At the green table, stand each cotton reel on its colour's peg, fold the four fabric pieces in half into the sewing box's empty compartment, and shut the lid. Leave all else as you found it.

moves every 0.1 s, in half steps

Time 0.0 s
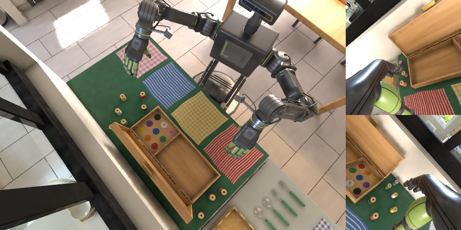C572 R470678362500600500445500417096t515488623i521606624m504606625r487607622l472604602e483677443 L568690283499600501556500583096t515512623i521394624m504394625r487393622l472396602e646683315

R502498502 L502498502
R502494502 L502494502
R502482502e500484498 L502482502e500484500
R502464502e500466500 L502464502e500466500
R502450502e502454498 L502450502e498454500
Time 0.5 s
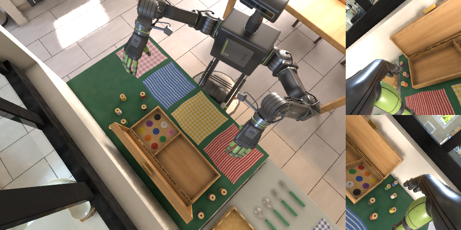C572 R470673362500600500445500417096t515488623i521606624m504606625r487607622l472604602e484673443 L568684283499600501556500583096t515512623i521394624m504394625r487393622l472396602e645679316

R502446502e503454495 L502448502e496454501
R502448502e501454496 L502450502e496456501
R502452502e500456498 L502452500e498456500
R502456502e500458500 L502456500e500458500
R502456502e500458500 L502456502e498458500
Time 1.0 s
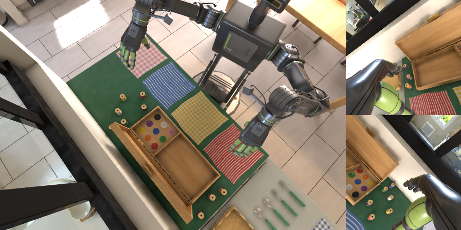C572 R470660362500600500445500417096t515488623i521606624m504606625r487607622l472604602e484661442 L568672283500600501556500583096t515512623i521394624m504394625r487393622l472396602e645667316

R502456502e500458500 L502456502e500460500
R502460502e498460500 L502460502e500460500
R502470502e496466503 L502470502e504466497
hold
L502496502
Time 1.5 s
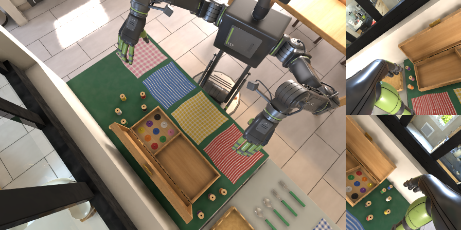C572 R470654363500600500445500417096t515488623i521606624m504606625r487607622l472604602e483652443 L568665283500600501556500583096t515512623i521394624m504394625r487393622l472396602e646658315

hold
R502494502
hold
hold
B505503496
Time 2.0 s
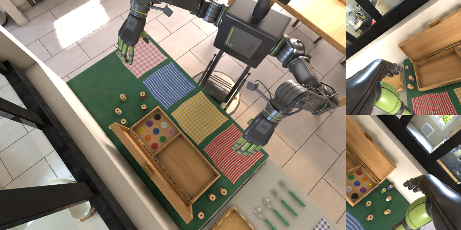C572 R470653363500600500445500417096t515488623i521606624m504606625r487607622l472604602e484652443 L568665283500600501556500583096t515512623i521394624m504394625r487393622l472396602e646658315

B515509488
B528516478
B538522470
B546527464
B552529460
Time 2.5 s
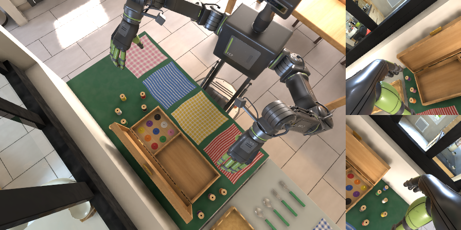C572 R463653355500600500437500423096t515488623i521606624m504606625r487607622l472604602e484652435 L552665266499600501564500577096t515512623i521394624m504394625r487393622l472396602e634658295

B554530457
B553529458
B548527462
B541523468
B532519474
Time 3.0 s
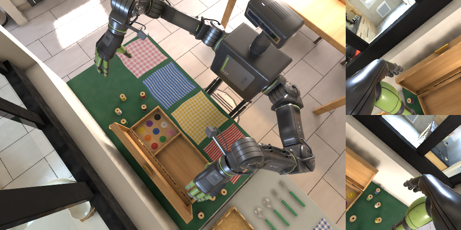C572 R450653347500600500427500432096t515488623i521606624m504606625r487607622l472604602e483652424 L526665246500600501574499567096t515512623i521394624m504394625r487393622l472396602e611658262

B521513483
B510506492
hold
hold
hold
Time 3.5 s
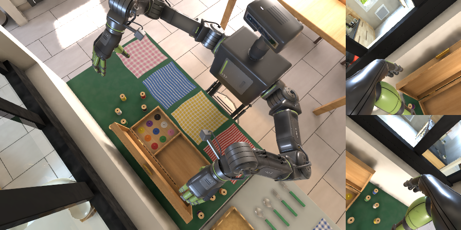C572 R449653347500600499425500434096t515488623i521606624m504606625r487607622l472604602e482652421 L523664245499600500576500565096t515512623i521394624m504394625r487393622l472396602e606658255

hold
hold
hold
hold
R505496503
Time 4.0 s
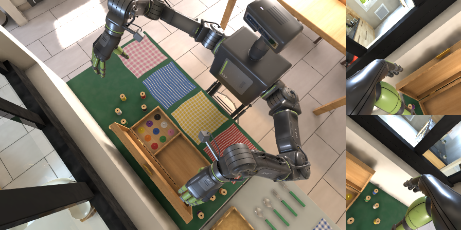C572 R448653346500600500425500434096t515488623i521606624m504606625r487607622l472604602e482652421 L522665244500600501576500565096t515512623i521394624m504394625r487393622l472396602e605658255

hold
hold
Rr500499500
Ri501500500m501500500r500482501l500495503
Ri502500500r501452490l503467506
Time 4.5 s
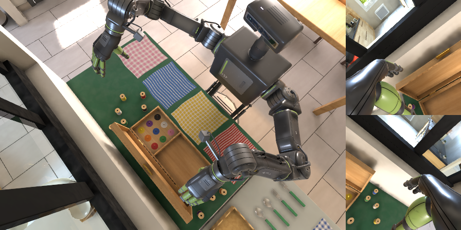C572 R448653346500600500425500434096t515488623i522605624m504606625r488595623l472601604e482652421 L522665244500600501576500565096t515512623i521394624m504394625r487393622l472396602e605658255

Ri502500500m502500500r502438461l507440489
Rr502457449l507443460
R502498502r501483462l502471455
Rr501498481l500496471
Rl500502489
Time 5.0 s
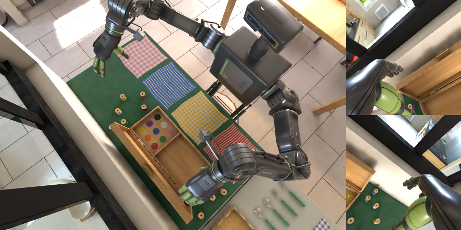C572 R448653346500600500425500434096t515488623i523606624m506606625r490540569l478539563e482652421 L522665244500600501576500565096t515512623i521394624m504394625r487393622l472396602e605658255

Rt500504501i500494501m500495500r500500495l501500496
R505506503t500512501i500485501m500488500r500500498
R507516505i501486501m500488500
R508530509t500513500i501489500m500488500
R511544512t500512500i500489500m500488500
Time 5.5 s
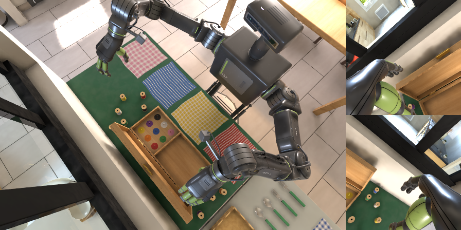C572 R449659348500600500425500434072t515503624i524588626m506591625r490540566l479539560e482655423 L522665244500600501576500565096t515512623i521394624m504394625r487393622l472396602e605658255

R513562516t500513500i500489500m500488500
R516576517t500502500i500501500m500497500
R518582519t500510500i500497500m500497500r500500499l500500499
R518584521500500500500t500502500i500497500m500496500r500501500
R518584521t500504500i500496500
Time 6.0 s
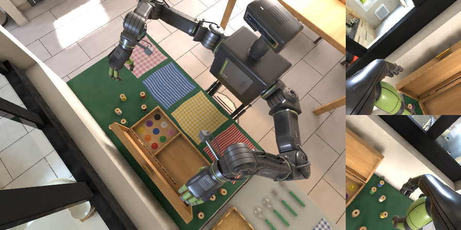C572 R453680353500600500425500434051t515514624i524580626m506581625r490540566l478539559e481666435 L522665244500600501576500565096t515512623i521394624m504394625r487393622l472396602e605658255

R518586521t500506499i500497499m500496499
R518584519t501519497i499492499m500492498r500500497l500501498
R518584519t500503500i500497500m500498500r500499500l501500500
R518586521t500494501i500502501m500501501
R518586521l500500501
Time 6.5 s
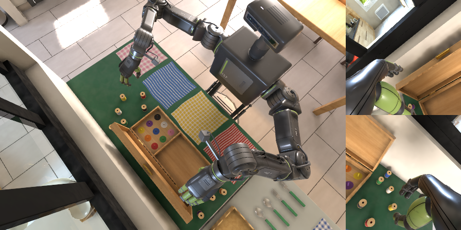C572 R457704358500600500425500434044t515519624i524577626m506577625r490540566l479539559e484676447 L522665244500600501576500565096t515512623i521394624m504394625r487393622l472396602e605658255

R518584519l500500501
R518586519
R516586517500502502500r500501500
R513586514
R510586508500500500500
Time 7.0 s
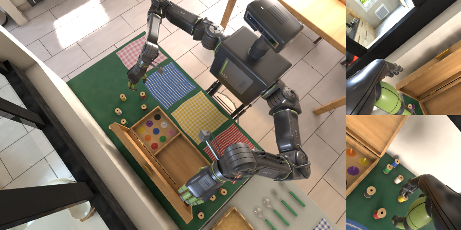C572 R461728362500600500425500434048t515515624i524578626m506578625r490540566l479539560e489683455 L522665244500600501576500565096t515512623i521394624m504394625r487393622l472396602e605658255

R507584505e504510507
R505574503e498506502
R502558502
R502540500
R502526500
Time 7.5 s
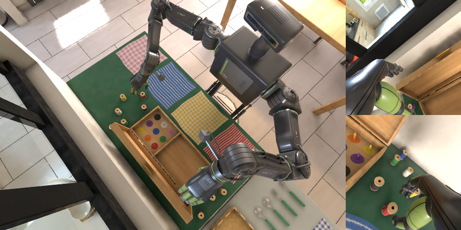C572 R462744363500600500425500434048t515515624i524578626m506578625r490540566l479539560e489685455 L522665244500600501576500565096t515512623i521394624m504394625r487393622l472396602e605658255

R502512500
hold
hold
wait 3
R502494500
hold
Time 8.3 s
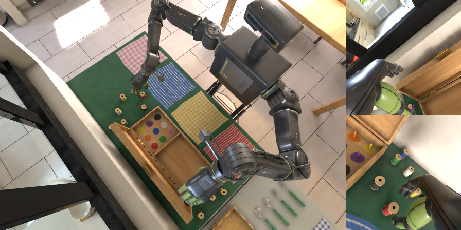C572 R462745363500600500425500434048t515515624i524578626m506578625r490540566l479539560e489686455 L522665244500600501576500565096t515512623i521394624m504394625r487393622l472396602e605658255

hold
hold
R502502502
R502508502
R502514502
R502520500
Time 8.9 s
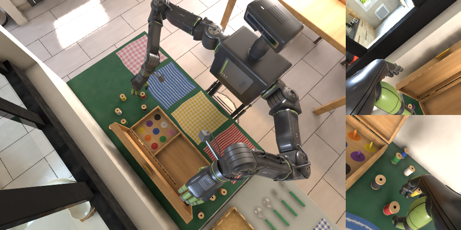C572 R462747363500600500425500434048t515515624i524578626m506578625r490540566l479539560e489686455 L522665244500600501576500565096t515512623i521394624m504394625r487393622l472396602e605658255

R500526500
R500530502
R502528502
R502524502
R502516500
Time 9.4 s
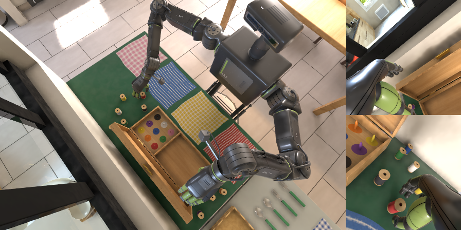C572 R461755363500600500425500434048t515515624i524578626m506578625r490540566l479539560e488688454 L522665244500600501576500565096t515512623i521394624m504394625r487393622l472396602e605658255

R502512500
hold
hold
hold
Rt500505500i500494500m500495500
hold
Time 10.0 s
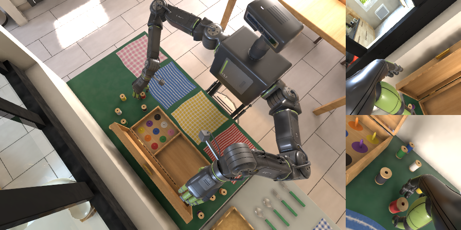C572 R461757363500600500425500434046t515516625i524577626m506577625r490540566l479539560e488688454 L522665244500600501576500565096t515512623i521394624m504394625r487393622l472396602e605658255

Rt500505500i500493500m500495500
Rt500505500i500493500m500495500
Ri500493500m500495500
Rt500504500i500493499m500495500
Rt499505500i500493499m500495500
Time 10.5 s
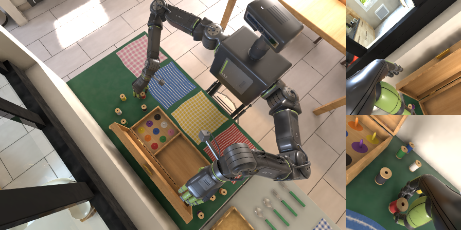C572 R461757363500600500425500434029t516523625i524566626m506568625r490540566l479539560e488688454 L522665244500600501576500565096t515512623i521394624m504394625r487393622l472396602e605658255

Rt499505500i500493500m500495500
Rt500500499i500499500m500495500
Ri500501500m500495500
Rt501506499i499496499m500499499
Rt500511499i499494499m500499499r500500497l500500498
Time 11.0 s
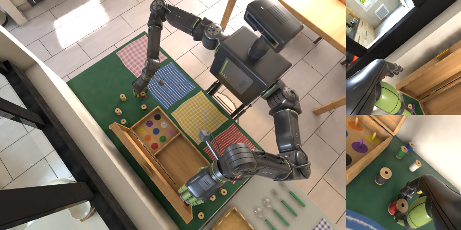C572 R461757363500600500425500434025t515523624i524563626m506563626r490540566l479539560e488688454 L522665244500600501576500565096t515512623i521394624m504394625r487393622l472396602e605658255

Rt500509499i500495499m500500499
Rm500498499r500500497l501500497
Rm500497499r500500497
Rl501500498
Ri499495499r500501498l500501498
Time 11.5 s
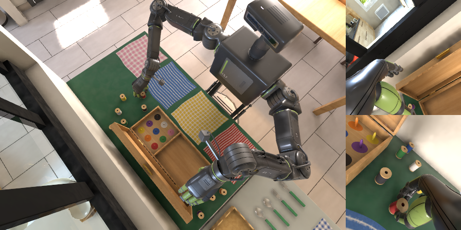C572 R461757363500600500425500434023t514525625i525563626m506564625r490540561l479539556e488688454 L522665244500600501576500565096t515512623i521394624m504394625r487393622l472396602e605658255

R502494502r500501498
R502484502l500501498
R502470500t502508499i498494498
R502454500r499501499
R504440499
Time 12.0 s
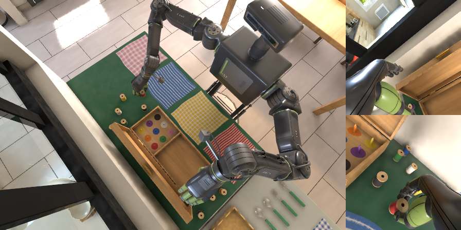C572 R461750363500600500425500434023t515525625i524562626m506564625r490542559l479540554e489687455 L522665244500600501576500565096t515512623i521394624m504394625r487393622l472396602e605658255

R503424495r500501499
R508424480t501509498
R515436454r500500499l500500499
R519458431e461486437 Le498500500
R520480418m500497499l500501499
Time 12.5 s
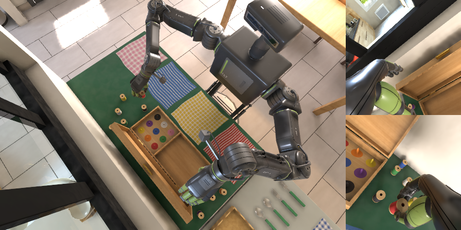C572 R464734352500600500425500434023t515525625i524563626m506564625r490542558l478540553e485684448 L522665244500600501576500565096t515512623i521394624m504394625r487393622l472396602e605658255

R523492414
R525496413t501509498r500501499
R525498413
R525498411
R525496411
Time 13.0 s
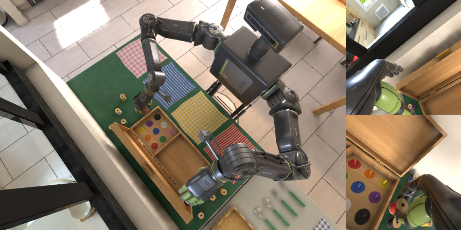C572 R470734328500600500425501434023t515525625i524563626m506564625r490543558l478541552e476683424 L522665244500600501576500565096t515512623i521394624m504394625r487393622l472396602e605658255

R525496413e491494404
R523498414
R523498414 L502498502
R523498414
R523498414
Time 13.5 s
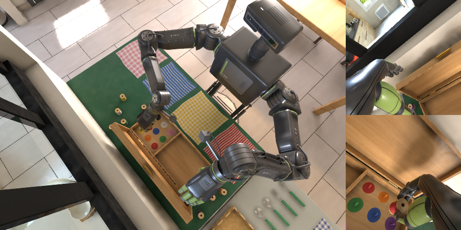C572 R476734305500600501425501434023t515525625i524563626m506564625r490543558l478541552e475683399 L522665244500600501576500565096t515512623i521394624m504394625r487393622l472396602e605658255

R524498416
R524500418
R521508431
R515524452
R507530476
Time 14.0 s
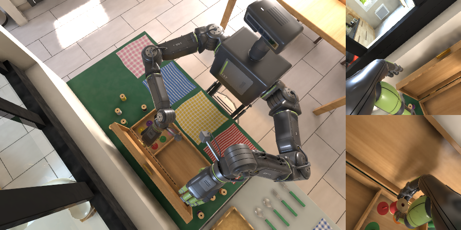C572 R481738287500600501425501434023t515525625i524563626m506564625r490543558l478541552e481684379 L522665243500600501576500565096t515512623i521394624m504394625r487393622l472396602e605658255

R502526491
R500516500
hold
hold
hold
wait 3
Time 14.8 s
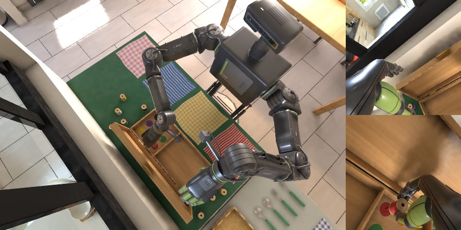C572 R481741286500600500425500434023t515525625i524563626m506564625r490543558l478541552e481686378 L522665244500600501576500565096t515512623i521394624m504394625r487393622l472396602e605658255

R499498504
hold
hold
hold
R504502497
R503504495
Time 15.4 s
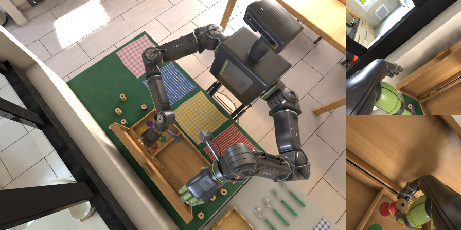C572 R481742286500600500425500434023t515525625i524563626m506564625r490543558l478541552e481687378 L522665244500600501576500565096t515512623i521394624m504394625r487393622l472396602e605658255

R505504495
R503504495
hold
hold
hold
R500500502
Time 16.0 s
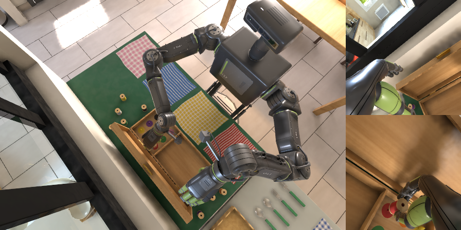C572 R482743285500600500425500434023t515525625i524563626m506564625r490543558l478541552e482687377 L522665244500600501576500565096t515512623i521394624m504394625r487393622l472396602e605658255

R500504502
R501508504
R501510504
R500510502
R500510502
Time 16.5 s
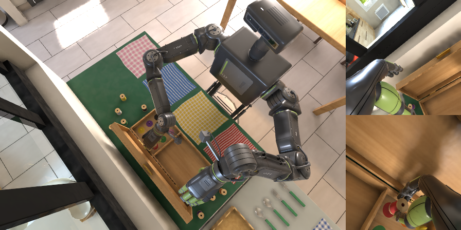C572 R482745285500600500425500434023t515525625i524563626m506564625r490543558l478541552e482689377 L522665244500600501576500565096t515512623i521394624m504394625r487393622l472396602e605658255

R500510502
R500510502
R500510502
R501510504
R501510504
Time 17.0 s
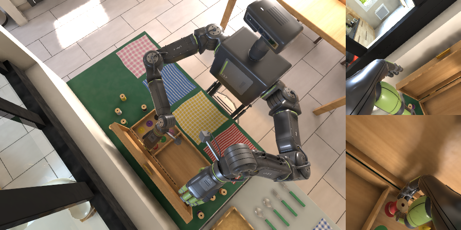C572 R482749285500600500425500434023t515525625i524563626m506564625r490543558l478541552e482690377 L522665244500600501576500565096t515512623i521394624m504394625r487393622l472396602e605658255

R500510502
R500508502
R500506502
hold
hold
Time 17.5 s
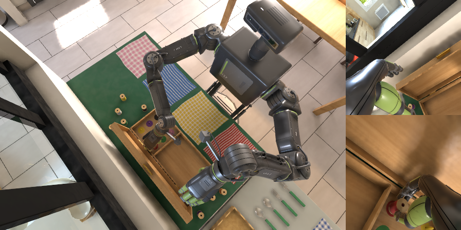C572 R482751285500600500425500434023t515525625i524563626m506564625r490543558l478541552e482691376 L522665244500600501576500565096t515512623i521394624m504394625r487393622l472396602e605658255

hold
Rt500504499i500497499m500499499
Rt499500500i500499500m500499500
Rt500498500i500502500m500502500
Rt500496500i499505500m500504500
Rt501492500i500512500m500510500r500500502l500500502
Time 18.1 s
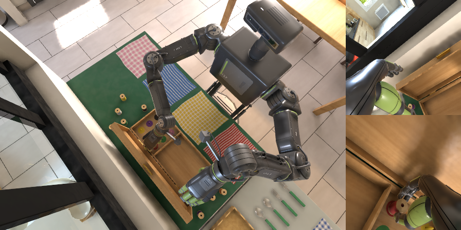C572 R482751285500600500425500434030t514522625i524566626m506567625r490543558l478541552e482691376 L522665244500600501576500565096t515512623i521394624m504394625r487393622l472396602e605658255

Rt501495500m500508500r500498503l501498503
Rt501499500i500506500r500499503l500499502
Ri500500499m500501500r500497504l501498503
Rl501498503
Rt500501500r500499503
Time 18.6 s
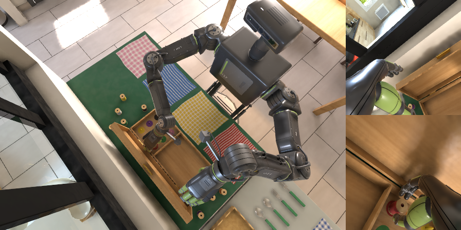C572 R482751285500600500425500434039t515519625i524573625m506574625r490539563l479538557e482691376 L522665244500600501576500565096t515512623i521394624m504394625r487393622l472396602e605658255

Rr500500502l500500502
hold
Rr500500502
Rr500501501l500501501
Rr500501501
R500494502
R500486502
R500472502
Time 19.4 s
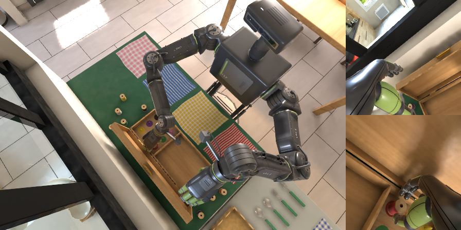C572 R482750285500600500425500434039t515520625i524573625m506574625r490540566l479539559e482691376 L522665244500600501576500565096t515512623i521394624m504394625r487393622l472396602e605658255

R502456502
R501440504
R498428509
R486432523
R471448547
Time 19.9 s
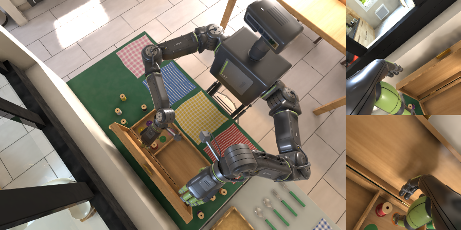C572 R480734288500600500425500434039t515520625i524573625m506574625r490540566l479539559e481683379 L523665244500600501576500565096t515512623i521394624m504394625r487393622l472396602e605658255

R460470565
R454486573
R452496575
R452498575
R452498575
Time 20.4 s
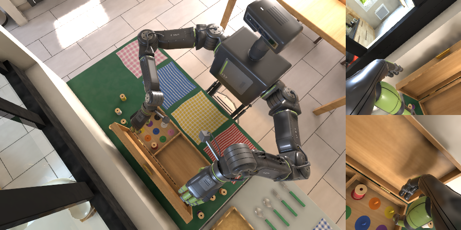C572 R467731307500600500425500434039t515520625i524573625m506574625r490540566l479539559e475682399 L522665244500600501576500565096t515512623i521394624m504394625r487393622l472396602e605658255

R454498575
R454498575
R454498575
R454498575
R452498575
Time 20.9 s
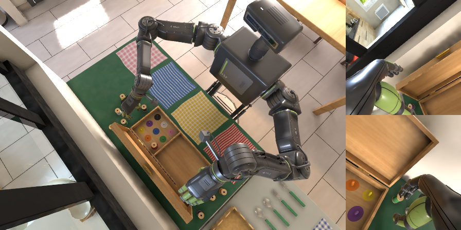C572 R454731327500600500425500434039t515520625i524573625m506574625r490540566l479539559e475683419 L522665244500600501576500565096t515512623i521394624m504394625r487393622l472396602e605658255

R452498575
R454498573
R455498572
R454498575
R454500575
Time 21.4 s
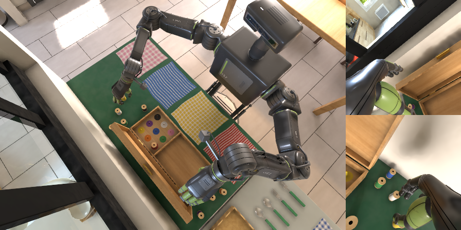C572 R440732346500600500425500434039t515520625i524573625m506574625r490540566l479539559e479684436 L522665244500600501576500565096t515512623i521394624m504394625r487393622l472396602e605658255

R454504573
R460518563e513502536
R471542549e511504524
R484556530
R494556511
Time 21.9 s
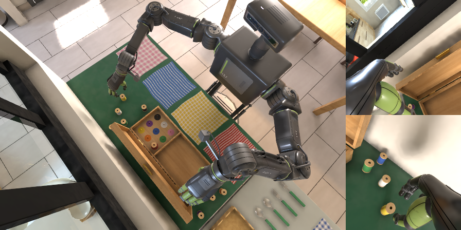C572 R432741359500600500425500434039t515520625i524573625m506574625r490540566l479539559e483685445 L522665244500600501576500565096t515512623i521394624m504394625r487393622l472396602e605658255

R500542502
R502528500500500500500
R502514500
hold
R504500499
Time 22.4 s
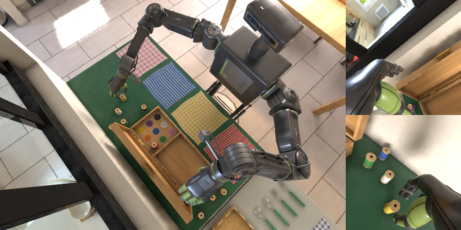C572 R432747359500600500425500434039t515520625i524573625m506574625r490540566l479539559e483687445 L522665244500600501576500565096t515512623i521394624m504394625r487393622l472396602e605658255

hold
hold
R502496500
hold
R504494499
R504494497
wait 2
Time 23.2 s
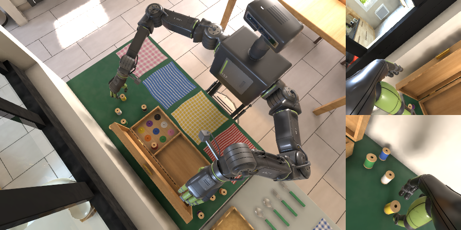C572 R432747359500600500425500434039t515520625i524573625m506574625r490540566l479539559e483687444 L522665244500600501576500565096t515512623i521394624m504394625r487393622l472396602e605658255

hold
R502502500t500497500i500503500m500503500
R502506500
R500512500
R500516500
R500522500
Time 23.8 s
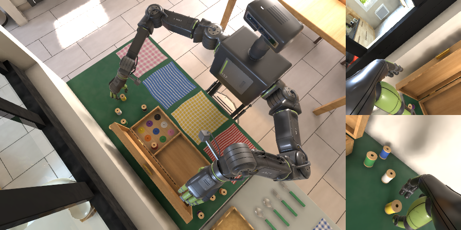C572 R431750359500600500425500434044t515517625i524576625m506577625r490540566l479539559e482688444 L522665244500600501576500565096t515512623i521394624m504394625r487393622l472396602e605658255

R500526500
R500524500
R500518500
R500514500
R500508500
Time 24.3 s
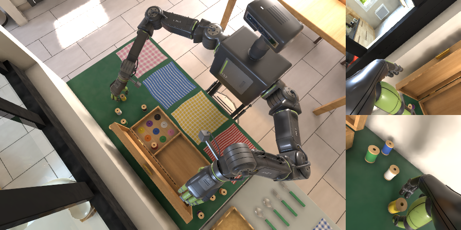C572 R431756359500600500425500434044t515517625i524576625m506577625r490540566l479539559e482690443 L522665244500600501576500565096t515512623i521394624m504394625r487393622l472396602e605658255

R502502500
hold
hold
hold
Rt500507500i500495500m500495500
hold
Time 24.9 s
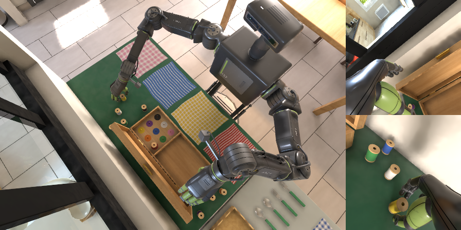C572 R431757359500600500425500434039t515520625i524573625m506574626r490540566l479539559e482690442 L522665244500600501576500565096t515512623i521394624m504394625r487393622l472396602e605658255

Rt500507500i500495500m500495500
Rt500506500i500495500m500495500
Rt500505500i500495500m500495500
Rt500506500i500495500m500495500
Rt500503500i500495500m500495500
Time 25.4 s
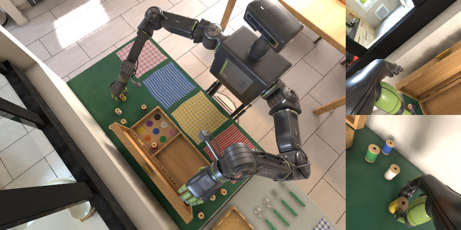C572 R431757359500600500425500434025t515527625i524567626m506567626r490540566l479539559e482690442 L522665244500600501576500565096t515512623i521394624m504394625r487393622l472396602e605658255

Rt500500499i499500500m500494500
Rt500506498i499498499m500498499
Rt501511497i499497499m500498498r500500497l500500498
Rt501510498m500499498
Rt500507499i500497500r500500497l501500497
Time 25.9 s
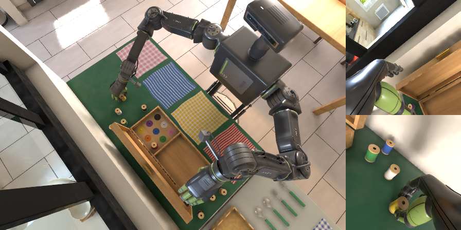C572 R431757359500600500425500434023t515528624i524567626m506566625r490540563l478539558e482690442 L522665244500600501576500565096t515512623i521394624m504394625r487393622l472396602e605658255

Ri500497499r500500497
Rr500500497l501501498
Rl500501498
R502492500r500501498
R502484500t501507498l500500498
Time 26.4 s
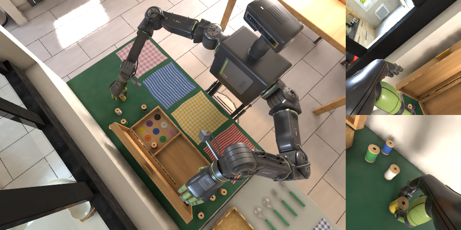C572 R431756359500600500425500434024t515528625i524567625m506566625r490541560l479540555e482690442 L522665244500600501576500565096t515512623i521394624m504394625r487393622l472396602e605658255

R502470500
R502456502i499496499m500497499r499501499l500500499
R504440501
R504426499
R508420490r500500499
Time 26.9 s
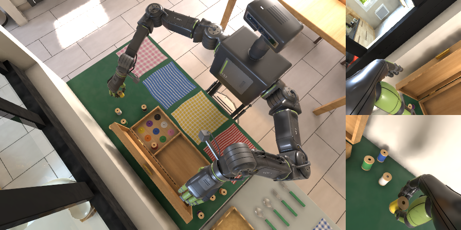C572 R431742359500600500425500434024t515528624i524567625m506567625r490542559l478540553e483687444 L522665244500600501576500565096t515512623i521394624m504394625r487393622l472396602e605658255

R516420476
R529438460t501508498l500501499
R539464441m500496499e484484460 Le496500501
R545484430r500501499
R548492423
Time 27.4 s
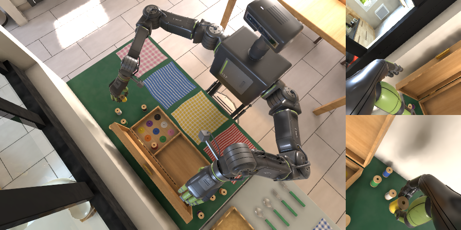C572 R439731345500600500425500434023t515529624i524567625m506566625r490542558l478541552e479683437 L522665244500600501576500565096t515512623i521394624m504394625r487393622l472396602e605658255

R548498425
R550498425
R548498427
R550498427
R548498425
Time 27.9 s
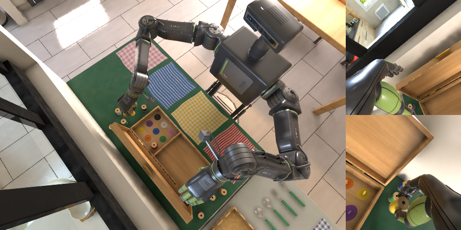C572 R452731325500600500425500434023t515529624i524567625m506566625r490543558l478541552e475683420 L522665244500600501576500565096t515512623i521394624m504394625r487393622l472396602e605658255

R546496425
R547502429e498492429
R544512434e501500433
R533526450e502514449
R520540476e502520471
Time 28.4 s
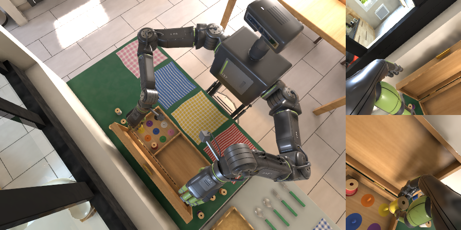C572 R463736308500600500425501434023t515529624i524567625m506566625r490543558l478541552e475683403 L522665244500600501576500565096t515512623i521394624m504394625r487393622l472396602e605658255

R505540495
R502530502
R500516502
Rt500507498
hold
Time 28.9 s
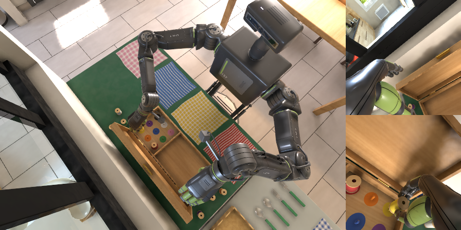C572 R463742308500600500425500434023t515528624i524567625m506566625r490543558l478541552e475686402 L522665244500600501576500565096t515512623i521394624m504394625r487393622l472396602e605658255

hold
R502498502
hold
R500500502498500502500
hold
R501502504496500503500
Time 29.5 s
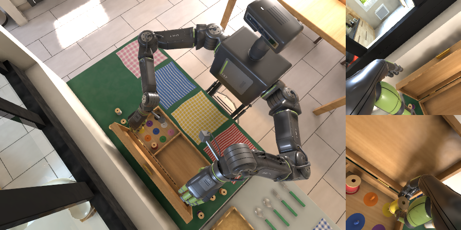C572 R463742308499600499425499434023t515528624i524567625m506566625r490543558l478541552e475687402 L522665244500600501576500565096t515512623i521394624m504394625r487393622l472396602e605658255

R501502504495500503500
R501504504495500503500
R501502504497500505500
R498502502497500505500
R498502502
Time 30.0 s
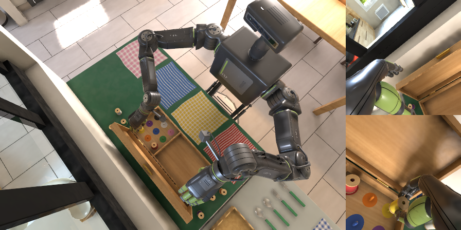C572 R462743308496600495425494434023t515528624i524567625m506566625r490543558l478541552e475688404 L522665244500600501576500565096t515512623i521394624m504394625r487393622l472396602e605658255

R500500502498500500500
hold
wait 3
R501500504
hold
hold
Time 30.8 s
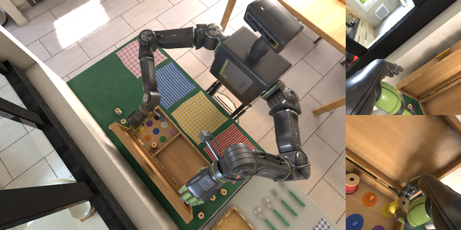C572 R462744309496600495425494434023t515528624i524567625m506566625r490543558l478541552e475688405 L522665244500600501576500565096t515512623i521394624m504394625r487393622l472396602e605658255

hold
R502500500
R502504500
R502510502
R502512502
R500512502
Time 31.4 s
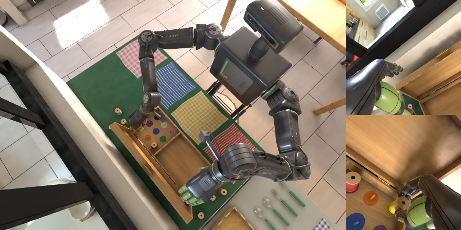C572 R462746309496600495425494434023t515528624i524567625m506566625r490543558l478541552e475689404 L522665244500600501576500565096t515512623i521394624m504394625r487393622l472396602e605658255

R500510500
R500512502
R502512502
R502512502
R502512500
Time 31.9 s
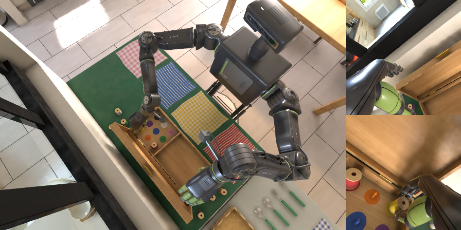C572 R462750309496600495425494434023t515528624i524567625m506566625r490543558l478541552e475691404 L522665244500600501576500565096t515512623i521394624m504394625r487393622l472396602e605658255

R502510500
R502506502
hold
R500500502
hold
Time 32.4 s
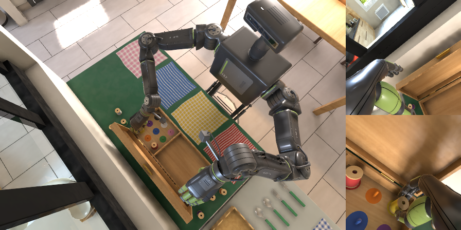C572 R462752308496600495425494434023t515528624i524567625m506566625r490543558l478541552e475692404 L522665244500600501576500565096t515512623i521394624m504394625r487393622l472396602e605658255

hold
Rt500505499i500497499m500497499
Rt500502500i500499500m500499500
Rt500499500i500501500m500501500
Rt500497500i500504500m500503500
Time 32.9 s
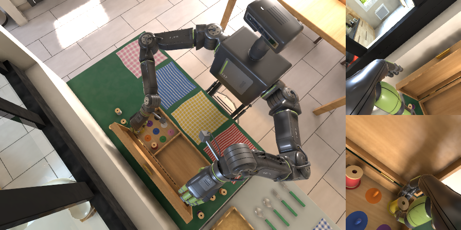C572 R462752309496600495425494434026t515527624i524568625m506567625r490543558l478541552e475692404 L522665244500600501576500565096t515512623i521394624m504394625r487393622l472396602e605658255

Rt500495500i500505500m500505500
Rt500494500i500506500m500506500r500498503l500500502
Ri500503500r500498504l501497503
Rr500499503l501498504
Rr500500502l500500502
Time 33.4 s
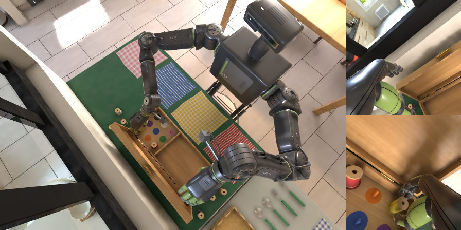C572 R462752308496600495425494434038t515521624i524573625m506574625r490541561l478539556e475692404 L522665244500600501576500565096t515512623i521394624m504394625r487393622l472396602e605658255

Rr500500502l500500502
Rr500500502l501499503
Rr500500502l501499503
Rr500500502
R502496502r500500502
R502490502
R502480502
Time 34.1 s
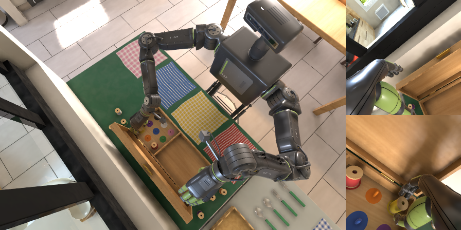C572 R462751309496600495425494434038t515521624i524573625m506574625r490541565l479539559e475692404 L522665244500600501576500565096t515512623i521394624m504394625r487393622l472396602e605658255

R502466502
R501454504
R498446509
R493444516
R484456530502500498500
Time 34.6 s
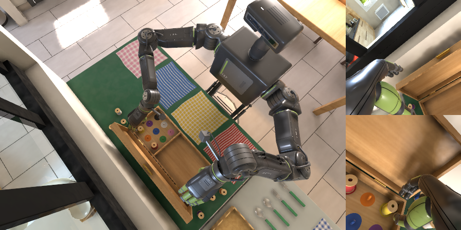C572 R462740310496600495425493434038t515521624i524573625m506574625r490541565l479539559e475687407 L522665244500600501576500565096t515512623i521394624m504394625r487393622l472396602e605658255

R472472542504500497500
R465484550504500497500
R463490550504500497500
R464494552504500497500
R463498548504500497500
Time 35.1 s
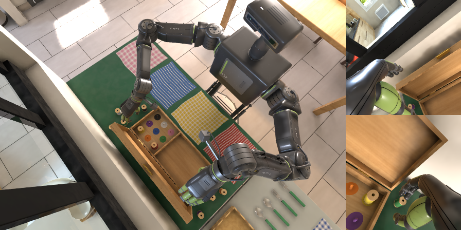C572 R452736323498600498425497434038t515521624i524573625m506574625r490541565l479539559e475684418 L522665244500600501576500565096t515512623i521394624m504394625r487393622l472396602e605658255

R458508535504500497500
R455518519504500497500
R458530496
R465536477
R472536471
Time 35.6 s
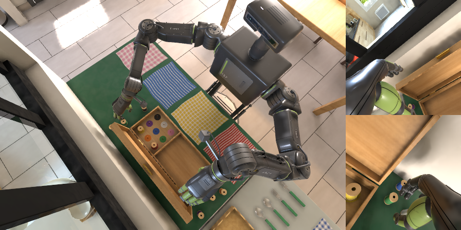C572 R441742325500600500425500434038t515521624i524573625m506574625r490541565l479539559e475687417 L522665244500600501576500565096t515512623i521394624m504394625r487393622l472396602e605658255

R476528474
R484520483
R490512490
R495504495
R500500498
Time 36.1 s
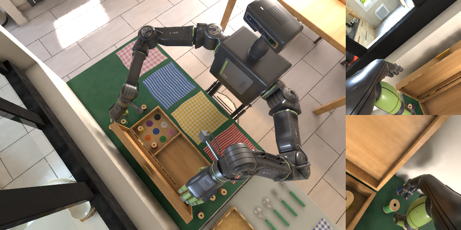C572 R437747321500600500425500434038t515521624i524573625m506574625r490541565l479539559e475689411 L522665244500600501576500565096t515512623i521394624m504394625r487393622l472396602e605658255

hold
hold
R502502502t500498500i500502500m500502500
R502506502
R502512500
R502516498
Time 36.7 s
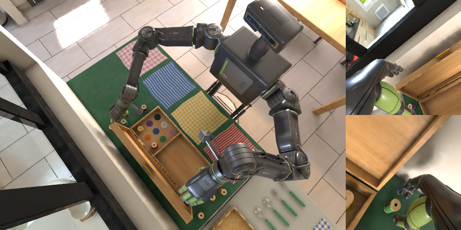C572 R436749320500600500425500434042t515519624i524575625m506575625r490541565l479539559e475690411 L522665244500600501576500565096t515512623i521394624m504394625r487393622l472396602e605658255

R502522498
R500524498
R500522500
R502518500
R502512500
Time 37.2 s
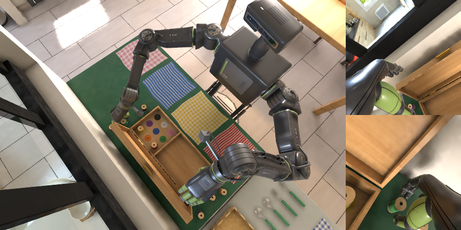C572 R436756320500600500425500434042t515519624i524575625m506575625r490541565l479539559e475693410 L522665244500600501576500565096t515512623i521394624m504394625r487393622l472396602e605658255

R502508500
hold
R502500500
hold
hold
Rt500506500i500496500m500495500
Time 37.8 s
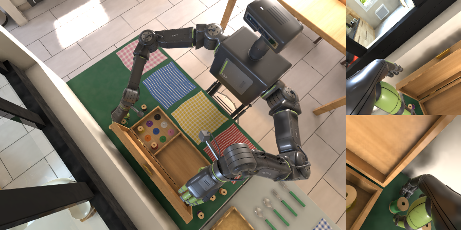C572 R436757320500600500425500434042t515519624i524575625m506575625r490541565l479539559e475694409 L522665244500600501576500565096t515512623i521394624m504394625r487393622l472396602e605658255

hold
Ri500496500m500495500
Rt500504500i500496500m500495500
Rt500504500i500496500m500495500
Rt500504500i500496500m500495500
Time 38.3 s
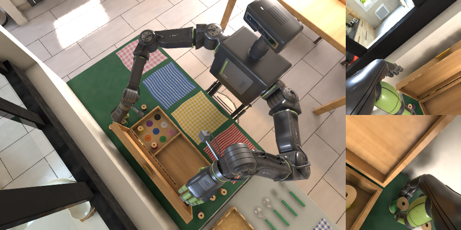C572 R436757320500600500425500434027t515526625i524568625m506567626r490541565l479539559e475694409 L522665244500600501576500565096t515512623i521394624m504394625r487393622l472396602e605658255

Rt500499500i500496500m500495500
Rt500499500i500496501m500500499
Ri500496500
Ri500494500
Rt501506499i499498499m500497500
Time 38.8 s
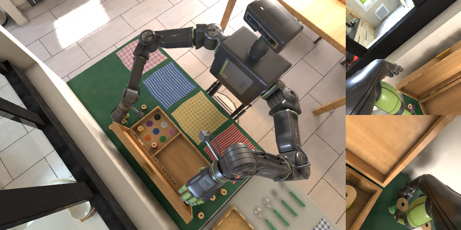C572 R436757320500600500425500434026t515524625i524564626m506567625r490541565l479539559e475694409 L522665244500600501576500565096t515512623i521394624m504394625r487393622l472396602e605658255

Rt501507499m500496500r500500498l500501498
Ri499499499r500500497
Ri500497499l500500497
Rr500500497l500500498
Rm500497499l500501498
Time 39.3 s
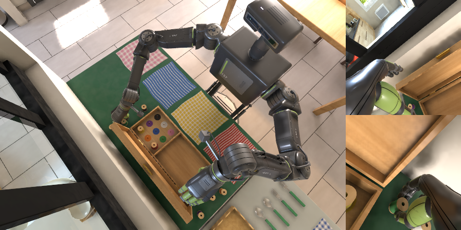C572 R436757320500600500425500434024t515526625i524565625m506565625r490541562l478539556e475694409 L522665244500600501576500565096t515512623i521394624m504394625r487393622l472396602e605658255

Rr500501498
R502496502l501501499
R502488502
R502478502
R502464500e498478498
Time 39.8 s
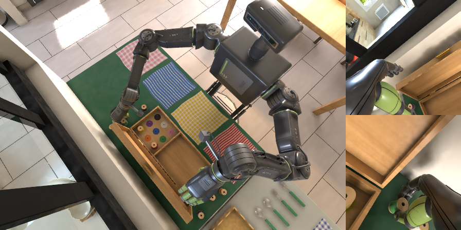C572 R436754320500600500425500434024t515526625i524565625m506565625r490542560l479541555e475693410 L522665244500600501576500565096t515512623i521394624m504394625r487393622l472396602e605658255

R502448500
R502432502
R507422503
R521422512
R539432523
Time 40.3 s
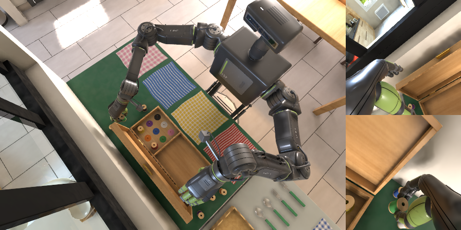C572 R439736321500600500425500434024t515526625i524565625m506565625r490542560l479541555e475685412 L522665244500600501576500565096t515512623i521394624m504394625r487393622l472396602e605658255

R559456531t500506498r500500499l500500499
R573480536t500507498i499496499m500497499
R582494530t500508498m500496499r500500498l500500499
R586498513l500500499
R585500487t501508499r500501498l500500499
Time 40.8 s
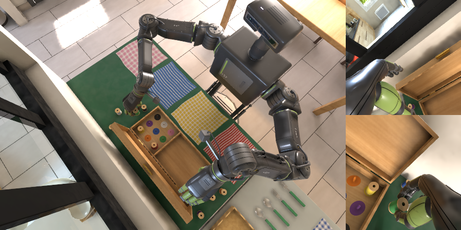C572 R459732327500600500425500434023t514526624i524565625m506565625r490542558l478541553e476682422 L522665244500600501576500565096t515512623i521394624m504394625r487393622l472396602e605658255

R578500464
R571500447t501507499
R565498438t501506499m500497499
R563498436i499497500r500500501
R563498436
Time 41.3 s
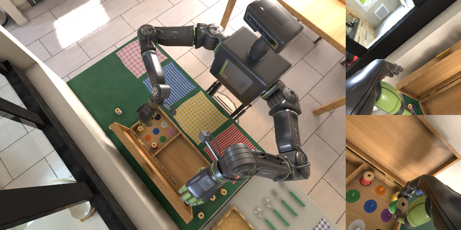C572 R477733313500600500425500434024t515526625i524565626m506565625r490542558l478541553e475682406 L522665244500600501576500565096t515512623i521394624m504394625r487393622l472396602e605658255

R563498436l501500501
R563498436e514490418
R557504439e517494423
R552512447
R536528464
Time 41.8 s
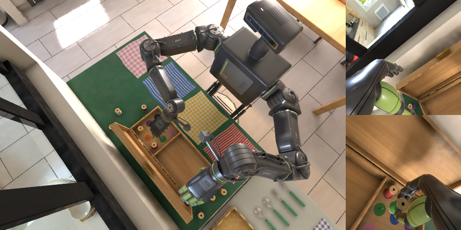C572 R492735296500600501425501434024t515526625i524565626m506565625r490542559l479541554e478682385 L522665244500600501576500565096t515512623i521394624m504394625r487393622l472396602e605658255

R517538484i500497499r500499501
R505536497
R502524502498500500500
R500510502
hold
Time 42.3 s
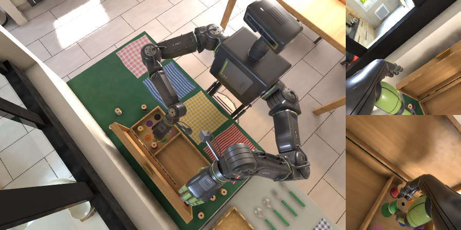C572 R493742295500600500425500434024t515526625i524565626m506565625r490541560l479541554e480686382 L522665244500600501576500565096t515512623i521394624m504394625r487393622l472396602e605658255

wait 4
R499498504
hold
hold
hold
R500500500
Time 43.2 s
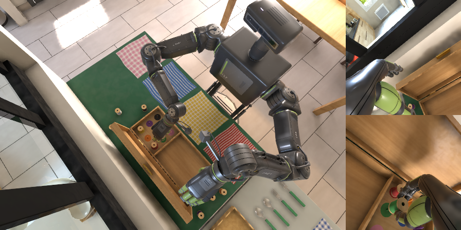C572 R493742295500600500425500434024t515526625i524565626m506565625r490541560l479541554e479686383 L522665244500600501576500565096t515512623i521394624m504394625r487393622l472396602e605658255

R500504500
R500510502
R500512502
R500512502
R500514502
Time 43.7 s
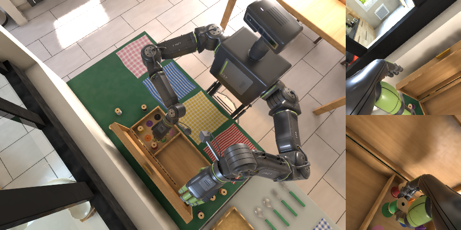C572 R493745295500600500425500434024t515526625i524565626m506565625r490541560l479541554e479687382 L522665244500600501576500565096t515512623i521394624m504394625r487393622l472396602e605658255

R500514502
R500512500
R500512500
R500512502
R500514502
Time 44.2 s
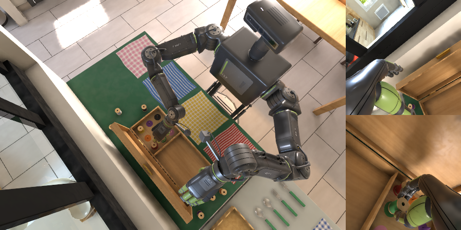C572 R493749295500600500425500434024t515526625i524565626m506565625r490541560l479541554e480689382 L522665244500600501576500565096t515512623i521394624m504394625r487393622l472396602e605658255

R500512502
R500510502
R500508502
hold
hold
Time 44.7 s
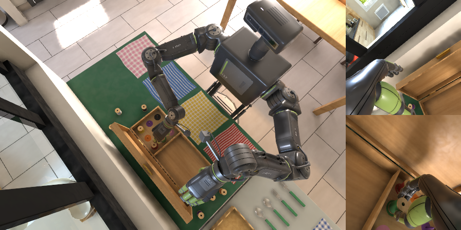C572 R493752295500600500425500434024t515526625i524564626m506565625r490541560l479541554e480691382 L522665244500600501576500565096t515512623i521394624m504394625r487393622l472396602e605658255

hold
Rt500503499i500499499m500498499
Rt500501500i500500501m500499500
Rt500498500i500502500m500502500
Rt500496500i500504500m500505500
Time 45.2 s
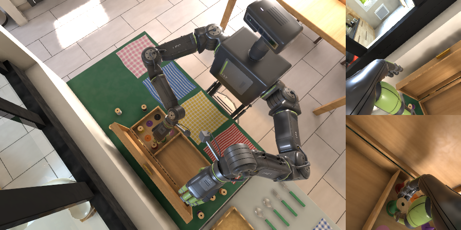C572 R493752295500600500425500434027t515524625i524566626m506566625r490541560l479541554e480691382 L522665244500600501576500565096t515512623i521394624m504394625r487393622l472396602e605658255

Rt500493500i500509500m500509500r500500502l500499501
Ri500508500m500507500l500498503
Rt500498500i500504500r499500503
Rl500499502
Rt501502500r500500502l500500502
Rr500500502
Rr500500502l501500502
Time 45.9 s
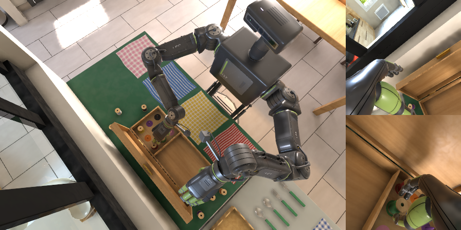C572 R493752295500600500425500434038t515520625i524573626m506573625r490541564l479539558e480691382 L522665244500600501576500565096t515512623i521394624m504394625r487393622l472396602e605658255

hold
Rr500499501
Rr500499501
hold
R500494502
R500486502m500501500
R500470502
R502454502
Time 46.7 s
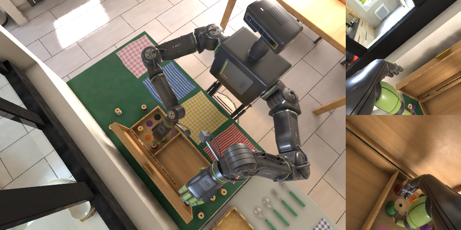C572 R493749295500600500425500434038t515520625i524573626m506574625r490540566l479539559e480689382 L522665244500600501576500565096t515512623i521394624m504394625r487393622l472396602e605658255

R497442507
R487436517m500499500
R473444530
R460466545
R450484555
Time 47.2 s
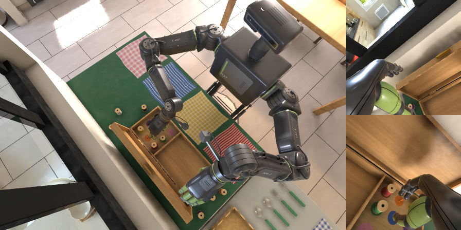C572 R487736301500600500425500434038t515520625i524573626m506573625r490540566l479539559e477682390 L522665244500600501576500565096t515512623i521394624m504394625r487393622l472396602e605658255

R447494560
R445496560
R447496560
R449496559
R446496558
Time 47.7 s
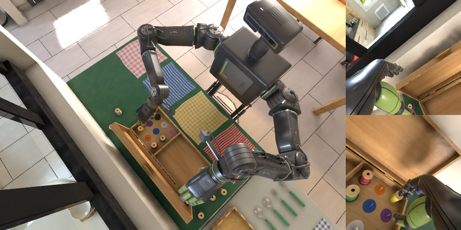C572 R473735316500600500425500434038t515520625i524573626m506573625r490540566l479539559e475682409 L522665244500600501576500565096t515512623i521394624m504394625r487393622l472396602e605658255

R446496558
R446496558
R443496552
R438498545498500502500
R433502530497500505500
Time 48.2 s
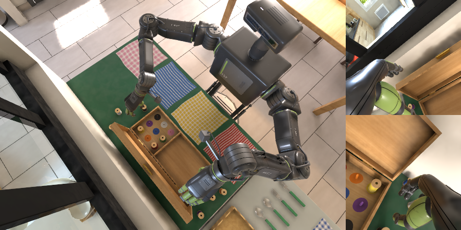C572 R457734330500600499425499434038t515520625i524573626m506573625r490540566l479539559e476683425 L522665244500600501576500565096t515512623i521394624m504394625r487393622l472396602e605658255

R430508508495500507500
R430512488493500507500
R435512470492500510500
R439514459492500512500
R444514454490500512500e492506453
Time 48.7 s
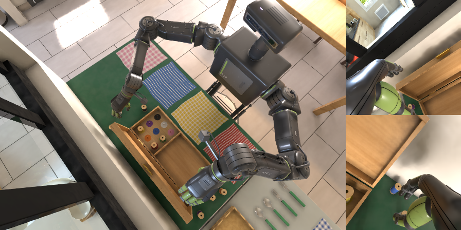C572 R438738326492600494426490434038t515520625i524573626m506573625r490540566l479539559e475686421 L522665244500600501576500565096t515512623i521394624m504394625r487393622l472396602e605658255

R444516454490500510500e496510452
R444516456490500510500
R451524459492502510500
R465536468
R477532478
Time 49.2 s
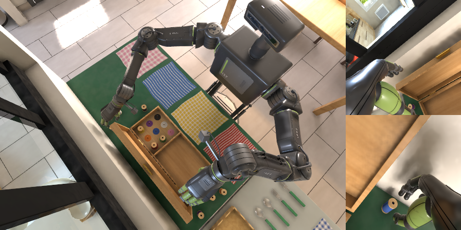C572 R424745315485598487426480435038t515520625i524573626m506573625r490540566l479539559e475690409 L522665244500600501576500565096t515512623i521394624m504394625r487393622l472396602e606658255

R487524486498500502500
R494512493
R500502498
hold
hold
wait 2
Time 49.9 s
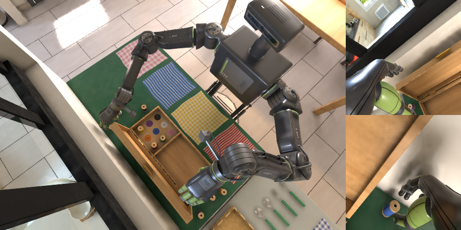C572 R422748313484598487426479436038t515520625i524573626m506573625r490540566l479539559e475692406 L522665244500600501576500565096t515512623i521394624m504394625r487393622l472396602e606657255

R504498499
hold
hold
hold
R502502500t500499500i499501500m500501500
R502506500
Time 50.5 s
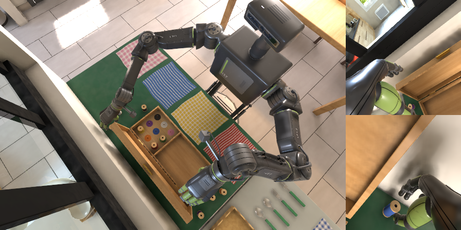C572 R422749313484598487426479436038t515520625i524573626m506573625r490540566l479539559e475692406 L522665244500600501576500565096t515512623i521394624m504394625r487393622l472396602e606657255

R500512500
R500516498m500501500
R500520498
R498522498
R498522498
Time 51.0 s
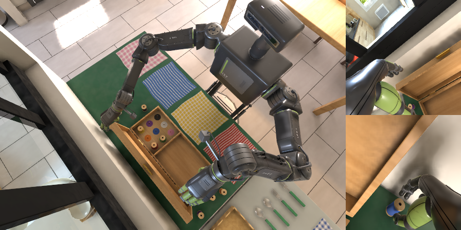C572 R421754312484598487426479435040t515520625i523574626m506575625r490540566l479539559e476695404 L522665244500600501576500565096t515512623i521394624m504394625r487393622l472396602e606657255

R500518498
R500512500
R500508500
hold
hold
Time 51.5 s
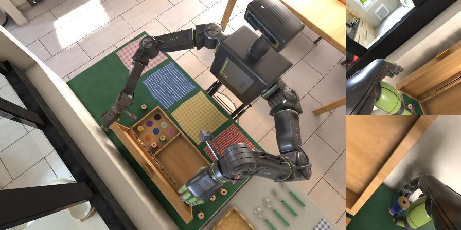C572 R421758312484598487426479436040t515520625i523574626m506575625r490540566l479539559e476697403 L522665244500600501576500565096t515512623i521394624m504394625r487393622l472396602e606657255

hold
Rt500506500i500493500m500495500
hold
Rt500506500i500493500m500495500
Rt500505500i500493500m500495500
Rt500505500i500493500m500495500
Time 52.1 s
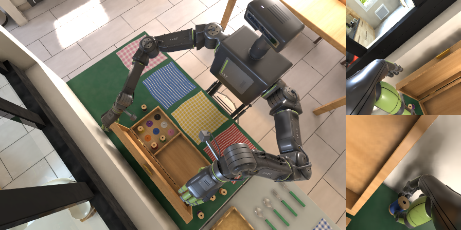C572 R421758312484598487426479436027t515526625i523567626m506568625r490540566l479539559e476697403 L522665244500600501576500565096t515512623i521394624m504394625r487393622l472396602e606657255

Rt500500499i500498499m500495500
Rt500504499i500495499m500499500
Rt501509498i500494498m500498499r500500499l500501499
Rt501511498r500500497l500500497
Rm500497499
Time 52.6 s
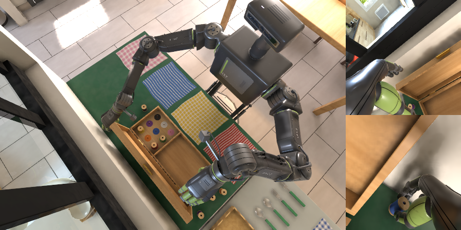C572 R421758312484598487426479436024t515526625i525564626m506566625r490540564l479539558e476697403 L522665244500600501576500565096t515512623i521394624m504394625r487393622l472396602e606657255

Ri499494499r500500497l501500497
Rm500497499r500500497
Rl501501498
Rr500500497l500501498
hold
R502492502
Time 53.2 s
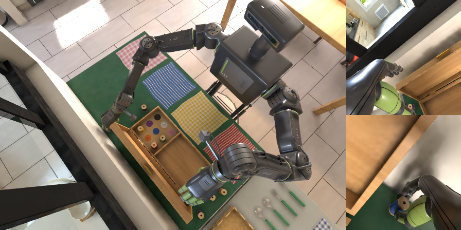C572 R421758312484598487426479436024t515526625i525564626m506566626r490540559l479540554e476697403 L522665244500600501576500565096t515512623i521394624m504394625r487393622l472396602e606657255

R502484502t502509498r500501499l500501499
R502468502
R502452502
R504436501i498493498r500501499
R504422501
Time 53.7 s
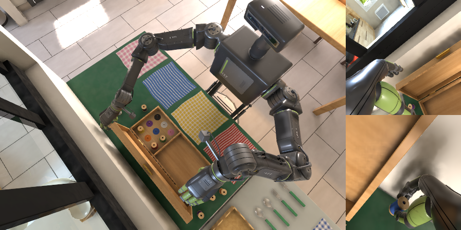C572 R421749312484598486426479436024t515526625i525564626m506566625r490541558l479541553e475692405 L522665244500600501576500565096t515512623i521394624m504394625r487393622l472396602e606657255

R517420511
R538430525
R557452539
R569474549
R576492552
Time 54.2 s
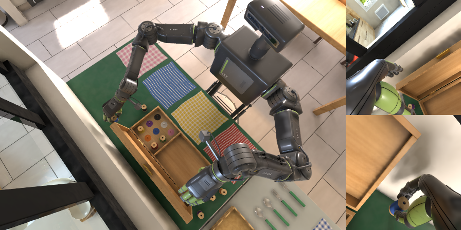C572 R431734319484598486426479436024t515526625i524564626m506566625r490542558l479541553e475686417 L522665244500600501576500565096t515512623i521394624m504394625r487393622l472396602e606657255

R578500552
R581502549
R584500542
R586500523
R589500498
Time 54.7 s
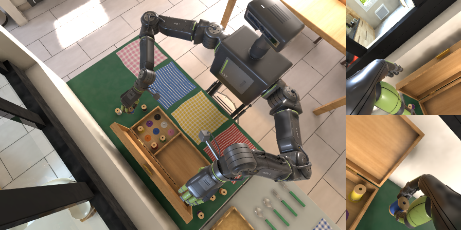C572 R453734330484598486426479436024t515526625i524564626m506566625r490542558l479541553e477686431 L522665244500600501576500565096t515512623i521394624m504394625r487393622l472396602e606657255

R584500473
R578500452e487498435
R569500439500500500500
R566498434
R565500436
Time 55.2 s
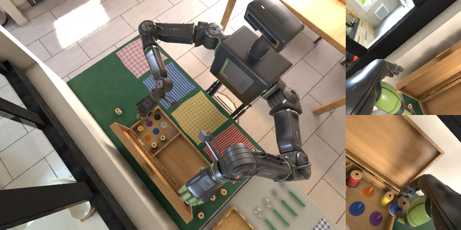C572 R473734318484598486426479436024t515526625i524564626m506566625r490542558l479541553e475687415 L522665244500600501576500565096t515512623i521394624m504394625r487393622l472396602e606658255

R563504438
R551516451
R532534469
R514540487t503509498
R504532499
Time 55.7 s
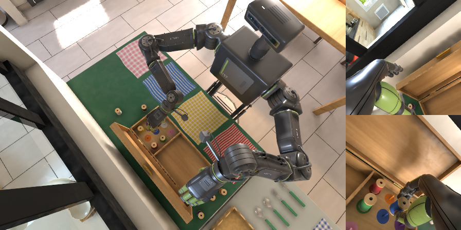C572 R484741307484598487426480435024t515526625i524564626m506566625r490542558l479541553e476691399 L522665244500600501576500565096t515512623i521394624m504394625r487393622l472396602e606658255

R502518502
hold
hold
hold
R500500502
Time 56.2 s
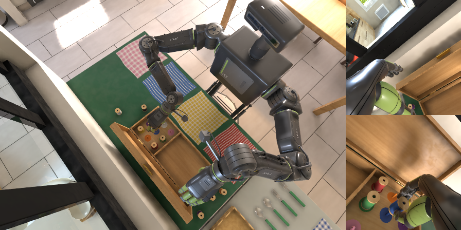C572 R484743307484598487426479435024t516526625i524564626m506565625r490542558l479541553e476693399 L522665244500600501576500565096t515512623i521394624m504394625r487393622l472396602e606658255

R500504502
R500508502
R502510502
R502512502
R500514502
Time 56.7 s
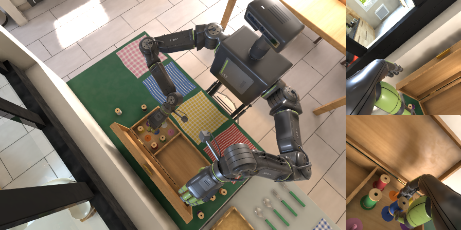C572 R484746307484598487426480435024t516526625i524564626m506565625r490542558l479541553e476694399 L522665244500600501576500565096t515512623i521394624m504394625r487393622l472396602e606658255

R500512502t500509498m500498499
R500512502
R502512502
R500512502
R500510502
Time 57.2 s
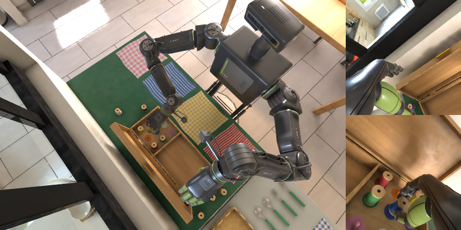C572 R484750307485598487426479435024t515526625i524564626m506565625r490542558l479541553e476696399 L522665244500600501576500565096t515512623i521394624m504394625r487393622l472396602e606658255

R500512502
R500510502
R500506500
hold
R502500502
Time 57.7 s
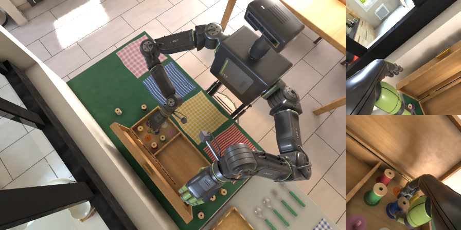C572 R484752307485598487426480435024t515526625i524564626m506565625r490542558l479541553e477697399 L522665244500600501576500565096t515512623i521394624m504394625r487393622l472396602e606658255

hold
hold
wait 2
Rt501505499i499497499m500499500
Rt500499500i500499500m500499500
Rt500498500i500502500m500502500
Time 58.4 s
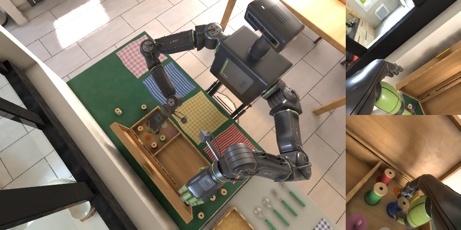C572 R484752307485598487426480435026t515525625i524564626m506566625r490542558l479541553e477697399 L522665244500600501576500565096t515512623i521394624m504394625r487393622l472396602e606658255

Rt500496500i500504500m500504500
Rt500493500i500512499m500509500r500500502l500500502
Rt500495500i500509499m500506500r500499504l500499504
Rt500498500i500505500
Rt500501500r500500503l500500503
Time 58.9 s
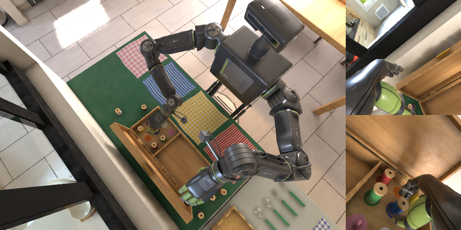C572 R484752307485598487426480435040t515519625i524575626m506573625r490541562l478540556e477697399 L522665244500600501576500565096t515512623i521394624m504394625r487393622l472396602e606658255

Ri500499500r499500503l500500502
Rr500500502
Rr500500502l500500501
Rr500500502
Rl501500501
R500492502r500499501
R500484502
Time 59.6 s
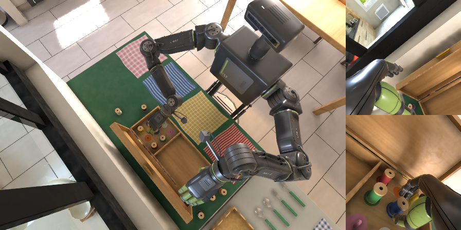C572 R484752307485598487426480435039t515520625i524574626m506573625r490541566l479540559e477697399 L522665244500600501576500565096t515512623i521394624m504394625r487393622l472396602e606658255

R500472502l500499501
R502458502
R497444507
R488434513502500498500
R473440528504500497500
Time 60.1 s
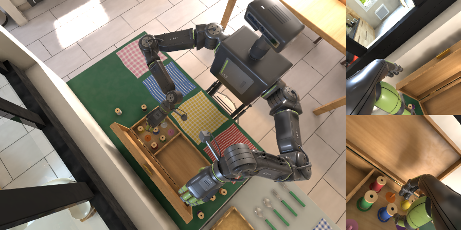C572 R482740308485598487426480435039t515520625i524574626m506573625r490540566l479539560e475691401 L522665244500600501576500565096t515512623i521394624m504394625r487393622l472396602e606658255

R457460548505500495500
R443480561505500493500
R437490564505500493500
R435492560507500493500
R432494555507500493500
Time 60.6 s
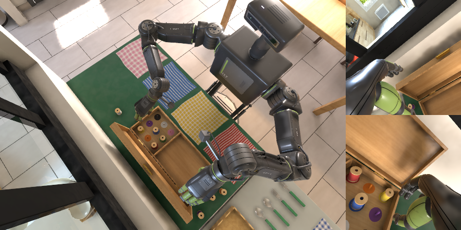C572 R468735323491599492425488435039t515520625i524574626m506573625r490540566l479539560e475686419 L522665244500600501576500565096t515512623i521394624m504394625r487393622l472396602e606658255

R428494547507500493500
R424494540505500495500
R421494532505500495500
R417496525505500495500
R416498519505500495500
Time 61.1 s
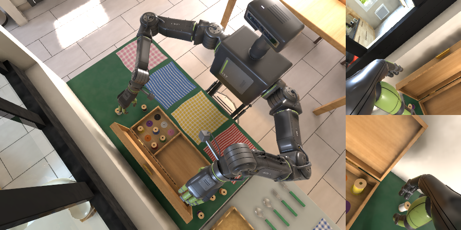C572 R446734332496600497425495434039t515520625i524574626m506573625r490540566l479539560e477685427 L522665244500600501576500565096t515512623i521394624m504394625r487393622l472396602e606658255

R418500517503500495500
R424512516504500497500e497500484
R435532513504500497500e496502478
R455544509e496510480
R478548504e500522490
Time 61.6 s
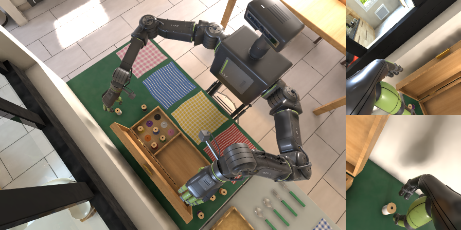C572 R427740336500600500425500434039t515520625i524574626m506573625r490540566l479539560e476685423 L522665244500600501576500565096t515512623i521394624m504394625r487393622l472396602e606658255

R495542503e501522496
R502530502500500500500e498510492
R504518501e499510494
R502502500e499504496
hold
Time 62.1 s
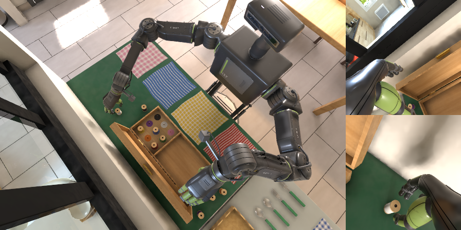C572 R426748336500600500425501434039t515520625i524574626m506573625r490540566l479539560e476688422 L522665244500600501576500565096t515512623i521394624m504394625r487393622l472396602e606657255

hold
hold
R502502500t500498500i500502500m500502500
R502506500
R502512500
R502516500
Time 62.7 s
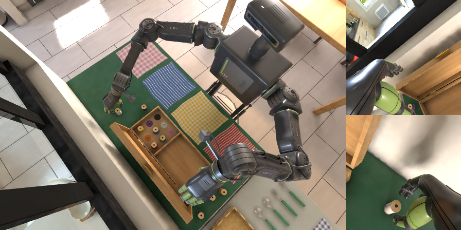C572 R426749336500600500425500434042t515518625i524575626m506575625r490540566l479539560e476689422 L522665244500600501576500565096t515512623i521394624m504394625r487393622l472396602e606658255

R502522500
R502524500
R502522500
R500518500
R500514502
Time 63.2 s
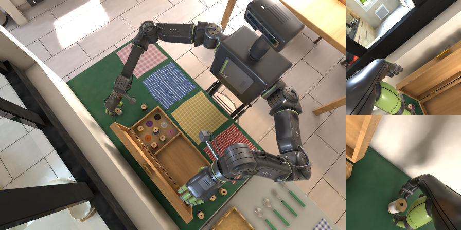C572 R426756336500600500425501434042t515518625i524575626m506575625r490540566l479539560e476691421 L522665244500600501576500565096t515512623i521394624m504394625r487393622l472396602e606658255

R502508500
hold
R502498500
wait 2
Rt500507500i500494500m500495500
hold
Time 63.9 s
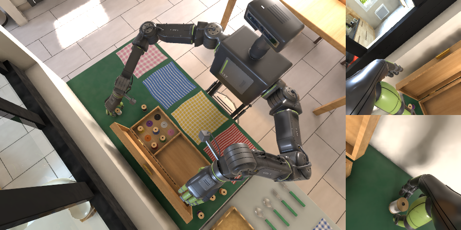C572 R426757336500600500425500434036t515521625i524572626m506573625r490540566l479539560e476692421 L522665244500600501576500565096t515512623i521394624m504394625r487393622l472396602e606658255

Rt500506500i500494500m500495500
Rt500506500i500494500m500495500
Rt500505500i500494500m500495500
Rt500506500i500494500m500495500
Rt500501500i500499500m500497500
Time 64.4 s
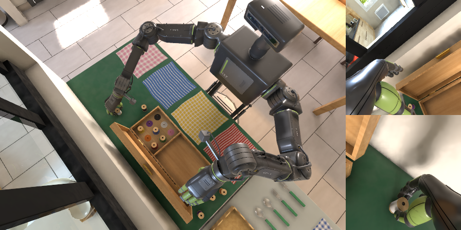C572 R426757336500600500425500434024t515527625i524565626m506566626r490540566l479539560e476692421 L522665244500600501576500565096t515512623i521394624m504394625r487393622l472396602e606658255

Rt501506498i499497499m500498499l500500499
Rt501510497i499496498m500497498r500500497l501500497
hold
Ri499495499m500496499r500500497l501501497
Ri499494499r500500497l500500498
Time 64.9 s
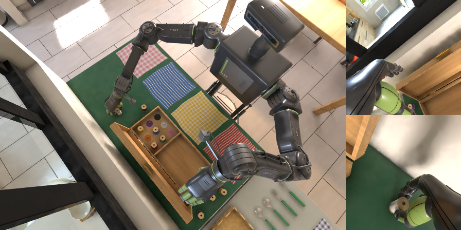C572 R426757336500600500425500434023t515528624i524566626m507566625r490540563l479540556e476692421 L522665244500600501576500565096t515512623i521394624m504394625r487393622l472396602e606658255

Rl500500498
Rr500500497l500500498
R502488502
R502476502
R502460500r500501498l500501498
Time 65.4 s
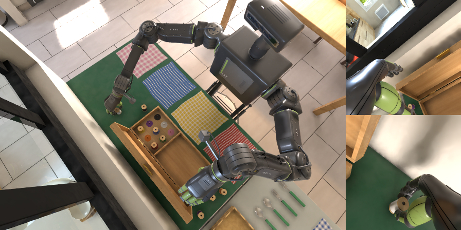C572 R426754336500600500425500434023t515528625i524565626m507566625r490540559l479540554e476691421 L522665244500600501576500565096t515512623i521394624m504394625r487393622l472396602e606658255

R504448499
R504432501
R509420502r499502499l500501500
R527422503
R550434506
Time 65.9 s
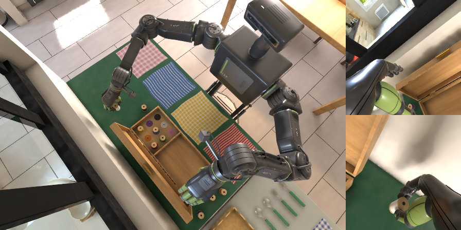C572 R430736336500600500425500434023t515528625i524565626m507566625r490542557l478541552e476685424 L522665244500600501576500565096t515512623i521394624m504394625r487393622l472396602e606658255

R571460510
R586482509
R591494508500500500500
R591498504
R591498496
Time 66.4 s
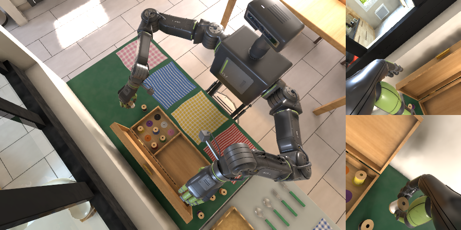C572 R452733338500600500425500434023t515528625i524565626m507566625r490542557l478541552e478683432 L522665244500600501576500565096t515512623i521394624m504394625r487393622l472396602e606658255

R589498488
R587498476e492496471
R585498466e489494457
R581498457500500500500e488494441
R578500454
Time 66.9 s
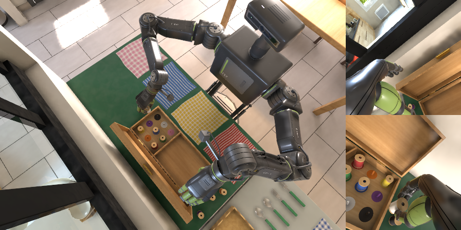C572 R475733330500600500425500434023t515528625i524565626m507566626r490542557l478541552e476682424 L522665244500600501576500565096t515512623i521394624m504394625r487393622l472396602e606657255

R578498452
R576498452
R574504452
R567514456
R545530470
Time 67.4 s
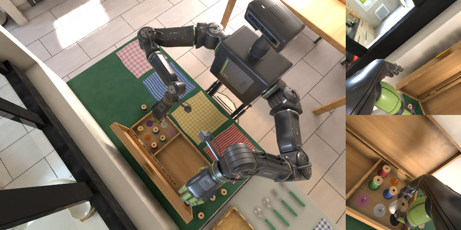C572 R494735318500600500425500434023t515528625i524565626m507566626r490542557l478541552e475683404 L522665244500600501576500565096t515512623i521394624m504394625r487393622l472396602e606657255

R522540487
R508536498
R502524502
R500510502
hold
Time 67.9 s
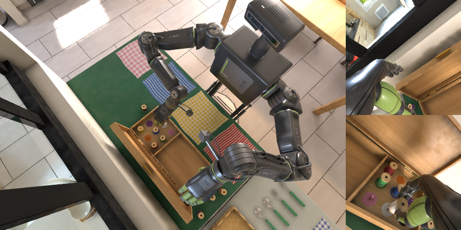C572 R495742317500600500425501434023t515528625i524565626m507566626r490542557l478541552e475688401 L522665244500600501576500565096t515512623i521394624m504394625r487393622l472396602e606657255

hold
R500502500
R500504500
R500508500
R500510500
R500512502
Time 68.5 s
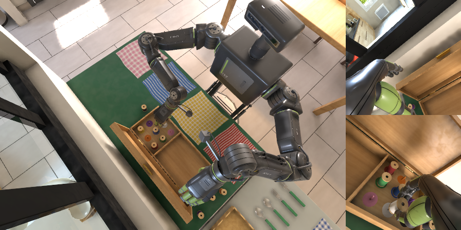C572 R495744316500600500425501434023t515528625i524565626m507566626r490542557l478541552e475689400 L522665244500600501576500565096t515512623i521394624m504394625r487393622l472396602e606657255

R500512502
R500514502
R500514502
R500512502
R500510502
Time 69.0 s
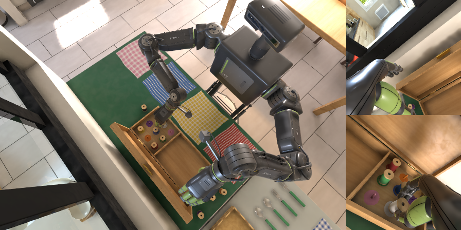C572 R495748317500600500425501434023t515528625i524565626m507566626r490542557l478541552e476691401 L522665244500600501576500565096t515512623i521394624m504394625r487393622l472396602e606657255

R500512502
R500512502
R500510500i499496499m499495498
R500506500
R500502502
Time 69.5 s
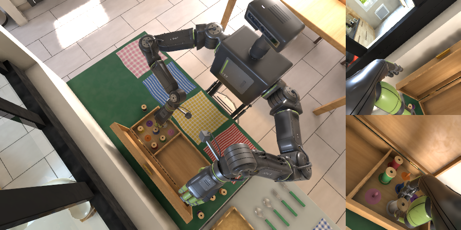C572 R495751317501600500425501434023t515527625i524565626m506566625r490542557l478541552e476692400 L522665244500600501576500565096t515512623i521394624m504394625r487393622l472396602e606657255

R500500502
hold
hold
Rt500504499i500498499m500498499
Rt500501500i500500501m500500501
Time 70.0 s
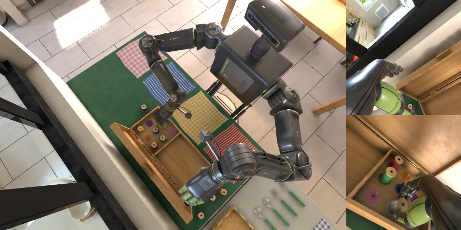C572 R495751317500600500425501434024t515527625i524565625m506566625r490542557l478541552e476692401 L522665244500600501576500565096t515512623i521394624m504394625r487393622l472396602e606657255

Rt500498500i500502500m500502500
Rt500496500i500504500m500505500
Rt500493499i500509499m500508499r500500502l500500502
Rt500494500m500506500l501498503
Rt500497500i500504500r501497504l500499503
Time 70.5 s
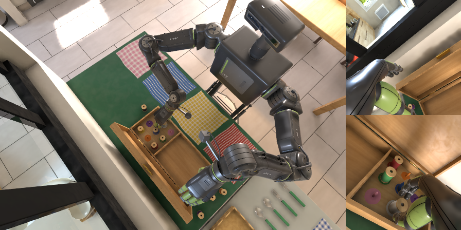C572 R495752317500600500425501434039t515520624i524574625m506573625r490542559l478540555e476693401 L522665244500600501576500565096t515512623i521394624m504394625r487393622l472396602e606657255

Rm501500500r500498504l501498503
Rt500501500r500498504l501498503
Rr500500502l501499503
Rr500500502
Rr500500502
Rr500500502l500500501
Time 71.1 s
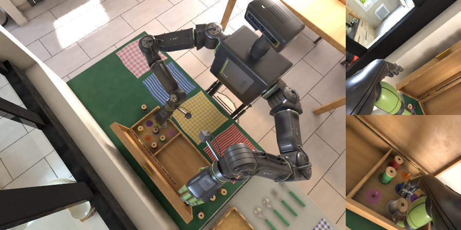C572 R495752317500600500425501434038t515520624i524573626m507573625r490540565l479539559e476692401 L522665244500600501576500565096t515512623i521394624m504394625r487393622l472396602e606657255

R502494502
R502486502r500501501
R500470502
R500454502
R495444507
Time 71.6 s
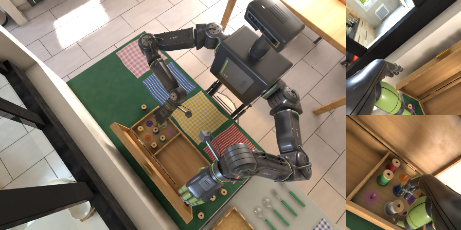C572 R495746317500600500425501434038t515520624i524573626m507573625r490540566l479539559e475690401 L522665244500600501576500565096t515512623i521394624m504394625r487393622l472396602e606657255

R485434515
R469442531
R450466545
R436486556
R433494561
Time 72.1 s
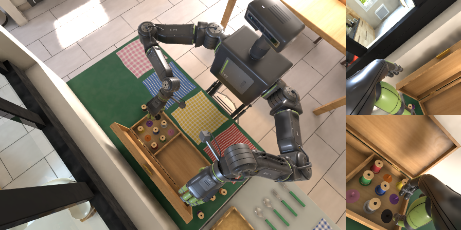C572 R484735325500600500425500434038t515520624i524573626m507573625r490540566l479539559e475684415 L522665244500600501576500565096t515512623i521394624m504394625r487393622l472396602e606657255

R435494560
R435496560
R438508555
R446528548
R462544536
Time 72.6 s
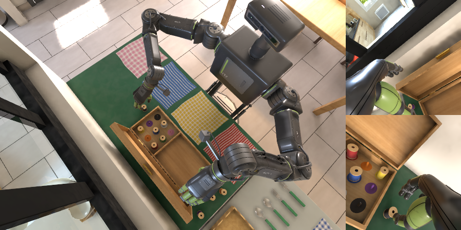C572 R467737340500600500425500434038t515520624i524573626m507573625r490540566l479539559e478685434 L522665244500600501576500565096t515512623i521394624m504394625r487393622l472396602e606657255

R482550520e506508517
R495544505e500506502
R500528500e499508496
R502516500
hold
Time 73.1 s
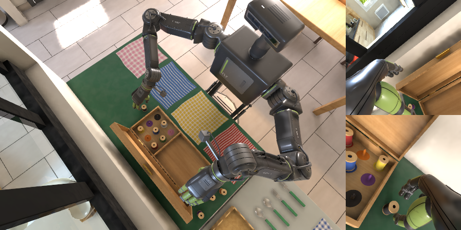C572 R464747343500600500425500434038t515520624i524573626m507573625r490540566l479539559e479687436 L522665244500600501576500565096t515512623i521394624m504394625r487393622l472396602e606657255

hold
hold
R502504500t500498500i500502500m500502500
R502510500
R504518501
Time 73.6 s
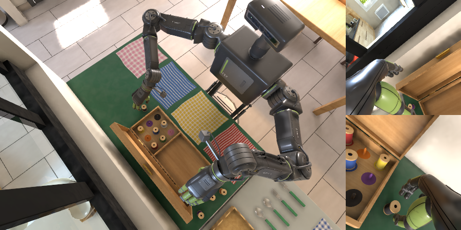C572 R464749342500600500425500434041t515519624i524575626m507575625r490540566l479539559e479688436 L522665244500600501576500565096t515512623i521394624m504394625r487393622l472396602e606657255

R504524501
R504528499
R504526499
R502520500
R502512500
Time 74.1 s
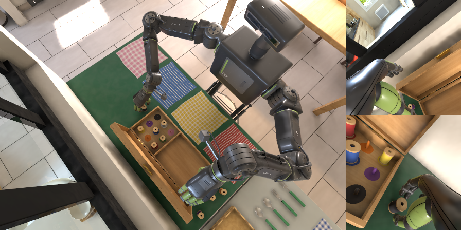C572 R465756342500600500425500434042t515518624i524575626m507575625r490540566l479539559e479690435 L522665244500600501576500565096t515512623i521394624m504394625r487393622l472396602e606657255

R502504500
R502500502
hold
hold
Rt500506500i500495500m500495500
hold
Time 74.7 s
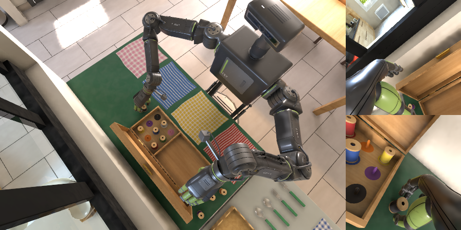C572 R465757342500600500425500434037t515521625i524573626m507572625r490540566l479539559e479691435 L522665244500600501576500565096t515512623i521394624m504394625r487393622l472396602e606657255

Rt500506500i500494500m500495500
Rt500505500i500494500m500495500
Rt500504500i500494500m500495500
Rt500504500i500494500m500495500
Rt500500499i500499500m500495500
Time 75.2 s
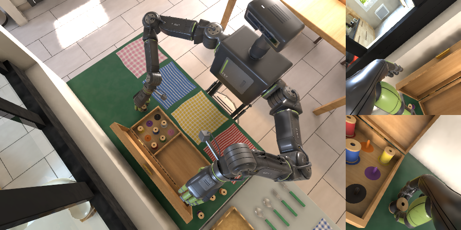C572 R465757342500600500425500434025t515526625i524565626m507566625r490540566l479539559e479691435 L522665244500600501576500565096t515512623i521394624m504394625r487393622l472396602e606657255

Rt500504499i499498499m500499499r500500499
Rt501509498i499496499m500498499r500500497l500501498
Rm500499499l501500497
Rr500500497l501501497
Rm499497499r500500497l501501498
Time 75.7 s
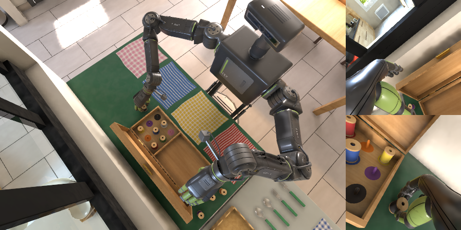C572 R465757342500600500425500434024t515527624i524566626m507566625r490540563l479540556e479691435 L522665244500600501576500565096t515512623i521394624m504394625r487393622l472396602e606657255

Rr500500497l500500498
Rr500500497l500500498
hold
R502496500t500507499r500501498l500501498
R502488500
R502478500
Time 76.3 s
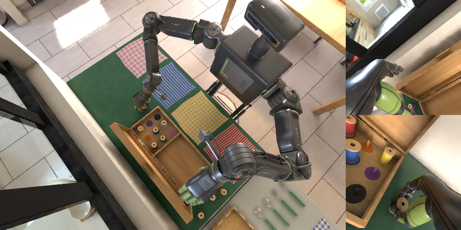C572 R465756342500600500425500434024t515527625i524566626m506566625r490541559l479540553e479690435 L522665244500600501576500565096t515512623i521394624m504394625r487393622l472396602e606657255

R502462502t500507498r499501499l500501499
R504448501
R509432496
R516424491
R536438474
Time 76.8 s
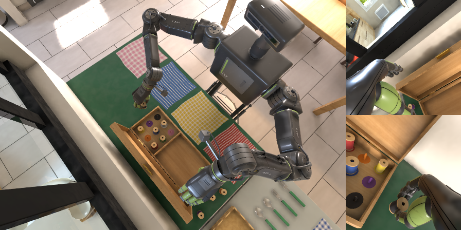C572 R466742341500600500425500434023t515527624i524565626m506566625r490542558l478541552e479686435 L522665244500600501576500565096t515512623i521394624m504394625r487393622l472396602e606657255

R557460460
R570480451
R568494452e485494434
R555510460
R538520474
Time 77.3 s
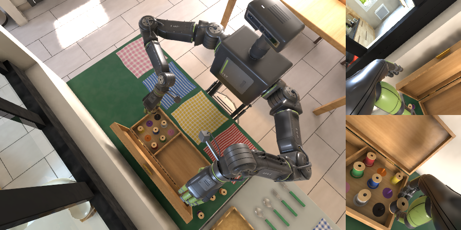C572 R482737330500600500425500434023t515527624i524565626m506566625r490542558l478541552e475684420 L522665244500600501576500565096t515512623i521394624m504394625r487393622l472396602e606657255

R522526487
R509520496
R502510500
hold
hold
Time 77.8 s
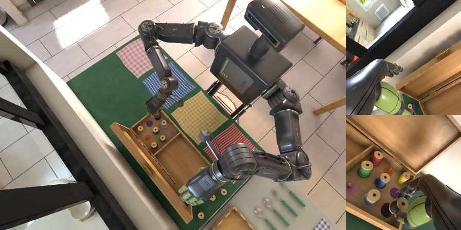C572 R485742328500600500425500434023t515527624i524565626m506566625r490542558l478541552e475687417 L522665244500600501576500565096t515512623i521394624m504394625r487393622l472396602e606657255

R502498502
hold
R502502502
R502506502
R502508500
R504510499
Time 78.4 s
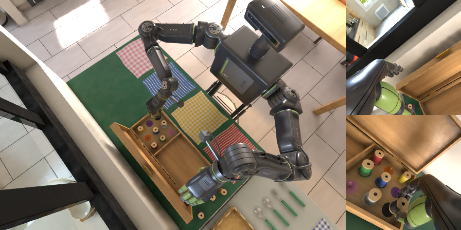C572 R485744328500600500425500434023t515527624i524565626m506566625r490542558l478541552e475687417 L522665244500600501576500565096t515512623i521394624m504394625r487393622l472396602e606657255

R502512502
R502512502t500506499i499495499m501497499r500501499
R500512502
R502512502
R500512502
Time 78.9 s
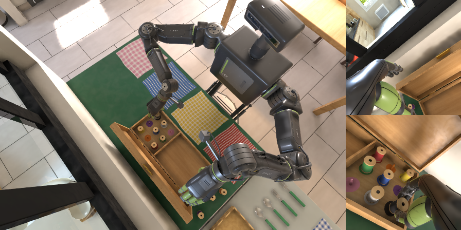C572 R485748328501600500425501434024t514527624i524565626m507566625r490543557l478541552e475689417 L522665244500600501576500565096t515512623i521394624m504394625r487393622l472396602e606657255

R500512500
R502512502
R502512502
R502510502
R502508502
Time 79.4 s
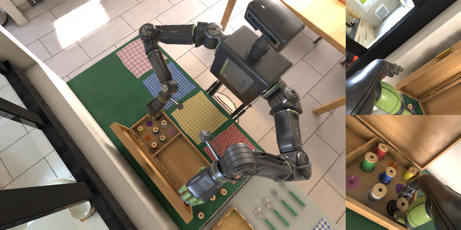C572 R485751328500600500425500434024t514527624i524565626m507566625r490543557l478541552e475691416 L522665244500600501576500565096t515512623i521394624m504394625r487393622l472396602e606657255

hold
hold
hold
R500498500t500504499i500498499m500499499
Rt500499500i500499500m500499500
Rt500498500i500502500m500502500
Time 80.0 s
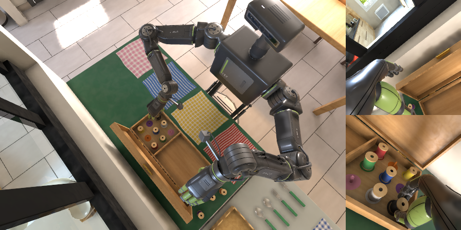C572 R485752328500600500425500434025t514526624i524565626m507566625r490543557l478541552e475691416 L522665244500600501576500565096t515512623i521394624m504394625r487393622l472396602e606657255

Rt500496500i500504500m500504500
Rt500493500i500510500m500508500r500500502l500500502
Rt501495500i500508500m500506500r500498504l500499504
Rt501498500i500504500r500500504
Rr500498506l501498504
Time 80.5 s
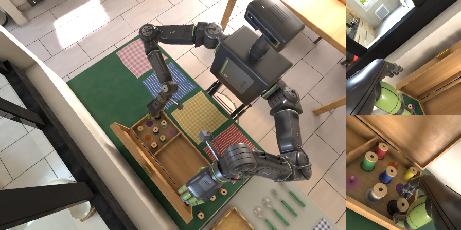C572 R485752328500600500425500434039t515520625i524574626m507573625r490541561l478541555e475691416 L522665244500600501576500565096t515512623i521394624m504394625r487393622l472396602e606657255

hold
Rl501499503
hold
Rr500500501
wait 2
Li501500500r500508501l500501501
Li502500500m501500500r500538496l502520507
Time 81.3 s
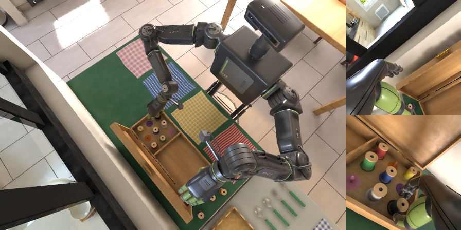C572 R485752328500600500425500434039t515520624i524574626m507574625r490540566l479539559e475691416 L522665244500600501576500565096t515512623i521394624m504394625r488395622l472396602e606657255

Li502500500m502500500r502563471l505552498
Lr502553450l507562471
Lr502526452l505541452
Lr501504474
Ll500499483
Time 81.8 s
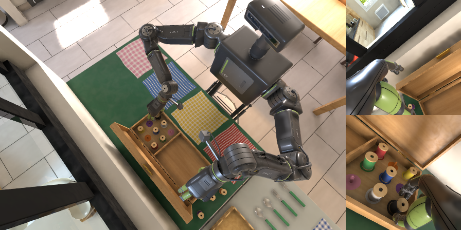C572 R485752328500600500425500434039t515520624i524574626m507574625r490540566l479539559e475691416 L522665244500600501576500565096t515512623i523394624m506394625r490460569l479462565e606657255

Lr500500498
R502494502 L504502501t500489501i501515501m500512500r500500498l500499498
R502488502 L510508498t500488501
R502480502 L520516496t500486501i500512500m500512500
R502472502 L529526492t500488500i500511500m500512500
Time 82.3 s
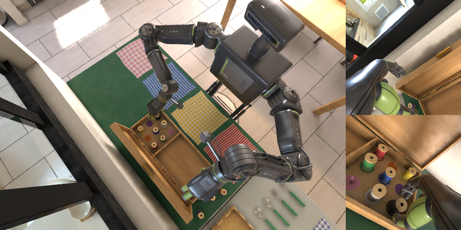C572 R485750328501600500425501434039t515520624i524574626m507574625r490540566l479539559e475691416 L524667243500600501576500565077t515500624i524410625m506406625r490460566l478461560e608659254

R500460502 L540540488t500488500i500512500m500512500
R500450502 L548550486t500488500i500511500m500512500
R497446507500498502500 L554556483t500496500i500505500m500505500
R491446516500494500500 L558562482t500497500i500502500m500505500
R485452526500490500500 L558562482t500497500
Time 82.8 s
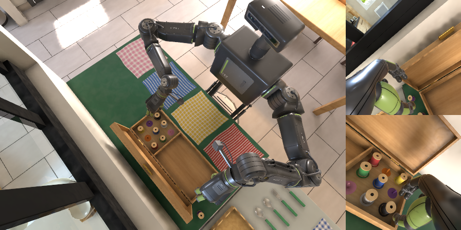C572 R484738330500600500426500432039t515520624i524574626m507574625r490540566l479539559e475685420 L536681239499600501576500565051t515487625i524422626m506420625r490460566l478461560e623669249

R477462535500488500500 L558562484t500501500i500501500m500501500
R470472543500486500500 L558562484t500495499i500504499m500503499r500500499l501500499
R468480545500484500500 L558562482t500499500i500501500m500501500r500499500l501500500e575528505
R469486547500482500500 L558562482t500494500i500502500m500503500r500500499l501500499
R467486548500482500500 L558562484500500498500t500500501i500498500m500499500r500500501l500501500
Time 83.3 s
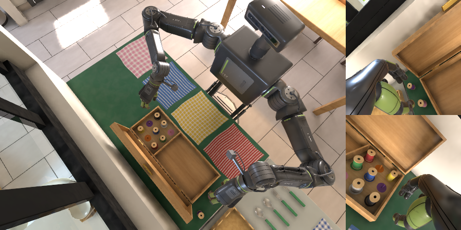C572 R476731340500600500436500423039t515520624i524574626m507574625r490540566l479539559e479682436 L552698234499600501576500566044t515483624i524424625m506423625r490459566l479460559e642678250

R467486548500482500500 L558562482t500501500
R467486548500482500500 L558564482t500502500i500498500
R467486548502482500500 L558564482
R469486547502484498500 L558564482
R469486547500484498500 L552568483
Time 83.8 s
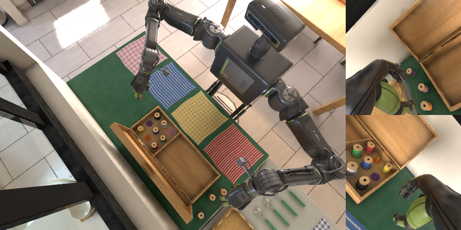C572 R467727353500600500449501414039t515520624i524574626m507574625r490540566l479539559e486682450 L567716229500600500575500566046t515484625i524423625m506422625r490460566l479461559e660683255

R467484548500482500500 L543574489
R467486548500482500500 L529578492
R471488540500486500500 L516578497
R483492526500492500500 L508560498
R494496509500496500500 L502528500
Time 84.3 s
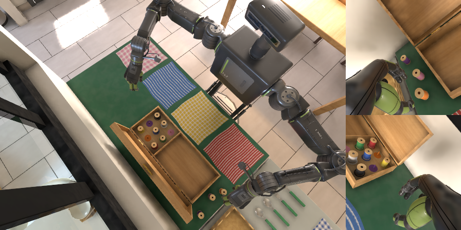C572 R459724363500600500461500408039t515520624i524574626m507574625r490540566l479539559e491682458 L574736227500600501575500566046t515484625i524423625m506422625r490460566l479461559e667685259

hold
hold
L500498502
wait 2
R500500502 L500496502
hold
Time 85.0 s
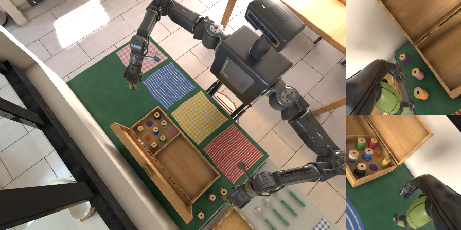C572 R459724363500600500462500408039t515520624i524574626m507574625r490540566l479539559e491682458 L574737227500600501575500566046t515484625i524423625m506422625r490460566l479461559e667686259

hold
hold
L500504500
L500508500
L500516500
L500520500
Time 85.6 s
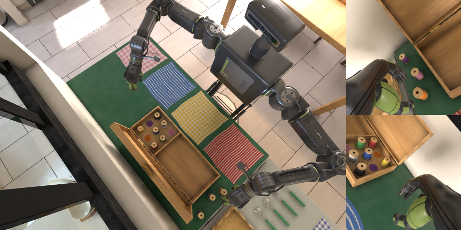C572 R459724363500600500462500408039t515520624i524574626m507574625r490540566l479539559e491682458 L574739227500600501575500566046t515484625i524423625m506422625r490460566l479461559e667686259

L500526500
L500532500
L500534500
L500536500
L498534500
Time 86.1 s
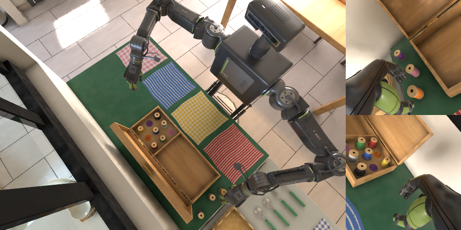C572 R459724363500600500462500408039t515520624i524574626m507574625r490540566l479539559e491682458 L573747227500600501575500566046t515484625i524423625m506422625r490460566l479461559e666688259

L498532500498500500500
L500528502
L500524502
L500518500
L500512500
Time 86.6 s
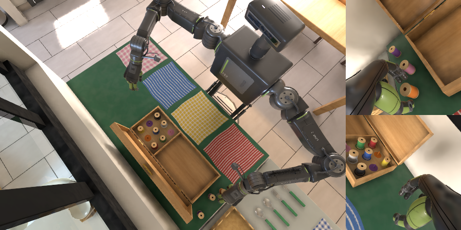C572 R459724363500600500462500408039t515520624i524574626m507574625r490540566l479539559e491682458 L573755227500600500575500566046t515484625i524423625m506422625r490460566l479461559e665690258

hold
hold
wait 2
Lt500495500i500505500m500504500
hold
Lt500495500i500505500m500504500
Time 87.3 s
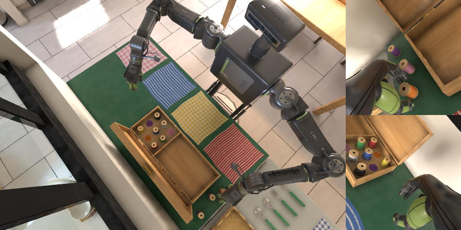C572 R459724363500600500462500408039t515520624i524574626m507574625r490540566l479539559e491682458 L573756227500600500575500566039t515480625i524426625m506425625r490460566l479461559e665690258

Lt500495500i500505500m501504500
Lt500496500i500504500m501504500
Lt500496500i500505500m500504500
Lt500495500i500504500m500504500
Lt500495500i500505500m500504500
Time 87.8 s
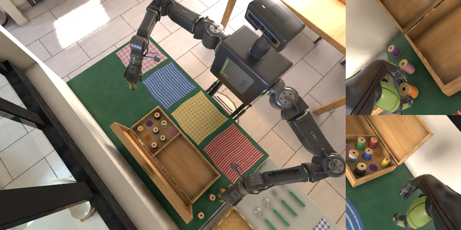C572 R459724363500600500462500408039t515520624i524574626m507574625r490540566l479539559e491682458 L573756227500600500575500566027t515474625i524433625m506431625r490460566l479461559e665690258

Lt500495500i500505500m500504500
Lt500500499i499500500m500504501
Lt500496499i499502500m500501500r500500499
Lt500492498i499504499m500502499r500500498l500499499
Lr500500497l501500497
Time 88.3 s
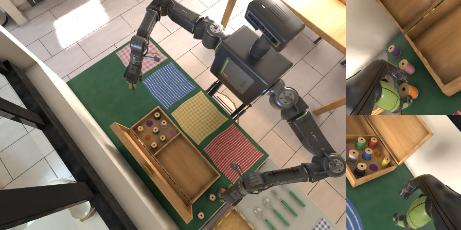C572 R459724363500600500462500408039t515520624i524574626m507574625r490540566l479539559e491682458 L573756227500600500575500566024t515473625i524434626m506434626r490460566l478461559e665690258

Lt500494499i500503499m500501499r500500497l501499497
Lr500500497
Lt501494499m500502499r500500497l500499498
Lr500499498
L500496500
L500490500
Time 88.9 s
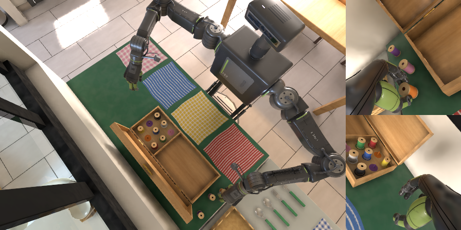C572 R459724363500600500462500408039t515520624i524574626m507574625r490540566l479539559e491682458 L573756227500600500575500566023t515472625i524434626m507433625r490459561l479460555e665690258

L500478500
L500462502
L500448502
L500432502
L495424505
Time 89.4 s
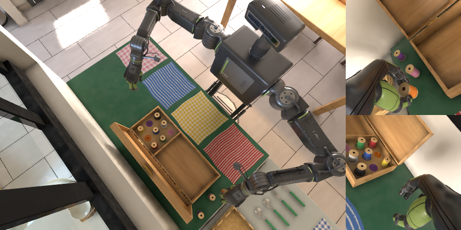C572 R459724363500600500462500408039t515520624i524574626m507574625r490540566l479539559e491682458 L573745227500600500575500566023t515472625i524434626m507433625r490459561l479460555e666688259

L479424518500502500500e488484490
L460436533500504500500
L444462544500506500500
L433486554500508500500
L430496557500510500500
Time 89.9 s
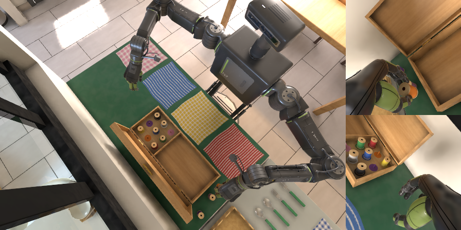C572 R459724363500600500462500408039t515520624i524574626m507574625r490540566l479539559e491682458 L561732236500600500578500563023t515472625i524434626m507433625r490459561l479460555e658686254

L430498557500510500500
L430498557500510500500
L432498557500508500500
L432498555500508500500e422502485
L430498555500508500500
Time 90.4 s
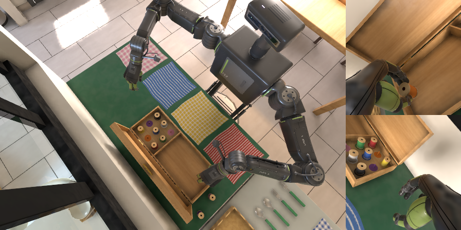C572 R459724363500600500462500408039t515520624i524574626m507574625r490540566l479539559e491682458 L542732251500600500583500556023t515472625i524434626m507433625r490459561l479460555e638689249

L430500557500508500500
L432500557500510502500
L432498557498510502500
L432498557498508502500
L432498555500508500500
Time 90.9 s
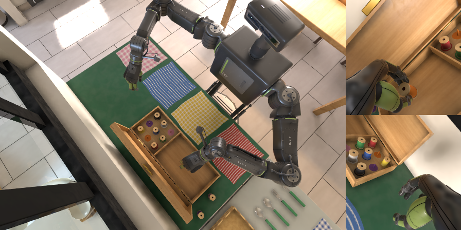C572 R459724363500600500462500408039t515520624i524574626m507574625r490540566l479539559e491682458 L523732266500600499587500549023t515472625i524434626m507433625r490459561l479460555e616691249

L431498553500510500500e418498517
L429498551500510500500e418492521
L428498549500510502500
L426498548500510502500
L425498544500508502500i499504499r500499499l500500499
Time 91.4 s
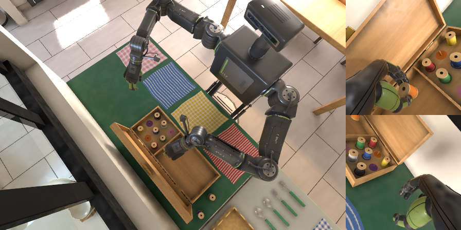C572 R459725364500600500461500408039t515520624i524574626m507574625r490540566l479539559e491682458 L503732279500600500591500541023t515472625i524434626m507433625r490459561l479460555e595691255

L425498544500508502500
L425498544500510500500t501494499r500499498
L425498544498510500500t501493499i499505499m500503499l500499499
L425498544498510502500t501492498r500500498e433492550
L429502541500508502500l500499499
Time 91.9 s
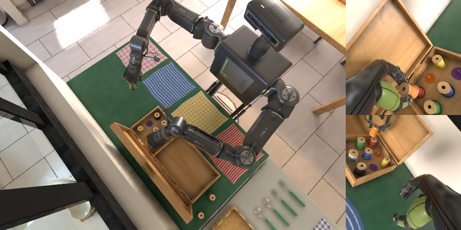C572 R459725364500600500462500408039t515520624i524574626m507574625r490540566l479539559e491682458 L482733291501600499595499532023t515472625i524434626m507433625r490458559l478459553e575690267

L436510537500508502500
L457526527l501500499
L478538513
L494536501500502502500
L502524500
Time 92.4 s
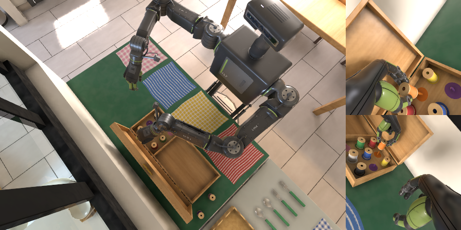C572 R459724363500600500462500408039t515520624i524574626m507574625r490540566l479539559e491682458 L471740297500600500596500528023t515472624i524434626m507433625r490458558l479459552e567694276

hold
hold
L502498500
hold
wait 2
L504496499
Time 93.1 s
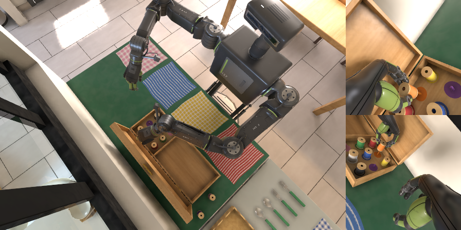C572 R459724363500600500461500408039t515520624i524574626m507574625r490540566l479539559e491682458 L471741297500600500596500528023t515472624i524434626m507433625r490458558l479459552e567695276

L506496499
hold
hold
hold
L500500502
L499502504
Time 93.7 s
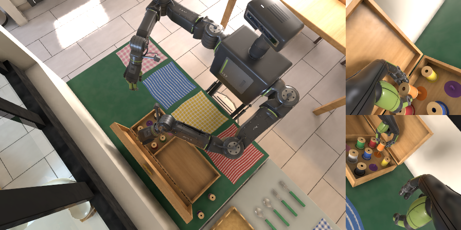C572 R459724363500600500462500408039t515520624i524574626m507574625r490540566l479539559e491682458 L472741297500600500596500528023t515472624i524434626m507433625r490458558l479459552e567695275

L499502506
L499502506
Lt500493499r499499499
hold
hold
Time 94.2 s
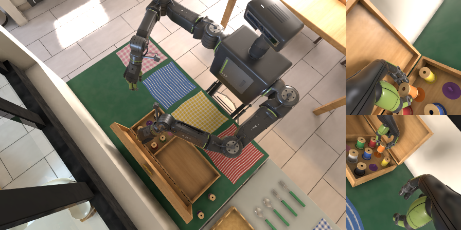C572 R459724364500600500462500408039t515520624i524574626m507574625r490540566l479539559e491682458 L471742298500600500596500528023t515472625i524434626m507433625r490458557l479459552e567695276

L502500500
L502504500
L502510502
L502512500
L504512499
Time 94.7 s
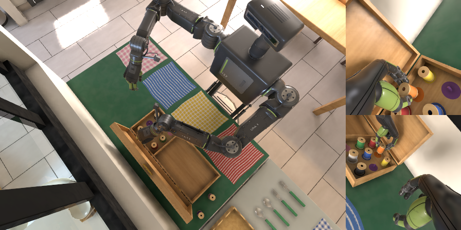C572 R459724363500600500462500408039t515520624i524574626m507574625r490540566l479539559e491682458 L471745298500600500596500528023t515472625i524434626m507433625r490457557l479459552e567697277

L504512499
L504514499
L502514500
L502512498
L502512500
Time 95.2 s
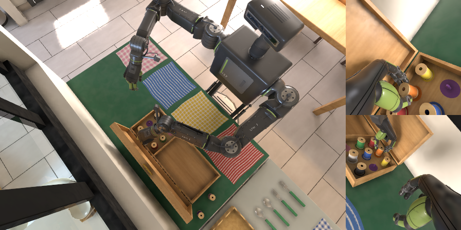C572 R459724363500600500462500408039t515520624i524574626m507574625r490540566l479539559e491682458 L471749298500600500596500528023t515472625i524434626m507433625r490457557l479459552e567699277

L502510500
L502508500e496498503
hold
hold
Lt501494498i500503499
Lt500498500i500501500m500501500
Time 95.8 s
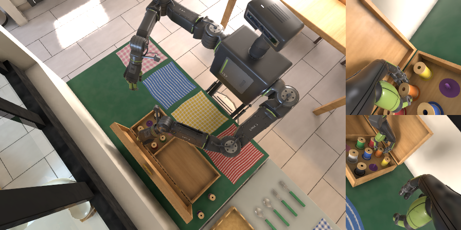C572 R459724364500600500462500408039t515520624i524574626m507574625r490540566l479539559e491682458 L471751298500600500596500528023t515473625i524435626m507434625r490457557l479459552e567699277

L504500499t500501500i500499500m500499500
Lt500503500i500497500m500496500
Lt500505500i500495500m500494500
L502498500t500507499i500492499m500493500r500500502l500502502
Lt500505500i500494500m500497501r501503504l501502503
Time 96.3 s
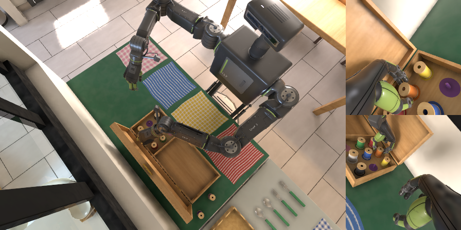C572 R459724363500600500462500408039t515520624i524574626m507574625r490540566l479539559e491682458 L471751298500600500596500528034t515478625i524429626m507428625r490458558l478459553e567699277

Lt500502500i500497500m500499500r501503504l500501505
Lr500502504l500500504
Li500501500l500500503
Lr500500502
Lr500500502l501500502
Lr500500502
L502496500
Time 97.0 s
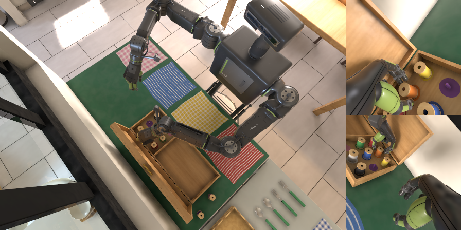C572 R459724363500600500462500408039t515520624i524574626m507574625r490540566l479539559e491682458 L471751298500600500596500528038t515480625i524427626m507427625r490460565l479461559e567699277

L502488500r500499501
L504476499
L504460501
L506446499
L516436491500498500500
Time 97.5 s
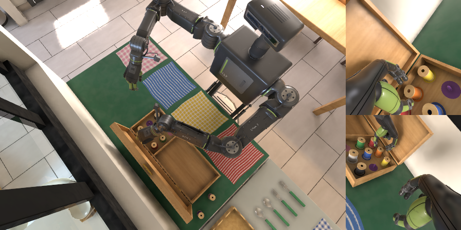C572 R459724363500600500462500408039t515520624i524574626m507574625r490540566l479539559e491682458 L471743298500600500596500528038t515480625i524427626m507427625r490460566l479461560e567696276

L531436480500496500500
L552454465500494500500
L570478453500494500500e554486446
L579492447500494500500
L579496449500492498500
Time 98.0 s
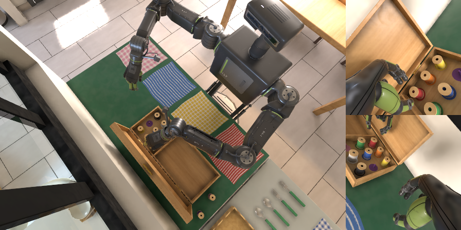C572 R459724363500600500462500408039t515520624i524574626m507574625r490540566l479539559e491682458 L485734288499600499594501533038t515480625i524427626m507427625r490460566l479461560e579691264

L579498449500492498500
L577496448500492500500
L574496444502492500500
L574496442502492498500e575492466
Re502496498 L574498440500492498500
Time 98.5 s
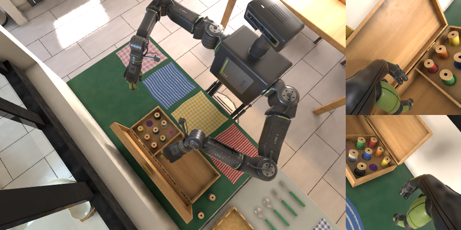C572 R459725363500600500462500408039t515520624i524574626m507574625r490540566l479539559e491682458 L505733274500600500592500540038t515480625i524427626m507427625r490460566l479461560e599692253

L569496437500492500500
L564498434500490500500
L564500432500490498500
L564498432500490498500
L564496432500490500500
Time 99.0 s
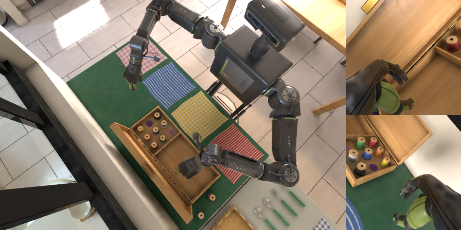C572 R459724363500600500462500408039t515520624i524574626m507574625r490540566l479539559e491682458 L522733256500600499588500548038t515480625i524427626m507427625r490460566l479461560e619691249

L564498432500490500500
L564498432500490500500
L564498432500488500500
L563498430500488500500
L563498430500490500500
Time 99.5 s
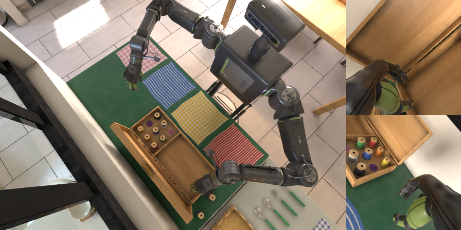C572 R459724363500600500461500408039t515520624i524574626m507574625r490540566l479539559e491682458 L539733238500600499582500557038t515480625i524427626m507427625r490460566l479461560e636690249

L564498432500490500500e553488508
L562498432500490500500e549488508
L559496431500490500500e538492509
L546498425500490500500e524494505
L527498421500492500500
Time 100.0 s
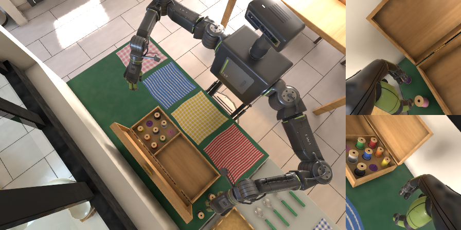C572 R459724363500600500462500408039t515520624i524574626m507574625r490540566l479539559e491682458 L554733219500600500577500564038t515480625i524427626m507427625r490460566l479461560e648688251

L491498424500494500500
L457500431
L444516444
L448534453
L466546472
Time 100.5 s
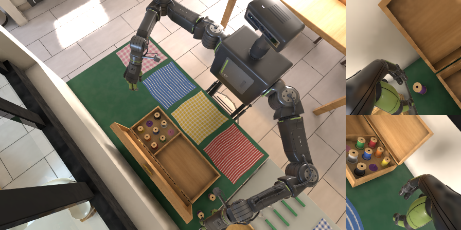C572 R459724363500600500461500408039t515520624i524574626m507574625r490540566l479539559e491682458 L545737201500600500575500566038t515480625i524427626m507427625r490460566l479461560e633690249

L483550489
L496540499
L500526502
L500510502
hold
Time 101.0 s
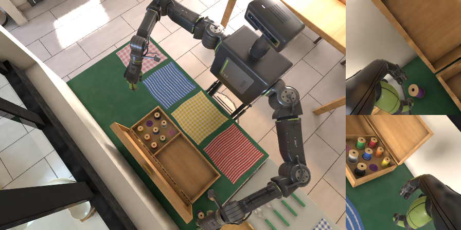C572 R459724363500600500461500408039t515520624i524574626m507574625r490540566l479539559e491682458 L543746199500600500575500566038t515480625i524427626m507427625r490460566l479461560e630694249

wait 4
L500498502
hold
hold
hold
L500502502t500502500i500498500m500497500
L500506502
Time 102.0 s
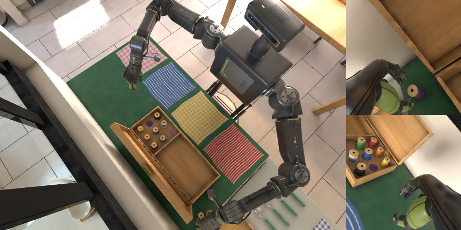C572 R459724363500600500462500408039t515520624i524574626m507574625r490540566l479539559e491682458 L542747200500600500575500566040t515481625i524426626m507425625r490460566l479461560e630694249

L500512502i500498500
L500518502
L498522500
L498524500
L498524502
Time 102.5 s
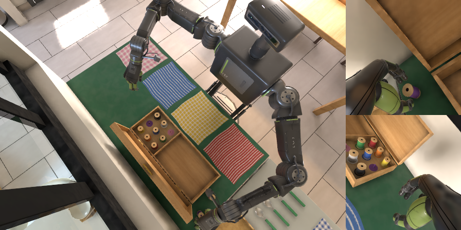C572 R459724363500600500462500408039t515520624i524574626m507574625r490540566l479539559e491682458 L542752200500600500575500566043t515482625i524424626m507424625r490460566l479461560e629697249

L500520502
L500514502
L500508502
L500504500
hold
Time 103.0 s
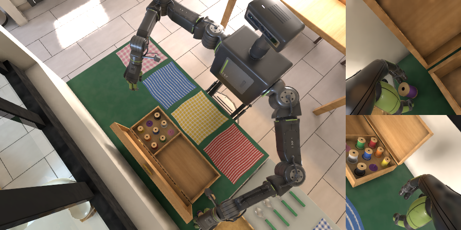C572 R459724363500600500462500408039t515520624i524574626m507574625r490540566l479539559e491682458 L541756200500600500575500566043t515482625i524424626m507424625r490460566l479461560e628698249

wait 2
Lt500493500i500506500m500505500
hold
Lt500494500i500506500m500505500
Lt500494500i500506500m500505500
Lt500495500i500506500m500505500
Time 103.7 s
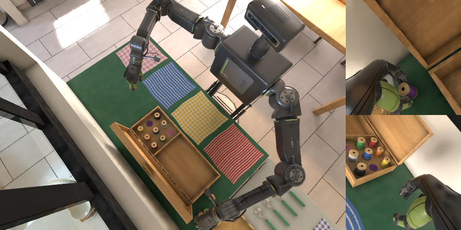C572 R459724363500600500462500408039t515520624i524574626m507574625r490540566l479539559e491682458 L541756200500600500575500566028t515474625i524432626m507430625r490460566l479461560e628698249

Lt500495500i500506500m500505500
Lt500499499i500501499m499500500
Lt501494498i499502499m500501499l500500499
L502498502t501491498i499503499m500502499r500500497l500500497
Li499504499m500503499
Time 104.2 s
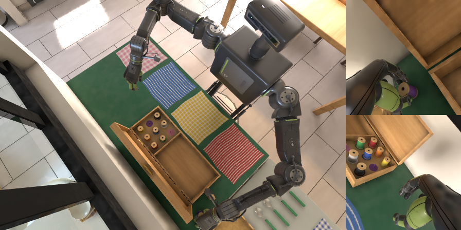C572 R459724363500600500462500408039t515520624i524574626m507574625r490540566l479539559e491682458 L541756200500600500575500566024t515472624i524434625m506432625r490460565l479461559e628698249

Lr500500497l501500497
Li499505499r500500497l501500498
Ll500500498
Lt500493498r500500497l500500498
hold
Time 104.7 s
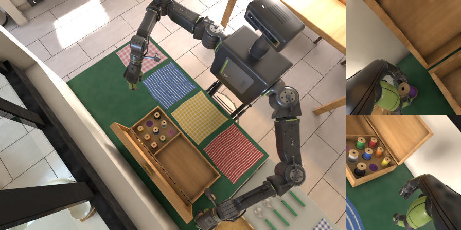C572 R459724363500600500462500408039t515520624i524574626m507574625r490540566l479539559e491682458 L541756200500600500575500566023t515472625i524434626m506432625r490460560l479461555e628698249

L500492502r500499498l500499498
L500484502
L502470500e499484496
L502456502r499499499l500499499e499476494
L502438502
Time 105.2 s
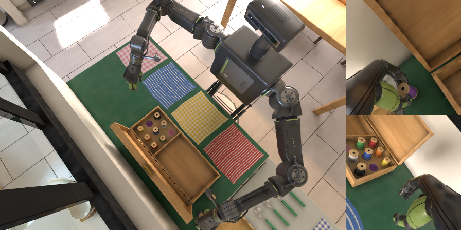C572 R459724363500600500462500408039t515520624i524574626m507574625r490540566l479539559e491682458 L541750200500600500575500566023t514472624i523435626m506432625r490459558l478459553e629695249

L503424504
L513420514
L527428531
L542450549
L551474561
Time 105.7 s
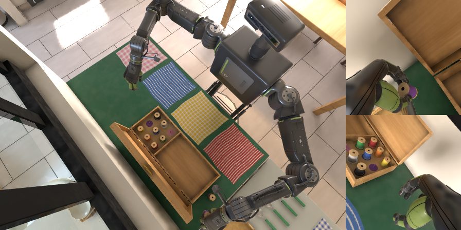C572 R459724363500600500462500408039t515520624i524574626m507574625r490540566l479539559e491682458 L546733206500600499575501566023t514472624i523435626m506432625r490458558l478459552e637689249

L549492572
L533500581500502500500
L507502584502506498500
L478500584502508500500e491494498
L457498578502510500500
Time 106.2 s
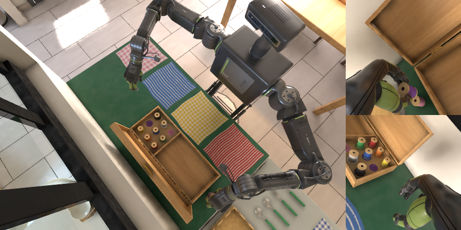C572 R459724363500600500462500408039t515520624i524574626m507574625r490540566l479539559e491682458 L551732227500600499577501564023t514472624i523435626m506432625r490458558l478459552e647688251

L445498572500510500500
L443498571500510500500
L443498569502510500500
L443498569500510500500
L441498571500510500500
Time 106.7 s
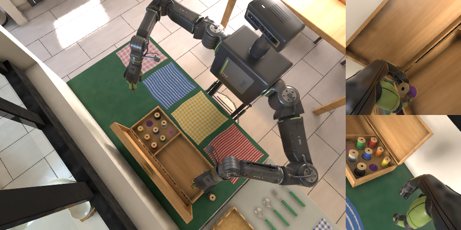C572 R459724363500600500462500408039t515520624i524574626m507574625r490540566l479539559e491682458 L536732246500600499583500556023t514472624i523435626m506432625r490458558l478459552e632690248

L443500569500510500500e434502499
L444498568500510500500e433498501
L443498569500510502500e433498503
Re500500498 L444500568500508502500e428504508
L443496569500508500500
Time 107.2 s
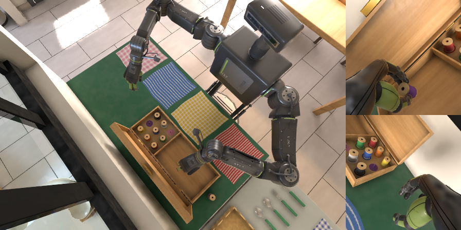C572 R459725364500600500462500408039t515520624i524574626m507574625r490540566l479539559e491682458 L520732264500600499587500549023t514472624i523435626m506432625r490458558l478459552e614690249

L443496569500510500500
L444500568500510502500
L443500569500510502500
L444498568500510500500
L444498568500510500500e427494533
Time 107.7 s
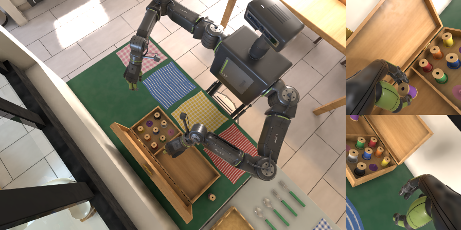C572 R459724364500600500461500408039t515520624i524574626m507574625r490540566l479539559e491681458 L504732283501600500592500540023t514472624i523435626m506432625r490458558l478459552e594692255

L444498568500510502500e430494537
L444498566500510502500e433498540
L444498568500510502500e435502544
L444498568500510502500e436498548
L444498568500510500500
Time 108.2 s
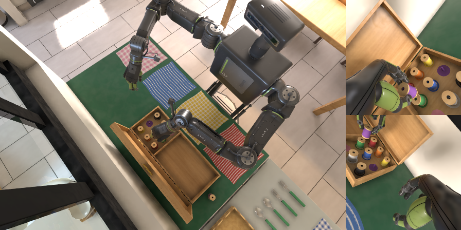C572 R459724364500600500461500408039t515520624i524574626m507574625r490540566l479539559e491681458 L488732301500600500595500532023t514472624i523435626m506432625r490458558l478459552e576691266

L444498568500508500500
L446500566500508502500
L450506563498510502500e449498559
L459520551500508502500e459488549
L477534529500504502500e477494529
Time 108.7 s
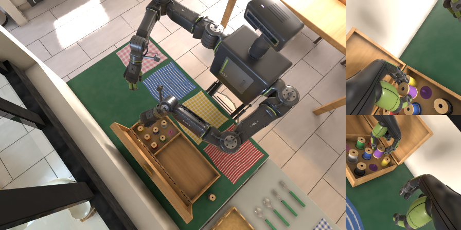C572 R459724364500600500462500408039t515520624i524574626m507574625r490540566l479539559e491681458 L474735318501600500597499524023t514472624i523435626m506432625r490458558l478459552e562689281

L492538510
L500530502
L504518499
Lt502494499m500504499
hold
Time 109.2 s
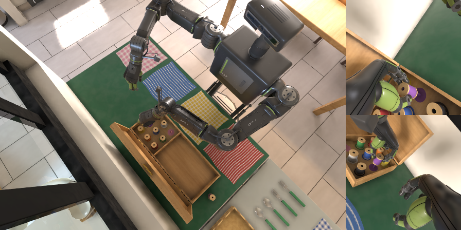C572 R459724363500600500462500408039t515520624i524574626m507574625r490540566l479539559e491681458 L472742319500600500597500524023t515472624i523435626m506432625r490458558l478459552e561692282

hold
hold
hold
L504498497t500493498i500504499
hold
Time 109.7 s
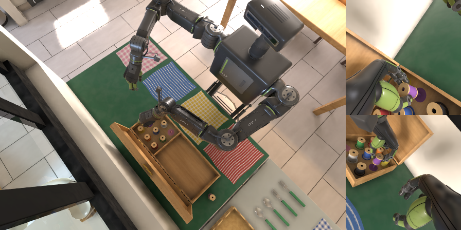C572 R459724364500600500461500408039t515520624i524574626m507574625r490540566l479539559e491681458 L472742319500600500597500524023t515472624i524435626m506433625r490458558l478459552e561692282

hold
hold
L502500502
L502504502
L502508502
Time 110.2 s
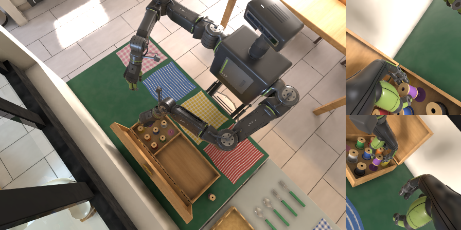C572 R459724364500600500462500408039t515520624i524574626m507574625r490540566l479539559e491681458 L472743319500600500597500524023t515472624i524435625m506433625r490458558l478459552e561692282

L502510502
L502512502
L502512502
L502512500
L502512500
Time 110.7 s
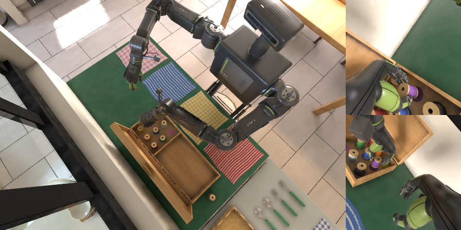C572 R459724364500600500462500408039t515520624i524574626m507574625r490540566l479539559e491681458 L472747320500600500597500524023t515472624i524435625m506433625r490458558l478459552e561694283

L504512499
L504512499
L502512498
L502512500
L502510500
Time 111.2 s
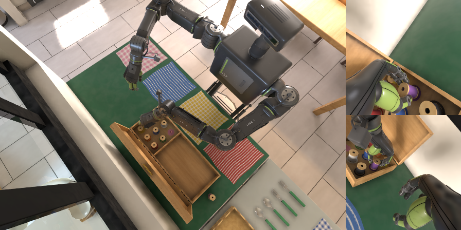C572 R459724364500600500462500408039t515520624i524574626m507574625r490540566l479539559e491681458 L472751320500600500597500524023t515472624i524435625m506433625r490458558l478459552e562697283

L502508500
hold
hold
hold
Lt500496499i500502499m500501499
Lt500499500i500499500m500499500
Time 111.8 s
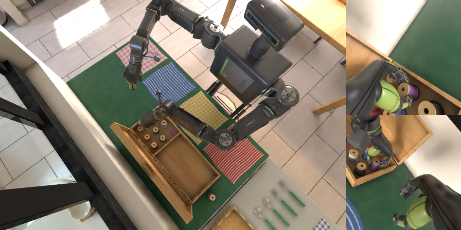C572 R459724364500600500462500408039t515520624i524574626m507574625r490540566l479539559e491681458 L472751320500600500597500523023t515473624i524436625m506434624r490458558l478459552e562697283

Lt500502500i500497500m500498500
Lt500504500i500495500m500496500
Lt500506500i500492500m500494500r500500502l500500502
Lt500505500i500494500r500501504l500500503
Lt500503500m500497501l501502505
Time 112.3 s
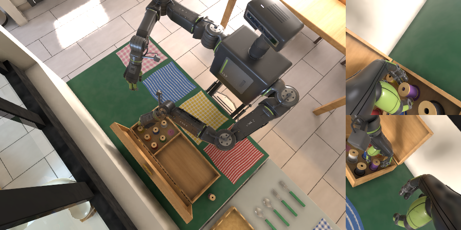C572 R459724363500600500462500408039t515520624i524574626m507574625r490540566l479539559e491681458 L472752319500600500597500524037t515479624i524427625m506427625r490459560l478459555e562697283

Lt500501500r500500504l500501503
Lr500499503
Lr500500502l500500502
Lr500500502
hold
Lr500500501
L504492499r500501501l501501501
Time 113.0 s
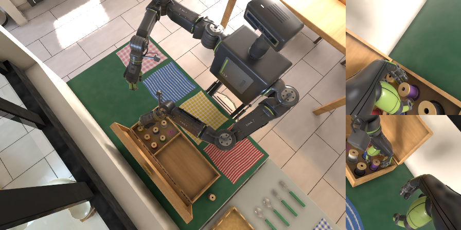C572 R459724364500600500462500408039t515520624i524574626m507574625r490540566l479539559e491681458 L472751320500600500597500524038t515480624i524427625m506426626r490459565l478460559e562697283

L504484499
L502470500
L502454500e494468499
L507438494e498460492
L516430487500498500500
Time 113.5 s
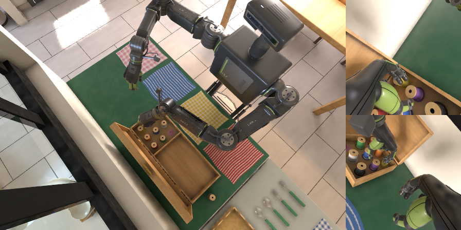C572 R459724364500600500462500408039t515520624i524574626m507574625r490540566l479539559e491681458 L473742319500600499597500524038t515480624i524427625m506426626r490460566l479461560e562692282

L529440470500496500500
L545462448500494500500
L558484433500490500500
L563494430500490500500
L563500430500490498500e557498448
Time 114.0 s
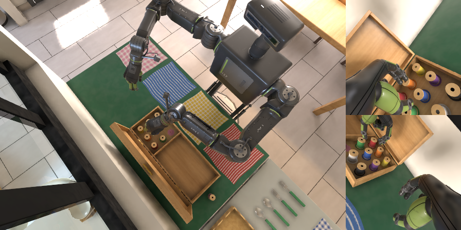C572 R459724363500600500462500408039t515520624i524574626m507574625r490540566l479539559e491681458 L484734306499600499595501530038t515480624i524427625m506426626r490460566l479461560e572688269

L561500430500490498500e558492452
L561498430500490500500
L561498430500490500500
L561498430500490500500
L561500430500490498500
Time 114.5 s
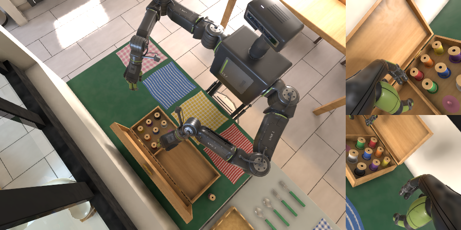C572 R459724364500600500461500408039t515520624i524574626m507574625r490540566l479539559e491681458 L500734287499600499592501539038t515480624i524427625m506426626r490460566l479461560e590688257

L561498430500490498500e567498470
L561498430502492500500e570496474
L561498430502492500500e571496477
L564500432500490500500e570498482
L562498432500490500500e569498486
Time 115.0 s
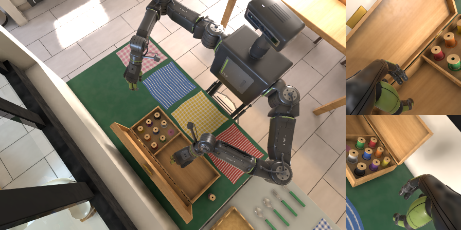C572 R459724363500600500462500408039t515520624i524574626m507574625r490540566l479539559e491681458 L516734268500600500588500547038t515480624i524427625m506426626r490460566l479461560e610688250

L561500430500490500500e571500490
Re498502498 L561496430500490500500e570494492
L561500430500490500500
L561500430500490498500
L561496430500490500500
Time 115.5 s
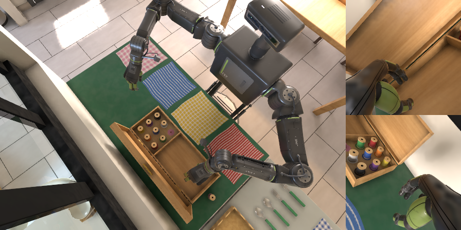C572 R459724363500600500461500408039t515520624i524574626m507574625r490540566l479539559e491681458 L532734249500600500584500555038t515480624i524427625m506426626r490460566l479461560e629687248

L563498430500490500500
L561498430500490500500
L561498430500490500500
L562500432500490500500
L558508435500492498500e543492510
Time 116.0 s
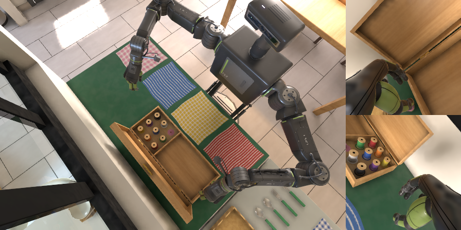C572 R459724363500600500462500408039t515520624i524574626m507574625r490540566l479539559e491681458 L548734231500600500578500563038t515480624i524427625m506426626r490460566l479461560e645687250

L553520440500492500500
L541534453498492500500
L527546474
L512542489
L504532497500500500500
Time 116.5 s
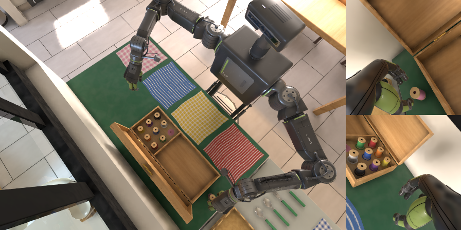C572 R459724363500600500462500408039t515520624i524574626m507574625r490540566l479539559e491681458 L558744220500600499575500566038t515480624i524427625m506426626r490460566l479461560e651688252

L500518502
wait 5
L500498502
hold
hold
hold
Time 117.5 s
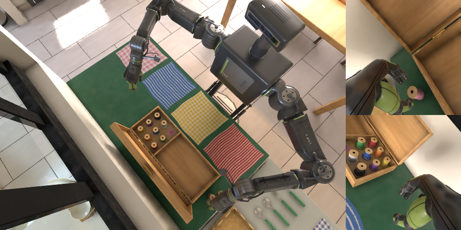C572 R459724363500600500461500408039t515520624i524574626m507574625r490540566l479539559e491681458 L557746220500600500575500566038t515480624i524427625m506426626r490460566l479461560e651689252

L500502502t500502500i499498500m500498500
L500508502
L502514502i500498500
L502516500
L502520500
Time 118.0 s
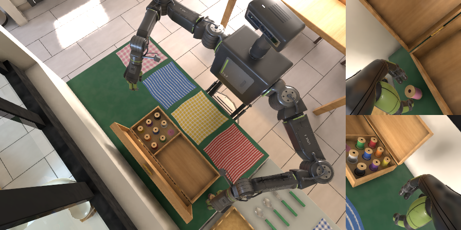C572 R459724363500600500461500408039t515520624i524574626m507574625r490540566l479539559e491681458 L557750220500600500575500566042t515482624i524424625m506425626r490460566l479461560e650690252

L500524502
L500524502
L502520502
L502514502
L500510502
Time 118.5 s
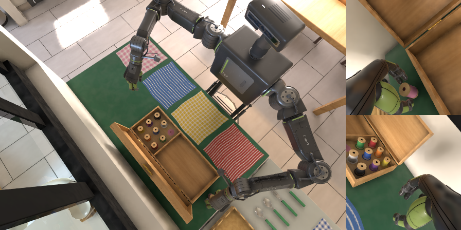C572 R459724363500600500462500408039t515520624i524574626m507574625r490540566l479539559e491681458 L557755220500600500575500566042t515482624i524424625m506425626r490460566l479461560e650692252

hold
hold
hold
Lt500494500i500505500m500506500
hold
Li500505500m500506500
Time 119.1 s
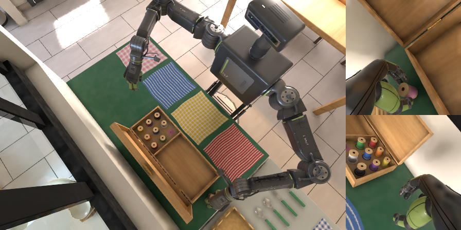C572 R459724363500600500462500408039t515520624i524574626m507574625r490540566l479539559e491681458 L557756221500600500575500566032t515477624i524429625m506430626r490460566l479461560e649692252

Lt500496500i500505500m500506500
Lt500496500i500505500m500506500
Lt500496500i500505500m500506500
Lt500501500i500505500m500501499
Li500505500m500500499
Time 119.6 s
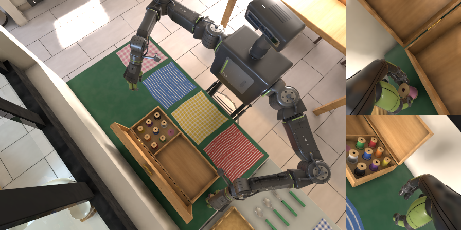C572 R459724363500600500462500408039t515520624i524574626m507574625r490540566l479539559e491681458 L557756220500600500575500566025t515476625i524436625m506434626r490460566l479461560e649692252

Li500505500
Lt500495499i499500499m500502499
Lt501491498i499500499m500504499r500500498l500499498
Lt501492499r500500497l500500497
Lt501495500i500502500m500503500r500500497
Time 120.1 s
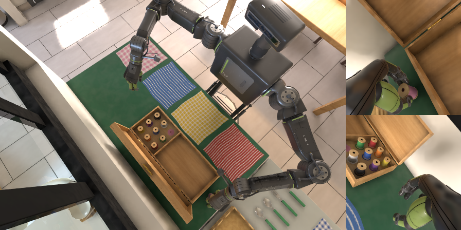C572 R459724363500600500462500408039t515520624i524574626m507574625r490540566l479539559e491681458 L557756220500600500575500566024t515474624i524436625m506435625r490460564l479461557e649692252

Lt500495499m500503499r500500497l500499498
Lr500499498l501499498
Lr500499498
Lr500499498l500500499
L502494500
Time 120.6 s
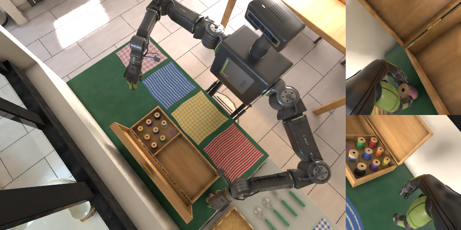C572 R459724363500600500462500408039t515520624i524574626m507574625r490540566l479539559e491681458 L557756220500600500575500566024t515474624i524436625m506435625r490459560l479460555e649692252

L502486502
L502472502
L500458502
L500442502
L500428502
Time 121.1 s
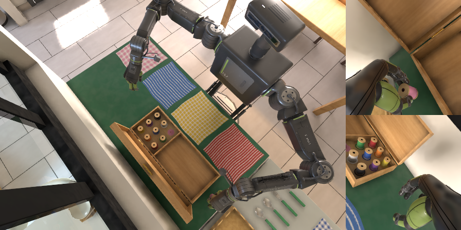C572 R459724363500600500462500408039t515520624i524574626m507574625r490540566l479539559e491681458 L557746221500600499575500566024t515474624i524436625m506435625r490459560l478460555e650690252

L495424513500502500500e502472498
L480432533500504500500e487476495
L468450553500506500500
L461476567500508500500
L455492572500510500500
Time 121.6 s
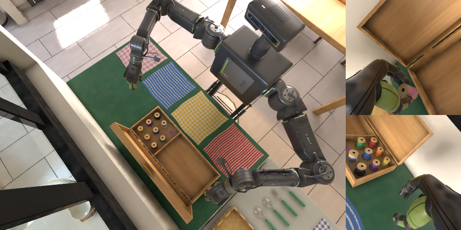C572 R459724363500600500461500408039t515520624i524574626m507574625r490540566l479539559e491681458 L550733233500600499578500562024t515474624i524436625m506435625r490459560l478460555e647685251

L454498575500510500500
L454498575500510500500i500503499m500504499l501499499
L454498575500510500500
L454498575502510500500r500500499e443498493
L454498575500508500500t500494499
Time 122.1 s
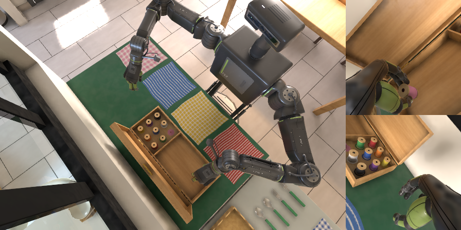C572 R459724363500600500462500408039t515520624i524574626m507574625r490540566l479539559e491681458 L537733252501600500584500555023t515475624i524437625m507435625r490459559l479459554e634687248

L456498574500508502500
L456500576500510502500
L456498574500510500500
L456498574500510500500e430500506
L456498574500510500500e432496508
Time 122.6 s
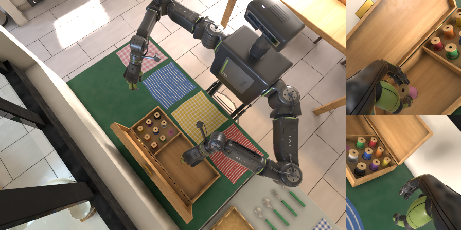C572 R459724363500600500462500408039t515520624i524574626m507574625r490540566l479539559e491681458 L524733273500600499588500547023t515475624i524437625m507435625r490459559l479459554e617687249

L456498574500510500500
L455498572500508500500
L456498574500510502500
L456498574500510502500
L456498574500510502500e428496529
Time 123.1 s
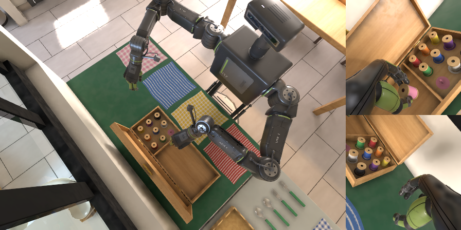C572 R459724364500600500461500408039t515520624i524574626m507574625r490540566l479539559e491681458 L512733293500600499592500539023t515475624i524437625m507435625r490459559l479459554e597688253

L457502572500510500500
L461504569500508500500
L468514555500506500500
L480528535500504502500
L493534516
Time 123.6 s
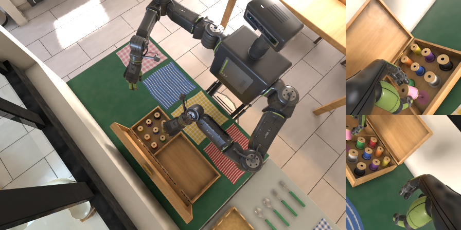C572 R458724364500600500461500408039t515520624i524574626m507574625r490540566l479539559e491682458 L503738307500600499594500534023t515475624i524437625m507435625r490459559l479459554e583690261

L501528506
L502516500
L502506500500502500500
hold
hold
hold
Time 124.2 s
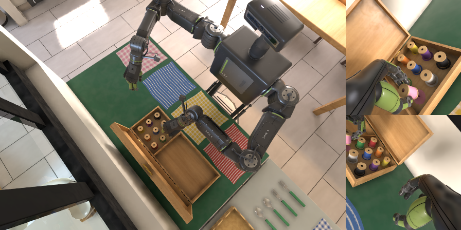C572 R459724364500600500462500408039t515520624i524574626m507574625r490540566l479539559e491682458 L503742307500600499594500533023t515475624i524437625m507435625r490459559l479459554e583693262

hold
hold
hold
L504498499
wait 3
L504500497
L505504497
L505508497
L505510497
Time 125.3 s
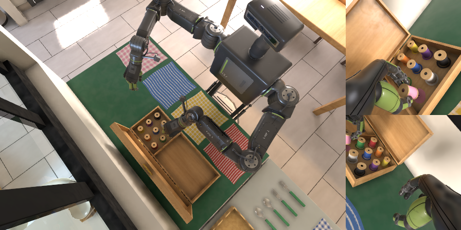C572 R459724364500600500462500408039t515520624i524574626m507574625r490540566l479539559e491682458 L503743307500600499594500533023t515475624i524437625m507435625r490459559l479459554e583694261

L504512499
L504514499
L502514500
L502512500
L502512502
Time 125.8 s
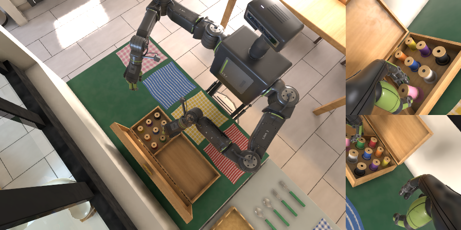C572 R459724364500600500462500408039t515520624i524574626m507574625r490540566l479539559e491682458 L504747306500600499594500533023t515475624i524437625m507435625r490459559l479459554e584696261

L502512500e498502502
L502512500i499501500m500505498e498502502
L502512500e498504502
L504512499
L502508500
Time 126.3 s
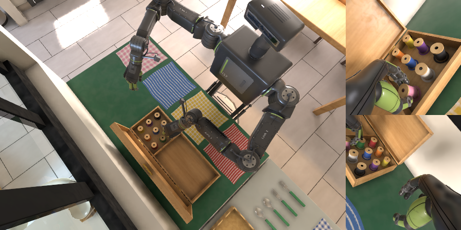C572 R459725364500600500462500408039t515520624i524574626m507574625r490540566l479539559e491681458 L504750307500600499594500533023t515475624i524437625m507435625r490459559l479459554e584697262

Lt500494499m499503499r500499499l500500499
hold
hold
Lt500497500i500501500m500502500
Lt500499500i501500500m501500500r500501501l500500501
Lt500502500i500498500m501498500
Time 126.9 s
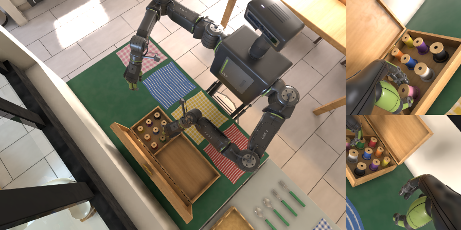C572 R459724364500600500461500408039t515520624i524574626m507574625r490540566l479539559e491681458 L504751307500600499594500533024t516476625i524436626m506435625r490458558l478459553e584697262

Lt500504500i500495500m500496500
Lt500507500i499491500m500492500r500500502l500500501
Lt500505500i500492500r500500503l501502503
Lt500501500r500500503l501501504
Lr500500503l500501504
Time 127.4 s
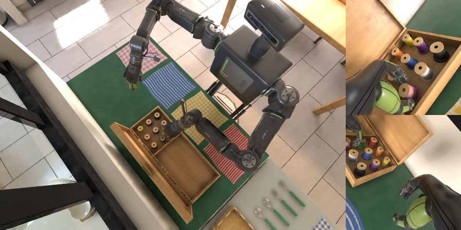C572 R459724364500600500462500408039t515520624i524574626m507574625r490540566l479539559e491681458 L504751306500600499594500533039t515482625i524427626m507428625r490459562l479461557e584697262

Lm499498500l500500502
Lr500500502l500500502
hold
Lr500501502
hold
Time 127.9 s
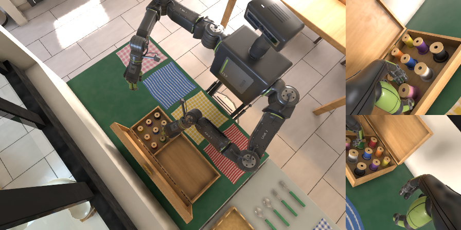C572 R459724364500600500461500408039t515520624i524574626m507574625r490540566l479539559e491681458 L504751307500600499594500533038t516480625i524426626m506427625r490459565l479461560e584697262

L502494500
L502488500
L502476500
L504466499
L504454501500498500500
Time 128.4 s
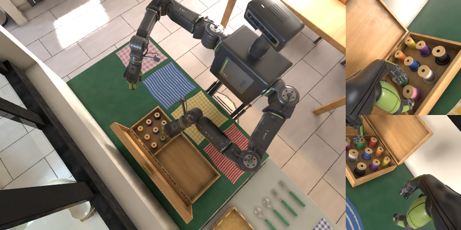C572 R459724363500600500462500408039t515520624i524574626m507574625r490540566l479539559e491681458 L504746306500600499594500533039t516480625i524426626m506426625r490460566l479461560e584695261

L504440501500496500500m501501500
L509436504502492500500
L515438505504486501500e496468499
L520450506504482501500e494470501
L517462505502482502500
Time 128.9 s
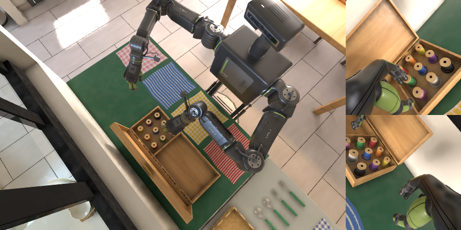C572 R459724364500600500462500408039t515520624i524574626m507574625r490540566l479539559e491681458 L506731308499600502590500544038t516480625i524426626m507427625r490460566l479461560e583688261

L515476505502486502500
L511484504502490502500
L507492503
L504496501
hold
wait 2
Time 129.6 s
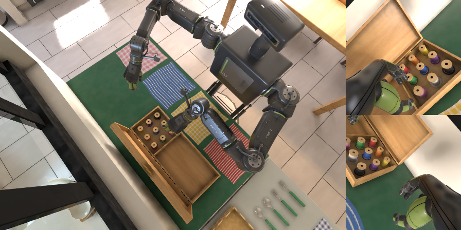C572 R459724363500600500462500408039t515520624i524574626m507574625r490540566l479539559e491681458 L508729308498600503587500549038t516480625i524426626m507427625r490460566l479461560e582686261

B498503500
B491511500
B482521500
B474532500
B467540500
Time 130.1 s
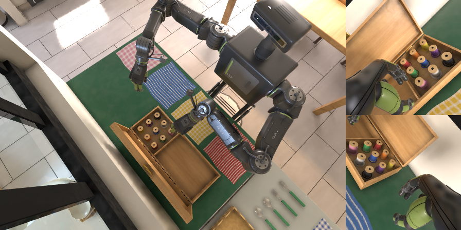C572 R468725362501600500462500408039t515520624i524574626m507574625r490540566l479539559e501681457 L518729307499600502587500549038t516480625i524426626m507427625r490460566l479461560e593686259

B462545500
B461546500
B464544500
B468539500
B475530500
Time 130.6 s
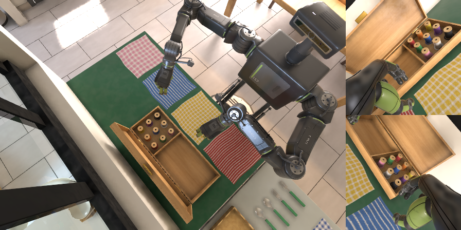C572 R500724357500600500462500408039t515520624i524574626m507574625r490540566l479539559e531681452 L549728302498600503587500549038t516480625i524426626m507427625r490460566l479461560e622686255

B483520500
B492509500
hold
hold
hold
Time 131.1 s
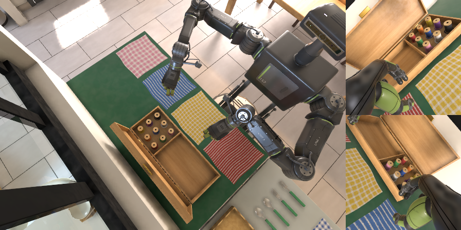C572 R506725356500600500461500408039t515520624i524574626m507574625r490540566l479539559e538681451 L555729301499600503587500549038t516480625i524426626m507427625r490460566l479461560e629686254

hold
hold
hold
hold
hold
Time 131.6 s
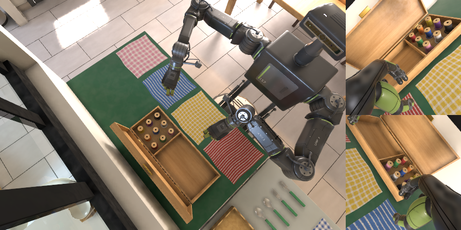C572 R506724356500600500462500408039t515520624i524574626m507574625r490540566l479539559e538681451 L555729301498600503587500549038t516480625i524426626m507427625r490460566l479461560e629686254

hold
R510502498500502500500t500496500i500504499m500504500 L505502503t499504500i500496500m500495500
R518510496500504500500t500492500i500508499m500508500 L508508509t499508500i500492500m500491500
R527520494498508498500 L513518514502498502500
R535528493498512498500 L514526520502496502500
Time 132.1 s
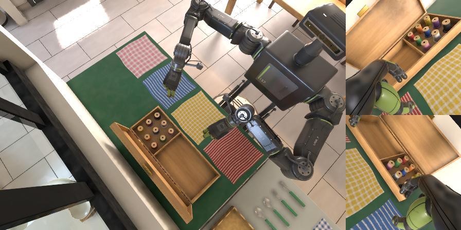C572 R509727355501600499459500409052t515514625i524581625m507580625r490540566l479539559e539682451 L556731303498600503587500549052t515487625i524420626m507419625r490460566l479461560e629688254

R541536492500516498500 L517532525502496502500
R547540490500518498500 L518534527500496502500
R549542490497518496500 L520536527500496502500
R549542490497518496500 L520536529502496502500
R549542490498516498500 L518538527502496502500
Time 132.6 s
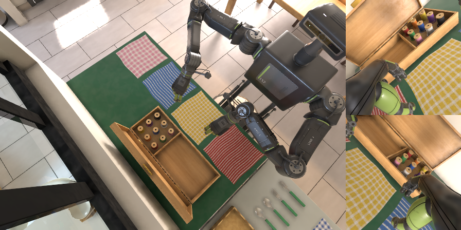C572 R521738353504600497445500417055t515512625i524582625m507582625r490540566l479539559e539684451 L560741310497600505585500553054t514488625i524419626m507418625r490460566l479461560e627695257

R547542490498516498500 L515540523502496502500e492526512
R541548492497516496500 L514544518e496524509
R533552493498512498500 L511544514502498500500e498526509
R524552495500508498500 L508542509e498522509
R514546497500504500500 L505538505
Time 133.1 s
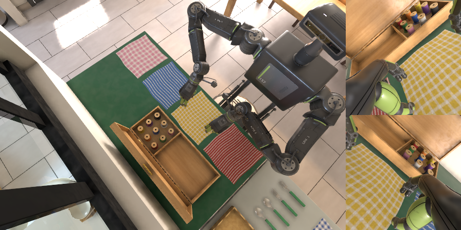C572 R530752351505600495435500424055t515512625i524582625m507582625r490540566l479539559e536687447 L563752314497600506584500555055t514488625i524419626m507418625r490460566l479461560e626701259

R506534499 L502528502
R502522500 L504518499
R502510500 L502506500
hold
hold
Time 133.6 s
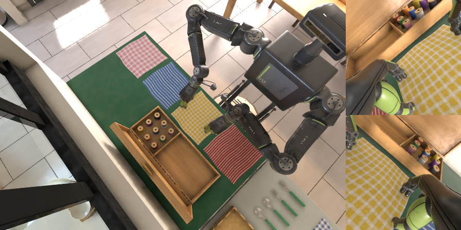C572 R531758351505600495435500424055t515512625i524582625m507582625r490540566l479539559e535689446 L563757315497600506584500555055t514488625i524419626m507418625r490460566l479461560e626704260

R502498500
hold
hold
hold
R504496499
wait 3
R502502500 L504502499
R504506499 L504506499
R504510499 L504512499
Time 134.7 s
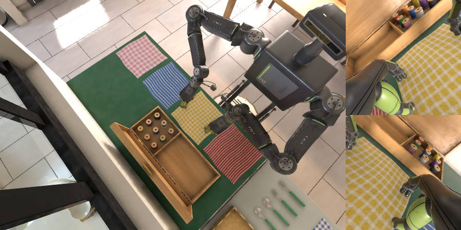C572 R531759351505600496435500424055t515512625i524582625m507582625r490540566l479539559e535689446 L563758315496600506584500555055t514488625i524419626m507418625r490460566l479461560e627704260

R504512499 L504514499
R506512501 L504514499
R506512501 L502512500
R504510501 L502510500
R504508499 L502508500
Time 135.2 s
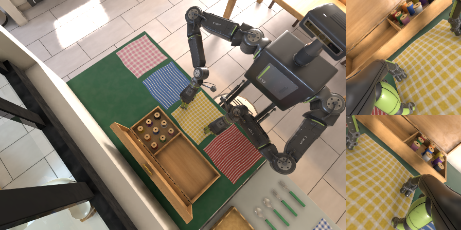C572 R532763351505600495435500424055t515512625i524582625m507582625r490540566l479539559e535690445 L564762315497600506584500555055t514488625i524419626m507418625r490460566l479461560e627707260

hold
L504500499
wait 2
R502500500 L502502500
R502504500 L502504500
Lt501500500
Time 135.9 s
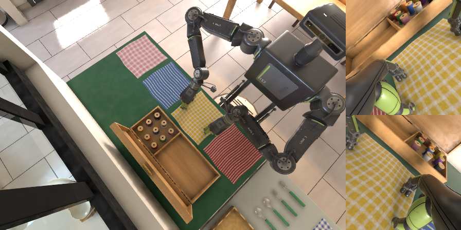C572 R532763351505600495435500424055t515512624i524582625m507581625r490540566l479539559e534691444 L564763314496600506584500555055t514488625i524419626m507418625r490460566l479461560e628707260

hold
Rm499501501
Lm499500501
Rt500506500i500495501m500496501 Lt501495500i500505500m499505501
Rt500505500m500495500 Lm500505500
Ri500495500 Li500505500m500505500
Rt500504500i500494500m500495500 L504504501500500500500t500495500i500505500m500506500
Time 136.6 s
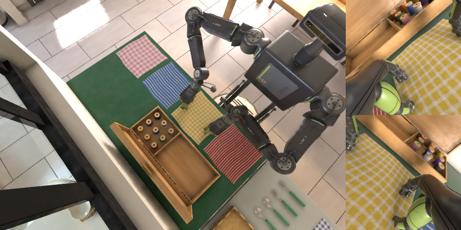C572 R532763351505600495435499424048t515515625i524576626m507580625r490540566l479539559e534691444 L563763314496600506584500555048t515486625i524424626m507421625r490460566l479461560e628707260

Ri500494500m500495500 Li500506500
Ri500495500m500498500 Li500505500m500506500
Rt500505500i500494500m499500500 Lt500495500i500506500m500506500
Ri500494500 Lt500494500i500506500
R502504502t500505500i500494500m500499500 Li500506500m500506500
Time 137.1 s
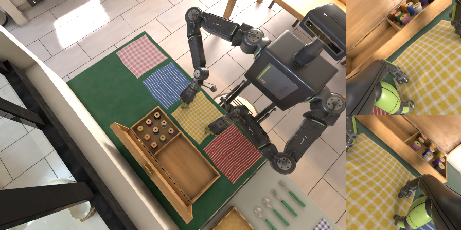C572 R532763351505600495435499424041t514518625i524567626m506581625r490540566l479539559e534691444 L564762315496600506584501555039t515484625i524433626m507426626r490460566l479461560e627707260

Rt500506500i500494500m500499500 Lt500493500i500506500m500506500
Ri500494500m500499500 Lt500493499i500506499m500507499
Rt500507500i500494500 Lt500492499i500506500
Rt500502500i500494500m500499500 Lt500495499i500505500m499507499
Rt500502499i500494500 Lt500498500i500504500m499506500
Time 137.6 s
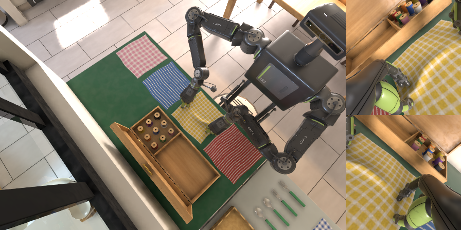C572 R532763351505600495435500424036t515519625i524558626m506581625r490540566l479539559e534691444 L564763315496600506584500555026t514480625i524442626m506434625r490460566l479461560e627707260

Ri500493500 Li500506500m500505500
Ri499493499 Li500505500m500505500
Ri499493499 Li500506500m500505500
Rt501505499i499497499m500499500 Li500506499m500505500
Rt501514498i499495498m500494499r500501498l500500499 Li500506499m500505500
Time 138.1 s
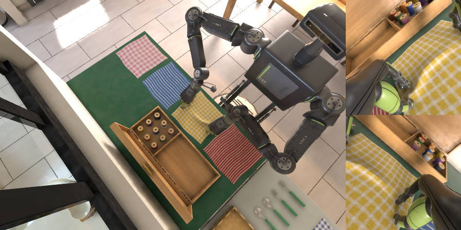C572 R532763351505600495435500424029t515520624i523548625m506580625r490540566l479539559e534691444 L564762315496600506584500555020t514481625i524450625m506441626r490460566l479461560e627707260

Rt502522495i498492496m500490498r500500497l500500497 Lm500506500
Rt502521495i498493497m499488498l501500497 Lm500506499
Rt501515496i499496498m499489498r500500497l501501497 Lm500506499
Rt502513497i498495498m500492499r500500497l501501498 Lm500506500
Rt500498502i502504502m500499502r500500503l500500503 Lm500505500
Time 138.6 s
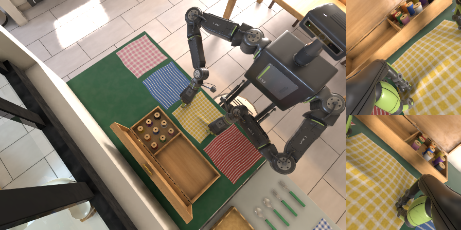C572 R532764351505600495435500424005t515536622i522544623m506566623r490540561l479540555e534691444 L563762314496600506584501555014t515479625i524453625m507447626r490460566l479461560e627707260

Rt500499503m500500503 Lt500493499i499501499m500501499
Rt500499502m500499502r500500504 Lt501484497i498505498m499505497r500500499l500500499
Rt500502501m500498501 Lt502477495i497507497m499509496r500500497l501500497
Rt500504500m500496500 Lt502477493i497508496m499511495
Li498506497r500500497
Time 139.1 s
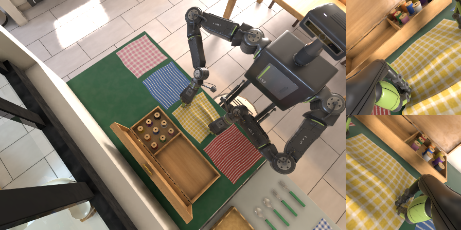C572 R532763351505600495435500424004t515537624i524546624m506564625r490540566l479539559e534691444 L564763315496600506584500555000t516465623i522457623m506453623r490460563l479461557e628708260

Rt500505500m500496500 Lt501485495m499507497r500500497l500500498
R502498500t500505500m500496500 L502498500l500500498
Rt500506500m500496500 Lt502484495i497505498r500500497l500500498
Rt500507499m500495500 Lm499508496r500500497l501499498
Rt501508499m500495500 Ll500499498
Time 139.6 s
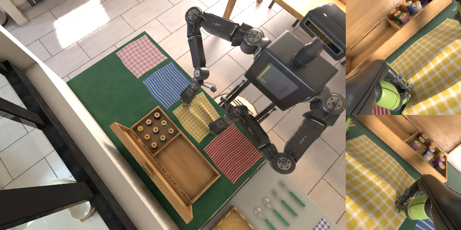C572 R532763351505600496435500424000t514540625i524547625m506559626r490540566l479539559e534691444 L564763315496600506584500555000t516464623i524456623m506453624r491460559l479460554e628708260

R500500498t501508499m500495500 Lt501484494i496506497r500499498l500499498
Rm500494500 Ll500499498
Rm500494500 Li497507497r499499498
Rt501512497i499497499m500496498 Lr499499499
Rt502519494i497493497m499493496r500501498l500500498 Ll500499499
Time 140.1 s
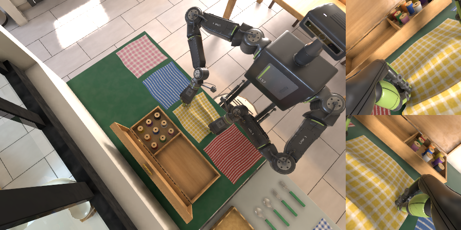C572 R532763350505600495435500424000t514544625i525548625m506555626r490540566l479539559e534691444 L564763315496600506584500555000t516463623i524457623m505454624r490459557l479459552e628708260

Rt503526490i496489495m499491494r500500497 Lr500498499
Rt504524490m499491495r500500497l501500497
Rr500500497 Li496506497
Rr500500497l501501498
Rr500500497l500500498
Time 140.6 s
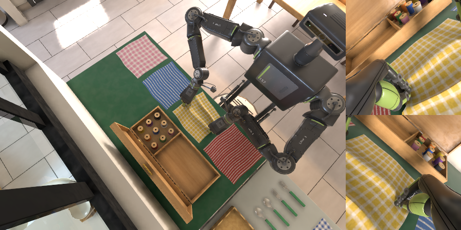C572 R532763351505600496435500424000t514549624i525546624m505554625r490540561l479540555e534691444 L564763315496600506584500555000t515463623i522456624m505454624r490457556l478458551e627708260

Rr500500497l500500498
Rl500500498
Rr500501497l500501498
Rl500501498
hold
Rr499501499l500501499
Rl500501499
Rr500501499
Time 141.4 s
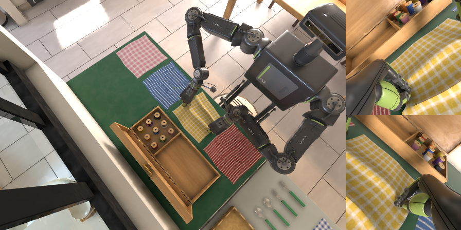C572 R532763351505600496435500424000t514550624i525546624m505554625r490542556l478542551e534691444 L564763315496600506584500555000t515463623i522456624m505454624r490457556l478458551e628708260

Rr500502499
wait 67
Rt503516493i496494498m500494497 Lt501487496i499504498m500505498
Rt501491502i501511503m501513503r500499502l501499502 Lt500507503i504483505m502484505r500502502l501502502
Rt499460504i502540505m502538504r500498506l501498505 Lt500530504i504456505m502461506r500502506l501501503
Rt499445500i501552501m501549501 Lt499547500i502444500m501447503l501502507
Rt502449497i499543498m501547498r500499504l500499504 Lt500547496i498455496m500445497r500501504l500501506
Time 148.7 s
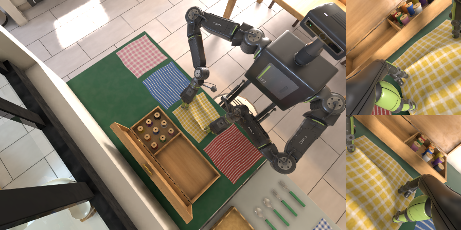C572 R532762351505600495435500424067t513508627i527589628m506590628r490541561l479540556e534691444 L564762315496600506584501555066t515496626i526410628m507421628r490459561l479460556e627707260

Rt503458491i497525495m500537494r500500502 Lt500537491i495467491m499454493r500500502
Rt502483495i497511497m500523493r500500502l500500502 Lt500512497i498483495m499468492r500500502
Rt500497499m500502499r500500502l500500502 Lt500499500i500494498m499492498r500500502l500500501
Rm500492503r500500502 Lt500494502i501503501m500507503r500500502
Rt499504502m500490504r500500502l500500502 Lt500496502i501504502m501511504r500500502l500501501
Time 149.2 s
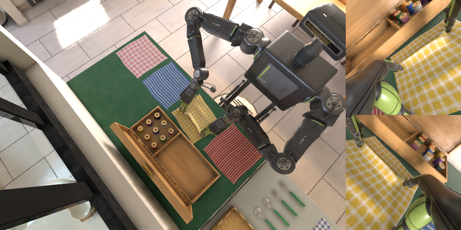C572 R532763351505600496435500424096t515486622i524606624m507610624r490541564l478539559e534691444 L564763315496600506584500555096t515514622i523393624m506388624r490460565l478460559e628708260

Rm500494502 L502498500m501508503r500500502
Rr500499501l501500501 Lm500504501
Lm500504501
Lm500504501
Rm500498500 Lm500505501
hold
Lm500505501
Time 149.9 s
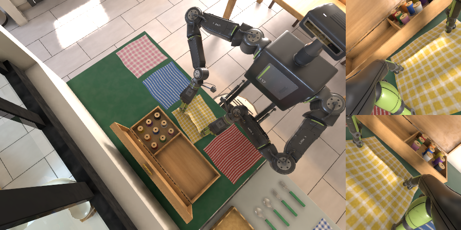C572 R532763351505600495435500424096t515487623i524606624m507606625r490540566l479539560e534691444 L563763314496600505584501555096t515512623i524394624m506392625r490460566l478461560e628708260

Lm500505501
Rm499499500 Lm500506501
hold
hold
R502500500
hold
Rm500500501 L502502502m500505501
hold
hold
Rm500501500 Lm501506502
hold
Rm501501500
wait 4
Rm500501500
hold
Lm500506500
Rm500502500
hold
hold
R502502500 Lm501505501
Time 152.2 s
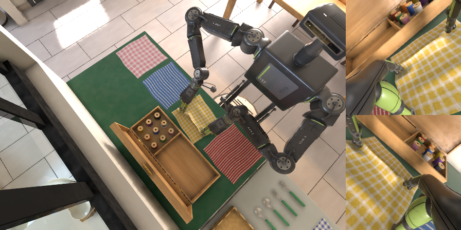C572 R532763351505600495435499424096t515487623i524606624m506606625r490540566l479539560e534691444 L563763315495600505584501555096t515512623i524394624m506394625r490460566l478461560e627708260

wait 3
Rm500502499
Lm500505502
hold
R502500500
hold
Rm500502501 Lm501504501
hold
R502502500500500500500m500501501 L502504502
L502504502500500500500
R502504500500500500500
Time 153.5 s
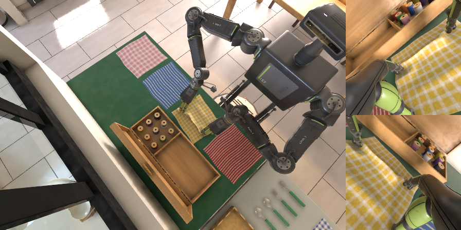C572 R532763351504600495435499424096t515487623i524606624m506606626r490540566l479539560e534691444 L564763315495600504583502555096t515512623i524394624m506394626r490460566l478461560e627708260

R502506500500500500500 L502504500500502500500
R502506500500500500500 L502506500500502502500m500504500
R502506500500500500500
L502504502500500500500
Rm501502499 Lt500499500m500502500
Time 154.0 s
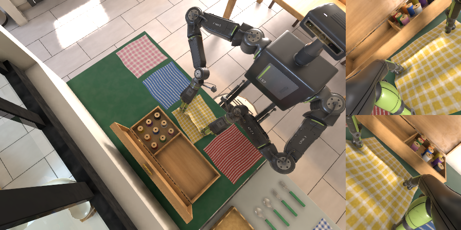C572 R532763351503600494435497424096t515487623i524606624m506606626r490540566l479539560e535691445 L563763315494600504584503555096t515513623i524394624m506396625r490460566l478461560e627708260

hold
Rt501501500 Lm500501500
L504504499
Rt501502501 L506504501m500500501
R505504503 L509504502
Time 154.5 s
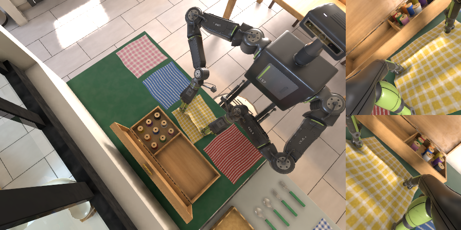C572 R532764351504600494435498424096t515487623i524606624m507607625r490540566l479539560e534691444 L564763315494600504584503554096t515511623i524394624m506395625r490460566l478461560e627708260

R507504505 L511504506m500500501
R509506506m500500501 L514504509t500502499
R509506506m499499501 L517506513t500505497
R510506508 L519506514t501509496m500499499
R512506510t502499499m499497500 L519506514
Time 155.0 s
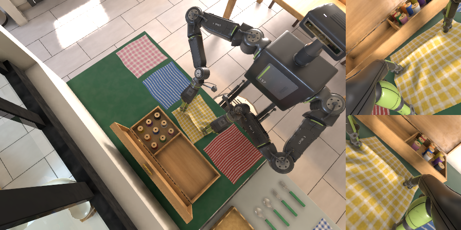C572 R533763351504600494435498424096t514491624i524606624m506608625r490540566l479539560e535691445 L566763317494600504584503555096t515509623i524394624m506392626r490460566l478461560e627709261

R512506510t502497499 L517504515t501508497
R512508510t503495498m500499500 L517504513
R512506508t503494498 L519502512t501504499m500503500
R514506509t503492498 L519502512
R514506509t503492498 L517502515m500503501e495502505
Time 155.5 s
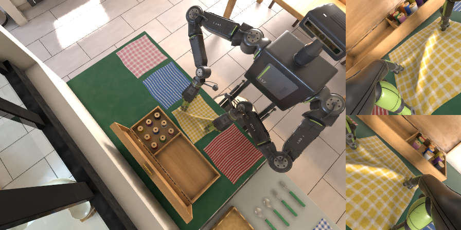C572 R535763353503600494435498424096t515492624i524606624m506608625r490540566l479539560e536691447 L570763320494600504584503555096t515513622i524394624m506394625r490460566l478461560e627711262

R514506509t502492498 L517504515m500501501e493502507
R512506510t502493498m501497501 L517504515
R512506510 L519504514
R514506509m500497501 L519504514t502504498m500501500
R514506509t501494498m500496501 L519504512
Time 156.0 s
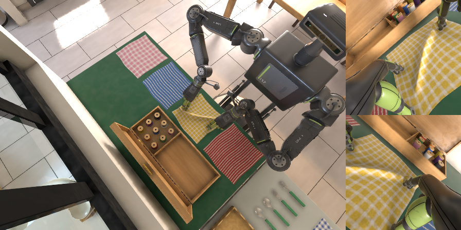C572 R536764354503600494435498424096t517488623i524606624m507608625r490540566l479539560e537691448 L573763323494600504584503555096t515512622i524394624m506393625r490460566l478461560e626711263

R512506510t501493497m500496500 L517504513
R512506510t500493497m500495500 L515504511
R512506508 L512504510t501505498
L509504506
Rt499498499m499496501 L507504505
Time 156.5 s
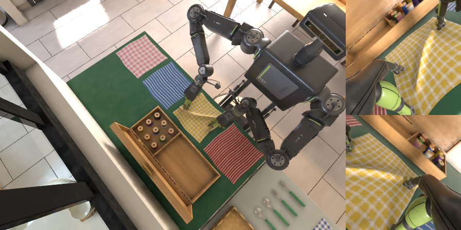C572 R538764356503600494435497424096t517485622i524606624m507607625r490540566l479539560e537690449 L575763325494600504584503555096t516511622i524394624m506393625r490460566l478461560e625713264

Rt499499499
Rt499499500
R505504505t499500500m499495501
R503504505502498500500t498500500 L505504503500498500500m500502500
Rt498501500 Lt500505498
R501506506500496500500m500495502 L503504505500496502500
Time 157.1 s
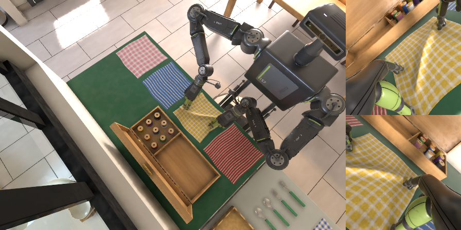C572 R538764356503600494436497423096t517486622i524606624m506607625r490540566l479539560e538690449 L576763325494600504583503555096t515512622i524394624m506393625r490460566l478461560e625713265

R499506506500494500500t497501500 L503504505500494502500m500502501
R499506506502492500500t496502500 L501504506500494500500t502504498
R497506507502492500500 L501504506500492500500
R497506507502492498500t495501499 L499504506500492500500
R497506507502490498500t495500499 L499504504500492500500t503503499m500503501
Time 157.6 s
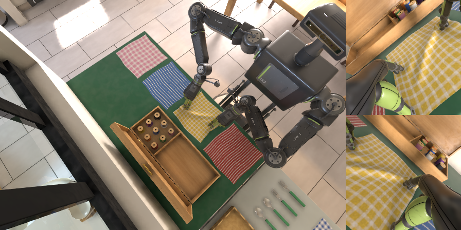C572 R537764356503600493441497419096t517486622i524606624m506606626r490540566l479539560e539689451 L575763326494600503580503560096t515515621i524394624m506392625r490460566l478461560e624715267

R497506507502490500500t495498499 L499504504500492500500
R499506504502494500500t499499501 L499502504502494500500m501504501
R499506504504496497500t502501502 L498502502502496500500m501505501
R501506504504496497500t503502502m499496501 L500504502502496500500
R500506502t503503501
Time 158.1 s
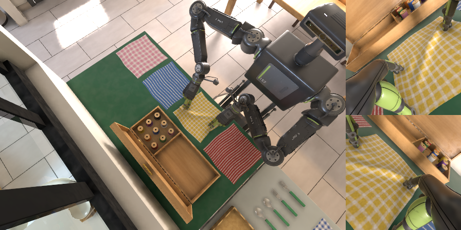C572 R536764357503600493446496416096t514485622i524606624m507607626r490540566l479539560e540688453 L575763327493600503577504564096t516517620i524394624m506392625r490460566l478461560e622716269

Rm499495500 Lt500500501m501506501
Rt501504501
hold
Lt500499500m500506501
R502502502t501504501 L502500500500500500500m500507502
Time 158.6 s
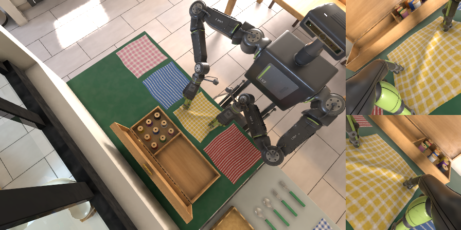C572 R536764357504600494447497416096t515487622i524606624m507607625r490540566l479539560e540688452 L575763327493600503576503565096t515517620i524394624m506392625r490460566l478461560e622716269

R502498502 L502496500e494492501
R502492502t501504501m498495502 L500490500
R502486500t501502501 L502486500t500497502
R502480500t500499500 L502482500t500496502m500499499
R502480500t499497500m501503499 L502480500t500497502m500496499
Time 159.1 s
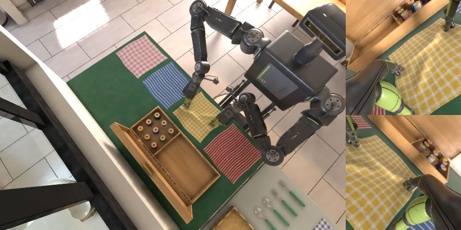C572 R536761358504600495446498416096t516490623i524606624m505602626r490540566l479539560e540688453 L575761327493600503576503564096t515513622i524394624m506398626r490460566l478461560e621714269

R502484500m501504499 L502482500m500495499
R502488500 L502488498
R502492498 L502492498
hold
hold
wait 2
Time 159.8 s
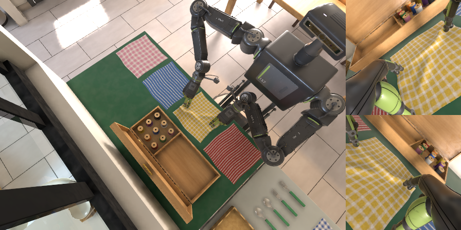C572 R536759358504600495446498416096t515487623i524606624m506606625r490540566l479539560e541687454 L575758327494600503576503564096t515512623i524394624m506394626r490460566l478461560e621713269

Li498500500m499510501
Li495500500m498537491
Li493501500m499555468
Li494501500m501548455
Lm502524464
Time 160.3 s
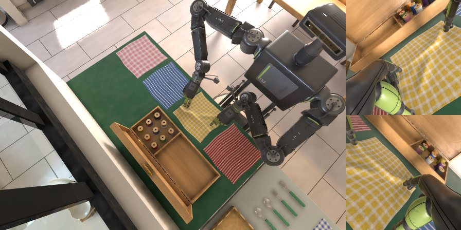C572 R536759358504600495446498416096t515487623i524606624m506606625r490540566l479539560e541687454 L575758327493600503576503565073t515512623i516395624m506454588r490460566l478461560e621713269

hold
Lm500502493
Lm500500495
hold
Ri498500500m500488500
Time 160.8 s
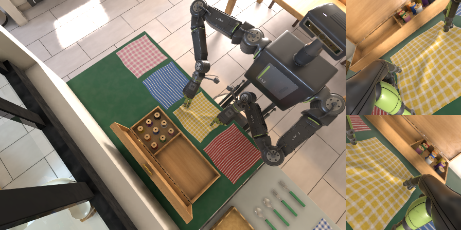C572 R536759358504600495446498416096t515487623i524606624m506605626r490540566l479539560e541687454 L575758327493600503576503564072t515512623i516395624m506456575r490460566l478461560e621713269

Ri495500500m499464491 Lm500500499
Ri493500499m499446469
Ri494500499m500454456
Rm501476464
Rm500493480
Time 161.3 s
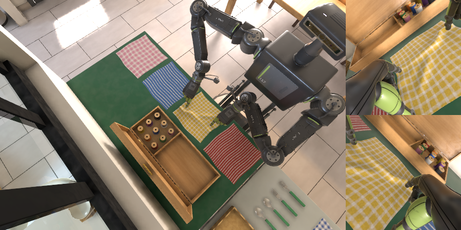C572 R536759358504600495446498416073t515488623i516606623m506544581r490540566l479539560e541687454 L575758327493600503576503564072t515512623i516395624m506457574r490460566l478461560e621713269

Ri499500500m501499491
hold
Rt500506501i500490502m501500498 Lt500495501i500505501
R502496500500502500500t500512501i500488502 L500500498t500488501i500511501
R499496496500504500500t500514501 L497500495t500487501i500513501
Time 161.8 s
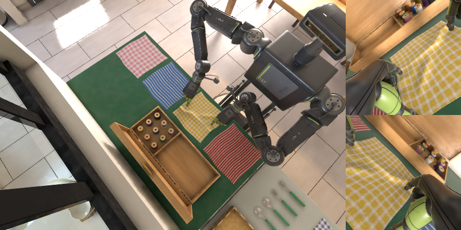C572 R536759358504600495445498416059t515496624i515596625m507544575r490540566l479539560e541687454 L574759327494600503576503564059t515504624i516404625m506457574r490460566l478461560e621713269

R496498493498506498500t500506500i500493500 L492498489502500502500t500496501i500504501
R494498491498510498500t500506500i500495500 L489498484t500489501i500511501m500500498r500500498l501499498
R494498491498512498500t500506501i500494501m500500499l500500499 L486500482503498504500t500496500i500504500m500500499r499500500l501500500
R494498489498514498500t500502500i500498500l500499500 L486500480503498504500t500488500i500512500m500500498r500500498l500500499
R493498487497514496500t500501500 L484500481504500501500t500483499i500516499m500500497r500500497l500500497
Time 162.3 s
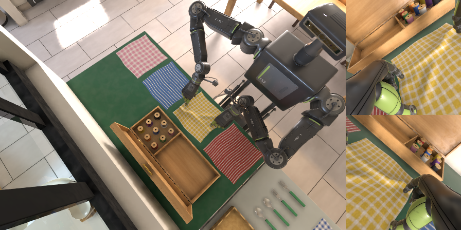C572 R534759355506600492437497422047t515505625i515588626m507544574r490540566l479539560e539688451 L571759323492600505576503565040t515491625i516417626m506456573r490460565l479461559e624713266

R491498487497514496500 L484498481504500501500t500499500i500501500m500500501r500500501l500500501
R492498489498516498500 L484498481503498504500t500508499i500491499e508490488
R494498489498514498500l500501500 L486498480503498504500r500500502l500500502
R494498489498512498500m500500501 L486500482503500504500r500500501
R494498491498512498500 L489500484502500502500
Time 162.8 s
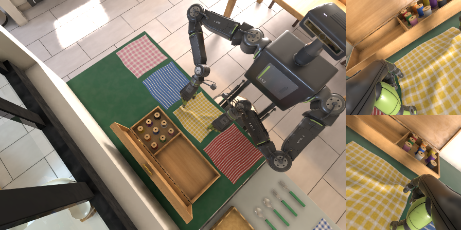C572 R532759352507599489428498431047t515505624i515589625m507544574r490540566l479539560e537690448 L566759318490599508575502566046t515496624i516411625m506456574r490460566l478461560e626711263

R497498495498510498500 L492498489502500502500
R499498496500506498500 L494498493
hold
hold
hold
R502502500t500502500i500496500m500500499 L504502499t500497500i500503500
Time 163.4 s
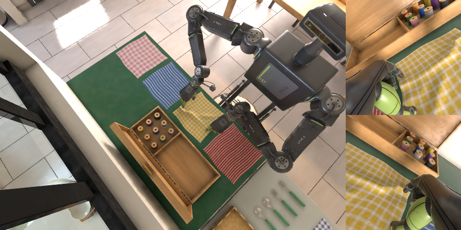C572 R531759351508599488425498434047t515505624i515589625m507544575r490540566l479539560e536690447 L564759317489599509575502566047t515496624i515411625m506456574r490460566l478461559e627711262

R502504500t500508500i500490500m500500498r500500499l500500498 L504506499
R502508500t500503500i500496500m500499500r500500501l501500500 L502508500
R502510500i500502500 L502510500502500500500
R502510500t500498500r500500501l500500501 L502510502
R504510499 L502510500
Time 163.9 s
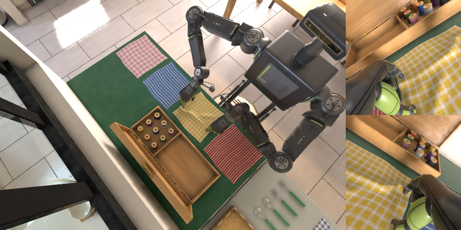C572 R531762351508599488425498434041t515508624i515586625m507543574r490540566l479539560e535691446 L565762317490599510575501566042t515493624i516414625m506456574r490460566l478461559e628712262

R504508499 L502508500
R502506500 L502506500
R502504500502500500500 L502506500
hold
hold
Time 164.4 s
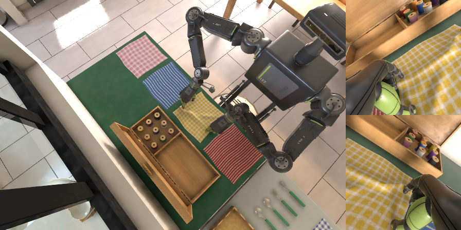C572 R531763351508599489425499434042t515508624i515586625m507543575r490540566l478539560e535692445 L564763317490599510575501566043t515493624i516414625m506456574r490460566l478461559e628713262

Lt500499501
Rt500506500i500493500 Lt500493500i500507500
Rt500512500i500487500 Lt500487500i499513500
Ri500487500 Lt500488500i499513500
Rt501502500 L502506498498498500500t500488500i500510500
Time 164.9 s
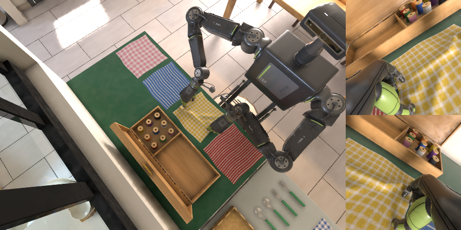C572 R532763351509599489425500434033t514511625i515574625m507543574r490540566l478539560e535692445 L565763317490599511575501566033t515490624i515427625m506457574r490460566l478461559e628713262

Rt501514499i501490499m500500498r500500498l500500499 Lt501487499i501510498m500500499r500500499l501500499
Rt502528495i502479494m500500497r500500497l501500497 Lt502473495i503521494m500500497r500500497l501500497
Rt503539490i504471489m500500497r500500497 Lt503462490i504529489
Rt503535490i504475490m500500497r500500497l501501497 Lt503465490i504524491m500500497r500500497l501500497
Rt502515495i502488496m500500497r500500497l501500498 Lt501482495i502513496m500500497r500500497l501500497
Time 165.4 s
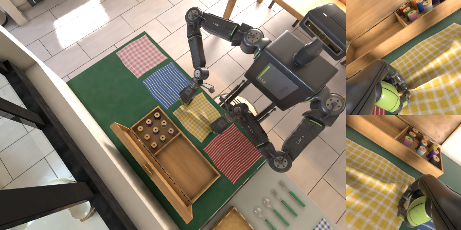C572 R531764351508599489425499434000t516540619i519549619m507543570r490540563l479540556e535692445 L564764317490599510575501566000t517464620i520450619m506457570r490460563l479461556e628713262

Rt499485505i497520507m500500502r500500502l500500502 Lt500491499i500505500m500500497
Rm500500504r500500502l500499503 Lt499496500i497501501m500500497r500500497l500500498
Rr500500502 Lt501498500i500500501m500500497r500500497l500500498
Rt499490502i498508501r500500502l500500502 Lt500500501i499499502m500500497
Rt499492502i499505501l500500501 Lt500502501i499497502m500500497r500499498l500499498
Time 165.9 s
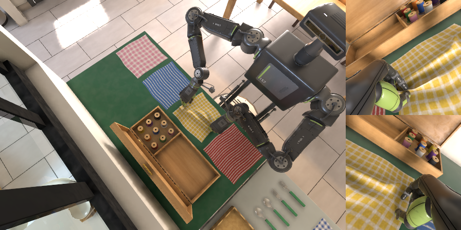C572 R531763351508599489425499434012t516529623i515568625m507543574r490540565l479539559e535692445 L564763317490599510575501566000t516464622i517448623m506456565r490460559l479461553e628713262

Rt499491502i499504501 Lt500501501i500499501m500499498l500499499
Rt498491502 Lt500500501i500501501r500498499
Rt498491501 Li500501500l500499500
Rt499491501i500499500 Lt500499500i500502500
Rt499491501 Lt500499500i500502500r499499500
Rt499491501
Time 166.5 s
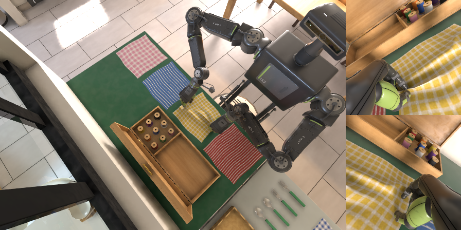C572 R531763351508599489425499434016t515526624i515570626m507543574r490540566l479539560e535692445 L564763317490599510575501566000t516463622i517448624m506455564r490458557l478459552e628713262

Lt500498500
R503502504t499491501 Li500503499
R505498503
R505494503t498492501i500499500 Lt500497500
R502490502
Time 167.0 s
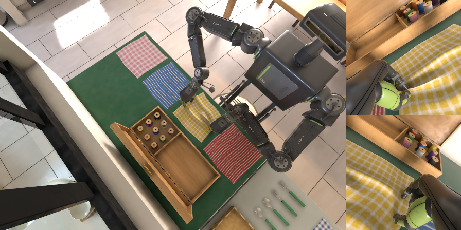C572 R531763351508599489425499434023t515518625i515570626m507543574r490540566l479539560e535691446 L564763317490599510575501566000t515463623i517448624m506455564r490458557l478459552e628713262

R502486500t500502500
R502488498t501506499
R502492498t501507499 Lt500497499i501504499
hold
hold
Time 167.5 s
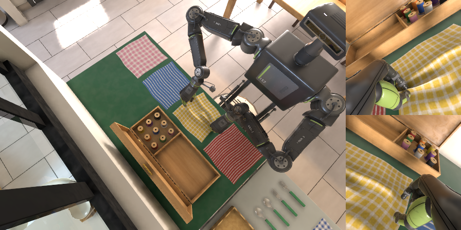C572 R531761351508599489425499434018t515524624i515570626m507543574r490540566l479539560e535691446 L564763317490599510575501566000t515463623i517448625m506455564r490458557l478459552e628713262

hold
R500496500t500491500i500510499 L502500500i500504498
R502494500 L502496500
R502492500t500492500 L502492500
R502492500 L502488500
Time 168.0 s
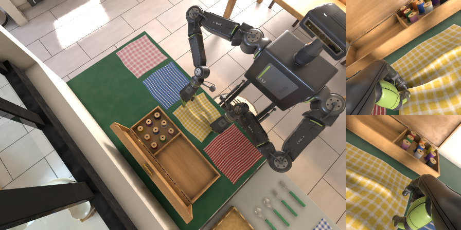C572 R531760351508599489425499434031t515515624i515579625m507543574r490540566l479539560e536691446 L564762317490599510575501566000t515463623i517448624m506455564r490458557l478459552e628713262

R502492500 L502486500
R502492500 L502486500
R502492500 L504488499e495488497
R502494500 L504488499
R504494499 L502488500
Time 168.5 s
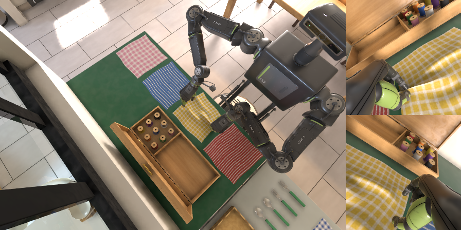C572 R531759351508599489425499434032t515514624i515579625m507543574r490540566l479539560e536690446 L565759317490599510575501566000t515463623i517448624m506455564r490458557l478459552e627711262

R504492499 L502488500
L502488502
R502494502 L502490500
hold
L502496500
hold
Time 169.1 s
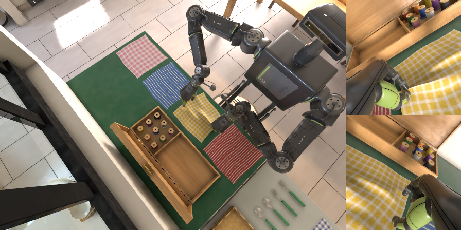C572 R531758351508599489425499434032t515514624i515579625m507543574r490540566l479539560e536690447 L565757317490599510575501566000t515463623i517448624m506455564r490458557l478459552e627710262

hold
R504500501500502500500t500498500i500502500
R507500505
R512502508500504500500
R513502512500506500500
R513504512500506500500
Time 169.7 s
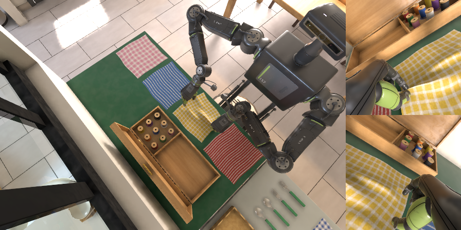C572 R533758353508599489423499436035t515513624i515581625m507543574r490540566l479539560e536690448 L564757317490599510575501566000t515463623i517448624m506455564r490458557l478459552e627710262

R515504511500506500500
R514508509
R510512508500504500500
R505512503
R504512501
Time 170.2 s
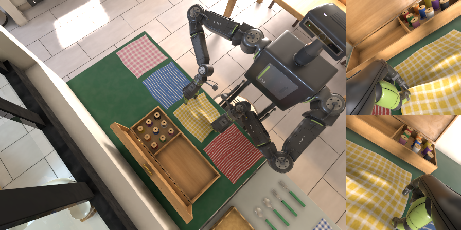C572 R535761355508599488421499439035t515513624i515581625m507543574r490540566l479539560e537691448 L565757317490599510575501566000t515463623i517448624m506455564r490458557l478459552e627710262

R504512499
R502510500
hold
hold
hold
Rt500506500i500495500
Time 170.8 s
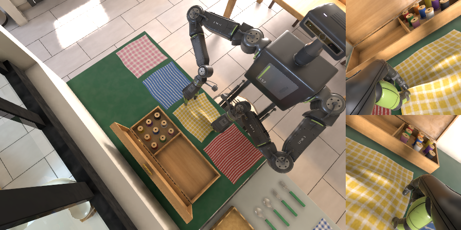C572 R535763355508599488421500439035t515512624i515581625m507543574r490540566l479539560e537692448 L565757317490599510575501566000t515463623i517448624m506455564r490458557l478459552e627710262

hold
Ri500495500
Ri500496500
Ri500496500
Rt501500500i500496500
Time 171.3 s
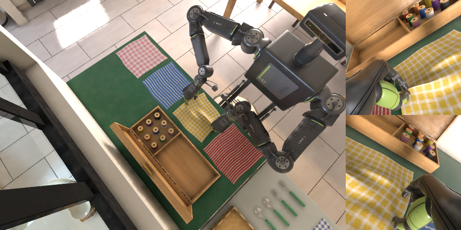C572 R535763355509599489421500439030t515514624i515574625m507543574r490540566l479539560e537692448 L565757317490599510575501566000t515463623i517448624m506455564r490458557l478459552e627710262

Ri500496500
Ri500496500
Rt500501500i500496500
Ri500497500
Ri500496500
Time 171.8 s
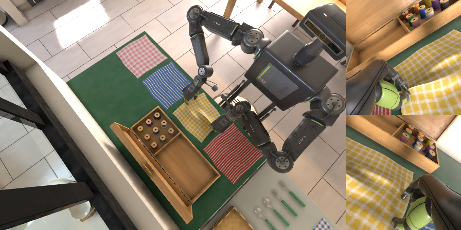C572 R535763355508599489421500439028t515513624i515568625m507543574r490540566l479539560e537692448 L565757317490599510575501566000t515463623i517448624m506455564r490458557l478459552e627710262

hold
Ri500496500
Ri500496500
hold
Ri500496500
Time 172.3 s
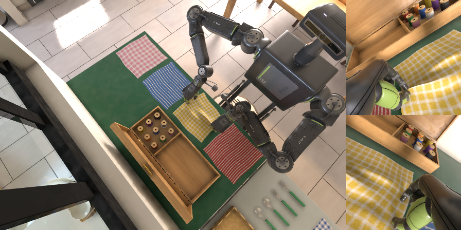C572 R535763355508599489421500439026t515513624i515563625m507543574r490540566l479539560e537692448 L565757317490599510575501566000t515463623i517448624m506455564r490458557l478459552e627710262

Ri500496500
Ri500496500
Ri500496500
Ri500496500
Ri500495500
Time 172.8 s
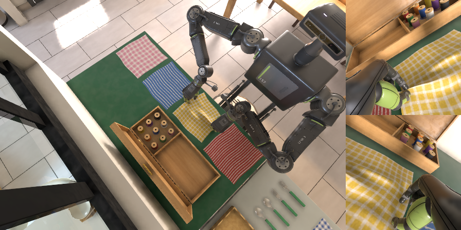C572 R535763355508599488421499439023t515512624i516558626m507543574r490540566l479539560e537692448 L565757317490599510575501566000t515463623i517448624m506455564r490458557l478459552e627710262

Ri501495500
Ri501494500
Ri501493499
Ri501492498
Rt500505500i500496499
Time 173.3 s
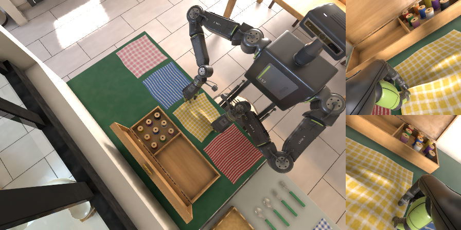C572 R535763355508599488421499439018t515514624i517549625m507543574r490540566l479539560e537692448 L565757317490599510575501566000t515463623i517448624m506455564r490458557l478459552e627710262

Rt501510499i501494498m500500499r500500499l500500499
Rt501514499i502491497m500500497r500500497l500500497
Rt501516498i502489495l501500497
Rt501515498i502491496m500500497r500500497l501501497
Rm500500497r500500497l501501497
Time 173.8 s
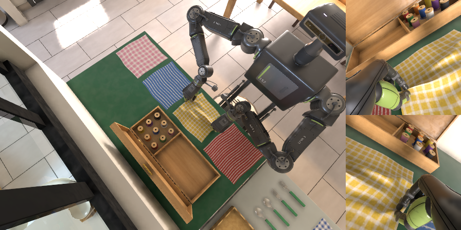C572 R535763355508599489421500439000t516527623i520538621m507543570r490540562l479540556e537692448 L565757317490599510575501566000t515463623i517448624m506455564r490458557l478459552e627710262

Rt500508499m500500497r500500497
Rt501508499i499499500m500500497r500500497l500500498
Rt500508499m500500497r500500497l500500498
Rt500506501i497509503m499500507r500500506l500499505
Rl500499506
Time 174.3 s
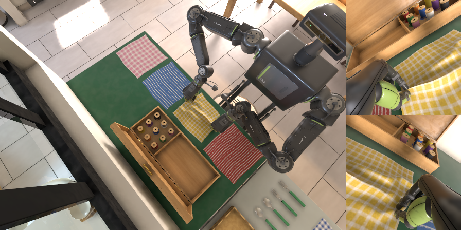C572 R535763355508599488421499439000t515528625i519541622m506543571r491539562l479539556e537692448 L565757317490599510575501566000t515463623i517448624m506455564r490458557l478459552e627710262

Rt500503500i498507503
Rt500508498i499500500m500501501l500500501
Rt501512497i501495498m501500497r500501498l500501498
Rt501515496i502491496r500500497l501500497
Rm500500497l501500497
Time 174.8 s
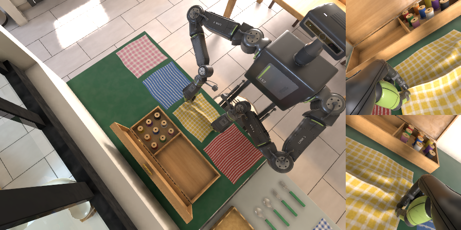C572 R535763355508599488421500439000t515532624i518542622m507543572r491540563l479539557e537692448 L565757317490599510575501566000t515463623i517448624m506455564r490458557l478459552e627710262

R500500498m500500497r500500497l501501498
R500496500i501494497m500500497l500500498
R500492500m500500497r499500497l500500498
R500486500t501509498i501495498m500500497r499500497l500500498
R502482500t501510497i501493497m500500497l500501498
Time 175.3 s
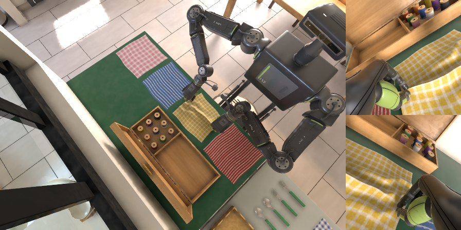C572 R535762355508599488421499439000t515534624i518544623m506543567r490540559l479540554e537691448 L564757317490599510575501566000t515463623i517448624m506455564r490458557l478459552e627710262

R504480499m500500497r500501497l500501498
R504482499t502510497m500500497l500501498
R502482500i501496498m500501498
R502484500r500501499l500501499
R502486500t501508498i500499499m500501498r500501499l500501499
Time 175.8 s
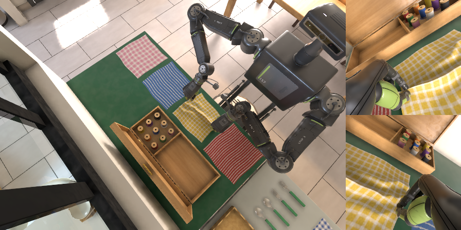C572 R535758355508599488421499439000t514533624i518543623m506544563r490541557l478541551e538690449 L564757317490599510575501566000t515463623i517448624m506455564r490458557l478459552e627710262

R502490500t501502499i499504501m500501500r500502500
Rm500500502r500501501l501499502
Ri500504501m500499504r500500503
Ri500504501l501499503
Rm500500503r500499502
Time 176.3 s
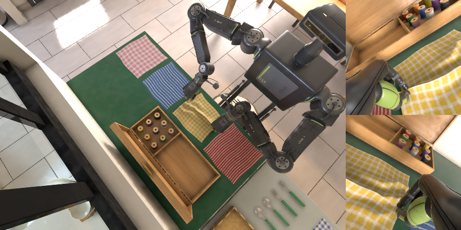C572 R535757355508599488421499439000t514532624i518544623m506544566r490542559l479541554e538690449 L564757317490599510575501566000t515463623i517448624m506455564r490458557l478459552e627710262

Rt500502500i499506502m500500502
R502498498t501495501i498517504m500500504r500500502l500500502
Rt500486501i497526504m500500505r500499505l500500503
R501498496t500483500i497530502m500500506l500500503
Rt500488500i498522499r500499504
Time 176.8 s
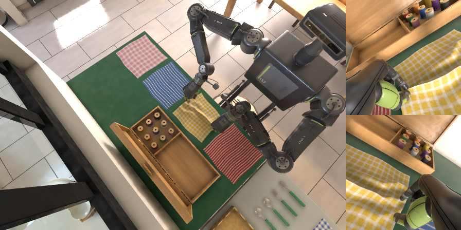C572 R535757354508599488421499439023t514519625i515570628m506544573r490540564l479540557e537690449 L565757317490599510575501566000t515463623i517448624m506455564r490458557l478459552e627710262

R501498496i499512497l500500502
R503498495
R503496495i500501499l500499501
R501496496t500501500
R501498496
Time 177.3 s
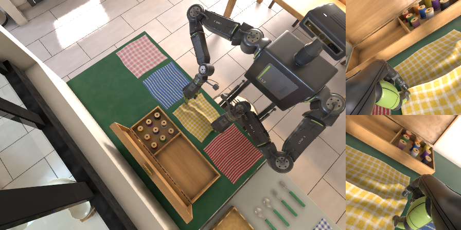C572 R535757353508599488421499439030t515516625i515577625m506544574r490540566l478540559e537690448 L565757317490599510575501566000t515463623i517448624m506455564r490458557l478459552e627710262

R501498496l500499501
R503498495
R503498495e495494495
R501498496
hold
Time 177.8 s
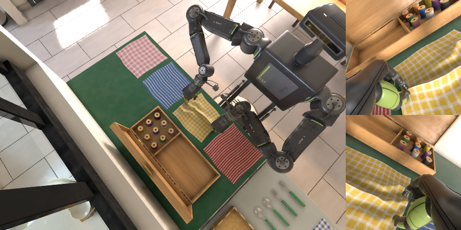C572 R535757352508599488421499439029t515517625i515577625m506544574r490540566l478539560e536690446 L564757317490599510575501566000t515463623i517448624m506455564r490458557l478459552e627710262

R502498498
R504498497
hold
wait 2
R502498500t500505500i500496500
R500498500500498500500
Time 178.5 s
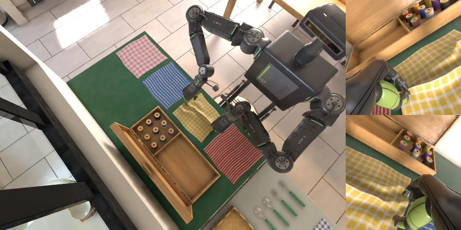C572 R535757352508599488421499439028t515517625i515577625m506544574r490540566l478539560e535690446 L565757317490599510575501566000t515463623i517448624m506455564r490458557l478459552e627710262

R498498498500494500500i500496500
R498498498500494500500t500503499i500497500
R496500499500494500500t501507498i501493499m500500497r500501498l501501498
R496500499500494500500t500502500i500498500m499500500r499500500l501500500
R498500498500494500500t500505499i500495499m500500499r500500499l501500499
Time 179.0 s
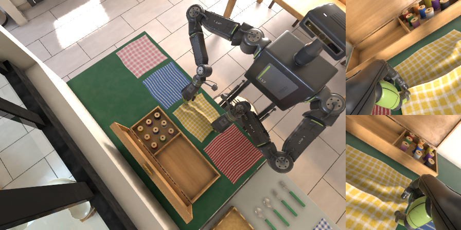C572 R533757352509599489424499435016t515525623i516569625m506544573r490540565l479539559e536689447 L564757317490599510575501566000t515463623i517448624m506455564r490458557l478459552e627710262

R498500498500492500500t499496501i499503501m500500502r500500501l500500501
R498500500502492500500r500500501
R498498498502494500500t500496501m500500501
R498498498500494500500
R498498498500494500500
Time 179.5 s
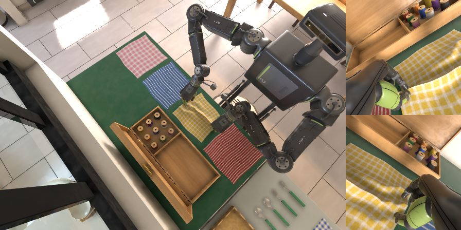C572 R532758351510599490428500430021t515522624i515572626m506544574r490540566l479539559e536689447 L564757317490599510575501566000t515463623i517448624m506455564r490458557l478459552e627710262

R498500498500494500500
R498502498500492500500
R498508500
R500514500500496500500
R502516500
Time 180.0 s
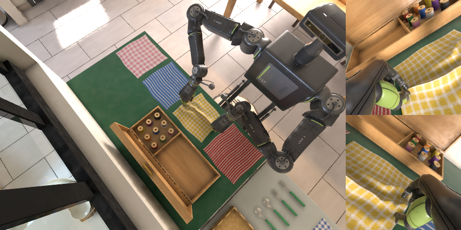C572 R531760351511599491432500426021t515522624i515572626m506544574r490540566l479539559e536689447 L564757317490599510575501566000t515463623i517448624m506455564r490458557l478459552e627710262

R502514500
R502512500
R502508500
R502504500
hold
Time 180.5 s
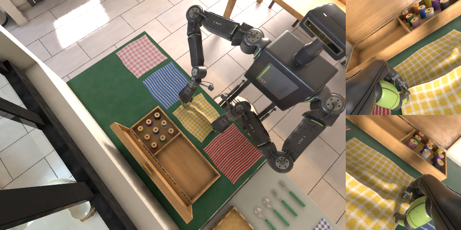C572 R531763351511599491433500426021t515522624i515572626m506544574r490540566l479539559e536690447 L565757317490599510575501566000t515463623i517448624m506455564r490458557l478459552e627710262

hold
Rt500506500i500494500
hold
Rt500506500i500493500
Rt500505500i501492500
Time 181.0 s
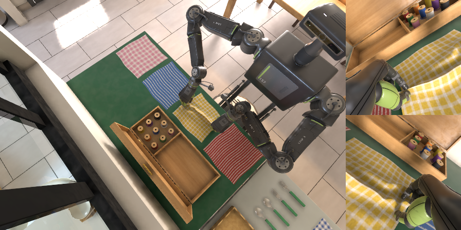C572 R531763351510599490433500426015t515527625i515569626m506543574r490540566l479539559e536690447 L565757317490599510575501566000t515463623i517448624m506455564r490458557l478459552e627710262

Rt500505500i501491500
Rt500505500i501495499
Rt500505500
Rt500505500i500498499
Rt500505499
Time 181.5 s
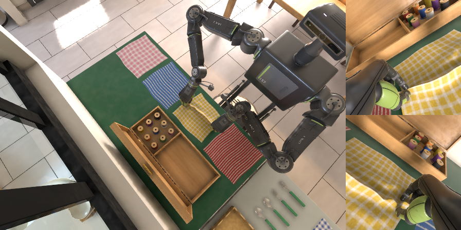C572 R531763351511599491433500426005t515534625i515564626m506544574r490540566l479539559e536690447 L565757317490599510575501566000t515463623i517448624m506455564r490458557l478459552e627710262

Rt500506500
hold
Rt500505500
Rt500505498i500494499
Rt501509497i502489498m500500497r500500497l500500498
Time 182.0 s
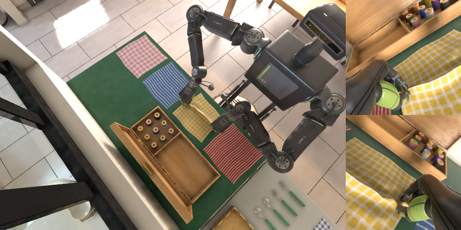C572 R531763351511599491433501426000t515539624i515561625m506544574r490540566l479539559e536690447 L565757317490599510575501566000t515463623i517448624m506455564r490458557l478459552e627710262

Rl501500497
Rm500500497r500500497
Rm500500497r500500497l501501498
Rt500505499m500500497r500500497l500500498
Rm500500497r500500497l500500498
Ri500496498m500500497r500500497l500500498
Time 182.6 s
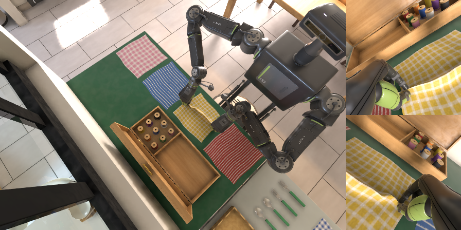C572 R531763351511599491433500426000t515542624i517557625m506544568r490540561l479540555e536690447 L565757317490599510575501566000t515463623i517448624m506455564r490458557l478459552e627710262

Rt500505498i500495498m500500497r500501498l500501498
Rm500500497
Rm500501498r500501499l500501499
Rr500501499l500501499
hold
R502494500r499501499 L502496500
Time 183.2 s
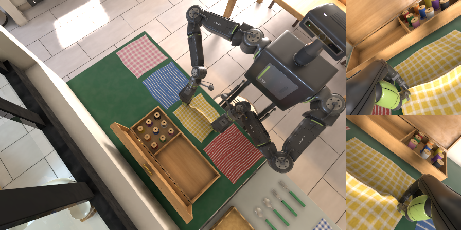C572 R531763351511599491433500426000t515542624i516556624m507545565r490541558l478541552e536690447 L565757317490599510575501566000t515463623i517448624m506455564r490458557l478459552e627710262

R502492500500502500500 L502492500
R502488500 L502490500
R504484501500502500500 L502488500
R504482501500504502500 L502486500
R504480501500504502500 L502484500
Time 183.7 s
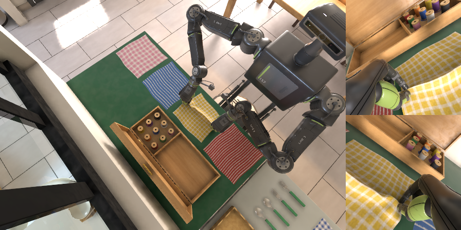C572 R531761351510599491431500428000t515542623i516556624m507545565r490542557l478541552e536690447 L564755317490599510575501566000t515463623i517448624m506455564r490458557l478459552e627709261

R502478500500504500500 L502482500
R504476501500504500500 L500480500502500500500
R504474501500504500500 L500478500
R504472501500506500500 L502476498
R504472501 L502476498
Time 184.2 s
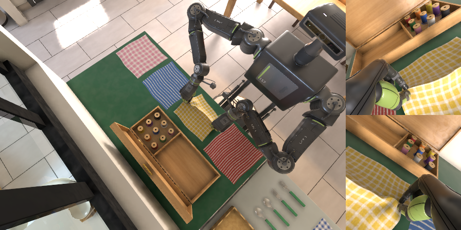C572 R531754352510599490428500431000t515542623i516556624m507545565r490542557l478541552e537688448 L564750316490599511575500566000t515463623i517448624m506455564r490458557l478459552e626707261

R504472501500504500500 L500476498
R502472502500504500500 L500476500500500498500
R502472502500504500500 L502476500e493482497
R504472499 L502476500e495480495
R504472499500502502500 L502476498
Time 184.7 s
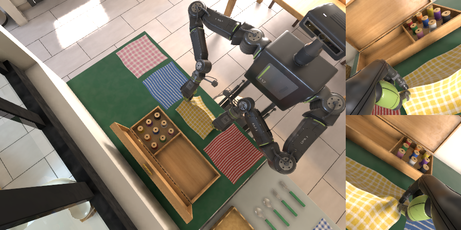C572 R532748352510599490426500433000t515542623i516556624m507545565r490542557l478541552e537687449 L564744316491599510575500566000t515463623i517449624m506455564r490458557l478459552e625703261

R504470499 L502476500
R504472501 L502476500
R504472501 L500476500
R502472500 L500476500
R502472500 L502476498e497482496
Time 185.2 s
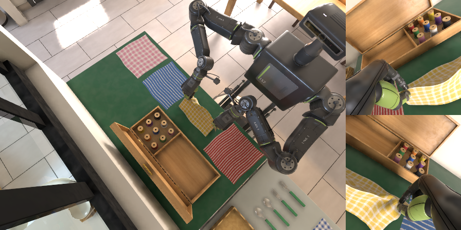C572 R532740352509599490425500434000t515542623i516556624m507545565r490542557l478541552e538685450 L563738316491599510575500566000t515463623i517449624m506455564r490458557l478459552e624700261

R502472500 L502476498e497472495
R502470500 L502478498e497470495
R504472499 L502478500e495470497
R504474501 L502478500e497478496
R502474502 L502478500e498484498
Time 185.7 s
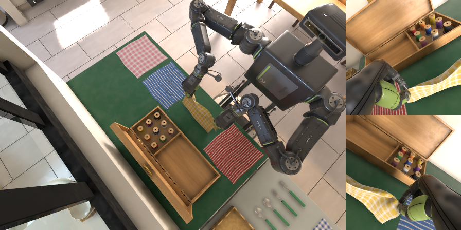C572 R532734352509599490425500434000t514542623i516556624m507545565r490542557l478541552e538684450 L563733316491599510575500566000t515463623i517449624m506455564r490458557l478459552e623693260

R502476500 L502480500e498480498
R504480499 L502482500e498476498
R504482499 L500484498e499472496
R504484499 L502486498e498474500
R502488500 L502490500e500486498
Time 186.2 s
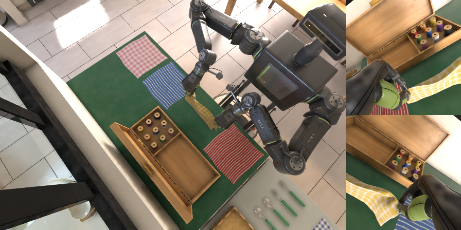C572 R532729352509599490425500434000t514542623i516556624m507545565r490542557l478541552e538683450 L563729315491599510575500566000t515463623i517449624m506455564r490458557l478459552e622687259

R502490500 L502492500e500490498
Re500498500 L502496500e498498500
hold
hold
hold
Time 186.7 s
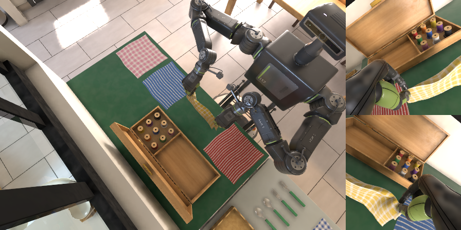C572 R532728352509599490425500434000t514542623i516556624m507545565r490542557l478541552e538682450 L563728315491599510575500566000t515463623i517449624m506455564r490458557l478459552e622686259

hold
hold
hold
hold
hold
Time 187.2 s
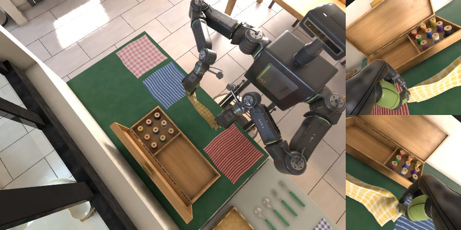C572 R532728352509599490425500434000t514542623i516556624m507545565r490542557l478541552e538682450 L563728315491599510575500566000t515463623i517449624m506455564r490458557l478459552e622686259

hold
hold
hold
hold
hold
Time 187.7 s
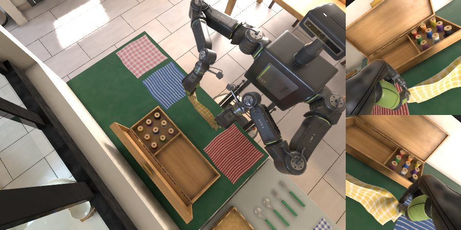C572 R532728352509599490425500434000t514542623i516556624m507545565r490542557l478541552e538682450 L563728315491599510575500566000t515463623i517449624m506455564r490458557l478459552e622686259

hold
hold
hold
hold
hold
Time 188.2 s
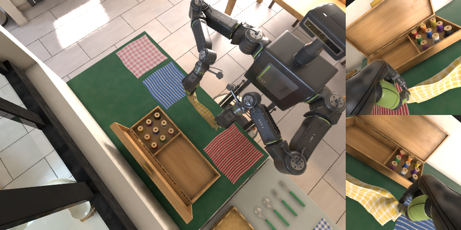C572 R532728352509599490425500434000t514542623i516556624m507545565r490542557l478541552e538682450 L563728315491599510575500566000t515463623i517449624m506455564r490458557l478459552e622686259

hold
hold
hold
hold
hold
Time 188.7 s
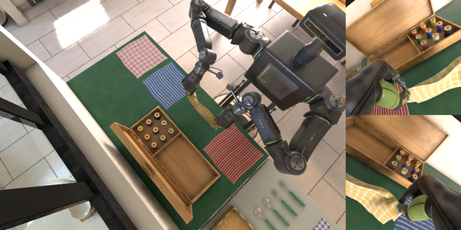C572 R532728352509599490425500434000t514542623i516556624m507545565r490542557l478541552e538682450 L563728315491599510575500566000t515463623i517449624m506455564r490458557l478459552e622686259

hold
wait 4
R503494495 L504496497
R503492493 L505492493
R504490489 L506490489
R505488485 L507488486
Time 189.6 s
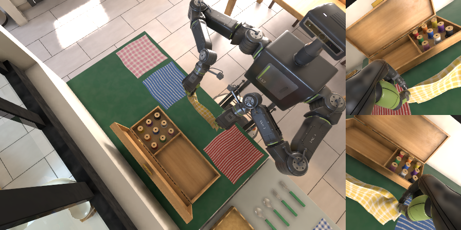C572 R532727350509599490425500434000t514542623i516556624m507545565r490542557l478541552e537682449 L563727314491599510575500566000t515463623i517449624m506455564r490458557l478459552e623685258

R504486481 L509486484
R504484479 L508484480
R505482474 L509482476
R506480470 L511480471
R507478466 L512478469
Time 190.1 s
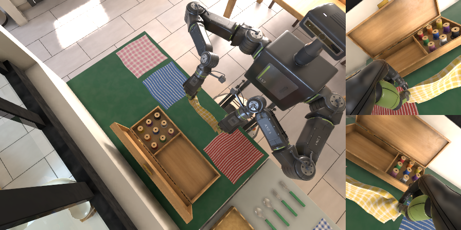C572 R533723344509599490425500434000t514542623i516556624m507545565r490542557l478541552e532681442 L565722307491599510575500566000t515463623i517449624m506455564r490458557l478459552e628684254

R507476464 L512476467
R506474460 L513472463
R505472456 L514472458
R507474454 L511474455
R507476452 L511478453
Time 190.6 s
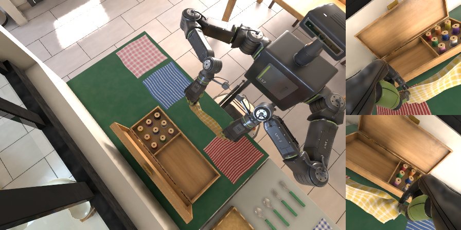C572 R534716332509599490425500434000t514542623i516556624m507545565r490542557l478541552e526679429 L568716297491599510575500566000t515463623i517449624m506455564r490458557l478459552e637681249

R504480450 L508480451e543492479
R504482448e487484446 L508484449e541490481
R504486448 L506488450
R501488447498500500500 L504490448
R499496447 L501494447
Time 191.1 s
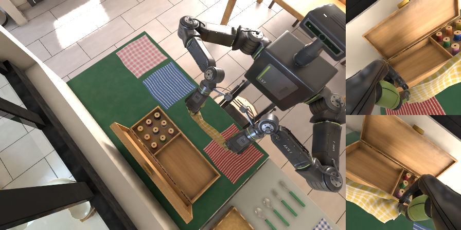C572 R534713318509599490425500434000t514542623i516556624m507545565r490542557l478541552e523675414 L569713283491599510575500566000t515463623i517449624m506455564r490458557l478459552e648680245

R499498447 L501498447
R499498447 L499498447
R498496447 L498498449
R494498448 L494498450
R488498449 L488500451
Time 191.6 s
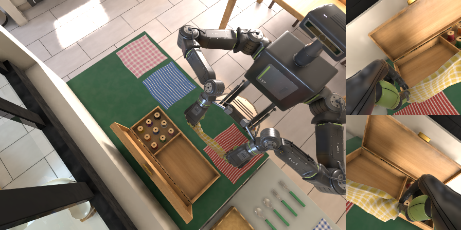C572 R533713303509599490425500433000t514542623i516556624m507545565r490542557l478541552e522675400 L567713269491599511575500566000t515463623i517449624m506455564r490458557l478459552e656681242

R482498453 L482500453
R477498456 L477500456
R471498459 L472498461
R468498464 L466498464
R465500466e503502483 L465500466e479494506
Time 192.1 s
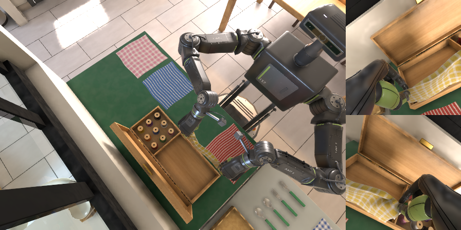C572 R525713292509599490425500434000t514542623i516556624m507545565r490542557l478541552e523675390 L559713257491599511575500566000t515463623i517449624m506455564r490458557l478459552e654682243

R465502468 L465502468
R466506472500502500500 L468506472
R472512475 L473514477
R483522485 L483524485
R490528492 L492528491
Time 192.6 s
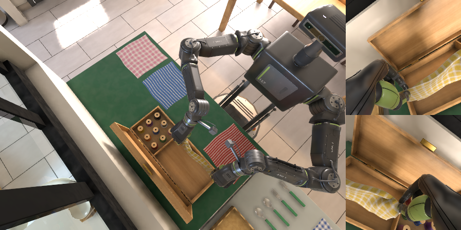C572 R518718285509599490425500434000t514542623i516556624m507545565r490542557l478541552e524677384 L552718251491599511575500566000t515463623i517449624m506455564r490458557l478459552e649683244

R496528499 L498528498
R500524500 L500524502
R502522502 L502520502
R500518502 L502516502500500500500
R500512502 L502512502
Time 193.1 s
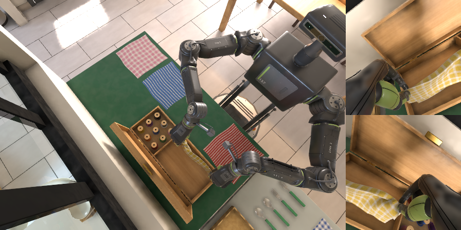C572 R517724285509599490425500434000t514542623i516556624m507545565r490542557l478541552e524680384 L552724251490599511575500566000t515463623i517449624m506455564r490458557l478459552e650687244

R500506502 L500506502
R502502502
R502500502 L502500502
hold
hold
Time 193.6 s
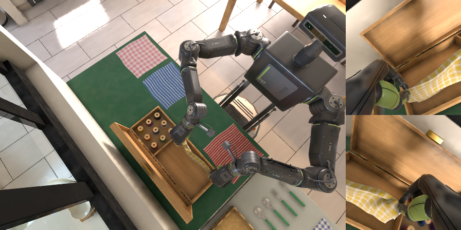C572 R517725285509599489425500434000t514542623i516556624m507545565r490542557l478541552e524681384 L552725251490599511575500566000t515463623i517449624m506455564r490458557l478459552e650688244

hold
hold
L500498502
R501496504
hold
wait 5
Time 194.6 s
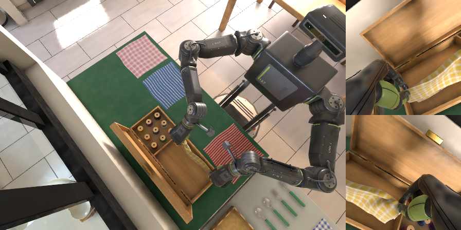C572 R517725285509599489425500434000t514542623i516556624m507545565r490542557l478541552e524681384 L551725251490599511575500566000t515463623i517449624m506455564r490458557l478459552e650688244

hold
hold
hold
hold
hold
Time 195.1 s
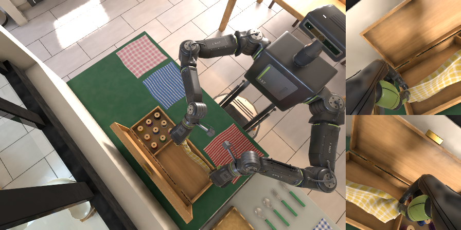C572 R517725285509599489425500434000t514542623i516556624m507545565r490542557l478541552e524681384 L551725251490599511575500566000t515463623i517449624m506455564r490458557l478459552e650688244

hold
hold
hold
hold
hold
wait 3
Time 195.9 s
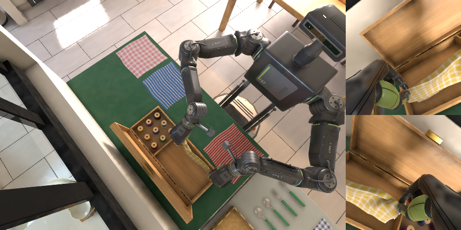C572 R517725285509599489425500434000t514542623i516556624m507545565r490542557l478541552e524681384 L551725251490599511575500566000t515463623i517449624m506455564r490458557l478459552e650688244

hold
hold
hold
hold
hold
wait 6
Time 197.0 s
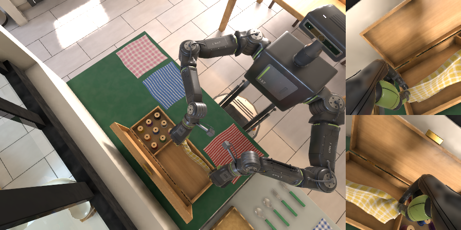C572 R517725285509599489425500434000t514542623i516556624m507545565r490542557l478541552e524681384 L551725251490599511575500566000t515463623i517449624m506455564r490458557l478459552e650688244

hold
hold
hold
hold
hold
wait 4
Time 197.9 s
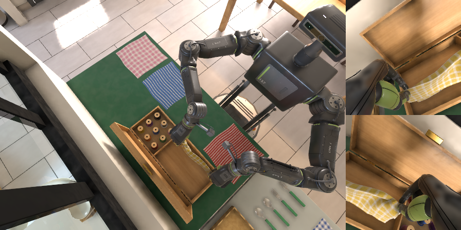C572 R517725285509599489425500434000t514542623i516556624m507545565r490542557l478541552e524681384 L551725251490599511575500566000t515463623i517449624m506455564r490458557l478459552e650688244

hold
R501502504 L501500504
R501506504 L501504506
R501510504 L501510506
R501512504 L501514504
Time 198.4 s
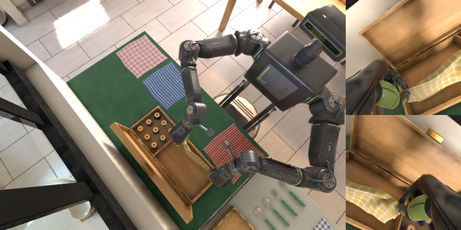C572 R517726285509599489425500434000t514542623i516556624m507545565r490542557l478541552e524681385 L551726251490599511575500566000t515463623i517449624m506455564r490458557l478459552e650688244

R498514500 L498516500
R495514497 L495514497
R495514495 L495514495
R495516495 L495514495
R495516497 L495514497
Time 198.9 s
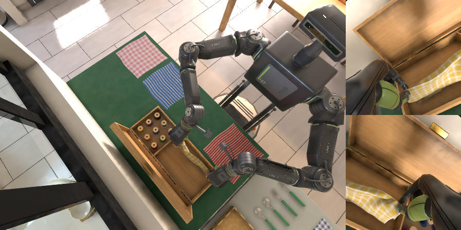C572 R516731284509599489425500434000t514542623i516556624m507545565r490542557l478541552e524684384 L550731250490599511575500566000t515463623i517449624m506455564r490458557l478459552e649691245

R496516499 L498516498
R500516498 L498516498
R502516500 L500516500
R502516502 L500516500
R500514502 L502514500e500498500
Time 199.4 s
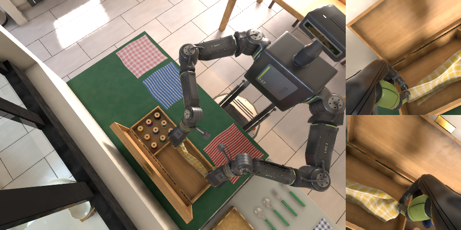C572 R515736284509599490425500434000t514542623i516556624m507545565r490542557l478541552e524686383 L549736250490599511575500566000t515463623i517449624m506455564r490458557l478459552e648693245

R500510500 L502510502e498496500
R500506500 L502506502e498500500
Le496508503
R502500502
hold
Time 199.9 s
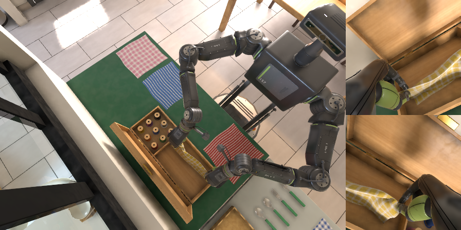C572 R515738284509599489425500434000t514542623i516556624m507545565r490542557l478541552e524686383 L549737249490599511575500566000t515463623i517449624m506455564r490458557l478459552e649693245

hold
hold
hold
hold
hold
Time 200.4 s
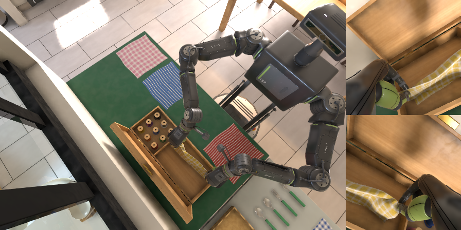C572 R515738284509599489425500434000t514542623i516556624m507545565r490542557l478541552e524687383 L549738250490599511575500566000t515463623i517449624m506455564r490458557l478459552e649693245

hold
hold
hold
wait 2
L500498502
hold
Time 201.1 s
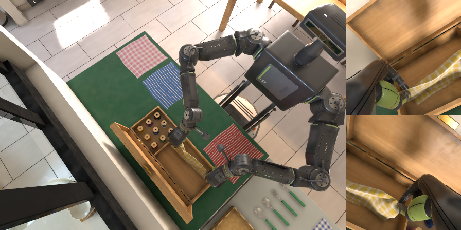C572 R515738284509599489425500434000t514542623i516556624m507545565r490542557l478541552e524687383 L549738250490599511575500566000t515463623i517449624m506455564r490458557l478459552e649693245

hold
hold
hold
hold
hold
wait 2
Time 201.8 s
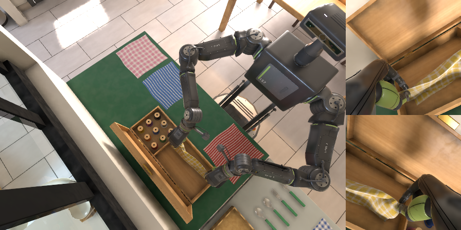C572 R515738284509599489425500434000t514542623i516556624m507545565r490542557l478541552e524687383 L549738250490599511575500566000t515463623i517449624m506455564r490458557l478459552e649693245

hold
hold
hold
hold
hold
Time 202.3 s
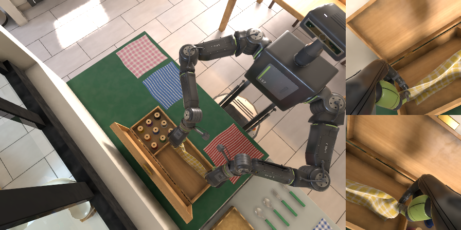C572 R515738284509599489425500434000t514542623i516556624m507545565r490542557l478541552e524687383 L549738250490599511575500566000t515463623i517449624m506455564r490458557l478459552e649693245

hold
hold
hold
hold
hold
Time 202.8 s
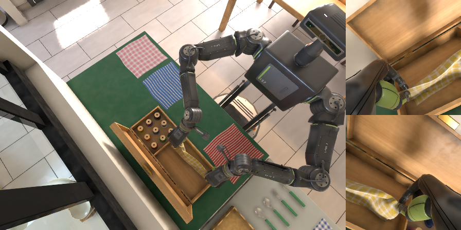C572 R515738284509599489425500434000t514542623i516556624m507545565r490542557l478541552e524687383 L549738250490599511575500566000t515463623i517449624m506455564r490458557l478459552e649693245

hold
hold
hold
hold
hold
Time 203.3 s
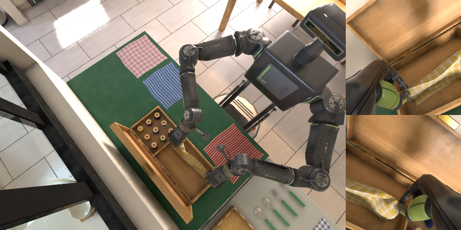C572 R515738284509599489425500434000t514542623i516556624m507545565r490542557l478541552e524687383 L549738250490599511575500566000t515463623i517449624m506455564r490458557l478459552e649693245

hold
hold
hold
hold
hold
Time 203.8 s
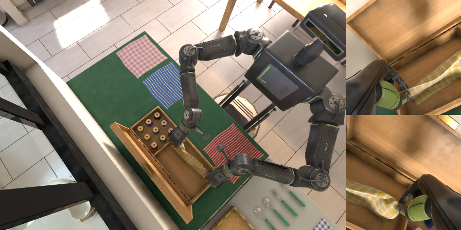C572 R515738284509599489425500434000t514542623i516556624m507545565r490542557l478541552e524687383 L549738250490599511575500566000t515463623i517449624m506455564r490458557l478459552e649693245

hold
hold
hold
hold
hold
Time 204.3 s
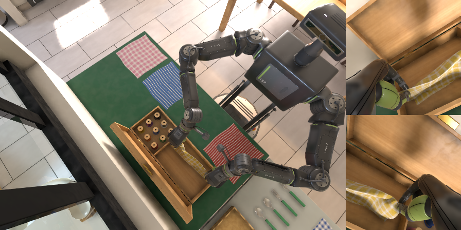C572 R515738284509599489425500434000t514542623i516556624m507545565r490542557l478541552e524687383 L549738250490599511575500566000t515463623i517449624m506455564r490458557l478459552e649693245

hold
hold
hold
hold
hold
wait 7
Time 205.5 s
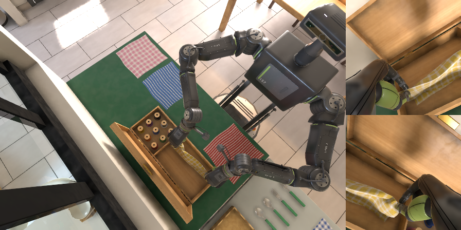C572 R515738284509599489425500434000t514542623i516556624m507545565r490542557l478541552e524687383 L549738250490599511575500566000t515463623i517449624m506455564r490458557l478459552e649693245

hold
hold
hold
hold
hold
hold
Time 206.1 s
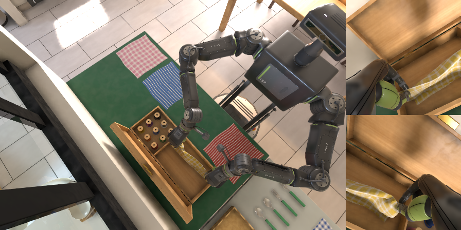C572 R515738284509599489425500434000t514542623i516556624m507545565r490542557l478541552e524687383 L549738250490599511575500566000t515463623i517449624m506455564r490458557l478459552e649693245

hold
hold
hold
hold
hold
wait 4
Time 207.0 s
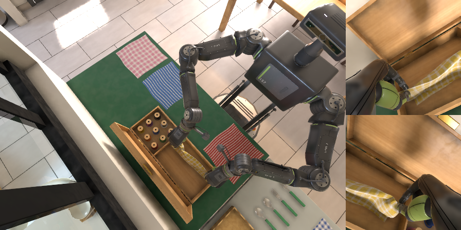C572 R515738284509599489425500434000t514542623i516556624m507545565r490542557l478541552e524687383 L549738250490599511575500566000t515463623i517449624m506455564r490458557l478459552e649693245

hold
hold
hold
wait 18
R500494502 L503496504
R501492504 L503492505
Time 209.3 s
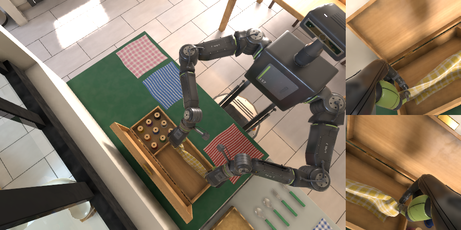C572 R515738284509599489425500434000t514542623i516556624m507545565r490542557l478541552e524686383 L549738250490599511575500566000t515463623i517449624m506455564r490458557l478459552e649693245

R501488504 L504488507
R501486504 L504488511
R501484506 L505490513
R502486508 L505494513
R502488508 L505496515
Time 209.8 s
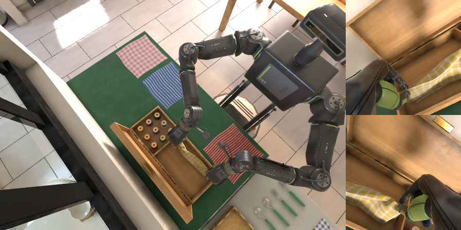C572 R515735285509599489425500434000t514542623i516556624m507545565r490542557l478541552e524685384 L550736253490599511575500566000t515463623i517449624m506455564r490458557l478459552e649693245

R500490510 L505498515
R500492510 L505500513
R502494508 L504500511
hold
hold
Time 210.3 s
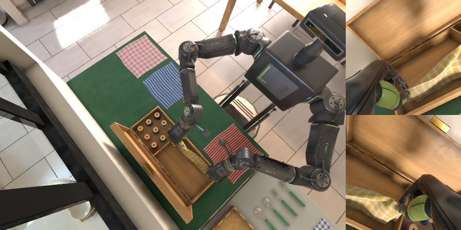C572 R515734286509599489425500434000t514542623i516556624m507545565r490542557l478541552e524684386 L551736255490599511575500566000t515463623i517449624m506455564r490458557l478459552e649693245

hold
L502498502
hold
hold
hold
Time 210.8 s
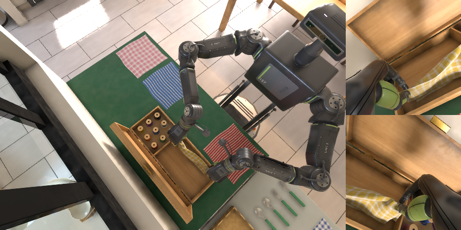C572 R515734286509599489425500434000t514542623i516556624m507545565r490542557l478541552e524684386 L551736255490599511575500566000t515463623i517449624m506455564r490458557l478459552e649693245

hold
hold
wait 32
R500500500 L500498498
R498502498 L497500495
R495506495 L494504491
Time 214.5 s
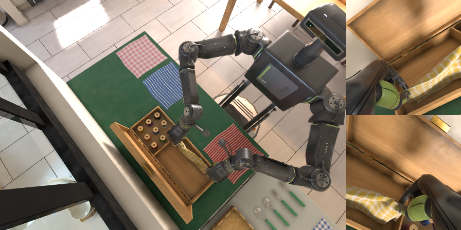C572 R514734286509599489425500434000t514542623i516556624m507545565r490542557l478541552e524685386 L551736254490599511575500566000t515463623i517449624m506455564r490458557l478459552e649693245

R494508491 L494506489
R491508487 L491506487
R491508487 L489506486
R491510487 L489506484
R491512487 L489508484
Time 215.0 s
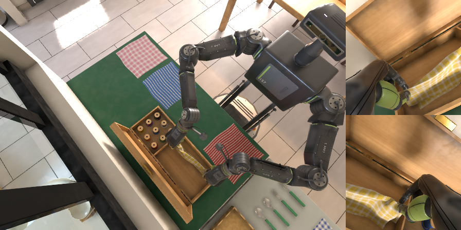C572 R512737283509599490425500434000t514542623i516556624m507545565r490542557l478541552e524686382 L548738250490599511575500566000t515463623i517449624m506455564r490458557l478459552e647694246

R489512488 L489510484
R489512488 L489510486
R489512488 L489508486
R491512487 L489510486
R490514490 L487512486
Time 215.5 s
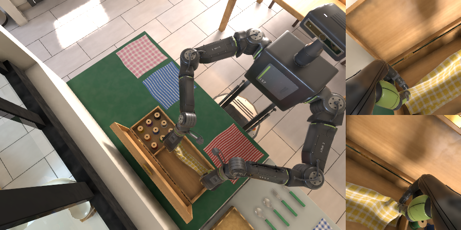C572 R508741279509599490425500434000t514542623i516556624m507545565r490542557l478541552e526688378 L544742246490599511575500566000t515463623i517449624m506455564r490458557l478459552e644696247

R490514490 L487512488
R490514490 L489512488
R490514490 L487512488
R490514492 L487512488e483496506
R492514491 L489512488e483498506
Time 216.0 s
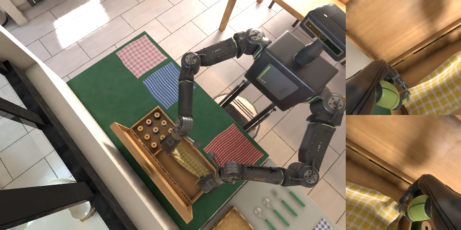C572 R505745276509599490425500434000t514542623i516556624m507545565r490542557l478541552e527691375 L540746242490599511575500566000t515463623i517449624m506455564r490458557l478459552e641696249

R492514491 L489510488
R490514490 L487512488
R490516492 L489514488
R492516491 L489514488
R493516493500500500500 L490514490
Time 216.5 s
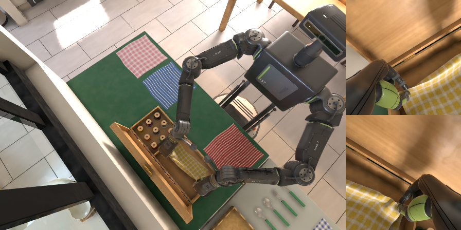C572 R503750273509599489425500434000t514542623i516556624m507545565r490542557l478541552e529693371 L537750239490599511575500566000t515463623i517449624m506455564r490458557l478459552e638698251

R494518493 L490516492
R493518493 L492516491
R494518493 L490514492
R495516495 L492514491
R497512496 L493512493
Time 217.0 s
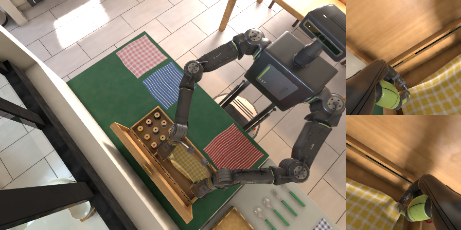C572 R500756271509599490425500434000t514542623i516556624m507545565r490542557l478541552e531696367 L534754236490599511575500566000t515463623i517449624m506455564r490458557l478459552e634700253

R498508498 L495508497
R500506498 L498506498
hold
hold
hold
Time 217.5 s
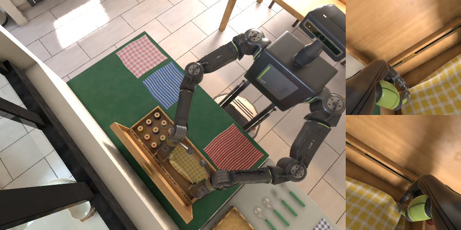C572 R500757270509599490425500434000t514542623i516556624m507545565r490542557l478541552e532697366 L533756235490599511575500566000t515463623i517449624m506455564r490458557l478459552e633701254

L502496502500500498500
hold
hold
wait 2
L500498502
hold
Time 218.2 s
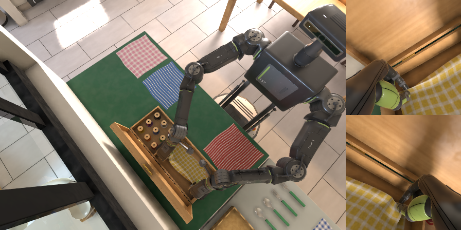C572 R500757270509599489425500434000t514542623i516556624m507545565r490542557l478541552e532697366 L533756235491599510575500566000t515463623i517449624m506455564r490458557l478459552e632701254

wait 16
Rt501501500i500499500m500499501r500500502l501499501 Lt501499500i500499500m500500502r500500501l500500501
Rt501492501i499505501m500499505r500499504l501499504 Lt500505501i499491501r500500502l500500503
Rt501485501i499510501m500497506r501497505l501498506 Lt500510501i498485501m500501505r500502506l501503505
Rt500486501i499510501m500500507r500499506l500499503 Lt500510501i499486501r500501504l501502506
Rt500491500m500500505l500500502 Li499492501m500500503
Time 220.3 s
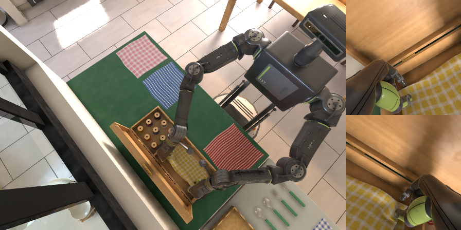C572 R500757270509599489425500434011t515529625i515566626m507543572r490540564l478539557e532697366 L533756235491599511575500566011t515472624i516434625m507456569r490459563l479461558e632701254

Rr500501503l500500502 Lm500500502r500500502
Lm500500502r500500502l500500501
Rr500500501 Lm500500502r500500502
Lm500500502r500500502
Lm500500502
Lm500500502r500501501
Lm500500502
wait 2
R500494502 L502494502
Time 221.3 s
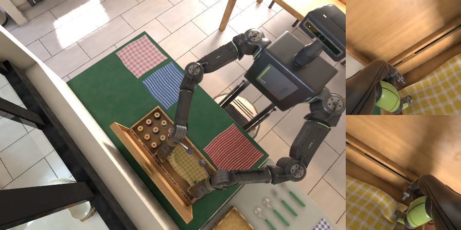C572 R500757270509599489425500434014t515527624i515567626m507543574r490540566l478539559e532697366 L533756235491599511575500566014t515474624i515433626m507457574r490460566l479461559e632701254

R500490502 L502488502
R502484502 L502484502
R503482504 L502482502
R502480502 L502480502
R500480502 L500480502
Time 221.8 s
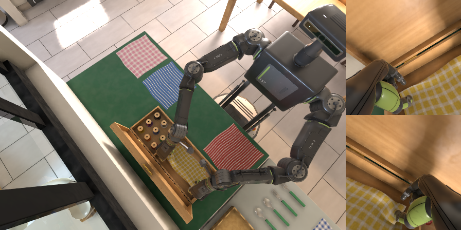C572 R500754270509599489425500434014t515527624i515567626m507543574r490540566l478539559e531695367 L533753235491599511575500566014t515474624i515433626m507457574r490460566l479461559e633699254

R502484502 L500484502
R502488502 L502488500
R502492502
L502496502
hold
hold
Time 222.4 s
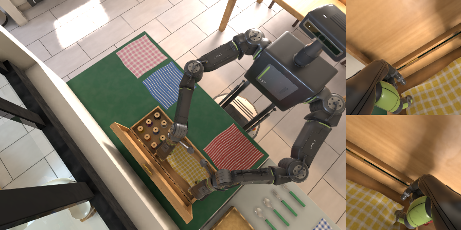C572 R500752270509599489425500434014t515527624i515567626m507543574r490540566l478539559e531694367 L533751235491599511575500566014t515474624i515433626m507457574r490460566l479461559e633698253

R505500503t500495500i500505500
R509500504
R512502508502500502500
R514502509
R517504511502500502500
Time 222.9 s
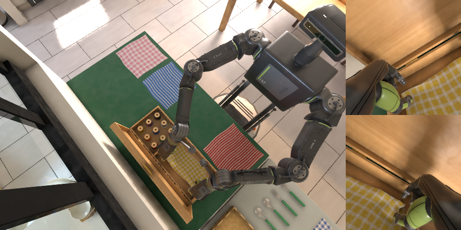C572 R502753271508599490425500434021t515522624i515572626m507543574r490540566l478539559e530694368 L533751235491599511575500566014t515474624i515433626m507457574r490460566l479461559e633698253

R515506511503500504500
R514510509
R511514506
R507516505
R505516503
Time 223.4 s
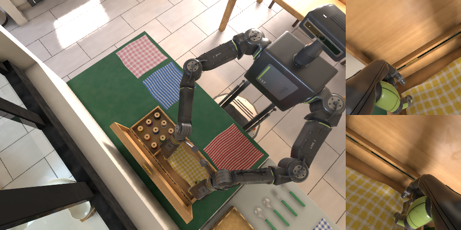C572 R505756273507599492425500434021t515522624i515572626m507543574r490540566l478539559e530696370 L533751235491599511575500566014t515474624i515433626m507457574r490460566l479461559e633698253

R502516502
R500514502
R500510502
R502508502
hold
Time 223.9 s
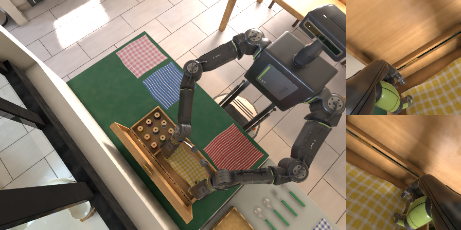C572 R505760273507599492425500434021t515522624i515572626m507543574r490540566l478539559e530697369 L533751235491599511575500566014t515474624i515433626m507457574r490460566l479461559e633698253

hold
hold
Rt500506500i500493500
hold
Ri500493499
Rt500504500i500493499
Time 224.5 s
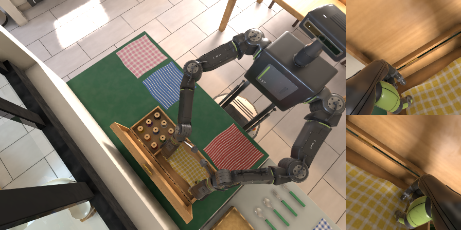C572 R505760273507599492425500434012t515527624i515565626m507543574r490540566l478539559e530698369 L533751235491599511575500566014t515474624i515433626m507457574r490460566l479461559e633698253

Rt500504500i500494500
Rt500504500
Rt500504500i501495500
Rt500504500i501494500
Rt500504500i501494500
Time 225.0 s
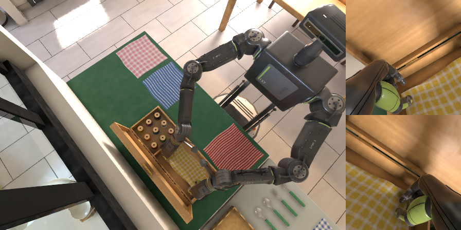C572 R505760273507599492425500434002t515533624i516557626m507543574r490540566l478539559e530698369 L533751235491599511575500566014t515474624i515433626m507457574r490460566l479461559e633698253

Rt500504500i501495500
Rt500505500i501494499
Rt500505500i501495499
Rt500505500i500495499
Rt500505500
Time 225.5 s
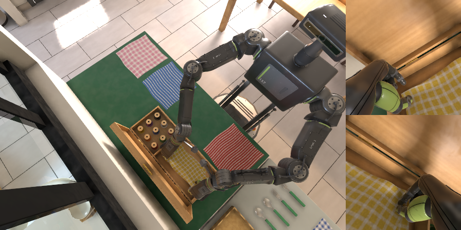C572 R505760273507599492425500434000t515538625i517551625m507543574r490540566l478539559e530698369 L533751235491599511575500566014t515474624i515433626m507457574r490460566l479461559e633698253

Rt500507500
Rt500508499
Rt500509499
Rt501508497i501493498r500500499
Rt501512496i502489496m500500497r500500497l501500497
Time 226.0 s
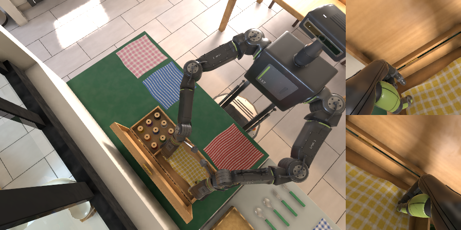C572 R505760273507599492425500434000t514540626i517551625m507543574r490540566l478539559e530698369 L533751235491599511575500566014t515474624i515433626m507457574r490460566l479461559e633698253

hold
Rm500500497r500500497
R500498502m500500497r500500497l500500498
Rm500500497r500500497l500500498
Rt501505498i500497499m500500497r500500497l500500498
R502498502t501503498i500499499m500501500r500501500l500501500
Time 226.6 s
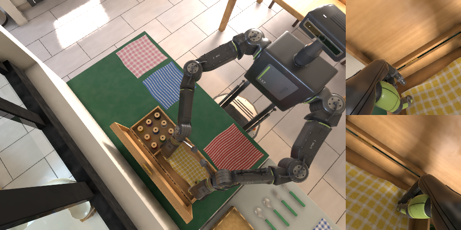C572 R504760273507599492425500434000t514541625i517551626m507543568r490540560l479540555e530698369 L533751235491599511575500566014t515474624i515433626m507457574r490460566l479461559e633698253

Rt501504498m500500502r500501502l500500502
Rt501506498i501496499
Rt501506498i501495499m500500501r500500501l501500501
R502498502m500500499r500500499l501500499
Rt501508498i502489496
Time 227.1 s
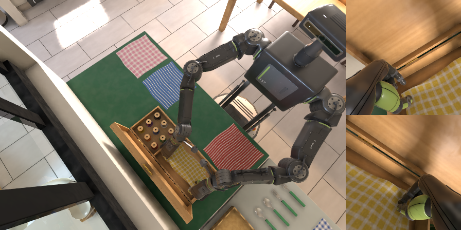C572 R505761273507599492425500434000t514541625i517552626m507543569r490541562l479540556e530698369 L533751235491599511575500566014t515474624i515433626m507457574r490460566l479461559e633698253

Rt501510498i502488496m500500497r500501498l500501498
Rr500501498l500501498
Rt501511497i501489496m500500497r500501497
Rm500501498l500500498
Rm500501498
Rr499501499
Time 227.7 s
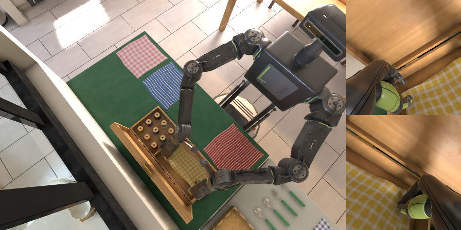C572 R505761273507599492425500434000t514541625i517550625m507545565r490542558l478541552e530698369 L533751235491599511575500566014t515474624i515433626m507457574r490460566l479461559e633698253

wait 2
R500496500
R500494500
R500490498
R500488500
R500488500
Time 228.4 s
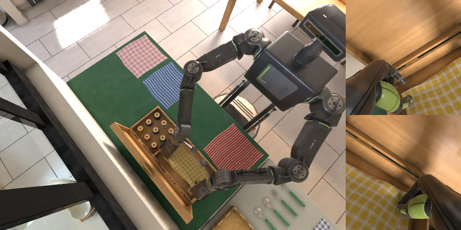C572 R504759273507599492425500434000t514541625i517550625m507545565r490542558l478541552e531697369 L533751235491599511575500566014t515474624i515433626m507457574r490460566l479461559e633698253

R498490500
R500490500t501503499i500501500m500499503r500499503l501499502
R500490500t501502499m500499506r500498505l501499504
Ri500501500m500499507r500498506l501499505
Rm500500505l500499504
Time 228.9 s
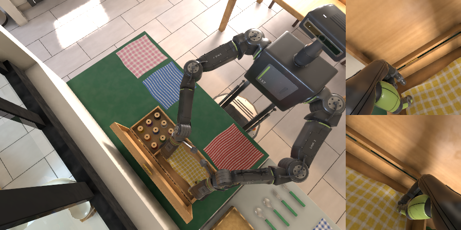C572 R504757272507599492425500434000t514539625i517550625m507543570r490541562l479539556e531696369 L533751235491599511575500566014t515474624i515433626m507457574r490460566l479461559e633698253

Rt501503499m500500503r500500503l500500503
Rm500500502l500500502
hold
Rr500500501
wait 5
Ri500502501
Rt501503499
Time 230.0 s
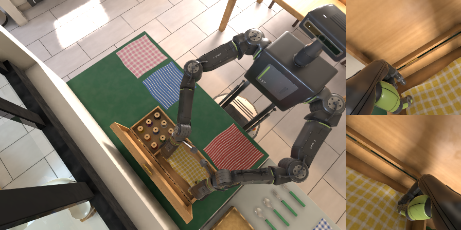C572 R504757272507599492425500434000t514539625i517551626m507543574r490540566l479539559e531696369 L533751235491599511575500566014t515474624i515433626m507457574r490460566l479461559e633698253

Ri500501500
Rt501507498i501496499m500500499r500500499l500500499
Rt501506498m500500498r500500497l500500498
Rt501504499i500500499r500500498
Rt501505498i500498499
Rm500500499r500500499l501500499
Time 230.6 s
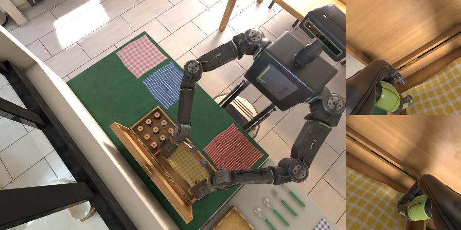C572 R504757272507599492425500434000t514539625i517550625m507543572r490540564l478539557e531696369 L533751235491599511575500566014t515474624i515433626m507457574r490460566l479461559e633698253

Rt501502499i500502500r501500500l501500500
Rm500500501r500500501l500500501
Rt501504499i500502500
Rm500500502r500500501l500500501
Rr500500501
Rt500504499
hold
hold
Rt501503499i500502500
hold
Rl500500501
hold
Rt501504499
Rl501500500
hold
hold
hold
Rt500504499
hold
hold
Rt501503499
hold
hold
hold
Rt500504499
Rl500500499
Rr500500499
hold
hold
hold
hold
hold
Rt501503499
hold
hold
Rt501504499
Rm500500499
hold
hold
hold
hold
hold
hold
Rt500503499
hold
hold
Rt501504499i500502500
hold
hold
hold
hold
hold
hold
hold
Rt500503499
hold
hold
Ri500502500
Ri500502500
Rt501504499i500502500
Ri500502500
Ri500502500
Ri500502500
Ri500502500
Ri500502500
Ri500502500
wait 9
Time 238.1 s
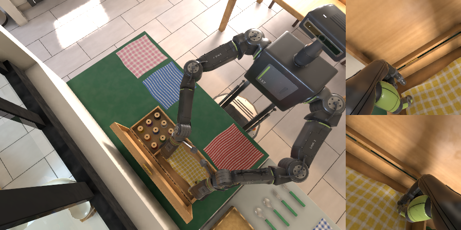C572 R504757272507599492425500434000t514539624i518550625m507543572r490540564l479539558e531696369 L533751235491599511575500566014t515474624i515433626m507457574r490460566l479461559e633698253

R502498502500498502500t500501499i500504501
R503498504500496502500t500492500i499513502m500500501r500500501
R503496505500492500500t500483500i499522502l500500501
R504496507500490500500t500482500i498518500m500500502
R504496507500486502500i498515498r500500501l500500501
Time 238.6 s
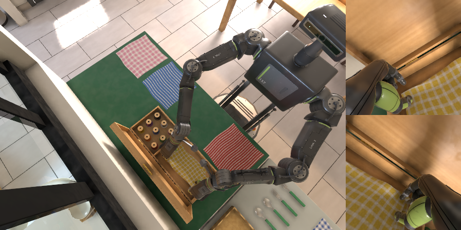C572 R504757273506600492429499429018t514523624i517568627m507543574r490540565l479539559e530696370 L533751235491599511575500566014t515474624i515433626m507457574r490460566l479461559e633698253

R506496509500484502500i498507498
R504496511500484500500t501499500
R504496511500482500500
R506498511500482502500t501501500i500499500
R506498509500482502500
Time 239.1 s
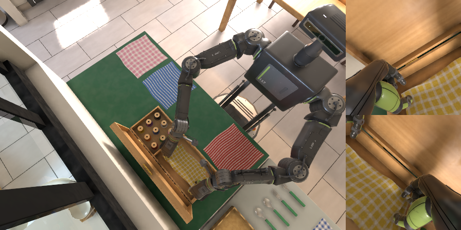C572 R505757276506600494441499419023t515520624i515573625m507543574r490540566l479539559e528696374 L533751235491599511575500566014t515474624i515433626m507457574r490460566l479461559e633698253

R506496509500484500500t500501500
R506496509500484500500
R504498509500486502500t500501500
R504498509500486502500
R506496507500488500500i500499500
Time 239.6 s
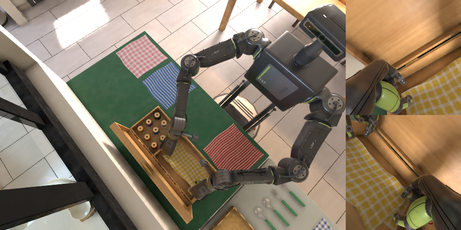C572 R506757278506600495453498412022t515521624i515572625m507543574r490540566l479539559e527696377 L533751235491599511575500566014t515474624i515433626m507457574r490460566l479461559e633698253

R506496507500488500500
R504498507500488500500
R504498507502490500500
R503498505502492500500
R503498504500492502500
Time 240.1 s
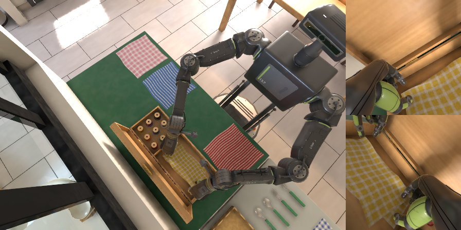C572 R506757279506600496462499408021t515521624i515572625m507543574r490540566l479539559e527697378 L533751235491599510575500566014t515474624i515433626m507457574r490460566l479461559e633698253

R503506504
R503512504500498500500
R503512504
R502510502
R502508500
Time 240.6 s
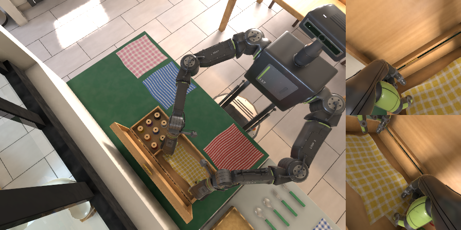C572 R506760279506600497463499407021t515521624i515572625m507543574r490540566l479539559e527698378 L533751235491599510575500566014t515474624i515433626m507457574r490460566l479461559e633698253

R502506500
R502502502
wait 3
R500500502i499500500
R500502502
R502502502
hold
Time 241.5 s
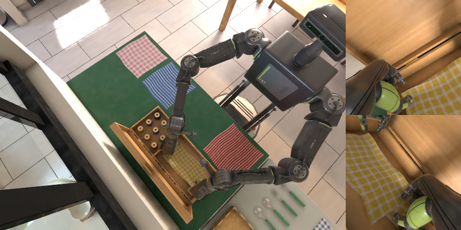C572 R506761279506600496463499407021t515521624i515572625m507543574r490540566l479539559e527699378 L533751235491599510575500566014t515474624i515433626m507457574r490460566l479461559e633698253

hold
R500502502500504500500t500493500i500508500
R498502500500508500500t500492500i500510500
R496502499500514500500t500491500i500510500
R495502497500518500500i500506500
R496502499500516500500t500494501
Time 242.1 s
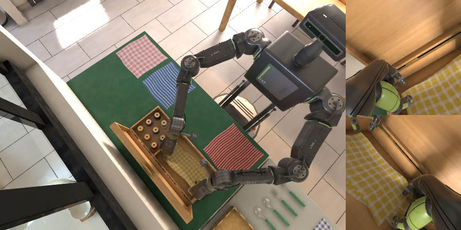C572 R505761278506600495455498411033t515514624i515581625m507543574r490540566l479539559e528698377 L533751235491599511575500566014t515474624i515433626m507457574r490460566l479461559e633698254

R498502500500512502500
R500502500500508502500t500504500i500497500
R502502502t501510499i501491500m500500497r500500497l500500498
R502502502500500500500t501511499l501500497
Rm500500497r500500497
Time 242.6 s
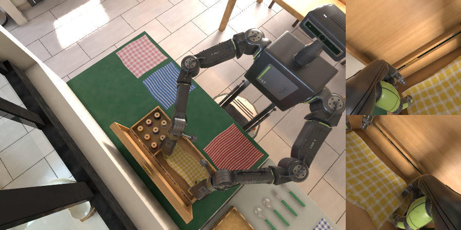C572 R505761278505600495450499414025t515520624i515576625m507543572r490540564l479539558e528698376 L533751235491599510575500566014t515474624i515433626m507457574r490460566l479461559e633698254

Rt500505500i500496500m500500497r500500497l501501497
Rt500502500i500497500m500500497
Ri500498500r500501498l500501499
Rr500501500
Rm500500501l500500501
Rr500500502
Rt500498501i500501500m500500502l500500501
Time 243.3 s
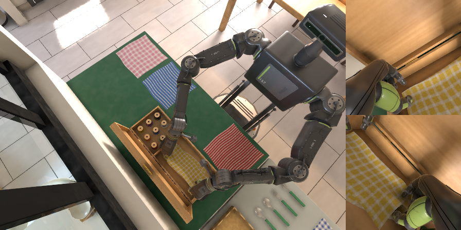C572 R504761278505600495450498414020t516524624i515574625m507543570r490541562l479540556e528698376 L533751235491599510575500566014t515474624i515433626m507457574r490460566l479461559e633698254

R502502502502502500500t499491501i499507500m500500503r500500502l500500502
Rt499483501i499513500m499500504r500500502l500499503
R500502502500502500500t500482500i500514500
R500502502500504500500t500484500i500511500r500500502
R500502502t500488499i500504500l500500501
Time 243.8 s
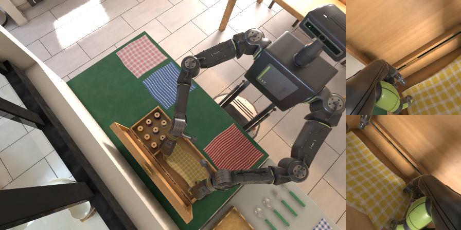C572 R504761278506600495448499415046t515506625i515589626m506543574r490541565l479539559e528698376 L533751235491599511575500566014t515474624i515433626m507457574r490460566l479461559e633698253

R500500500
R500500500500502500500t500494499i500499500r500499501
R500500500500504500500t500505500i500497500
Rt500513500i500492500m501500498r500500498l501500498
R500500502500502500500t500503501i500501500m500500501r499500500l501500500
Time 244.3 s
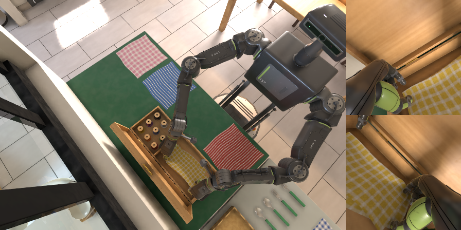C572 R504761278505600495446499416042t515507624i515585626m506543573r490540565l479539559e528698375 L533751235491599510575500566014t515474624i515433626m507457574r490460566l479461559e633698253

R500500502500502500500t500505500i500495500m501500500
R500500502500504500500t500509500i501491500m500500497r500500498l500500498
R500500500t500507500i501492500m500500497
R500500500500502502500m500500497r500500497
R500500500500502502500t500503500i500497500m500500497r500501497l500501498
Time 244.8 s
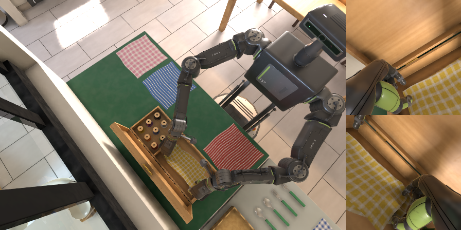C572 R503761277505600495444499417033t516513625i516579626m506543570r490540563l479539557e528698375 L533751235491599510575500566014t515474624i515433626m507457574r490460566l479461559e633698254

R500500500500502500500t500502500m500500498r500501498
R500500500500502500500m500501500r500501500
R500500502500504500500t500502500m500500502l501499501
R500500502r500500502l501499502
R500500500500502500500m500500502
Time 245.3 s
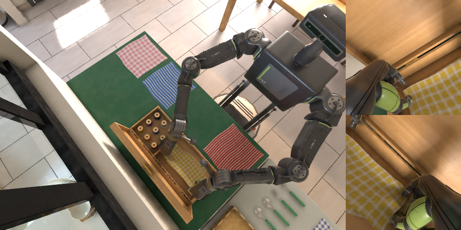C572 R503761277505600495442499419030t515515624i516576626m506543570r490541563l479539557e528698374 L533751235491599510575500566014t515474624i515433626m507457574r490460566l479461559e633698254

R500500500500502500500r500500502
Ri499499500m500500502l500500501
R500500500500504500500
Rl500500501
Rt500502500
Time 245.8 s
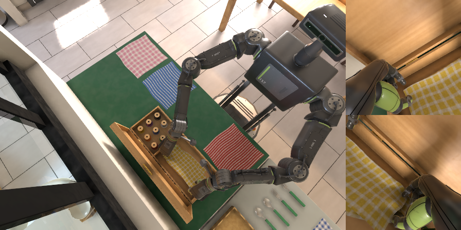C572 R503761277505600495440499420029t515515624i515575625m506543573r490541564l479539558e529698374 L533751235491599511575500566014t515474624i515433626m507457574r490460566l479461559e633698254

R500500500500502502500
R498500500500504502500r500499501
Ri500499500
R500500500500502500500
R500500502500502500500
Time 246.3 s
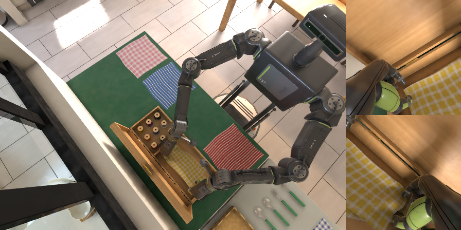C572 R502761277505600495439499421028t515516625i515574625m506543573r490540565l479539558e529698373 L533751235491599510575500566014t515474624i515433626m507457574r490460566l479461559e633698254

R500500502t500502500
Rm500500501
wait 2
Rt499500500i500501500
R500498502t500495500i500507500l500500501
Rt500490500i500513500m500500501r500500501
Rt500489500i500513500
Rt500490500i500511500
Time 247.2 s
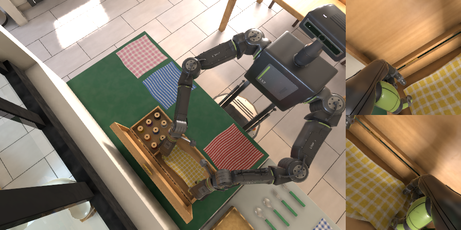C572 R502761277505600495438499421041t515508625i515586626m506543574r490540566l478539559e529698373 L533751235491599511575500566014t515474624i515433626m507457574r490460566l479461559e633698254

Rt500493499i500507499
Ri500502500
Rt500499500i500499500
Rt500506501i500495501
R502496502t500510501i500492501m500500497r500500497l500500498
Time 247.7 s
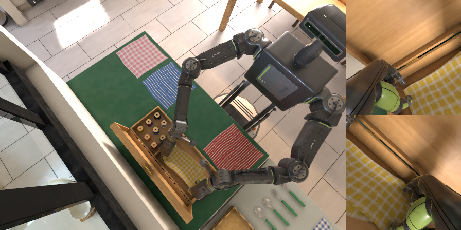C572 R502761277505600495438499421049t515503624i515590626m506543574r490540566l478539559e529698373 L533751235491599510575500566014t515474624i515433626m507457574r490460566l479461559e633698253

Rt500511500i500492500l501500497
Ri500494500m500500497r500500497
Ri500496499m500500497r500500497l501501498
Rt500503500i500496500m500500497r500500497l500500498
Rt500503500m500500497r500501498l500501498
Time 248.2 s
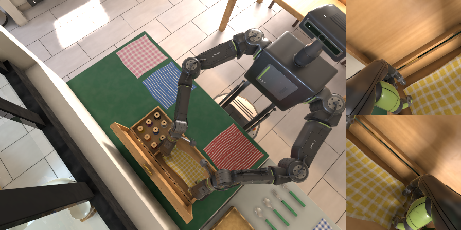C572 R502761277505600495438499421033t515514624i515580625m506543569r490540561l479540556e529698373 L533751235491599511575500566014t515474624i515433626m507457574r490460566l479461559e633698253

Ri500498500l500500499
Rt500502500i500498500m500500501r500501501l500500501
Rt500502500m500500502
Rm500500503r500500502l500500502
Ri500499500r500500502
Rt500501500m500500502l500500502
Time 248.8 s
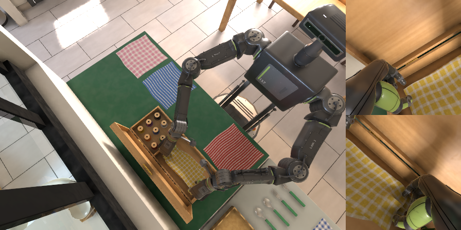C572 R502761277505600495438499421028t515518624i515577626m506543571r491541563l478540557e529698373 L533751235491599511575500566014t515474624i515433626m507457574r490460566l479461559e633698253

Rr500500502
Rt500501500i500499500
Rm500500501l501499501
R502496502t500497500i500502500m500500502
R502494502t500493500i500506500r500500501l500500501
Rt500492500i500507500m500500502r499500502l500500501
Rt500494500
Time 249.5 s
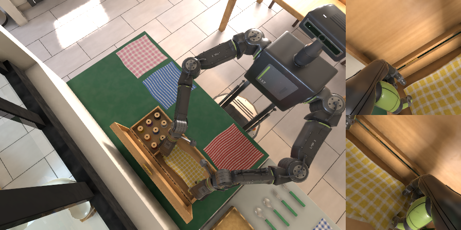C572 R502761277504600495438499421035t515513624i515582626m506543574r490541565l479539559e529697373 L533751235491599511575500566014t515474624i515433626m507457574r490460566l479461559e633698253

R502496502i500503500
R502490502
R500480502
R502472502
R504468501498504498500
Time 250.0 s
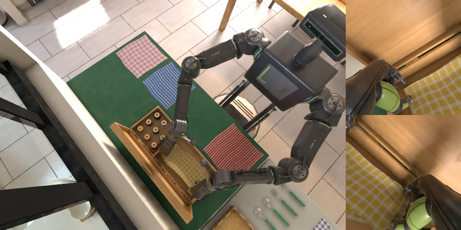C572 R502757277504600495438499421039t515510624i515584626m506543574r490541566l479539560e528696374 L533751235491599511575500566014t515474624i515433626m507457574r490460566l479461559e633698253

R506470499498506498500
R508478498498508498500
R510484498497510496500
R508488498499510496500
R508486498499510496500
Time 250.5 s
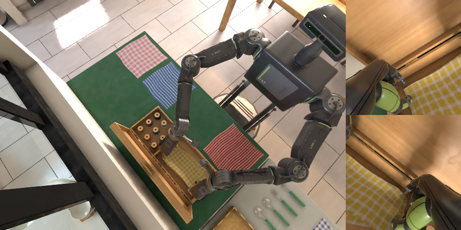C572 R504752276507600493432499426039t515510624i515584626m506543574r490541566l479539560e528694374 L533751235491599511575500566014t515474624i515433626m507457574r490460566l479461559e633698253

R510486498497510496500
R510486498497510496500
R508488498498510498500
R506490499498508498500
R506492499500506498500
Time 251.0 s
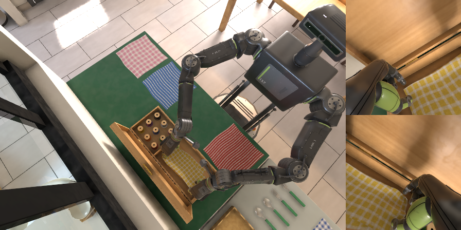C572 R506750275508599490426500433039t515510624i515584626m506543574r490541566l479539560e528693374 L533751235491599511575500566014t515474624i515433626m507457574r490460566l479461559e633698253

hold
hold
hold
R501500504t500511500i500491500 L505498503
R501500506500500502500t500512500i500489500 L507498505498500500500
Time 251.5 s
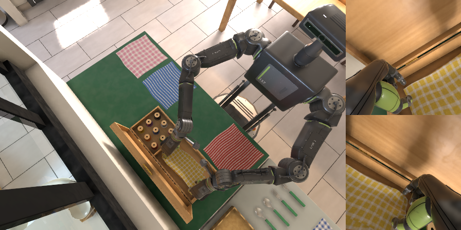C572 R506749275509599490425500434032t515515625i515580626m506543574r490541566l479539560e528692373 L533751235491599510575500566014t515474624i515433626m507457574r490460566l479461559e633698253

R499502506503500505500t500511500i500489500 L511500506
R497504507506500507500t500502499i500497499r500500499 L516502509496500501500
R498506509507500507500t501508498i501491498m500500498r500500498l500500499 L519504512496500501500
R498508511507498507500t500499500i500497500m500501500r500499500l501500500 L521504514496500501500
R496508511508498509500t500505499i500492499m500500499r500500499l500500499 L521502512494500499500
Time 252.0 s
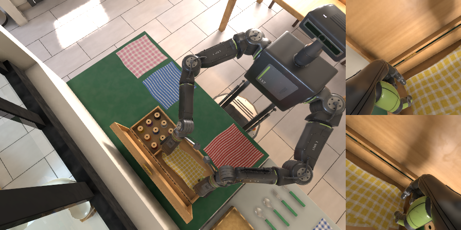C572 R505752277503600496426499433018t515523624i516569625m506544574r490540566l479539559e528692373 L537752237490599507575503566014t515474624i515433626m507457574r490460566l479461559e637700251

R494508511508500509500t499499501i499501501m500500501r500500501l500500501 L523504514494500499500e514496491
R496508509510500508500t500505499i500496499m499500500r501500500l500500499 L523504514494500499500
R496510511510500508500t500499501i500503501m500500501r500500501l500500501 L521504514494500501500
R496508511508498511500 L521506514496500499500
R496510511508498509500 L521508514496500499500
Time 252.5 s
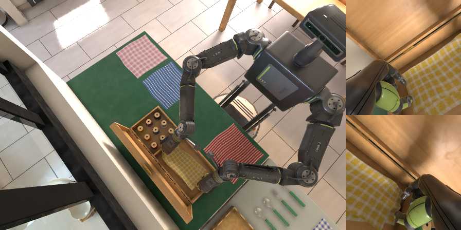C572 R503754280494600504426498432017t515524624i515569626m506543574r490540566l478539560e528692372 L543754240491600501575506566014t515474624i515433626m507457574r490460566l479461559e642700249

R496514509508500509500 L517512511496500499500
R498520509507500507500 L512518508
R499520506 L505518505
R499520504 L502514502
R500516502 L500510502
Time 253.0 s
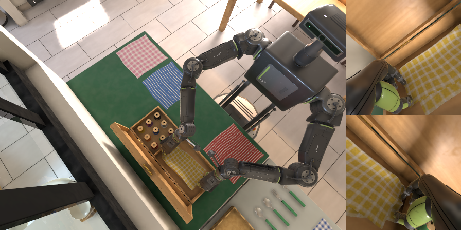C572 R502760282491599508426499432018t515524624i515570626m506543574r490540566l478539560e529694370 L545759241491600500575506566014t515474624i515433626m507457574r490460566l479461559e644702249

R500510502 L502506502
L502502502
hold
hold
R502500502 L500500502
hold
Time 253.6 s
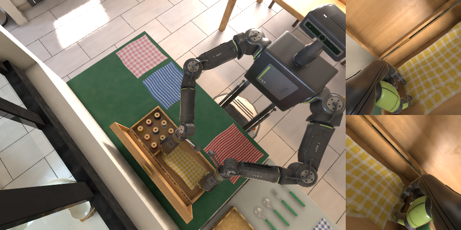C572 R502761282491599508426499432018t515524624i515570626m506543574r490540566l478539560e530694370 L545760242491600500575506566014t515474624i515433626m507457574r490460566l479461559e644703249

L500500502
L503498504
L503498505
Rt500499500r501500500 L506498507498500500500
L506498507
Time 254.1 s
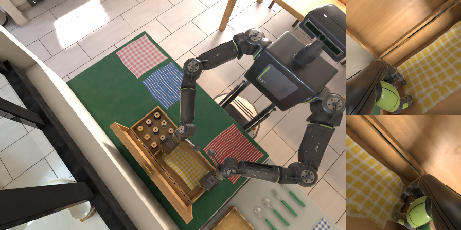C572 R502761282491599508426499432018t515524624i515570626m506543574r490540566l478539560e530695370 L546760243491600499575507566014t515474624i515433626m507457574r490460566l479461559e644703249

L506498507
Rt501499500 L506498509
L508498511
L508498509
Rr499499499 L506498509
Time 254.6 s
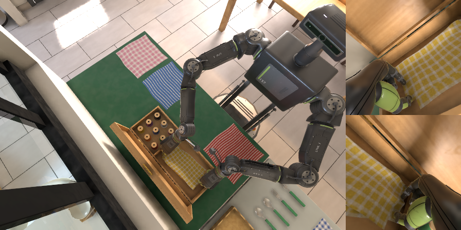C572 R502761282491599508427499432018t515524624i515570626m506543574r491540566l478539560e530695370 L547760244491600499575507566014t515474624i515433626m507457574r490460566l479461559e646703248

L506498509
L506498509
L506498509
L506498511
L506498509
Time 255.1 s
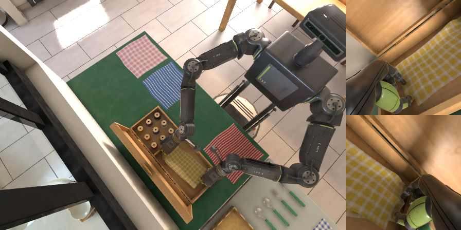C572 R502761282491599508426499432018t515523624i515570626m506543574r490540566l478539560e530695370 L548760247491600499575507566014t515474624i515433626m507457574r490460566l479461559e647704248

Rr500501500 L506498507
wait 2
Rr500500501
hold
L500496502
R500494502 L500492502
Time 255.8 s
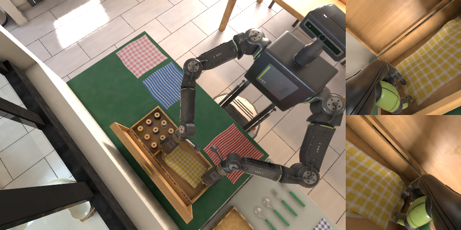C572 R502761282491599508426499432018t515523624i515570626m506543574r490540566l478539560e530695370 L549760247491600499575507566014t515474624i515433626m507457574r490460566l479461559e647704248

R502488500 L500488502
R502478500 L500480500
R504470499 L500472500
R504462499500500502500 L500464500e497476495
R504456499 L500460500e497474495
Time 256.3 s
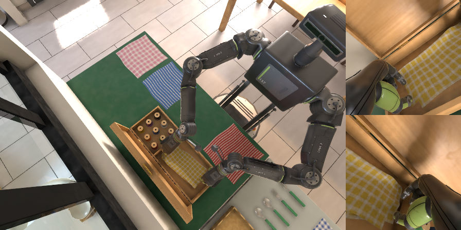C572 R502755281490599508426498432019t515523624i515570626m506543574r490540566l478539560e529692370 L548754247491600499575507566014t515474624i515433626m507457574r490460566l479461559e647701247

R504454499 L500460500
R504458499 L500462500
R504468499 L500470500
R502476500 L500480500
L502490502
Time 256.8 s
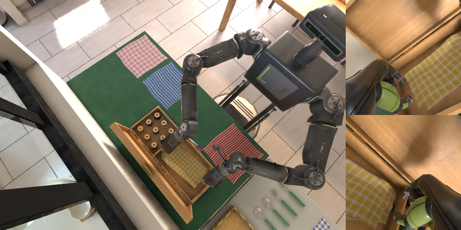C572 R503746280490599508426498432019t515523624i515570626m506543574r490540566l478539560e529687370 L548746247491600499575507566014t515474624i515433626m507457574r490460566l479461559e647697246

hold
hold
hold
R509496502498500498500t500489500i500512500 L506496501t500511500i500489500
R517494505497500496500t500484500i500516500 L513492502502500502500t500519500i500481500
R528490507495500495500 L523488503504500501500
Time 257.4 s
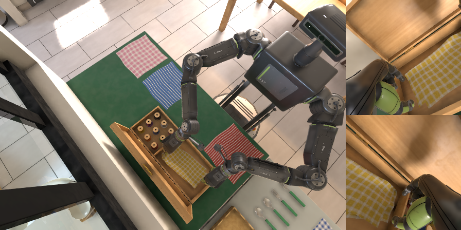C572 R505746281492599507426499432036t515512624i515582626m506543574r490540566l478539560e528687371 L550745247491600500575507566033t515486625i515419626m507456574r490460566l479461559e648696246

R540488506493500495500 L533486503506500501500
R551486508493502493500 L544482503508500500500
R561484510490502490500 L552480504508500500500
R569482510489502488500 L558478503508500500500
R572482512489500488500 L560480504508500498500
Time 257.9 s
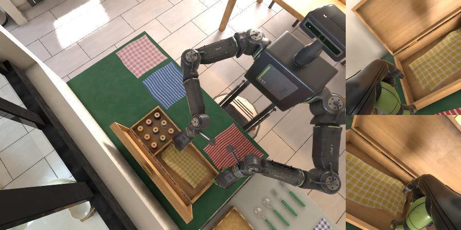C572 R521742283500600498426499433042t515507624i515586626m506543574r490540566l478539560e526686376 L563741248490599507575502566042t515493624i515414626m507456574r490460566l479461559e660695243

R574482512489500488500 L561486508508502498500
R572484512490502490500 L562494512e558492494
R574488514490502492500 L562502516e556494497
R573494516492500491500 L560506516502500500500e555498499
R573504520 L561510518e553502501
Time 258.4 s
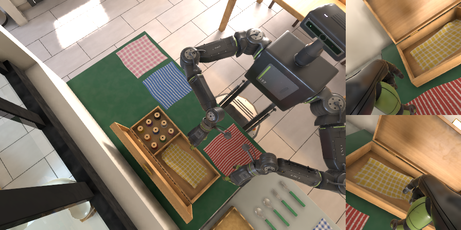C572 R541740286509599490425500434042t515507624i515586626m506543574r490540566l478539560e525687379 L579741251491599511575500566042t515493624i515414626m507456574r490460566l479461559e676694241

R571508520 L559508519e554500503
R571512520500500500500 L559508519500500500500e554498505
R573512520 L561508518e555494507
R574512522 L561510518
R572512522 L559510519
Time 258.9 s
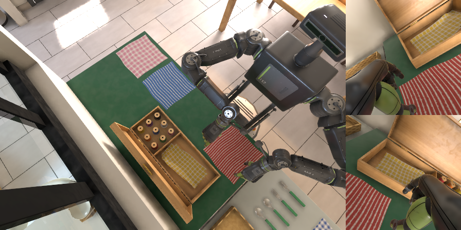C572 R560743291509599489425500434042t515507624i515586626m506543574r490540566l478539560e527690375 L595744255490599511575500566042t515493624i515414626m507456574r490460566l479461559e691693243

R570514523 L555518519
R568522521 L551526520
R557534521 L543534520
R545544519 L534540518
R532544518498500500500 L526538515
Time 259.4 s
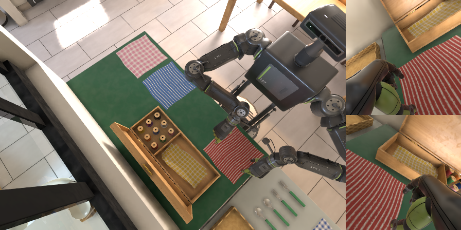C572 R576752296509599490425500434042t515507624i515586626m506543574r490540566l478539560e531696368 L607753260490599511575500566042t515493624i515414626m507456574r490460566l479461559e702694247

R523536514 L519530512498500500500
R517526511 L514520509
R512518508 L509514506
hold
hold
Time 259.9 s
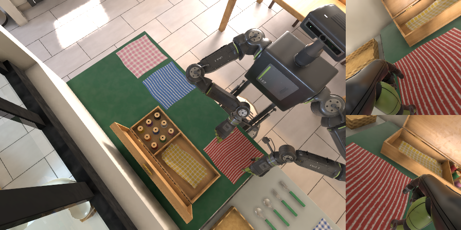C572 R579757298509599489425499434042t515507624i515586626m506543574r490540566l478539560e532700367 L610758261490599510575501566042t515493624i515414626m507456574r490460566l479461559e705695248

hold
hold
hold
R498498502 L499498504
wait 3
R499502504 L500500500
R499506504 L502504500
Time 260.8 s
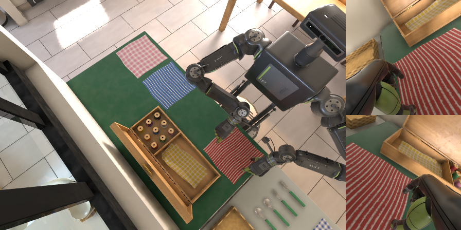C572 R579758298509599489425499434042t515507624i515586626m506543574r490540566l478539560e532700367 L609758261490599510575501566042t515493624i515414626m507456574r490460566l479461559e704695248

R501510504 L502508500
R501512504 L502508498
R501512504 L502508498
R499512504502500500500 L502510498
R498512502 L502512500
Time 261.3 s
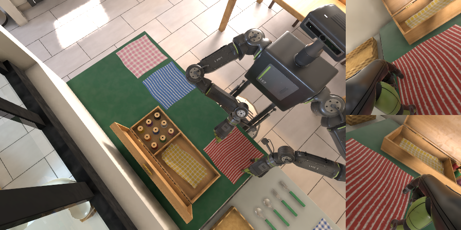C572 R578761299509599490425500434042t515507624i515586626m506543574r490540566l478539560e533702367 L610761260490599510575501566042t515493624i515414626m507456574r490460566l479461559e705696248

R500512502 L502512500
R500510502 L500508502
R500508502 L500506502
hold
hold
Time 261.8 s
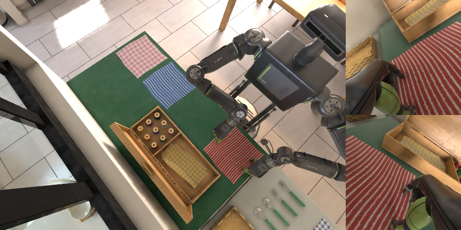C572 R578763298509599490425500434042t515507624i515586626m506543574r490540566l478539560e533703367 L610763260490599510575501566042t515493624i515414626m507456574r490460566l479461559e705696248

Rt500507500i500497499 L500500502t500494500i500503499
R500500502 L500498502
Ri500495500 Li500505500
Ri500496500 Lt500495500i500505500
Rt500502500i500498500 Lt501500500i500501500
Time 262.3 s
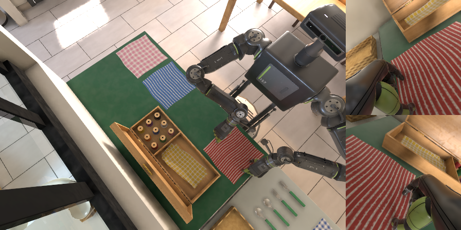C572 R579763299509599490425500434036t515511624i515580625m506543574r490540566l478539560e533703367 L610762260490599510575501566035t515489624i515420625m507456574r490460566l479461559e705696248

Rt500507500i500494500m500500498r500500498l501500498 Lt500495500i500505500m500500499r500500499l500500499
Rt500508500i500493500m500500497r500500497 Lt500496500i500501500m499500500r500499500l501500500
Rt500509500m500500497r500500497l501500497 Li500504500
Rt500509499i500495499m500500497r500500497 Li500499500m500500501r500500501l500500501
Ri500497500m500500497r500500497l500500497
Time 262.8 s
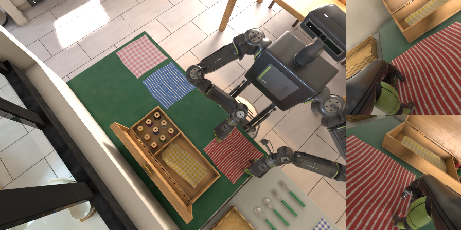C572 R579763299509599490425500434025t515518624i515572625m506543570r490540562l479539557e533703367 L610762260490599510575501566032t515487624i515423625m506456574r490460566l479461560e705696248

Rt500499500i500506500m500500503r500500502l500500502
Rt500496501r500501504l500500502
Rt500500501i500501500r500500504l500500503 Lt500495500i500505500
R499498504t500504500i500493500r500500501 L498496502
R499496504t500508499i500489499m500500497r500500497l500501498 L500492502
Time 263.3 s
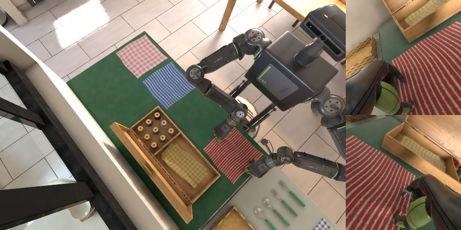C572 R578763299509599490425500434024t515519624i515572625m506543574r490540566l478539559e533703367 L610762260490599510575501566027t515483624i515426625m506456574r490460567l478461560e705696248

R498494500l501500497 L498494502t500495500i500503500
Rt500506499i500494499m500500497r500500497l501501497 Lt500496500
Rt500499500i500504501m500500499r500500499l501500500 Lt500496500i500502500
Rt500497501m500500502r500500502l500500502 L500496502i500503500m500500499r500500499l501500499
Rm500499503r500501503 Lt500499500i500501500m499500500l501500500
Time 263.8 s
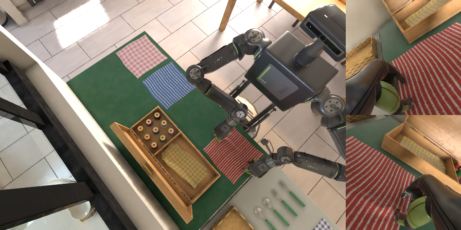C572 R578763298509599490425500434019t515523624i515571625m507543571r490540564l479540557e533703367 L610762260490599510575501566020t515478624i515429625m506456574r490460566l479461559e705696248

Rm500500502r500500502 Lt500497500i500503500
Rm500500502r500500502l500500502 L500498502t500499500i500499500
hold
Lt500501500m501500500
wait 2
R498500502 L500502502
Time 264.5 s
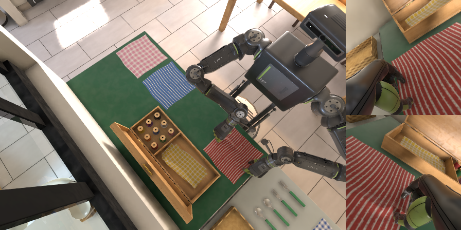C572 R578763298509599490425500434020t515522625i515572625m507543574r490540566l479540560e533703367 L610762260490599510575501566020t515478624i515428625m507457574r490460566l479461560e705696248

R498504502 L500504502
R500506502 L498504502
R500504502 L498504502
hold
hold
R500498502 L500498502
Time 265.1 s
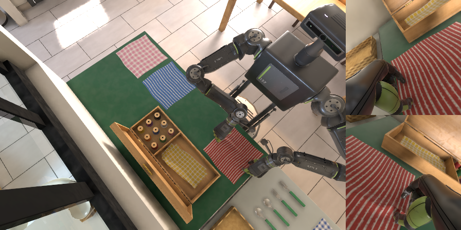C572 R578763298509599490425500434020t515522624i515572625m507543574r490540566l479540560e533703368 L610762260490599510575501566020t514478624i515428625m507457574r490460566l479461560e704696248

R501490504 L500492502
R503482504 L500490502t501500500
R503478504 L500490502498500502500
R503484504
hold
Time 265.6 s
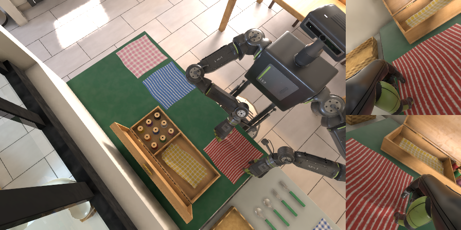C572 R579760299509599490425500434020t515522624i515572625m507543574r490540566l479540560e532702367 L610761260489599510575502566020t515478624i515428625m507457574r490460566l479461560e705696248

hold
hold
R498494500t500503500i500499500 Lt500498500i500501500
R496490499t500507499i500494499m500501498r500500498l500500498 L498498502t500494499i500506499m500500498r500500498l500499498
R493492497t500502500i500499500m500501500r499500500l500499500 Lt500499500i500501500m499500500r500500501l500499500
R493498495t500505499i500495499m500500499r500500499l500500499 Lt500495499i500505499m500500499r500500499l500500499
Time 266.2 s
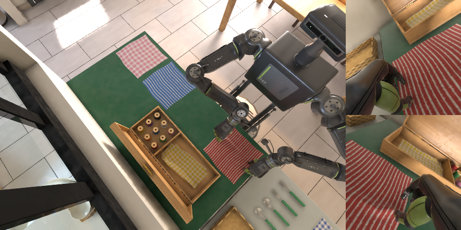C572 R578759298509599490425500434015t515527624i516568625m507544573r490540565l478539559e532701367 L610761260489599510575502566015t515474624i516432625m506457573r490460565l479461559e705696248

R493504497t500501500i500500501m500500501r500500501l500500501 Lt500501500i500499500m500500501r500500501l500500501
R493508497t500505499i500496499m500500499r500500499l501500499 Lt500496499i500504499m500500499r500500499l500500499
R493512497t500499500i500501500m500500501r500500501l501500501 L500500502t500503501i500497501m500500501r500500501l500500501
R495512497t500497500 L500502502t500498500i500502500m499500500r500500499l501500500
R498512498i499502501l500500501 L500504502t500496499i500505499m500500497r500500497l500500498
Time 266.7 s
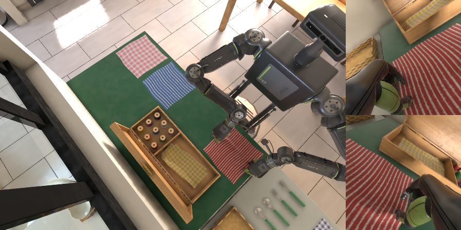C572 R576761296509599490425500434013t515528624i516567625m507543574r490540566l479539559e532702368 L610762260489599510575502566014t515474624i516432625m506457573r490460566l479461559e705696248

R498510500t500498501 L500504502t500501500i500499500m500500501r500500501l500500501
R498506502 L500504502i499498501l500500501
R500504502i500499500 Lm500500502r500500502
L500500502m500499501
Lt500503501
hold
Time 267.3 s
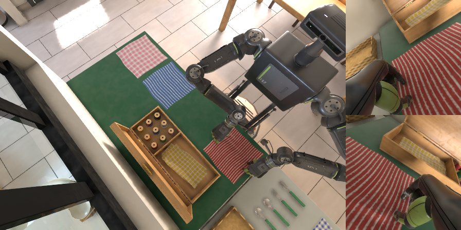C572 R576763296509599490425500434015t515526625i515568625m507543574r490540566l479539560e532702368 L610763260489599510575502566014t515473624i515431626m506456574r490460566l479461559e705697248

hold
R500496502 L500496502t500504501
R500492502 L500492502
R500492502 L500492502
Lt500499500
L501496504
hold
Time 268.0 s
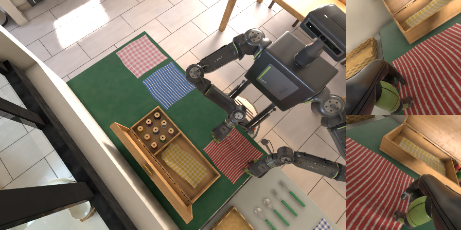C572 R576762296509599490425500434015t515526625i515568625m507543574r490540566l479539560e532702368 L610762260489599510575502566016t515475625i515431626m506456574r490460566l479461559e705696248

R501498504t500498500i500502500 Lt500501500i500499500
R506498509
R511498514 L503498504i500499500
R510498510
L501498504
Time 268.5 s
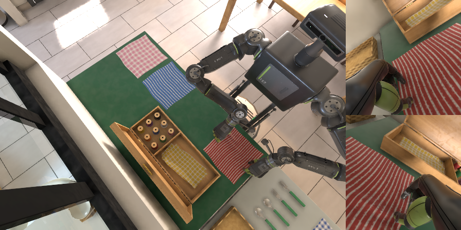C572 R578762298509599490425500434018t515524625i515570625m507543574r490540566l479539560e532702367 L610762260489599510575502566018t515476625i515430626m506456574r490460566l479461559e705696248

R500502502 L501502504
R500506502e503512504 L500504502
R500506502 L498504502
R500504502 L498504502
L500504502
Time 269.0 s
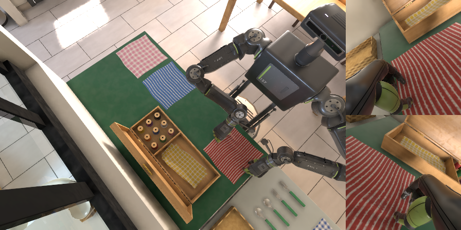C572 R578763298509599490425500434018t515524625i515570626m507543574r490540566l479539560e533704368 L610762260489599510575502566018t514477625i515430626m506456574r490460566l479461559e705696248

hold
Rt500499500 Lt501500500
hold
Rt500505500i500495500 Lt501494500i500506500
R498502502 Lt501495500
Ri500494500 L498504500t500494500i500506500
Rt500506500i500496500 L498504498t501497499
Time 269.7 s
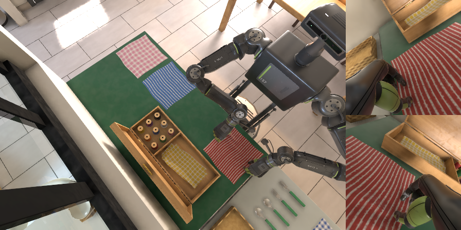C572 R578763298509599490425500434013t515526625i515564626m507543574r490540566l479539560e533704368 L610762260490599510575501566014t514475625i515436626m506456574r490460566l479461559e705696248

R496504499t500506499i500495499r500500499l500500499 Lt501492498i501506498m500500499r500500499l500500499
Rt501510498i501492498m500500497r500500497l500500497 Lt501490498i501508498m500500497r500500497l500500497
Rt501511497i501493498l501500497 Lt501489498l501500497
Rm500500497r500500497 Lt501498500i500499501m500500501r500500501l500500501
Rm500500497r500500497l501501498 Lt501494499i500502500m500501500r500499500l500500501
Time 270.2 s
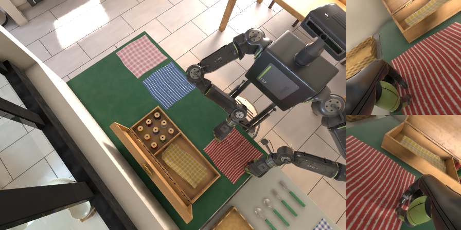C572 R578763298509599490425500434001t516534623i516556624m507543571r490540563l479539557e533704368 L610763260490599510575501566006t515471624i516442625m506456573r490460564l479461558e705696248

Rm500500497r500500497l500500498 L498502498t501494499i501503499m500500497r500499498l500499498
R496500501m500500497r500500497l500500498 L498502498t500497501i499495501m500500501r500500501l500500501
R496500499t500503500m500500497r500500497l500500498 L495502497r500500502
Rt500502500m500500497r500501498l500501498 Lt500497500m500500502l500500502
Rt500501500i500501500m500501498 Lt501495499m500500501r500500501l501500501
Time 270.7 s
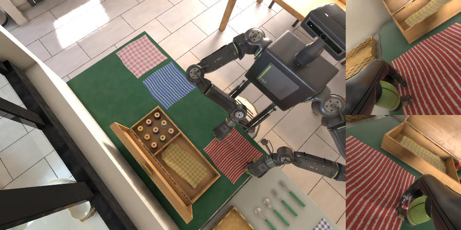C572 R577763298509599490425500434000t516534623i516556623m507544566r490541559l479540553e533704368 L610762260490599510575501566010t514472625i515438626m506456574r490460565l478460559e705696248

Ri500502501m499500500r499502500l500501500
Rt499500500m499500502r500501501l500500501 Lt501494499
Rt499497501i499506502m500499505r500499505l500499504 Lt501493499
R498500500t499496501m500500505r500499504
R498496500 L498500498t501492498
R498492500t499496501i499504500m500500502r500500502l500500502 L498494498t501491498
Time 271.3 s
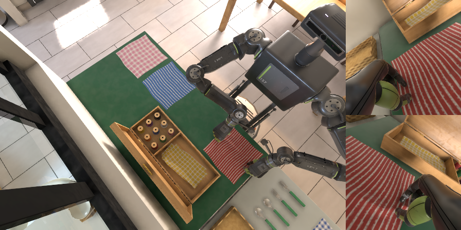C572 R577763297509599490425500434007t515531624i516561625m506544571r490541563l478540557e533704368 L610762260490599510575501566004t515467624i515438626m506456574r490460566l479461559e705696248

R498486500i499503500m500500502r500500502 L498484498t501495499
R500482502t500500501i500501500m500500502r500500502l500500502 L500476502t500502501
Rt500501500m500500502r500500502 L501482504t499505501
R503494504i500499500l501500501
L500496502
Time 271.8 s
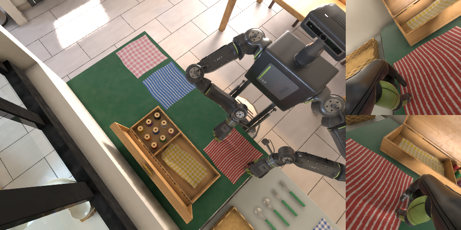C572 R577761297509599490425500434007t515531625i516563625m506543574r490540566l479539559e532702368 L609759259489599510575502566006t515468625i515438626m506456574r490460566l479461559e705695248

hold
Rt500495500i499505500 Lt500504500i500496500
Rt500483500i499517500 Lt500516500i500484500
Rt500475500i499525500 Lt500527500i499473500
Ri500520500
Li500487499
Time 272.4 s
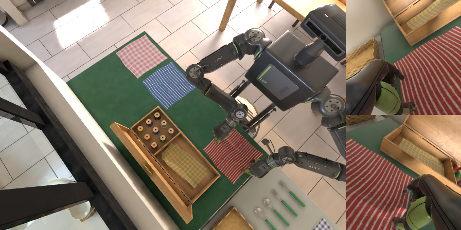C572 R577761297509599490425500434041t515509625i514585626m506544574r490540566l479540559e533702368 L610759259489599510575502566042t515492625i514414626m506456574r490460566l479461559e705695248

hold
hold
hold
hold
R498496500500500498500 L504498499
R495494497502500498500 L507500494502500498500
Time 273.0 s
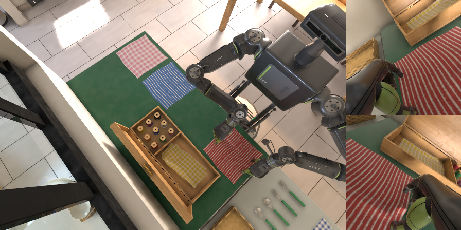C572 R577761297509599490425500434046t515505625i515588625m506544574r490540566l479540559e532702368 L610759259489599510575502566048t515497625i515410625m506456574r490460566l479461559e705695248

hold
R500498500
R500500502 L500500502
R500500502
R500500502 L501500504
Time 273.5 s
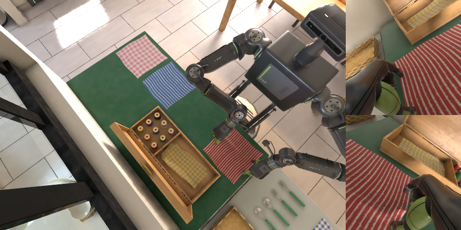C572 R577760297510599491425501434046t515505625i515588625m506544574r490540566l479540559e532702368 L611760258490599511575500566048t515497625i515410625m506456574r490460566l479461559e706695248

R500502502 L501500504
R500502502 L500502502
R500502502 L500502502
R500502502 L500502502
R500504502 L498502502
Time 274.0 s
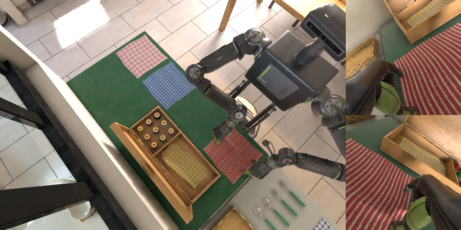C572 R577761296510599491425501434046t515505625i515588625m506544574r490540566l479540559e533702368 L611761258490599511575500566048t515497625i515410625m506456574r490460566l479461559e706695248

R500504502 L498504502
R500504502 L500504502
R501504504 L500504502
R501504504 L500504502
R498504502 L501504504
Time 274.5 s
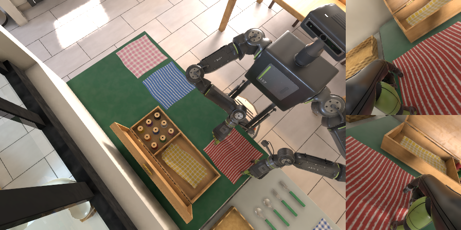C572 R577763297510599491425501434046t515505625i515588625m506544574r490540566l479540559e533703368 L610762258490599511575500566048t515497625i515410625m506456574r490460566l479461559e705696248

R498504502 L501504504
L500502502
hold
hold
Rt500504500i500496500 Lt500496500i500506500
Ri500495500
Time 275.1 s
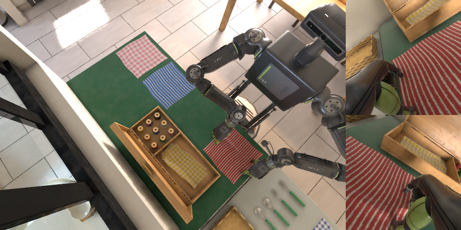C572 R577763297510599490425501434046t515505625i515588625m506544574r490540566l479540559e533704368 L611763258491599511575500566047t515496624i515411625m506456574r490460566l479461559e705696248

Li500506500
Rt500504500i500495500 Lt500495500
Ri500495500
Rt500499500i500499500
Rt500505500i500495500m500500499r500500499 Lt500495500
Rt501508500i501492500m500500497r500500497l500500497
Lt500498500i500502500
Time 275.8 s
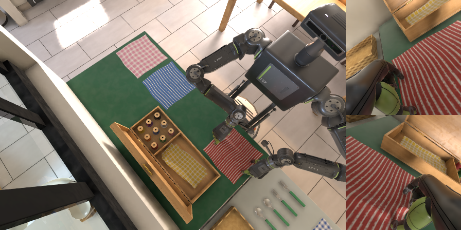C572 R577763297510599490425501434041t515508624i515584625m506544572r490540564l479540558e533704368 L611763259491599511575500566044t515495624i515417625m506456574r490460566l479461559e705696248

Rt500508500i501492500m500500497r500500497 Lt500493500i500506500m500500499r500500499l500500499
Rt500508500i500492500m500500497r500500497l500500498 Lt501491500i501508500m500500497r500500497l500500497
Rm500500497l501501498 Li501507500
Rt500507500i500493500m500500497r500500497l501501498 Lt501490500i501507499m500500497r500500497l500500497
Rt500507499i501493499m500500497l500501498 Lt500492500i500504500m500500497r500500497l500500498
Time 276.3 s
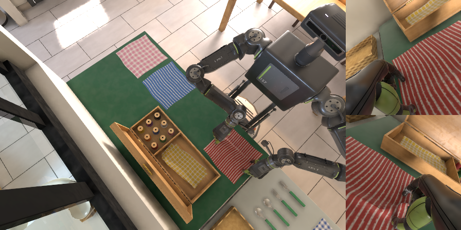C572 R577763297510599490425501434033t515513625i515578625m506544567r490540560l479541554e533703368 L611763259491599511575500566036t515492624i516426625m506456571r490460562l479461556e705696248

Rt500505500i501495500r500501498 Lt500493500m500500497l500499498
Ri500496500 Lt500497500i499491500m500500504r500499504l500500504
Rm500500501r500501501l500499501 Lt500497500i499490500r500499504
Rm500500503r500500502l500499502 Li499489500
Rm500500504r500500503l501499503 Lt500496500i500496500r500500502
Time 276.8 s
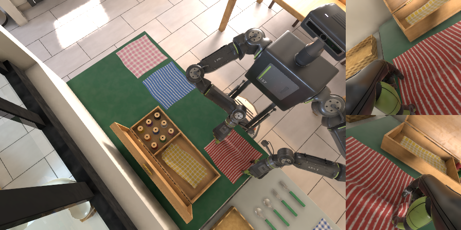C572 R577763297510599490425501434030t515514625i515575625m506544568r490541560l478540555e533703368 L611763259491599511575500566040t515492624i515416625m506456574r490459565l479461559e705696248

R498498502i500499500 L498498502500500500500i500500501
Rm500500503r500500502l500500502 Lt500495500i500502500
Ri500498500 Lt500496501
R500500502t500502500r500499502l500500501 Lt500500501
Ri500498500
Lt500501500
hold
Rm500500501 L500496502
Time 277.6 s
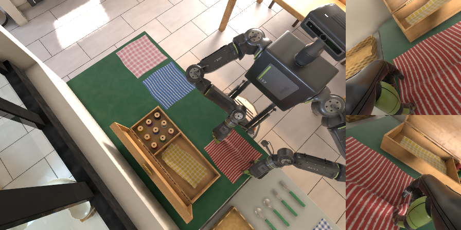C572 R577763296510599491425501434025t516518625i515574626m506544572r491540564l479540557e533703368 L610762259491599511575500566036t515488625i515418625m506456574r490459566l479461560e705696248

R502504502l500500501 L500490502t501501499
R502506502 L500488502
R503506504500500498500t500501500 Lt500501500
hold
Rr500500501
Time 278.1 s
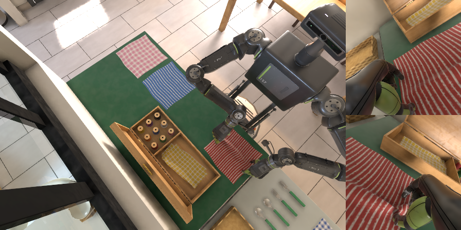C572 R577763296510599490425501434025t515519625i515574625m507544572r490540564l479540558e533704368 L611761259491599511575500566038t515490624i515418625m506456574r490459566l479461560e706695248

Rm500500501
hold
L500498500t500503500i500496500
L498498498
L496498499500500498500t500503500
L496498501
L498500500
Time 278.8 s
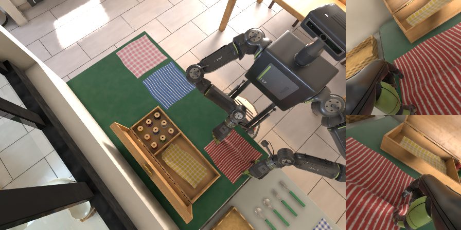C572 R577763296510599490425501434025t515519625i515574625m507543573r490540565l479540558e533704368 L610761258492599511575499566042t515493625i515414625m506456574r490459566l479461560e705696248

L498502502
L500506502
L500506502
L500504502
hold
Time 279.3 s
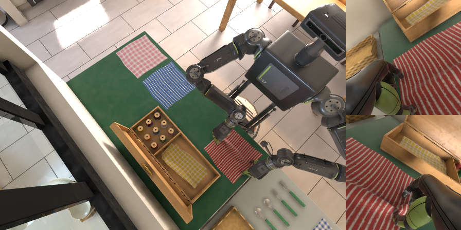C572 R577763296510599490425501434025t515519625i515574625m507543573r490540565l479540558e533704368 L610763258492599511575499566043t515493625i515414625m506456574r490459566l479461560e705696248

hold
Lt500496500i500506500
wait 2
Lt500496500i500505500
Li500505500
hold
Lt500496500
Lt500496500
hold
Lt500495500
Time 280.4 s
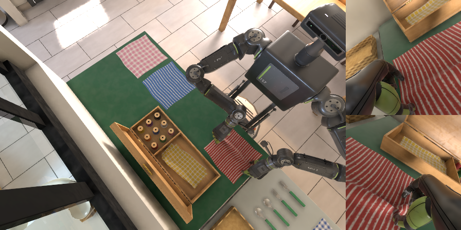C572 R577763296510599490425501434025t515519625i515574625m507543573r490540565l479540558e533704368 L610763258491599511575499566035t515489625i515421625m506456574r490459566l479461560e705696248

hold
Lt501497500i501504500
Lt501492499i501508499m500500497r500500497l500500498
Li501508499l501500497
Lt500492499i500507499m500500497
Lt500493500i500504500m500500497r500500497l501499498
Lt500495500m500500497l500500498
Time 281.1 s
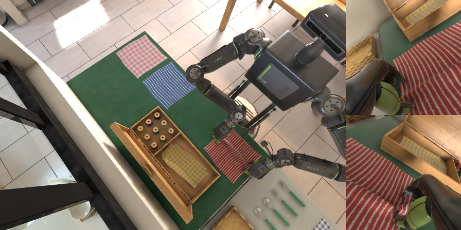C572 R577763296510599490425501434025t515519625i515574625m507543573r490540565l479540558e533704368 L610763258492599511575499566025t515483624i515430624m507456570r491459563l479460557e705696248

Lt500497500i500500501m500500497r499500497l500500498
Lt500497500m500500499r499499499l500500499
Rt500503500i500496500 Lm500500501r500500501l500500501
Rt500507499i501492499m500500498r500501498l500500499 Lm500500503
Ri501491499m500500497r500500497l501500498 Li500499500r500500502l500500502
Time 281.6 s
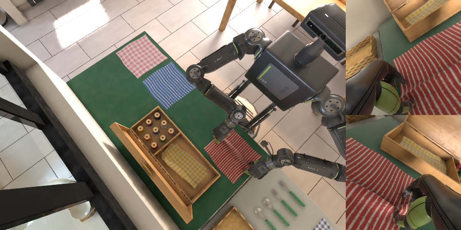C572 R577763296510599490425501434023t515521625i515573626m507543573r490540565l478540558e533704368 L610763258492599511575499566022t515482624i516432625m507456569r490459562l479460556e705696248

R500504502t500507499i501490499m500500497 Lm500500503r500500502
R503504504m500500497r499500497l501501498 Ll500500502
Rt500503499i501491498m500500497l500500498
Rt500503499i501491498m500500497r500500497l500500498 Lm500500501r500500501
Rm500500497r500501497l500500498
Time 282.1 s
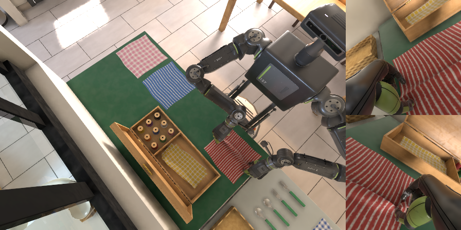C572 R577763296510599490425501434012t515528623i515566624m507544568r490540560l479540555e533704368 L610763258492599511575499566023t515482624i516431625m507456572r490459564l478460558e705696248

Rt500502500l500501498
Rm500501498l500501498 Lr500500501
Rr500501499 Lm500500501
Rt500502500i500495500
R503502504498500502500t500501500i500496500 L501500504496500503500t500495500i500502500
R503500504493500507500t500499501i500499500m500499503r500500502l500500502 L506496507493500507500m500500498r500500498l501500499
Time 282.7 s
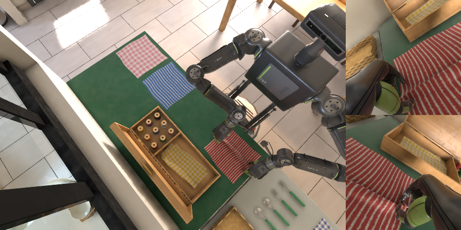C572 R577763296509599489425500434008t516531623i515564625m507544565r490542558l478541552e533704368 L610763258491599510575500566023t515482624i516431625m507457573r490459565l478460558e705696248

R503500504493500507500t500495501i500503500m500499504r500499504l500499504 L508496509492500510500t500497500i499496500m500500501r500500501l500500501
R503502504495500505500i499505501m499499508r500500506l501498506 Lt499498500
Rt499493501r500499505 L501500504
R503504505i500502500m500500505r500499504 L501500504l501501501
R506502507t499492502l500500502 L503500505
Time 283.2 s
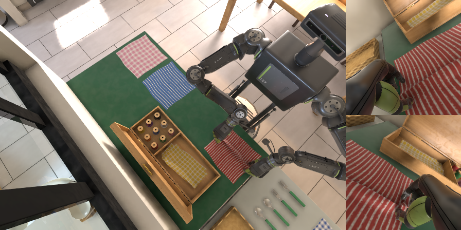C572 R577763296505599485425494434010t515531623i515569626m506543573r490541565l479539559e533704367 L611762259487599507575505566020t515478624i515427625m507457574r490459566l478460559e707696249

R508502509t499491502l500500501 L503500505t500501500
R510504510t499490502m500501501 L505500505
R511504512t499489502 L506500507
R511504512 L506500509t500504501
R511504512t499488502 L506500509
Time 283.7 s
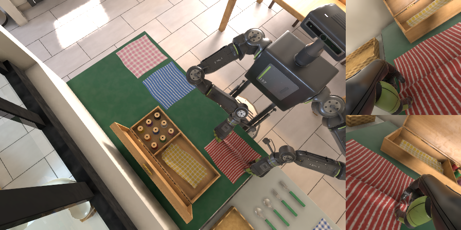C572 R578763298505599485425494434013t516529624i515569625m506544574r490540566l479539560e534705367 L612762260487599507575505566018t515476624i515427625m507457574r490460566l479461560e708696249

R513504512t499488502 L507500507
R513506512 L508500509t500506501
R513506512t499488501 L506500509t500507501
R513506512 L506500507
R513506512t498487501 L507500507t500507500
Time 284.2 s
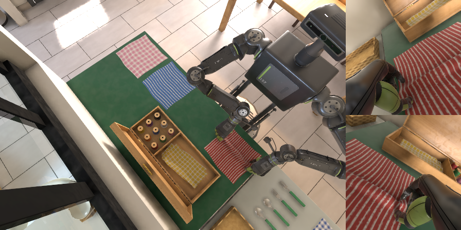C572 R580763299505599485425494434015t515526624i515569625m506544574r490540566l479539560e534705367 L613762261487599507575505566019t515476624i515427625m507457574r490460566l479461560e709695250

R511506512t499492501i500501500 L507500507t500507500
R511506512t500502500i500496500m500500499r500500499l500500499 L506500507t500507500
R510506510t500506499i501494499m500500497r500500497l500500497 L504500507
Rt500505499l501500497 L503500505
R503504505t500502500i500497499m500500497r500500497 Lt500505501
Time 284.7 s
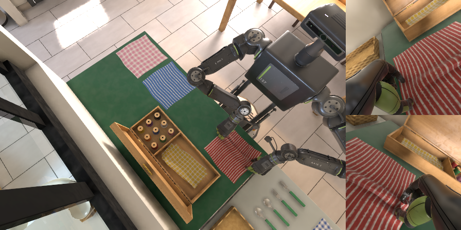C572 R583763301505599486425495434007t516532623i516564624m507544572r490540563l479539557e535706366 L615762262487599507575505566023t515480624i515427625m507457574r490460566l479461560e710695250

Rt500499501i499500500m500500497r500500497l501501498
Rt499497501i499502501m500500497r500501498 Lt499504501
Rl500501499
Ri500501500m499500500r500501501l500500501
R500502502t499491502i500503501m500500502r500500502 L500500502
R500496502t499489502i500503500l500500502 L500494502t499503501
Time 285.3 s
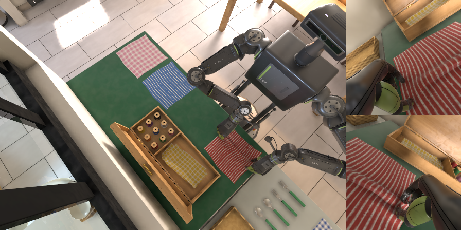C572 R583763301505599486425494434007t516533623i516566625m506544569r491541562l479540556e535706366 L615762262487599507575505566022t515480625i515427625m507457574r490460566l479461560e710695250

R500488502t499488502m500500502r499500502l500500502 L500488502
R501476504t499489501m500500502r499500502 L500482502t499501500
R498468502t500498500m500500502r500500502l500500502 L500480502t500497499
R498478502t500503500m500500502r500500502
Rm500500502 L498494502t500497499
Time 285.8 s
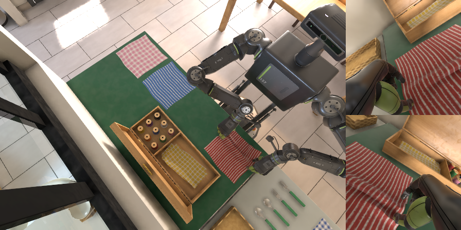C572 R583758301505599486425495434019t515522625i515568625m507544573r490541565l479540559e534703366 L615759262487599507575505566023t515480625i515427625m507457574r490460566l479461560e710694250

R500498502r500499501l500499501
Lt500499500
Rt500502499i499501500 Lt500496500i500504500
R498496498t500507498i500496499m500500499r500500499l501500499 L496498501
R493494495t500501499i500501500m500500501r500501500l501500500 L493498497t500496500
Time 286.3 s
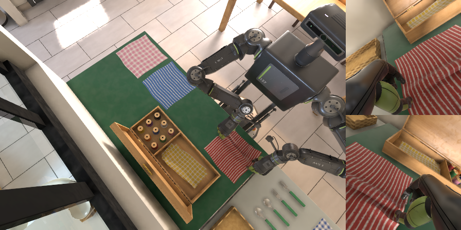C572 R582758301505599486425494434012t515528624i515567625m507543573r490540565l479539559e534703366 L614759262487599507575505566017t515476624i515430625m507457574r490460566l479461560e710694250

R488492492t501504500i501497500m499500500r500500499l500500499 L491500494t500498500
R486492493t501505499i501496499m500500497r500500497l500500498 L489500494t501494499i501505499m500500498r500500498l500500498
R487494495r500500497l501500497 L489500494t500499500i500501500m499500500r499500500l500500499
R491496496t500496501i499502501m500500501r500500502l500500501 L491498496t501495499i501505499m500500498r500500498l500499498
R495496497i499503501m500500502r500500502l500500502 Lt500501500i500499500m500500501r500500501l500500501
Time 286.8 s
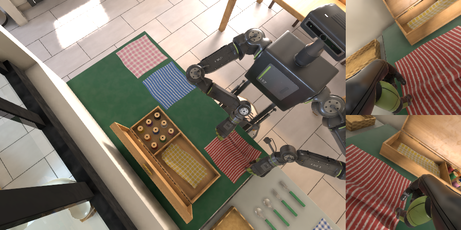C572 R579757299505599486425495434010t516530624i516566625m506543572r490540565l479539558e533702367 L612759260487599507575505566010t516471624i516434624m506457572r490460565l479461558e708695249

Ri499503501m500500502r500500502 Lt500496499i500504499m500500499r500500499l500500499
Rm500500501r500500501 Lt500501500i500499500m500500502r500500501l500500501
Rm500500501 Lt500496500i500504500m500500499r500500499l500500499
Lt500497500m500500497r500500497l501500497
R498504500 Ll501500497
R496510499 Lt499506501i499496501m500500502r500500502l500500502
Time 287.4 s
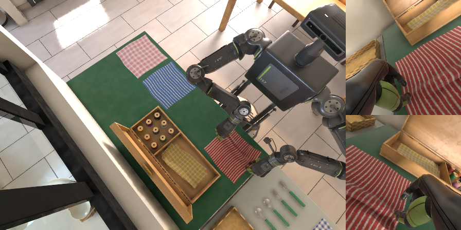C572 R579757298505599486425494434014t515526625i515567625m507543574r490540566l479539559e533702367 L612759260487599507575505566005t516467623i516438624m507457570r490460562l479461556e708695249

R496514501 L500500502m500500502r500500502l500500502
R498512502 Lm500500502r500500502
R500512502 L501502504m500500502r500500502l500500501
R503512504 L501504504
R505510505 L501506504r500500501l500500501
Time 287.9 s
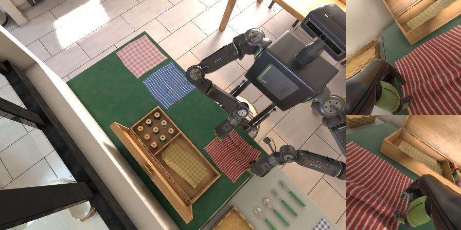C572 R579761298505599486425495434014t515526625i515567625m507543574r490540566l479539559e533704367 L612760260487599507575505566014t515474624i515433625m507457574r490460566l478461559e708696249

R503508505 L501506504
R503508504 L503506504
R503508504 L503506504
R503506504
R501508504 L500500502
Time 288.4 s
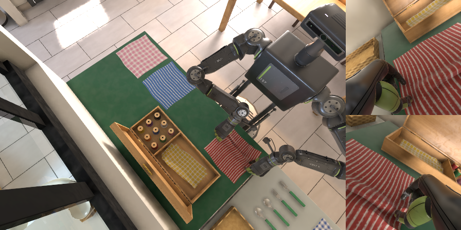C572 R579763299505599486425494434013t515527624i515567625m507543574r490540566l479539559e534705367 L612762261487599507575505566013t515474624i515433625m507457574r490460566l478461559e708696250

R498508502 L498500500
R498508500t500498500 Lt501500500
R496506499 L496500499
R493506497 L493500497
R493506497t501498501 L493500495
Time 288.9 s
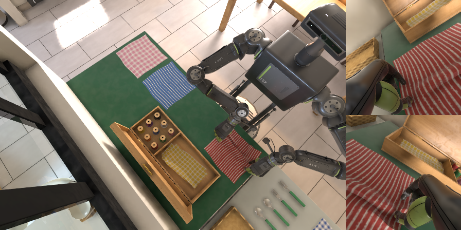C572 R579763298506599486425495434016t514525624i515567625m507543574r490540566l479539559e534705367 L612762260487599507575505566015t514476624i515433625m507457574r490460566l478461559e707696249

R493508497 L493502495
R491508498t501501501 L493502495
R491508496 L493502493t501496500
R491508496t501503500 L493502493t502495500
R491510496t502505499 L493502495t501494499
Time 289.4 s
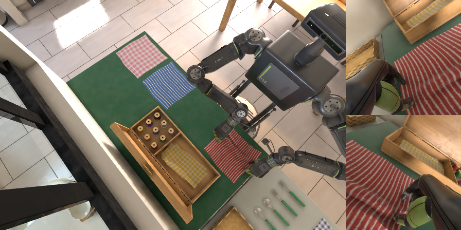C572 R578763297506599486425495434019t514521625i515567625m507543574r490540566l479539559e533704367 L611762259487599507575505566018t515478625i515433625m507457574r490460566l478461559e706697249

Rt502507499 Lt501492499
Rt502509499 Lt501493499
Rt502510499 Lt500497500
Rt502511499
Rt503512498 Lt500499500
Rt503513498
R494508499t503514498 L498498500t500500499
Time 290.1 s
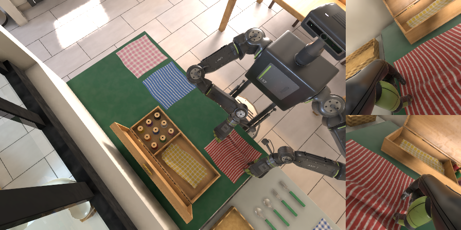C572 R578763297506599486425496434018t515522625i515567625m507543574r490540566l479539559e533704367 L610762259487599507575505566012t516472624i515433625m507457574r490460566l478461559e706697249

Rt503514498 L498494500t500501499
R494506499t502513497 L496490499
Rt501510498 L498486500t499502501
R496502499t501506498 L498484502
R496500501t500502500 L500484502
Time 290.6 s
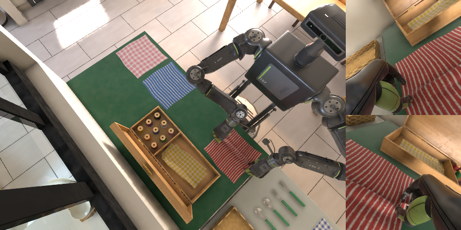C572 R577763296506599486425495434005t517535623i515567625m507543574r490540566l479539559e533704367 L610760259487599507575505566014t515474625i515433625m507457574r490460566l478461559e706696249

R496500499t499500500 L500484500
Rt499497501 L500486502
R496500501t498496501 L498490502
Rt498495501
Rt498494501
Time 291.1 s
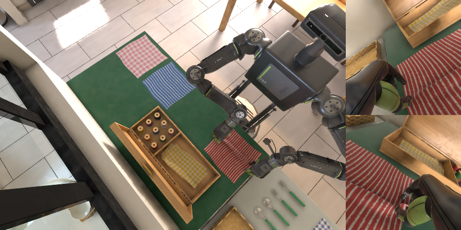C572 R577763296505599486425494434008t517532623i515567625m507543574r490540566l479539559e533704367 L610758259487599507575505566014t515474625i515433625m507457574r490460566l478461559e707695249

Rt497493501
Rt497496501
R499502504502500500500t498500501i500496500
R499502506504500497500
R497502507505500495500t498501501i500495500
R495502505505500495500t498501501i500495500
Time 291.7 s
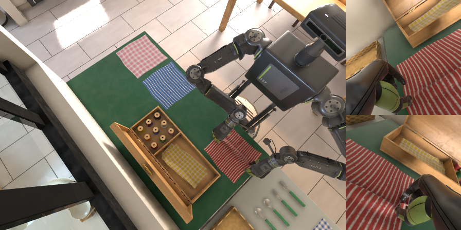C572 R577763296508599488425498434005t517534624i515563625m507543574r490540566l479539559e533704368 L610758259487599507575505566014t515474625i515433625m507457574r490460566l478461559e707695249

R497502505503500495500t498502501i500495500
Rt498503500i501495500
R499502504502500500500t498505500i501494500
Rt498505500i501494500
Rt499505500i501493500 L500498502
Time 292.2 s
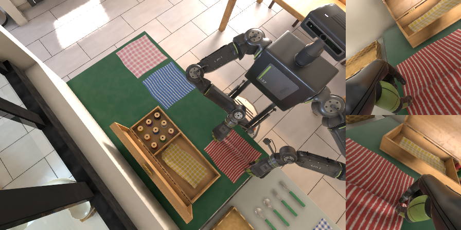C572 R576763296509599489425500434000t516537625i516558627m506543574r490540566l479539559e532703368 L610758259487599507575505566014t515474625i515433625m507457574r490460566l478461559e707695249

Rt499506499i501492499
Rt499508499i500496499
Rt499506498i500493498
Rt500510497i502489497m500500498r500501498l500500499
Rt500512496i502488496m500500497r500500497l501500497
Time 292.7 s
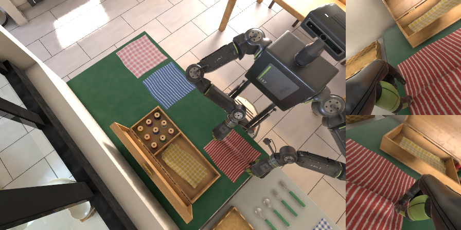C572 R576763297510599489425500434000t516537626i517553626m506543573r490540565l478539559e532703368 L610758259487599507575505566014t515474625i515433625m507457574r490460566l478461559e707695249

Rm500500497r500500497
Rm500500497r500500497l501501497
Rt500514496i502490497m500500497r500500497
Rm500500497r500500497l500500498
Rm500500497r500500497l500500498
Rm500500497l500500498
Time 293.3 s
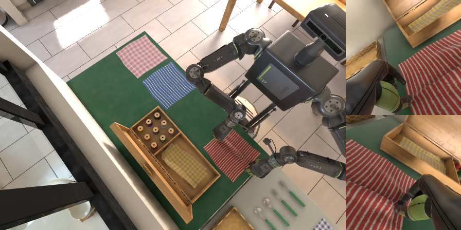C572 R577763297510599489425500434000t516537626i517552626m507543567r490540560l479540554e532703368 L610758259487599507575505566014t515474625i515433625m507457574r490460566l478461559e707695249

Rr500501498l500501498
Rm500501498
R498502502l500501499
R498498502r499501499 L500496502
R498492502 L500494502
R498486502 L498492502
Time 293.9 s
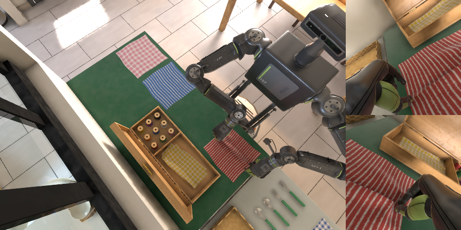C572 R576762297510599490425500434000t516537626i517552626m507544565r490542557l478541552e532703368 L610757259487599507575505566014t515474625i515433625m507457574r490460566l478461559e707695249

R501482504r500501500 L498492502
R503480504 L500492502
R503480504 L500492502
R503480504 L500492502
R501484504 L500492502
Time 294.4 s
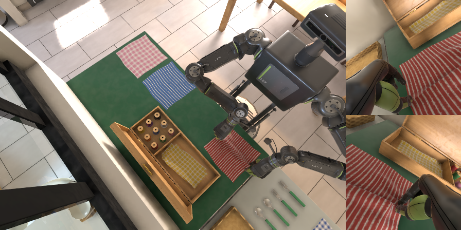C572 R577757297509599489425500434000t516537626i517552626m507544565r490542558l478541552e532700368 L610756259487599507575505566013t515474625i515433625m507457574r490460566l478461559e707695249

R500486502 L500492502
hold
hold
hold
hold
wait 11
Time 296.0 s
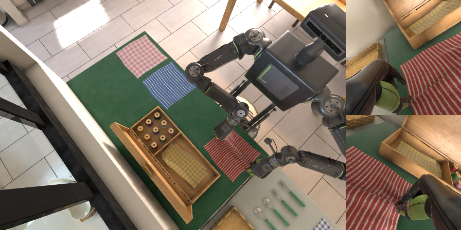C572 R577756297509599490425500434000t516537626i517552626m507544565r490542558l478541552e532699368 L610755259487599507575505566013t515474625i515433625m507457574r490460566l478461559e707694249

hold
hold
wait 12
L494506509
L489514515
L492518510
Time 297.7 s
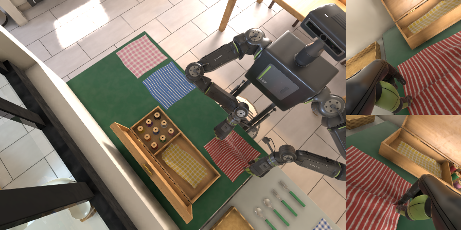C572 R577756297509599490425500434000t516537626i517552626m507544565r490542558l478541552e532699368 L608757260487599507575505566013t515474625i515433625m507457574r490460566l478461559e705696248

L499518504
L501516504
L503512504
L503510504
L503510505
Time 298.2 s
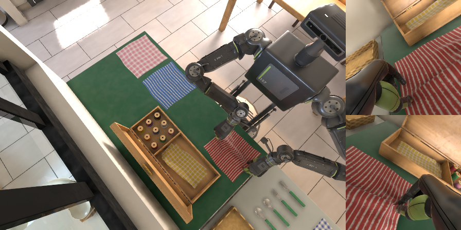C572 R577756297509599490425500434000t516537626i517552626m507544565r490542558l478541552e532699368 L609762261487599507575505566013t515474625i515433625m507457574r490460566l478461559e705698249

L503508505
hold
L500502502e497492496
Le495494497
L495502497
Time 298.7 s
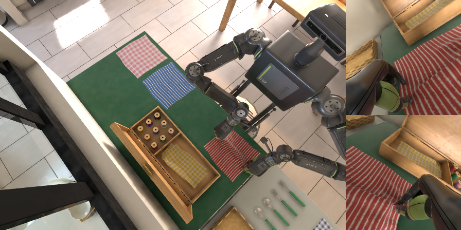C572 R577756297509599490425500434000t516537626i517552626m507544565r490542558l478541552e532699368 L609762261487599507575505566013t515474625i515433625m507457574r490460566l478461559e704697248

L491502494
L488502490t501500499
L485502489t501497499
R498498502 L488502490
L491500494t501493499
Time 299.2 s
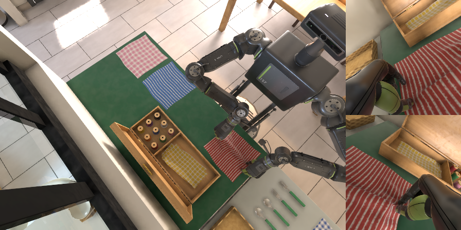C572 R577756297509599490425500434000t516537626i517552626m507544565r490542558l478541552e532699368 L606762258487599507575505566019t515479625i515433625m507457574r490460566l478461559e702698248

Lt501491499
L498500498t500492499
Lt500493499
hold
hold
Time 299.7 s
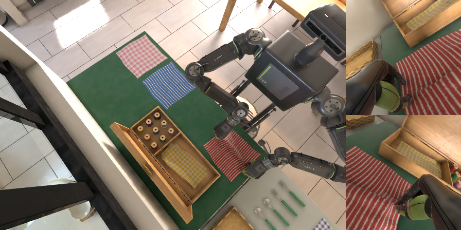C572 R577756297509599490425500434000t516537626i517552626m507544565r490542558l478541552e532699368 L606762258487599507575505566011t516471624i515433625m507457574r490460566l478461559e702698247

hold
Lt499499500
L498494502
L498488502t499500500
L502484498t500502500
L508482490t500503500
L509488486
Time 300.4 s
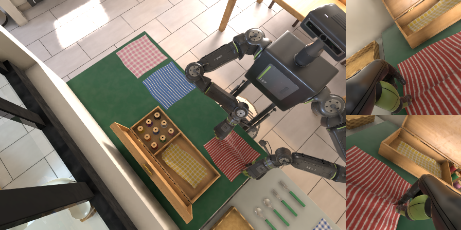C572 R577756297509599490425500434000t516537626i517552626m507544565r490542558l478541552e532699368 L606760257487599507575505566012t515472624i515433625m507457574r490460566l478461559e703697248

L509498484
L508506488
L505510495
L502512500
L498510502
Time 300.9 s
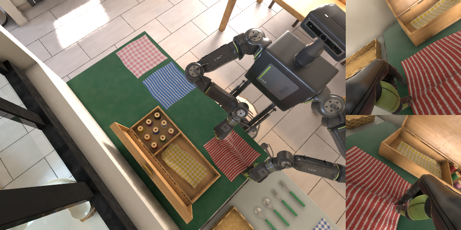C572 R577756297509599490425500434000t515537626i517552626m507544565r490542558l478541552e532699368 L608762254487599507575505566013t515473624i515433625m507457574r490460566l478461559e705696248

L498504502
Lt501500501
L500502502
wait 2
R502494500
R502490498 Lt502501500
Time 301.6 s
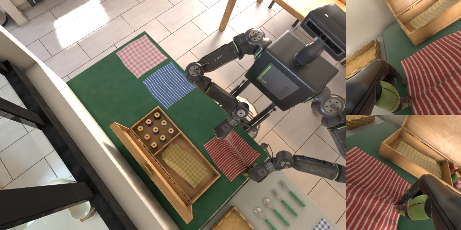C572 R577756297509599489425500434000t515537626i517552626m507544565r490542558l478541552e532699368 L608762254487599507575505566013t514473625i515433625m507457574r490460566l478461559e705696248

R504484497
R504478497
R505474497
R505472495
R505474495
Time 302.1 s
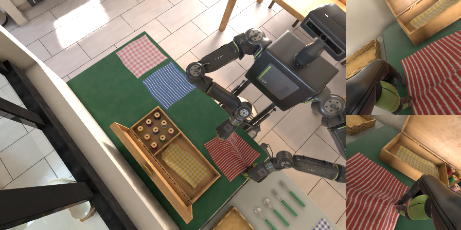C572 R578750295509599490425500434000t515537626i517552626m507544565r490542558l478541552e532696366 L608762254487599507575505566014t515474624i515433625m507457574r490460566l478461559e705696248

R505472495
R505472495 Lt502500500
R505472495
R505472495
R505472493
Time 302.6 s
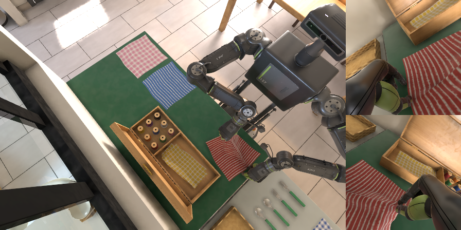C572 R580743293509599489425500434000t515537626i517552626m507544565r490542558l478541552e533692363 L608762254487599507575505566013t515474624i515433625m507457574r490460566l478461559e705696248

R505476495e504494491
R503478495e503496493
R504482497 Lt502501501
R502486500
R500492500
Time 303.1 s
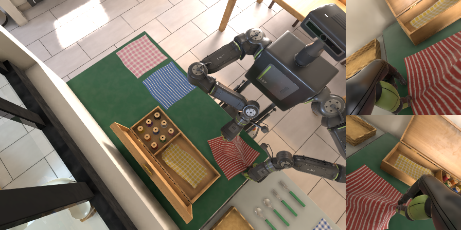C572 R581738292509599490425500434000t515537626i517552626m507544565r490542558l478541552e534691361 L608762254487599507575505566013t515474625i515433625m507457574r490460566l478461559e705696248

hold
hold
R500498502 Lt503501500
hold
hold
R500494502
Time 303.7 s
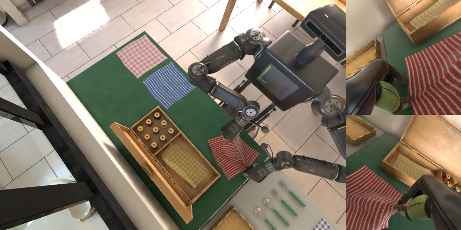C572 R581738292509599490425500434000t515537626i517552626m507544565r490542558l478541552e534690361 L608762253487599507575505566014t515474624i515433625m507457574r490460566l478461559e705696248

R502490500
R504486497
R505484497
R505480497 Lt502500501
R505478495
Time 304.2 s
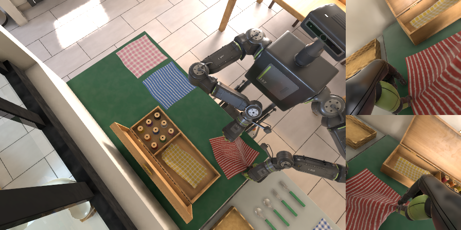C572 R582734291509599490425500434000t515537626i517552626m507544565r490542558l478541552e534689360 L608762253487599507575505566014t515474625i515433625m507457574r490460566l478461559e705696248

R505478495
R507480494
R507480494
R505480495
R505480497
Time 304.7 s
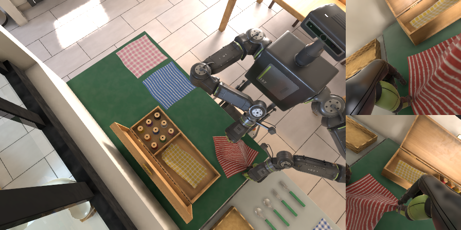C572 R584729289509599490425500434000t515537626i517552626m507544565r490542558l478541552e536686357 L608762253487599507575505566013t515473625i515433625m507457574r490460566l478461559e705696248

R505480497 Lt502501500
R504484497
R502488500
Lt502501500
hold
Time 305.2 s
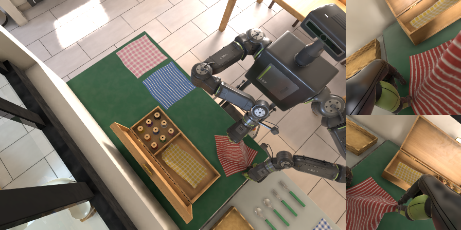C572 R584727288509599490425500434000t515537626i517552626m507544565r490542558l478541552e537684356 L608762253487599507575505566014t515474624i515433625m507457574r490460566l478461559e705696248

hold
hold
R500498502
hold
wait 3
L499496504
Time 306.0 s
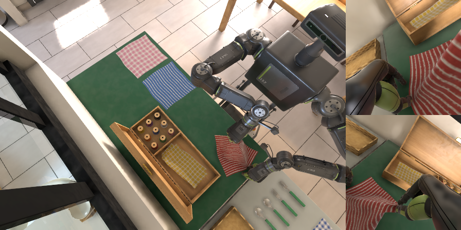C572 R584727288509599490425500434000t515538626i517552626m507544565r490542558l478541552e537684356 L608762253487599507575505566014t515474624i515433625m507457574r490460566l478461559e705696248

L499492504
L500492502t501500500
L500494502t499499500
hold
R500498502 Lt498500500
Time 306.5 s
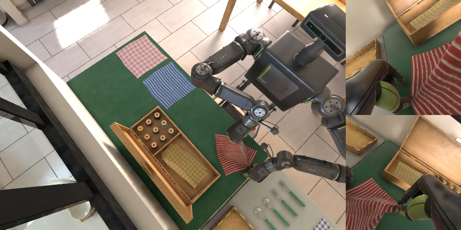C572 R584727288509599490425500434000t515538626i517552626m507544565r490542558l478541552e537684356 L608761254487599507575505566014t516474625i515433625m507457574r490460566l478461559e705696248

L501496504t499503500i500497500
L504490507502500498500t499505500i500496500
L509484514503500495500t500504500i500496500
L510484520503500495500
L507490523
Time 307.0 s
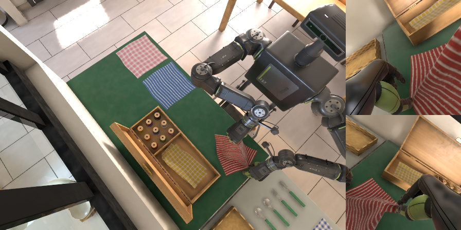C572 R584727288509599490425500434000t515538626i517552626m507544565r490542558l478541552e537684356 L609759256489599509575502566020t515478625i515428625m507457574r490460566l478461559e706695248

L498498523502500498500
L492502522504500497500
L491506516
L492506510
L497504507500500498500
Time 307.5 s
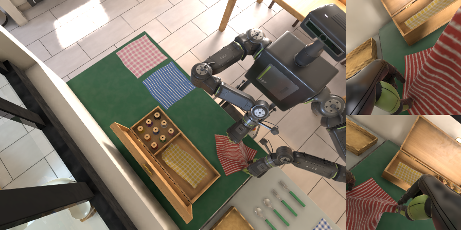C572 R584727288509599490425500434000t515538626i517552626m507544565r490542558l478541552e537684356 L608760260491599511575500566020t515478625i515428625m507457574r490460566l478461559e703697248

L499500504
hold
L500498502
hold
Lt500497500i500501500
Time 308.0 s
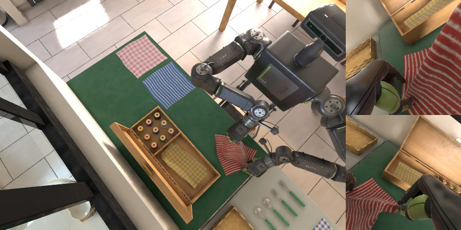C572 R584727288509599490425500434000t515538626i517552626m507544565r490542558l478541552e537684356 L608761261491599510575500566020t515478625i515428625m507457574r490460566l478461559e702697247

L501498504t500493500i500505500
L500500510
L500500510t500494500i500505500
Lt500495500i500506500
L501498504t500496500
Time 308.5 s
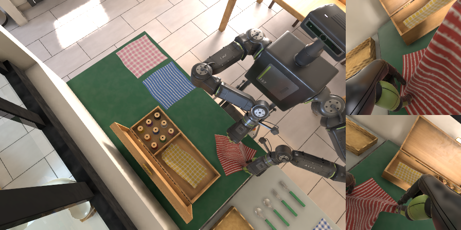C572 R584727288509599490425500434000t515538626i517552626m507544565r490542558l478541552e537684356 L608761262491599510575500566009t515470625i515434626m507457574r490460566l478461559e702698247

Lt500495500i501506500
Lt500495500i501506500
Lt500495500i501506500
Lt500495500i500506500
Lt499495500i500506500
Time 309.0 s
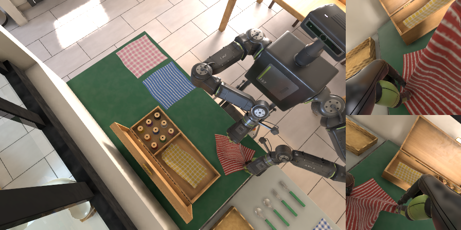C572 R584727288509599490425500434000t515538626i517552626m507544565r490542558l478541552e537684356 L608761262491599511575500566000t515463625i516443626m507457574r490460566l478461559e702698247

Lt500495500i501506500
Lt500494500i501507499
Lt500493499i501507498
Lt500493499i500503499
Lt500493497i501508497m500500499r500500499
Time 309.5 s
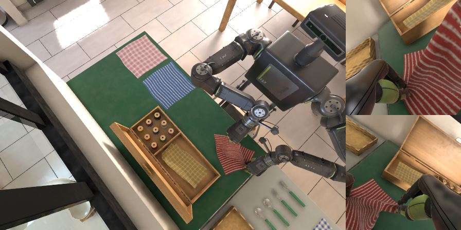C572 R584727288509599490425500434000t515538626i517552626m507544565r490542558l478541552e537684356 L608761262491599511575500566000t515460626i516445626m507457574r490460566l478461559e702698247

Lt501490496i502512496m500500497r500500497l501500498
hold
Lm500500497r500500497l501500497
Lm500500497r500500497
Lm500500497r500500497l500500498
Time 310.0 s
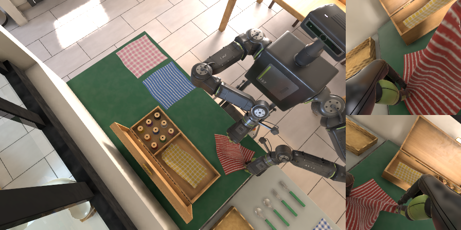C572 R584727288509599490425500434000t515538626i517552626m507544565r490542558l478541552e537684356 L608761262491599510575500566000t515461625i516446626m507457570r490460562l479461556e702698247

Lm500500497r500500497l500500498
Lm500500497l500499498
L500496502m500500497r500499498l500499498
R499498504 L500492502m500499498
R497498507 L500488502m500499498l500499499
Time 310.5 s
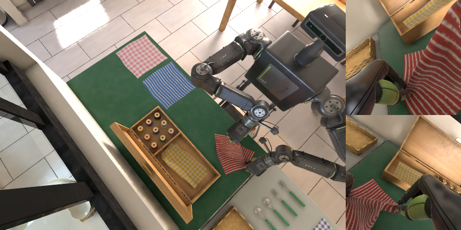C572 R584727288509599490425500434000t515538626i517552626m507544565r490542558l478541552e537684356 L608760262491599511575500566000t515461625i516446626m507456566r491459559l479460553e702698247

R495498507 L500484502r499499499l500499499
R495496507 L500478502
R494496509 L500472502r499499499
R492496512 L500468502r500499499
R492498512 L498466502
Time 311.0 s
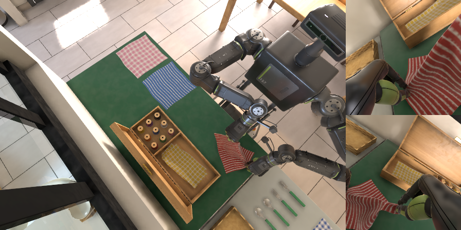C572 R583727289509599490425500434000t515538626i517552626m507544565r490542558l478541552e535683358 L608755262491599510575500566000t515461625i516446626m507456564r490458558l478459552e703696247

R492498512 L500466502
R492498512 L500466500
R492496512 L500466500
R492496512 L498466502
R492496512 L498466502
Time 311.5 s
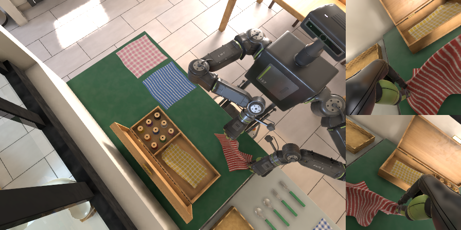C572 R580726292509599489425500434000t515538626i517552626m507544565r490542558l478541552e533683361 L608746261491599510575500566000t515461625i516446626m507456564r490458557l478459552e703693247

R490498510 L498466500e500486498
R490498510 L498466500e502484498
R490498512 L496464501e497484496
R490496512 L496466501
R490496510 L496466501
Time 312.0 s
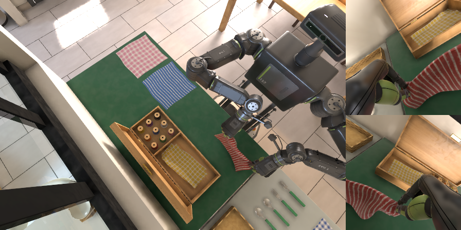C572 R578726294510599489425500434000t515538626i517552626m507544565r490542558l478541552e532683364 L607738261491599510575500566000t515461625i516446626m507456564r490458557l478459552e703689246

R491494508 L496464501
R489496508 L496466501
R490496510 L496466501
R490498510 L496466501
R491496508 L496468501
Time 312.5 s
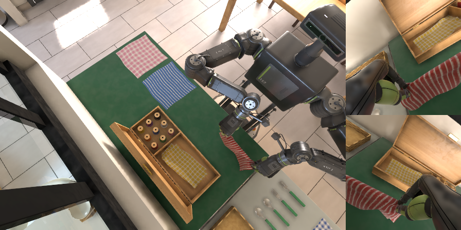C572 R575725296509599489425500434000t515538626i517552626m507544565r490542558l478541552e530683367 L606729261491599510575500566000t515460625i516446626m507456564r490458557l478459552e701687246

R491496508 L498474502
R493496506 L498478502
R495498505 L498484502
L498488500
hold
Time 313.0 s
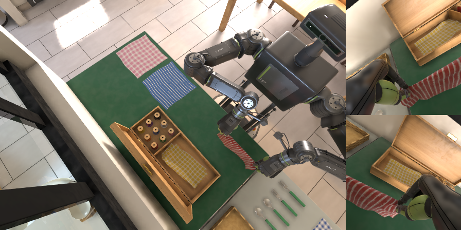C572 R573725297509599489425500434000t515538626i517552626m507544565r490542558l478541552e529683369 L606724260491599510575500566000t514460625i516446626m507456564r490458557l478459552e700686245

L500496502
hold
hold
hold
hold
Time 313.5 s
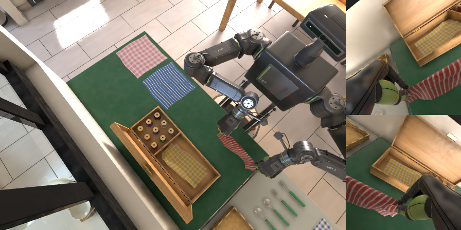C572 R573725297509599489425500434000t515538626i517552626m507544565r490542558l478541552e529683369 L606724260491599510575500566000t514460625i516447626m507456564r490458557l478459552e700686245

hold
hold
hold
hold
hold
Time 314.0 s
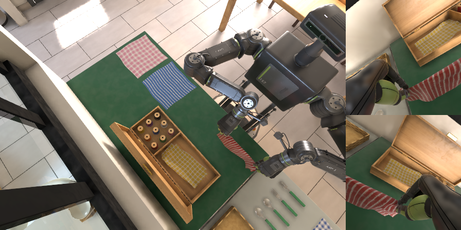C572 R573725297509599489425500434000t515538626i517552626m507544565r490542558l478541552e529683369 L606724260491599510575500566000t514460625i516447626m507456564r490458557l478459552e700686245

hold
hold
hold
hold
hold
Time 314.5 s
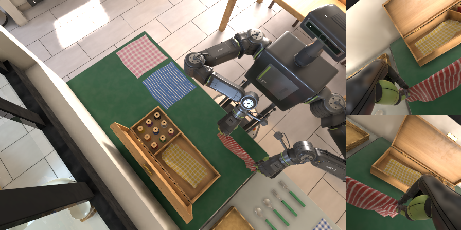C572 R573725297509599489425500434000t515538626i517552626m507544565r490542558l478541552e529683369 L606724260491599510575500566000t514460625i516447626m507456564r490458557l478459552e700686245

hold
hold
hold
hold
hold
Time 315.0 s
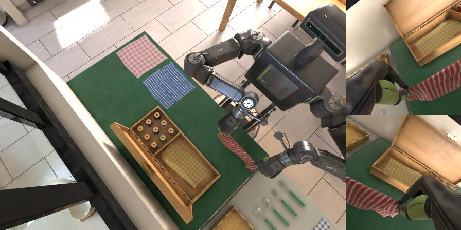C572 R573725297509599489425500434000t515538626i517552626m507544565r490542558l478541552e529683369 L606724260491599510575500566000t513460625i516447626m507456564r490458557l478459552e700686245

hold
hold
hold
hold
hold
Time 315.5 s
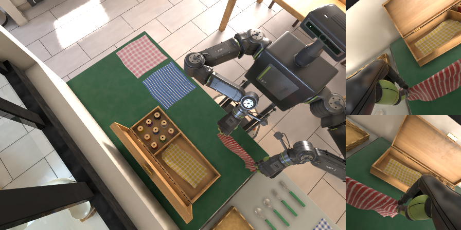C572 R573725297509599489425500434000t515538626i517552626m507544565r490542558l478541552e529683369 L606724260491599510575500566000t513460625i516447626m507456564r490458557l478459552e700686245

hold
hold
hold
hold
hold
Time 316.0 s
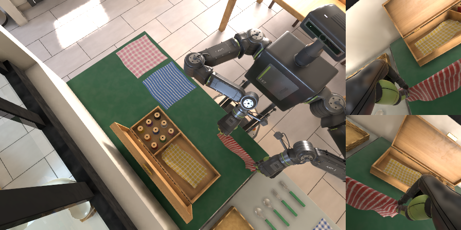C572 R573725297509599489425500434000t515538626i517552626m507544565r490542558l478541552e529683369 L606724260491599510575500566000t513460625i516447626m507456564r490458557l478459552e700686245

hold
hold
hold
hold
hold
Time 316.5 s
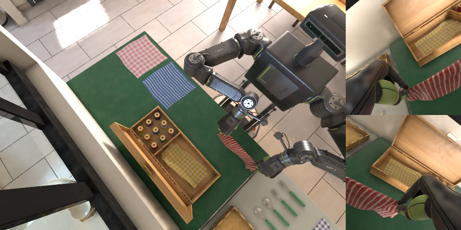C572 R573725297509599489425500434000t515538626i517552626m507544565r490542558l478541552e529683369 L606724260491599510575500566000t513460625i516447626m507456564r490458557l478459552e700686245

hold
hold
hold
hold
hold
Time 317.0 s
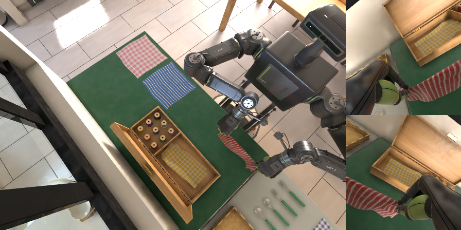C572 R573725297509599489425500434000t514538626i517552626m507544565r490542558l478541552e529683369 L606724260491599510575500566000t513460625i516447626m507456564r490458557l478459552e700686245

hold
hold
hold
hold
hold
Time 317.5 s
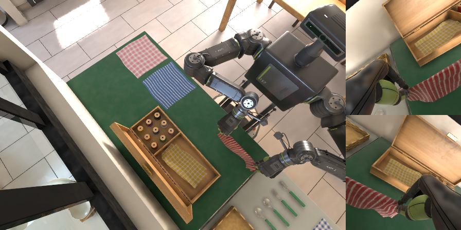C572 R573725297509599489425500434000t514538626i517552626m507544565r490542558l478541552e529683369 L606724260491599510575500566000t513460625i516447626m507456564r490458557l478459552e700686245

hold
hold
hold
hold
hold
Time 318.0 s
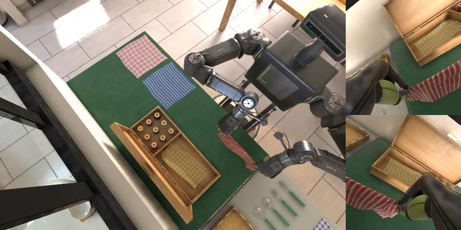C572 R573725297509599489425500434000t514538626i517552626m507544565r490542558l478541552e529683369 L606724260491599510575500566000t513460625i516447626m507456564r490458557l478459552e700686245

hold
hold
hold
hold
hold
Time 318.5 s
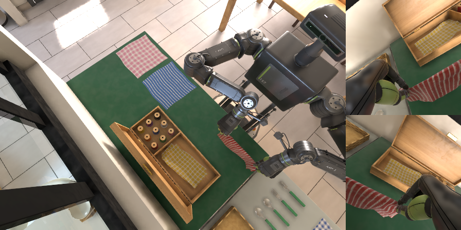C572 R573725297509599489425500434000t514538626i517552626m507544565r490542558l478541552e529683369 L606724260491599510575500566000t513460625i516447626m507456564r490458557l478459552e700686245

hold
hold
hold
hold
hold
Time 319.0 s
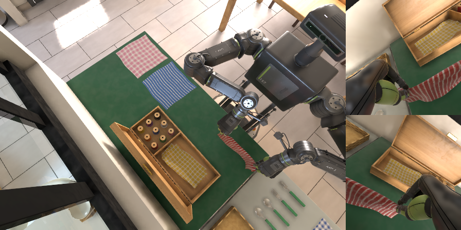C572 R573725297509599490425500434000t514538626i517552626m507544565r490542558l478541552e529683369 L606724260491599510575500566000t513460625i516447626m507456564r490458557l478459552e700686245

hold
hold
hold
hold
hold
hold
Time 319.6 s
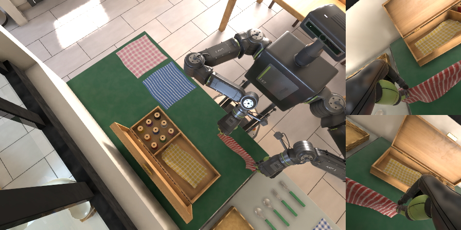C572 R573725297509599489425500434000t514538626i517552626m507544565r490542558l478541552e529683369 L606724260491599510575500566000t512460625i516447626m507456564r490458557l478459552e700686245

hold
hold
hold
hold
hold
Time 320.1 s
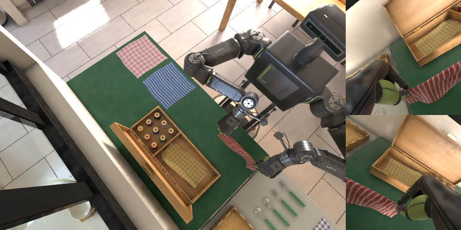C572 R573725297509599489425500434000t514538626i517552626m507544565r490542558l478541552e529683369 L606724260491599510575500566000t512460625i516447626m507456564r490458557l478459552e700686245

hold
hold
hold
hold
hold
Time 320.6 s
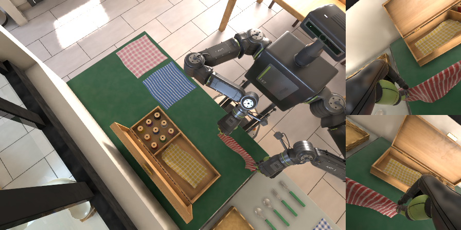C572 R573725297509599489425500434000t514538626i517552626m507544565r490542558l478541552e529683369 L606724260491599510575500566000t512460625i516447626m507456564r490458557l478459552e700686245

hold
hold
hold
hold
hold
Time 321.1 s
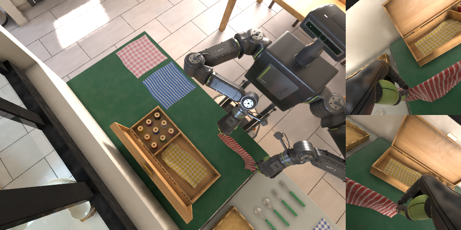C572 R573725297509599489425500434000t514538626i517552626m507544565r490542558l478541552e529683369 L606724260491599510575500566000t512460625i516447626m507456564r490458557l478459552e700686245

hold
R496496503 L496496503
R493494504 L493494504
R488492502 L490490502
R484490503 L486490503
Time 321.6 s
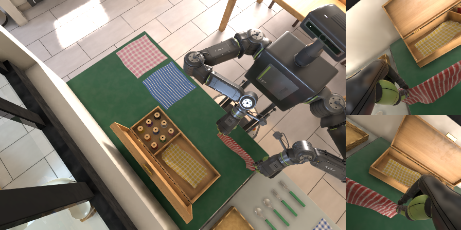C572 R572724297509599490425500434000t514538626i517552626m507544565r490542558l478541552e529683370 L604723260492599510575500566000t512460625i516447626m507456564r490458557l478459552e699686245

R482488502 L482488502500500502500
R480488502 L480486502
R476486503 L476484503
R472484504 L472482504
R468482502 L470480502
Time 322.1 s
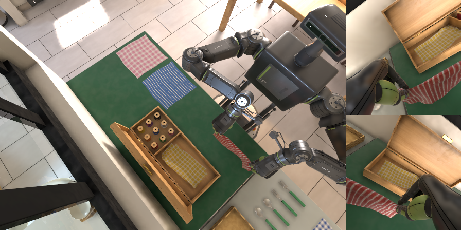C572 R565721297510599490425500434000t514538626i517552626m507544565r490542558l478541552e527681374 L597719260491599511575500566000t512460625i516447626m507456564r490458557l478459552e692686243

R465482501 L467480500
R465480501 L467480500
R466482503 L466480503
R464484503 L466482503
R464486501 L465484501
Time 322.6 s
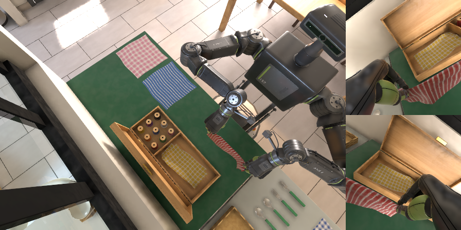C572 R556717296509599489425500434000t514538626i517552626m507544565r490542558l478541552e525679380 L588715260491599511575500566000t512460625i516447626m507456564r490458557l478459552e681685241

R463486499 L465486499
R464488501 L463488499
R463490499 L463490499
R463492499 L463492499
R463494499 L463494499
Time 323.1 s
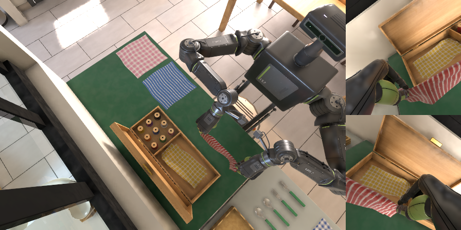C572 R545715295509599489425500434000t514538626i517552626m507544565r490542558l478541552e524679385 L578713259491599511575500566000t512460625i516447626m507456564r490458557l478459552e671684240

R463494499 L465496497
R463496497 L465496497
R463496497 L463496497e468490502
R463498499 L463496497e466492505
R463498499 L463494497
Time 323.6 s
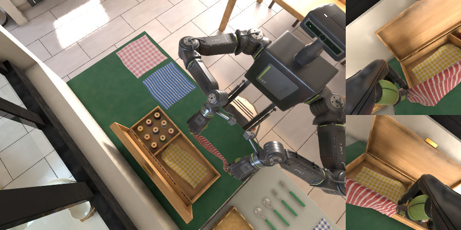C572 R535714294509599489425500434000t514538626i517552626m507544565r490542558l478541552e523679388 L568712258491599511575500566000t512460625i516447626m507456564r490458557l478459552e662683241

R463498497 L463498499
R463496497 L465498497
R462496495 L464498495
R464500493 L466498493
R465502491 L467502490
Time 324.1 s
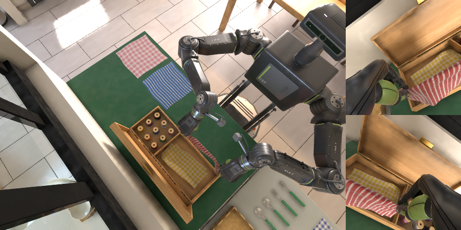C572 R525714292509599489425500434000t514538626i517552626m507544565r490542558l478541552e523679389 L558712256491599511575500566000t512460625i516447626m507456564r490458557l478459552e653683243

R467504488 L467504488
R469508488 L469510486
R471514488 L473514487
R480520490 L480520490
R487524495 L488522492
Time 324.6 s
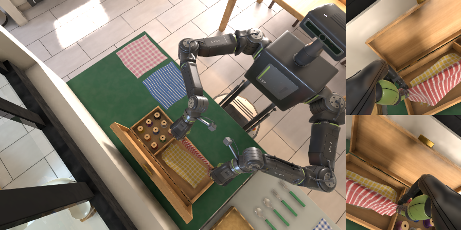C572 R517719289509599489425500434000t514538626i517552626m507544565r490542558l478541552e523681387 L550717253491599511575500566000t512460625i516447626m507456564r490458557l478459552e647685245

R493524497 L495524497
R500522498 L498522500
R502518500500500500500 L500518500
R500516502 L502516502
R500512502 L502512502
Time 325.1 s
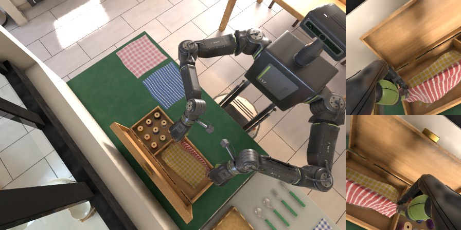C572 R516725288509599489425500434000t514538626i517552626m507544565r490542558l478541552e523684387 L550723252491599511575500566000t512460625i516447626m507456564r490458557l478459552e647688245

R500508502 L502508500
hold
hold
hold
hold
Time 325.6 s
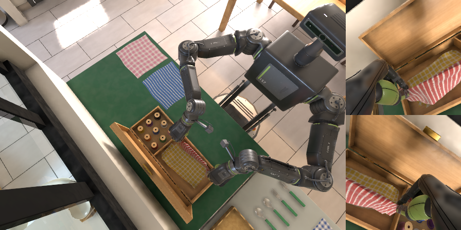C572 R516725288509599489425500434000t514538626i517552626m507544565r490542558l478541552e523685387 L550723252491599510575500566000t512460625i516447626m507456564r490458557l478459552e647689245

hold
R504498501
L504498501
hold
hold
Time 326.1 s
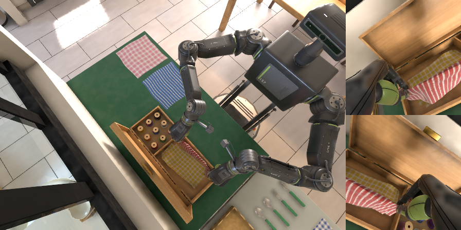C572 R517725288509599489425500434000t514538626i517552626m507544565r490542558l478541552e523685387 L550723252491599510575500566000t512460625i516447626m507456564r490458557l478459552e648689245

hold
hold
hold
hold
hold
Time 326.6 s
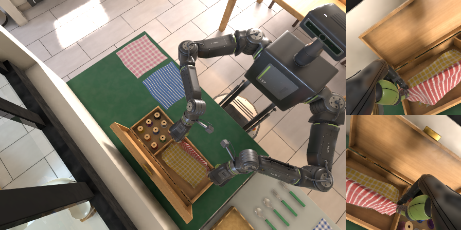C572 R517725288509599489425500434000t514538626i517552626m507544565r490542558l478541552e523685387 L550724252491599510575500566000t512460625i516447626m507456564r490458557l478459552e648689245

R500500500 L500500500
R498504498 L500504498
R497508495 L497508496e496496501
R497510495 L497510495
R494514493 L494512493
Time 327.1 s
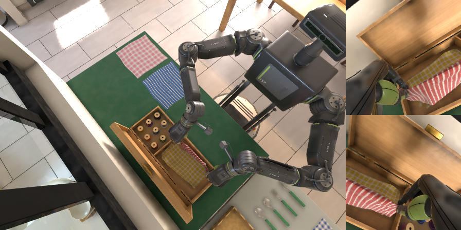C572 R516728287509599489425500434000t514538626i517552626m507544565r490542558l478541552e524686386 L549726251491599511575500566000t512460625i516447626m507456564r490458557l478459552e647688245

R493516493 L494516491
R492518491 L494518489
R492516489 L492518489
R492516489 L492516491
R490516492 L492516489
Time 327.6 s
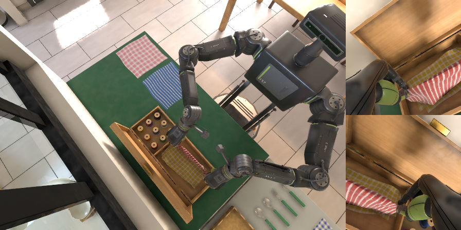C572 R513733284509599489425500434000t514538626i517552626m507544565r490542558l478541552e524688384 L546731248491599511575500566000t512460625i516447626m507456564r490458557l478459552e646691246

R490516490 L490514490
R490516490 L490516490
R490516490 L490516490
R490514490 L489516488
R490514490 L489514488
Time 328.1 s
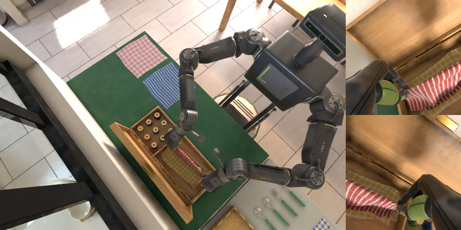C572 R510738281509599489425500434000t514538626i517552626m507544565r490542558l478541552e525690381 L543736244491599511575500566000t512460625i516447626m507456564r490458557l478459552e644693247

R490516490 L490514490
R490516490 L490514490
R488514490 L490514490
R488514490 L490516490
R487514488 L490516490
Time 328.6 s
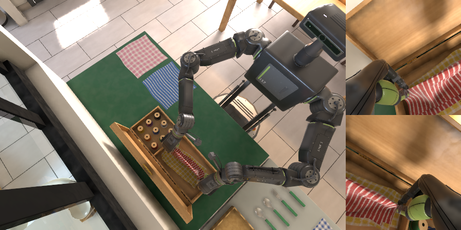C572 R506742278509599489425500434000t514538626i517552626m507544565r490542558l478541552e527692377 L540741241491599511575500566000t512460625i516447626m507456564r490458557l478459552e641695249

R488514490 L488514490
R488514490 L488514490
R488514490500500500500 L490514490
R488514490 L490514490
R490514490 L488514490
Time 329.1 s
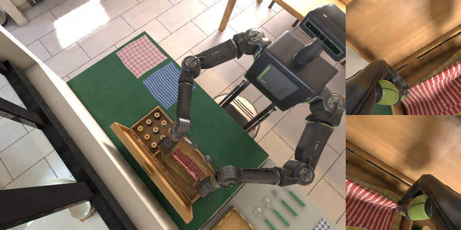C572 R503747274510599489425500434000t514538626i517552626m507544565r490542558l478541552e528694373 L536745238490599511575500566000t512460625i516447626m507456564r490458557l478459552e637697251

R490516490 L488516490
R488514490 L488514490
R488514490 L490514490
R488514492 L490514490
R490516490 L490514490
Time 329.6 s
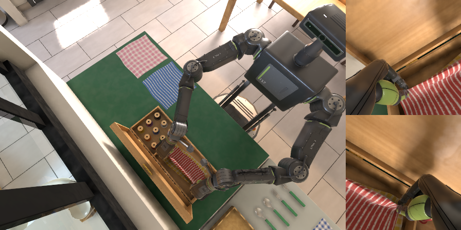C572 R499752271509599489425500434000t514538626i517552626m507544565r490542558l478541552e531696369 L532750235490599511575500566000t512460625i516447626m507456564r490458557l478459552e633699253

R490516492 L490514490
R490514492 L490514492
R493512493 L493514493
R493510495 L494510493
R495508497 L495506497
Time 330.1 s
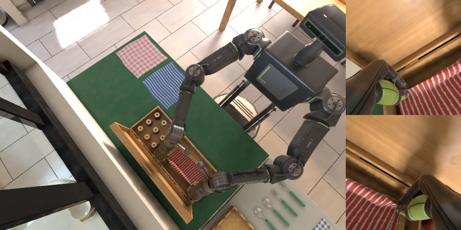C572 R496756269509599489425500434000t514538626i517552626m507544565r490542558l478541552e533698364 L530754233490599510575500566000t512460625i516447626m507456564r490458557l478459552e630701256

R498504498 L498504498
R500502500 L500502500
hold
hold
hold
L502498502500500498500
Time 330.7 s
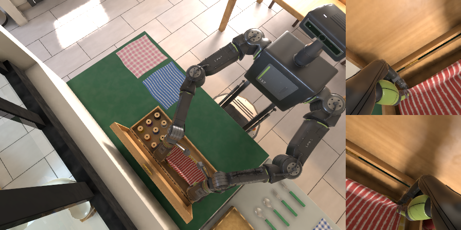C572 R496756268509599489425500434000t514538626i517552626m507544565r490542558l478541552e534699363 L529754232490599510575500566000t512460625i516447626m507456564r490458557l478459552e629701257

hold
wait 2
Rt502512497i501492497 Lt504491497i502508497m500500501
Rt501504498i499500499m500499504r500499502l501499502 Lt503499499i500501499m500500504r500500502l501501502
Rt501495499i498509500m500499507r500497504l501498505 Lt503508500i499491500m500501507r500502506l500501503
Rt501491499i498514500m500499509r500498507l500499504 Lt503512500i498488500m500501508r500501505l501502506
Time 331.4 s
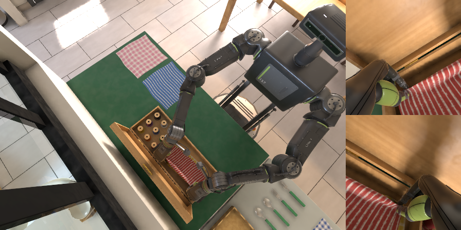C572 R496756268509599489425500434000t514537625i517553626m507543568r490541560l479540554e534699363 L529755232491599510575500566000t513461624i517446625m507456568r490459560l479460554e628701257

Rt501490499i498515499 Lt502511500i499488500l500501505
Rt500494500i499508500m500500502l500500502 Lr500500502l500501504
Rm500501501r500500502l501499503 Lt500502500i500498500r500500502l500500502
Lr500500502
Lr500500502
R505496503 L505496503
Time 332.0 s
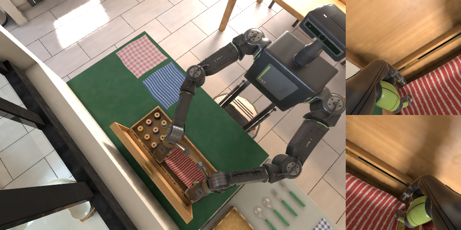C572 R496756269509599489425500434012t515528625i515566626m507544574r490540566l479538559e534699363 L529755232491599510575500566011t515472625i516435626m507457574r490459565l478461560e628701257

R507496505 L507496507
R507496507 L507496507
R507496507 L506496507
R506496507 L505496505
hold
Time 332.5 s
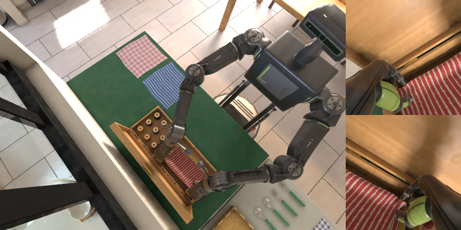C572 R497756269509599489425500434012t515528625i515566626m507544575r490540566l479538559e533699365 L530754233491599510575500566011t515472625i516435626m507457574r490459566l479461560e630701256

hold
hold
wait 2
R502494502 L502492502
R502488502 L502488502
R503482504 L502482502
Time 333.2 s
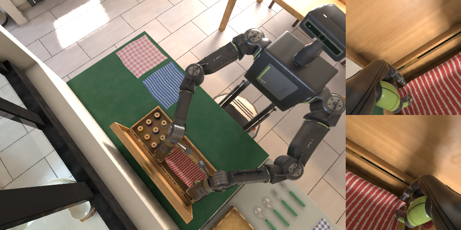C572 R497755270509599489425500434012t515528625i515566626m507544575r490540566l479538559e533698365 L531753233491599510575500566011t515472625i516435626m507457574r490459566l479461560e630701256

R503478504 L503480504e500486498
R503474504 L505474503
R503470504 L505470503
R503470504 L503470504
R503474504 L503474504
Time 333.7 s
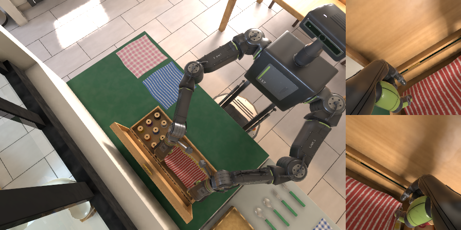C572 R498749270509599489425500434012t515528625i515566626m507544575r490540566l479538559e531695366 L531747234491599510575500566011t515472625i516435626m507457574r490459566l479461560e631697254

R503480504 L503480504
R504484501 L502484502
hold
hold
hold
L502498502
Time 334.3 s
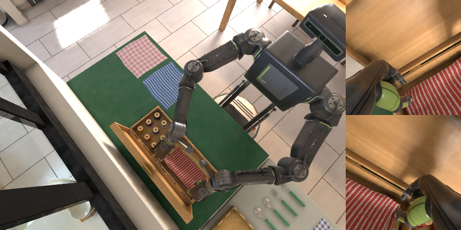C572 R498746270509599489425500434012t515528625i515566626m507544575r490540566l479538559e531694367 L531744234491599510575500566011t515472625i516435626m507457574r490459566l479461560e631696254

hold
R503496505t500497500i500503500 L505498503t500503500i500496500
R508496509 L510496508
R515496515 L515496513i499497500
R522494520 L520496520
R528492529 L530494527
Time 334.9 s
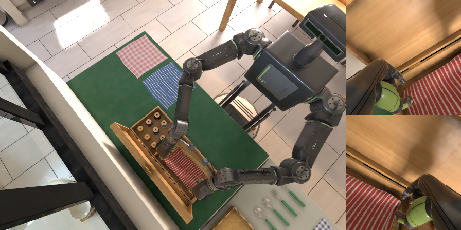C572 R501746273509599489425500434016t515525625i515568626m507544575r490540566l479538559e529694371 L534744236491599510575500566016t515475625i515431626m507457574r490459566l479461560e634696252

R538492535 L537492533
R545492540 L545494540e541498479
R550490547 L550494547500500500500
R555490550 L553492548
R557488552 L555490550500500500500
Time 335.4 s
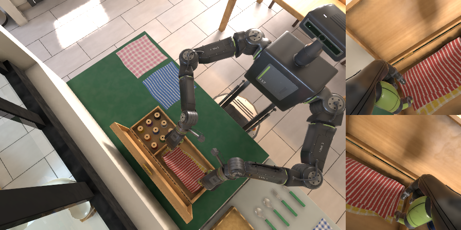C572 R513744284509599489425499434016t515525625i515568626m507544575r490540566l479538559e525693383 L546743247491599510575500566016t515475625i515431626m507457574r490459566l479461560e646696247

R558492554e492508542 L557492552
R558494554500500500500 L557496552
R558496554 L558498554500500500500
R558500554 L557502552e537500490
R558506554500500502500 L557506552500500502500
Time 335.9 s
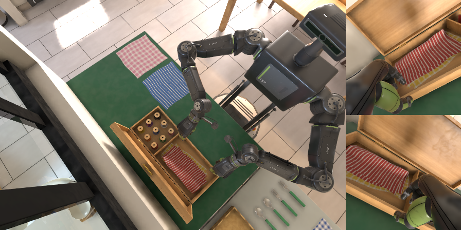C572 R528743298509599489425499434016t515525625i515568626m507544575r490540566l479538559e523695395 L561742261490599509575501566016t515475625i515431626m507457574r490459566l479461560e656697244

R557512552498500502500 L557510550
R557516552498500502500 L557514552498502500500
R557516552 L557516550498502500500
R557518552498498502500 L557520548498500502500
R555524548 L552524547
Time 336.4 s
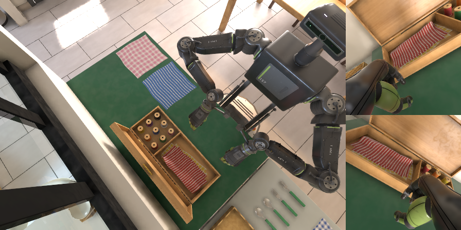C572 R543747312507599487425496434016t515525625i515568626m507544575r490540566l479538559e523698404 L576746274488599508575504566016t515475625i515431626m507457574r490459566l479461560e665701243

R550526543 L548526543e516512501
R542526536500500500500 L542526536498500500500
R535524532498500502500 L535522530
R530518527 L528520525
R522514520 L520514520500500502500
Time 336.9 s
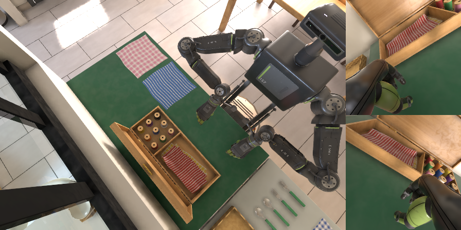C572 R554754321505599486425494434016t515525625i515568626m507544575r490540566l479538559e525703408 L586753283487599507575505566016t515475625i515431626m507457574r490459566l479461560e668706244

R515510513 L515510513
R510504508 L510506508
hold
hold
hold
B500498500
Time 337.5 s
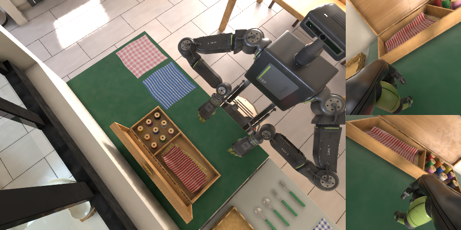C572 R556755323505599486425495434016t515525625i515568626m507544575r490540566l479538559e525705408 L588755285487599507575505566016t515475625i515431626m507457574r490459566l479461560e669707245

B500492500
B500484500
B500475500
R497500507 B500466499
B500458499
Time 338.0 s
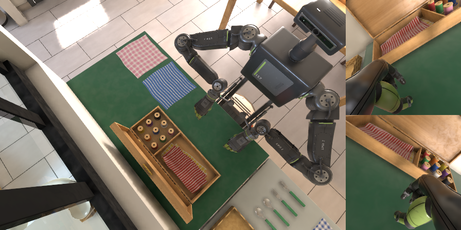C572 R549755331505599486425495434016t515525625i515568626m507544575r490540566l479538559e519705416 L582755292486599507575506566016t515475625i515431626m507457574r490459566l479461560e662707252

B500451499
B500445500
B500441500
B500437499
B500435499
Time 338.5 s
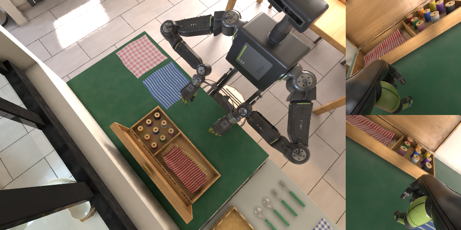C572 R530755353505599486425495434016t515525625i515568626m507544575r490540566l479538559e499705439 L562755315487599507575506566016t515475625i515431626m507457574r490459566l479461560e643707275

B500432499
B500432499
B500433499
B500435500
B500438500
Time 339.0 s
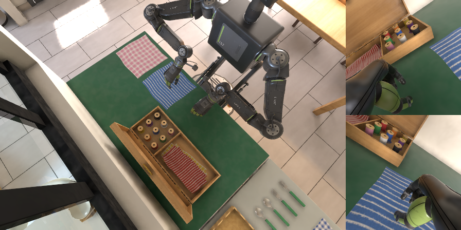C572 R506755381505599486425495434016t515525625i515568626m507544575r490540566l479538559e476705466 L538755343487599507575505566016t515475625i515431626m507457574r490459566l479461560e619707302

B500442499
B500447499
B500453499
B500461500
B500469500
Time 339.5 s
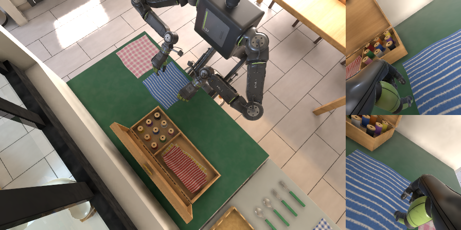C572 R488756402506599486425495434016t515525625i515568626m507544575r490540566l479538559e458705487 L520755363487599507575506565016t515475625i515431626m507457574r490459566l479461560e601707322

B500477500
B500485499
hold
hold
hold
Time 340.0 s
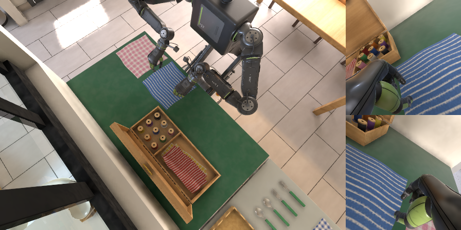C572 R483755407505599486425495435016t515525625i515568626m507544575r490540566l479538559e453705492 L515755369487599507575506565016t515475625i515431626m507457574r490459566l479461560e596707327

hold
hold
hold
hold
hold
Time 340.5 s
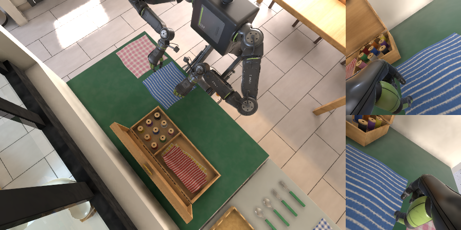C572 R483755407505599486425495435016t515525625i515568626m507544575r490540566l479538559e454705492 L515755368487599507575506565016t515475625i515431626m507457574r490459566l479461560e596707327

hold
R502502498 L502502500
R501506496 L504504497
R503510493 L507510494
R504512491 L507512493
R505514493 L507514493
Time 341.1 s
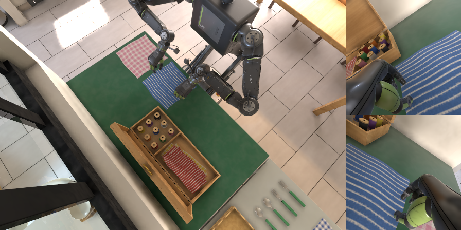C572 R484758405505599486425495434016t515525625i515568626m507544575r490540566l479538559e454706491 L516757367487599507575506565016t515475625i515431626m507457574r490459566l479461560e598708327

R503516493500498500500 L505514495500498500500
R501512496 L504512497
R500508500 L500508500
L500504502
hold
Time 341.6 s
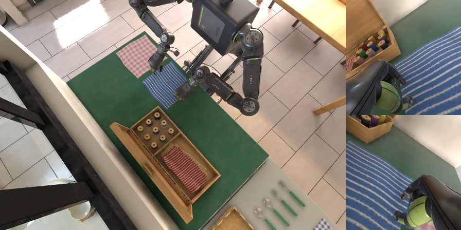C572 R484761404505599486425495434016t515525625i515568626m507544575r490540566l479538559e454708490 L517760366487599507575505566016t515475625i515431626m507457574r490459566l479461560e599709328

hold
hold
R502504502 L502502500
R502506502 L502506500
R500506500 L502506502
R500506500 L500504502
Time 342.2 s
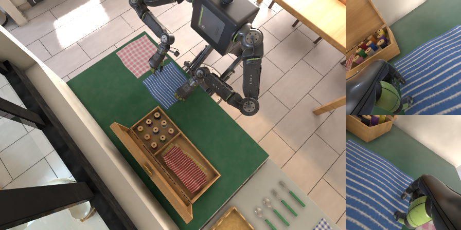C572 R484762404506599486425495434016t515525625i515568626m507544575r490540566l479538559e455708490 L517761366487599507575505566016t515475625i515431626m507457574r490459566l479461560e600710328

L500502502
hold
hold
hold
R500502502t501499500 L500500500
R500504502 L500502500
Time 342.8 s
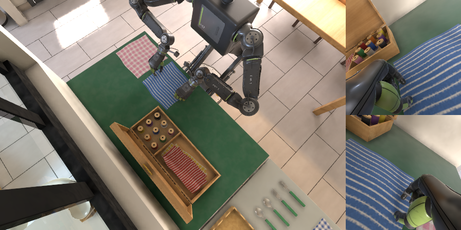C572 R484763404506599486425495434016t515525624i515568626m507544575r490540566l479538559e455709490 L517762366487599507575505566016t515475625i515431626m507457574r490459566l479461560e599710328

L502502502
hold
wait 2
R500504500t500498500 L500500500t500502500
R500504498 L498500498
R497502496 L495500495
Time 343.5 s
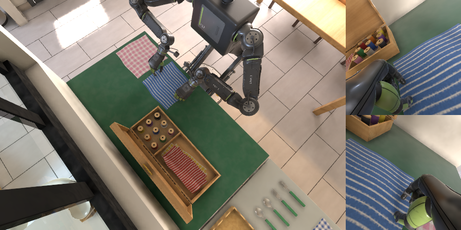C572 R484763404506599486425495434017t515524624i515568626m507544575r490540566l479538559e455709490 L516762366487599507575505566016t515475624i515431626m507457574r490459566l479461560e600710328

R493502493 L493500493
R490502492 L490500492
R490502492t501502500 L490502490500500500500
R490504492t501505500 L490502490t500496500
R490504492t501507500 L490502492
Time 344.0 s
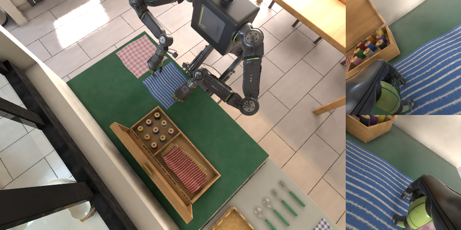C572 R482763403506599486425495434024t514517625i515568626m507544575r490540566l479538559e454708490 L515762364487599508575505566021t515481625i515431626m507457574r490459566l479461560e599710328

Rt501510499 L493502493t500493499
Lt500492499
Rt501510499 Lt500492499
R498502498t501509499 Lt500492499
hold
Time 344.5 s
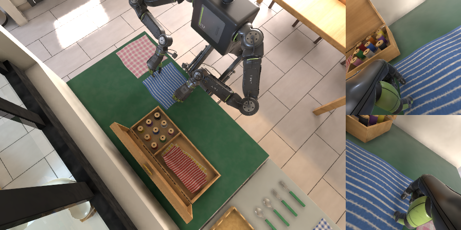C572 R481763402506599486425495434015t516526624i515568626m507544575r490540566l479538559e454708489 L514762364487599507575505566016t515476625i515431626m507457574r490459566l479461560e599710328

R498502498 Lt500494499
Rt500504499 Lt500495499
Lt500496499
hold
Rt500501499 Lt500499500
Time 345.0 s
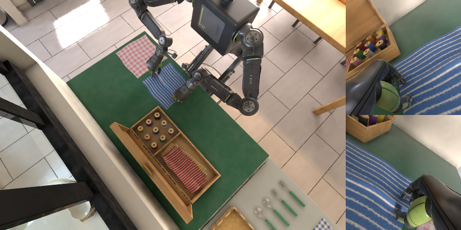C572 R481763402506599486425495434013t516528624i515568626m507544575r490540566l479538559e454708489 L514762364487599507575505566013t515472624i515431626m507457574r490459566l479461560e599710328

hold
Rt499500500 Lt500501500
Rt499499500
Lt500502500
R500500500t499498501
R498500500 L498500500t499502501
R498500498t499498501 L498500498t499503501
Rt499498501 L498500498
R498502498 L498500498t500502500
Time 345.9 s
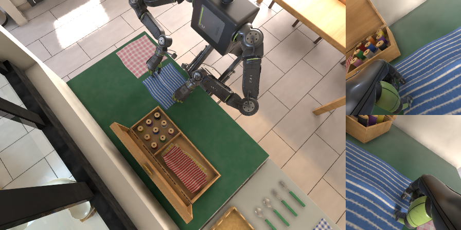C572 R481763401506599486425495434015t515526624i515568626m507544575r490540566l479538559e454708489 L513762363487599507575505566015t515475624i515431626m507457574r490459566l479461560e598710328

R498502498t499498500
R498502498 L498502498t500501500
R498502498 L498500498
R498502498t499499500 L498500498
R498502498t499500500 L498502498
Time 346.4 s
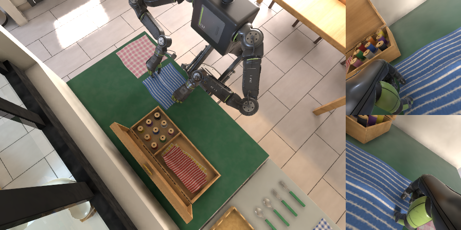C572 R480763401506599486425495434018t515523625i515568626m507544575r490540566l479538559e454708489 L513762363487599507575505566018t515477624i515431626m507457574r490459566l479461560e598710328

Lt500499500
R498502500t499502500 Lt500498500
Lt500497500
hold
Rt499503499
Rt499504499 Lt500496500
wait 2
Rt499505500 Lt500496499
L498502498t500495499
R498500500t499505499 L498500498
Rt499505499
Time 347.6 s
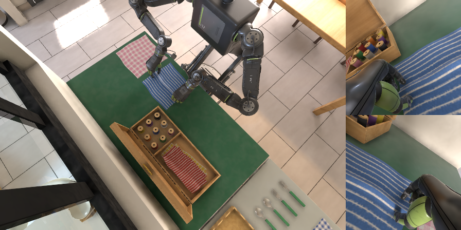C572 R480763401506599486425495434016t515525624i515568626m507544575r490540566l479538559e454708489 L512762363487599507575505566014t515474624i515431626m507457574r490459566l479461560e598710328

Lt500497499
hold
Lt500500499
Lt500503501
Rt500503500 Lt500503501
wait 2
Lt500502500
Lt500503500
hold
Rt501502499
L500500502
hold
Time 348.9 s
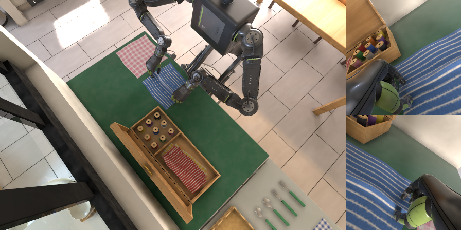C572 R480763401506599486425495434016t515525624i515568626m507544575r490540566l479538559e454708489 L512762362487599507575505566016t515475624i515431626m507457574r490459566l479461560e598710328

hold
Lt501502501
Rt500505500i500494500 Lt500497501i500506500
R500500500502500498500t500504500 L500500502502500498500t500496501
R500500500504500497500i500493499 L500502502503500495500t501495500i501506500
R500500500504500497500t500505500i501493500 L500502500503500495500t501494500i501507500
R502500502504500497500i501494500 Lt501493500i501506500
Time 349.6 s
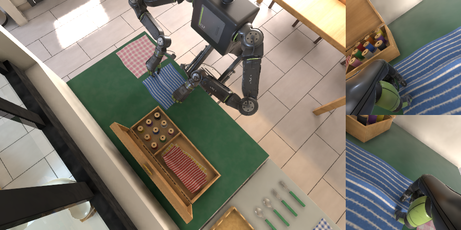C572 R480763401508599488425498434010t515527624i515561626m507544575r490540566l479538559e454707489 L512762363490599509575502566009t514472625i516438626m507457574r490459566l479461560e597709328

Rt500505500i501495500 L502502500502500500500i501506500
R502500502t500506500i501494500 Lt501497499i501506500
R502500502t500506500i500494500 L502502500500500500500i501506500
R502500502t500507499i500494499 Li500507499
Rt500508499i501493498 Li500507498
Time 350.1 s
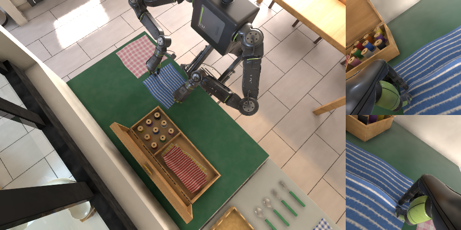C572 R481763401508599489425499434001t515532625i517552626m507544575r490540566l479538559e454707488 L513762363490599510575500566003t515470625i517448626m507457574r490459566l479461560e598709328

Rt500507499 Lt500495499i500504499
R500500502t500504499i500497499 Lt501490498i501505498m500500498r500500498l500500498
Rt500508497i501492497m500499498r500501498l500501499 Li501505498m500500497r500500497l501500497
Rt501510497i502491496m500500497r500500497l500500497 L500500502t501490498i501507498m500500497
Rm500500497r500500497 Lt501489498m500500497r500500497l501499497
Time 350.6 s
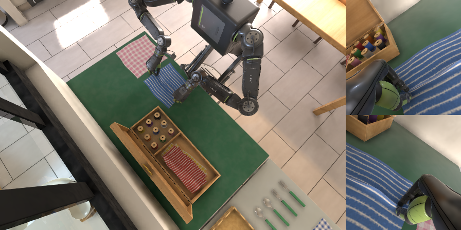C572 R481763401508599489425499434000t515534625i517549625m507544573r490540564l479539558e454707489 L513762363490599510575501566000t515467624i517453624m507457571r490459563l479461557e598709328

Rm500500497r500500497l501500497 Lm500500497r500500497
Ri501491497m500500497r500500497 Lm500500497l500500498
Rm500500497r500500497l501501498 Lm500500497r500500497l500500498
Rm500500497r500500497l500501498 Lm500500497l500500498
Rm500500497 Lm500499498r500499498l500499498
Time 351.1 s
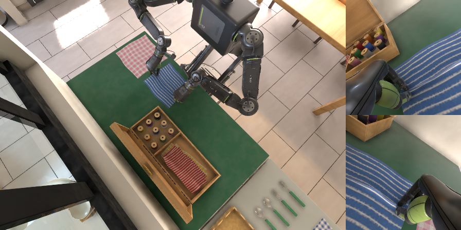C572 R480763401508599489425499434000t515535625i517548625m507544568r490540560l479540554e454707489 L513762363490599510575501566000t515465625i517451625m507457566r490460559l479460554e598709328

Rm500500497r500501498l500501498 Lm500499498
Ll500499499
Rm500501498l500501499 Lr499499499
Rr499501499
hold
Rr500501499 L500498500
R502496502 L500496500e494492499
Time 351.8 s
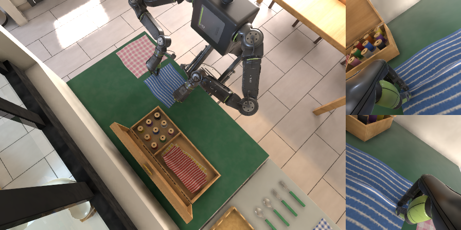C572 R480763401508599489425499434000t515535625i517548625m507545564r490542558l478541552e454707489 L513762363490599510575501566000t515465625i517451625m507456564r490458557l478459552e598709328

R502490502500500498500 L500490500
R500484500 L502484502
R500480500500500500500 L502480502
R502478502 L502478502
R502476502 L500476502
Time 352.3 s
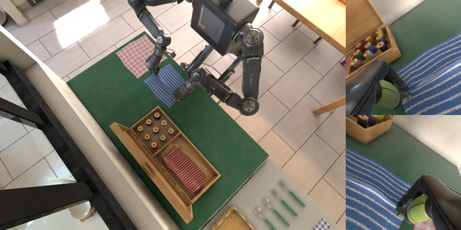C572 R481759401509599489425500434000t515534625i517548625m507545564r490542557l478541552e453705489 L513759363490599510575501566000t515465625i517451625m507456564r490458557l478459552e597707327

R500472500 L500472502500500498500
R500466500 L500468502
R502464500 L500464500
R500462500 L502462500
R500462500 L502460502
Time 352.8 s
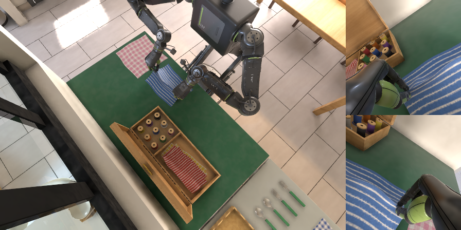C572 R480751401509599489425500434000t515535625i517548625m507545564r490542557l478541552e452701488 L513751363491599510575500566000t515465625i517451625m507456564r490458557l478459552e596703326

R500462500 L500460502
R500462500 L498462502e494476493
R500460500 L498462500
R500462500 L500460500
R500462498 L500460502
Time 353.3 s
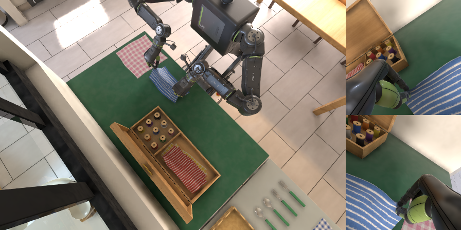C572 R480741401509599489425499434000t515535625i517548625m507545564r490542557l478541552e451696487 L512741363491599510575500566000t515465625i517451625m507456564r490458557l478459552e595698325

R500462498 L500460500
R500460498 L498462500
R498462498 L498462498
R497462496 L498462498
R495462497 L495462497
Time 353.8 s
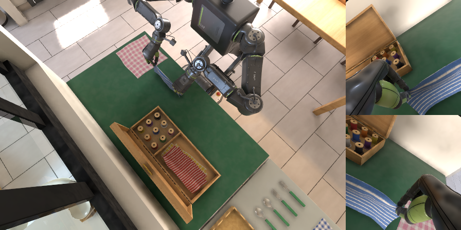C572 R479731400509599489425500434000t515535625i517548625m507545564r490542557l478541552e450691486 L512731363491599510575500566000t515465625i517451625m507456564r490458557l478459552e593693324

R495462495 L495462497
R495464495 L495462495
R495464495 L493464495
R495466495 L493468495e497478496
R495470495 L495470495
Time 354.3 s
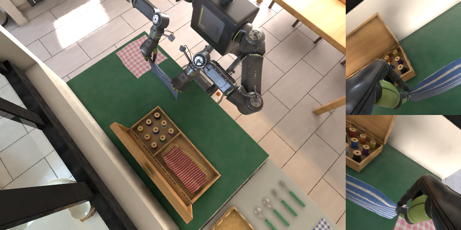C572 R477722398509599489425500434000t515535625i517548625m507545564r490542557l478541552e450686484 L510722361491599510575500566000t515465625i517451625m507456564r490458557l478459552e591688324

R495474497 L497474495
R497478496 L495476497
R497482496 L498480498
R498484498 L498484498
R498486500 L498488500
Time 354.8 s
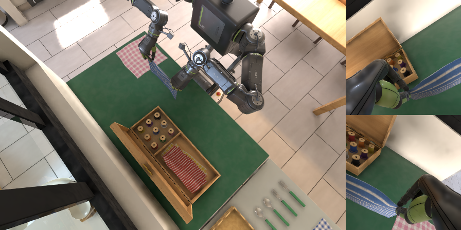C572 R476717397509599489425500434000t515535625i517548625m507545564r490542557l478541552e450683483 L509716360491599510575500566000t515465625i517451625m507456564r490458557l478459552e590685324

R500490500 L500490500
hold
hold
hold
B500501500
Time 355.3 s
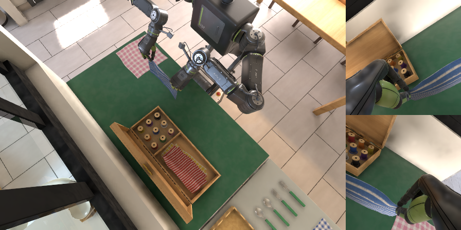C572 R476716397509599489425500434000t515535625i517548625m507545564r490542557l478541552e450683483 L508715360491599510575500566000t515465625i517451625m507456564r490458557l478459552e590685324

B500505500
B500512500
B500522500
L505498497502500502500 B500531500
B500538500
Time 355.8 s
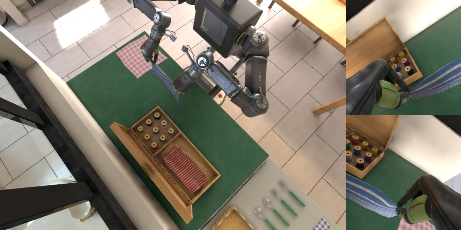C572 R481716391509599489425500434000t515535625i517548625m507545564r490542557l478541552e456683476 L513715354491599510575500566000t515465625i517451625m507456564r490458557l478459552e596685317

B500545501
B500551501
B500557500
B500561500
B500564500
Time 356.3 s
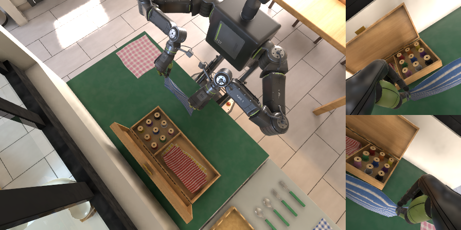C572 R500716369509599489425500434000t515535625i517548625m507545564r490542557l478541552e474683455 L532715332491599511575500566000t515465625i517451625m507456564r490458557l478459552e615685296

B500566501
B500567500
B500567500
B500566500
B500564501
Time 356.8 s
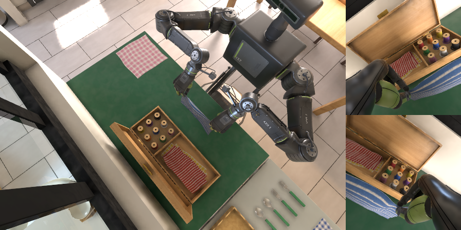C572 R523716342509599489425500434000t514535625i517548625m507545564r490542557l478541552e497683428 L556715305491599511575500566000t515465625i517451625m507456564r490458557l478459552e638685269

B500559501
B500555500
L499498504 B500549500
B500543500
B500536501
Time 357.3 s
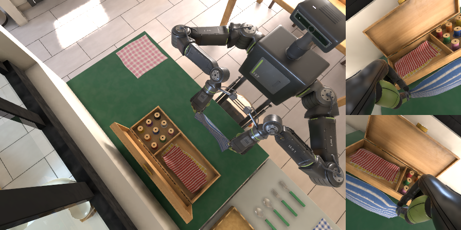C572 R542716320509599489425500434000t514535625i517548625m507545564r490542557l478541552e516683407 L575715283490599511575500566000t515465625i517451625m507456564r490458557l478459552e657685248

B500528500
B500519500
B500511500
hold
L499498504
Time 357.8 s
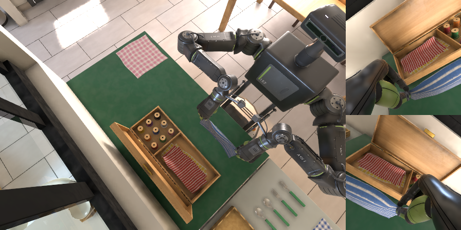C572 R548716313509599489425500433000t514535625i517548625m507545564r490542557l478541552e522683400 L581715276491599511575500566000t515465625i517451625m507456564r490458557l478459552e662685241

hold
hold
hold
hold
hold
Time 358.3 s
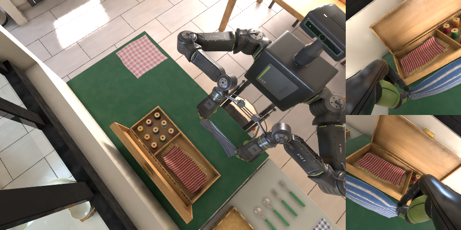C572 R548716313509599489425500433000t514535625i517548625m507545564r490542557l478541552e522683399 L581715276491599511575500566000t515465625i517451625m507456564r490458557l478459552e663685241

hold
hold
hold
hold
hold
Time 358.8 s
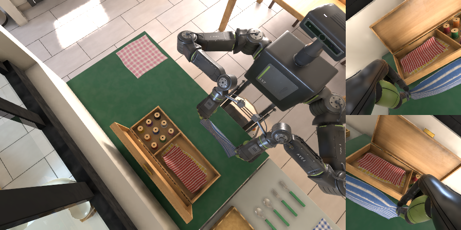C572 R548716313509599489425500433000t514535625i517548625m507545564r490542557l478541552e522683399 L580715276491599511575500566000t515465625i517451625m507456564r490458557l478459552e663685241

hold
hold
R498498500 L498498500
R495498497 L495498497
R493498493 L493496493
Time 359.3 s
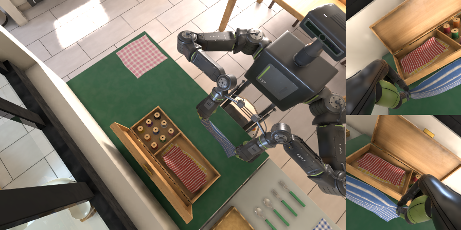C572 R547716313509599489425500433000t514535625i517548625m507545564r490542557l478541552e522683399 L580715276491599511575500566000t515465625i517451625m507456564r490458557l478459552e662685241

R490498492498500502500 L490496492498500502500
R487496488 L487496488
R485496487 L487496484
R482496483498500500500 L482496483498500502500
R480496482498500502500 L480496482496500503500
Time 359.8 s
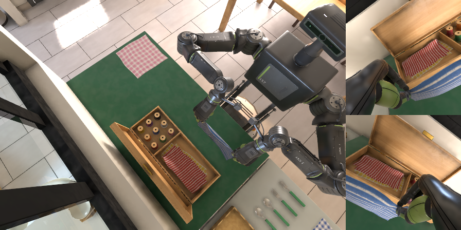C572 R543716309508599488425498433000t514535625i517548625m507545564r490542557l478541552e522683398 L576715272489599510575502566000t515465625i517451625m507456564r490458557l478459552e662685241

R475496478498500502500 L478494480
R473494477496500503500 L475494477498500502500
R472496475496500503500 L472494475497500505500
R472496475496502503500 L472494473
R471494475496502503500 L470494473496500503500
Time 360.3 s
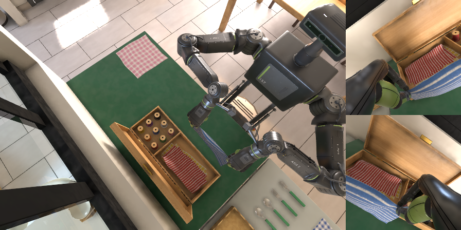C572 R536715302506599486425495434000t514535625i517548625m507545564r490542557l478541552e522683395 L568714265487599508575505566000t515465625i517451625m507456564r490458557l478459552e659686241

R471494475497500505500 L470494473496500503500
R470494473 L472494475496500503500
R470496473496500503500 L472494475497500505500
R470496473496500503500 L472494473e488494502
R471498475497500505500 L470496473497500505500
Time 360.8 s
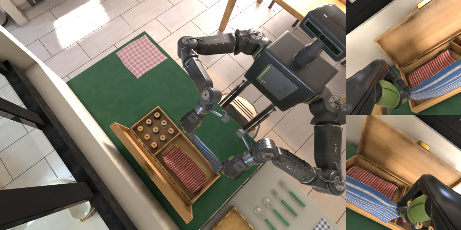C572 R527714294503599484425492434000t514535625i517548624m507545564r490542557l478541552e522684392 L560713258485599505575508566000t515465625i517451625m507456564r490458557l478459552e656685242

R471496475 L470496473
R470498473496500503500 L471500475497500505500
R472498473495500505500 L472498475497500505500
R471500475 L472500475495500505500
R471500475497500505500 L471500475
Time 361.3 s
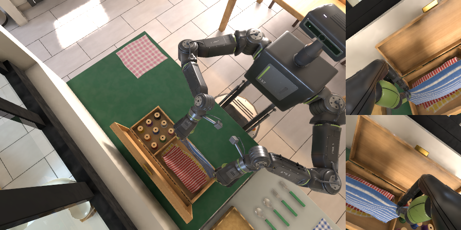C572 R519714287500598482426488434000t514535625i517548624m507545564r490542557l478541552e523684387 L552713250481598502575513565000t515465625i517451625m507456564r490458557l478459552e652686243

R471500475495500505500 L470500473497500505500
R470500473 L470500473497500505500
R470500473496500503500 L471500475495500505500
R471498475495500505500 L471500475
R471498475495500505500 L471500475497500505500
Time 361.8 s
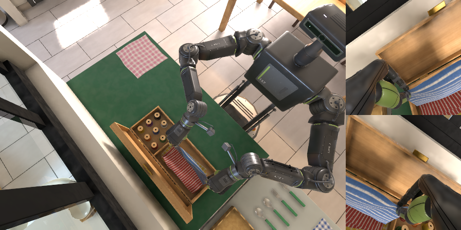C572 R510715279496598478426483435000t514535625i517548624m507545564r490542557l478541552e524685383 L543713243478598500574517565000t515465625i517451625m507456564r490458557l478459552e646687245

R471500475497500505500 L472500475495500505500
R471502475497502505500 L472500475e479498508
R472502475 L472502475497498505500e477498509
R475504477496500503500 L473504477497498505500e477498509
R478506480496500503500 L478508480496500503500e477502509
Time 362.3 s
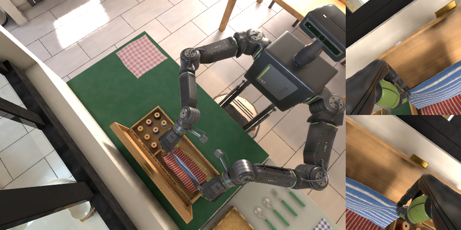C572 R502716272493597476427479435000t514535625i517548624m507545564r490542557l478541552e526686377 L535715235475597497573521565000t515465625i517451625m507456564r490458557l478459552e641687247

R478508482496500503500 L480506482496500503500
R483506485496500503500 L483506485
R485510489 L485508487498500502500
R488508490498500502500 L488506490
R490506492 L491506494
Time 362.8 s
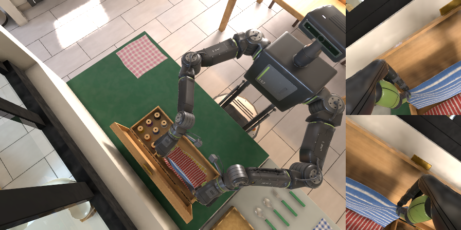C572 R497719268492596474427477436000t514535625i518547624m507545564r490542557l478541552e527687373 L530717231473596495573523564000t515465625i517451625m507456564r490458557l478459552e637688248

R493504493 L493506495
R495502497 L495504497498500502500
R500500500
hold
L502496502500500500500
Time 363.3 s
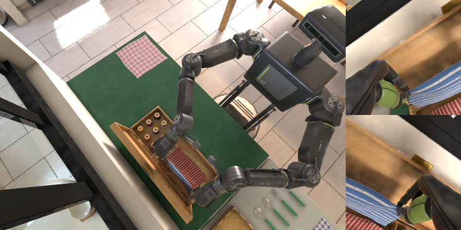C572 R495720266491596474427476436000t514535625i518547624m507545564r490542557l478541552e528687371 L528718230472596495573525564000t515465625i517451625m507456564r490458557l478459552e636689249

hold
hold
hold
hold
hold
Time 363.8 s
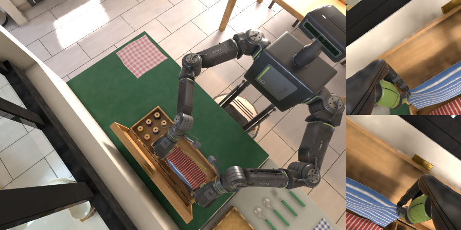C572 R495720266491596474427476436000t514535625i518547624m507545564r490542557l478541552e528687371 L528718230472596495573524564000t515465625i517451625m507456564r490458557l478459552e636689249

hold
hold
R503500504 L503500504
R505504505 L505504505502500498500
R507508507502500498500 L507508507
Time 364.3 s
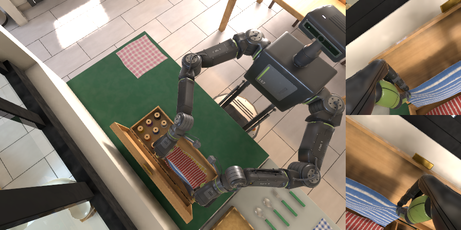C572 R496721267491596474427476436000t514535625i518547624m507545564r490542557l478541552e528688372 L529719230473596495573523564000t515465625i517451625m507456564r490458557l478459552e637689249

R510510508 L510510508502500498500
R510514510504500497500 L512514510504500497500
R513516512504500497500 L513516512503500495500
R515518511503500495500 L513518512503500495500
R513518514503500495500 L515518511503500495500
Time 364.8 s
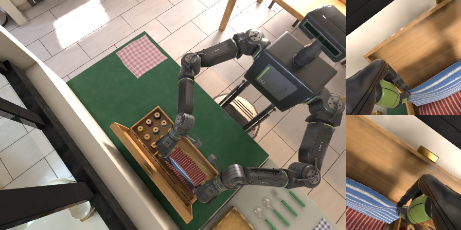C572 R499726269495597477426481435000t514535625i517548624m507545564r490542557l478541552e527689374 L532724233477597498574519565000t515465625i517451625m507456564r490458557l478459552e638691248

R513520514505500495500 L515518513503500495500
R515518513505500495500 L515518513505500495500
R515518511503500495500 L515518513
R515518511503500495500 L515518513504500497500
R515520513503500495500 L515520513503500495500
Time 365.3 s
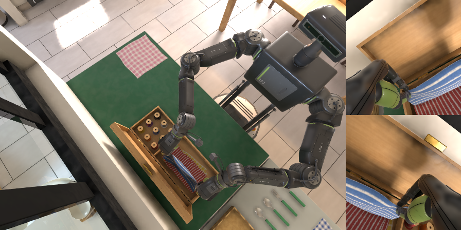C572 R502731272499598481426486435000t514535625i517548624m507545564r490542557l478541552e527691375 L535730236480598501574514565000t515465625i517451625m507456564r490458557l478459552e640693248

R515518513503500495500 L515518511505500495500
R515518513505500495500 L515518511505500495500
R515518513 L515518511503500495500
R515518513504500497500 L513518514503500495500
R513518514503500495500 L513518514503500495500
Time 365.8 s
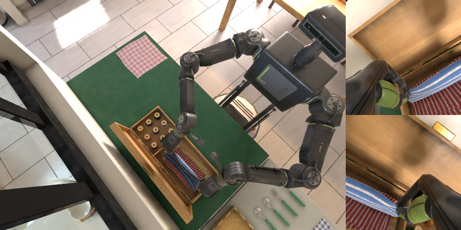C572 R506737276503599484425491434000t514535625i517548624m507545564r490542557l478541552e526694378 L539735239485599505575508566000t515465625i517451625m507456564r490458557l478459552e642695247

R513518512505500495500 L515518513503500495500e504500499
R513520512505500495500 L515520513504500497500
R517518511503500495500 L515518513505500497500
R515520513504500497500 L515520511505500495500
R515518513504500497500 L513518512503500495500
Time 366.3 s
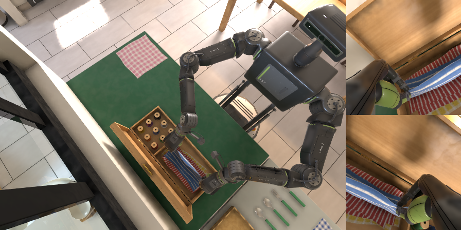C572 R510743279506599488425497434000t514535625i517548624m507545564r490542557l478541552e526695379 L543741242489599509575503566000t515465625i517451625m507456564r490458557l478459552e644697247

R513520514503500495500 L515520513503500495500
R513518514503500495500 L515518513503500495500
R515518511505500495500 L513518514503500495500
R515518511 L513518512504500497500
R513520512503500495500 L515520511504500497500
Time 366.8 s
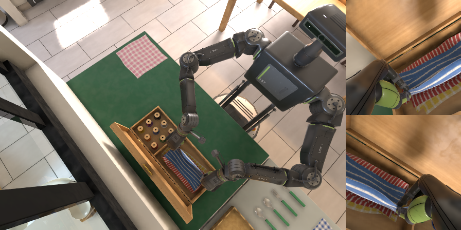C572 R513748282510599491425502434000t514535625i517548624m507545564r490542557l478541552e526697380 L546747245492599512575498566000t515465625i517451625m507456564r490458557l478459552e645699247

R513520512503500495500 L513520512504500497500
R513520512 L513520512503500495500
R512520510502500498500 L512520510
R510520510504500497500 L510520508502500498500
R510518508 L510518508
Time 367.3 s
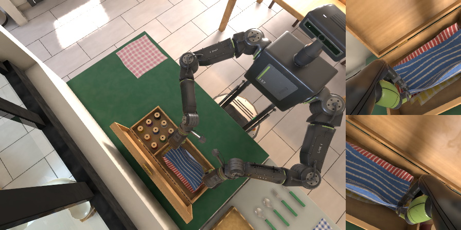C572 R516754285513599494425506434000t514535625i517548624m507545564r490542557l478541552e526700382 L549753248495599514575494566000t515465625i517451625m507456564r490458557l478459552e647702247

R509514506 L508514509502500498500
R505510505 L507510507
R505506505500500498500 L505506505
hold
hold
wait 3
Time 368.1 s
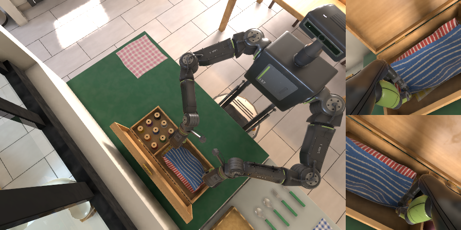C572 R517757286515599494425507434000t514535625i517548624m507545564r490542557l478541552e526701383 L550755249496599515575493566000t515465625i517451625m507456564r490458557l478459552e648703247

L500496502
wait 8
Rt502504499i500500499m500499503r500500502l501500502 Lt500497498i500501499m500500503r500500502l501500502
Rt501496499i498515502m500500506r500499506l500499503 Lt500505500i499489501m500500506r500501504l501503503
Rt501491500i497521502m500500506r500499505l501498506 Lt500510500i498482501m499499507r500501507l500501504
Rt501491500i497521500m500500506 Li498482500m499500506r500501506
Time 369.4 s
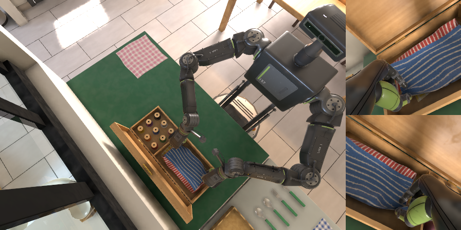C572 R517757286515599494425507434009t515529624i515561627m507544570r490541563l479539557e526701383 L550755249496599515575493566009t515471624i516438626m506455571r490459563l478461556e647703247

Ri499512498m500499505r500500502l500499504 Li499490500m500500502r500501505l500500502
Ri500504499r500500502 Lm500500501r500500502l500500502
Lm500501501
R500498500500500502500r500500502 Ll501500502
R500498500499500504500 L500498500499500504500
R500496500495500505500 L500496500495500507500m500500501
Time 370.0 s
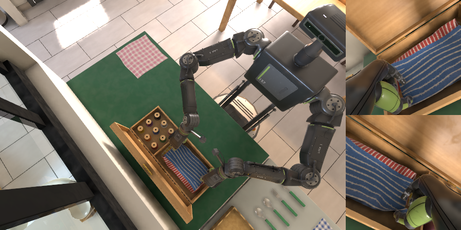C572 R517757285513599494425506434016t515525624i515568626m507543574r490541566l479539560e526701382 L550755249495599514575494566015t515475624i515432626m506456574r490459566l479461559e648703247

R500496500493500507500 L500496500493500507500
R498496500493500507500 L498496500493502507500
R498496498492500510500 L498496498491500508500
R496496499490500510500 L497496496492500510500
R498496498490500510500 L500496498492500510500
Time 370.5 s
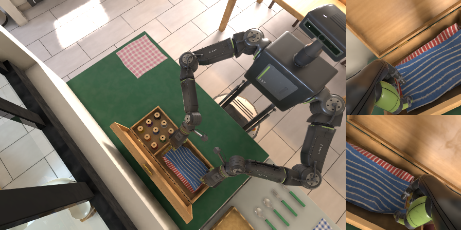C572 R516756284506599487425495434016t515525624i515568626m507543574r490541566l479539560e526703385 L549754248487599508575504566015t515475624i515432626m506456574r490459566l479461559e650705247

R500496500492500510500 L500496500492500510500e508500498
L500496500493500507500
hold
hold
hold
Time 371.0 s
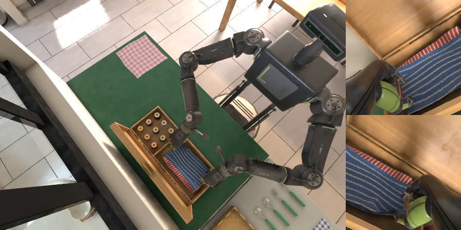C572 R515756284501599483425490434016t515525624i515568626m507543574r490541566l479539560e526703386 L548754247483598504575511566015t515475624i515432626m506456574r490459566l479461559e651705246

L500496502
R502492502 L501492504
R502486502 L501486504502500498500
R504478499502500498500 L501480504504500497500
R504476499505500495500 L498476502505500495500
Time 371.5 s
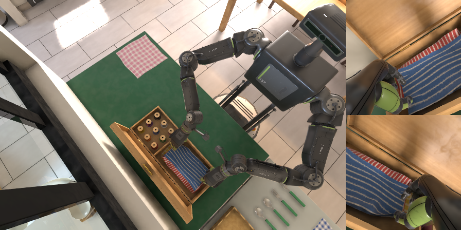C572 R516753284503599484425491434016t515525624i515568626m507543574r490541566l479539560e526702386 L548751248484599505575508566015t515475624i515432626m506456574r490459566l479461559e651704246

R497474495507500493500 L495476497507500493500
R492478491507500493500 L490478492507500493500
R494486493505500495500 L493486495
R500494498 L498494500502500498500
hold
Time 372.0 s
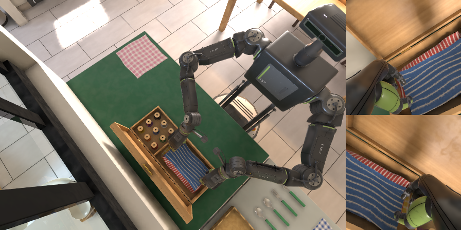C572 R515750283507599488425498434016t515525624i515568626m507543574r490541566l479539560e526699382 L547748247489599509575502566015t515475624i515432626m506456574r490459566l479461559e648701246

hold
R493496495503500495500t500496500i500504500 L494496493503500495500t500504500i500495500
R485494487506500491500t500494500i500506500 L487494486507500493500t500506500i500494500
R480494482508500490500t500495500 L480494482508500490500
R480496482508500490500 L480496482508500490500
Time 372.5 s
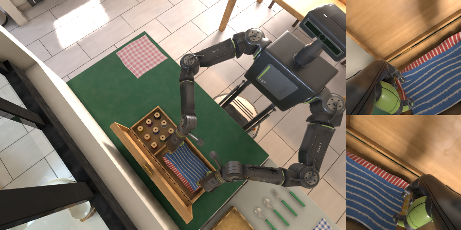C572 R512749280513599493425505434024t515520624i515574626m507543575r490541566l479539560e527697378 L544748244495599514575494566024t515480624i515426626m506456574r490459566l479461559e643699248

R480500480508498490500 L478498482508500490500
R480502480508500490500 L478502480508500490500
R478502480507500493500 L478504480509500492500
R480502484505500493500 L482504483507500493500
R487502488505500495500 L487502488503500495500
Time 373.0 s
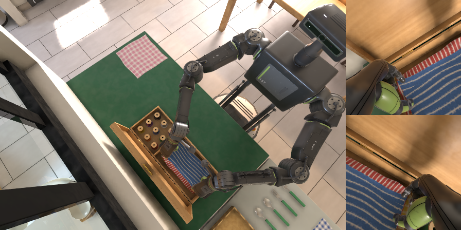C572 R506751275521598500426516435025t515519624i515574626m507543575r490541566l479539560e531696367 L538749239503598522574483565024t515481624i515426626m506456574r490459566l479461559e633698253

R493502493504500497500 L493500493502500498500
L497498496
hold
hold
hold
R502500502 L502500502
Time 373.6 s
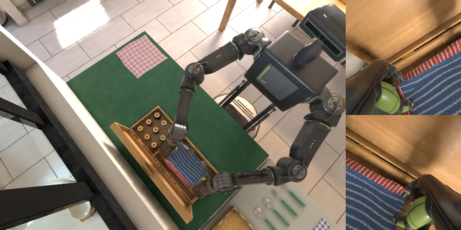C572 R505751274522598501426517435025t515519624i515574626m507543575r490541566l479539560e532696365 L537749238503598522574483565024t515481624i515426626m506456574r490459566l479461559e631697254

R502502502498500502500 L502502502498500502500
R502504502497500505500 L503504504496500503500
R503504504495500505500 L503504504495500505500
R503504504495500505500 L503504504495500505500
R503506504495500505500 L505506503495500505500
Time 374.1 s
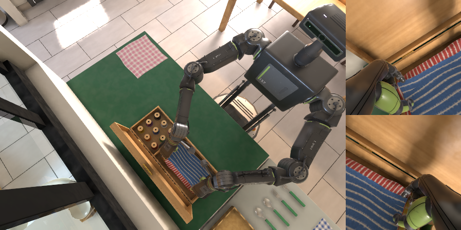C572 R505753274518598498426512434025t515519624i515574626m507543575r490541566l479539560e532697367 L537751238500598519575487565024t515481624i515426626m506456574r490459566l479461559e633699253

R503508504495500507500 L505508503495500507500
R503508504493500507500 L503508504495500507500
R505506503493500506500 L503508504495500505500
R503508505495500505500 L503506504493500507500
R503508504495500507500 L505508503493500507500
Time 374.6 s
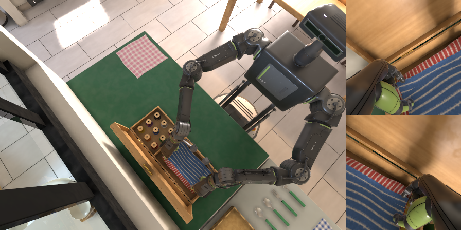C572 R506756274513599493425505434025t515519624i515574626m507543575r490541566l479539560e530699371 L538753239494599513575496566024t515481624i515426626m506456574r490459566l479461559e636701252

R505510503495500507500 L505510503495500505500
R503512504 L503512504
R501514504 L502512502498500502500
R500512502498500500500 L502512502
R502508502 L502508502
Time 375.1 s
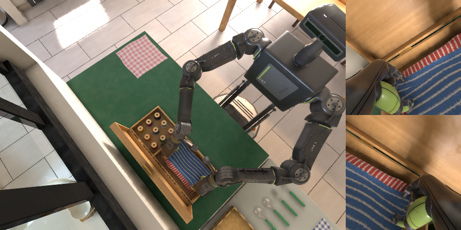C572 R506759274510599490425501434025t515519624i515574626m507543575r490541566l479539560e530701372 L538757239492599512575499566024t515481624i515426626m506456574r490459566l479461559e638704251

hold
L500500502
hold
R500498500
hold
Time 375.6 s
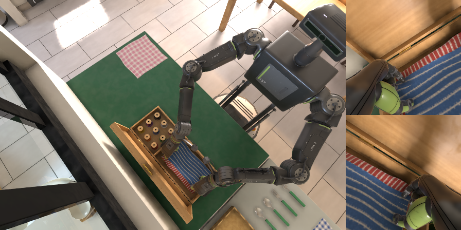C572 R506760274510599490425501434025t515519624i515574626m507543575r490541566l479539560e530702372 L538758239492599512575499566024t515481624i515426626m506456574r490459566l479461559e638704252

hold
Rt500507500i500494500 Lt500493500i500506500
Rt500503500i500497500 Lt500497500i500503500
Rt501507499i501493499m500500498r500500499l500500499 L502496500t500493499i500506499m500500498r500500498l500500499
Rt500505500i500494500m499500500r500499500l501500500 Lt500495500i500506500m500501500r500501500l500500501
Rt500504500 Lt500496500i500505500m500500501l500500501
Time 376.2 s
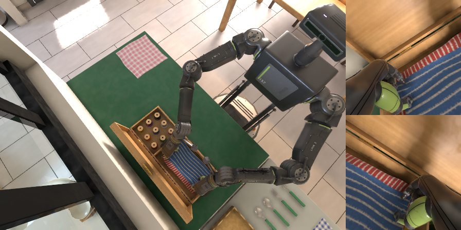C572 R506760274510599490425501434014t515526624i516567625m506543573r490541565l479539559e530702372 L538758239492599512575499566014t515474624i515432625m506457573r490460565l479461559e638704252

Rt499503500i499496500m500500501 L500498502t500497500i500504500m500500501r500500501
Rt500504500i500496500 Lt500496500i500504500
Rt500504499i500495499m500500499 Lt500497499i500504499m500500499r500500499l501500499
Rt500502500i500498500m500501500 Lt500498500i500502500m500499500r501500500l501500500
Rt500502499i500496499m500500499 Lt500498499i500504499m500500499r500500499l500500499
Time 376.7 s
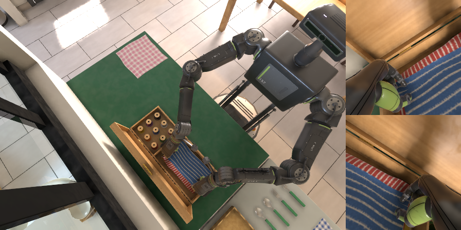C572 R506760274510599490425501434006t515531624i515561625m506543574r490540566l479539559e530702372 L538758239492599512575499566007t515469624i516438625m506456574r490460566l479461559e638704252

Rt500498500i500501500m500500501 Lt500500501i500500501m500500501r500500501l500501500
Rt500500501 Lt500498499i500503499m500500499r500500499l500500499
Lt500502500i500499500m500500501r500500501l500500501
R500498500 Lt500500501i500499500
L500498500t500501501
R500498498 L498498498
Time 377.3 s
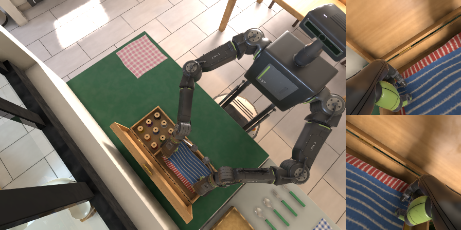C572 R506760274510599490425501434007t515531625i516562625m506544575r490540566l479539559e530702372 L538758239492599512575499566006t515469625i516439625m506456575r490460567l478461560e638704252

R498496498 L498496498
R498496498 L498496498
R498496498 L498498498
R500498498 L498498498
R500498498 L498496498
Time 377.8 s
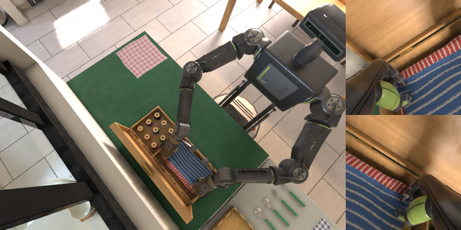C572 R505760273510599490425501434007t515531625i516562625m506544575r490540566l479539559e531702371 L537758238492599512575498566006t515469625i516438625m506456575r490460567l478461560e636704252

R500498498 L498496498
R498498498 L498498498
L500498498
R498496500 L500498500
R500496500
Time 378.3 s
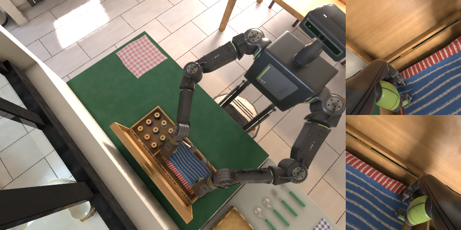C572 R504760273510599490425501434007t515531625i516562625m506544575r490540566l479539559e531702370 L536758237492599512575499566006t515469625i516438625m506456575r490460567l478461560e636704253

hold
hold
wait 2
R500492502 L502490500
R500486502 L502484500
R502486502
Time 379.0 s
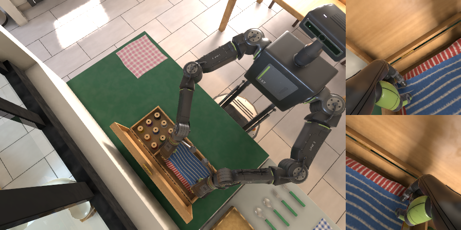C572 R504758272510599490425501434007t515531625i516562625m506544575r490540566l479539559e531701370 L536756237492599512575499566006t515469625i516438625m506456575r490460567l478461560e636703253

hold
hold
hold
R500498502495500507500t500497499i500503500 L498498500495500505500t500503500i500497500
R500498502490500512500 L496498499490500512500
R501502504 L500502500492500510500t500502500i499497500
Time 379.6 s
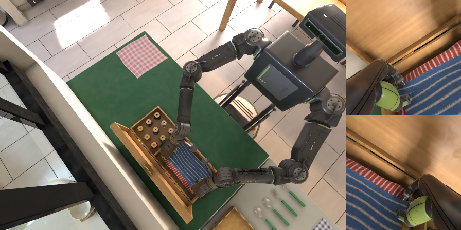C572 R503758272505599487425495434009t515530624i516564625m506544575r490540566l479539559e530701372 L535756236488599508575504566009t515471625i516436625m506456575r490460567l478461560e637704252

R500504502t500499500 L502504502
R500506502i499501500 L500506500
R502508502 L500508500
R502508502 L502508502
R502506502 L503506504
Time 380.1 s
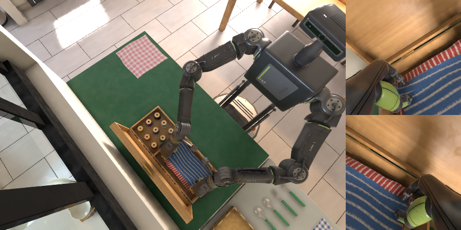C572 R503760272505599486425494434011t515528624i515565625m506544575r490540566l479539559e531703372 L535758236486599507575506566010t515471624i515435625m506456575r490460567l478461560e637706252

hold
hold
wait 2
R500500500t500504500i500496500 L500498500t500494500i501504500
hold
R500500498 L498498498t500494500i501504500
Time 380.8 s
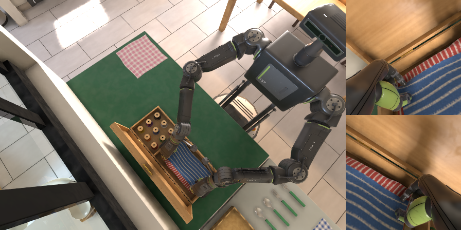C572 R503760272505599486425494434007t515531624i515562625m506544575r490540566l479539559e531703372 L535759236486599507575506566005t515468625i516438625m506456575r490460567l478461560e637706253

R498500498t500504500i500496500 Lt500495500i500504500
R498500498i500496500 L498498498i500504500
R497500496t500503500i500496500 L497498496t500499500i500501500
R497500496t500504500i500497500 L495498497t500494498i500506498m500500498r500500498l501500498
R495500497t500503499i500497499m500500499 L496498499t500491497i501507497m500500497r500500497l501500497
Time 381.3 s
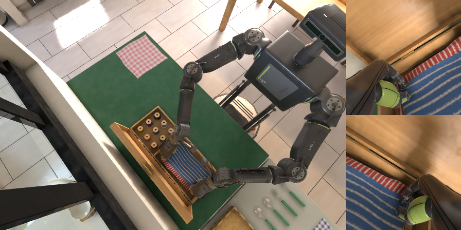C572 R502760271505599486425494434000t515535624i516557625m506544575r490540566l479539559e531703370 L534759235486599507575506566000t515463625i516442625m506456574r490460566l479461560e636706253

Rt500502500i500499500 L498498498i501507498m500500497r500500497
R498500498t500502499i501497499 L500498498m500500497r500500497l501500497
Rt500505498i501494498m500500497r500500497l500500498 Lm500500497r500500497
Rt499500500i500499500m500500501r499500500l499500500 Lm500500497r500500497l500500498
Rt500503499i500498499m500500499r500501499l500500499 Lm500500497r500500497l500500498
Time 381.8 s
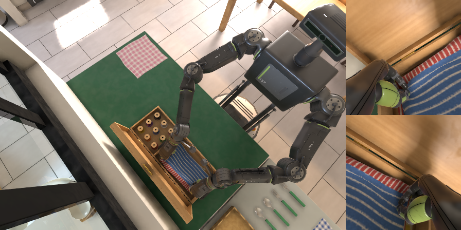C572 R502761271505599486425494434000t516539623i517553624m506544572r490540564l479539558e532703369 L533759235486599507575506566000t515460623i516445625m507456569r490460561l479461555e635706253

Rt500503499i500498499m500500497r500501498l500500498 Lm500500497l500499498
Rm500500497r500500497l501501497 Lm500500497r500499498l500499498
Rm500500497r500500497 Lm500500497
Rm500500497r500500497l501501498 Ll500499499
Rm500500497r500500497l500500498 Lr499499499
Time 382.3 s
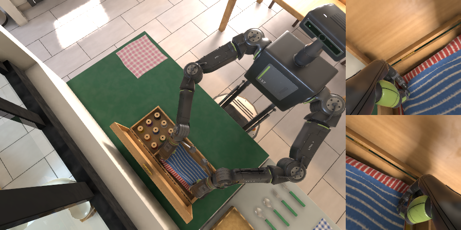C572 R502761271505599486425494434000t516540623i517552624m506544569r490540561l479540556e532703370 L533759235486599507575506566000t515460623i516445625m507456565r490459559l479460553e635706253

Rt500502500r500500498l500500498 Li501504499
R502496502t500498501i500502501m500500501r499500500l501500500 L500496500t500500499i500499500m500500502r500500501l500500501
R502492502t500491501i499510501m500500502r500500502l500499503 L500492500t500509501i499492501m500500504r500501504
R500490502t499486501i498515501m500501504r500500506l500499504 L500490502t500515501i499487501m500502506l501502505
R500488502t499487501i498514501m500501504 L503488504m500500507l500501503
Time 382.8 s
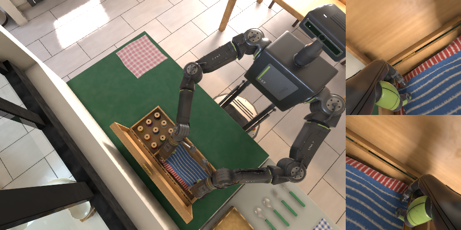C572 R502760271505599486425494434009t515530624i516563625m507544571r490540564l479539557e531702370 L533758235486599507575506566009t515470624i516435626m507457570r490460562l479460556e635705253

R502486502i499508501m500500502 L503486504i499493500r500500502
R504486501m500500502l500500502 L502486502m500500502r500500502l500500502
R505486503r500500501 L502486502m499500501r500500502
R503486504 L505486503r500500502
R503482504m500499501 L505482503r500500502l500500502
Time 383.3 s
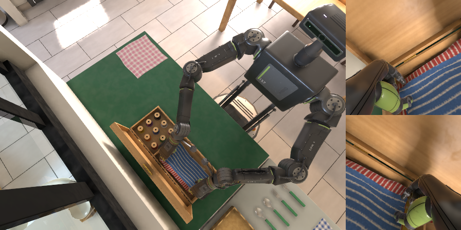C572 R502757271505599486425494434017t515524624i515569626m507544573r490540566l478539560e531701370 L534755235486599507575506566016t515475624i515431625m506457574r490460565l478461558e636704253

R505478503 L505480503
R505474505 L505476505r500500501
R507472507 L506472507l501500500
R510468508 L508466509
R510468508 L510466508
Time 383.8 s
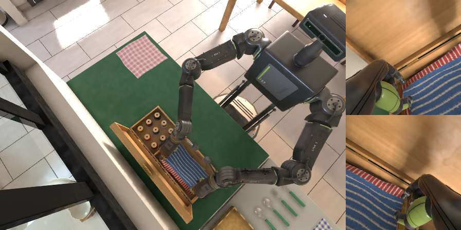C572 R503750272505599486425494434017t515524624i515569626m507543574r490540566l478539560e529698372 L535748236486599507575506566016t515475624i515431625m506456574r490460566l479461559e637702251

R507478507 L507478507
hold
hold
hold
L502498502
hold
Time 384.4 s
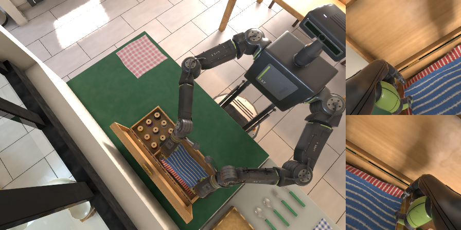C572 R504748273505599486425494434017t515524624i515569626m507543574r490540566l478539560e529697373 L535746237486599507575506566016t515475624i515431625m506456574r490460566l479461559e638701250

L504498501
hold
hold
hold
R506496507 L506496507
R511494512 L511496512
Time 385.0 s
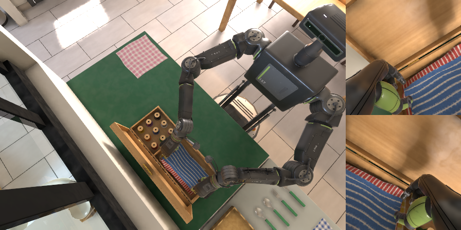C572 R505748274505599486425494434017t515524624i515569626m507543574r490540566l478539560e528697374 L536746237486599507575506566016t515475624i515431625m506456574r490460566l479461559e639701250

R518492519 L520492518
R526490525 L527490523
R533486534 L533488532
R541484539 L539486539
R546482546 L546484546
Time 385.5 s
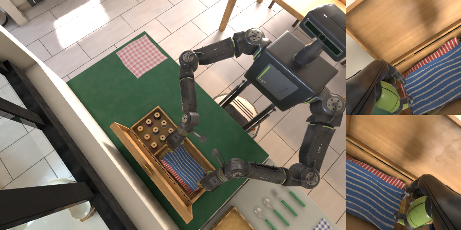C572 R513745282505599486425494434017t515524624i515569626m507543574r490540566l478539560e526696382 L544744245486599507575506566016t515475624i515431625m506456574r490460566l479461559e646702247

R552482553 L553484550
R554484556 L556484554
R556486556 L556486554
R558492556 L558490556
R558500556 L558498556e531500490
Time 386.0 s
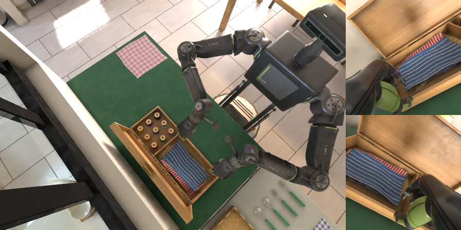C572 R527742296505599486425494434017t515524624i515569626m507543574r490540566l478539560e523695394 L559741260486599507575506566016t515475624i515431625m506456574r490460566l479461559e656703245

R558508554 L558508554
R560514553 L560514553
R559516551 L557514552
R559524551 L557520552
R555526550 L555524550
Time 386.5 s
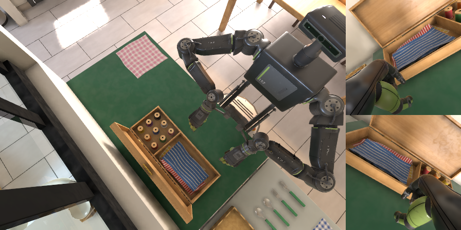C572 R543747310505599486425494434017t515524624i515569626m507543574r490540566l478539560e523699402 L575745273486599507575506566016t515475624i515431625m506456574r490460566l479461559e664706244

R553526548 L553526548e519514502
R548528543500502500500 L548528543
R542526536 L540526537
R535522530 L533524530
R527518523 L525518522
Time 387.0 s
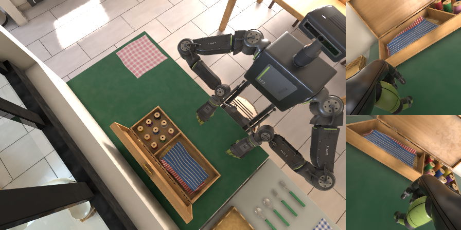C572 R554754320505599486425494434017t515524624i515569626m507543574r490540566l478539560e524705406 L586753283487599507575506566016t515475624i515431625m506456574r490460566l479461559e668711245

R520512516 L519514514
R513508512 L513508512
L506502507
R502500502 L503500504
R502498502
hold
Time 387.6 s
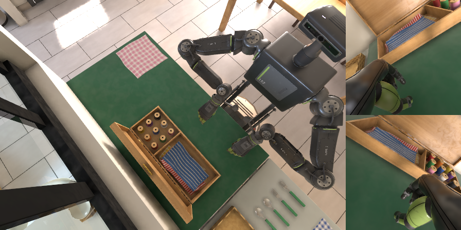C572 R556756322505599486425495434017t515524624i515569626m507543574r490540566l478539560e525706407 L588755285487599507575505566016t515475624i515431625m506456574r490460566l479461559e669712245

hold
B500497500
B500491500
B500484500
B499478500
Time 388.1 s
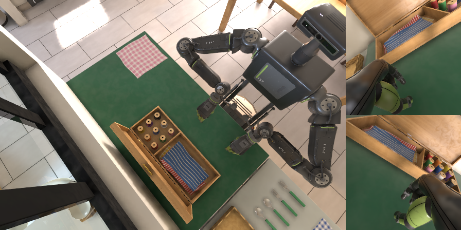C572 R553756326505599486425495434017t515524624i515569626m507543574r490540566l478539560e523706410 L585755288487599507575505566016t515475624i515431625m506456574r490460566l479461559e667712248

B499472500
B499466501
B499461501
B499455500
B499450500
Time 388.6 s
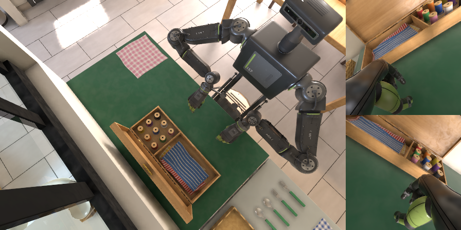C572 R540756341505599486425495434017t515524624i515569626m507543574r490540566l478539560e511706424 L572755304487599507575505566016t515475624i515431625m506456574r490460566l479461559e655712263

B499446501
B499442501
B499439501
B499435500
B498433500
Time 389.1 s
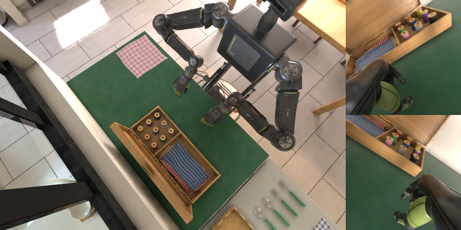C572 R519756366505599486425495434017t515524624i515569626m507543574r490540566l478539560e490706448 L551755329487599507575505566016t515475624i515431625m506456574r490460566l479461559e635712287

B498431501
B499429501
B499428501
B498428501
B498429501
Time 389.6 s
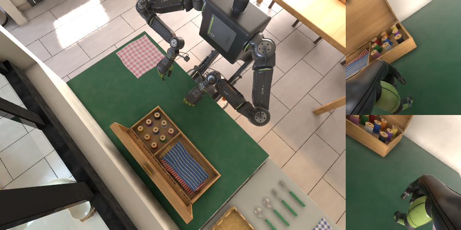C572 R495756395505599486425495434017t515524624i515569626m507543574r490540566l478539560e466706477 L527755358487599507575505566016t515475624i515431625m506456574r490460566l479461559e611712316

B498430500
B499431500
B499434501
B499436501
B499440501
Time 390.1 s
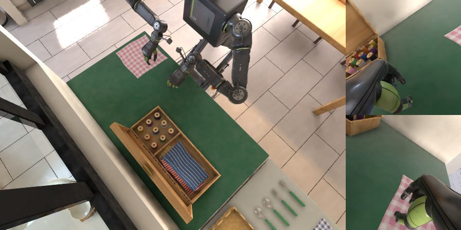C572 R472756423506599486426495433017t515524624i515569626m507543574r490540566l478539560e442706504 L504755386487599507575505566016t515475624i515431625m506456574r490460566l479461559e588712344

B499443501
B498447501
B498451500
B499457500
B500462500
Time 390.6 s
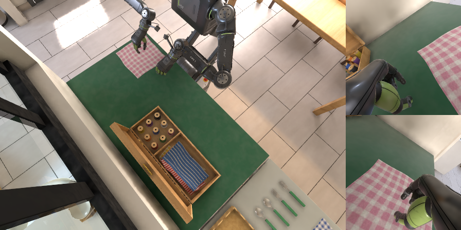C572 R455756443506599486426495433017t515524624i515569626m507543574r490540566l478539560e424706525 L487754406487599507575505566016t515475624i515431625m506456574r490460566l479461559e571712365

B500468501
B499474500
B499480500
B500486500
B500493500
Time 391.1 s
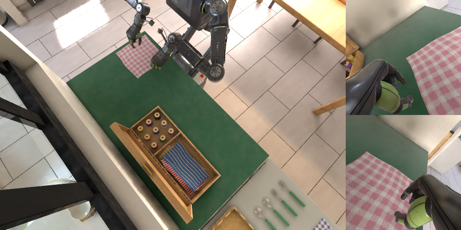C572 R447756451506599486426495433017t515524624i515569626m507543574r490540566l478539560e416706535 L480754415487599507575505566016t515475624i515431625m506456574r490460566l479461559e562712375

hold
hold
hold
hold
hold
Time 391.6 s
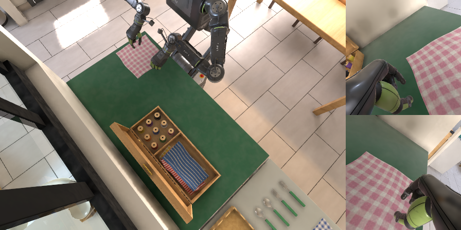C572 R448756451505599486426495433017t515524624i515569626m507543574r490540566l478539560e416706536 L480755414487599507575505566016t515475624i515431625m506456574r490460566l479461559e562712375

R499500504 L499500504
R497500507 L497500507
R496502511 L494502509
R495502515 L492504512
R492504520 L489506517
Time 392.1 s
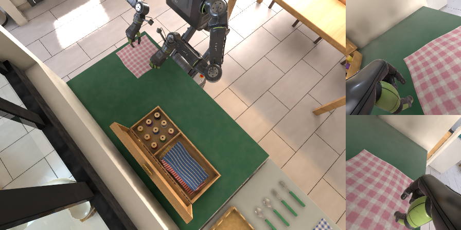C572 R446756454505599486426495433017t515524624i515569626m507543574r490540566l478539560e416706538 L478756416487599507575505566016t515475624i515431625m506456574r490460566l479461559e559714376

R488506523 L488506519
R489506525500502500500 L486506521
R489506525 L488506519
R488506523 L488508519
R490508522 L487508517500502500500
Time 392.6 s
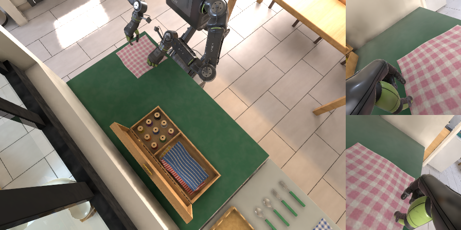C572 R443759460505599486425495434017t515524624i515569626m507543574r490540566l478539560e417705547 L474758421487599507575505566016t515475624i515431625m506456574r490460566l479461559e553717378

R493510516 L492510512
R496512509 L495512507
R499510504 L499510504
R500508502 L502508502
hold
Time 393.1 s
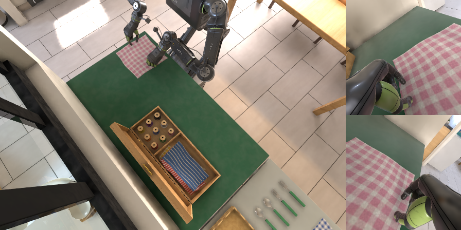C572 R441762462505599486425495434017t515524624i515569626m507543574r490540566l478539560e417705551 L473761423487599507575505566016t515475624i515431625m506456574r490460566l479461559e551719380

hold
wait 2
R502502502 L502502500
R502506502 L502506500
R502506500 L502508502
R502506500 L500506502
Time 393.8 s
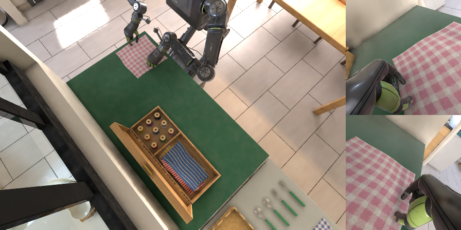C572 R442763462505599486425495434017t514524624i515569626m507543574r490540566l478539560e418706551 L473762423487599507575505566016t515475624i515431625m506456574r490460566l479461559e552720380

L500502500
Rt501501500
hold
Rt502500500
hold
R500502500 L502500498
R502502498 Lt501501500
R499502496 L499500496
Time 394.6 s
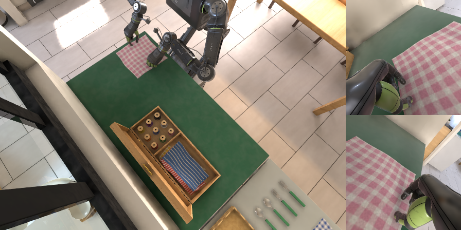C572 R442763462506599486425495434017t514524624i515569626m507543574r490540566l478539560e418706550 L473762423487599507575505566016t515475624i515431625m506456574r490460566l479461559e552720380

R497502495t502501501 L497500495
R497502495t503502501 L496500493
R494502493 L494500493e497492496
R494502493t503504500 L493500493t499498500
R494504491t504506499 L493500493t499497500
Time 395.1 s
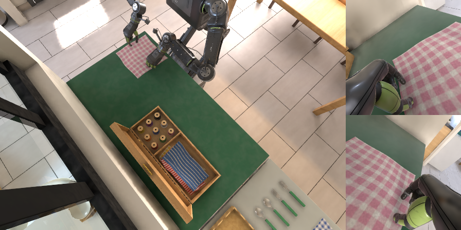C572 R441763461506599486425495434021t514521625i515569626m507543574r490540566l478539560e417705550 L472762421487599507575505566019t516478624i515431625m506456574r490460566l479461559e551719379

R492504491t503507499 L494500493t499496500
R492504491t503508499 L494500493
R492502491t502508499 L494500493t499496500
R492502491t502509498 L493500493t499496500
R493502493t501508498 L493500493
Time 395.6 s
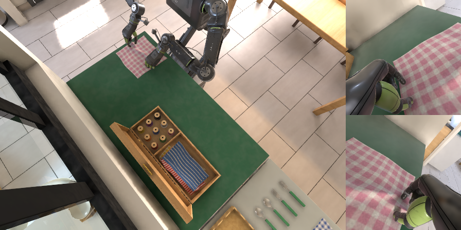C572 R439763459506599486425495434016t517526625i515569626m507543574r490540566l478539560e417705549 L470762420487599507575505566018t515477625i515431625m506456574r490460566l479461559e551718379

R495500495 L495502495t500495499
R497498495 L497502496
R497498496t499501500 L497500496
Rt498496501
R500498500t498495501 Lt500497499
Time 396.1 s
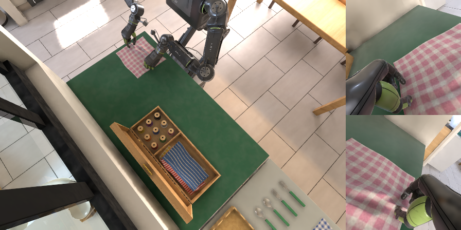C572 R438763458505599486425495434012t517530623i515569626m507543574r490540566l478539560e417705549 L469762419487599507575505566014t515473624i515431625m506456574r490460566l479461559e551718379

Rt498495501 Lt500501500
Rt498495501 Lt500502500
hold
Rt498495501 Lt500502500
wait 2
R502500502502500498500t499504500i500494500 L502496500
R502502502504500497500 L502492500
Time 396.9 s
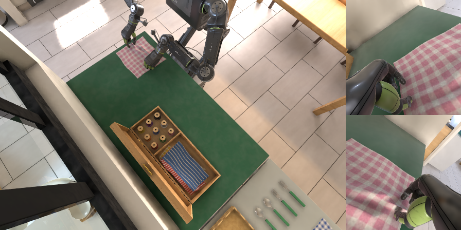C572 R438763458507599487425496434013t515527625i515566626m507543574r490540566l478539560e417705548 L469762419487599507575505566016t515475624i515431625m506456574r490460566l479461559e551718379

R500502502504500497500t500505500i501494500 L502488500
R500502500504500497500t500505500i501494500 L502486502
R500502500504500497500t500505500i501494500 L503482504
Rt499506500i500494500 L505482503
Rt499507500i500494500 L507484505
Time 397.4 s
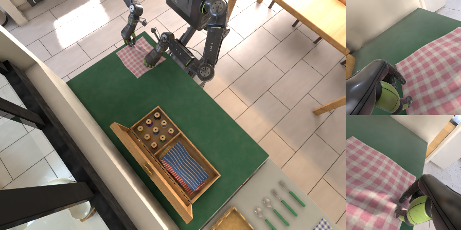C572 R438763458509599489425500434005t515530626i516557626m507543574r490540566l478539560e417705548 L470758419487599507575505566016t515475624i515431625m506456574r490460566l479461559e551717379

R500502502t500508499i501494500 L507488507
Rt500510499i501493499 L507492507
Rt500507498i501493498 L507496507
Rt500508498i501496499
R498502498t500512497i501493498m500500498r500500498l501501498
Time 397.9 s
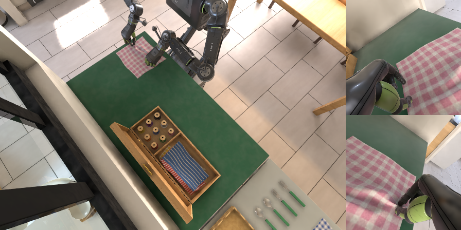C572 R438763458509599489425500434000t516534625i517550625m507543574r490540566l478539560e417705548 L471757421487599507575505566016t515475624i515431625m506456574r490460566l479461559e550717379

Rt500512497m500500497r500500497
Rm500500497l501500497
Rm500500497r500500497l500500498
Rm500500497r500500497l500500498
Rm500500497r500500497l500500498
Rm500500497r500500497l500501498
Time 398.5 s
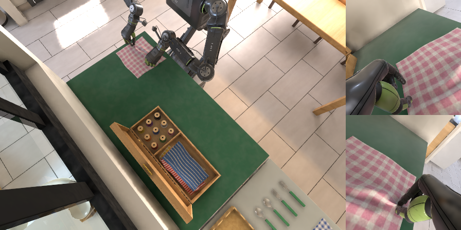C572 R438763458509599489425500434000t515535625i517549625m507544568r490540561l479540555e417705548 L471757421487599507575505566016t515475624i515431625m506456574r490460566l479461559e550717379

Rm500500497l500501498
Rr500501498l500501498
Rm500501498
hold
Rr499501499
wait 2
Rr500501499
hold
L500500498
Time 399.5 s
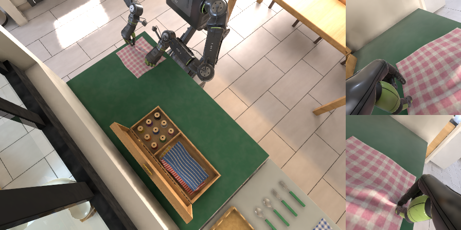C572 R438763458509599489425500434000t515535625i517549625m507545565r490542557l478541553e417705548 L471757421487599507575505566016t515475624i515431625m506456574r490460566l479461559e550717379

hold
hold
hold
R500498500
R500494500
R500488498
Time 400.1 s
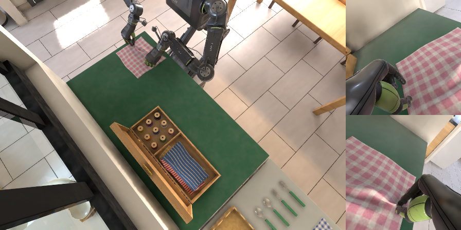C572 R438762458509599489425500434000t515536625i517550625m507545565r490542557l478541553e417704548 L471757420487599507575505566016t515475624i515431625m506456574r490460566l479461559e551717379

R500482500
R500478500
R502478500
R502480500
R500482500
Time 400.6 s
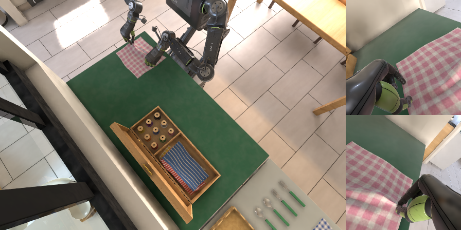C572 R438758458509599489425499434000t515536625i517550625m507545565r490542557l478541553e416702548 L471757420487599507575505566016t515475624i515431625m506456574r490460566l479461559e550717379

R500484500
R502488500
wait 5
R502498500
hold
R502498500
hold
hold
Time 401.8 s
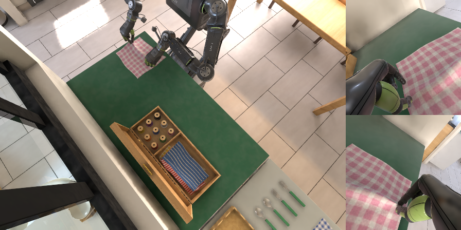C572 R438756457509599489425499434000t515536625i517550625m507545565r490542557l478541553e416701547 L471757420487599507575505566016t515475624i515431625m506456574r490460566l479461559e551717379

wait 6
L501506504
L502514508
L504518507
L503516504
L502514502
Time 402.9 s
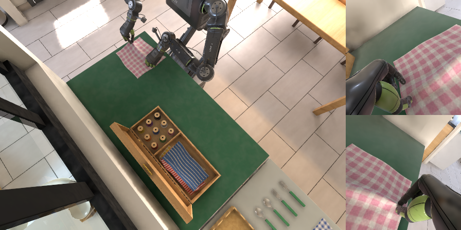C572 R438756458509599489425499434000t515536625i517550625m507545565r490542557l478541553e416701547 L471761421487599507575505566016t515475624i515431625m506456574r490460566l479461559e551719380

L502510502
L502506502
Le500496498
L500502500
L500502498t501501501
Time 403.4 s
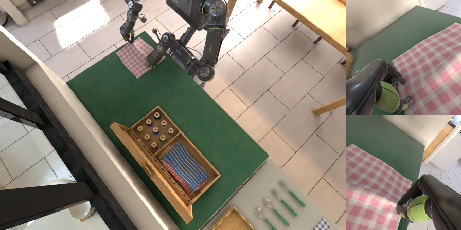C572 R438756458509599489425499434000t515536625i517550625m507545565r490542557l478541553e416701547 L471762422487599507575505566016t514475624i515431625m506456574r490460566l479461559e551719380

L499502496t501501501
L497502495
L495504495
L495504495t501499500
L494504493t502497500
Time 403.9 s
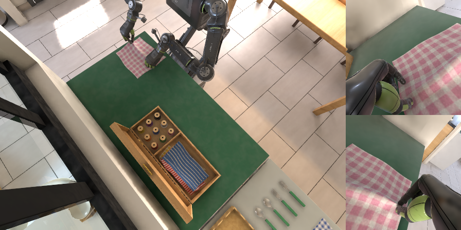C572 R438756458509599489425499434000t515536625i517550625m507545565r490542557l478541553e416701547 L470762421488599507575505566020t514479625i515431625m506456574r490460566l479461559e551719380

L494504493
L494504493t502493499
L492504491t502491499
L492504491t502490498
L493504493t501489498
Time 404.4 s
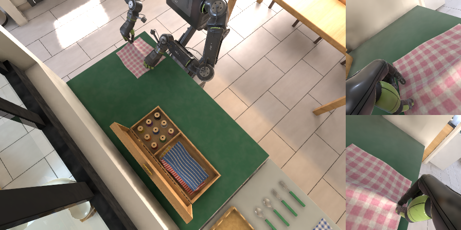C572 R438756458509599489425499434000t515536625i517550625m507545565r490542557l478541553e416701547 L469762419488599508575504566021t515480625i515431625m506456574r490460566l479461559e550718380

L495502495t501489498
L497502495
Lt500494499
Lt500497500
Lt500499500
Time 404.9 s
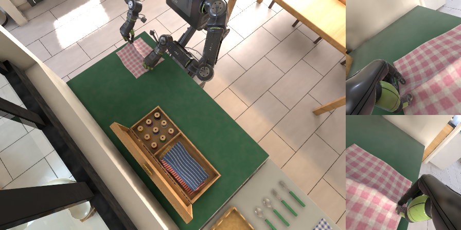C572 R437756458509599489425499434000t515536625i517550625m507545565r490542557l478541553e416701547 L467762418487599507575505566012t516471624i515431625m506456574r490460566l479461559e550718380

Lt499500500
Lt499501500
Lt499502500
hold
Lt499503501
Lt498504501
Ri501492497
Lt498505501
hold
Lt498506501
hold
Rt501510497 L504500501t497507501
hold
Lt498498501i500505500
Lt499496500
Lt500495500i500505500
Lt500494500i500506500
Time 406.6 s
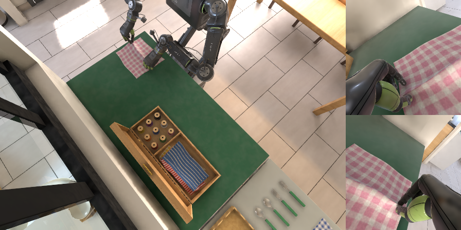C572 R438756458509599489425499434000t515536625i517550625m507545565r490542557l478541553e416701548 L468762419487599507575505566010t515472625i515435626m506457574r490460566l479461559e550718380

Li501506500
L502502500502500500500t500493500i501506500
Lt500498499i501506500
L500502498500500498500i500506500
Lt500499499i500506500
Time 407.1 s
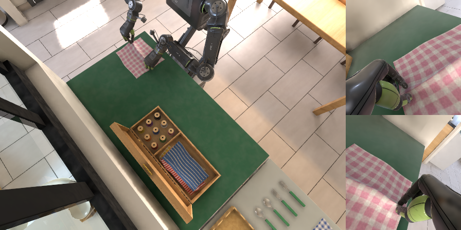C572 R438756458509599489425499434000t515536625i517550625m507545565r490542557l478541553e416701548 L468762419488599508575503566004t515470625i516444626m506457574r490460566l479461559e550718379

L500502498500500500500i501506499
Li501506498
Lt500496499i500503499
L502502500500498500500t500491498i500505499m500500499r500500499l500500499
Lt500490497i501506498m501500497r500500497l500500497
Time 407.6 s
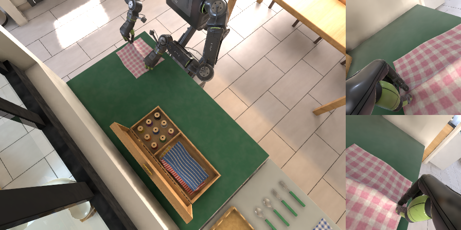C572 R438756458509599489425499434000t515536625i517550625m507545565r490542557l478541553e416701547 L468762419489599509575503566001t515469625i517450625m506456574r490460566l479461559e550718379

L500502500502500500500t500491498
Lt501491498i501505498m500500497r500500497
L502500500500500498500m500500497r500500497l501499498
Lt501491498m500500497l501499498
L502500500500500500500m500500497r500500497l500499498
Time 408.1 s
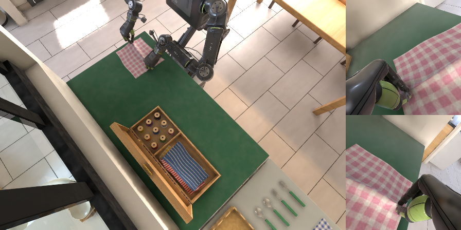C572 R438756458509599489425499434000t515536625i517550625m507545565r490542557l478541553e416701547 L468763419490599509575501566000t515466624i518455623m506456569r490460561l479460555e550718380

L502500500502500500500t501491498m500500497r500499497l500500498
Lm500500497l500500498
Li501504498m500499498l500499498
Lt501491498r500499499
hold
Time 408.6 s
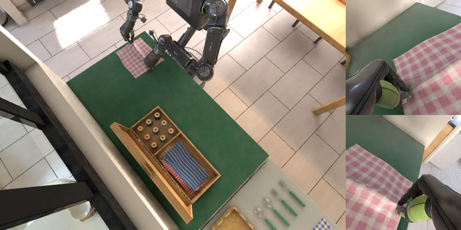C572 R438756458509599489425499434000t515536625i517550625m507545565r490542557l478541553e416701547 L468762419490599510575501566000t515465625i518456623m506456565r490459558l478459552e550718379

Lr500499499
Li500504498
L502500500t501490497
L502496500
L502490500
L502486500
L502486502
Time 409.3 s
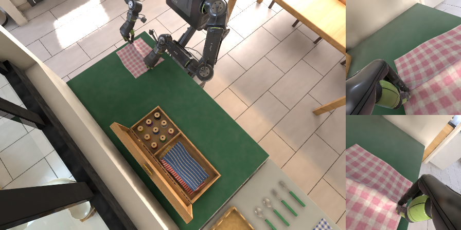C572 R438756457509599489425499434000t515536625i517550625m507545565r490542557l478541553e416701547 L468761419490599510575501566000t514465625i518456623m506455565r490458557l478458552e550718379

hold
hold
L500498500i500501500
hold
L502496502t501492498i500499500r500500501l500500501
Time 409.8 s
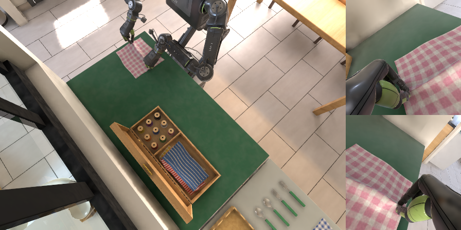C572 R438756457509599489425499434000t515536625i517550625m507545565r490542557l478541553e416701548 L468760419490599510575501566000t514464624i517453624m506455565r490458557l478458552e549717379

L505490503498500502500t501501500i499491502m500501504r500501502
L505488503496500503500t501510500i498481501m500500506r500501506l501502505
L505490503496500503500t501513500m500500506r500501505l501503505
L505494503498500502500i498483499m500500506l500502505
Lm500500502r500500502l500501502
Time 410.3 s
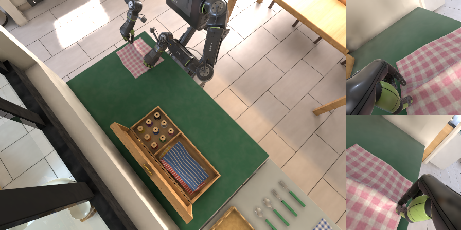C572 R438756458509599489425499434000t515536625i517550625m507545565r490542557l478541553e416701548 L469758419488599508575503566016t515476624i515433625m506456573r490460563l479461558e550717379

Lm500500502r500500502l500500502
hold
Lr500500502
hold
L502498502
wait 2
L502498502
Le497494496
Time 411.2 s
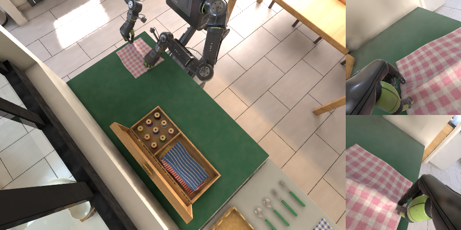C572 R438756458509599489425499434000t515536625i517550625m507545565r490542557l478541553e416701548 L469759420488599508575503566019t515477624i515430625m506456574r490460566l479461560e550717379

L502498502
hold
hold
hold
L496502503502500498500
L491506506
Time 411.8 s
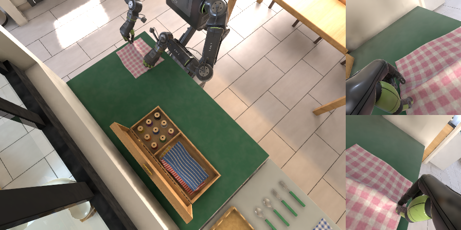C572 R438756457509599489425499434000t515536625i517550625m507545565r490542557l478541553e416702548 L468759420489599509575502566019t515477624i515430625m506456574r490460566l479461560e549717379

L491510508504500497500
L495512505504500497500
L498512502502500498500
L502510502
L502508502
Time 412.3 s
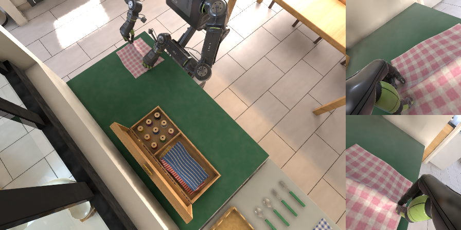C572 R438756458509599489425499434000t515536625i517550625m507545565r490542557l478541553e416702548 L467762421491599510575500566019t515477624i515430625m506456574r490460566l479461560e547718380

L502506500
hold
hold
hold
Lt500495500i500504500
hold
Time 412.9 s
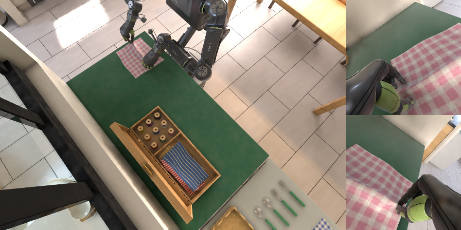C572 R438756458509599489425499434000t515536625i517550625m507545565r490542557l478541553e416702548 L467763421491599511575499566018t515477624i515431625m506456574r490460566l479461560e547718380

Li500504500
Lt500494500i500505500
Lt500499500
Li501505500
Li501505500
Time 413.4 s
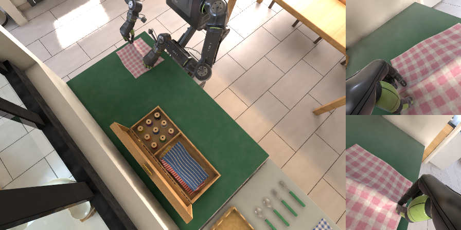C572 R438756458509599489425499434000t515536625i517550625m507545565r490542557l478541553e416702547 L467762421491599511575499566014t515476625i516438625m506456574r490460566l479461560e547718380

Li501505500
Li500505500
Li500505500
Li500505500
Li501505500
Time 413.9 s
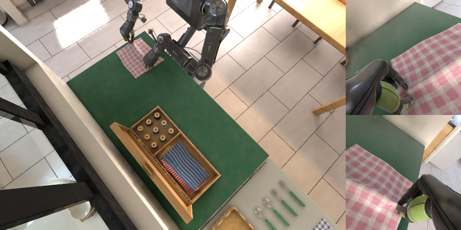C572 R438756458509599489425499434000t515536625i517550625m507545565r490542557l478541553e416702547 L467762421491599511575499566011t515477625i516445626m506456574r490460566l479461560e547718380

Li501505500
Li501506499
Li501506498
Lt500492499
Lt501488498i501506498m500500497r500500497l501500498
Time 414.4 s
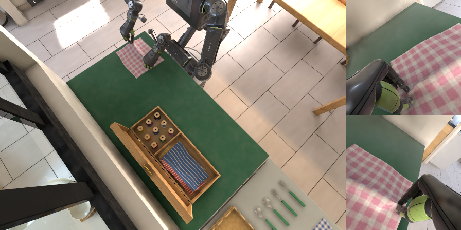C572 R438756458509599489425499434000t515536625i517550625m507545565r490542557l478541553e416702547 L467762421491599511575499566006t515476625i518453624m506456574r490460566l479461560e547718380

hold
Lm500500497l501500497
Lt500491498i501504498m500500497r500500497
Lm500500497l500500497
Li500504498m500500497r500500497
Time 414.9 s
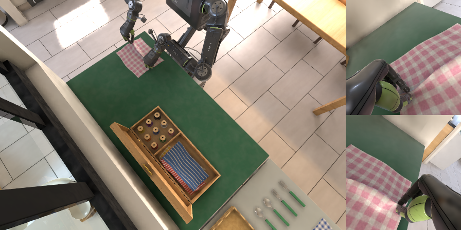C572 R438756458509599489425499434000t515536625i517550625m507545565r490542557l478541553e416702548 L467763421491599511575499566000t516470624i518455623m506456568r491460561l479461555e547718380

Lm500500497r499500497l500500498
Lm500500497l500499498
Lm500500497r500499498
hold
R502496500 L500498500l500499499
R502494500 L500496500r499499499
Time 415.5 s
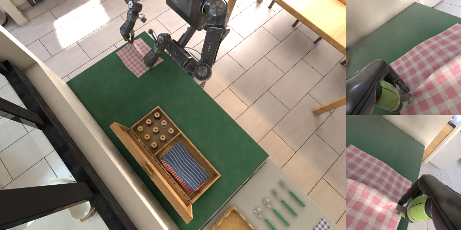C572 R438756458509599489425499434000t515536625i517550625m507545565r490542557l478541553e416702547 L467763421491599511575499566000t515469624i518455623m506456564r490459558l479460553e547719380

R502490500 L502490500i501505498l500499499
R502486500 L502484500
R500482500 L502478500r500499500
R500478500 L502476502
R502476502 L502472502
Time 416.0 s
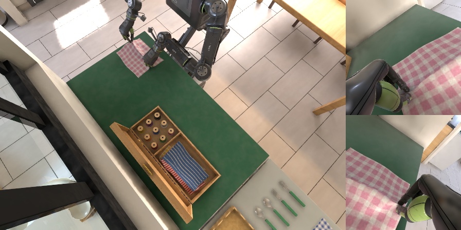C572 R437752457509599489425499434000t515536625i517550625m507545565r490542557l478541553e415700547 L467759421491599510575500566000t515469624i518455624m506456564r490458557l478459552e547717380

R502474500 L502468502
R500472500500500498500 L502464500
R500468500 L502464500e491478494
R500466500 L500462500e491476494
R502466498 L500460502e489480496
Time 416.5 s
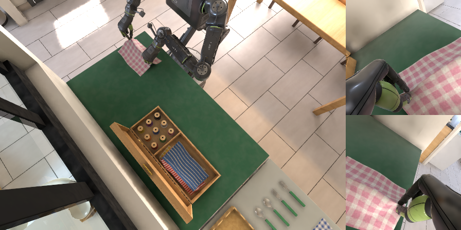C572 R437745457509599489425500434000t515537625i517550625m507545565r490542557l478541553e415696548 L467750421491599510575500566000t515469624i518455624m506456564r490458557l478459552e545712378

R502468498 L500460500e491482496
R502468500 L502462500e491482496
R500466500 L502460500e491480496
R498466498 L502460500
R497468496 L500460498
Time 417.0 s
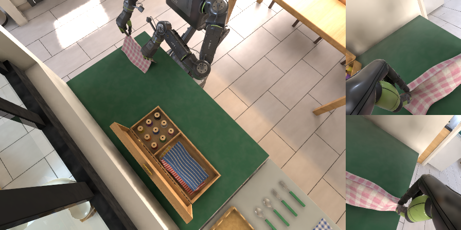C572 R437736457509599489425500434000t515537625i517550625m507545565r490542557l478541553e414692547 L467740421491599510575500566000t515469624i518455624m506456564r490458557l478459552e542707377

R497466495 L498462498
R495468495 L497460496
R495468495 L497460495
R494468493 L494462493
R492468491 L493464493
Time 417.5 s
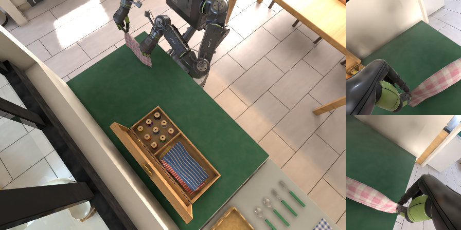C572 R435728455509599489425500434000t515537625i517551625m507545565r490542557l478541553e414688545 L465730420491599510575500566000t515469624i518454624m506456564r490458557l478459552e539702377

R490470492 L490464492
R490470492 L490464490
R492472491e498480492 L490468490
R494474493 L490470490
R494476493 L492472491
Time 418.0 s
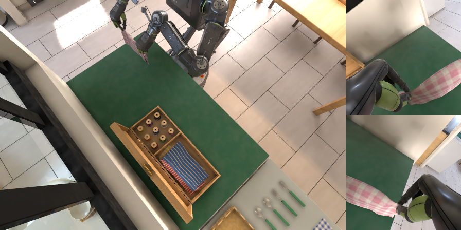C572 R432721453509599489425500434000t515537625i517551625m507545565r490542557l478541553e413684544 L462721417491599510575500566000t515469624i518454624m506456564r490458557l478459552e537698376

R494480493 L493474493
R495482495 L494478493
R495484497 L497482495
R498486498 L497486496
R500490498 L497488496
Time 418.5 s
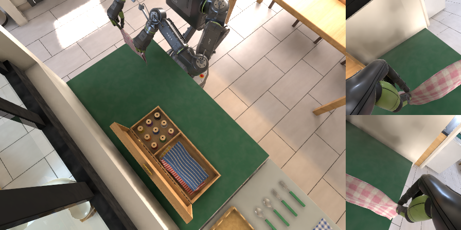C572 R430717451509599489425500434000t514537625i517551625m507545565r490542557l478541553e413682543 L460716415491599510575500566000t515469624i518454624m506456564r490458557l478459552e536695376

R502494498
hold
hold
hold
B500501500
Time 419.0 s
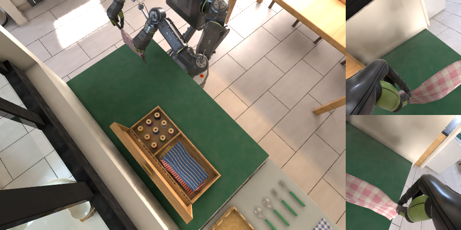C572 R430716451509599489425500434000t514537625i517551625m507545565r490542557l478541553e413682542 L460716415491599510575500566000t515469624i518454624m506456564r490458557l478459552e536695376

B500505500
B500512500
B500519500
R507496494502500502500 B501525500
B501531499
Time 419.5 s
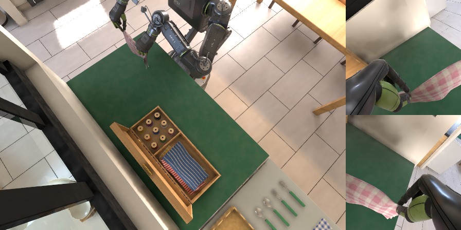C572 R435716446509599489425500434000t514537625i517551625m507545565r490542557l478541553e418682536 L465716409491599510575500566000t515469624i518454624m506456564r490458557l478459552e541695371

R502498500 B501537499
B501543499
B501548500
B501553499
B501557499
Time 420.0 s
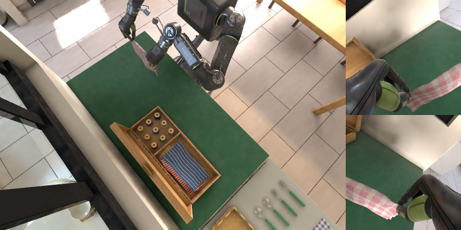C572 R450716428509599490425500434000t514537625i517551625m507545565r490542557l478541553e433682519 L480716392491599510576500566000t515469624i518454624m506456564r490458557l478459552e556695353

B501561499
B501564500
B502567499
B502570499
B501571499
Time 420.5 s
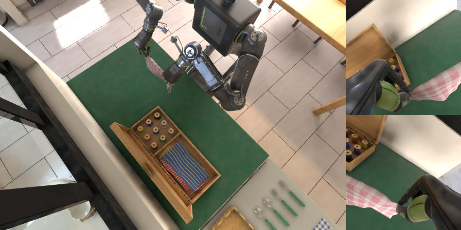C572 R472716401509599490424500435000t514537625i517551625m507545565r490542557l478541553e456682492 L502716365491599510576500565000t515469624i518454624m506456564r490458557l478459552e577695326

B501572499
B502573499
B502572499
B501571499
Lt501493499 B501569499
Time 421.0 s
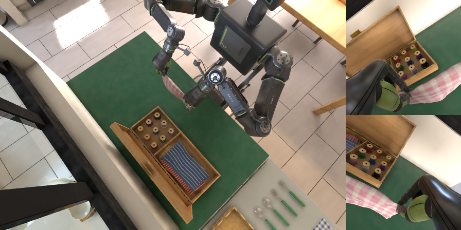C572 R497716372509599490424500435000t514537625i517551625m507545565r490542557l478541553e481682463 L527716335491599510576500565000t515469624i518454624m506456564r490458557l478459552e602695296

B502568499
B502566499
B501563499
B501559499
B501555499
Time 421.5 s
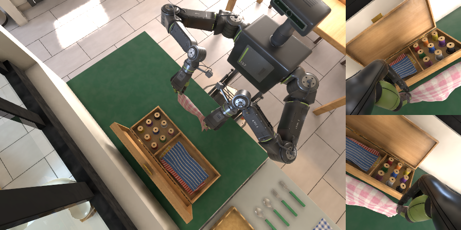C572 R519716345509599490424500435000t514537625i517551625m507545565r490542557l478541553e503682437 L549716309491599511576500565000t515468624i518454624m506456564r490458557l478459552e624695270

B501550499
B501544500
B501539500
B501534500
B501528499
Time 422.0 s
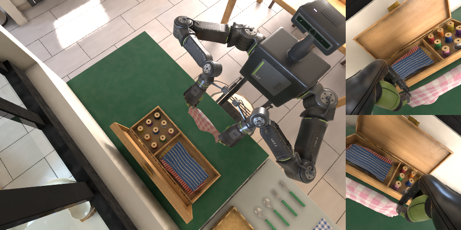C572 R534716328509599490424500435000t514537625i517551625m507545565r490542557l478541553e518682419 L563716291491599511576500565000t515468624i518454624m506456564r490458557l478459552e638695252

B500521499
B500515500
B500508500
hold
hold
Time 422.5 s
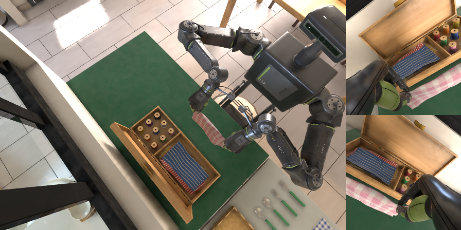C572 R538716322509599490424500435000t514537625i517551625m507545565r490542557l478541553e523682414 L568716286491599511576500564000t515468624i518454624m506456564r490458557l478459552e642695246

hold
hold
hold
hold
hold
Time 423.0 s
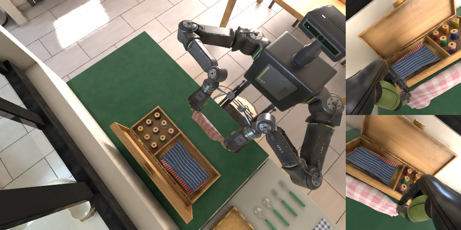C572 R538716323509599490424500435000t514537625i517551625m507545565r490542557l478541553e523682414 L567716286491599510576500564000t515468624i518454624m506456564r490458557l478459552e642695247

hold
hold
R502498498 L502498498
R501498494 L501496494
R500496488 L500496488
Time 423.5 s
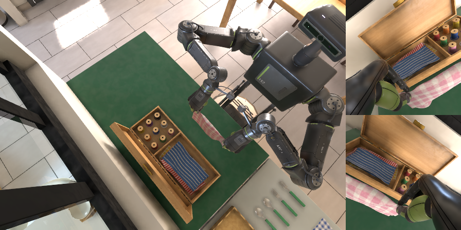C572 R538716322509599490424500435000t514537625i517551625m507545565r490542557l478541553e522682414 L567715286491599510576500564000t515468624i518454624m506456564r490458557l478459552e643695246

R499496484 L499496486
R498496482 L500496482
R496496478 L500494480500498500500
R495494475500498500500 L497494476
R494494473 L496494472
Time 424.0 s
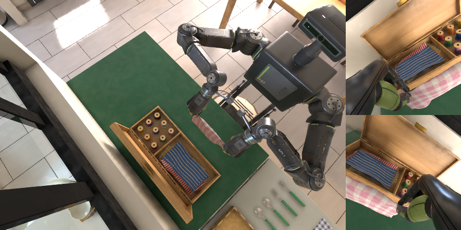C572 R536716317509599490424500435000t514537625i517551625m507545565r490542557l478541553e522682409 L566715280491599510576500565000t515468624i518454624m506456564r490458557l478459552e645694245

R494494471 L496494468
R491496467 L493492467500498502500
R491496467498498500500 L494494469
R489496467 L492494469
R488496470 L490496469
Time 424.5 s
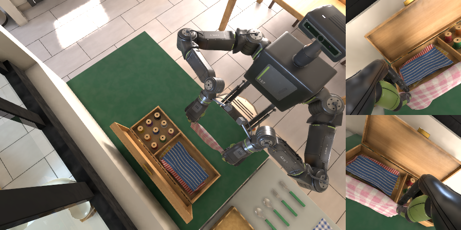C572 R534715308509599489425500434000t514537625i517551625m507545565r490542557l478541553e522682401 L564714272491599511575500566000t515468624i518454624m506456564r490458557l478459552e648694244

R488496470 L488494470
R488496470 L488496470
R485496468 L488496470
R484496471 L486496470
R486496470 L486496470
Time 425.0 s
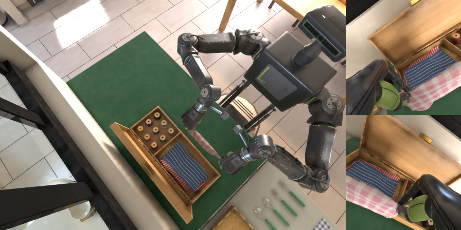C572 R529715299509599490425500434000t514537625i517551625m507545565r490542557l478541553e522682394 L560713263491599511575500566000t515468624i518454624m506456564r490458557l478459552e649694244

R484496471 L484498473
R484498471 L484498473
R482498473 L482500473
R481500475 L481502475
R479504476500500500500 L479504478
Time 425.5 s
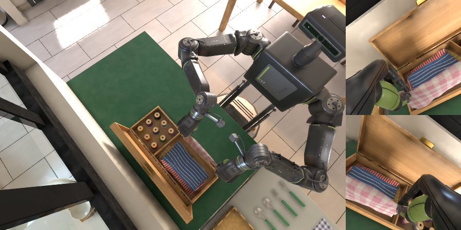C572 R524715291509599489425500434000t514537625i517551625m507545565r490542557l478541553e523682388 L555713255491599511575500566000t515468624i518454624m506456564r490458557l478459552e647694245

R479508478 L479506478
R480512482 L482512481
R485516487 L485518489
R490520492 L493520493e498500500
R495520497 L497518496e500502500
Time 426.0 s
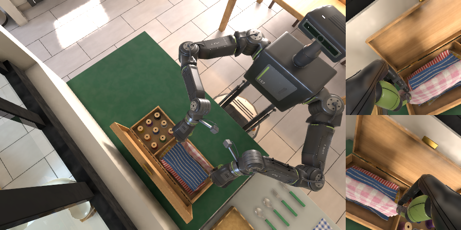C572 R519719286509599490425500434000t514537625i517551625m507545565r490542557l478541553e524683384 L550718251491599511575500566000t515468624i518454624m506456564r490458557l478459552e645695245

R500518500 L500516498
R500514502 L500516500
R500512500 L500510500
R500508500 L502508502
hold
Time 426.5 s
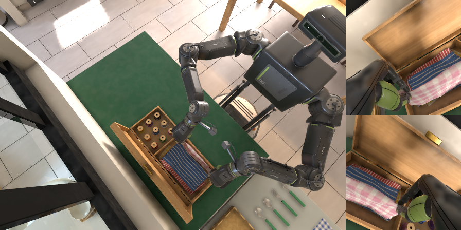C572 R519724286509599490425500434000t514537625i517551625m507545565r490542557l478541553e524686384 L550722250490599511575500566000t515468624i518454624m506456564r490458557l478459552e646696246

hold
hold
hold
hold
R501496504
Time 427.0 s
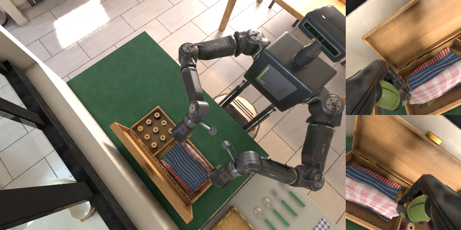C572 R519724286509599490425500434000t514537625i517551625m507545565r490542557l478541553e524686384 L550722250490599511575500566000t515468624i518454624m506456564r490458557l478459552e646697246

hold
hold
hold
hold
hold
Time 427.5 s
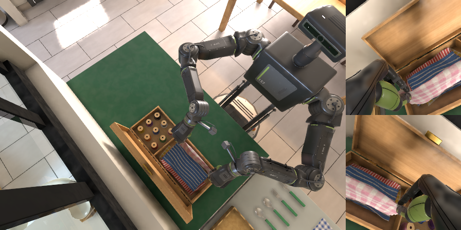C572 R519723286509599490425500434000t514537625i517551625m507545565r490542557l478541553e524686385 L550722250490599511575500566000t515468624i518454624m506456564r490458557l478459552e646697246

hold
hold
hold
hold
hold
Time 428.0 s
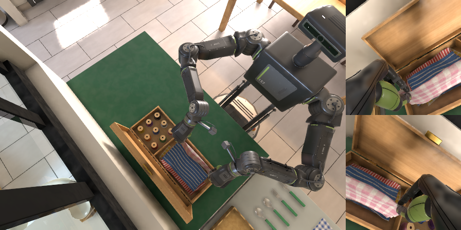C572 R519723286509599490425500434000t514537625i517551625m507545565r490542557l478541553e524686385 L550722250490599511575500566000t515468624i518454624m506456564r490458557l478459552e646697246

hold
hold
hold
hold
hold
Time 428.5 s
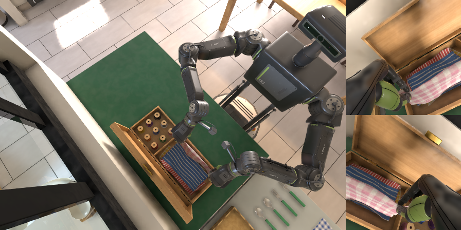C572 R519723286509599490425500434000t514537625i517551625m507545565r490542557l478541553e524686385 L550722250490599511575500566000t515468624i518454624m506456564r490458557l478459552e646697246

hold
hold
hold
hold
hold
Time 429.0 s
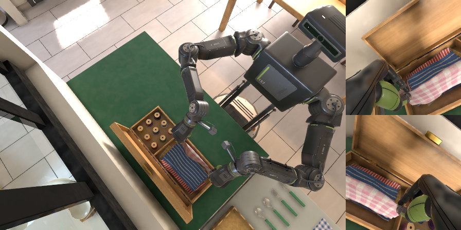C572 R519723286509599490425500434000t514537625i517551625m507545565r490542557l478541553e524686385 L550722250490599511575500566000t515468624i518454624m506456564r490458557l478459552e646697246

hold
hold
hold
hold
hold
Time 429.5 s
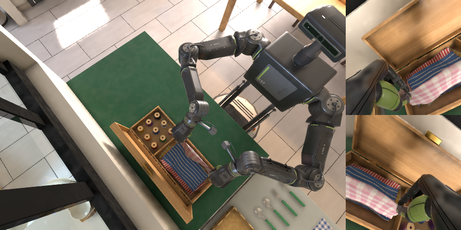C572 R519723286509599490425500434000t514537625i517551625m507545565r490542557l478541553e524686385 L550722250490599511575500566000t515468624i518454624m506456564r490458557l478459552e646697246

hold
hold
hold
hold
hold
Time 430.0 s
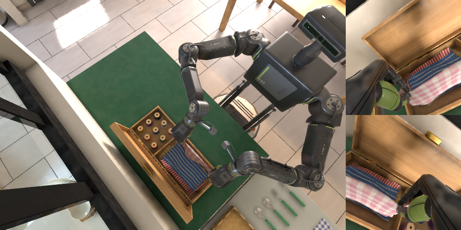C572 R519723286509599490425500434000t514537625i517551625m507545565r490542557l478541553e524686385 L550722250490599511575500566000t515468624i518454624m506456564r490458557l478459552e646697246

hold
hold
hold
hold
hold
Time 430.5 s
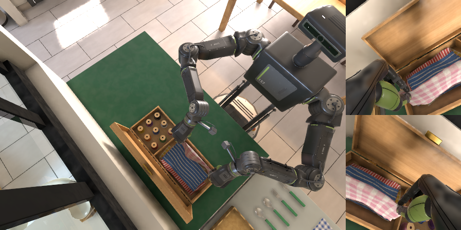C572 R519723286509599490425500434000t514537625i517551625m507545565r490542557l478541553e524686385 L550722250490599511575500566000t515468624i518454624m506456564r490458557l478459552e646697246

hold
hold
hold
hold
hold
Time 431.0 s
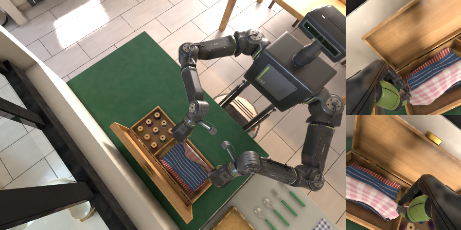C572 R519723286509599490425500434000t514537625i517551625m507545565r490542557l478541553e524686385 L550722250490599511575500566000t515468624i518454624m506456564r490458557l478459552e646697246

hold
hold
hold
hold
hold
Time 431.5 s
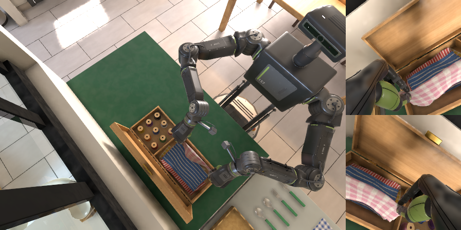C572 R519723286509599490425500434000t513537625i517551625m507545565r490542557l478541553e524686385 L550722250490599511575500566000t515468624i518454624m506456564r490458557l478459552e646697246

hold
hold
hold
hold
R500500500 L500500500
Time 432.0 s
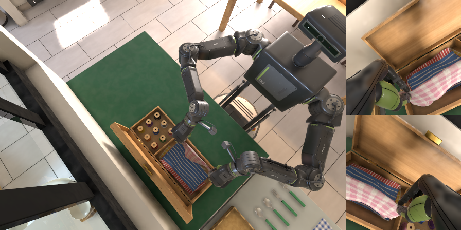C572 R519723286509599490425500434000t513537625i517551625m507545565r490542557l478541553e524686385 L550722250490599511575500566000t515468624i518454624m506456564r490458557l478459552e646697246

R498504498 L498504498
R497510496 L495510497
R495512497 L495512497
R493516495 L495516495
R493518493 L493518493
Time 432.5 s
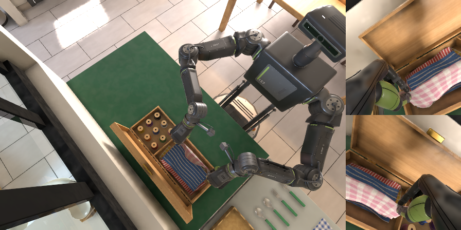C572 R517726285509599490425500434000t513537625i517551625m507545565r490542557l478541553e524687384 L548725249490599511575500566000t515468624i518454624m506456564r490458557l478459552e645698246

R492520491 L492518491
R490518492 L490518492
R490516492 L490518492
R488516492 L490516492
R488518492 L488516490
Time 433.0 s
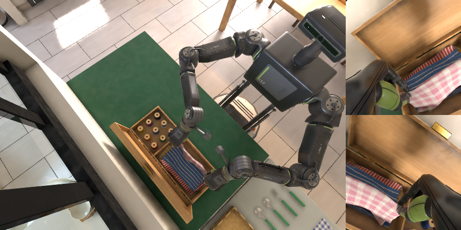C572 R515732283509599490425500434000t513537625i517551625m507545565r490542557l478541553e525689382 L545730247490599511575500566000t515468624i518454624m506456564r490458557l478459552e644700247

R490518490 L488516490
R490516490 L489516488
R488514490 L490516490
R486514491 L488516490
R488514490 L488514490
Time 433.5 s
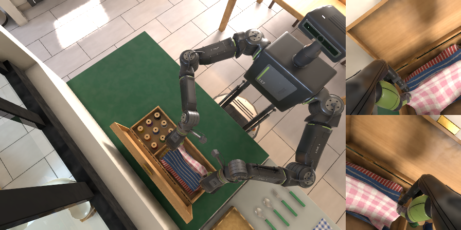C572 R511737279509599490425500434000t513537625i517550625m507545565r490542557l478541553e526692379 L542735243490599511575500566000t515468624i518454624m506456564r490458557l478459552e641702249

R490516490 L488514490
R488516490 L488514490
R488516490 L488516490
R487514488 L489516488
R487514488 L489516488
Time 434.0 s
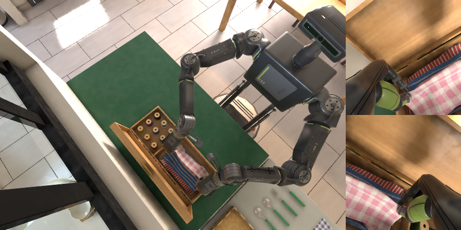C572 R507742276509599490425500434000t513537625i517550625m507545565r490542557l478541553e527694375 L538740240490599511575500566000t515468624i518454624m506456564r490458557l478459552e638704250

R488514490 L488514490
R488516490 L488514490
R488516490 L488516490
R488516490 L488516490
R488514490 L488516490
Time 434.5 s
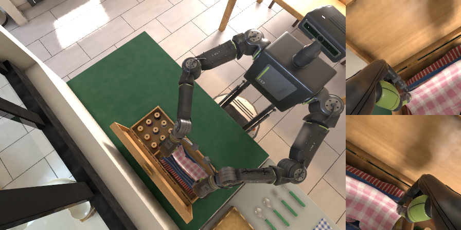C572 R504747273509599490425500434000t513537625i517551625m507545565r490542557l478541553e529696371 L534745237490599511575500566000t515468624i518454624m506456564r490458557l478459552e635705253

R488514490 L489514488
R488516490 L490516490
R490516490 L490514490
R490516492 L490514490500500498500
R493514493500500500500 L491512494
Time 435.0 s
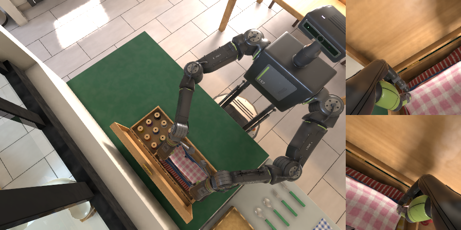C572 R500751270509599490425500434000t513537625i517550625m507545565r490542557l478541553e532698367 L531750234491599511575500566000t515468624i518454624m506456564r490458557l478459552e631706255

R491512496 L493510495
R495508495 L495510497
R497504496 L497506496
hold
hold
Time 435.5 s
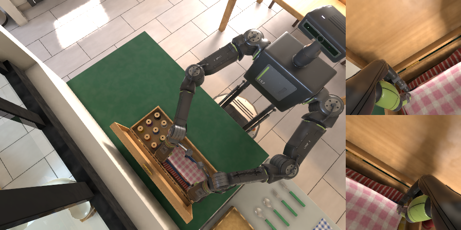C572 R498754268509599490425500434000t513537625i517550625m507545565r490542557l478541553e533699364 L529752232491599511575500566000t515468624i518454624m506456564r490458557l478459552e628706257

hold
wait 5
R505500503t502507498i501494498m500500501r500500501 L505500503t501495499i500504499m500500501l500500501
R507500507t502501499i500502500m500499504r500500503l500500502 L507500507t501498499i499495501m500500504r500500502l501501503
R508500509t502494500i498512501m500500506r500499504l500499503 L507500507t501502500i498483502m500500506r500502506l500501503
R506498509t502491500i498517501m500500506r500498507l501497504 L507498507t501503500i498484501m500500506r500501504l501502506
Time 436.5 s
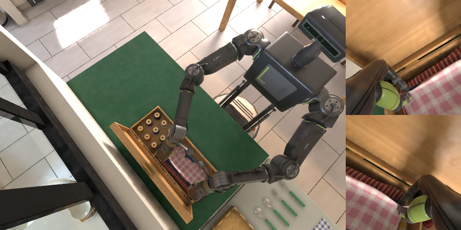C572 R499754269509599489425500434000t514536624i516553626m507544568r490542560l478540554e532699366 L530753233491599511575500566000t515468624i517450625m506456568r490458560l478460554e630706256

R505498505i499513500m500500506l501498504 L506498507i498484500m500500506
R505498503i499505499m500500502r500499503 L505498505i499492500m500501504r500500502l501501504
Rm500500502r500500502 L503498504m500500502
Rl500500501 Lr500500502
Lr500500502
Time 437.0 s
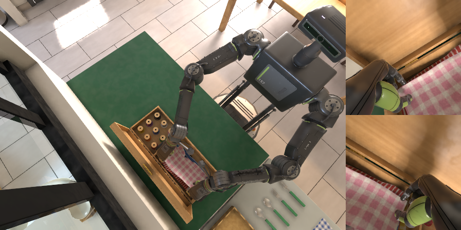C572 R500754270509599490425500434012t515528625i515565625m507544574r490540566l479538559e532699366 L531753234491599511575500566011t515472624i515435626m507456574r490459565l479461560e630707256

Rl500501501
Lr500501501
Lr500501501
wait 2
R503492504 L502492502
R503488504 L502488502
R503482504 L502482502
R503478504 L503478504e499486496
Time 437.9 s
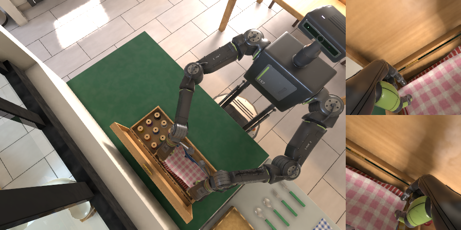C572 R500753270509599490425500434012t515528625i515565625m507544574r490540566l479539559e532698367 L531751234491599511575500566011t515472624i515435626m507456574r490460566l479461560e631706256

R503474504 L503474504e499484496
R503472504 L505472503e499486496
R502472502 L504472501
R502474502 L502474502
R504478501 L501478504
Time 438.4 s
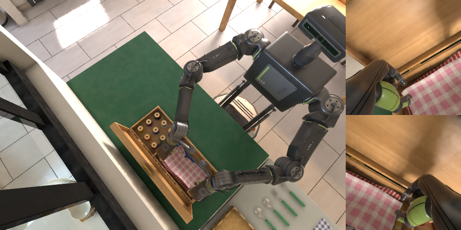C572 R500746270509599490425500434012t515528625i515565625m507544574r490540566l479539559e531695367 L531745234491599511575500566011t515472624i515435626m507456574r490460566l479461560e631703254

R503484504 L501484504
L502490502
hold
hold
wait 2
R505494505 L502494502
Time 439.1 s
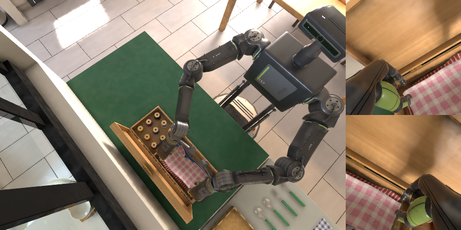C572 R500744270509599490425500434012t515528625i515565625m507544574r490540566l479539559e530694368 L531743234491599511575500566011t515472624i515435626m507456574r490460566l479461560e631702254

R508488509 L502490502
R511480514 L504482501
R516474519 L504478501498500500500
R520468527 L504470501
R523464532 L506466501498500498500
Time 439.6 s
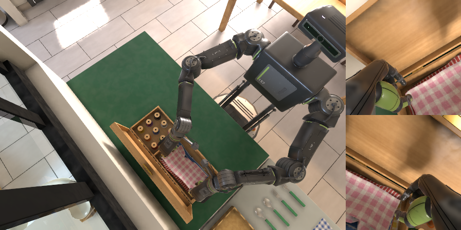C572 R504739274509599489425500434012t515528625i515565625m507544574r490540566l479539559e528692373 L532738234491599510575500566011t515472624i515435626m507456574r490460566l479461560e631700253

R529460541 L508460500
R534460548 L508456498498500498500
R536464556502500502500 L508450498498500498500
R537470562 L508450498498500498500
R537474564 L506450499498500498500
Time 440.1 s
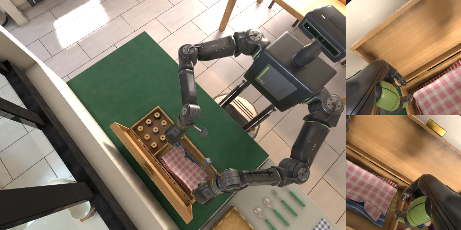C572 R512731287508599490425499434012t515528625i515565625m507544574r490540566l479539559e523688386 L534727233492599508575501566011t515472624i515435626m507456574r490460566l479461560e631695252

R537472564502500500500 L506452499498500498500
R537472562502500502500 L506450499496500499500
R537474562 L507450496496500499500
R537478564504498501500 L505450497496500499500e496468501
R537478564 L506452499496500499500
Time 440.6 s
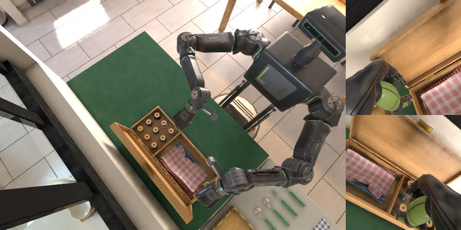C572 R521724304507599491425499434012t515528625i515565625m507544574r490540566l479539559e522685401 L535714232494600505575502566011t515472624i515435626m507456574r490460566l479461560e631688252

R539480563504500501500 L505450497496500499500
R542484565505500503500 L505450497496500499500
R542490565505500503500 L505450497496500499500
R541492563505500503500 L506452499496500499500
R541492561507500503500 L506452499496500499500
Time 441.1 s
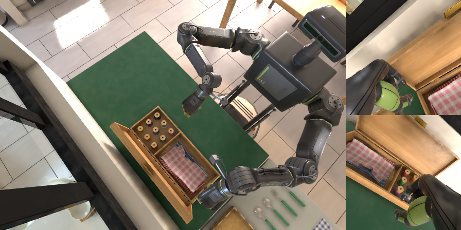C572 R532721322504600494425499434012t515528625i515565625m507544574r490540566l479539559e522683413 L536702231495600501575504566011t515472624i515435626m507456574r490460566l479461560e629680253

R541492559507500503500 L505454497
R535494554507500503500 L505458497496500499500
R532496547505500503500 L505464497
R526494538505500503500 L504468499
R522494530 L504474499498500500500
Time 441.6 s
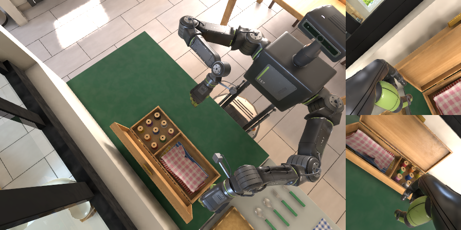C572 R540720335501600499425500434012t515528625i515565625m507544574r490540566l479539559e524682421 L536692230496600498575504566011t515472624i515435626m507456574r490460566l479461560e627675254

R517496521 L504482499
R511498514502500502500 L504488499
R506498507
hold
L504498499
hold
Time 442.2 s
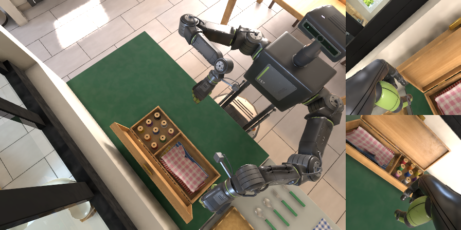C572 R542719339500600500425500434012t515528625i515565625m507544574r490540566l479539559e524681423 L537689230496600497575505566011t515472624i515435626m507456574r490460566l479461560e627673255

hold
hold
R504498499
hold
R504498499
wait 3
B501497500
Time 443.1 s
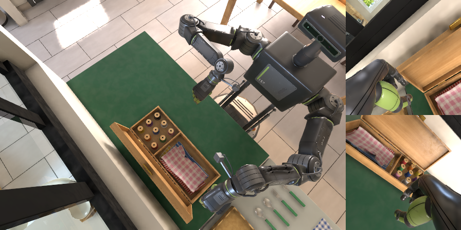C572 R542719339500600500425500434012t515528625i515565625m507544574r490540566l479539559e524681422 L537689230496600497575505566011t515472624i515435626m507456574r490460566l479461560e627673255

B504489500
R500500502 B507477501
B511465501
B515455501
B518447501
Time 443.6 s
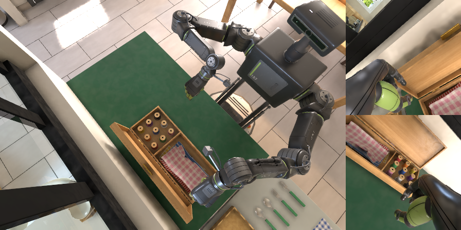C572 R530719346500600500425500434012t515528625i515565625m507544574r490540566l479539559e512681430 L525689237495600497575505566011t515472624i515435626m507456574r490460566l479461560e615673263

B519443501
B519442502
B519443502
B518446501
B516452501
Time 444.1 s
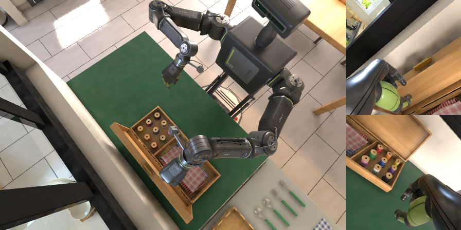C572 R502720362500600500425500433012t515528625i515565625m507544574r490540566l479539559e484681445 L497689254496600497575505566011t515472624i515435626m507456574r490460566l479461560e588673279

B513461501
B509471501
B505483500
hold
hold
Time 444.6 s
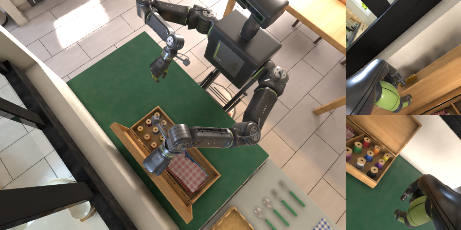C572 R490720369500600500425500433012t515528625i515565625m507544574r490540566l479539559e471681451 L486689261496600497575505566011t515472624i515435626m507456574r490460566l479461560e577673285

hold
hold
hold
hold
hold
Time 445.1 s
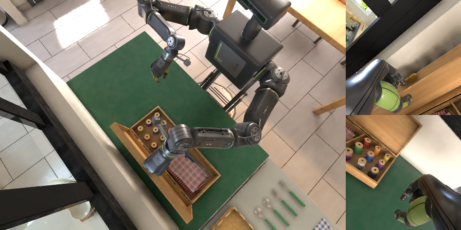C572 R491720369500600500425500433012t515528625i515565625m507544574r490540566l479539559e472681452 L486689260496600497575505566011t515472624i515435626m507456574r490460566l479461560e576673286

hold
L502498498t500498500i500502500
L497498496t500496499i501505499r500500499l500499499
L493498493t499500500i500501500r500499500l500499500
L492498491t500496499i500504499r500500499l500500499
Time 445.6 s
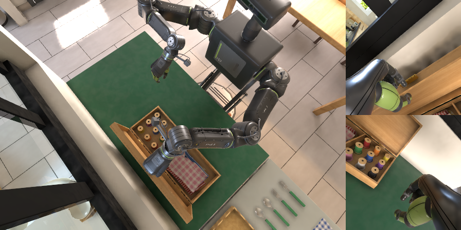C572 R491719369500600500425500433012t515528625i515565625m507544574r490540566l479539559e472681452 L485689259496600497575505566007t515469624i516438625m507456574r490460566l479461559e575673287

L490500490498500502500t500502500i500499500r500500501l500500501
L489500486t500497499i500504499r500500499l500500499
L489500486t500501501i500498501r500500501l500500501
L487498488498502500500
L487502488
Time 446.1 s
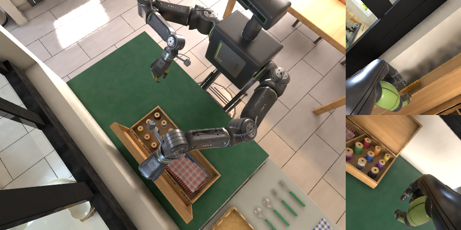C572 R491719369500600500425500433012t515528625i515565625m507544574r490540566l479539559e472681452 L481689256495600496575506566007t515469624i516438626m507456574r490460566l478461560e571671290

L487506488
L492510489
L494514491
L497518495
L500518498502500500500
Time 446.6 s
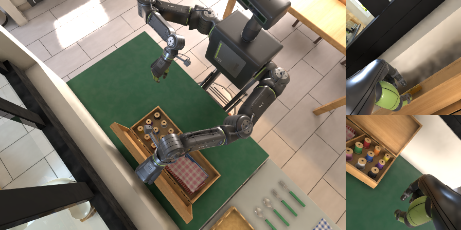C572 R491719369500600500425500433012t515528625i515565625m507544574r490540566l479539559e472681452 L478693253495600496575506566007t515469625i516437626m507456574r490460567l478461560e568672293

L502516500
L504512501
L504510501
L504508501
L504504501
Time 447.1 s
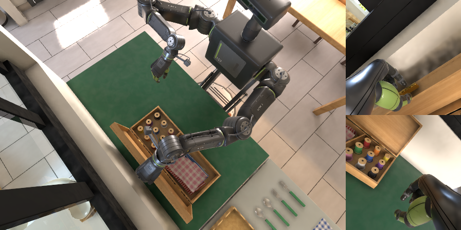C572 R491719369500600500425500433012t515528625i515565625m507544574r490540566l479539559e472681452 L478697253495600497575506566007t515469625i516437626m507456574r490460567l478461560e569674292

hold
hold
hold
L504500499t500499500i500506500
hold
Li501507500
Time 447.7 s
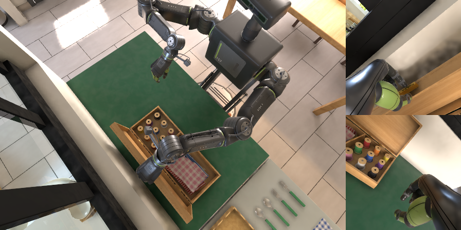C572 R491719369500600500425500433012t515528625i515565625m507544574r490540566l479539559e472681452 L478697253496600497575506566005t515469625i516442626m507456574r490460567l478461560e569674292

Li501507500
R502498500 L502502500i501507499
Lt500494499i501505498r500500499l501500499
Lt500491498i501507497m500500497r500500497l501500497
Li501506497
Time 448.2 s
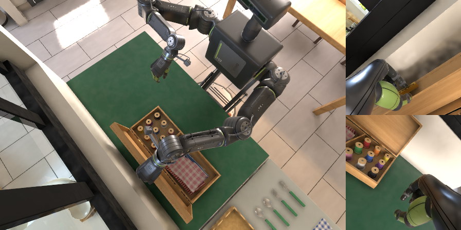C572 R491719369500600500425500433012t515528625i515565625m507544574r490540566l479539559e472681452 L478697254496600497575505566003t515469625i516446626m507456572r490460565l479461558e569674292

Lt500489497i501508497m500500497r500500497l501500497
Lm500500497r500500497l500500497
Lm500500497r500500497
hold
L502500500m500500497r500500497l500499498
L504500499
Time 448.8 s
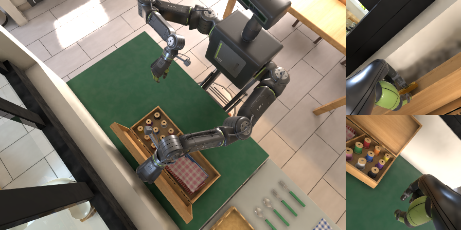C572 R491719369500600500425500433012t515528625i515565625m507544574r490540566l479539559e472681452 L478697254496600497575505566002t515468625i516445626m507456568r490460560l479461554e569674292

L506498501
L509496504m500500498r500499499l500499499
L512494508498500502500
L517492513
L522492516496500503500t501491498r499499499
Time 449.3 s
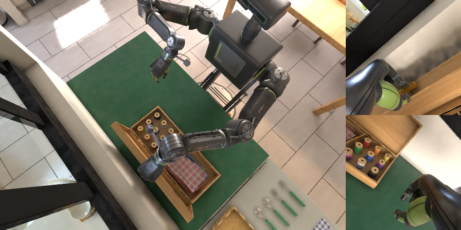C572 R491720369500600500425500433012t515528625i515565625m507544574r490540566l479539559e472681452 L480697255495600496575506566002t515467625i516445626m507456565r490459558l478459553e572676289

L524492520496500503500
L527496521498500502500r500499499
L529496523497500505500
L529496523495500507500e540514476
L529498523495500507500e538512478
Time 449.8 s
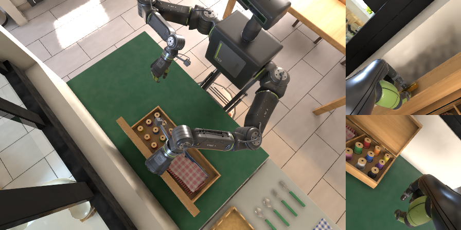C572 R491720369500600500425500433012t515528625i515565625m507544574r490540566l479539559e472681452 L487696261491599492574512566000t515464624i516447625m507456565r490458557l478459553e581680282

L529498523493500507500e535514481
L527500523493500507500e531514481
L527500523493500507500
L527502523494500509500
L529504525492500510500
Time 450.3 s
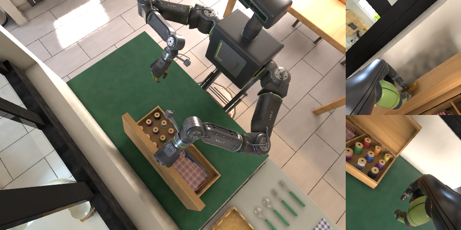C572 R491720369500600500425500433012t515528625i515565625m507544574r490540566l479539559e472681452 L493696266483598486573522565000t515464624i516447625m507456565r490458557l478459553e590684277

L529504525490500510500
L527504523490500510500
L527506523492500510500
L527508523492502510500
L527508523490502512500
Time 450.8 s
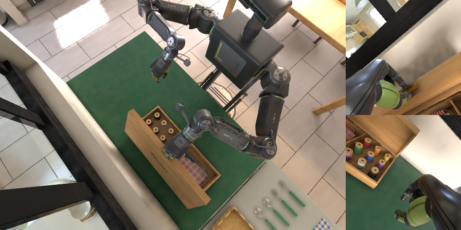C572 R491720369500600500425500433012t515528625i515565625m507544574r490540566l479539559e472681452 L500698272474594477570535562000t515464624i516447625m507456565r490458557l478459553e599689275

L527508523490500512500
L522508520492500510500
L520508516493500507500e521504494
L515506515495500505500e517504494
L515504511497500505500
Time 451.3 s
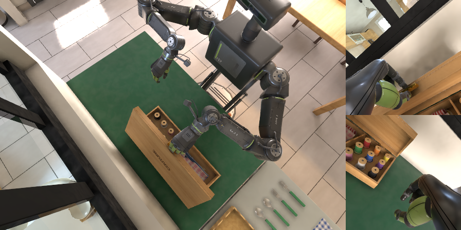C572 R491720369500600500425500433012t515528625i515565625m507544574r490540566l479539559e472682452 L505701277466589470567545559000t515464624i517447625m507456565r490458557l478459553e605692273

L507502507496500503500
L505500505
hold
L502498502500500502500
hold
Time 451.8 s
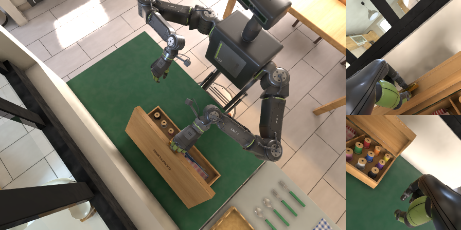C572 R491719369500600500425500433012t515528625i515565625m507544574r490540566l479539559e472681452 L506701278465588469566547558000t515464624i517447625m507456565r490458557l478459553e606693273

hold
L503500504t500495499i501504499
L506502507t500498500i500501500
L508504509498500500500t500501500i500499500
L510506510498500502500t501503500i500497500
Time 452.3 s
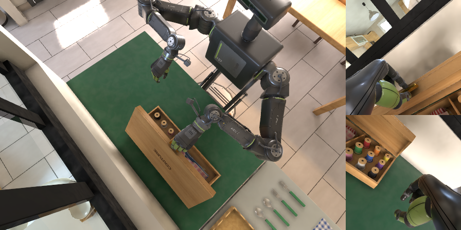C572 R491719369500600500425500433012t515528625i515565625m507544574r490540566l479539559e472681452 L507702279464588468566548558000t515466625i516446625m507456565r490458557l478459553e606693273

L513508512496500503500t501505500i500495500
L515508513495500505500t501514500i499484500m500501503r500501504l500501502
L517508513495500505500t500515499m500503504l500501504
L517510513495500505500t500513499m500500507
L515510513495500507500i499496500m500499505r500500502l500500503
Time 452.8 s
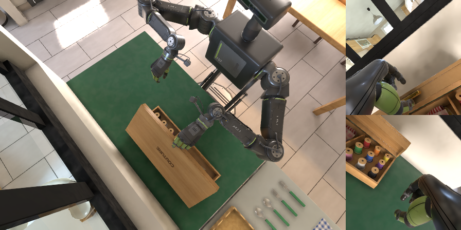C572 R491719369500600500425500433012t515528625i515565625m507544574r490540566l479539559e472681452 L511705282460585465564553556025t515484624i516430625m507457570r490459561l478460556e609696273

L515510513493500507500m499499505r500500502
L517510513493500507500t500499499l500500502
L517510513493500507500t500497500r500500502
L515508511495500507500t500496500r500500502l501500501
L510506510495500505500t500495500r500500502
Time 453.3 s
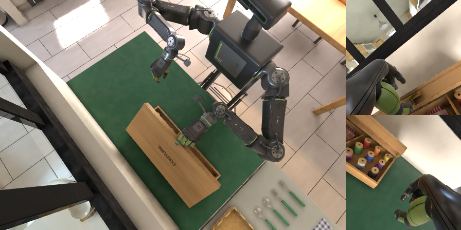C572 R491719369500600500425500433012t515528625i515565625m507544574r490540566l479539559e472681452 L514708285454580460560560553025t515484624i515429625m506457574r490459564l478460558e613700273

L507504507t500494500l501501501
L505502503498500502500r500501501
Lt500495500
L502498502t499495500
hold
hold
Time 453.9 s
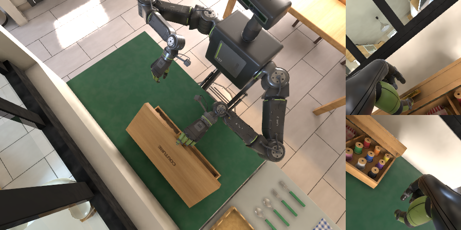C572 R491719369500600500425500433012t515528625i515565625m507544574r490540566l479539559e472681452 L515709286453579460559562552020t515479624i515429625m506457574r490460566l479461559e614701273

Lt500497500
L502500500t500497500
L507504503498500502500
L509510506
L513514512496500503500e506504501
L515516513496500503500t500499500
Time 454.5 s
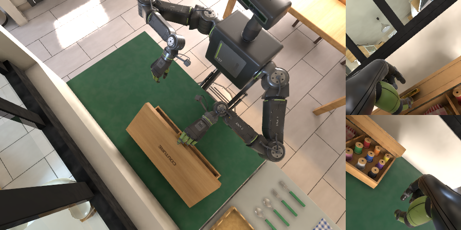C572 R491719369500600500425500433012t515528625i515565625m507544574r490540566l479539559e472681452 L516711287452577458558563551018t515477624i515429625m506457574r490460566l479461559e615702274

L517520513497500505500
L517524515497500505500
L517524515495500505500t501500500
L517524515495500505500
L515526513497500505500
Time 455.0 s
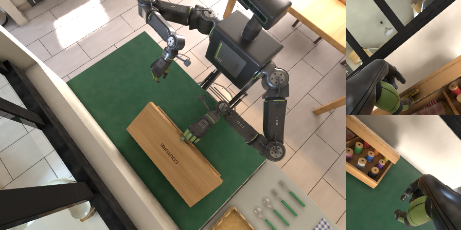C572 R491719369500600500425500433012t515528625i515565625m507544574r490540566l479539559e472681452 L520717290449574456555568549020t515478625i515429625m506457574r490460566l479461559e618707275

L515526513496500503500t500499500
L515528513496500503500
L515526511497500505500
L513528512497500505500
L512528510497500505500e507514507
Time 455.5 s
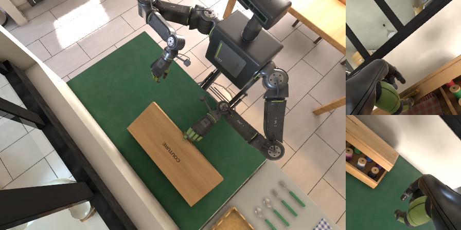C572 R491719369500600500425500433012t515528625i515565625m507544574r490540566l479539559e472681452 L524725293446570453553571547021t515479625i515429625m506457574r490460566l479461559e621713277

L512528510496500503500e507512505
L512528508496500503500t501498499e507514507
L510528508496500503500
L510530508496500503500
L507530507497500505500t500497500
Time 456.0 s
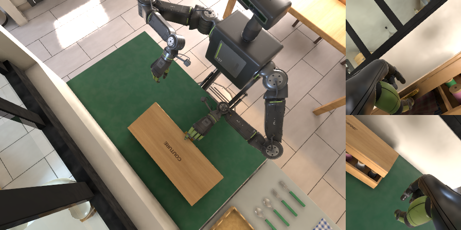C572 R491719369500600500425500433012t515528625i515565625m507544574r490540566l479539559e472681452 L526733295445567451551574544021t515479624i515429625m506457574r490460566l479461559e623717278

L507528507
L505526505498500502500
L505526505
L505524505498500502500
L505520503
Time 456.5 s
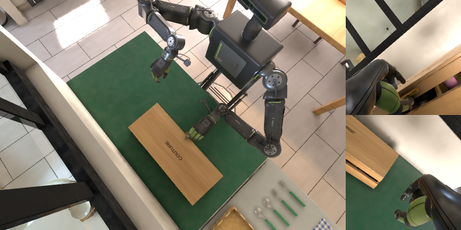C572 R491719369500600500425500433012t515528625i515565625m507544574r490540566l479539559e472681452 L527741296443565450549576543020t515479624i515429625m506457574r490460566l479461559e625721281

L503518504
L502516502498500502500e498502500
L502514502
L500510500
L500508502
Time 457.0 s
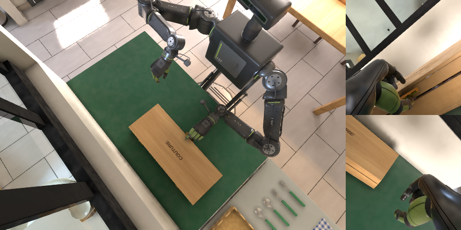C572 R491719369500600500425500433012t515528625i515565625m507544574r490540566l479539559e472681452 L527746297442564449548577543020t515479624i515429625m506457574r490460566l479461559e625723281

L502506502
L502504500
L502504500t500497499
hold
hold
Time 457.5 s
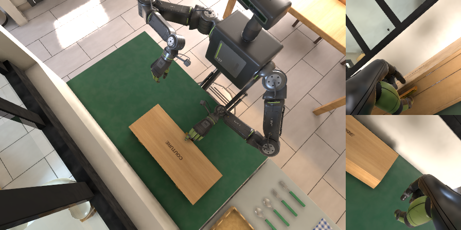C572 R491719369500600500425500433012t515528625i515565625m507544574r490540566l479539559e472681452 L528747297442564449548577543018t515476624i515429625m506457574r490460566l479461559e625723282

Lt500501500
Lt500502501
Rt500494500i500506500 Lt500509501i500493500
Rt500483500i500518500 L505498505t500521500i500481500
Rt500472500i499529500 L508498509t500527501i500471500
Rt500468499i500533499 L513498512t500523499i500476499
Rt500477498 L517498513t500517498i500484497
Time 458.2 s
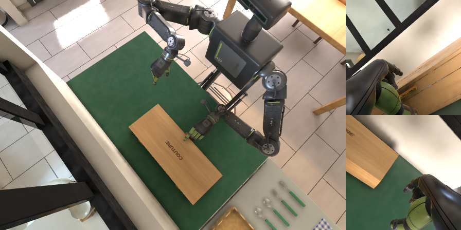C572 R491719369500600500425500433054t515501625i514595626m507544574r490540566l479539559e472681452 L529747298442564450548577543060t515504625i515400626m506457574r490460566l479461559e626724282

Rt500487498i501511498 L522496516
L522492518502500498500t500504499
L517484511505500493500
L509476502510500490500
L502468498512500487500
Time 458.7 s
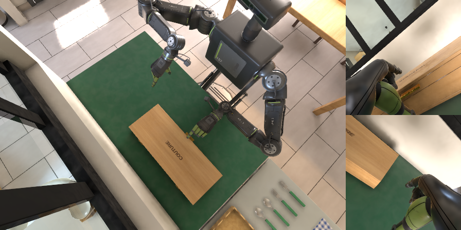C572 R491719369500600500425500433072t515488623i515606624m507544574r490540566l479539559e472681452 L533744301445569452551573546069t515512623i515398625m506457574r490460566l479461559e628723282

L500466498511500485500e489472484
L499464496513500485500
L501462496513500485500
L501462496513500485500
L501462496513500485500
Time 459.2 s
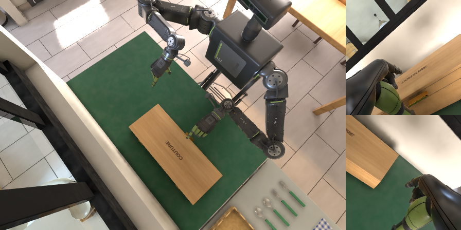C572 R491720369500600500425500433072t515488623i515606624m507544574r490540566l479539559e472681452 L533736300455581461560559553069t515512623i515398625m506457574r490460566l479461559e625716278

L501462496513500485500
L502462498511500485500
L500464498511500485500
L501464496513500485500e482464489
L501462496513500485500e482462489
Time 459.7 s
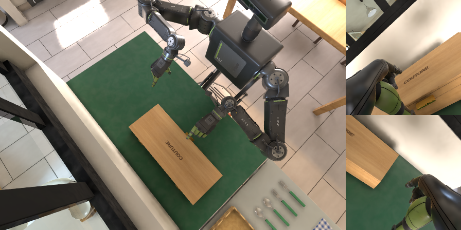C572 R491720369500600500425500433072t515488623i515606624m507544574r490540566l479539559e472681452 L533727300467590471568544559069t515512623i515398625m506457574r490460566l479461559e621708275

L501462496513498485500e482466489
L500464498513500485500
L502464498513500485500
L501466496512500487500
L501470496510500488500
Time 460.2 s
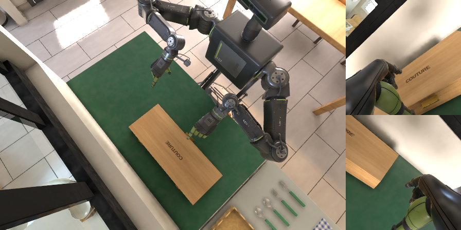C572 R491719369500600500425500433072t515488623i515606624m507544574r490540566l479539559e472681452 L534718299480596482572527564069t515512623i515398625m506457574r490460566l479461559e616700273

L502474498510500490500
L502476500509500492500
L502480500507500493500
L502484500505500493500
L500486500503500495500
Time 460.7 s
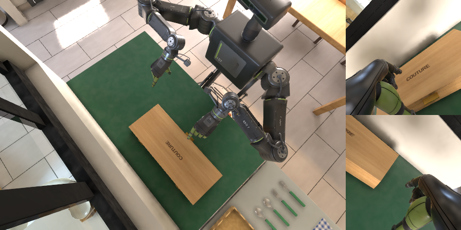C572 R491719369500600500425500433072t515488623i515606624m507544574r490540566l479539559e472681452 L534713299488599489574516565069t515512623i515398625m506457574r490460566l479461559e613696272

L500490500504500497500
L502494500
hold
hold
hold
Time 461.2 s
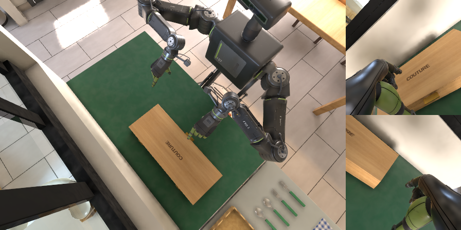C572 R491719369500600500425500433072t515488623i515606624m507544574r490540566l479539559e472681452 L534711298489599491574514565069t515512623i515398625m506457574r490460566l479461559e612695272

hold
hold
hold
hold
hold
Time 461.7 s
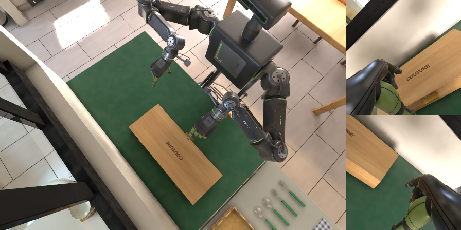C572 R491719369500600500425500433072t515488623i515606624m507544574r490540566l479539559e472681452 L534711298489599491574514565069t515512623i515398625m506457574r490460566l479461559e612695272

done
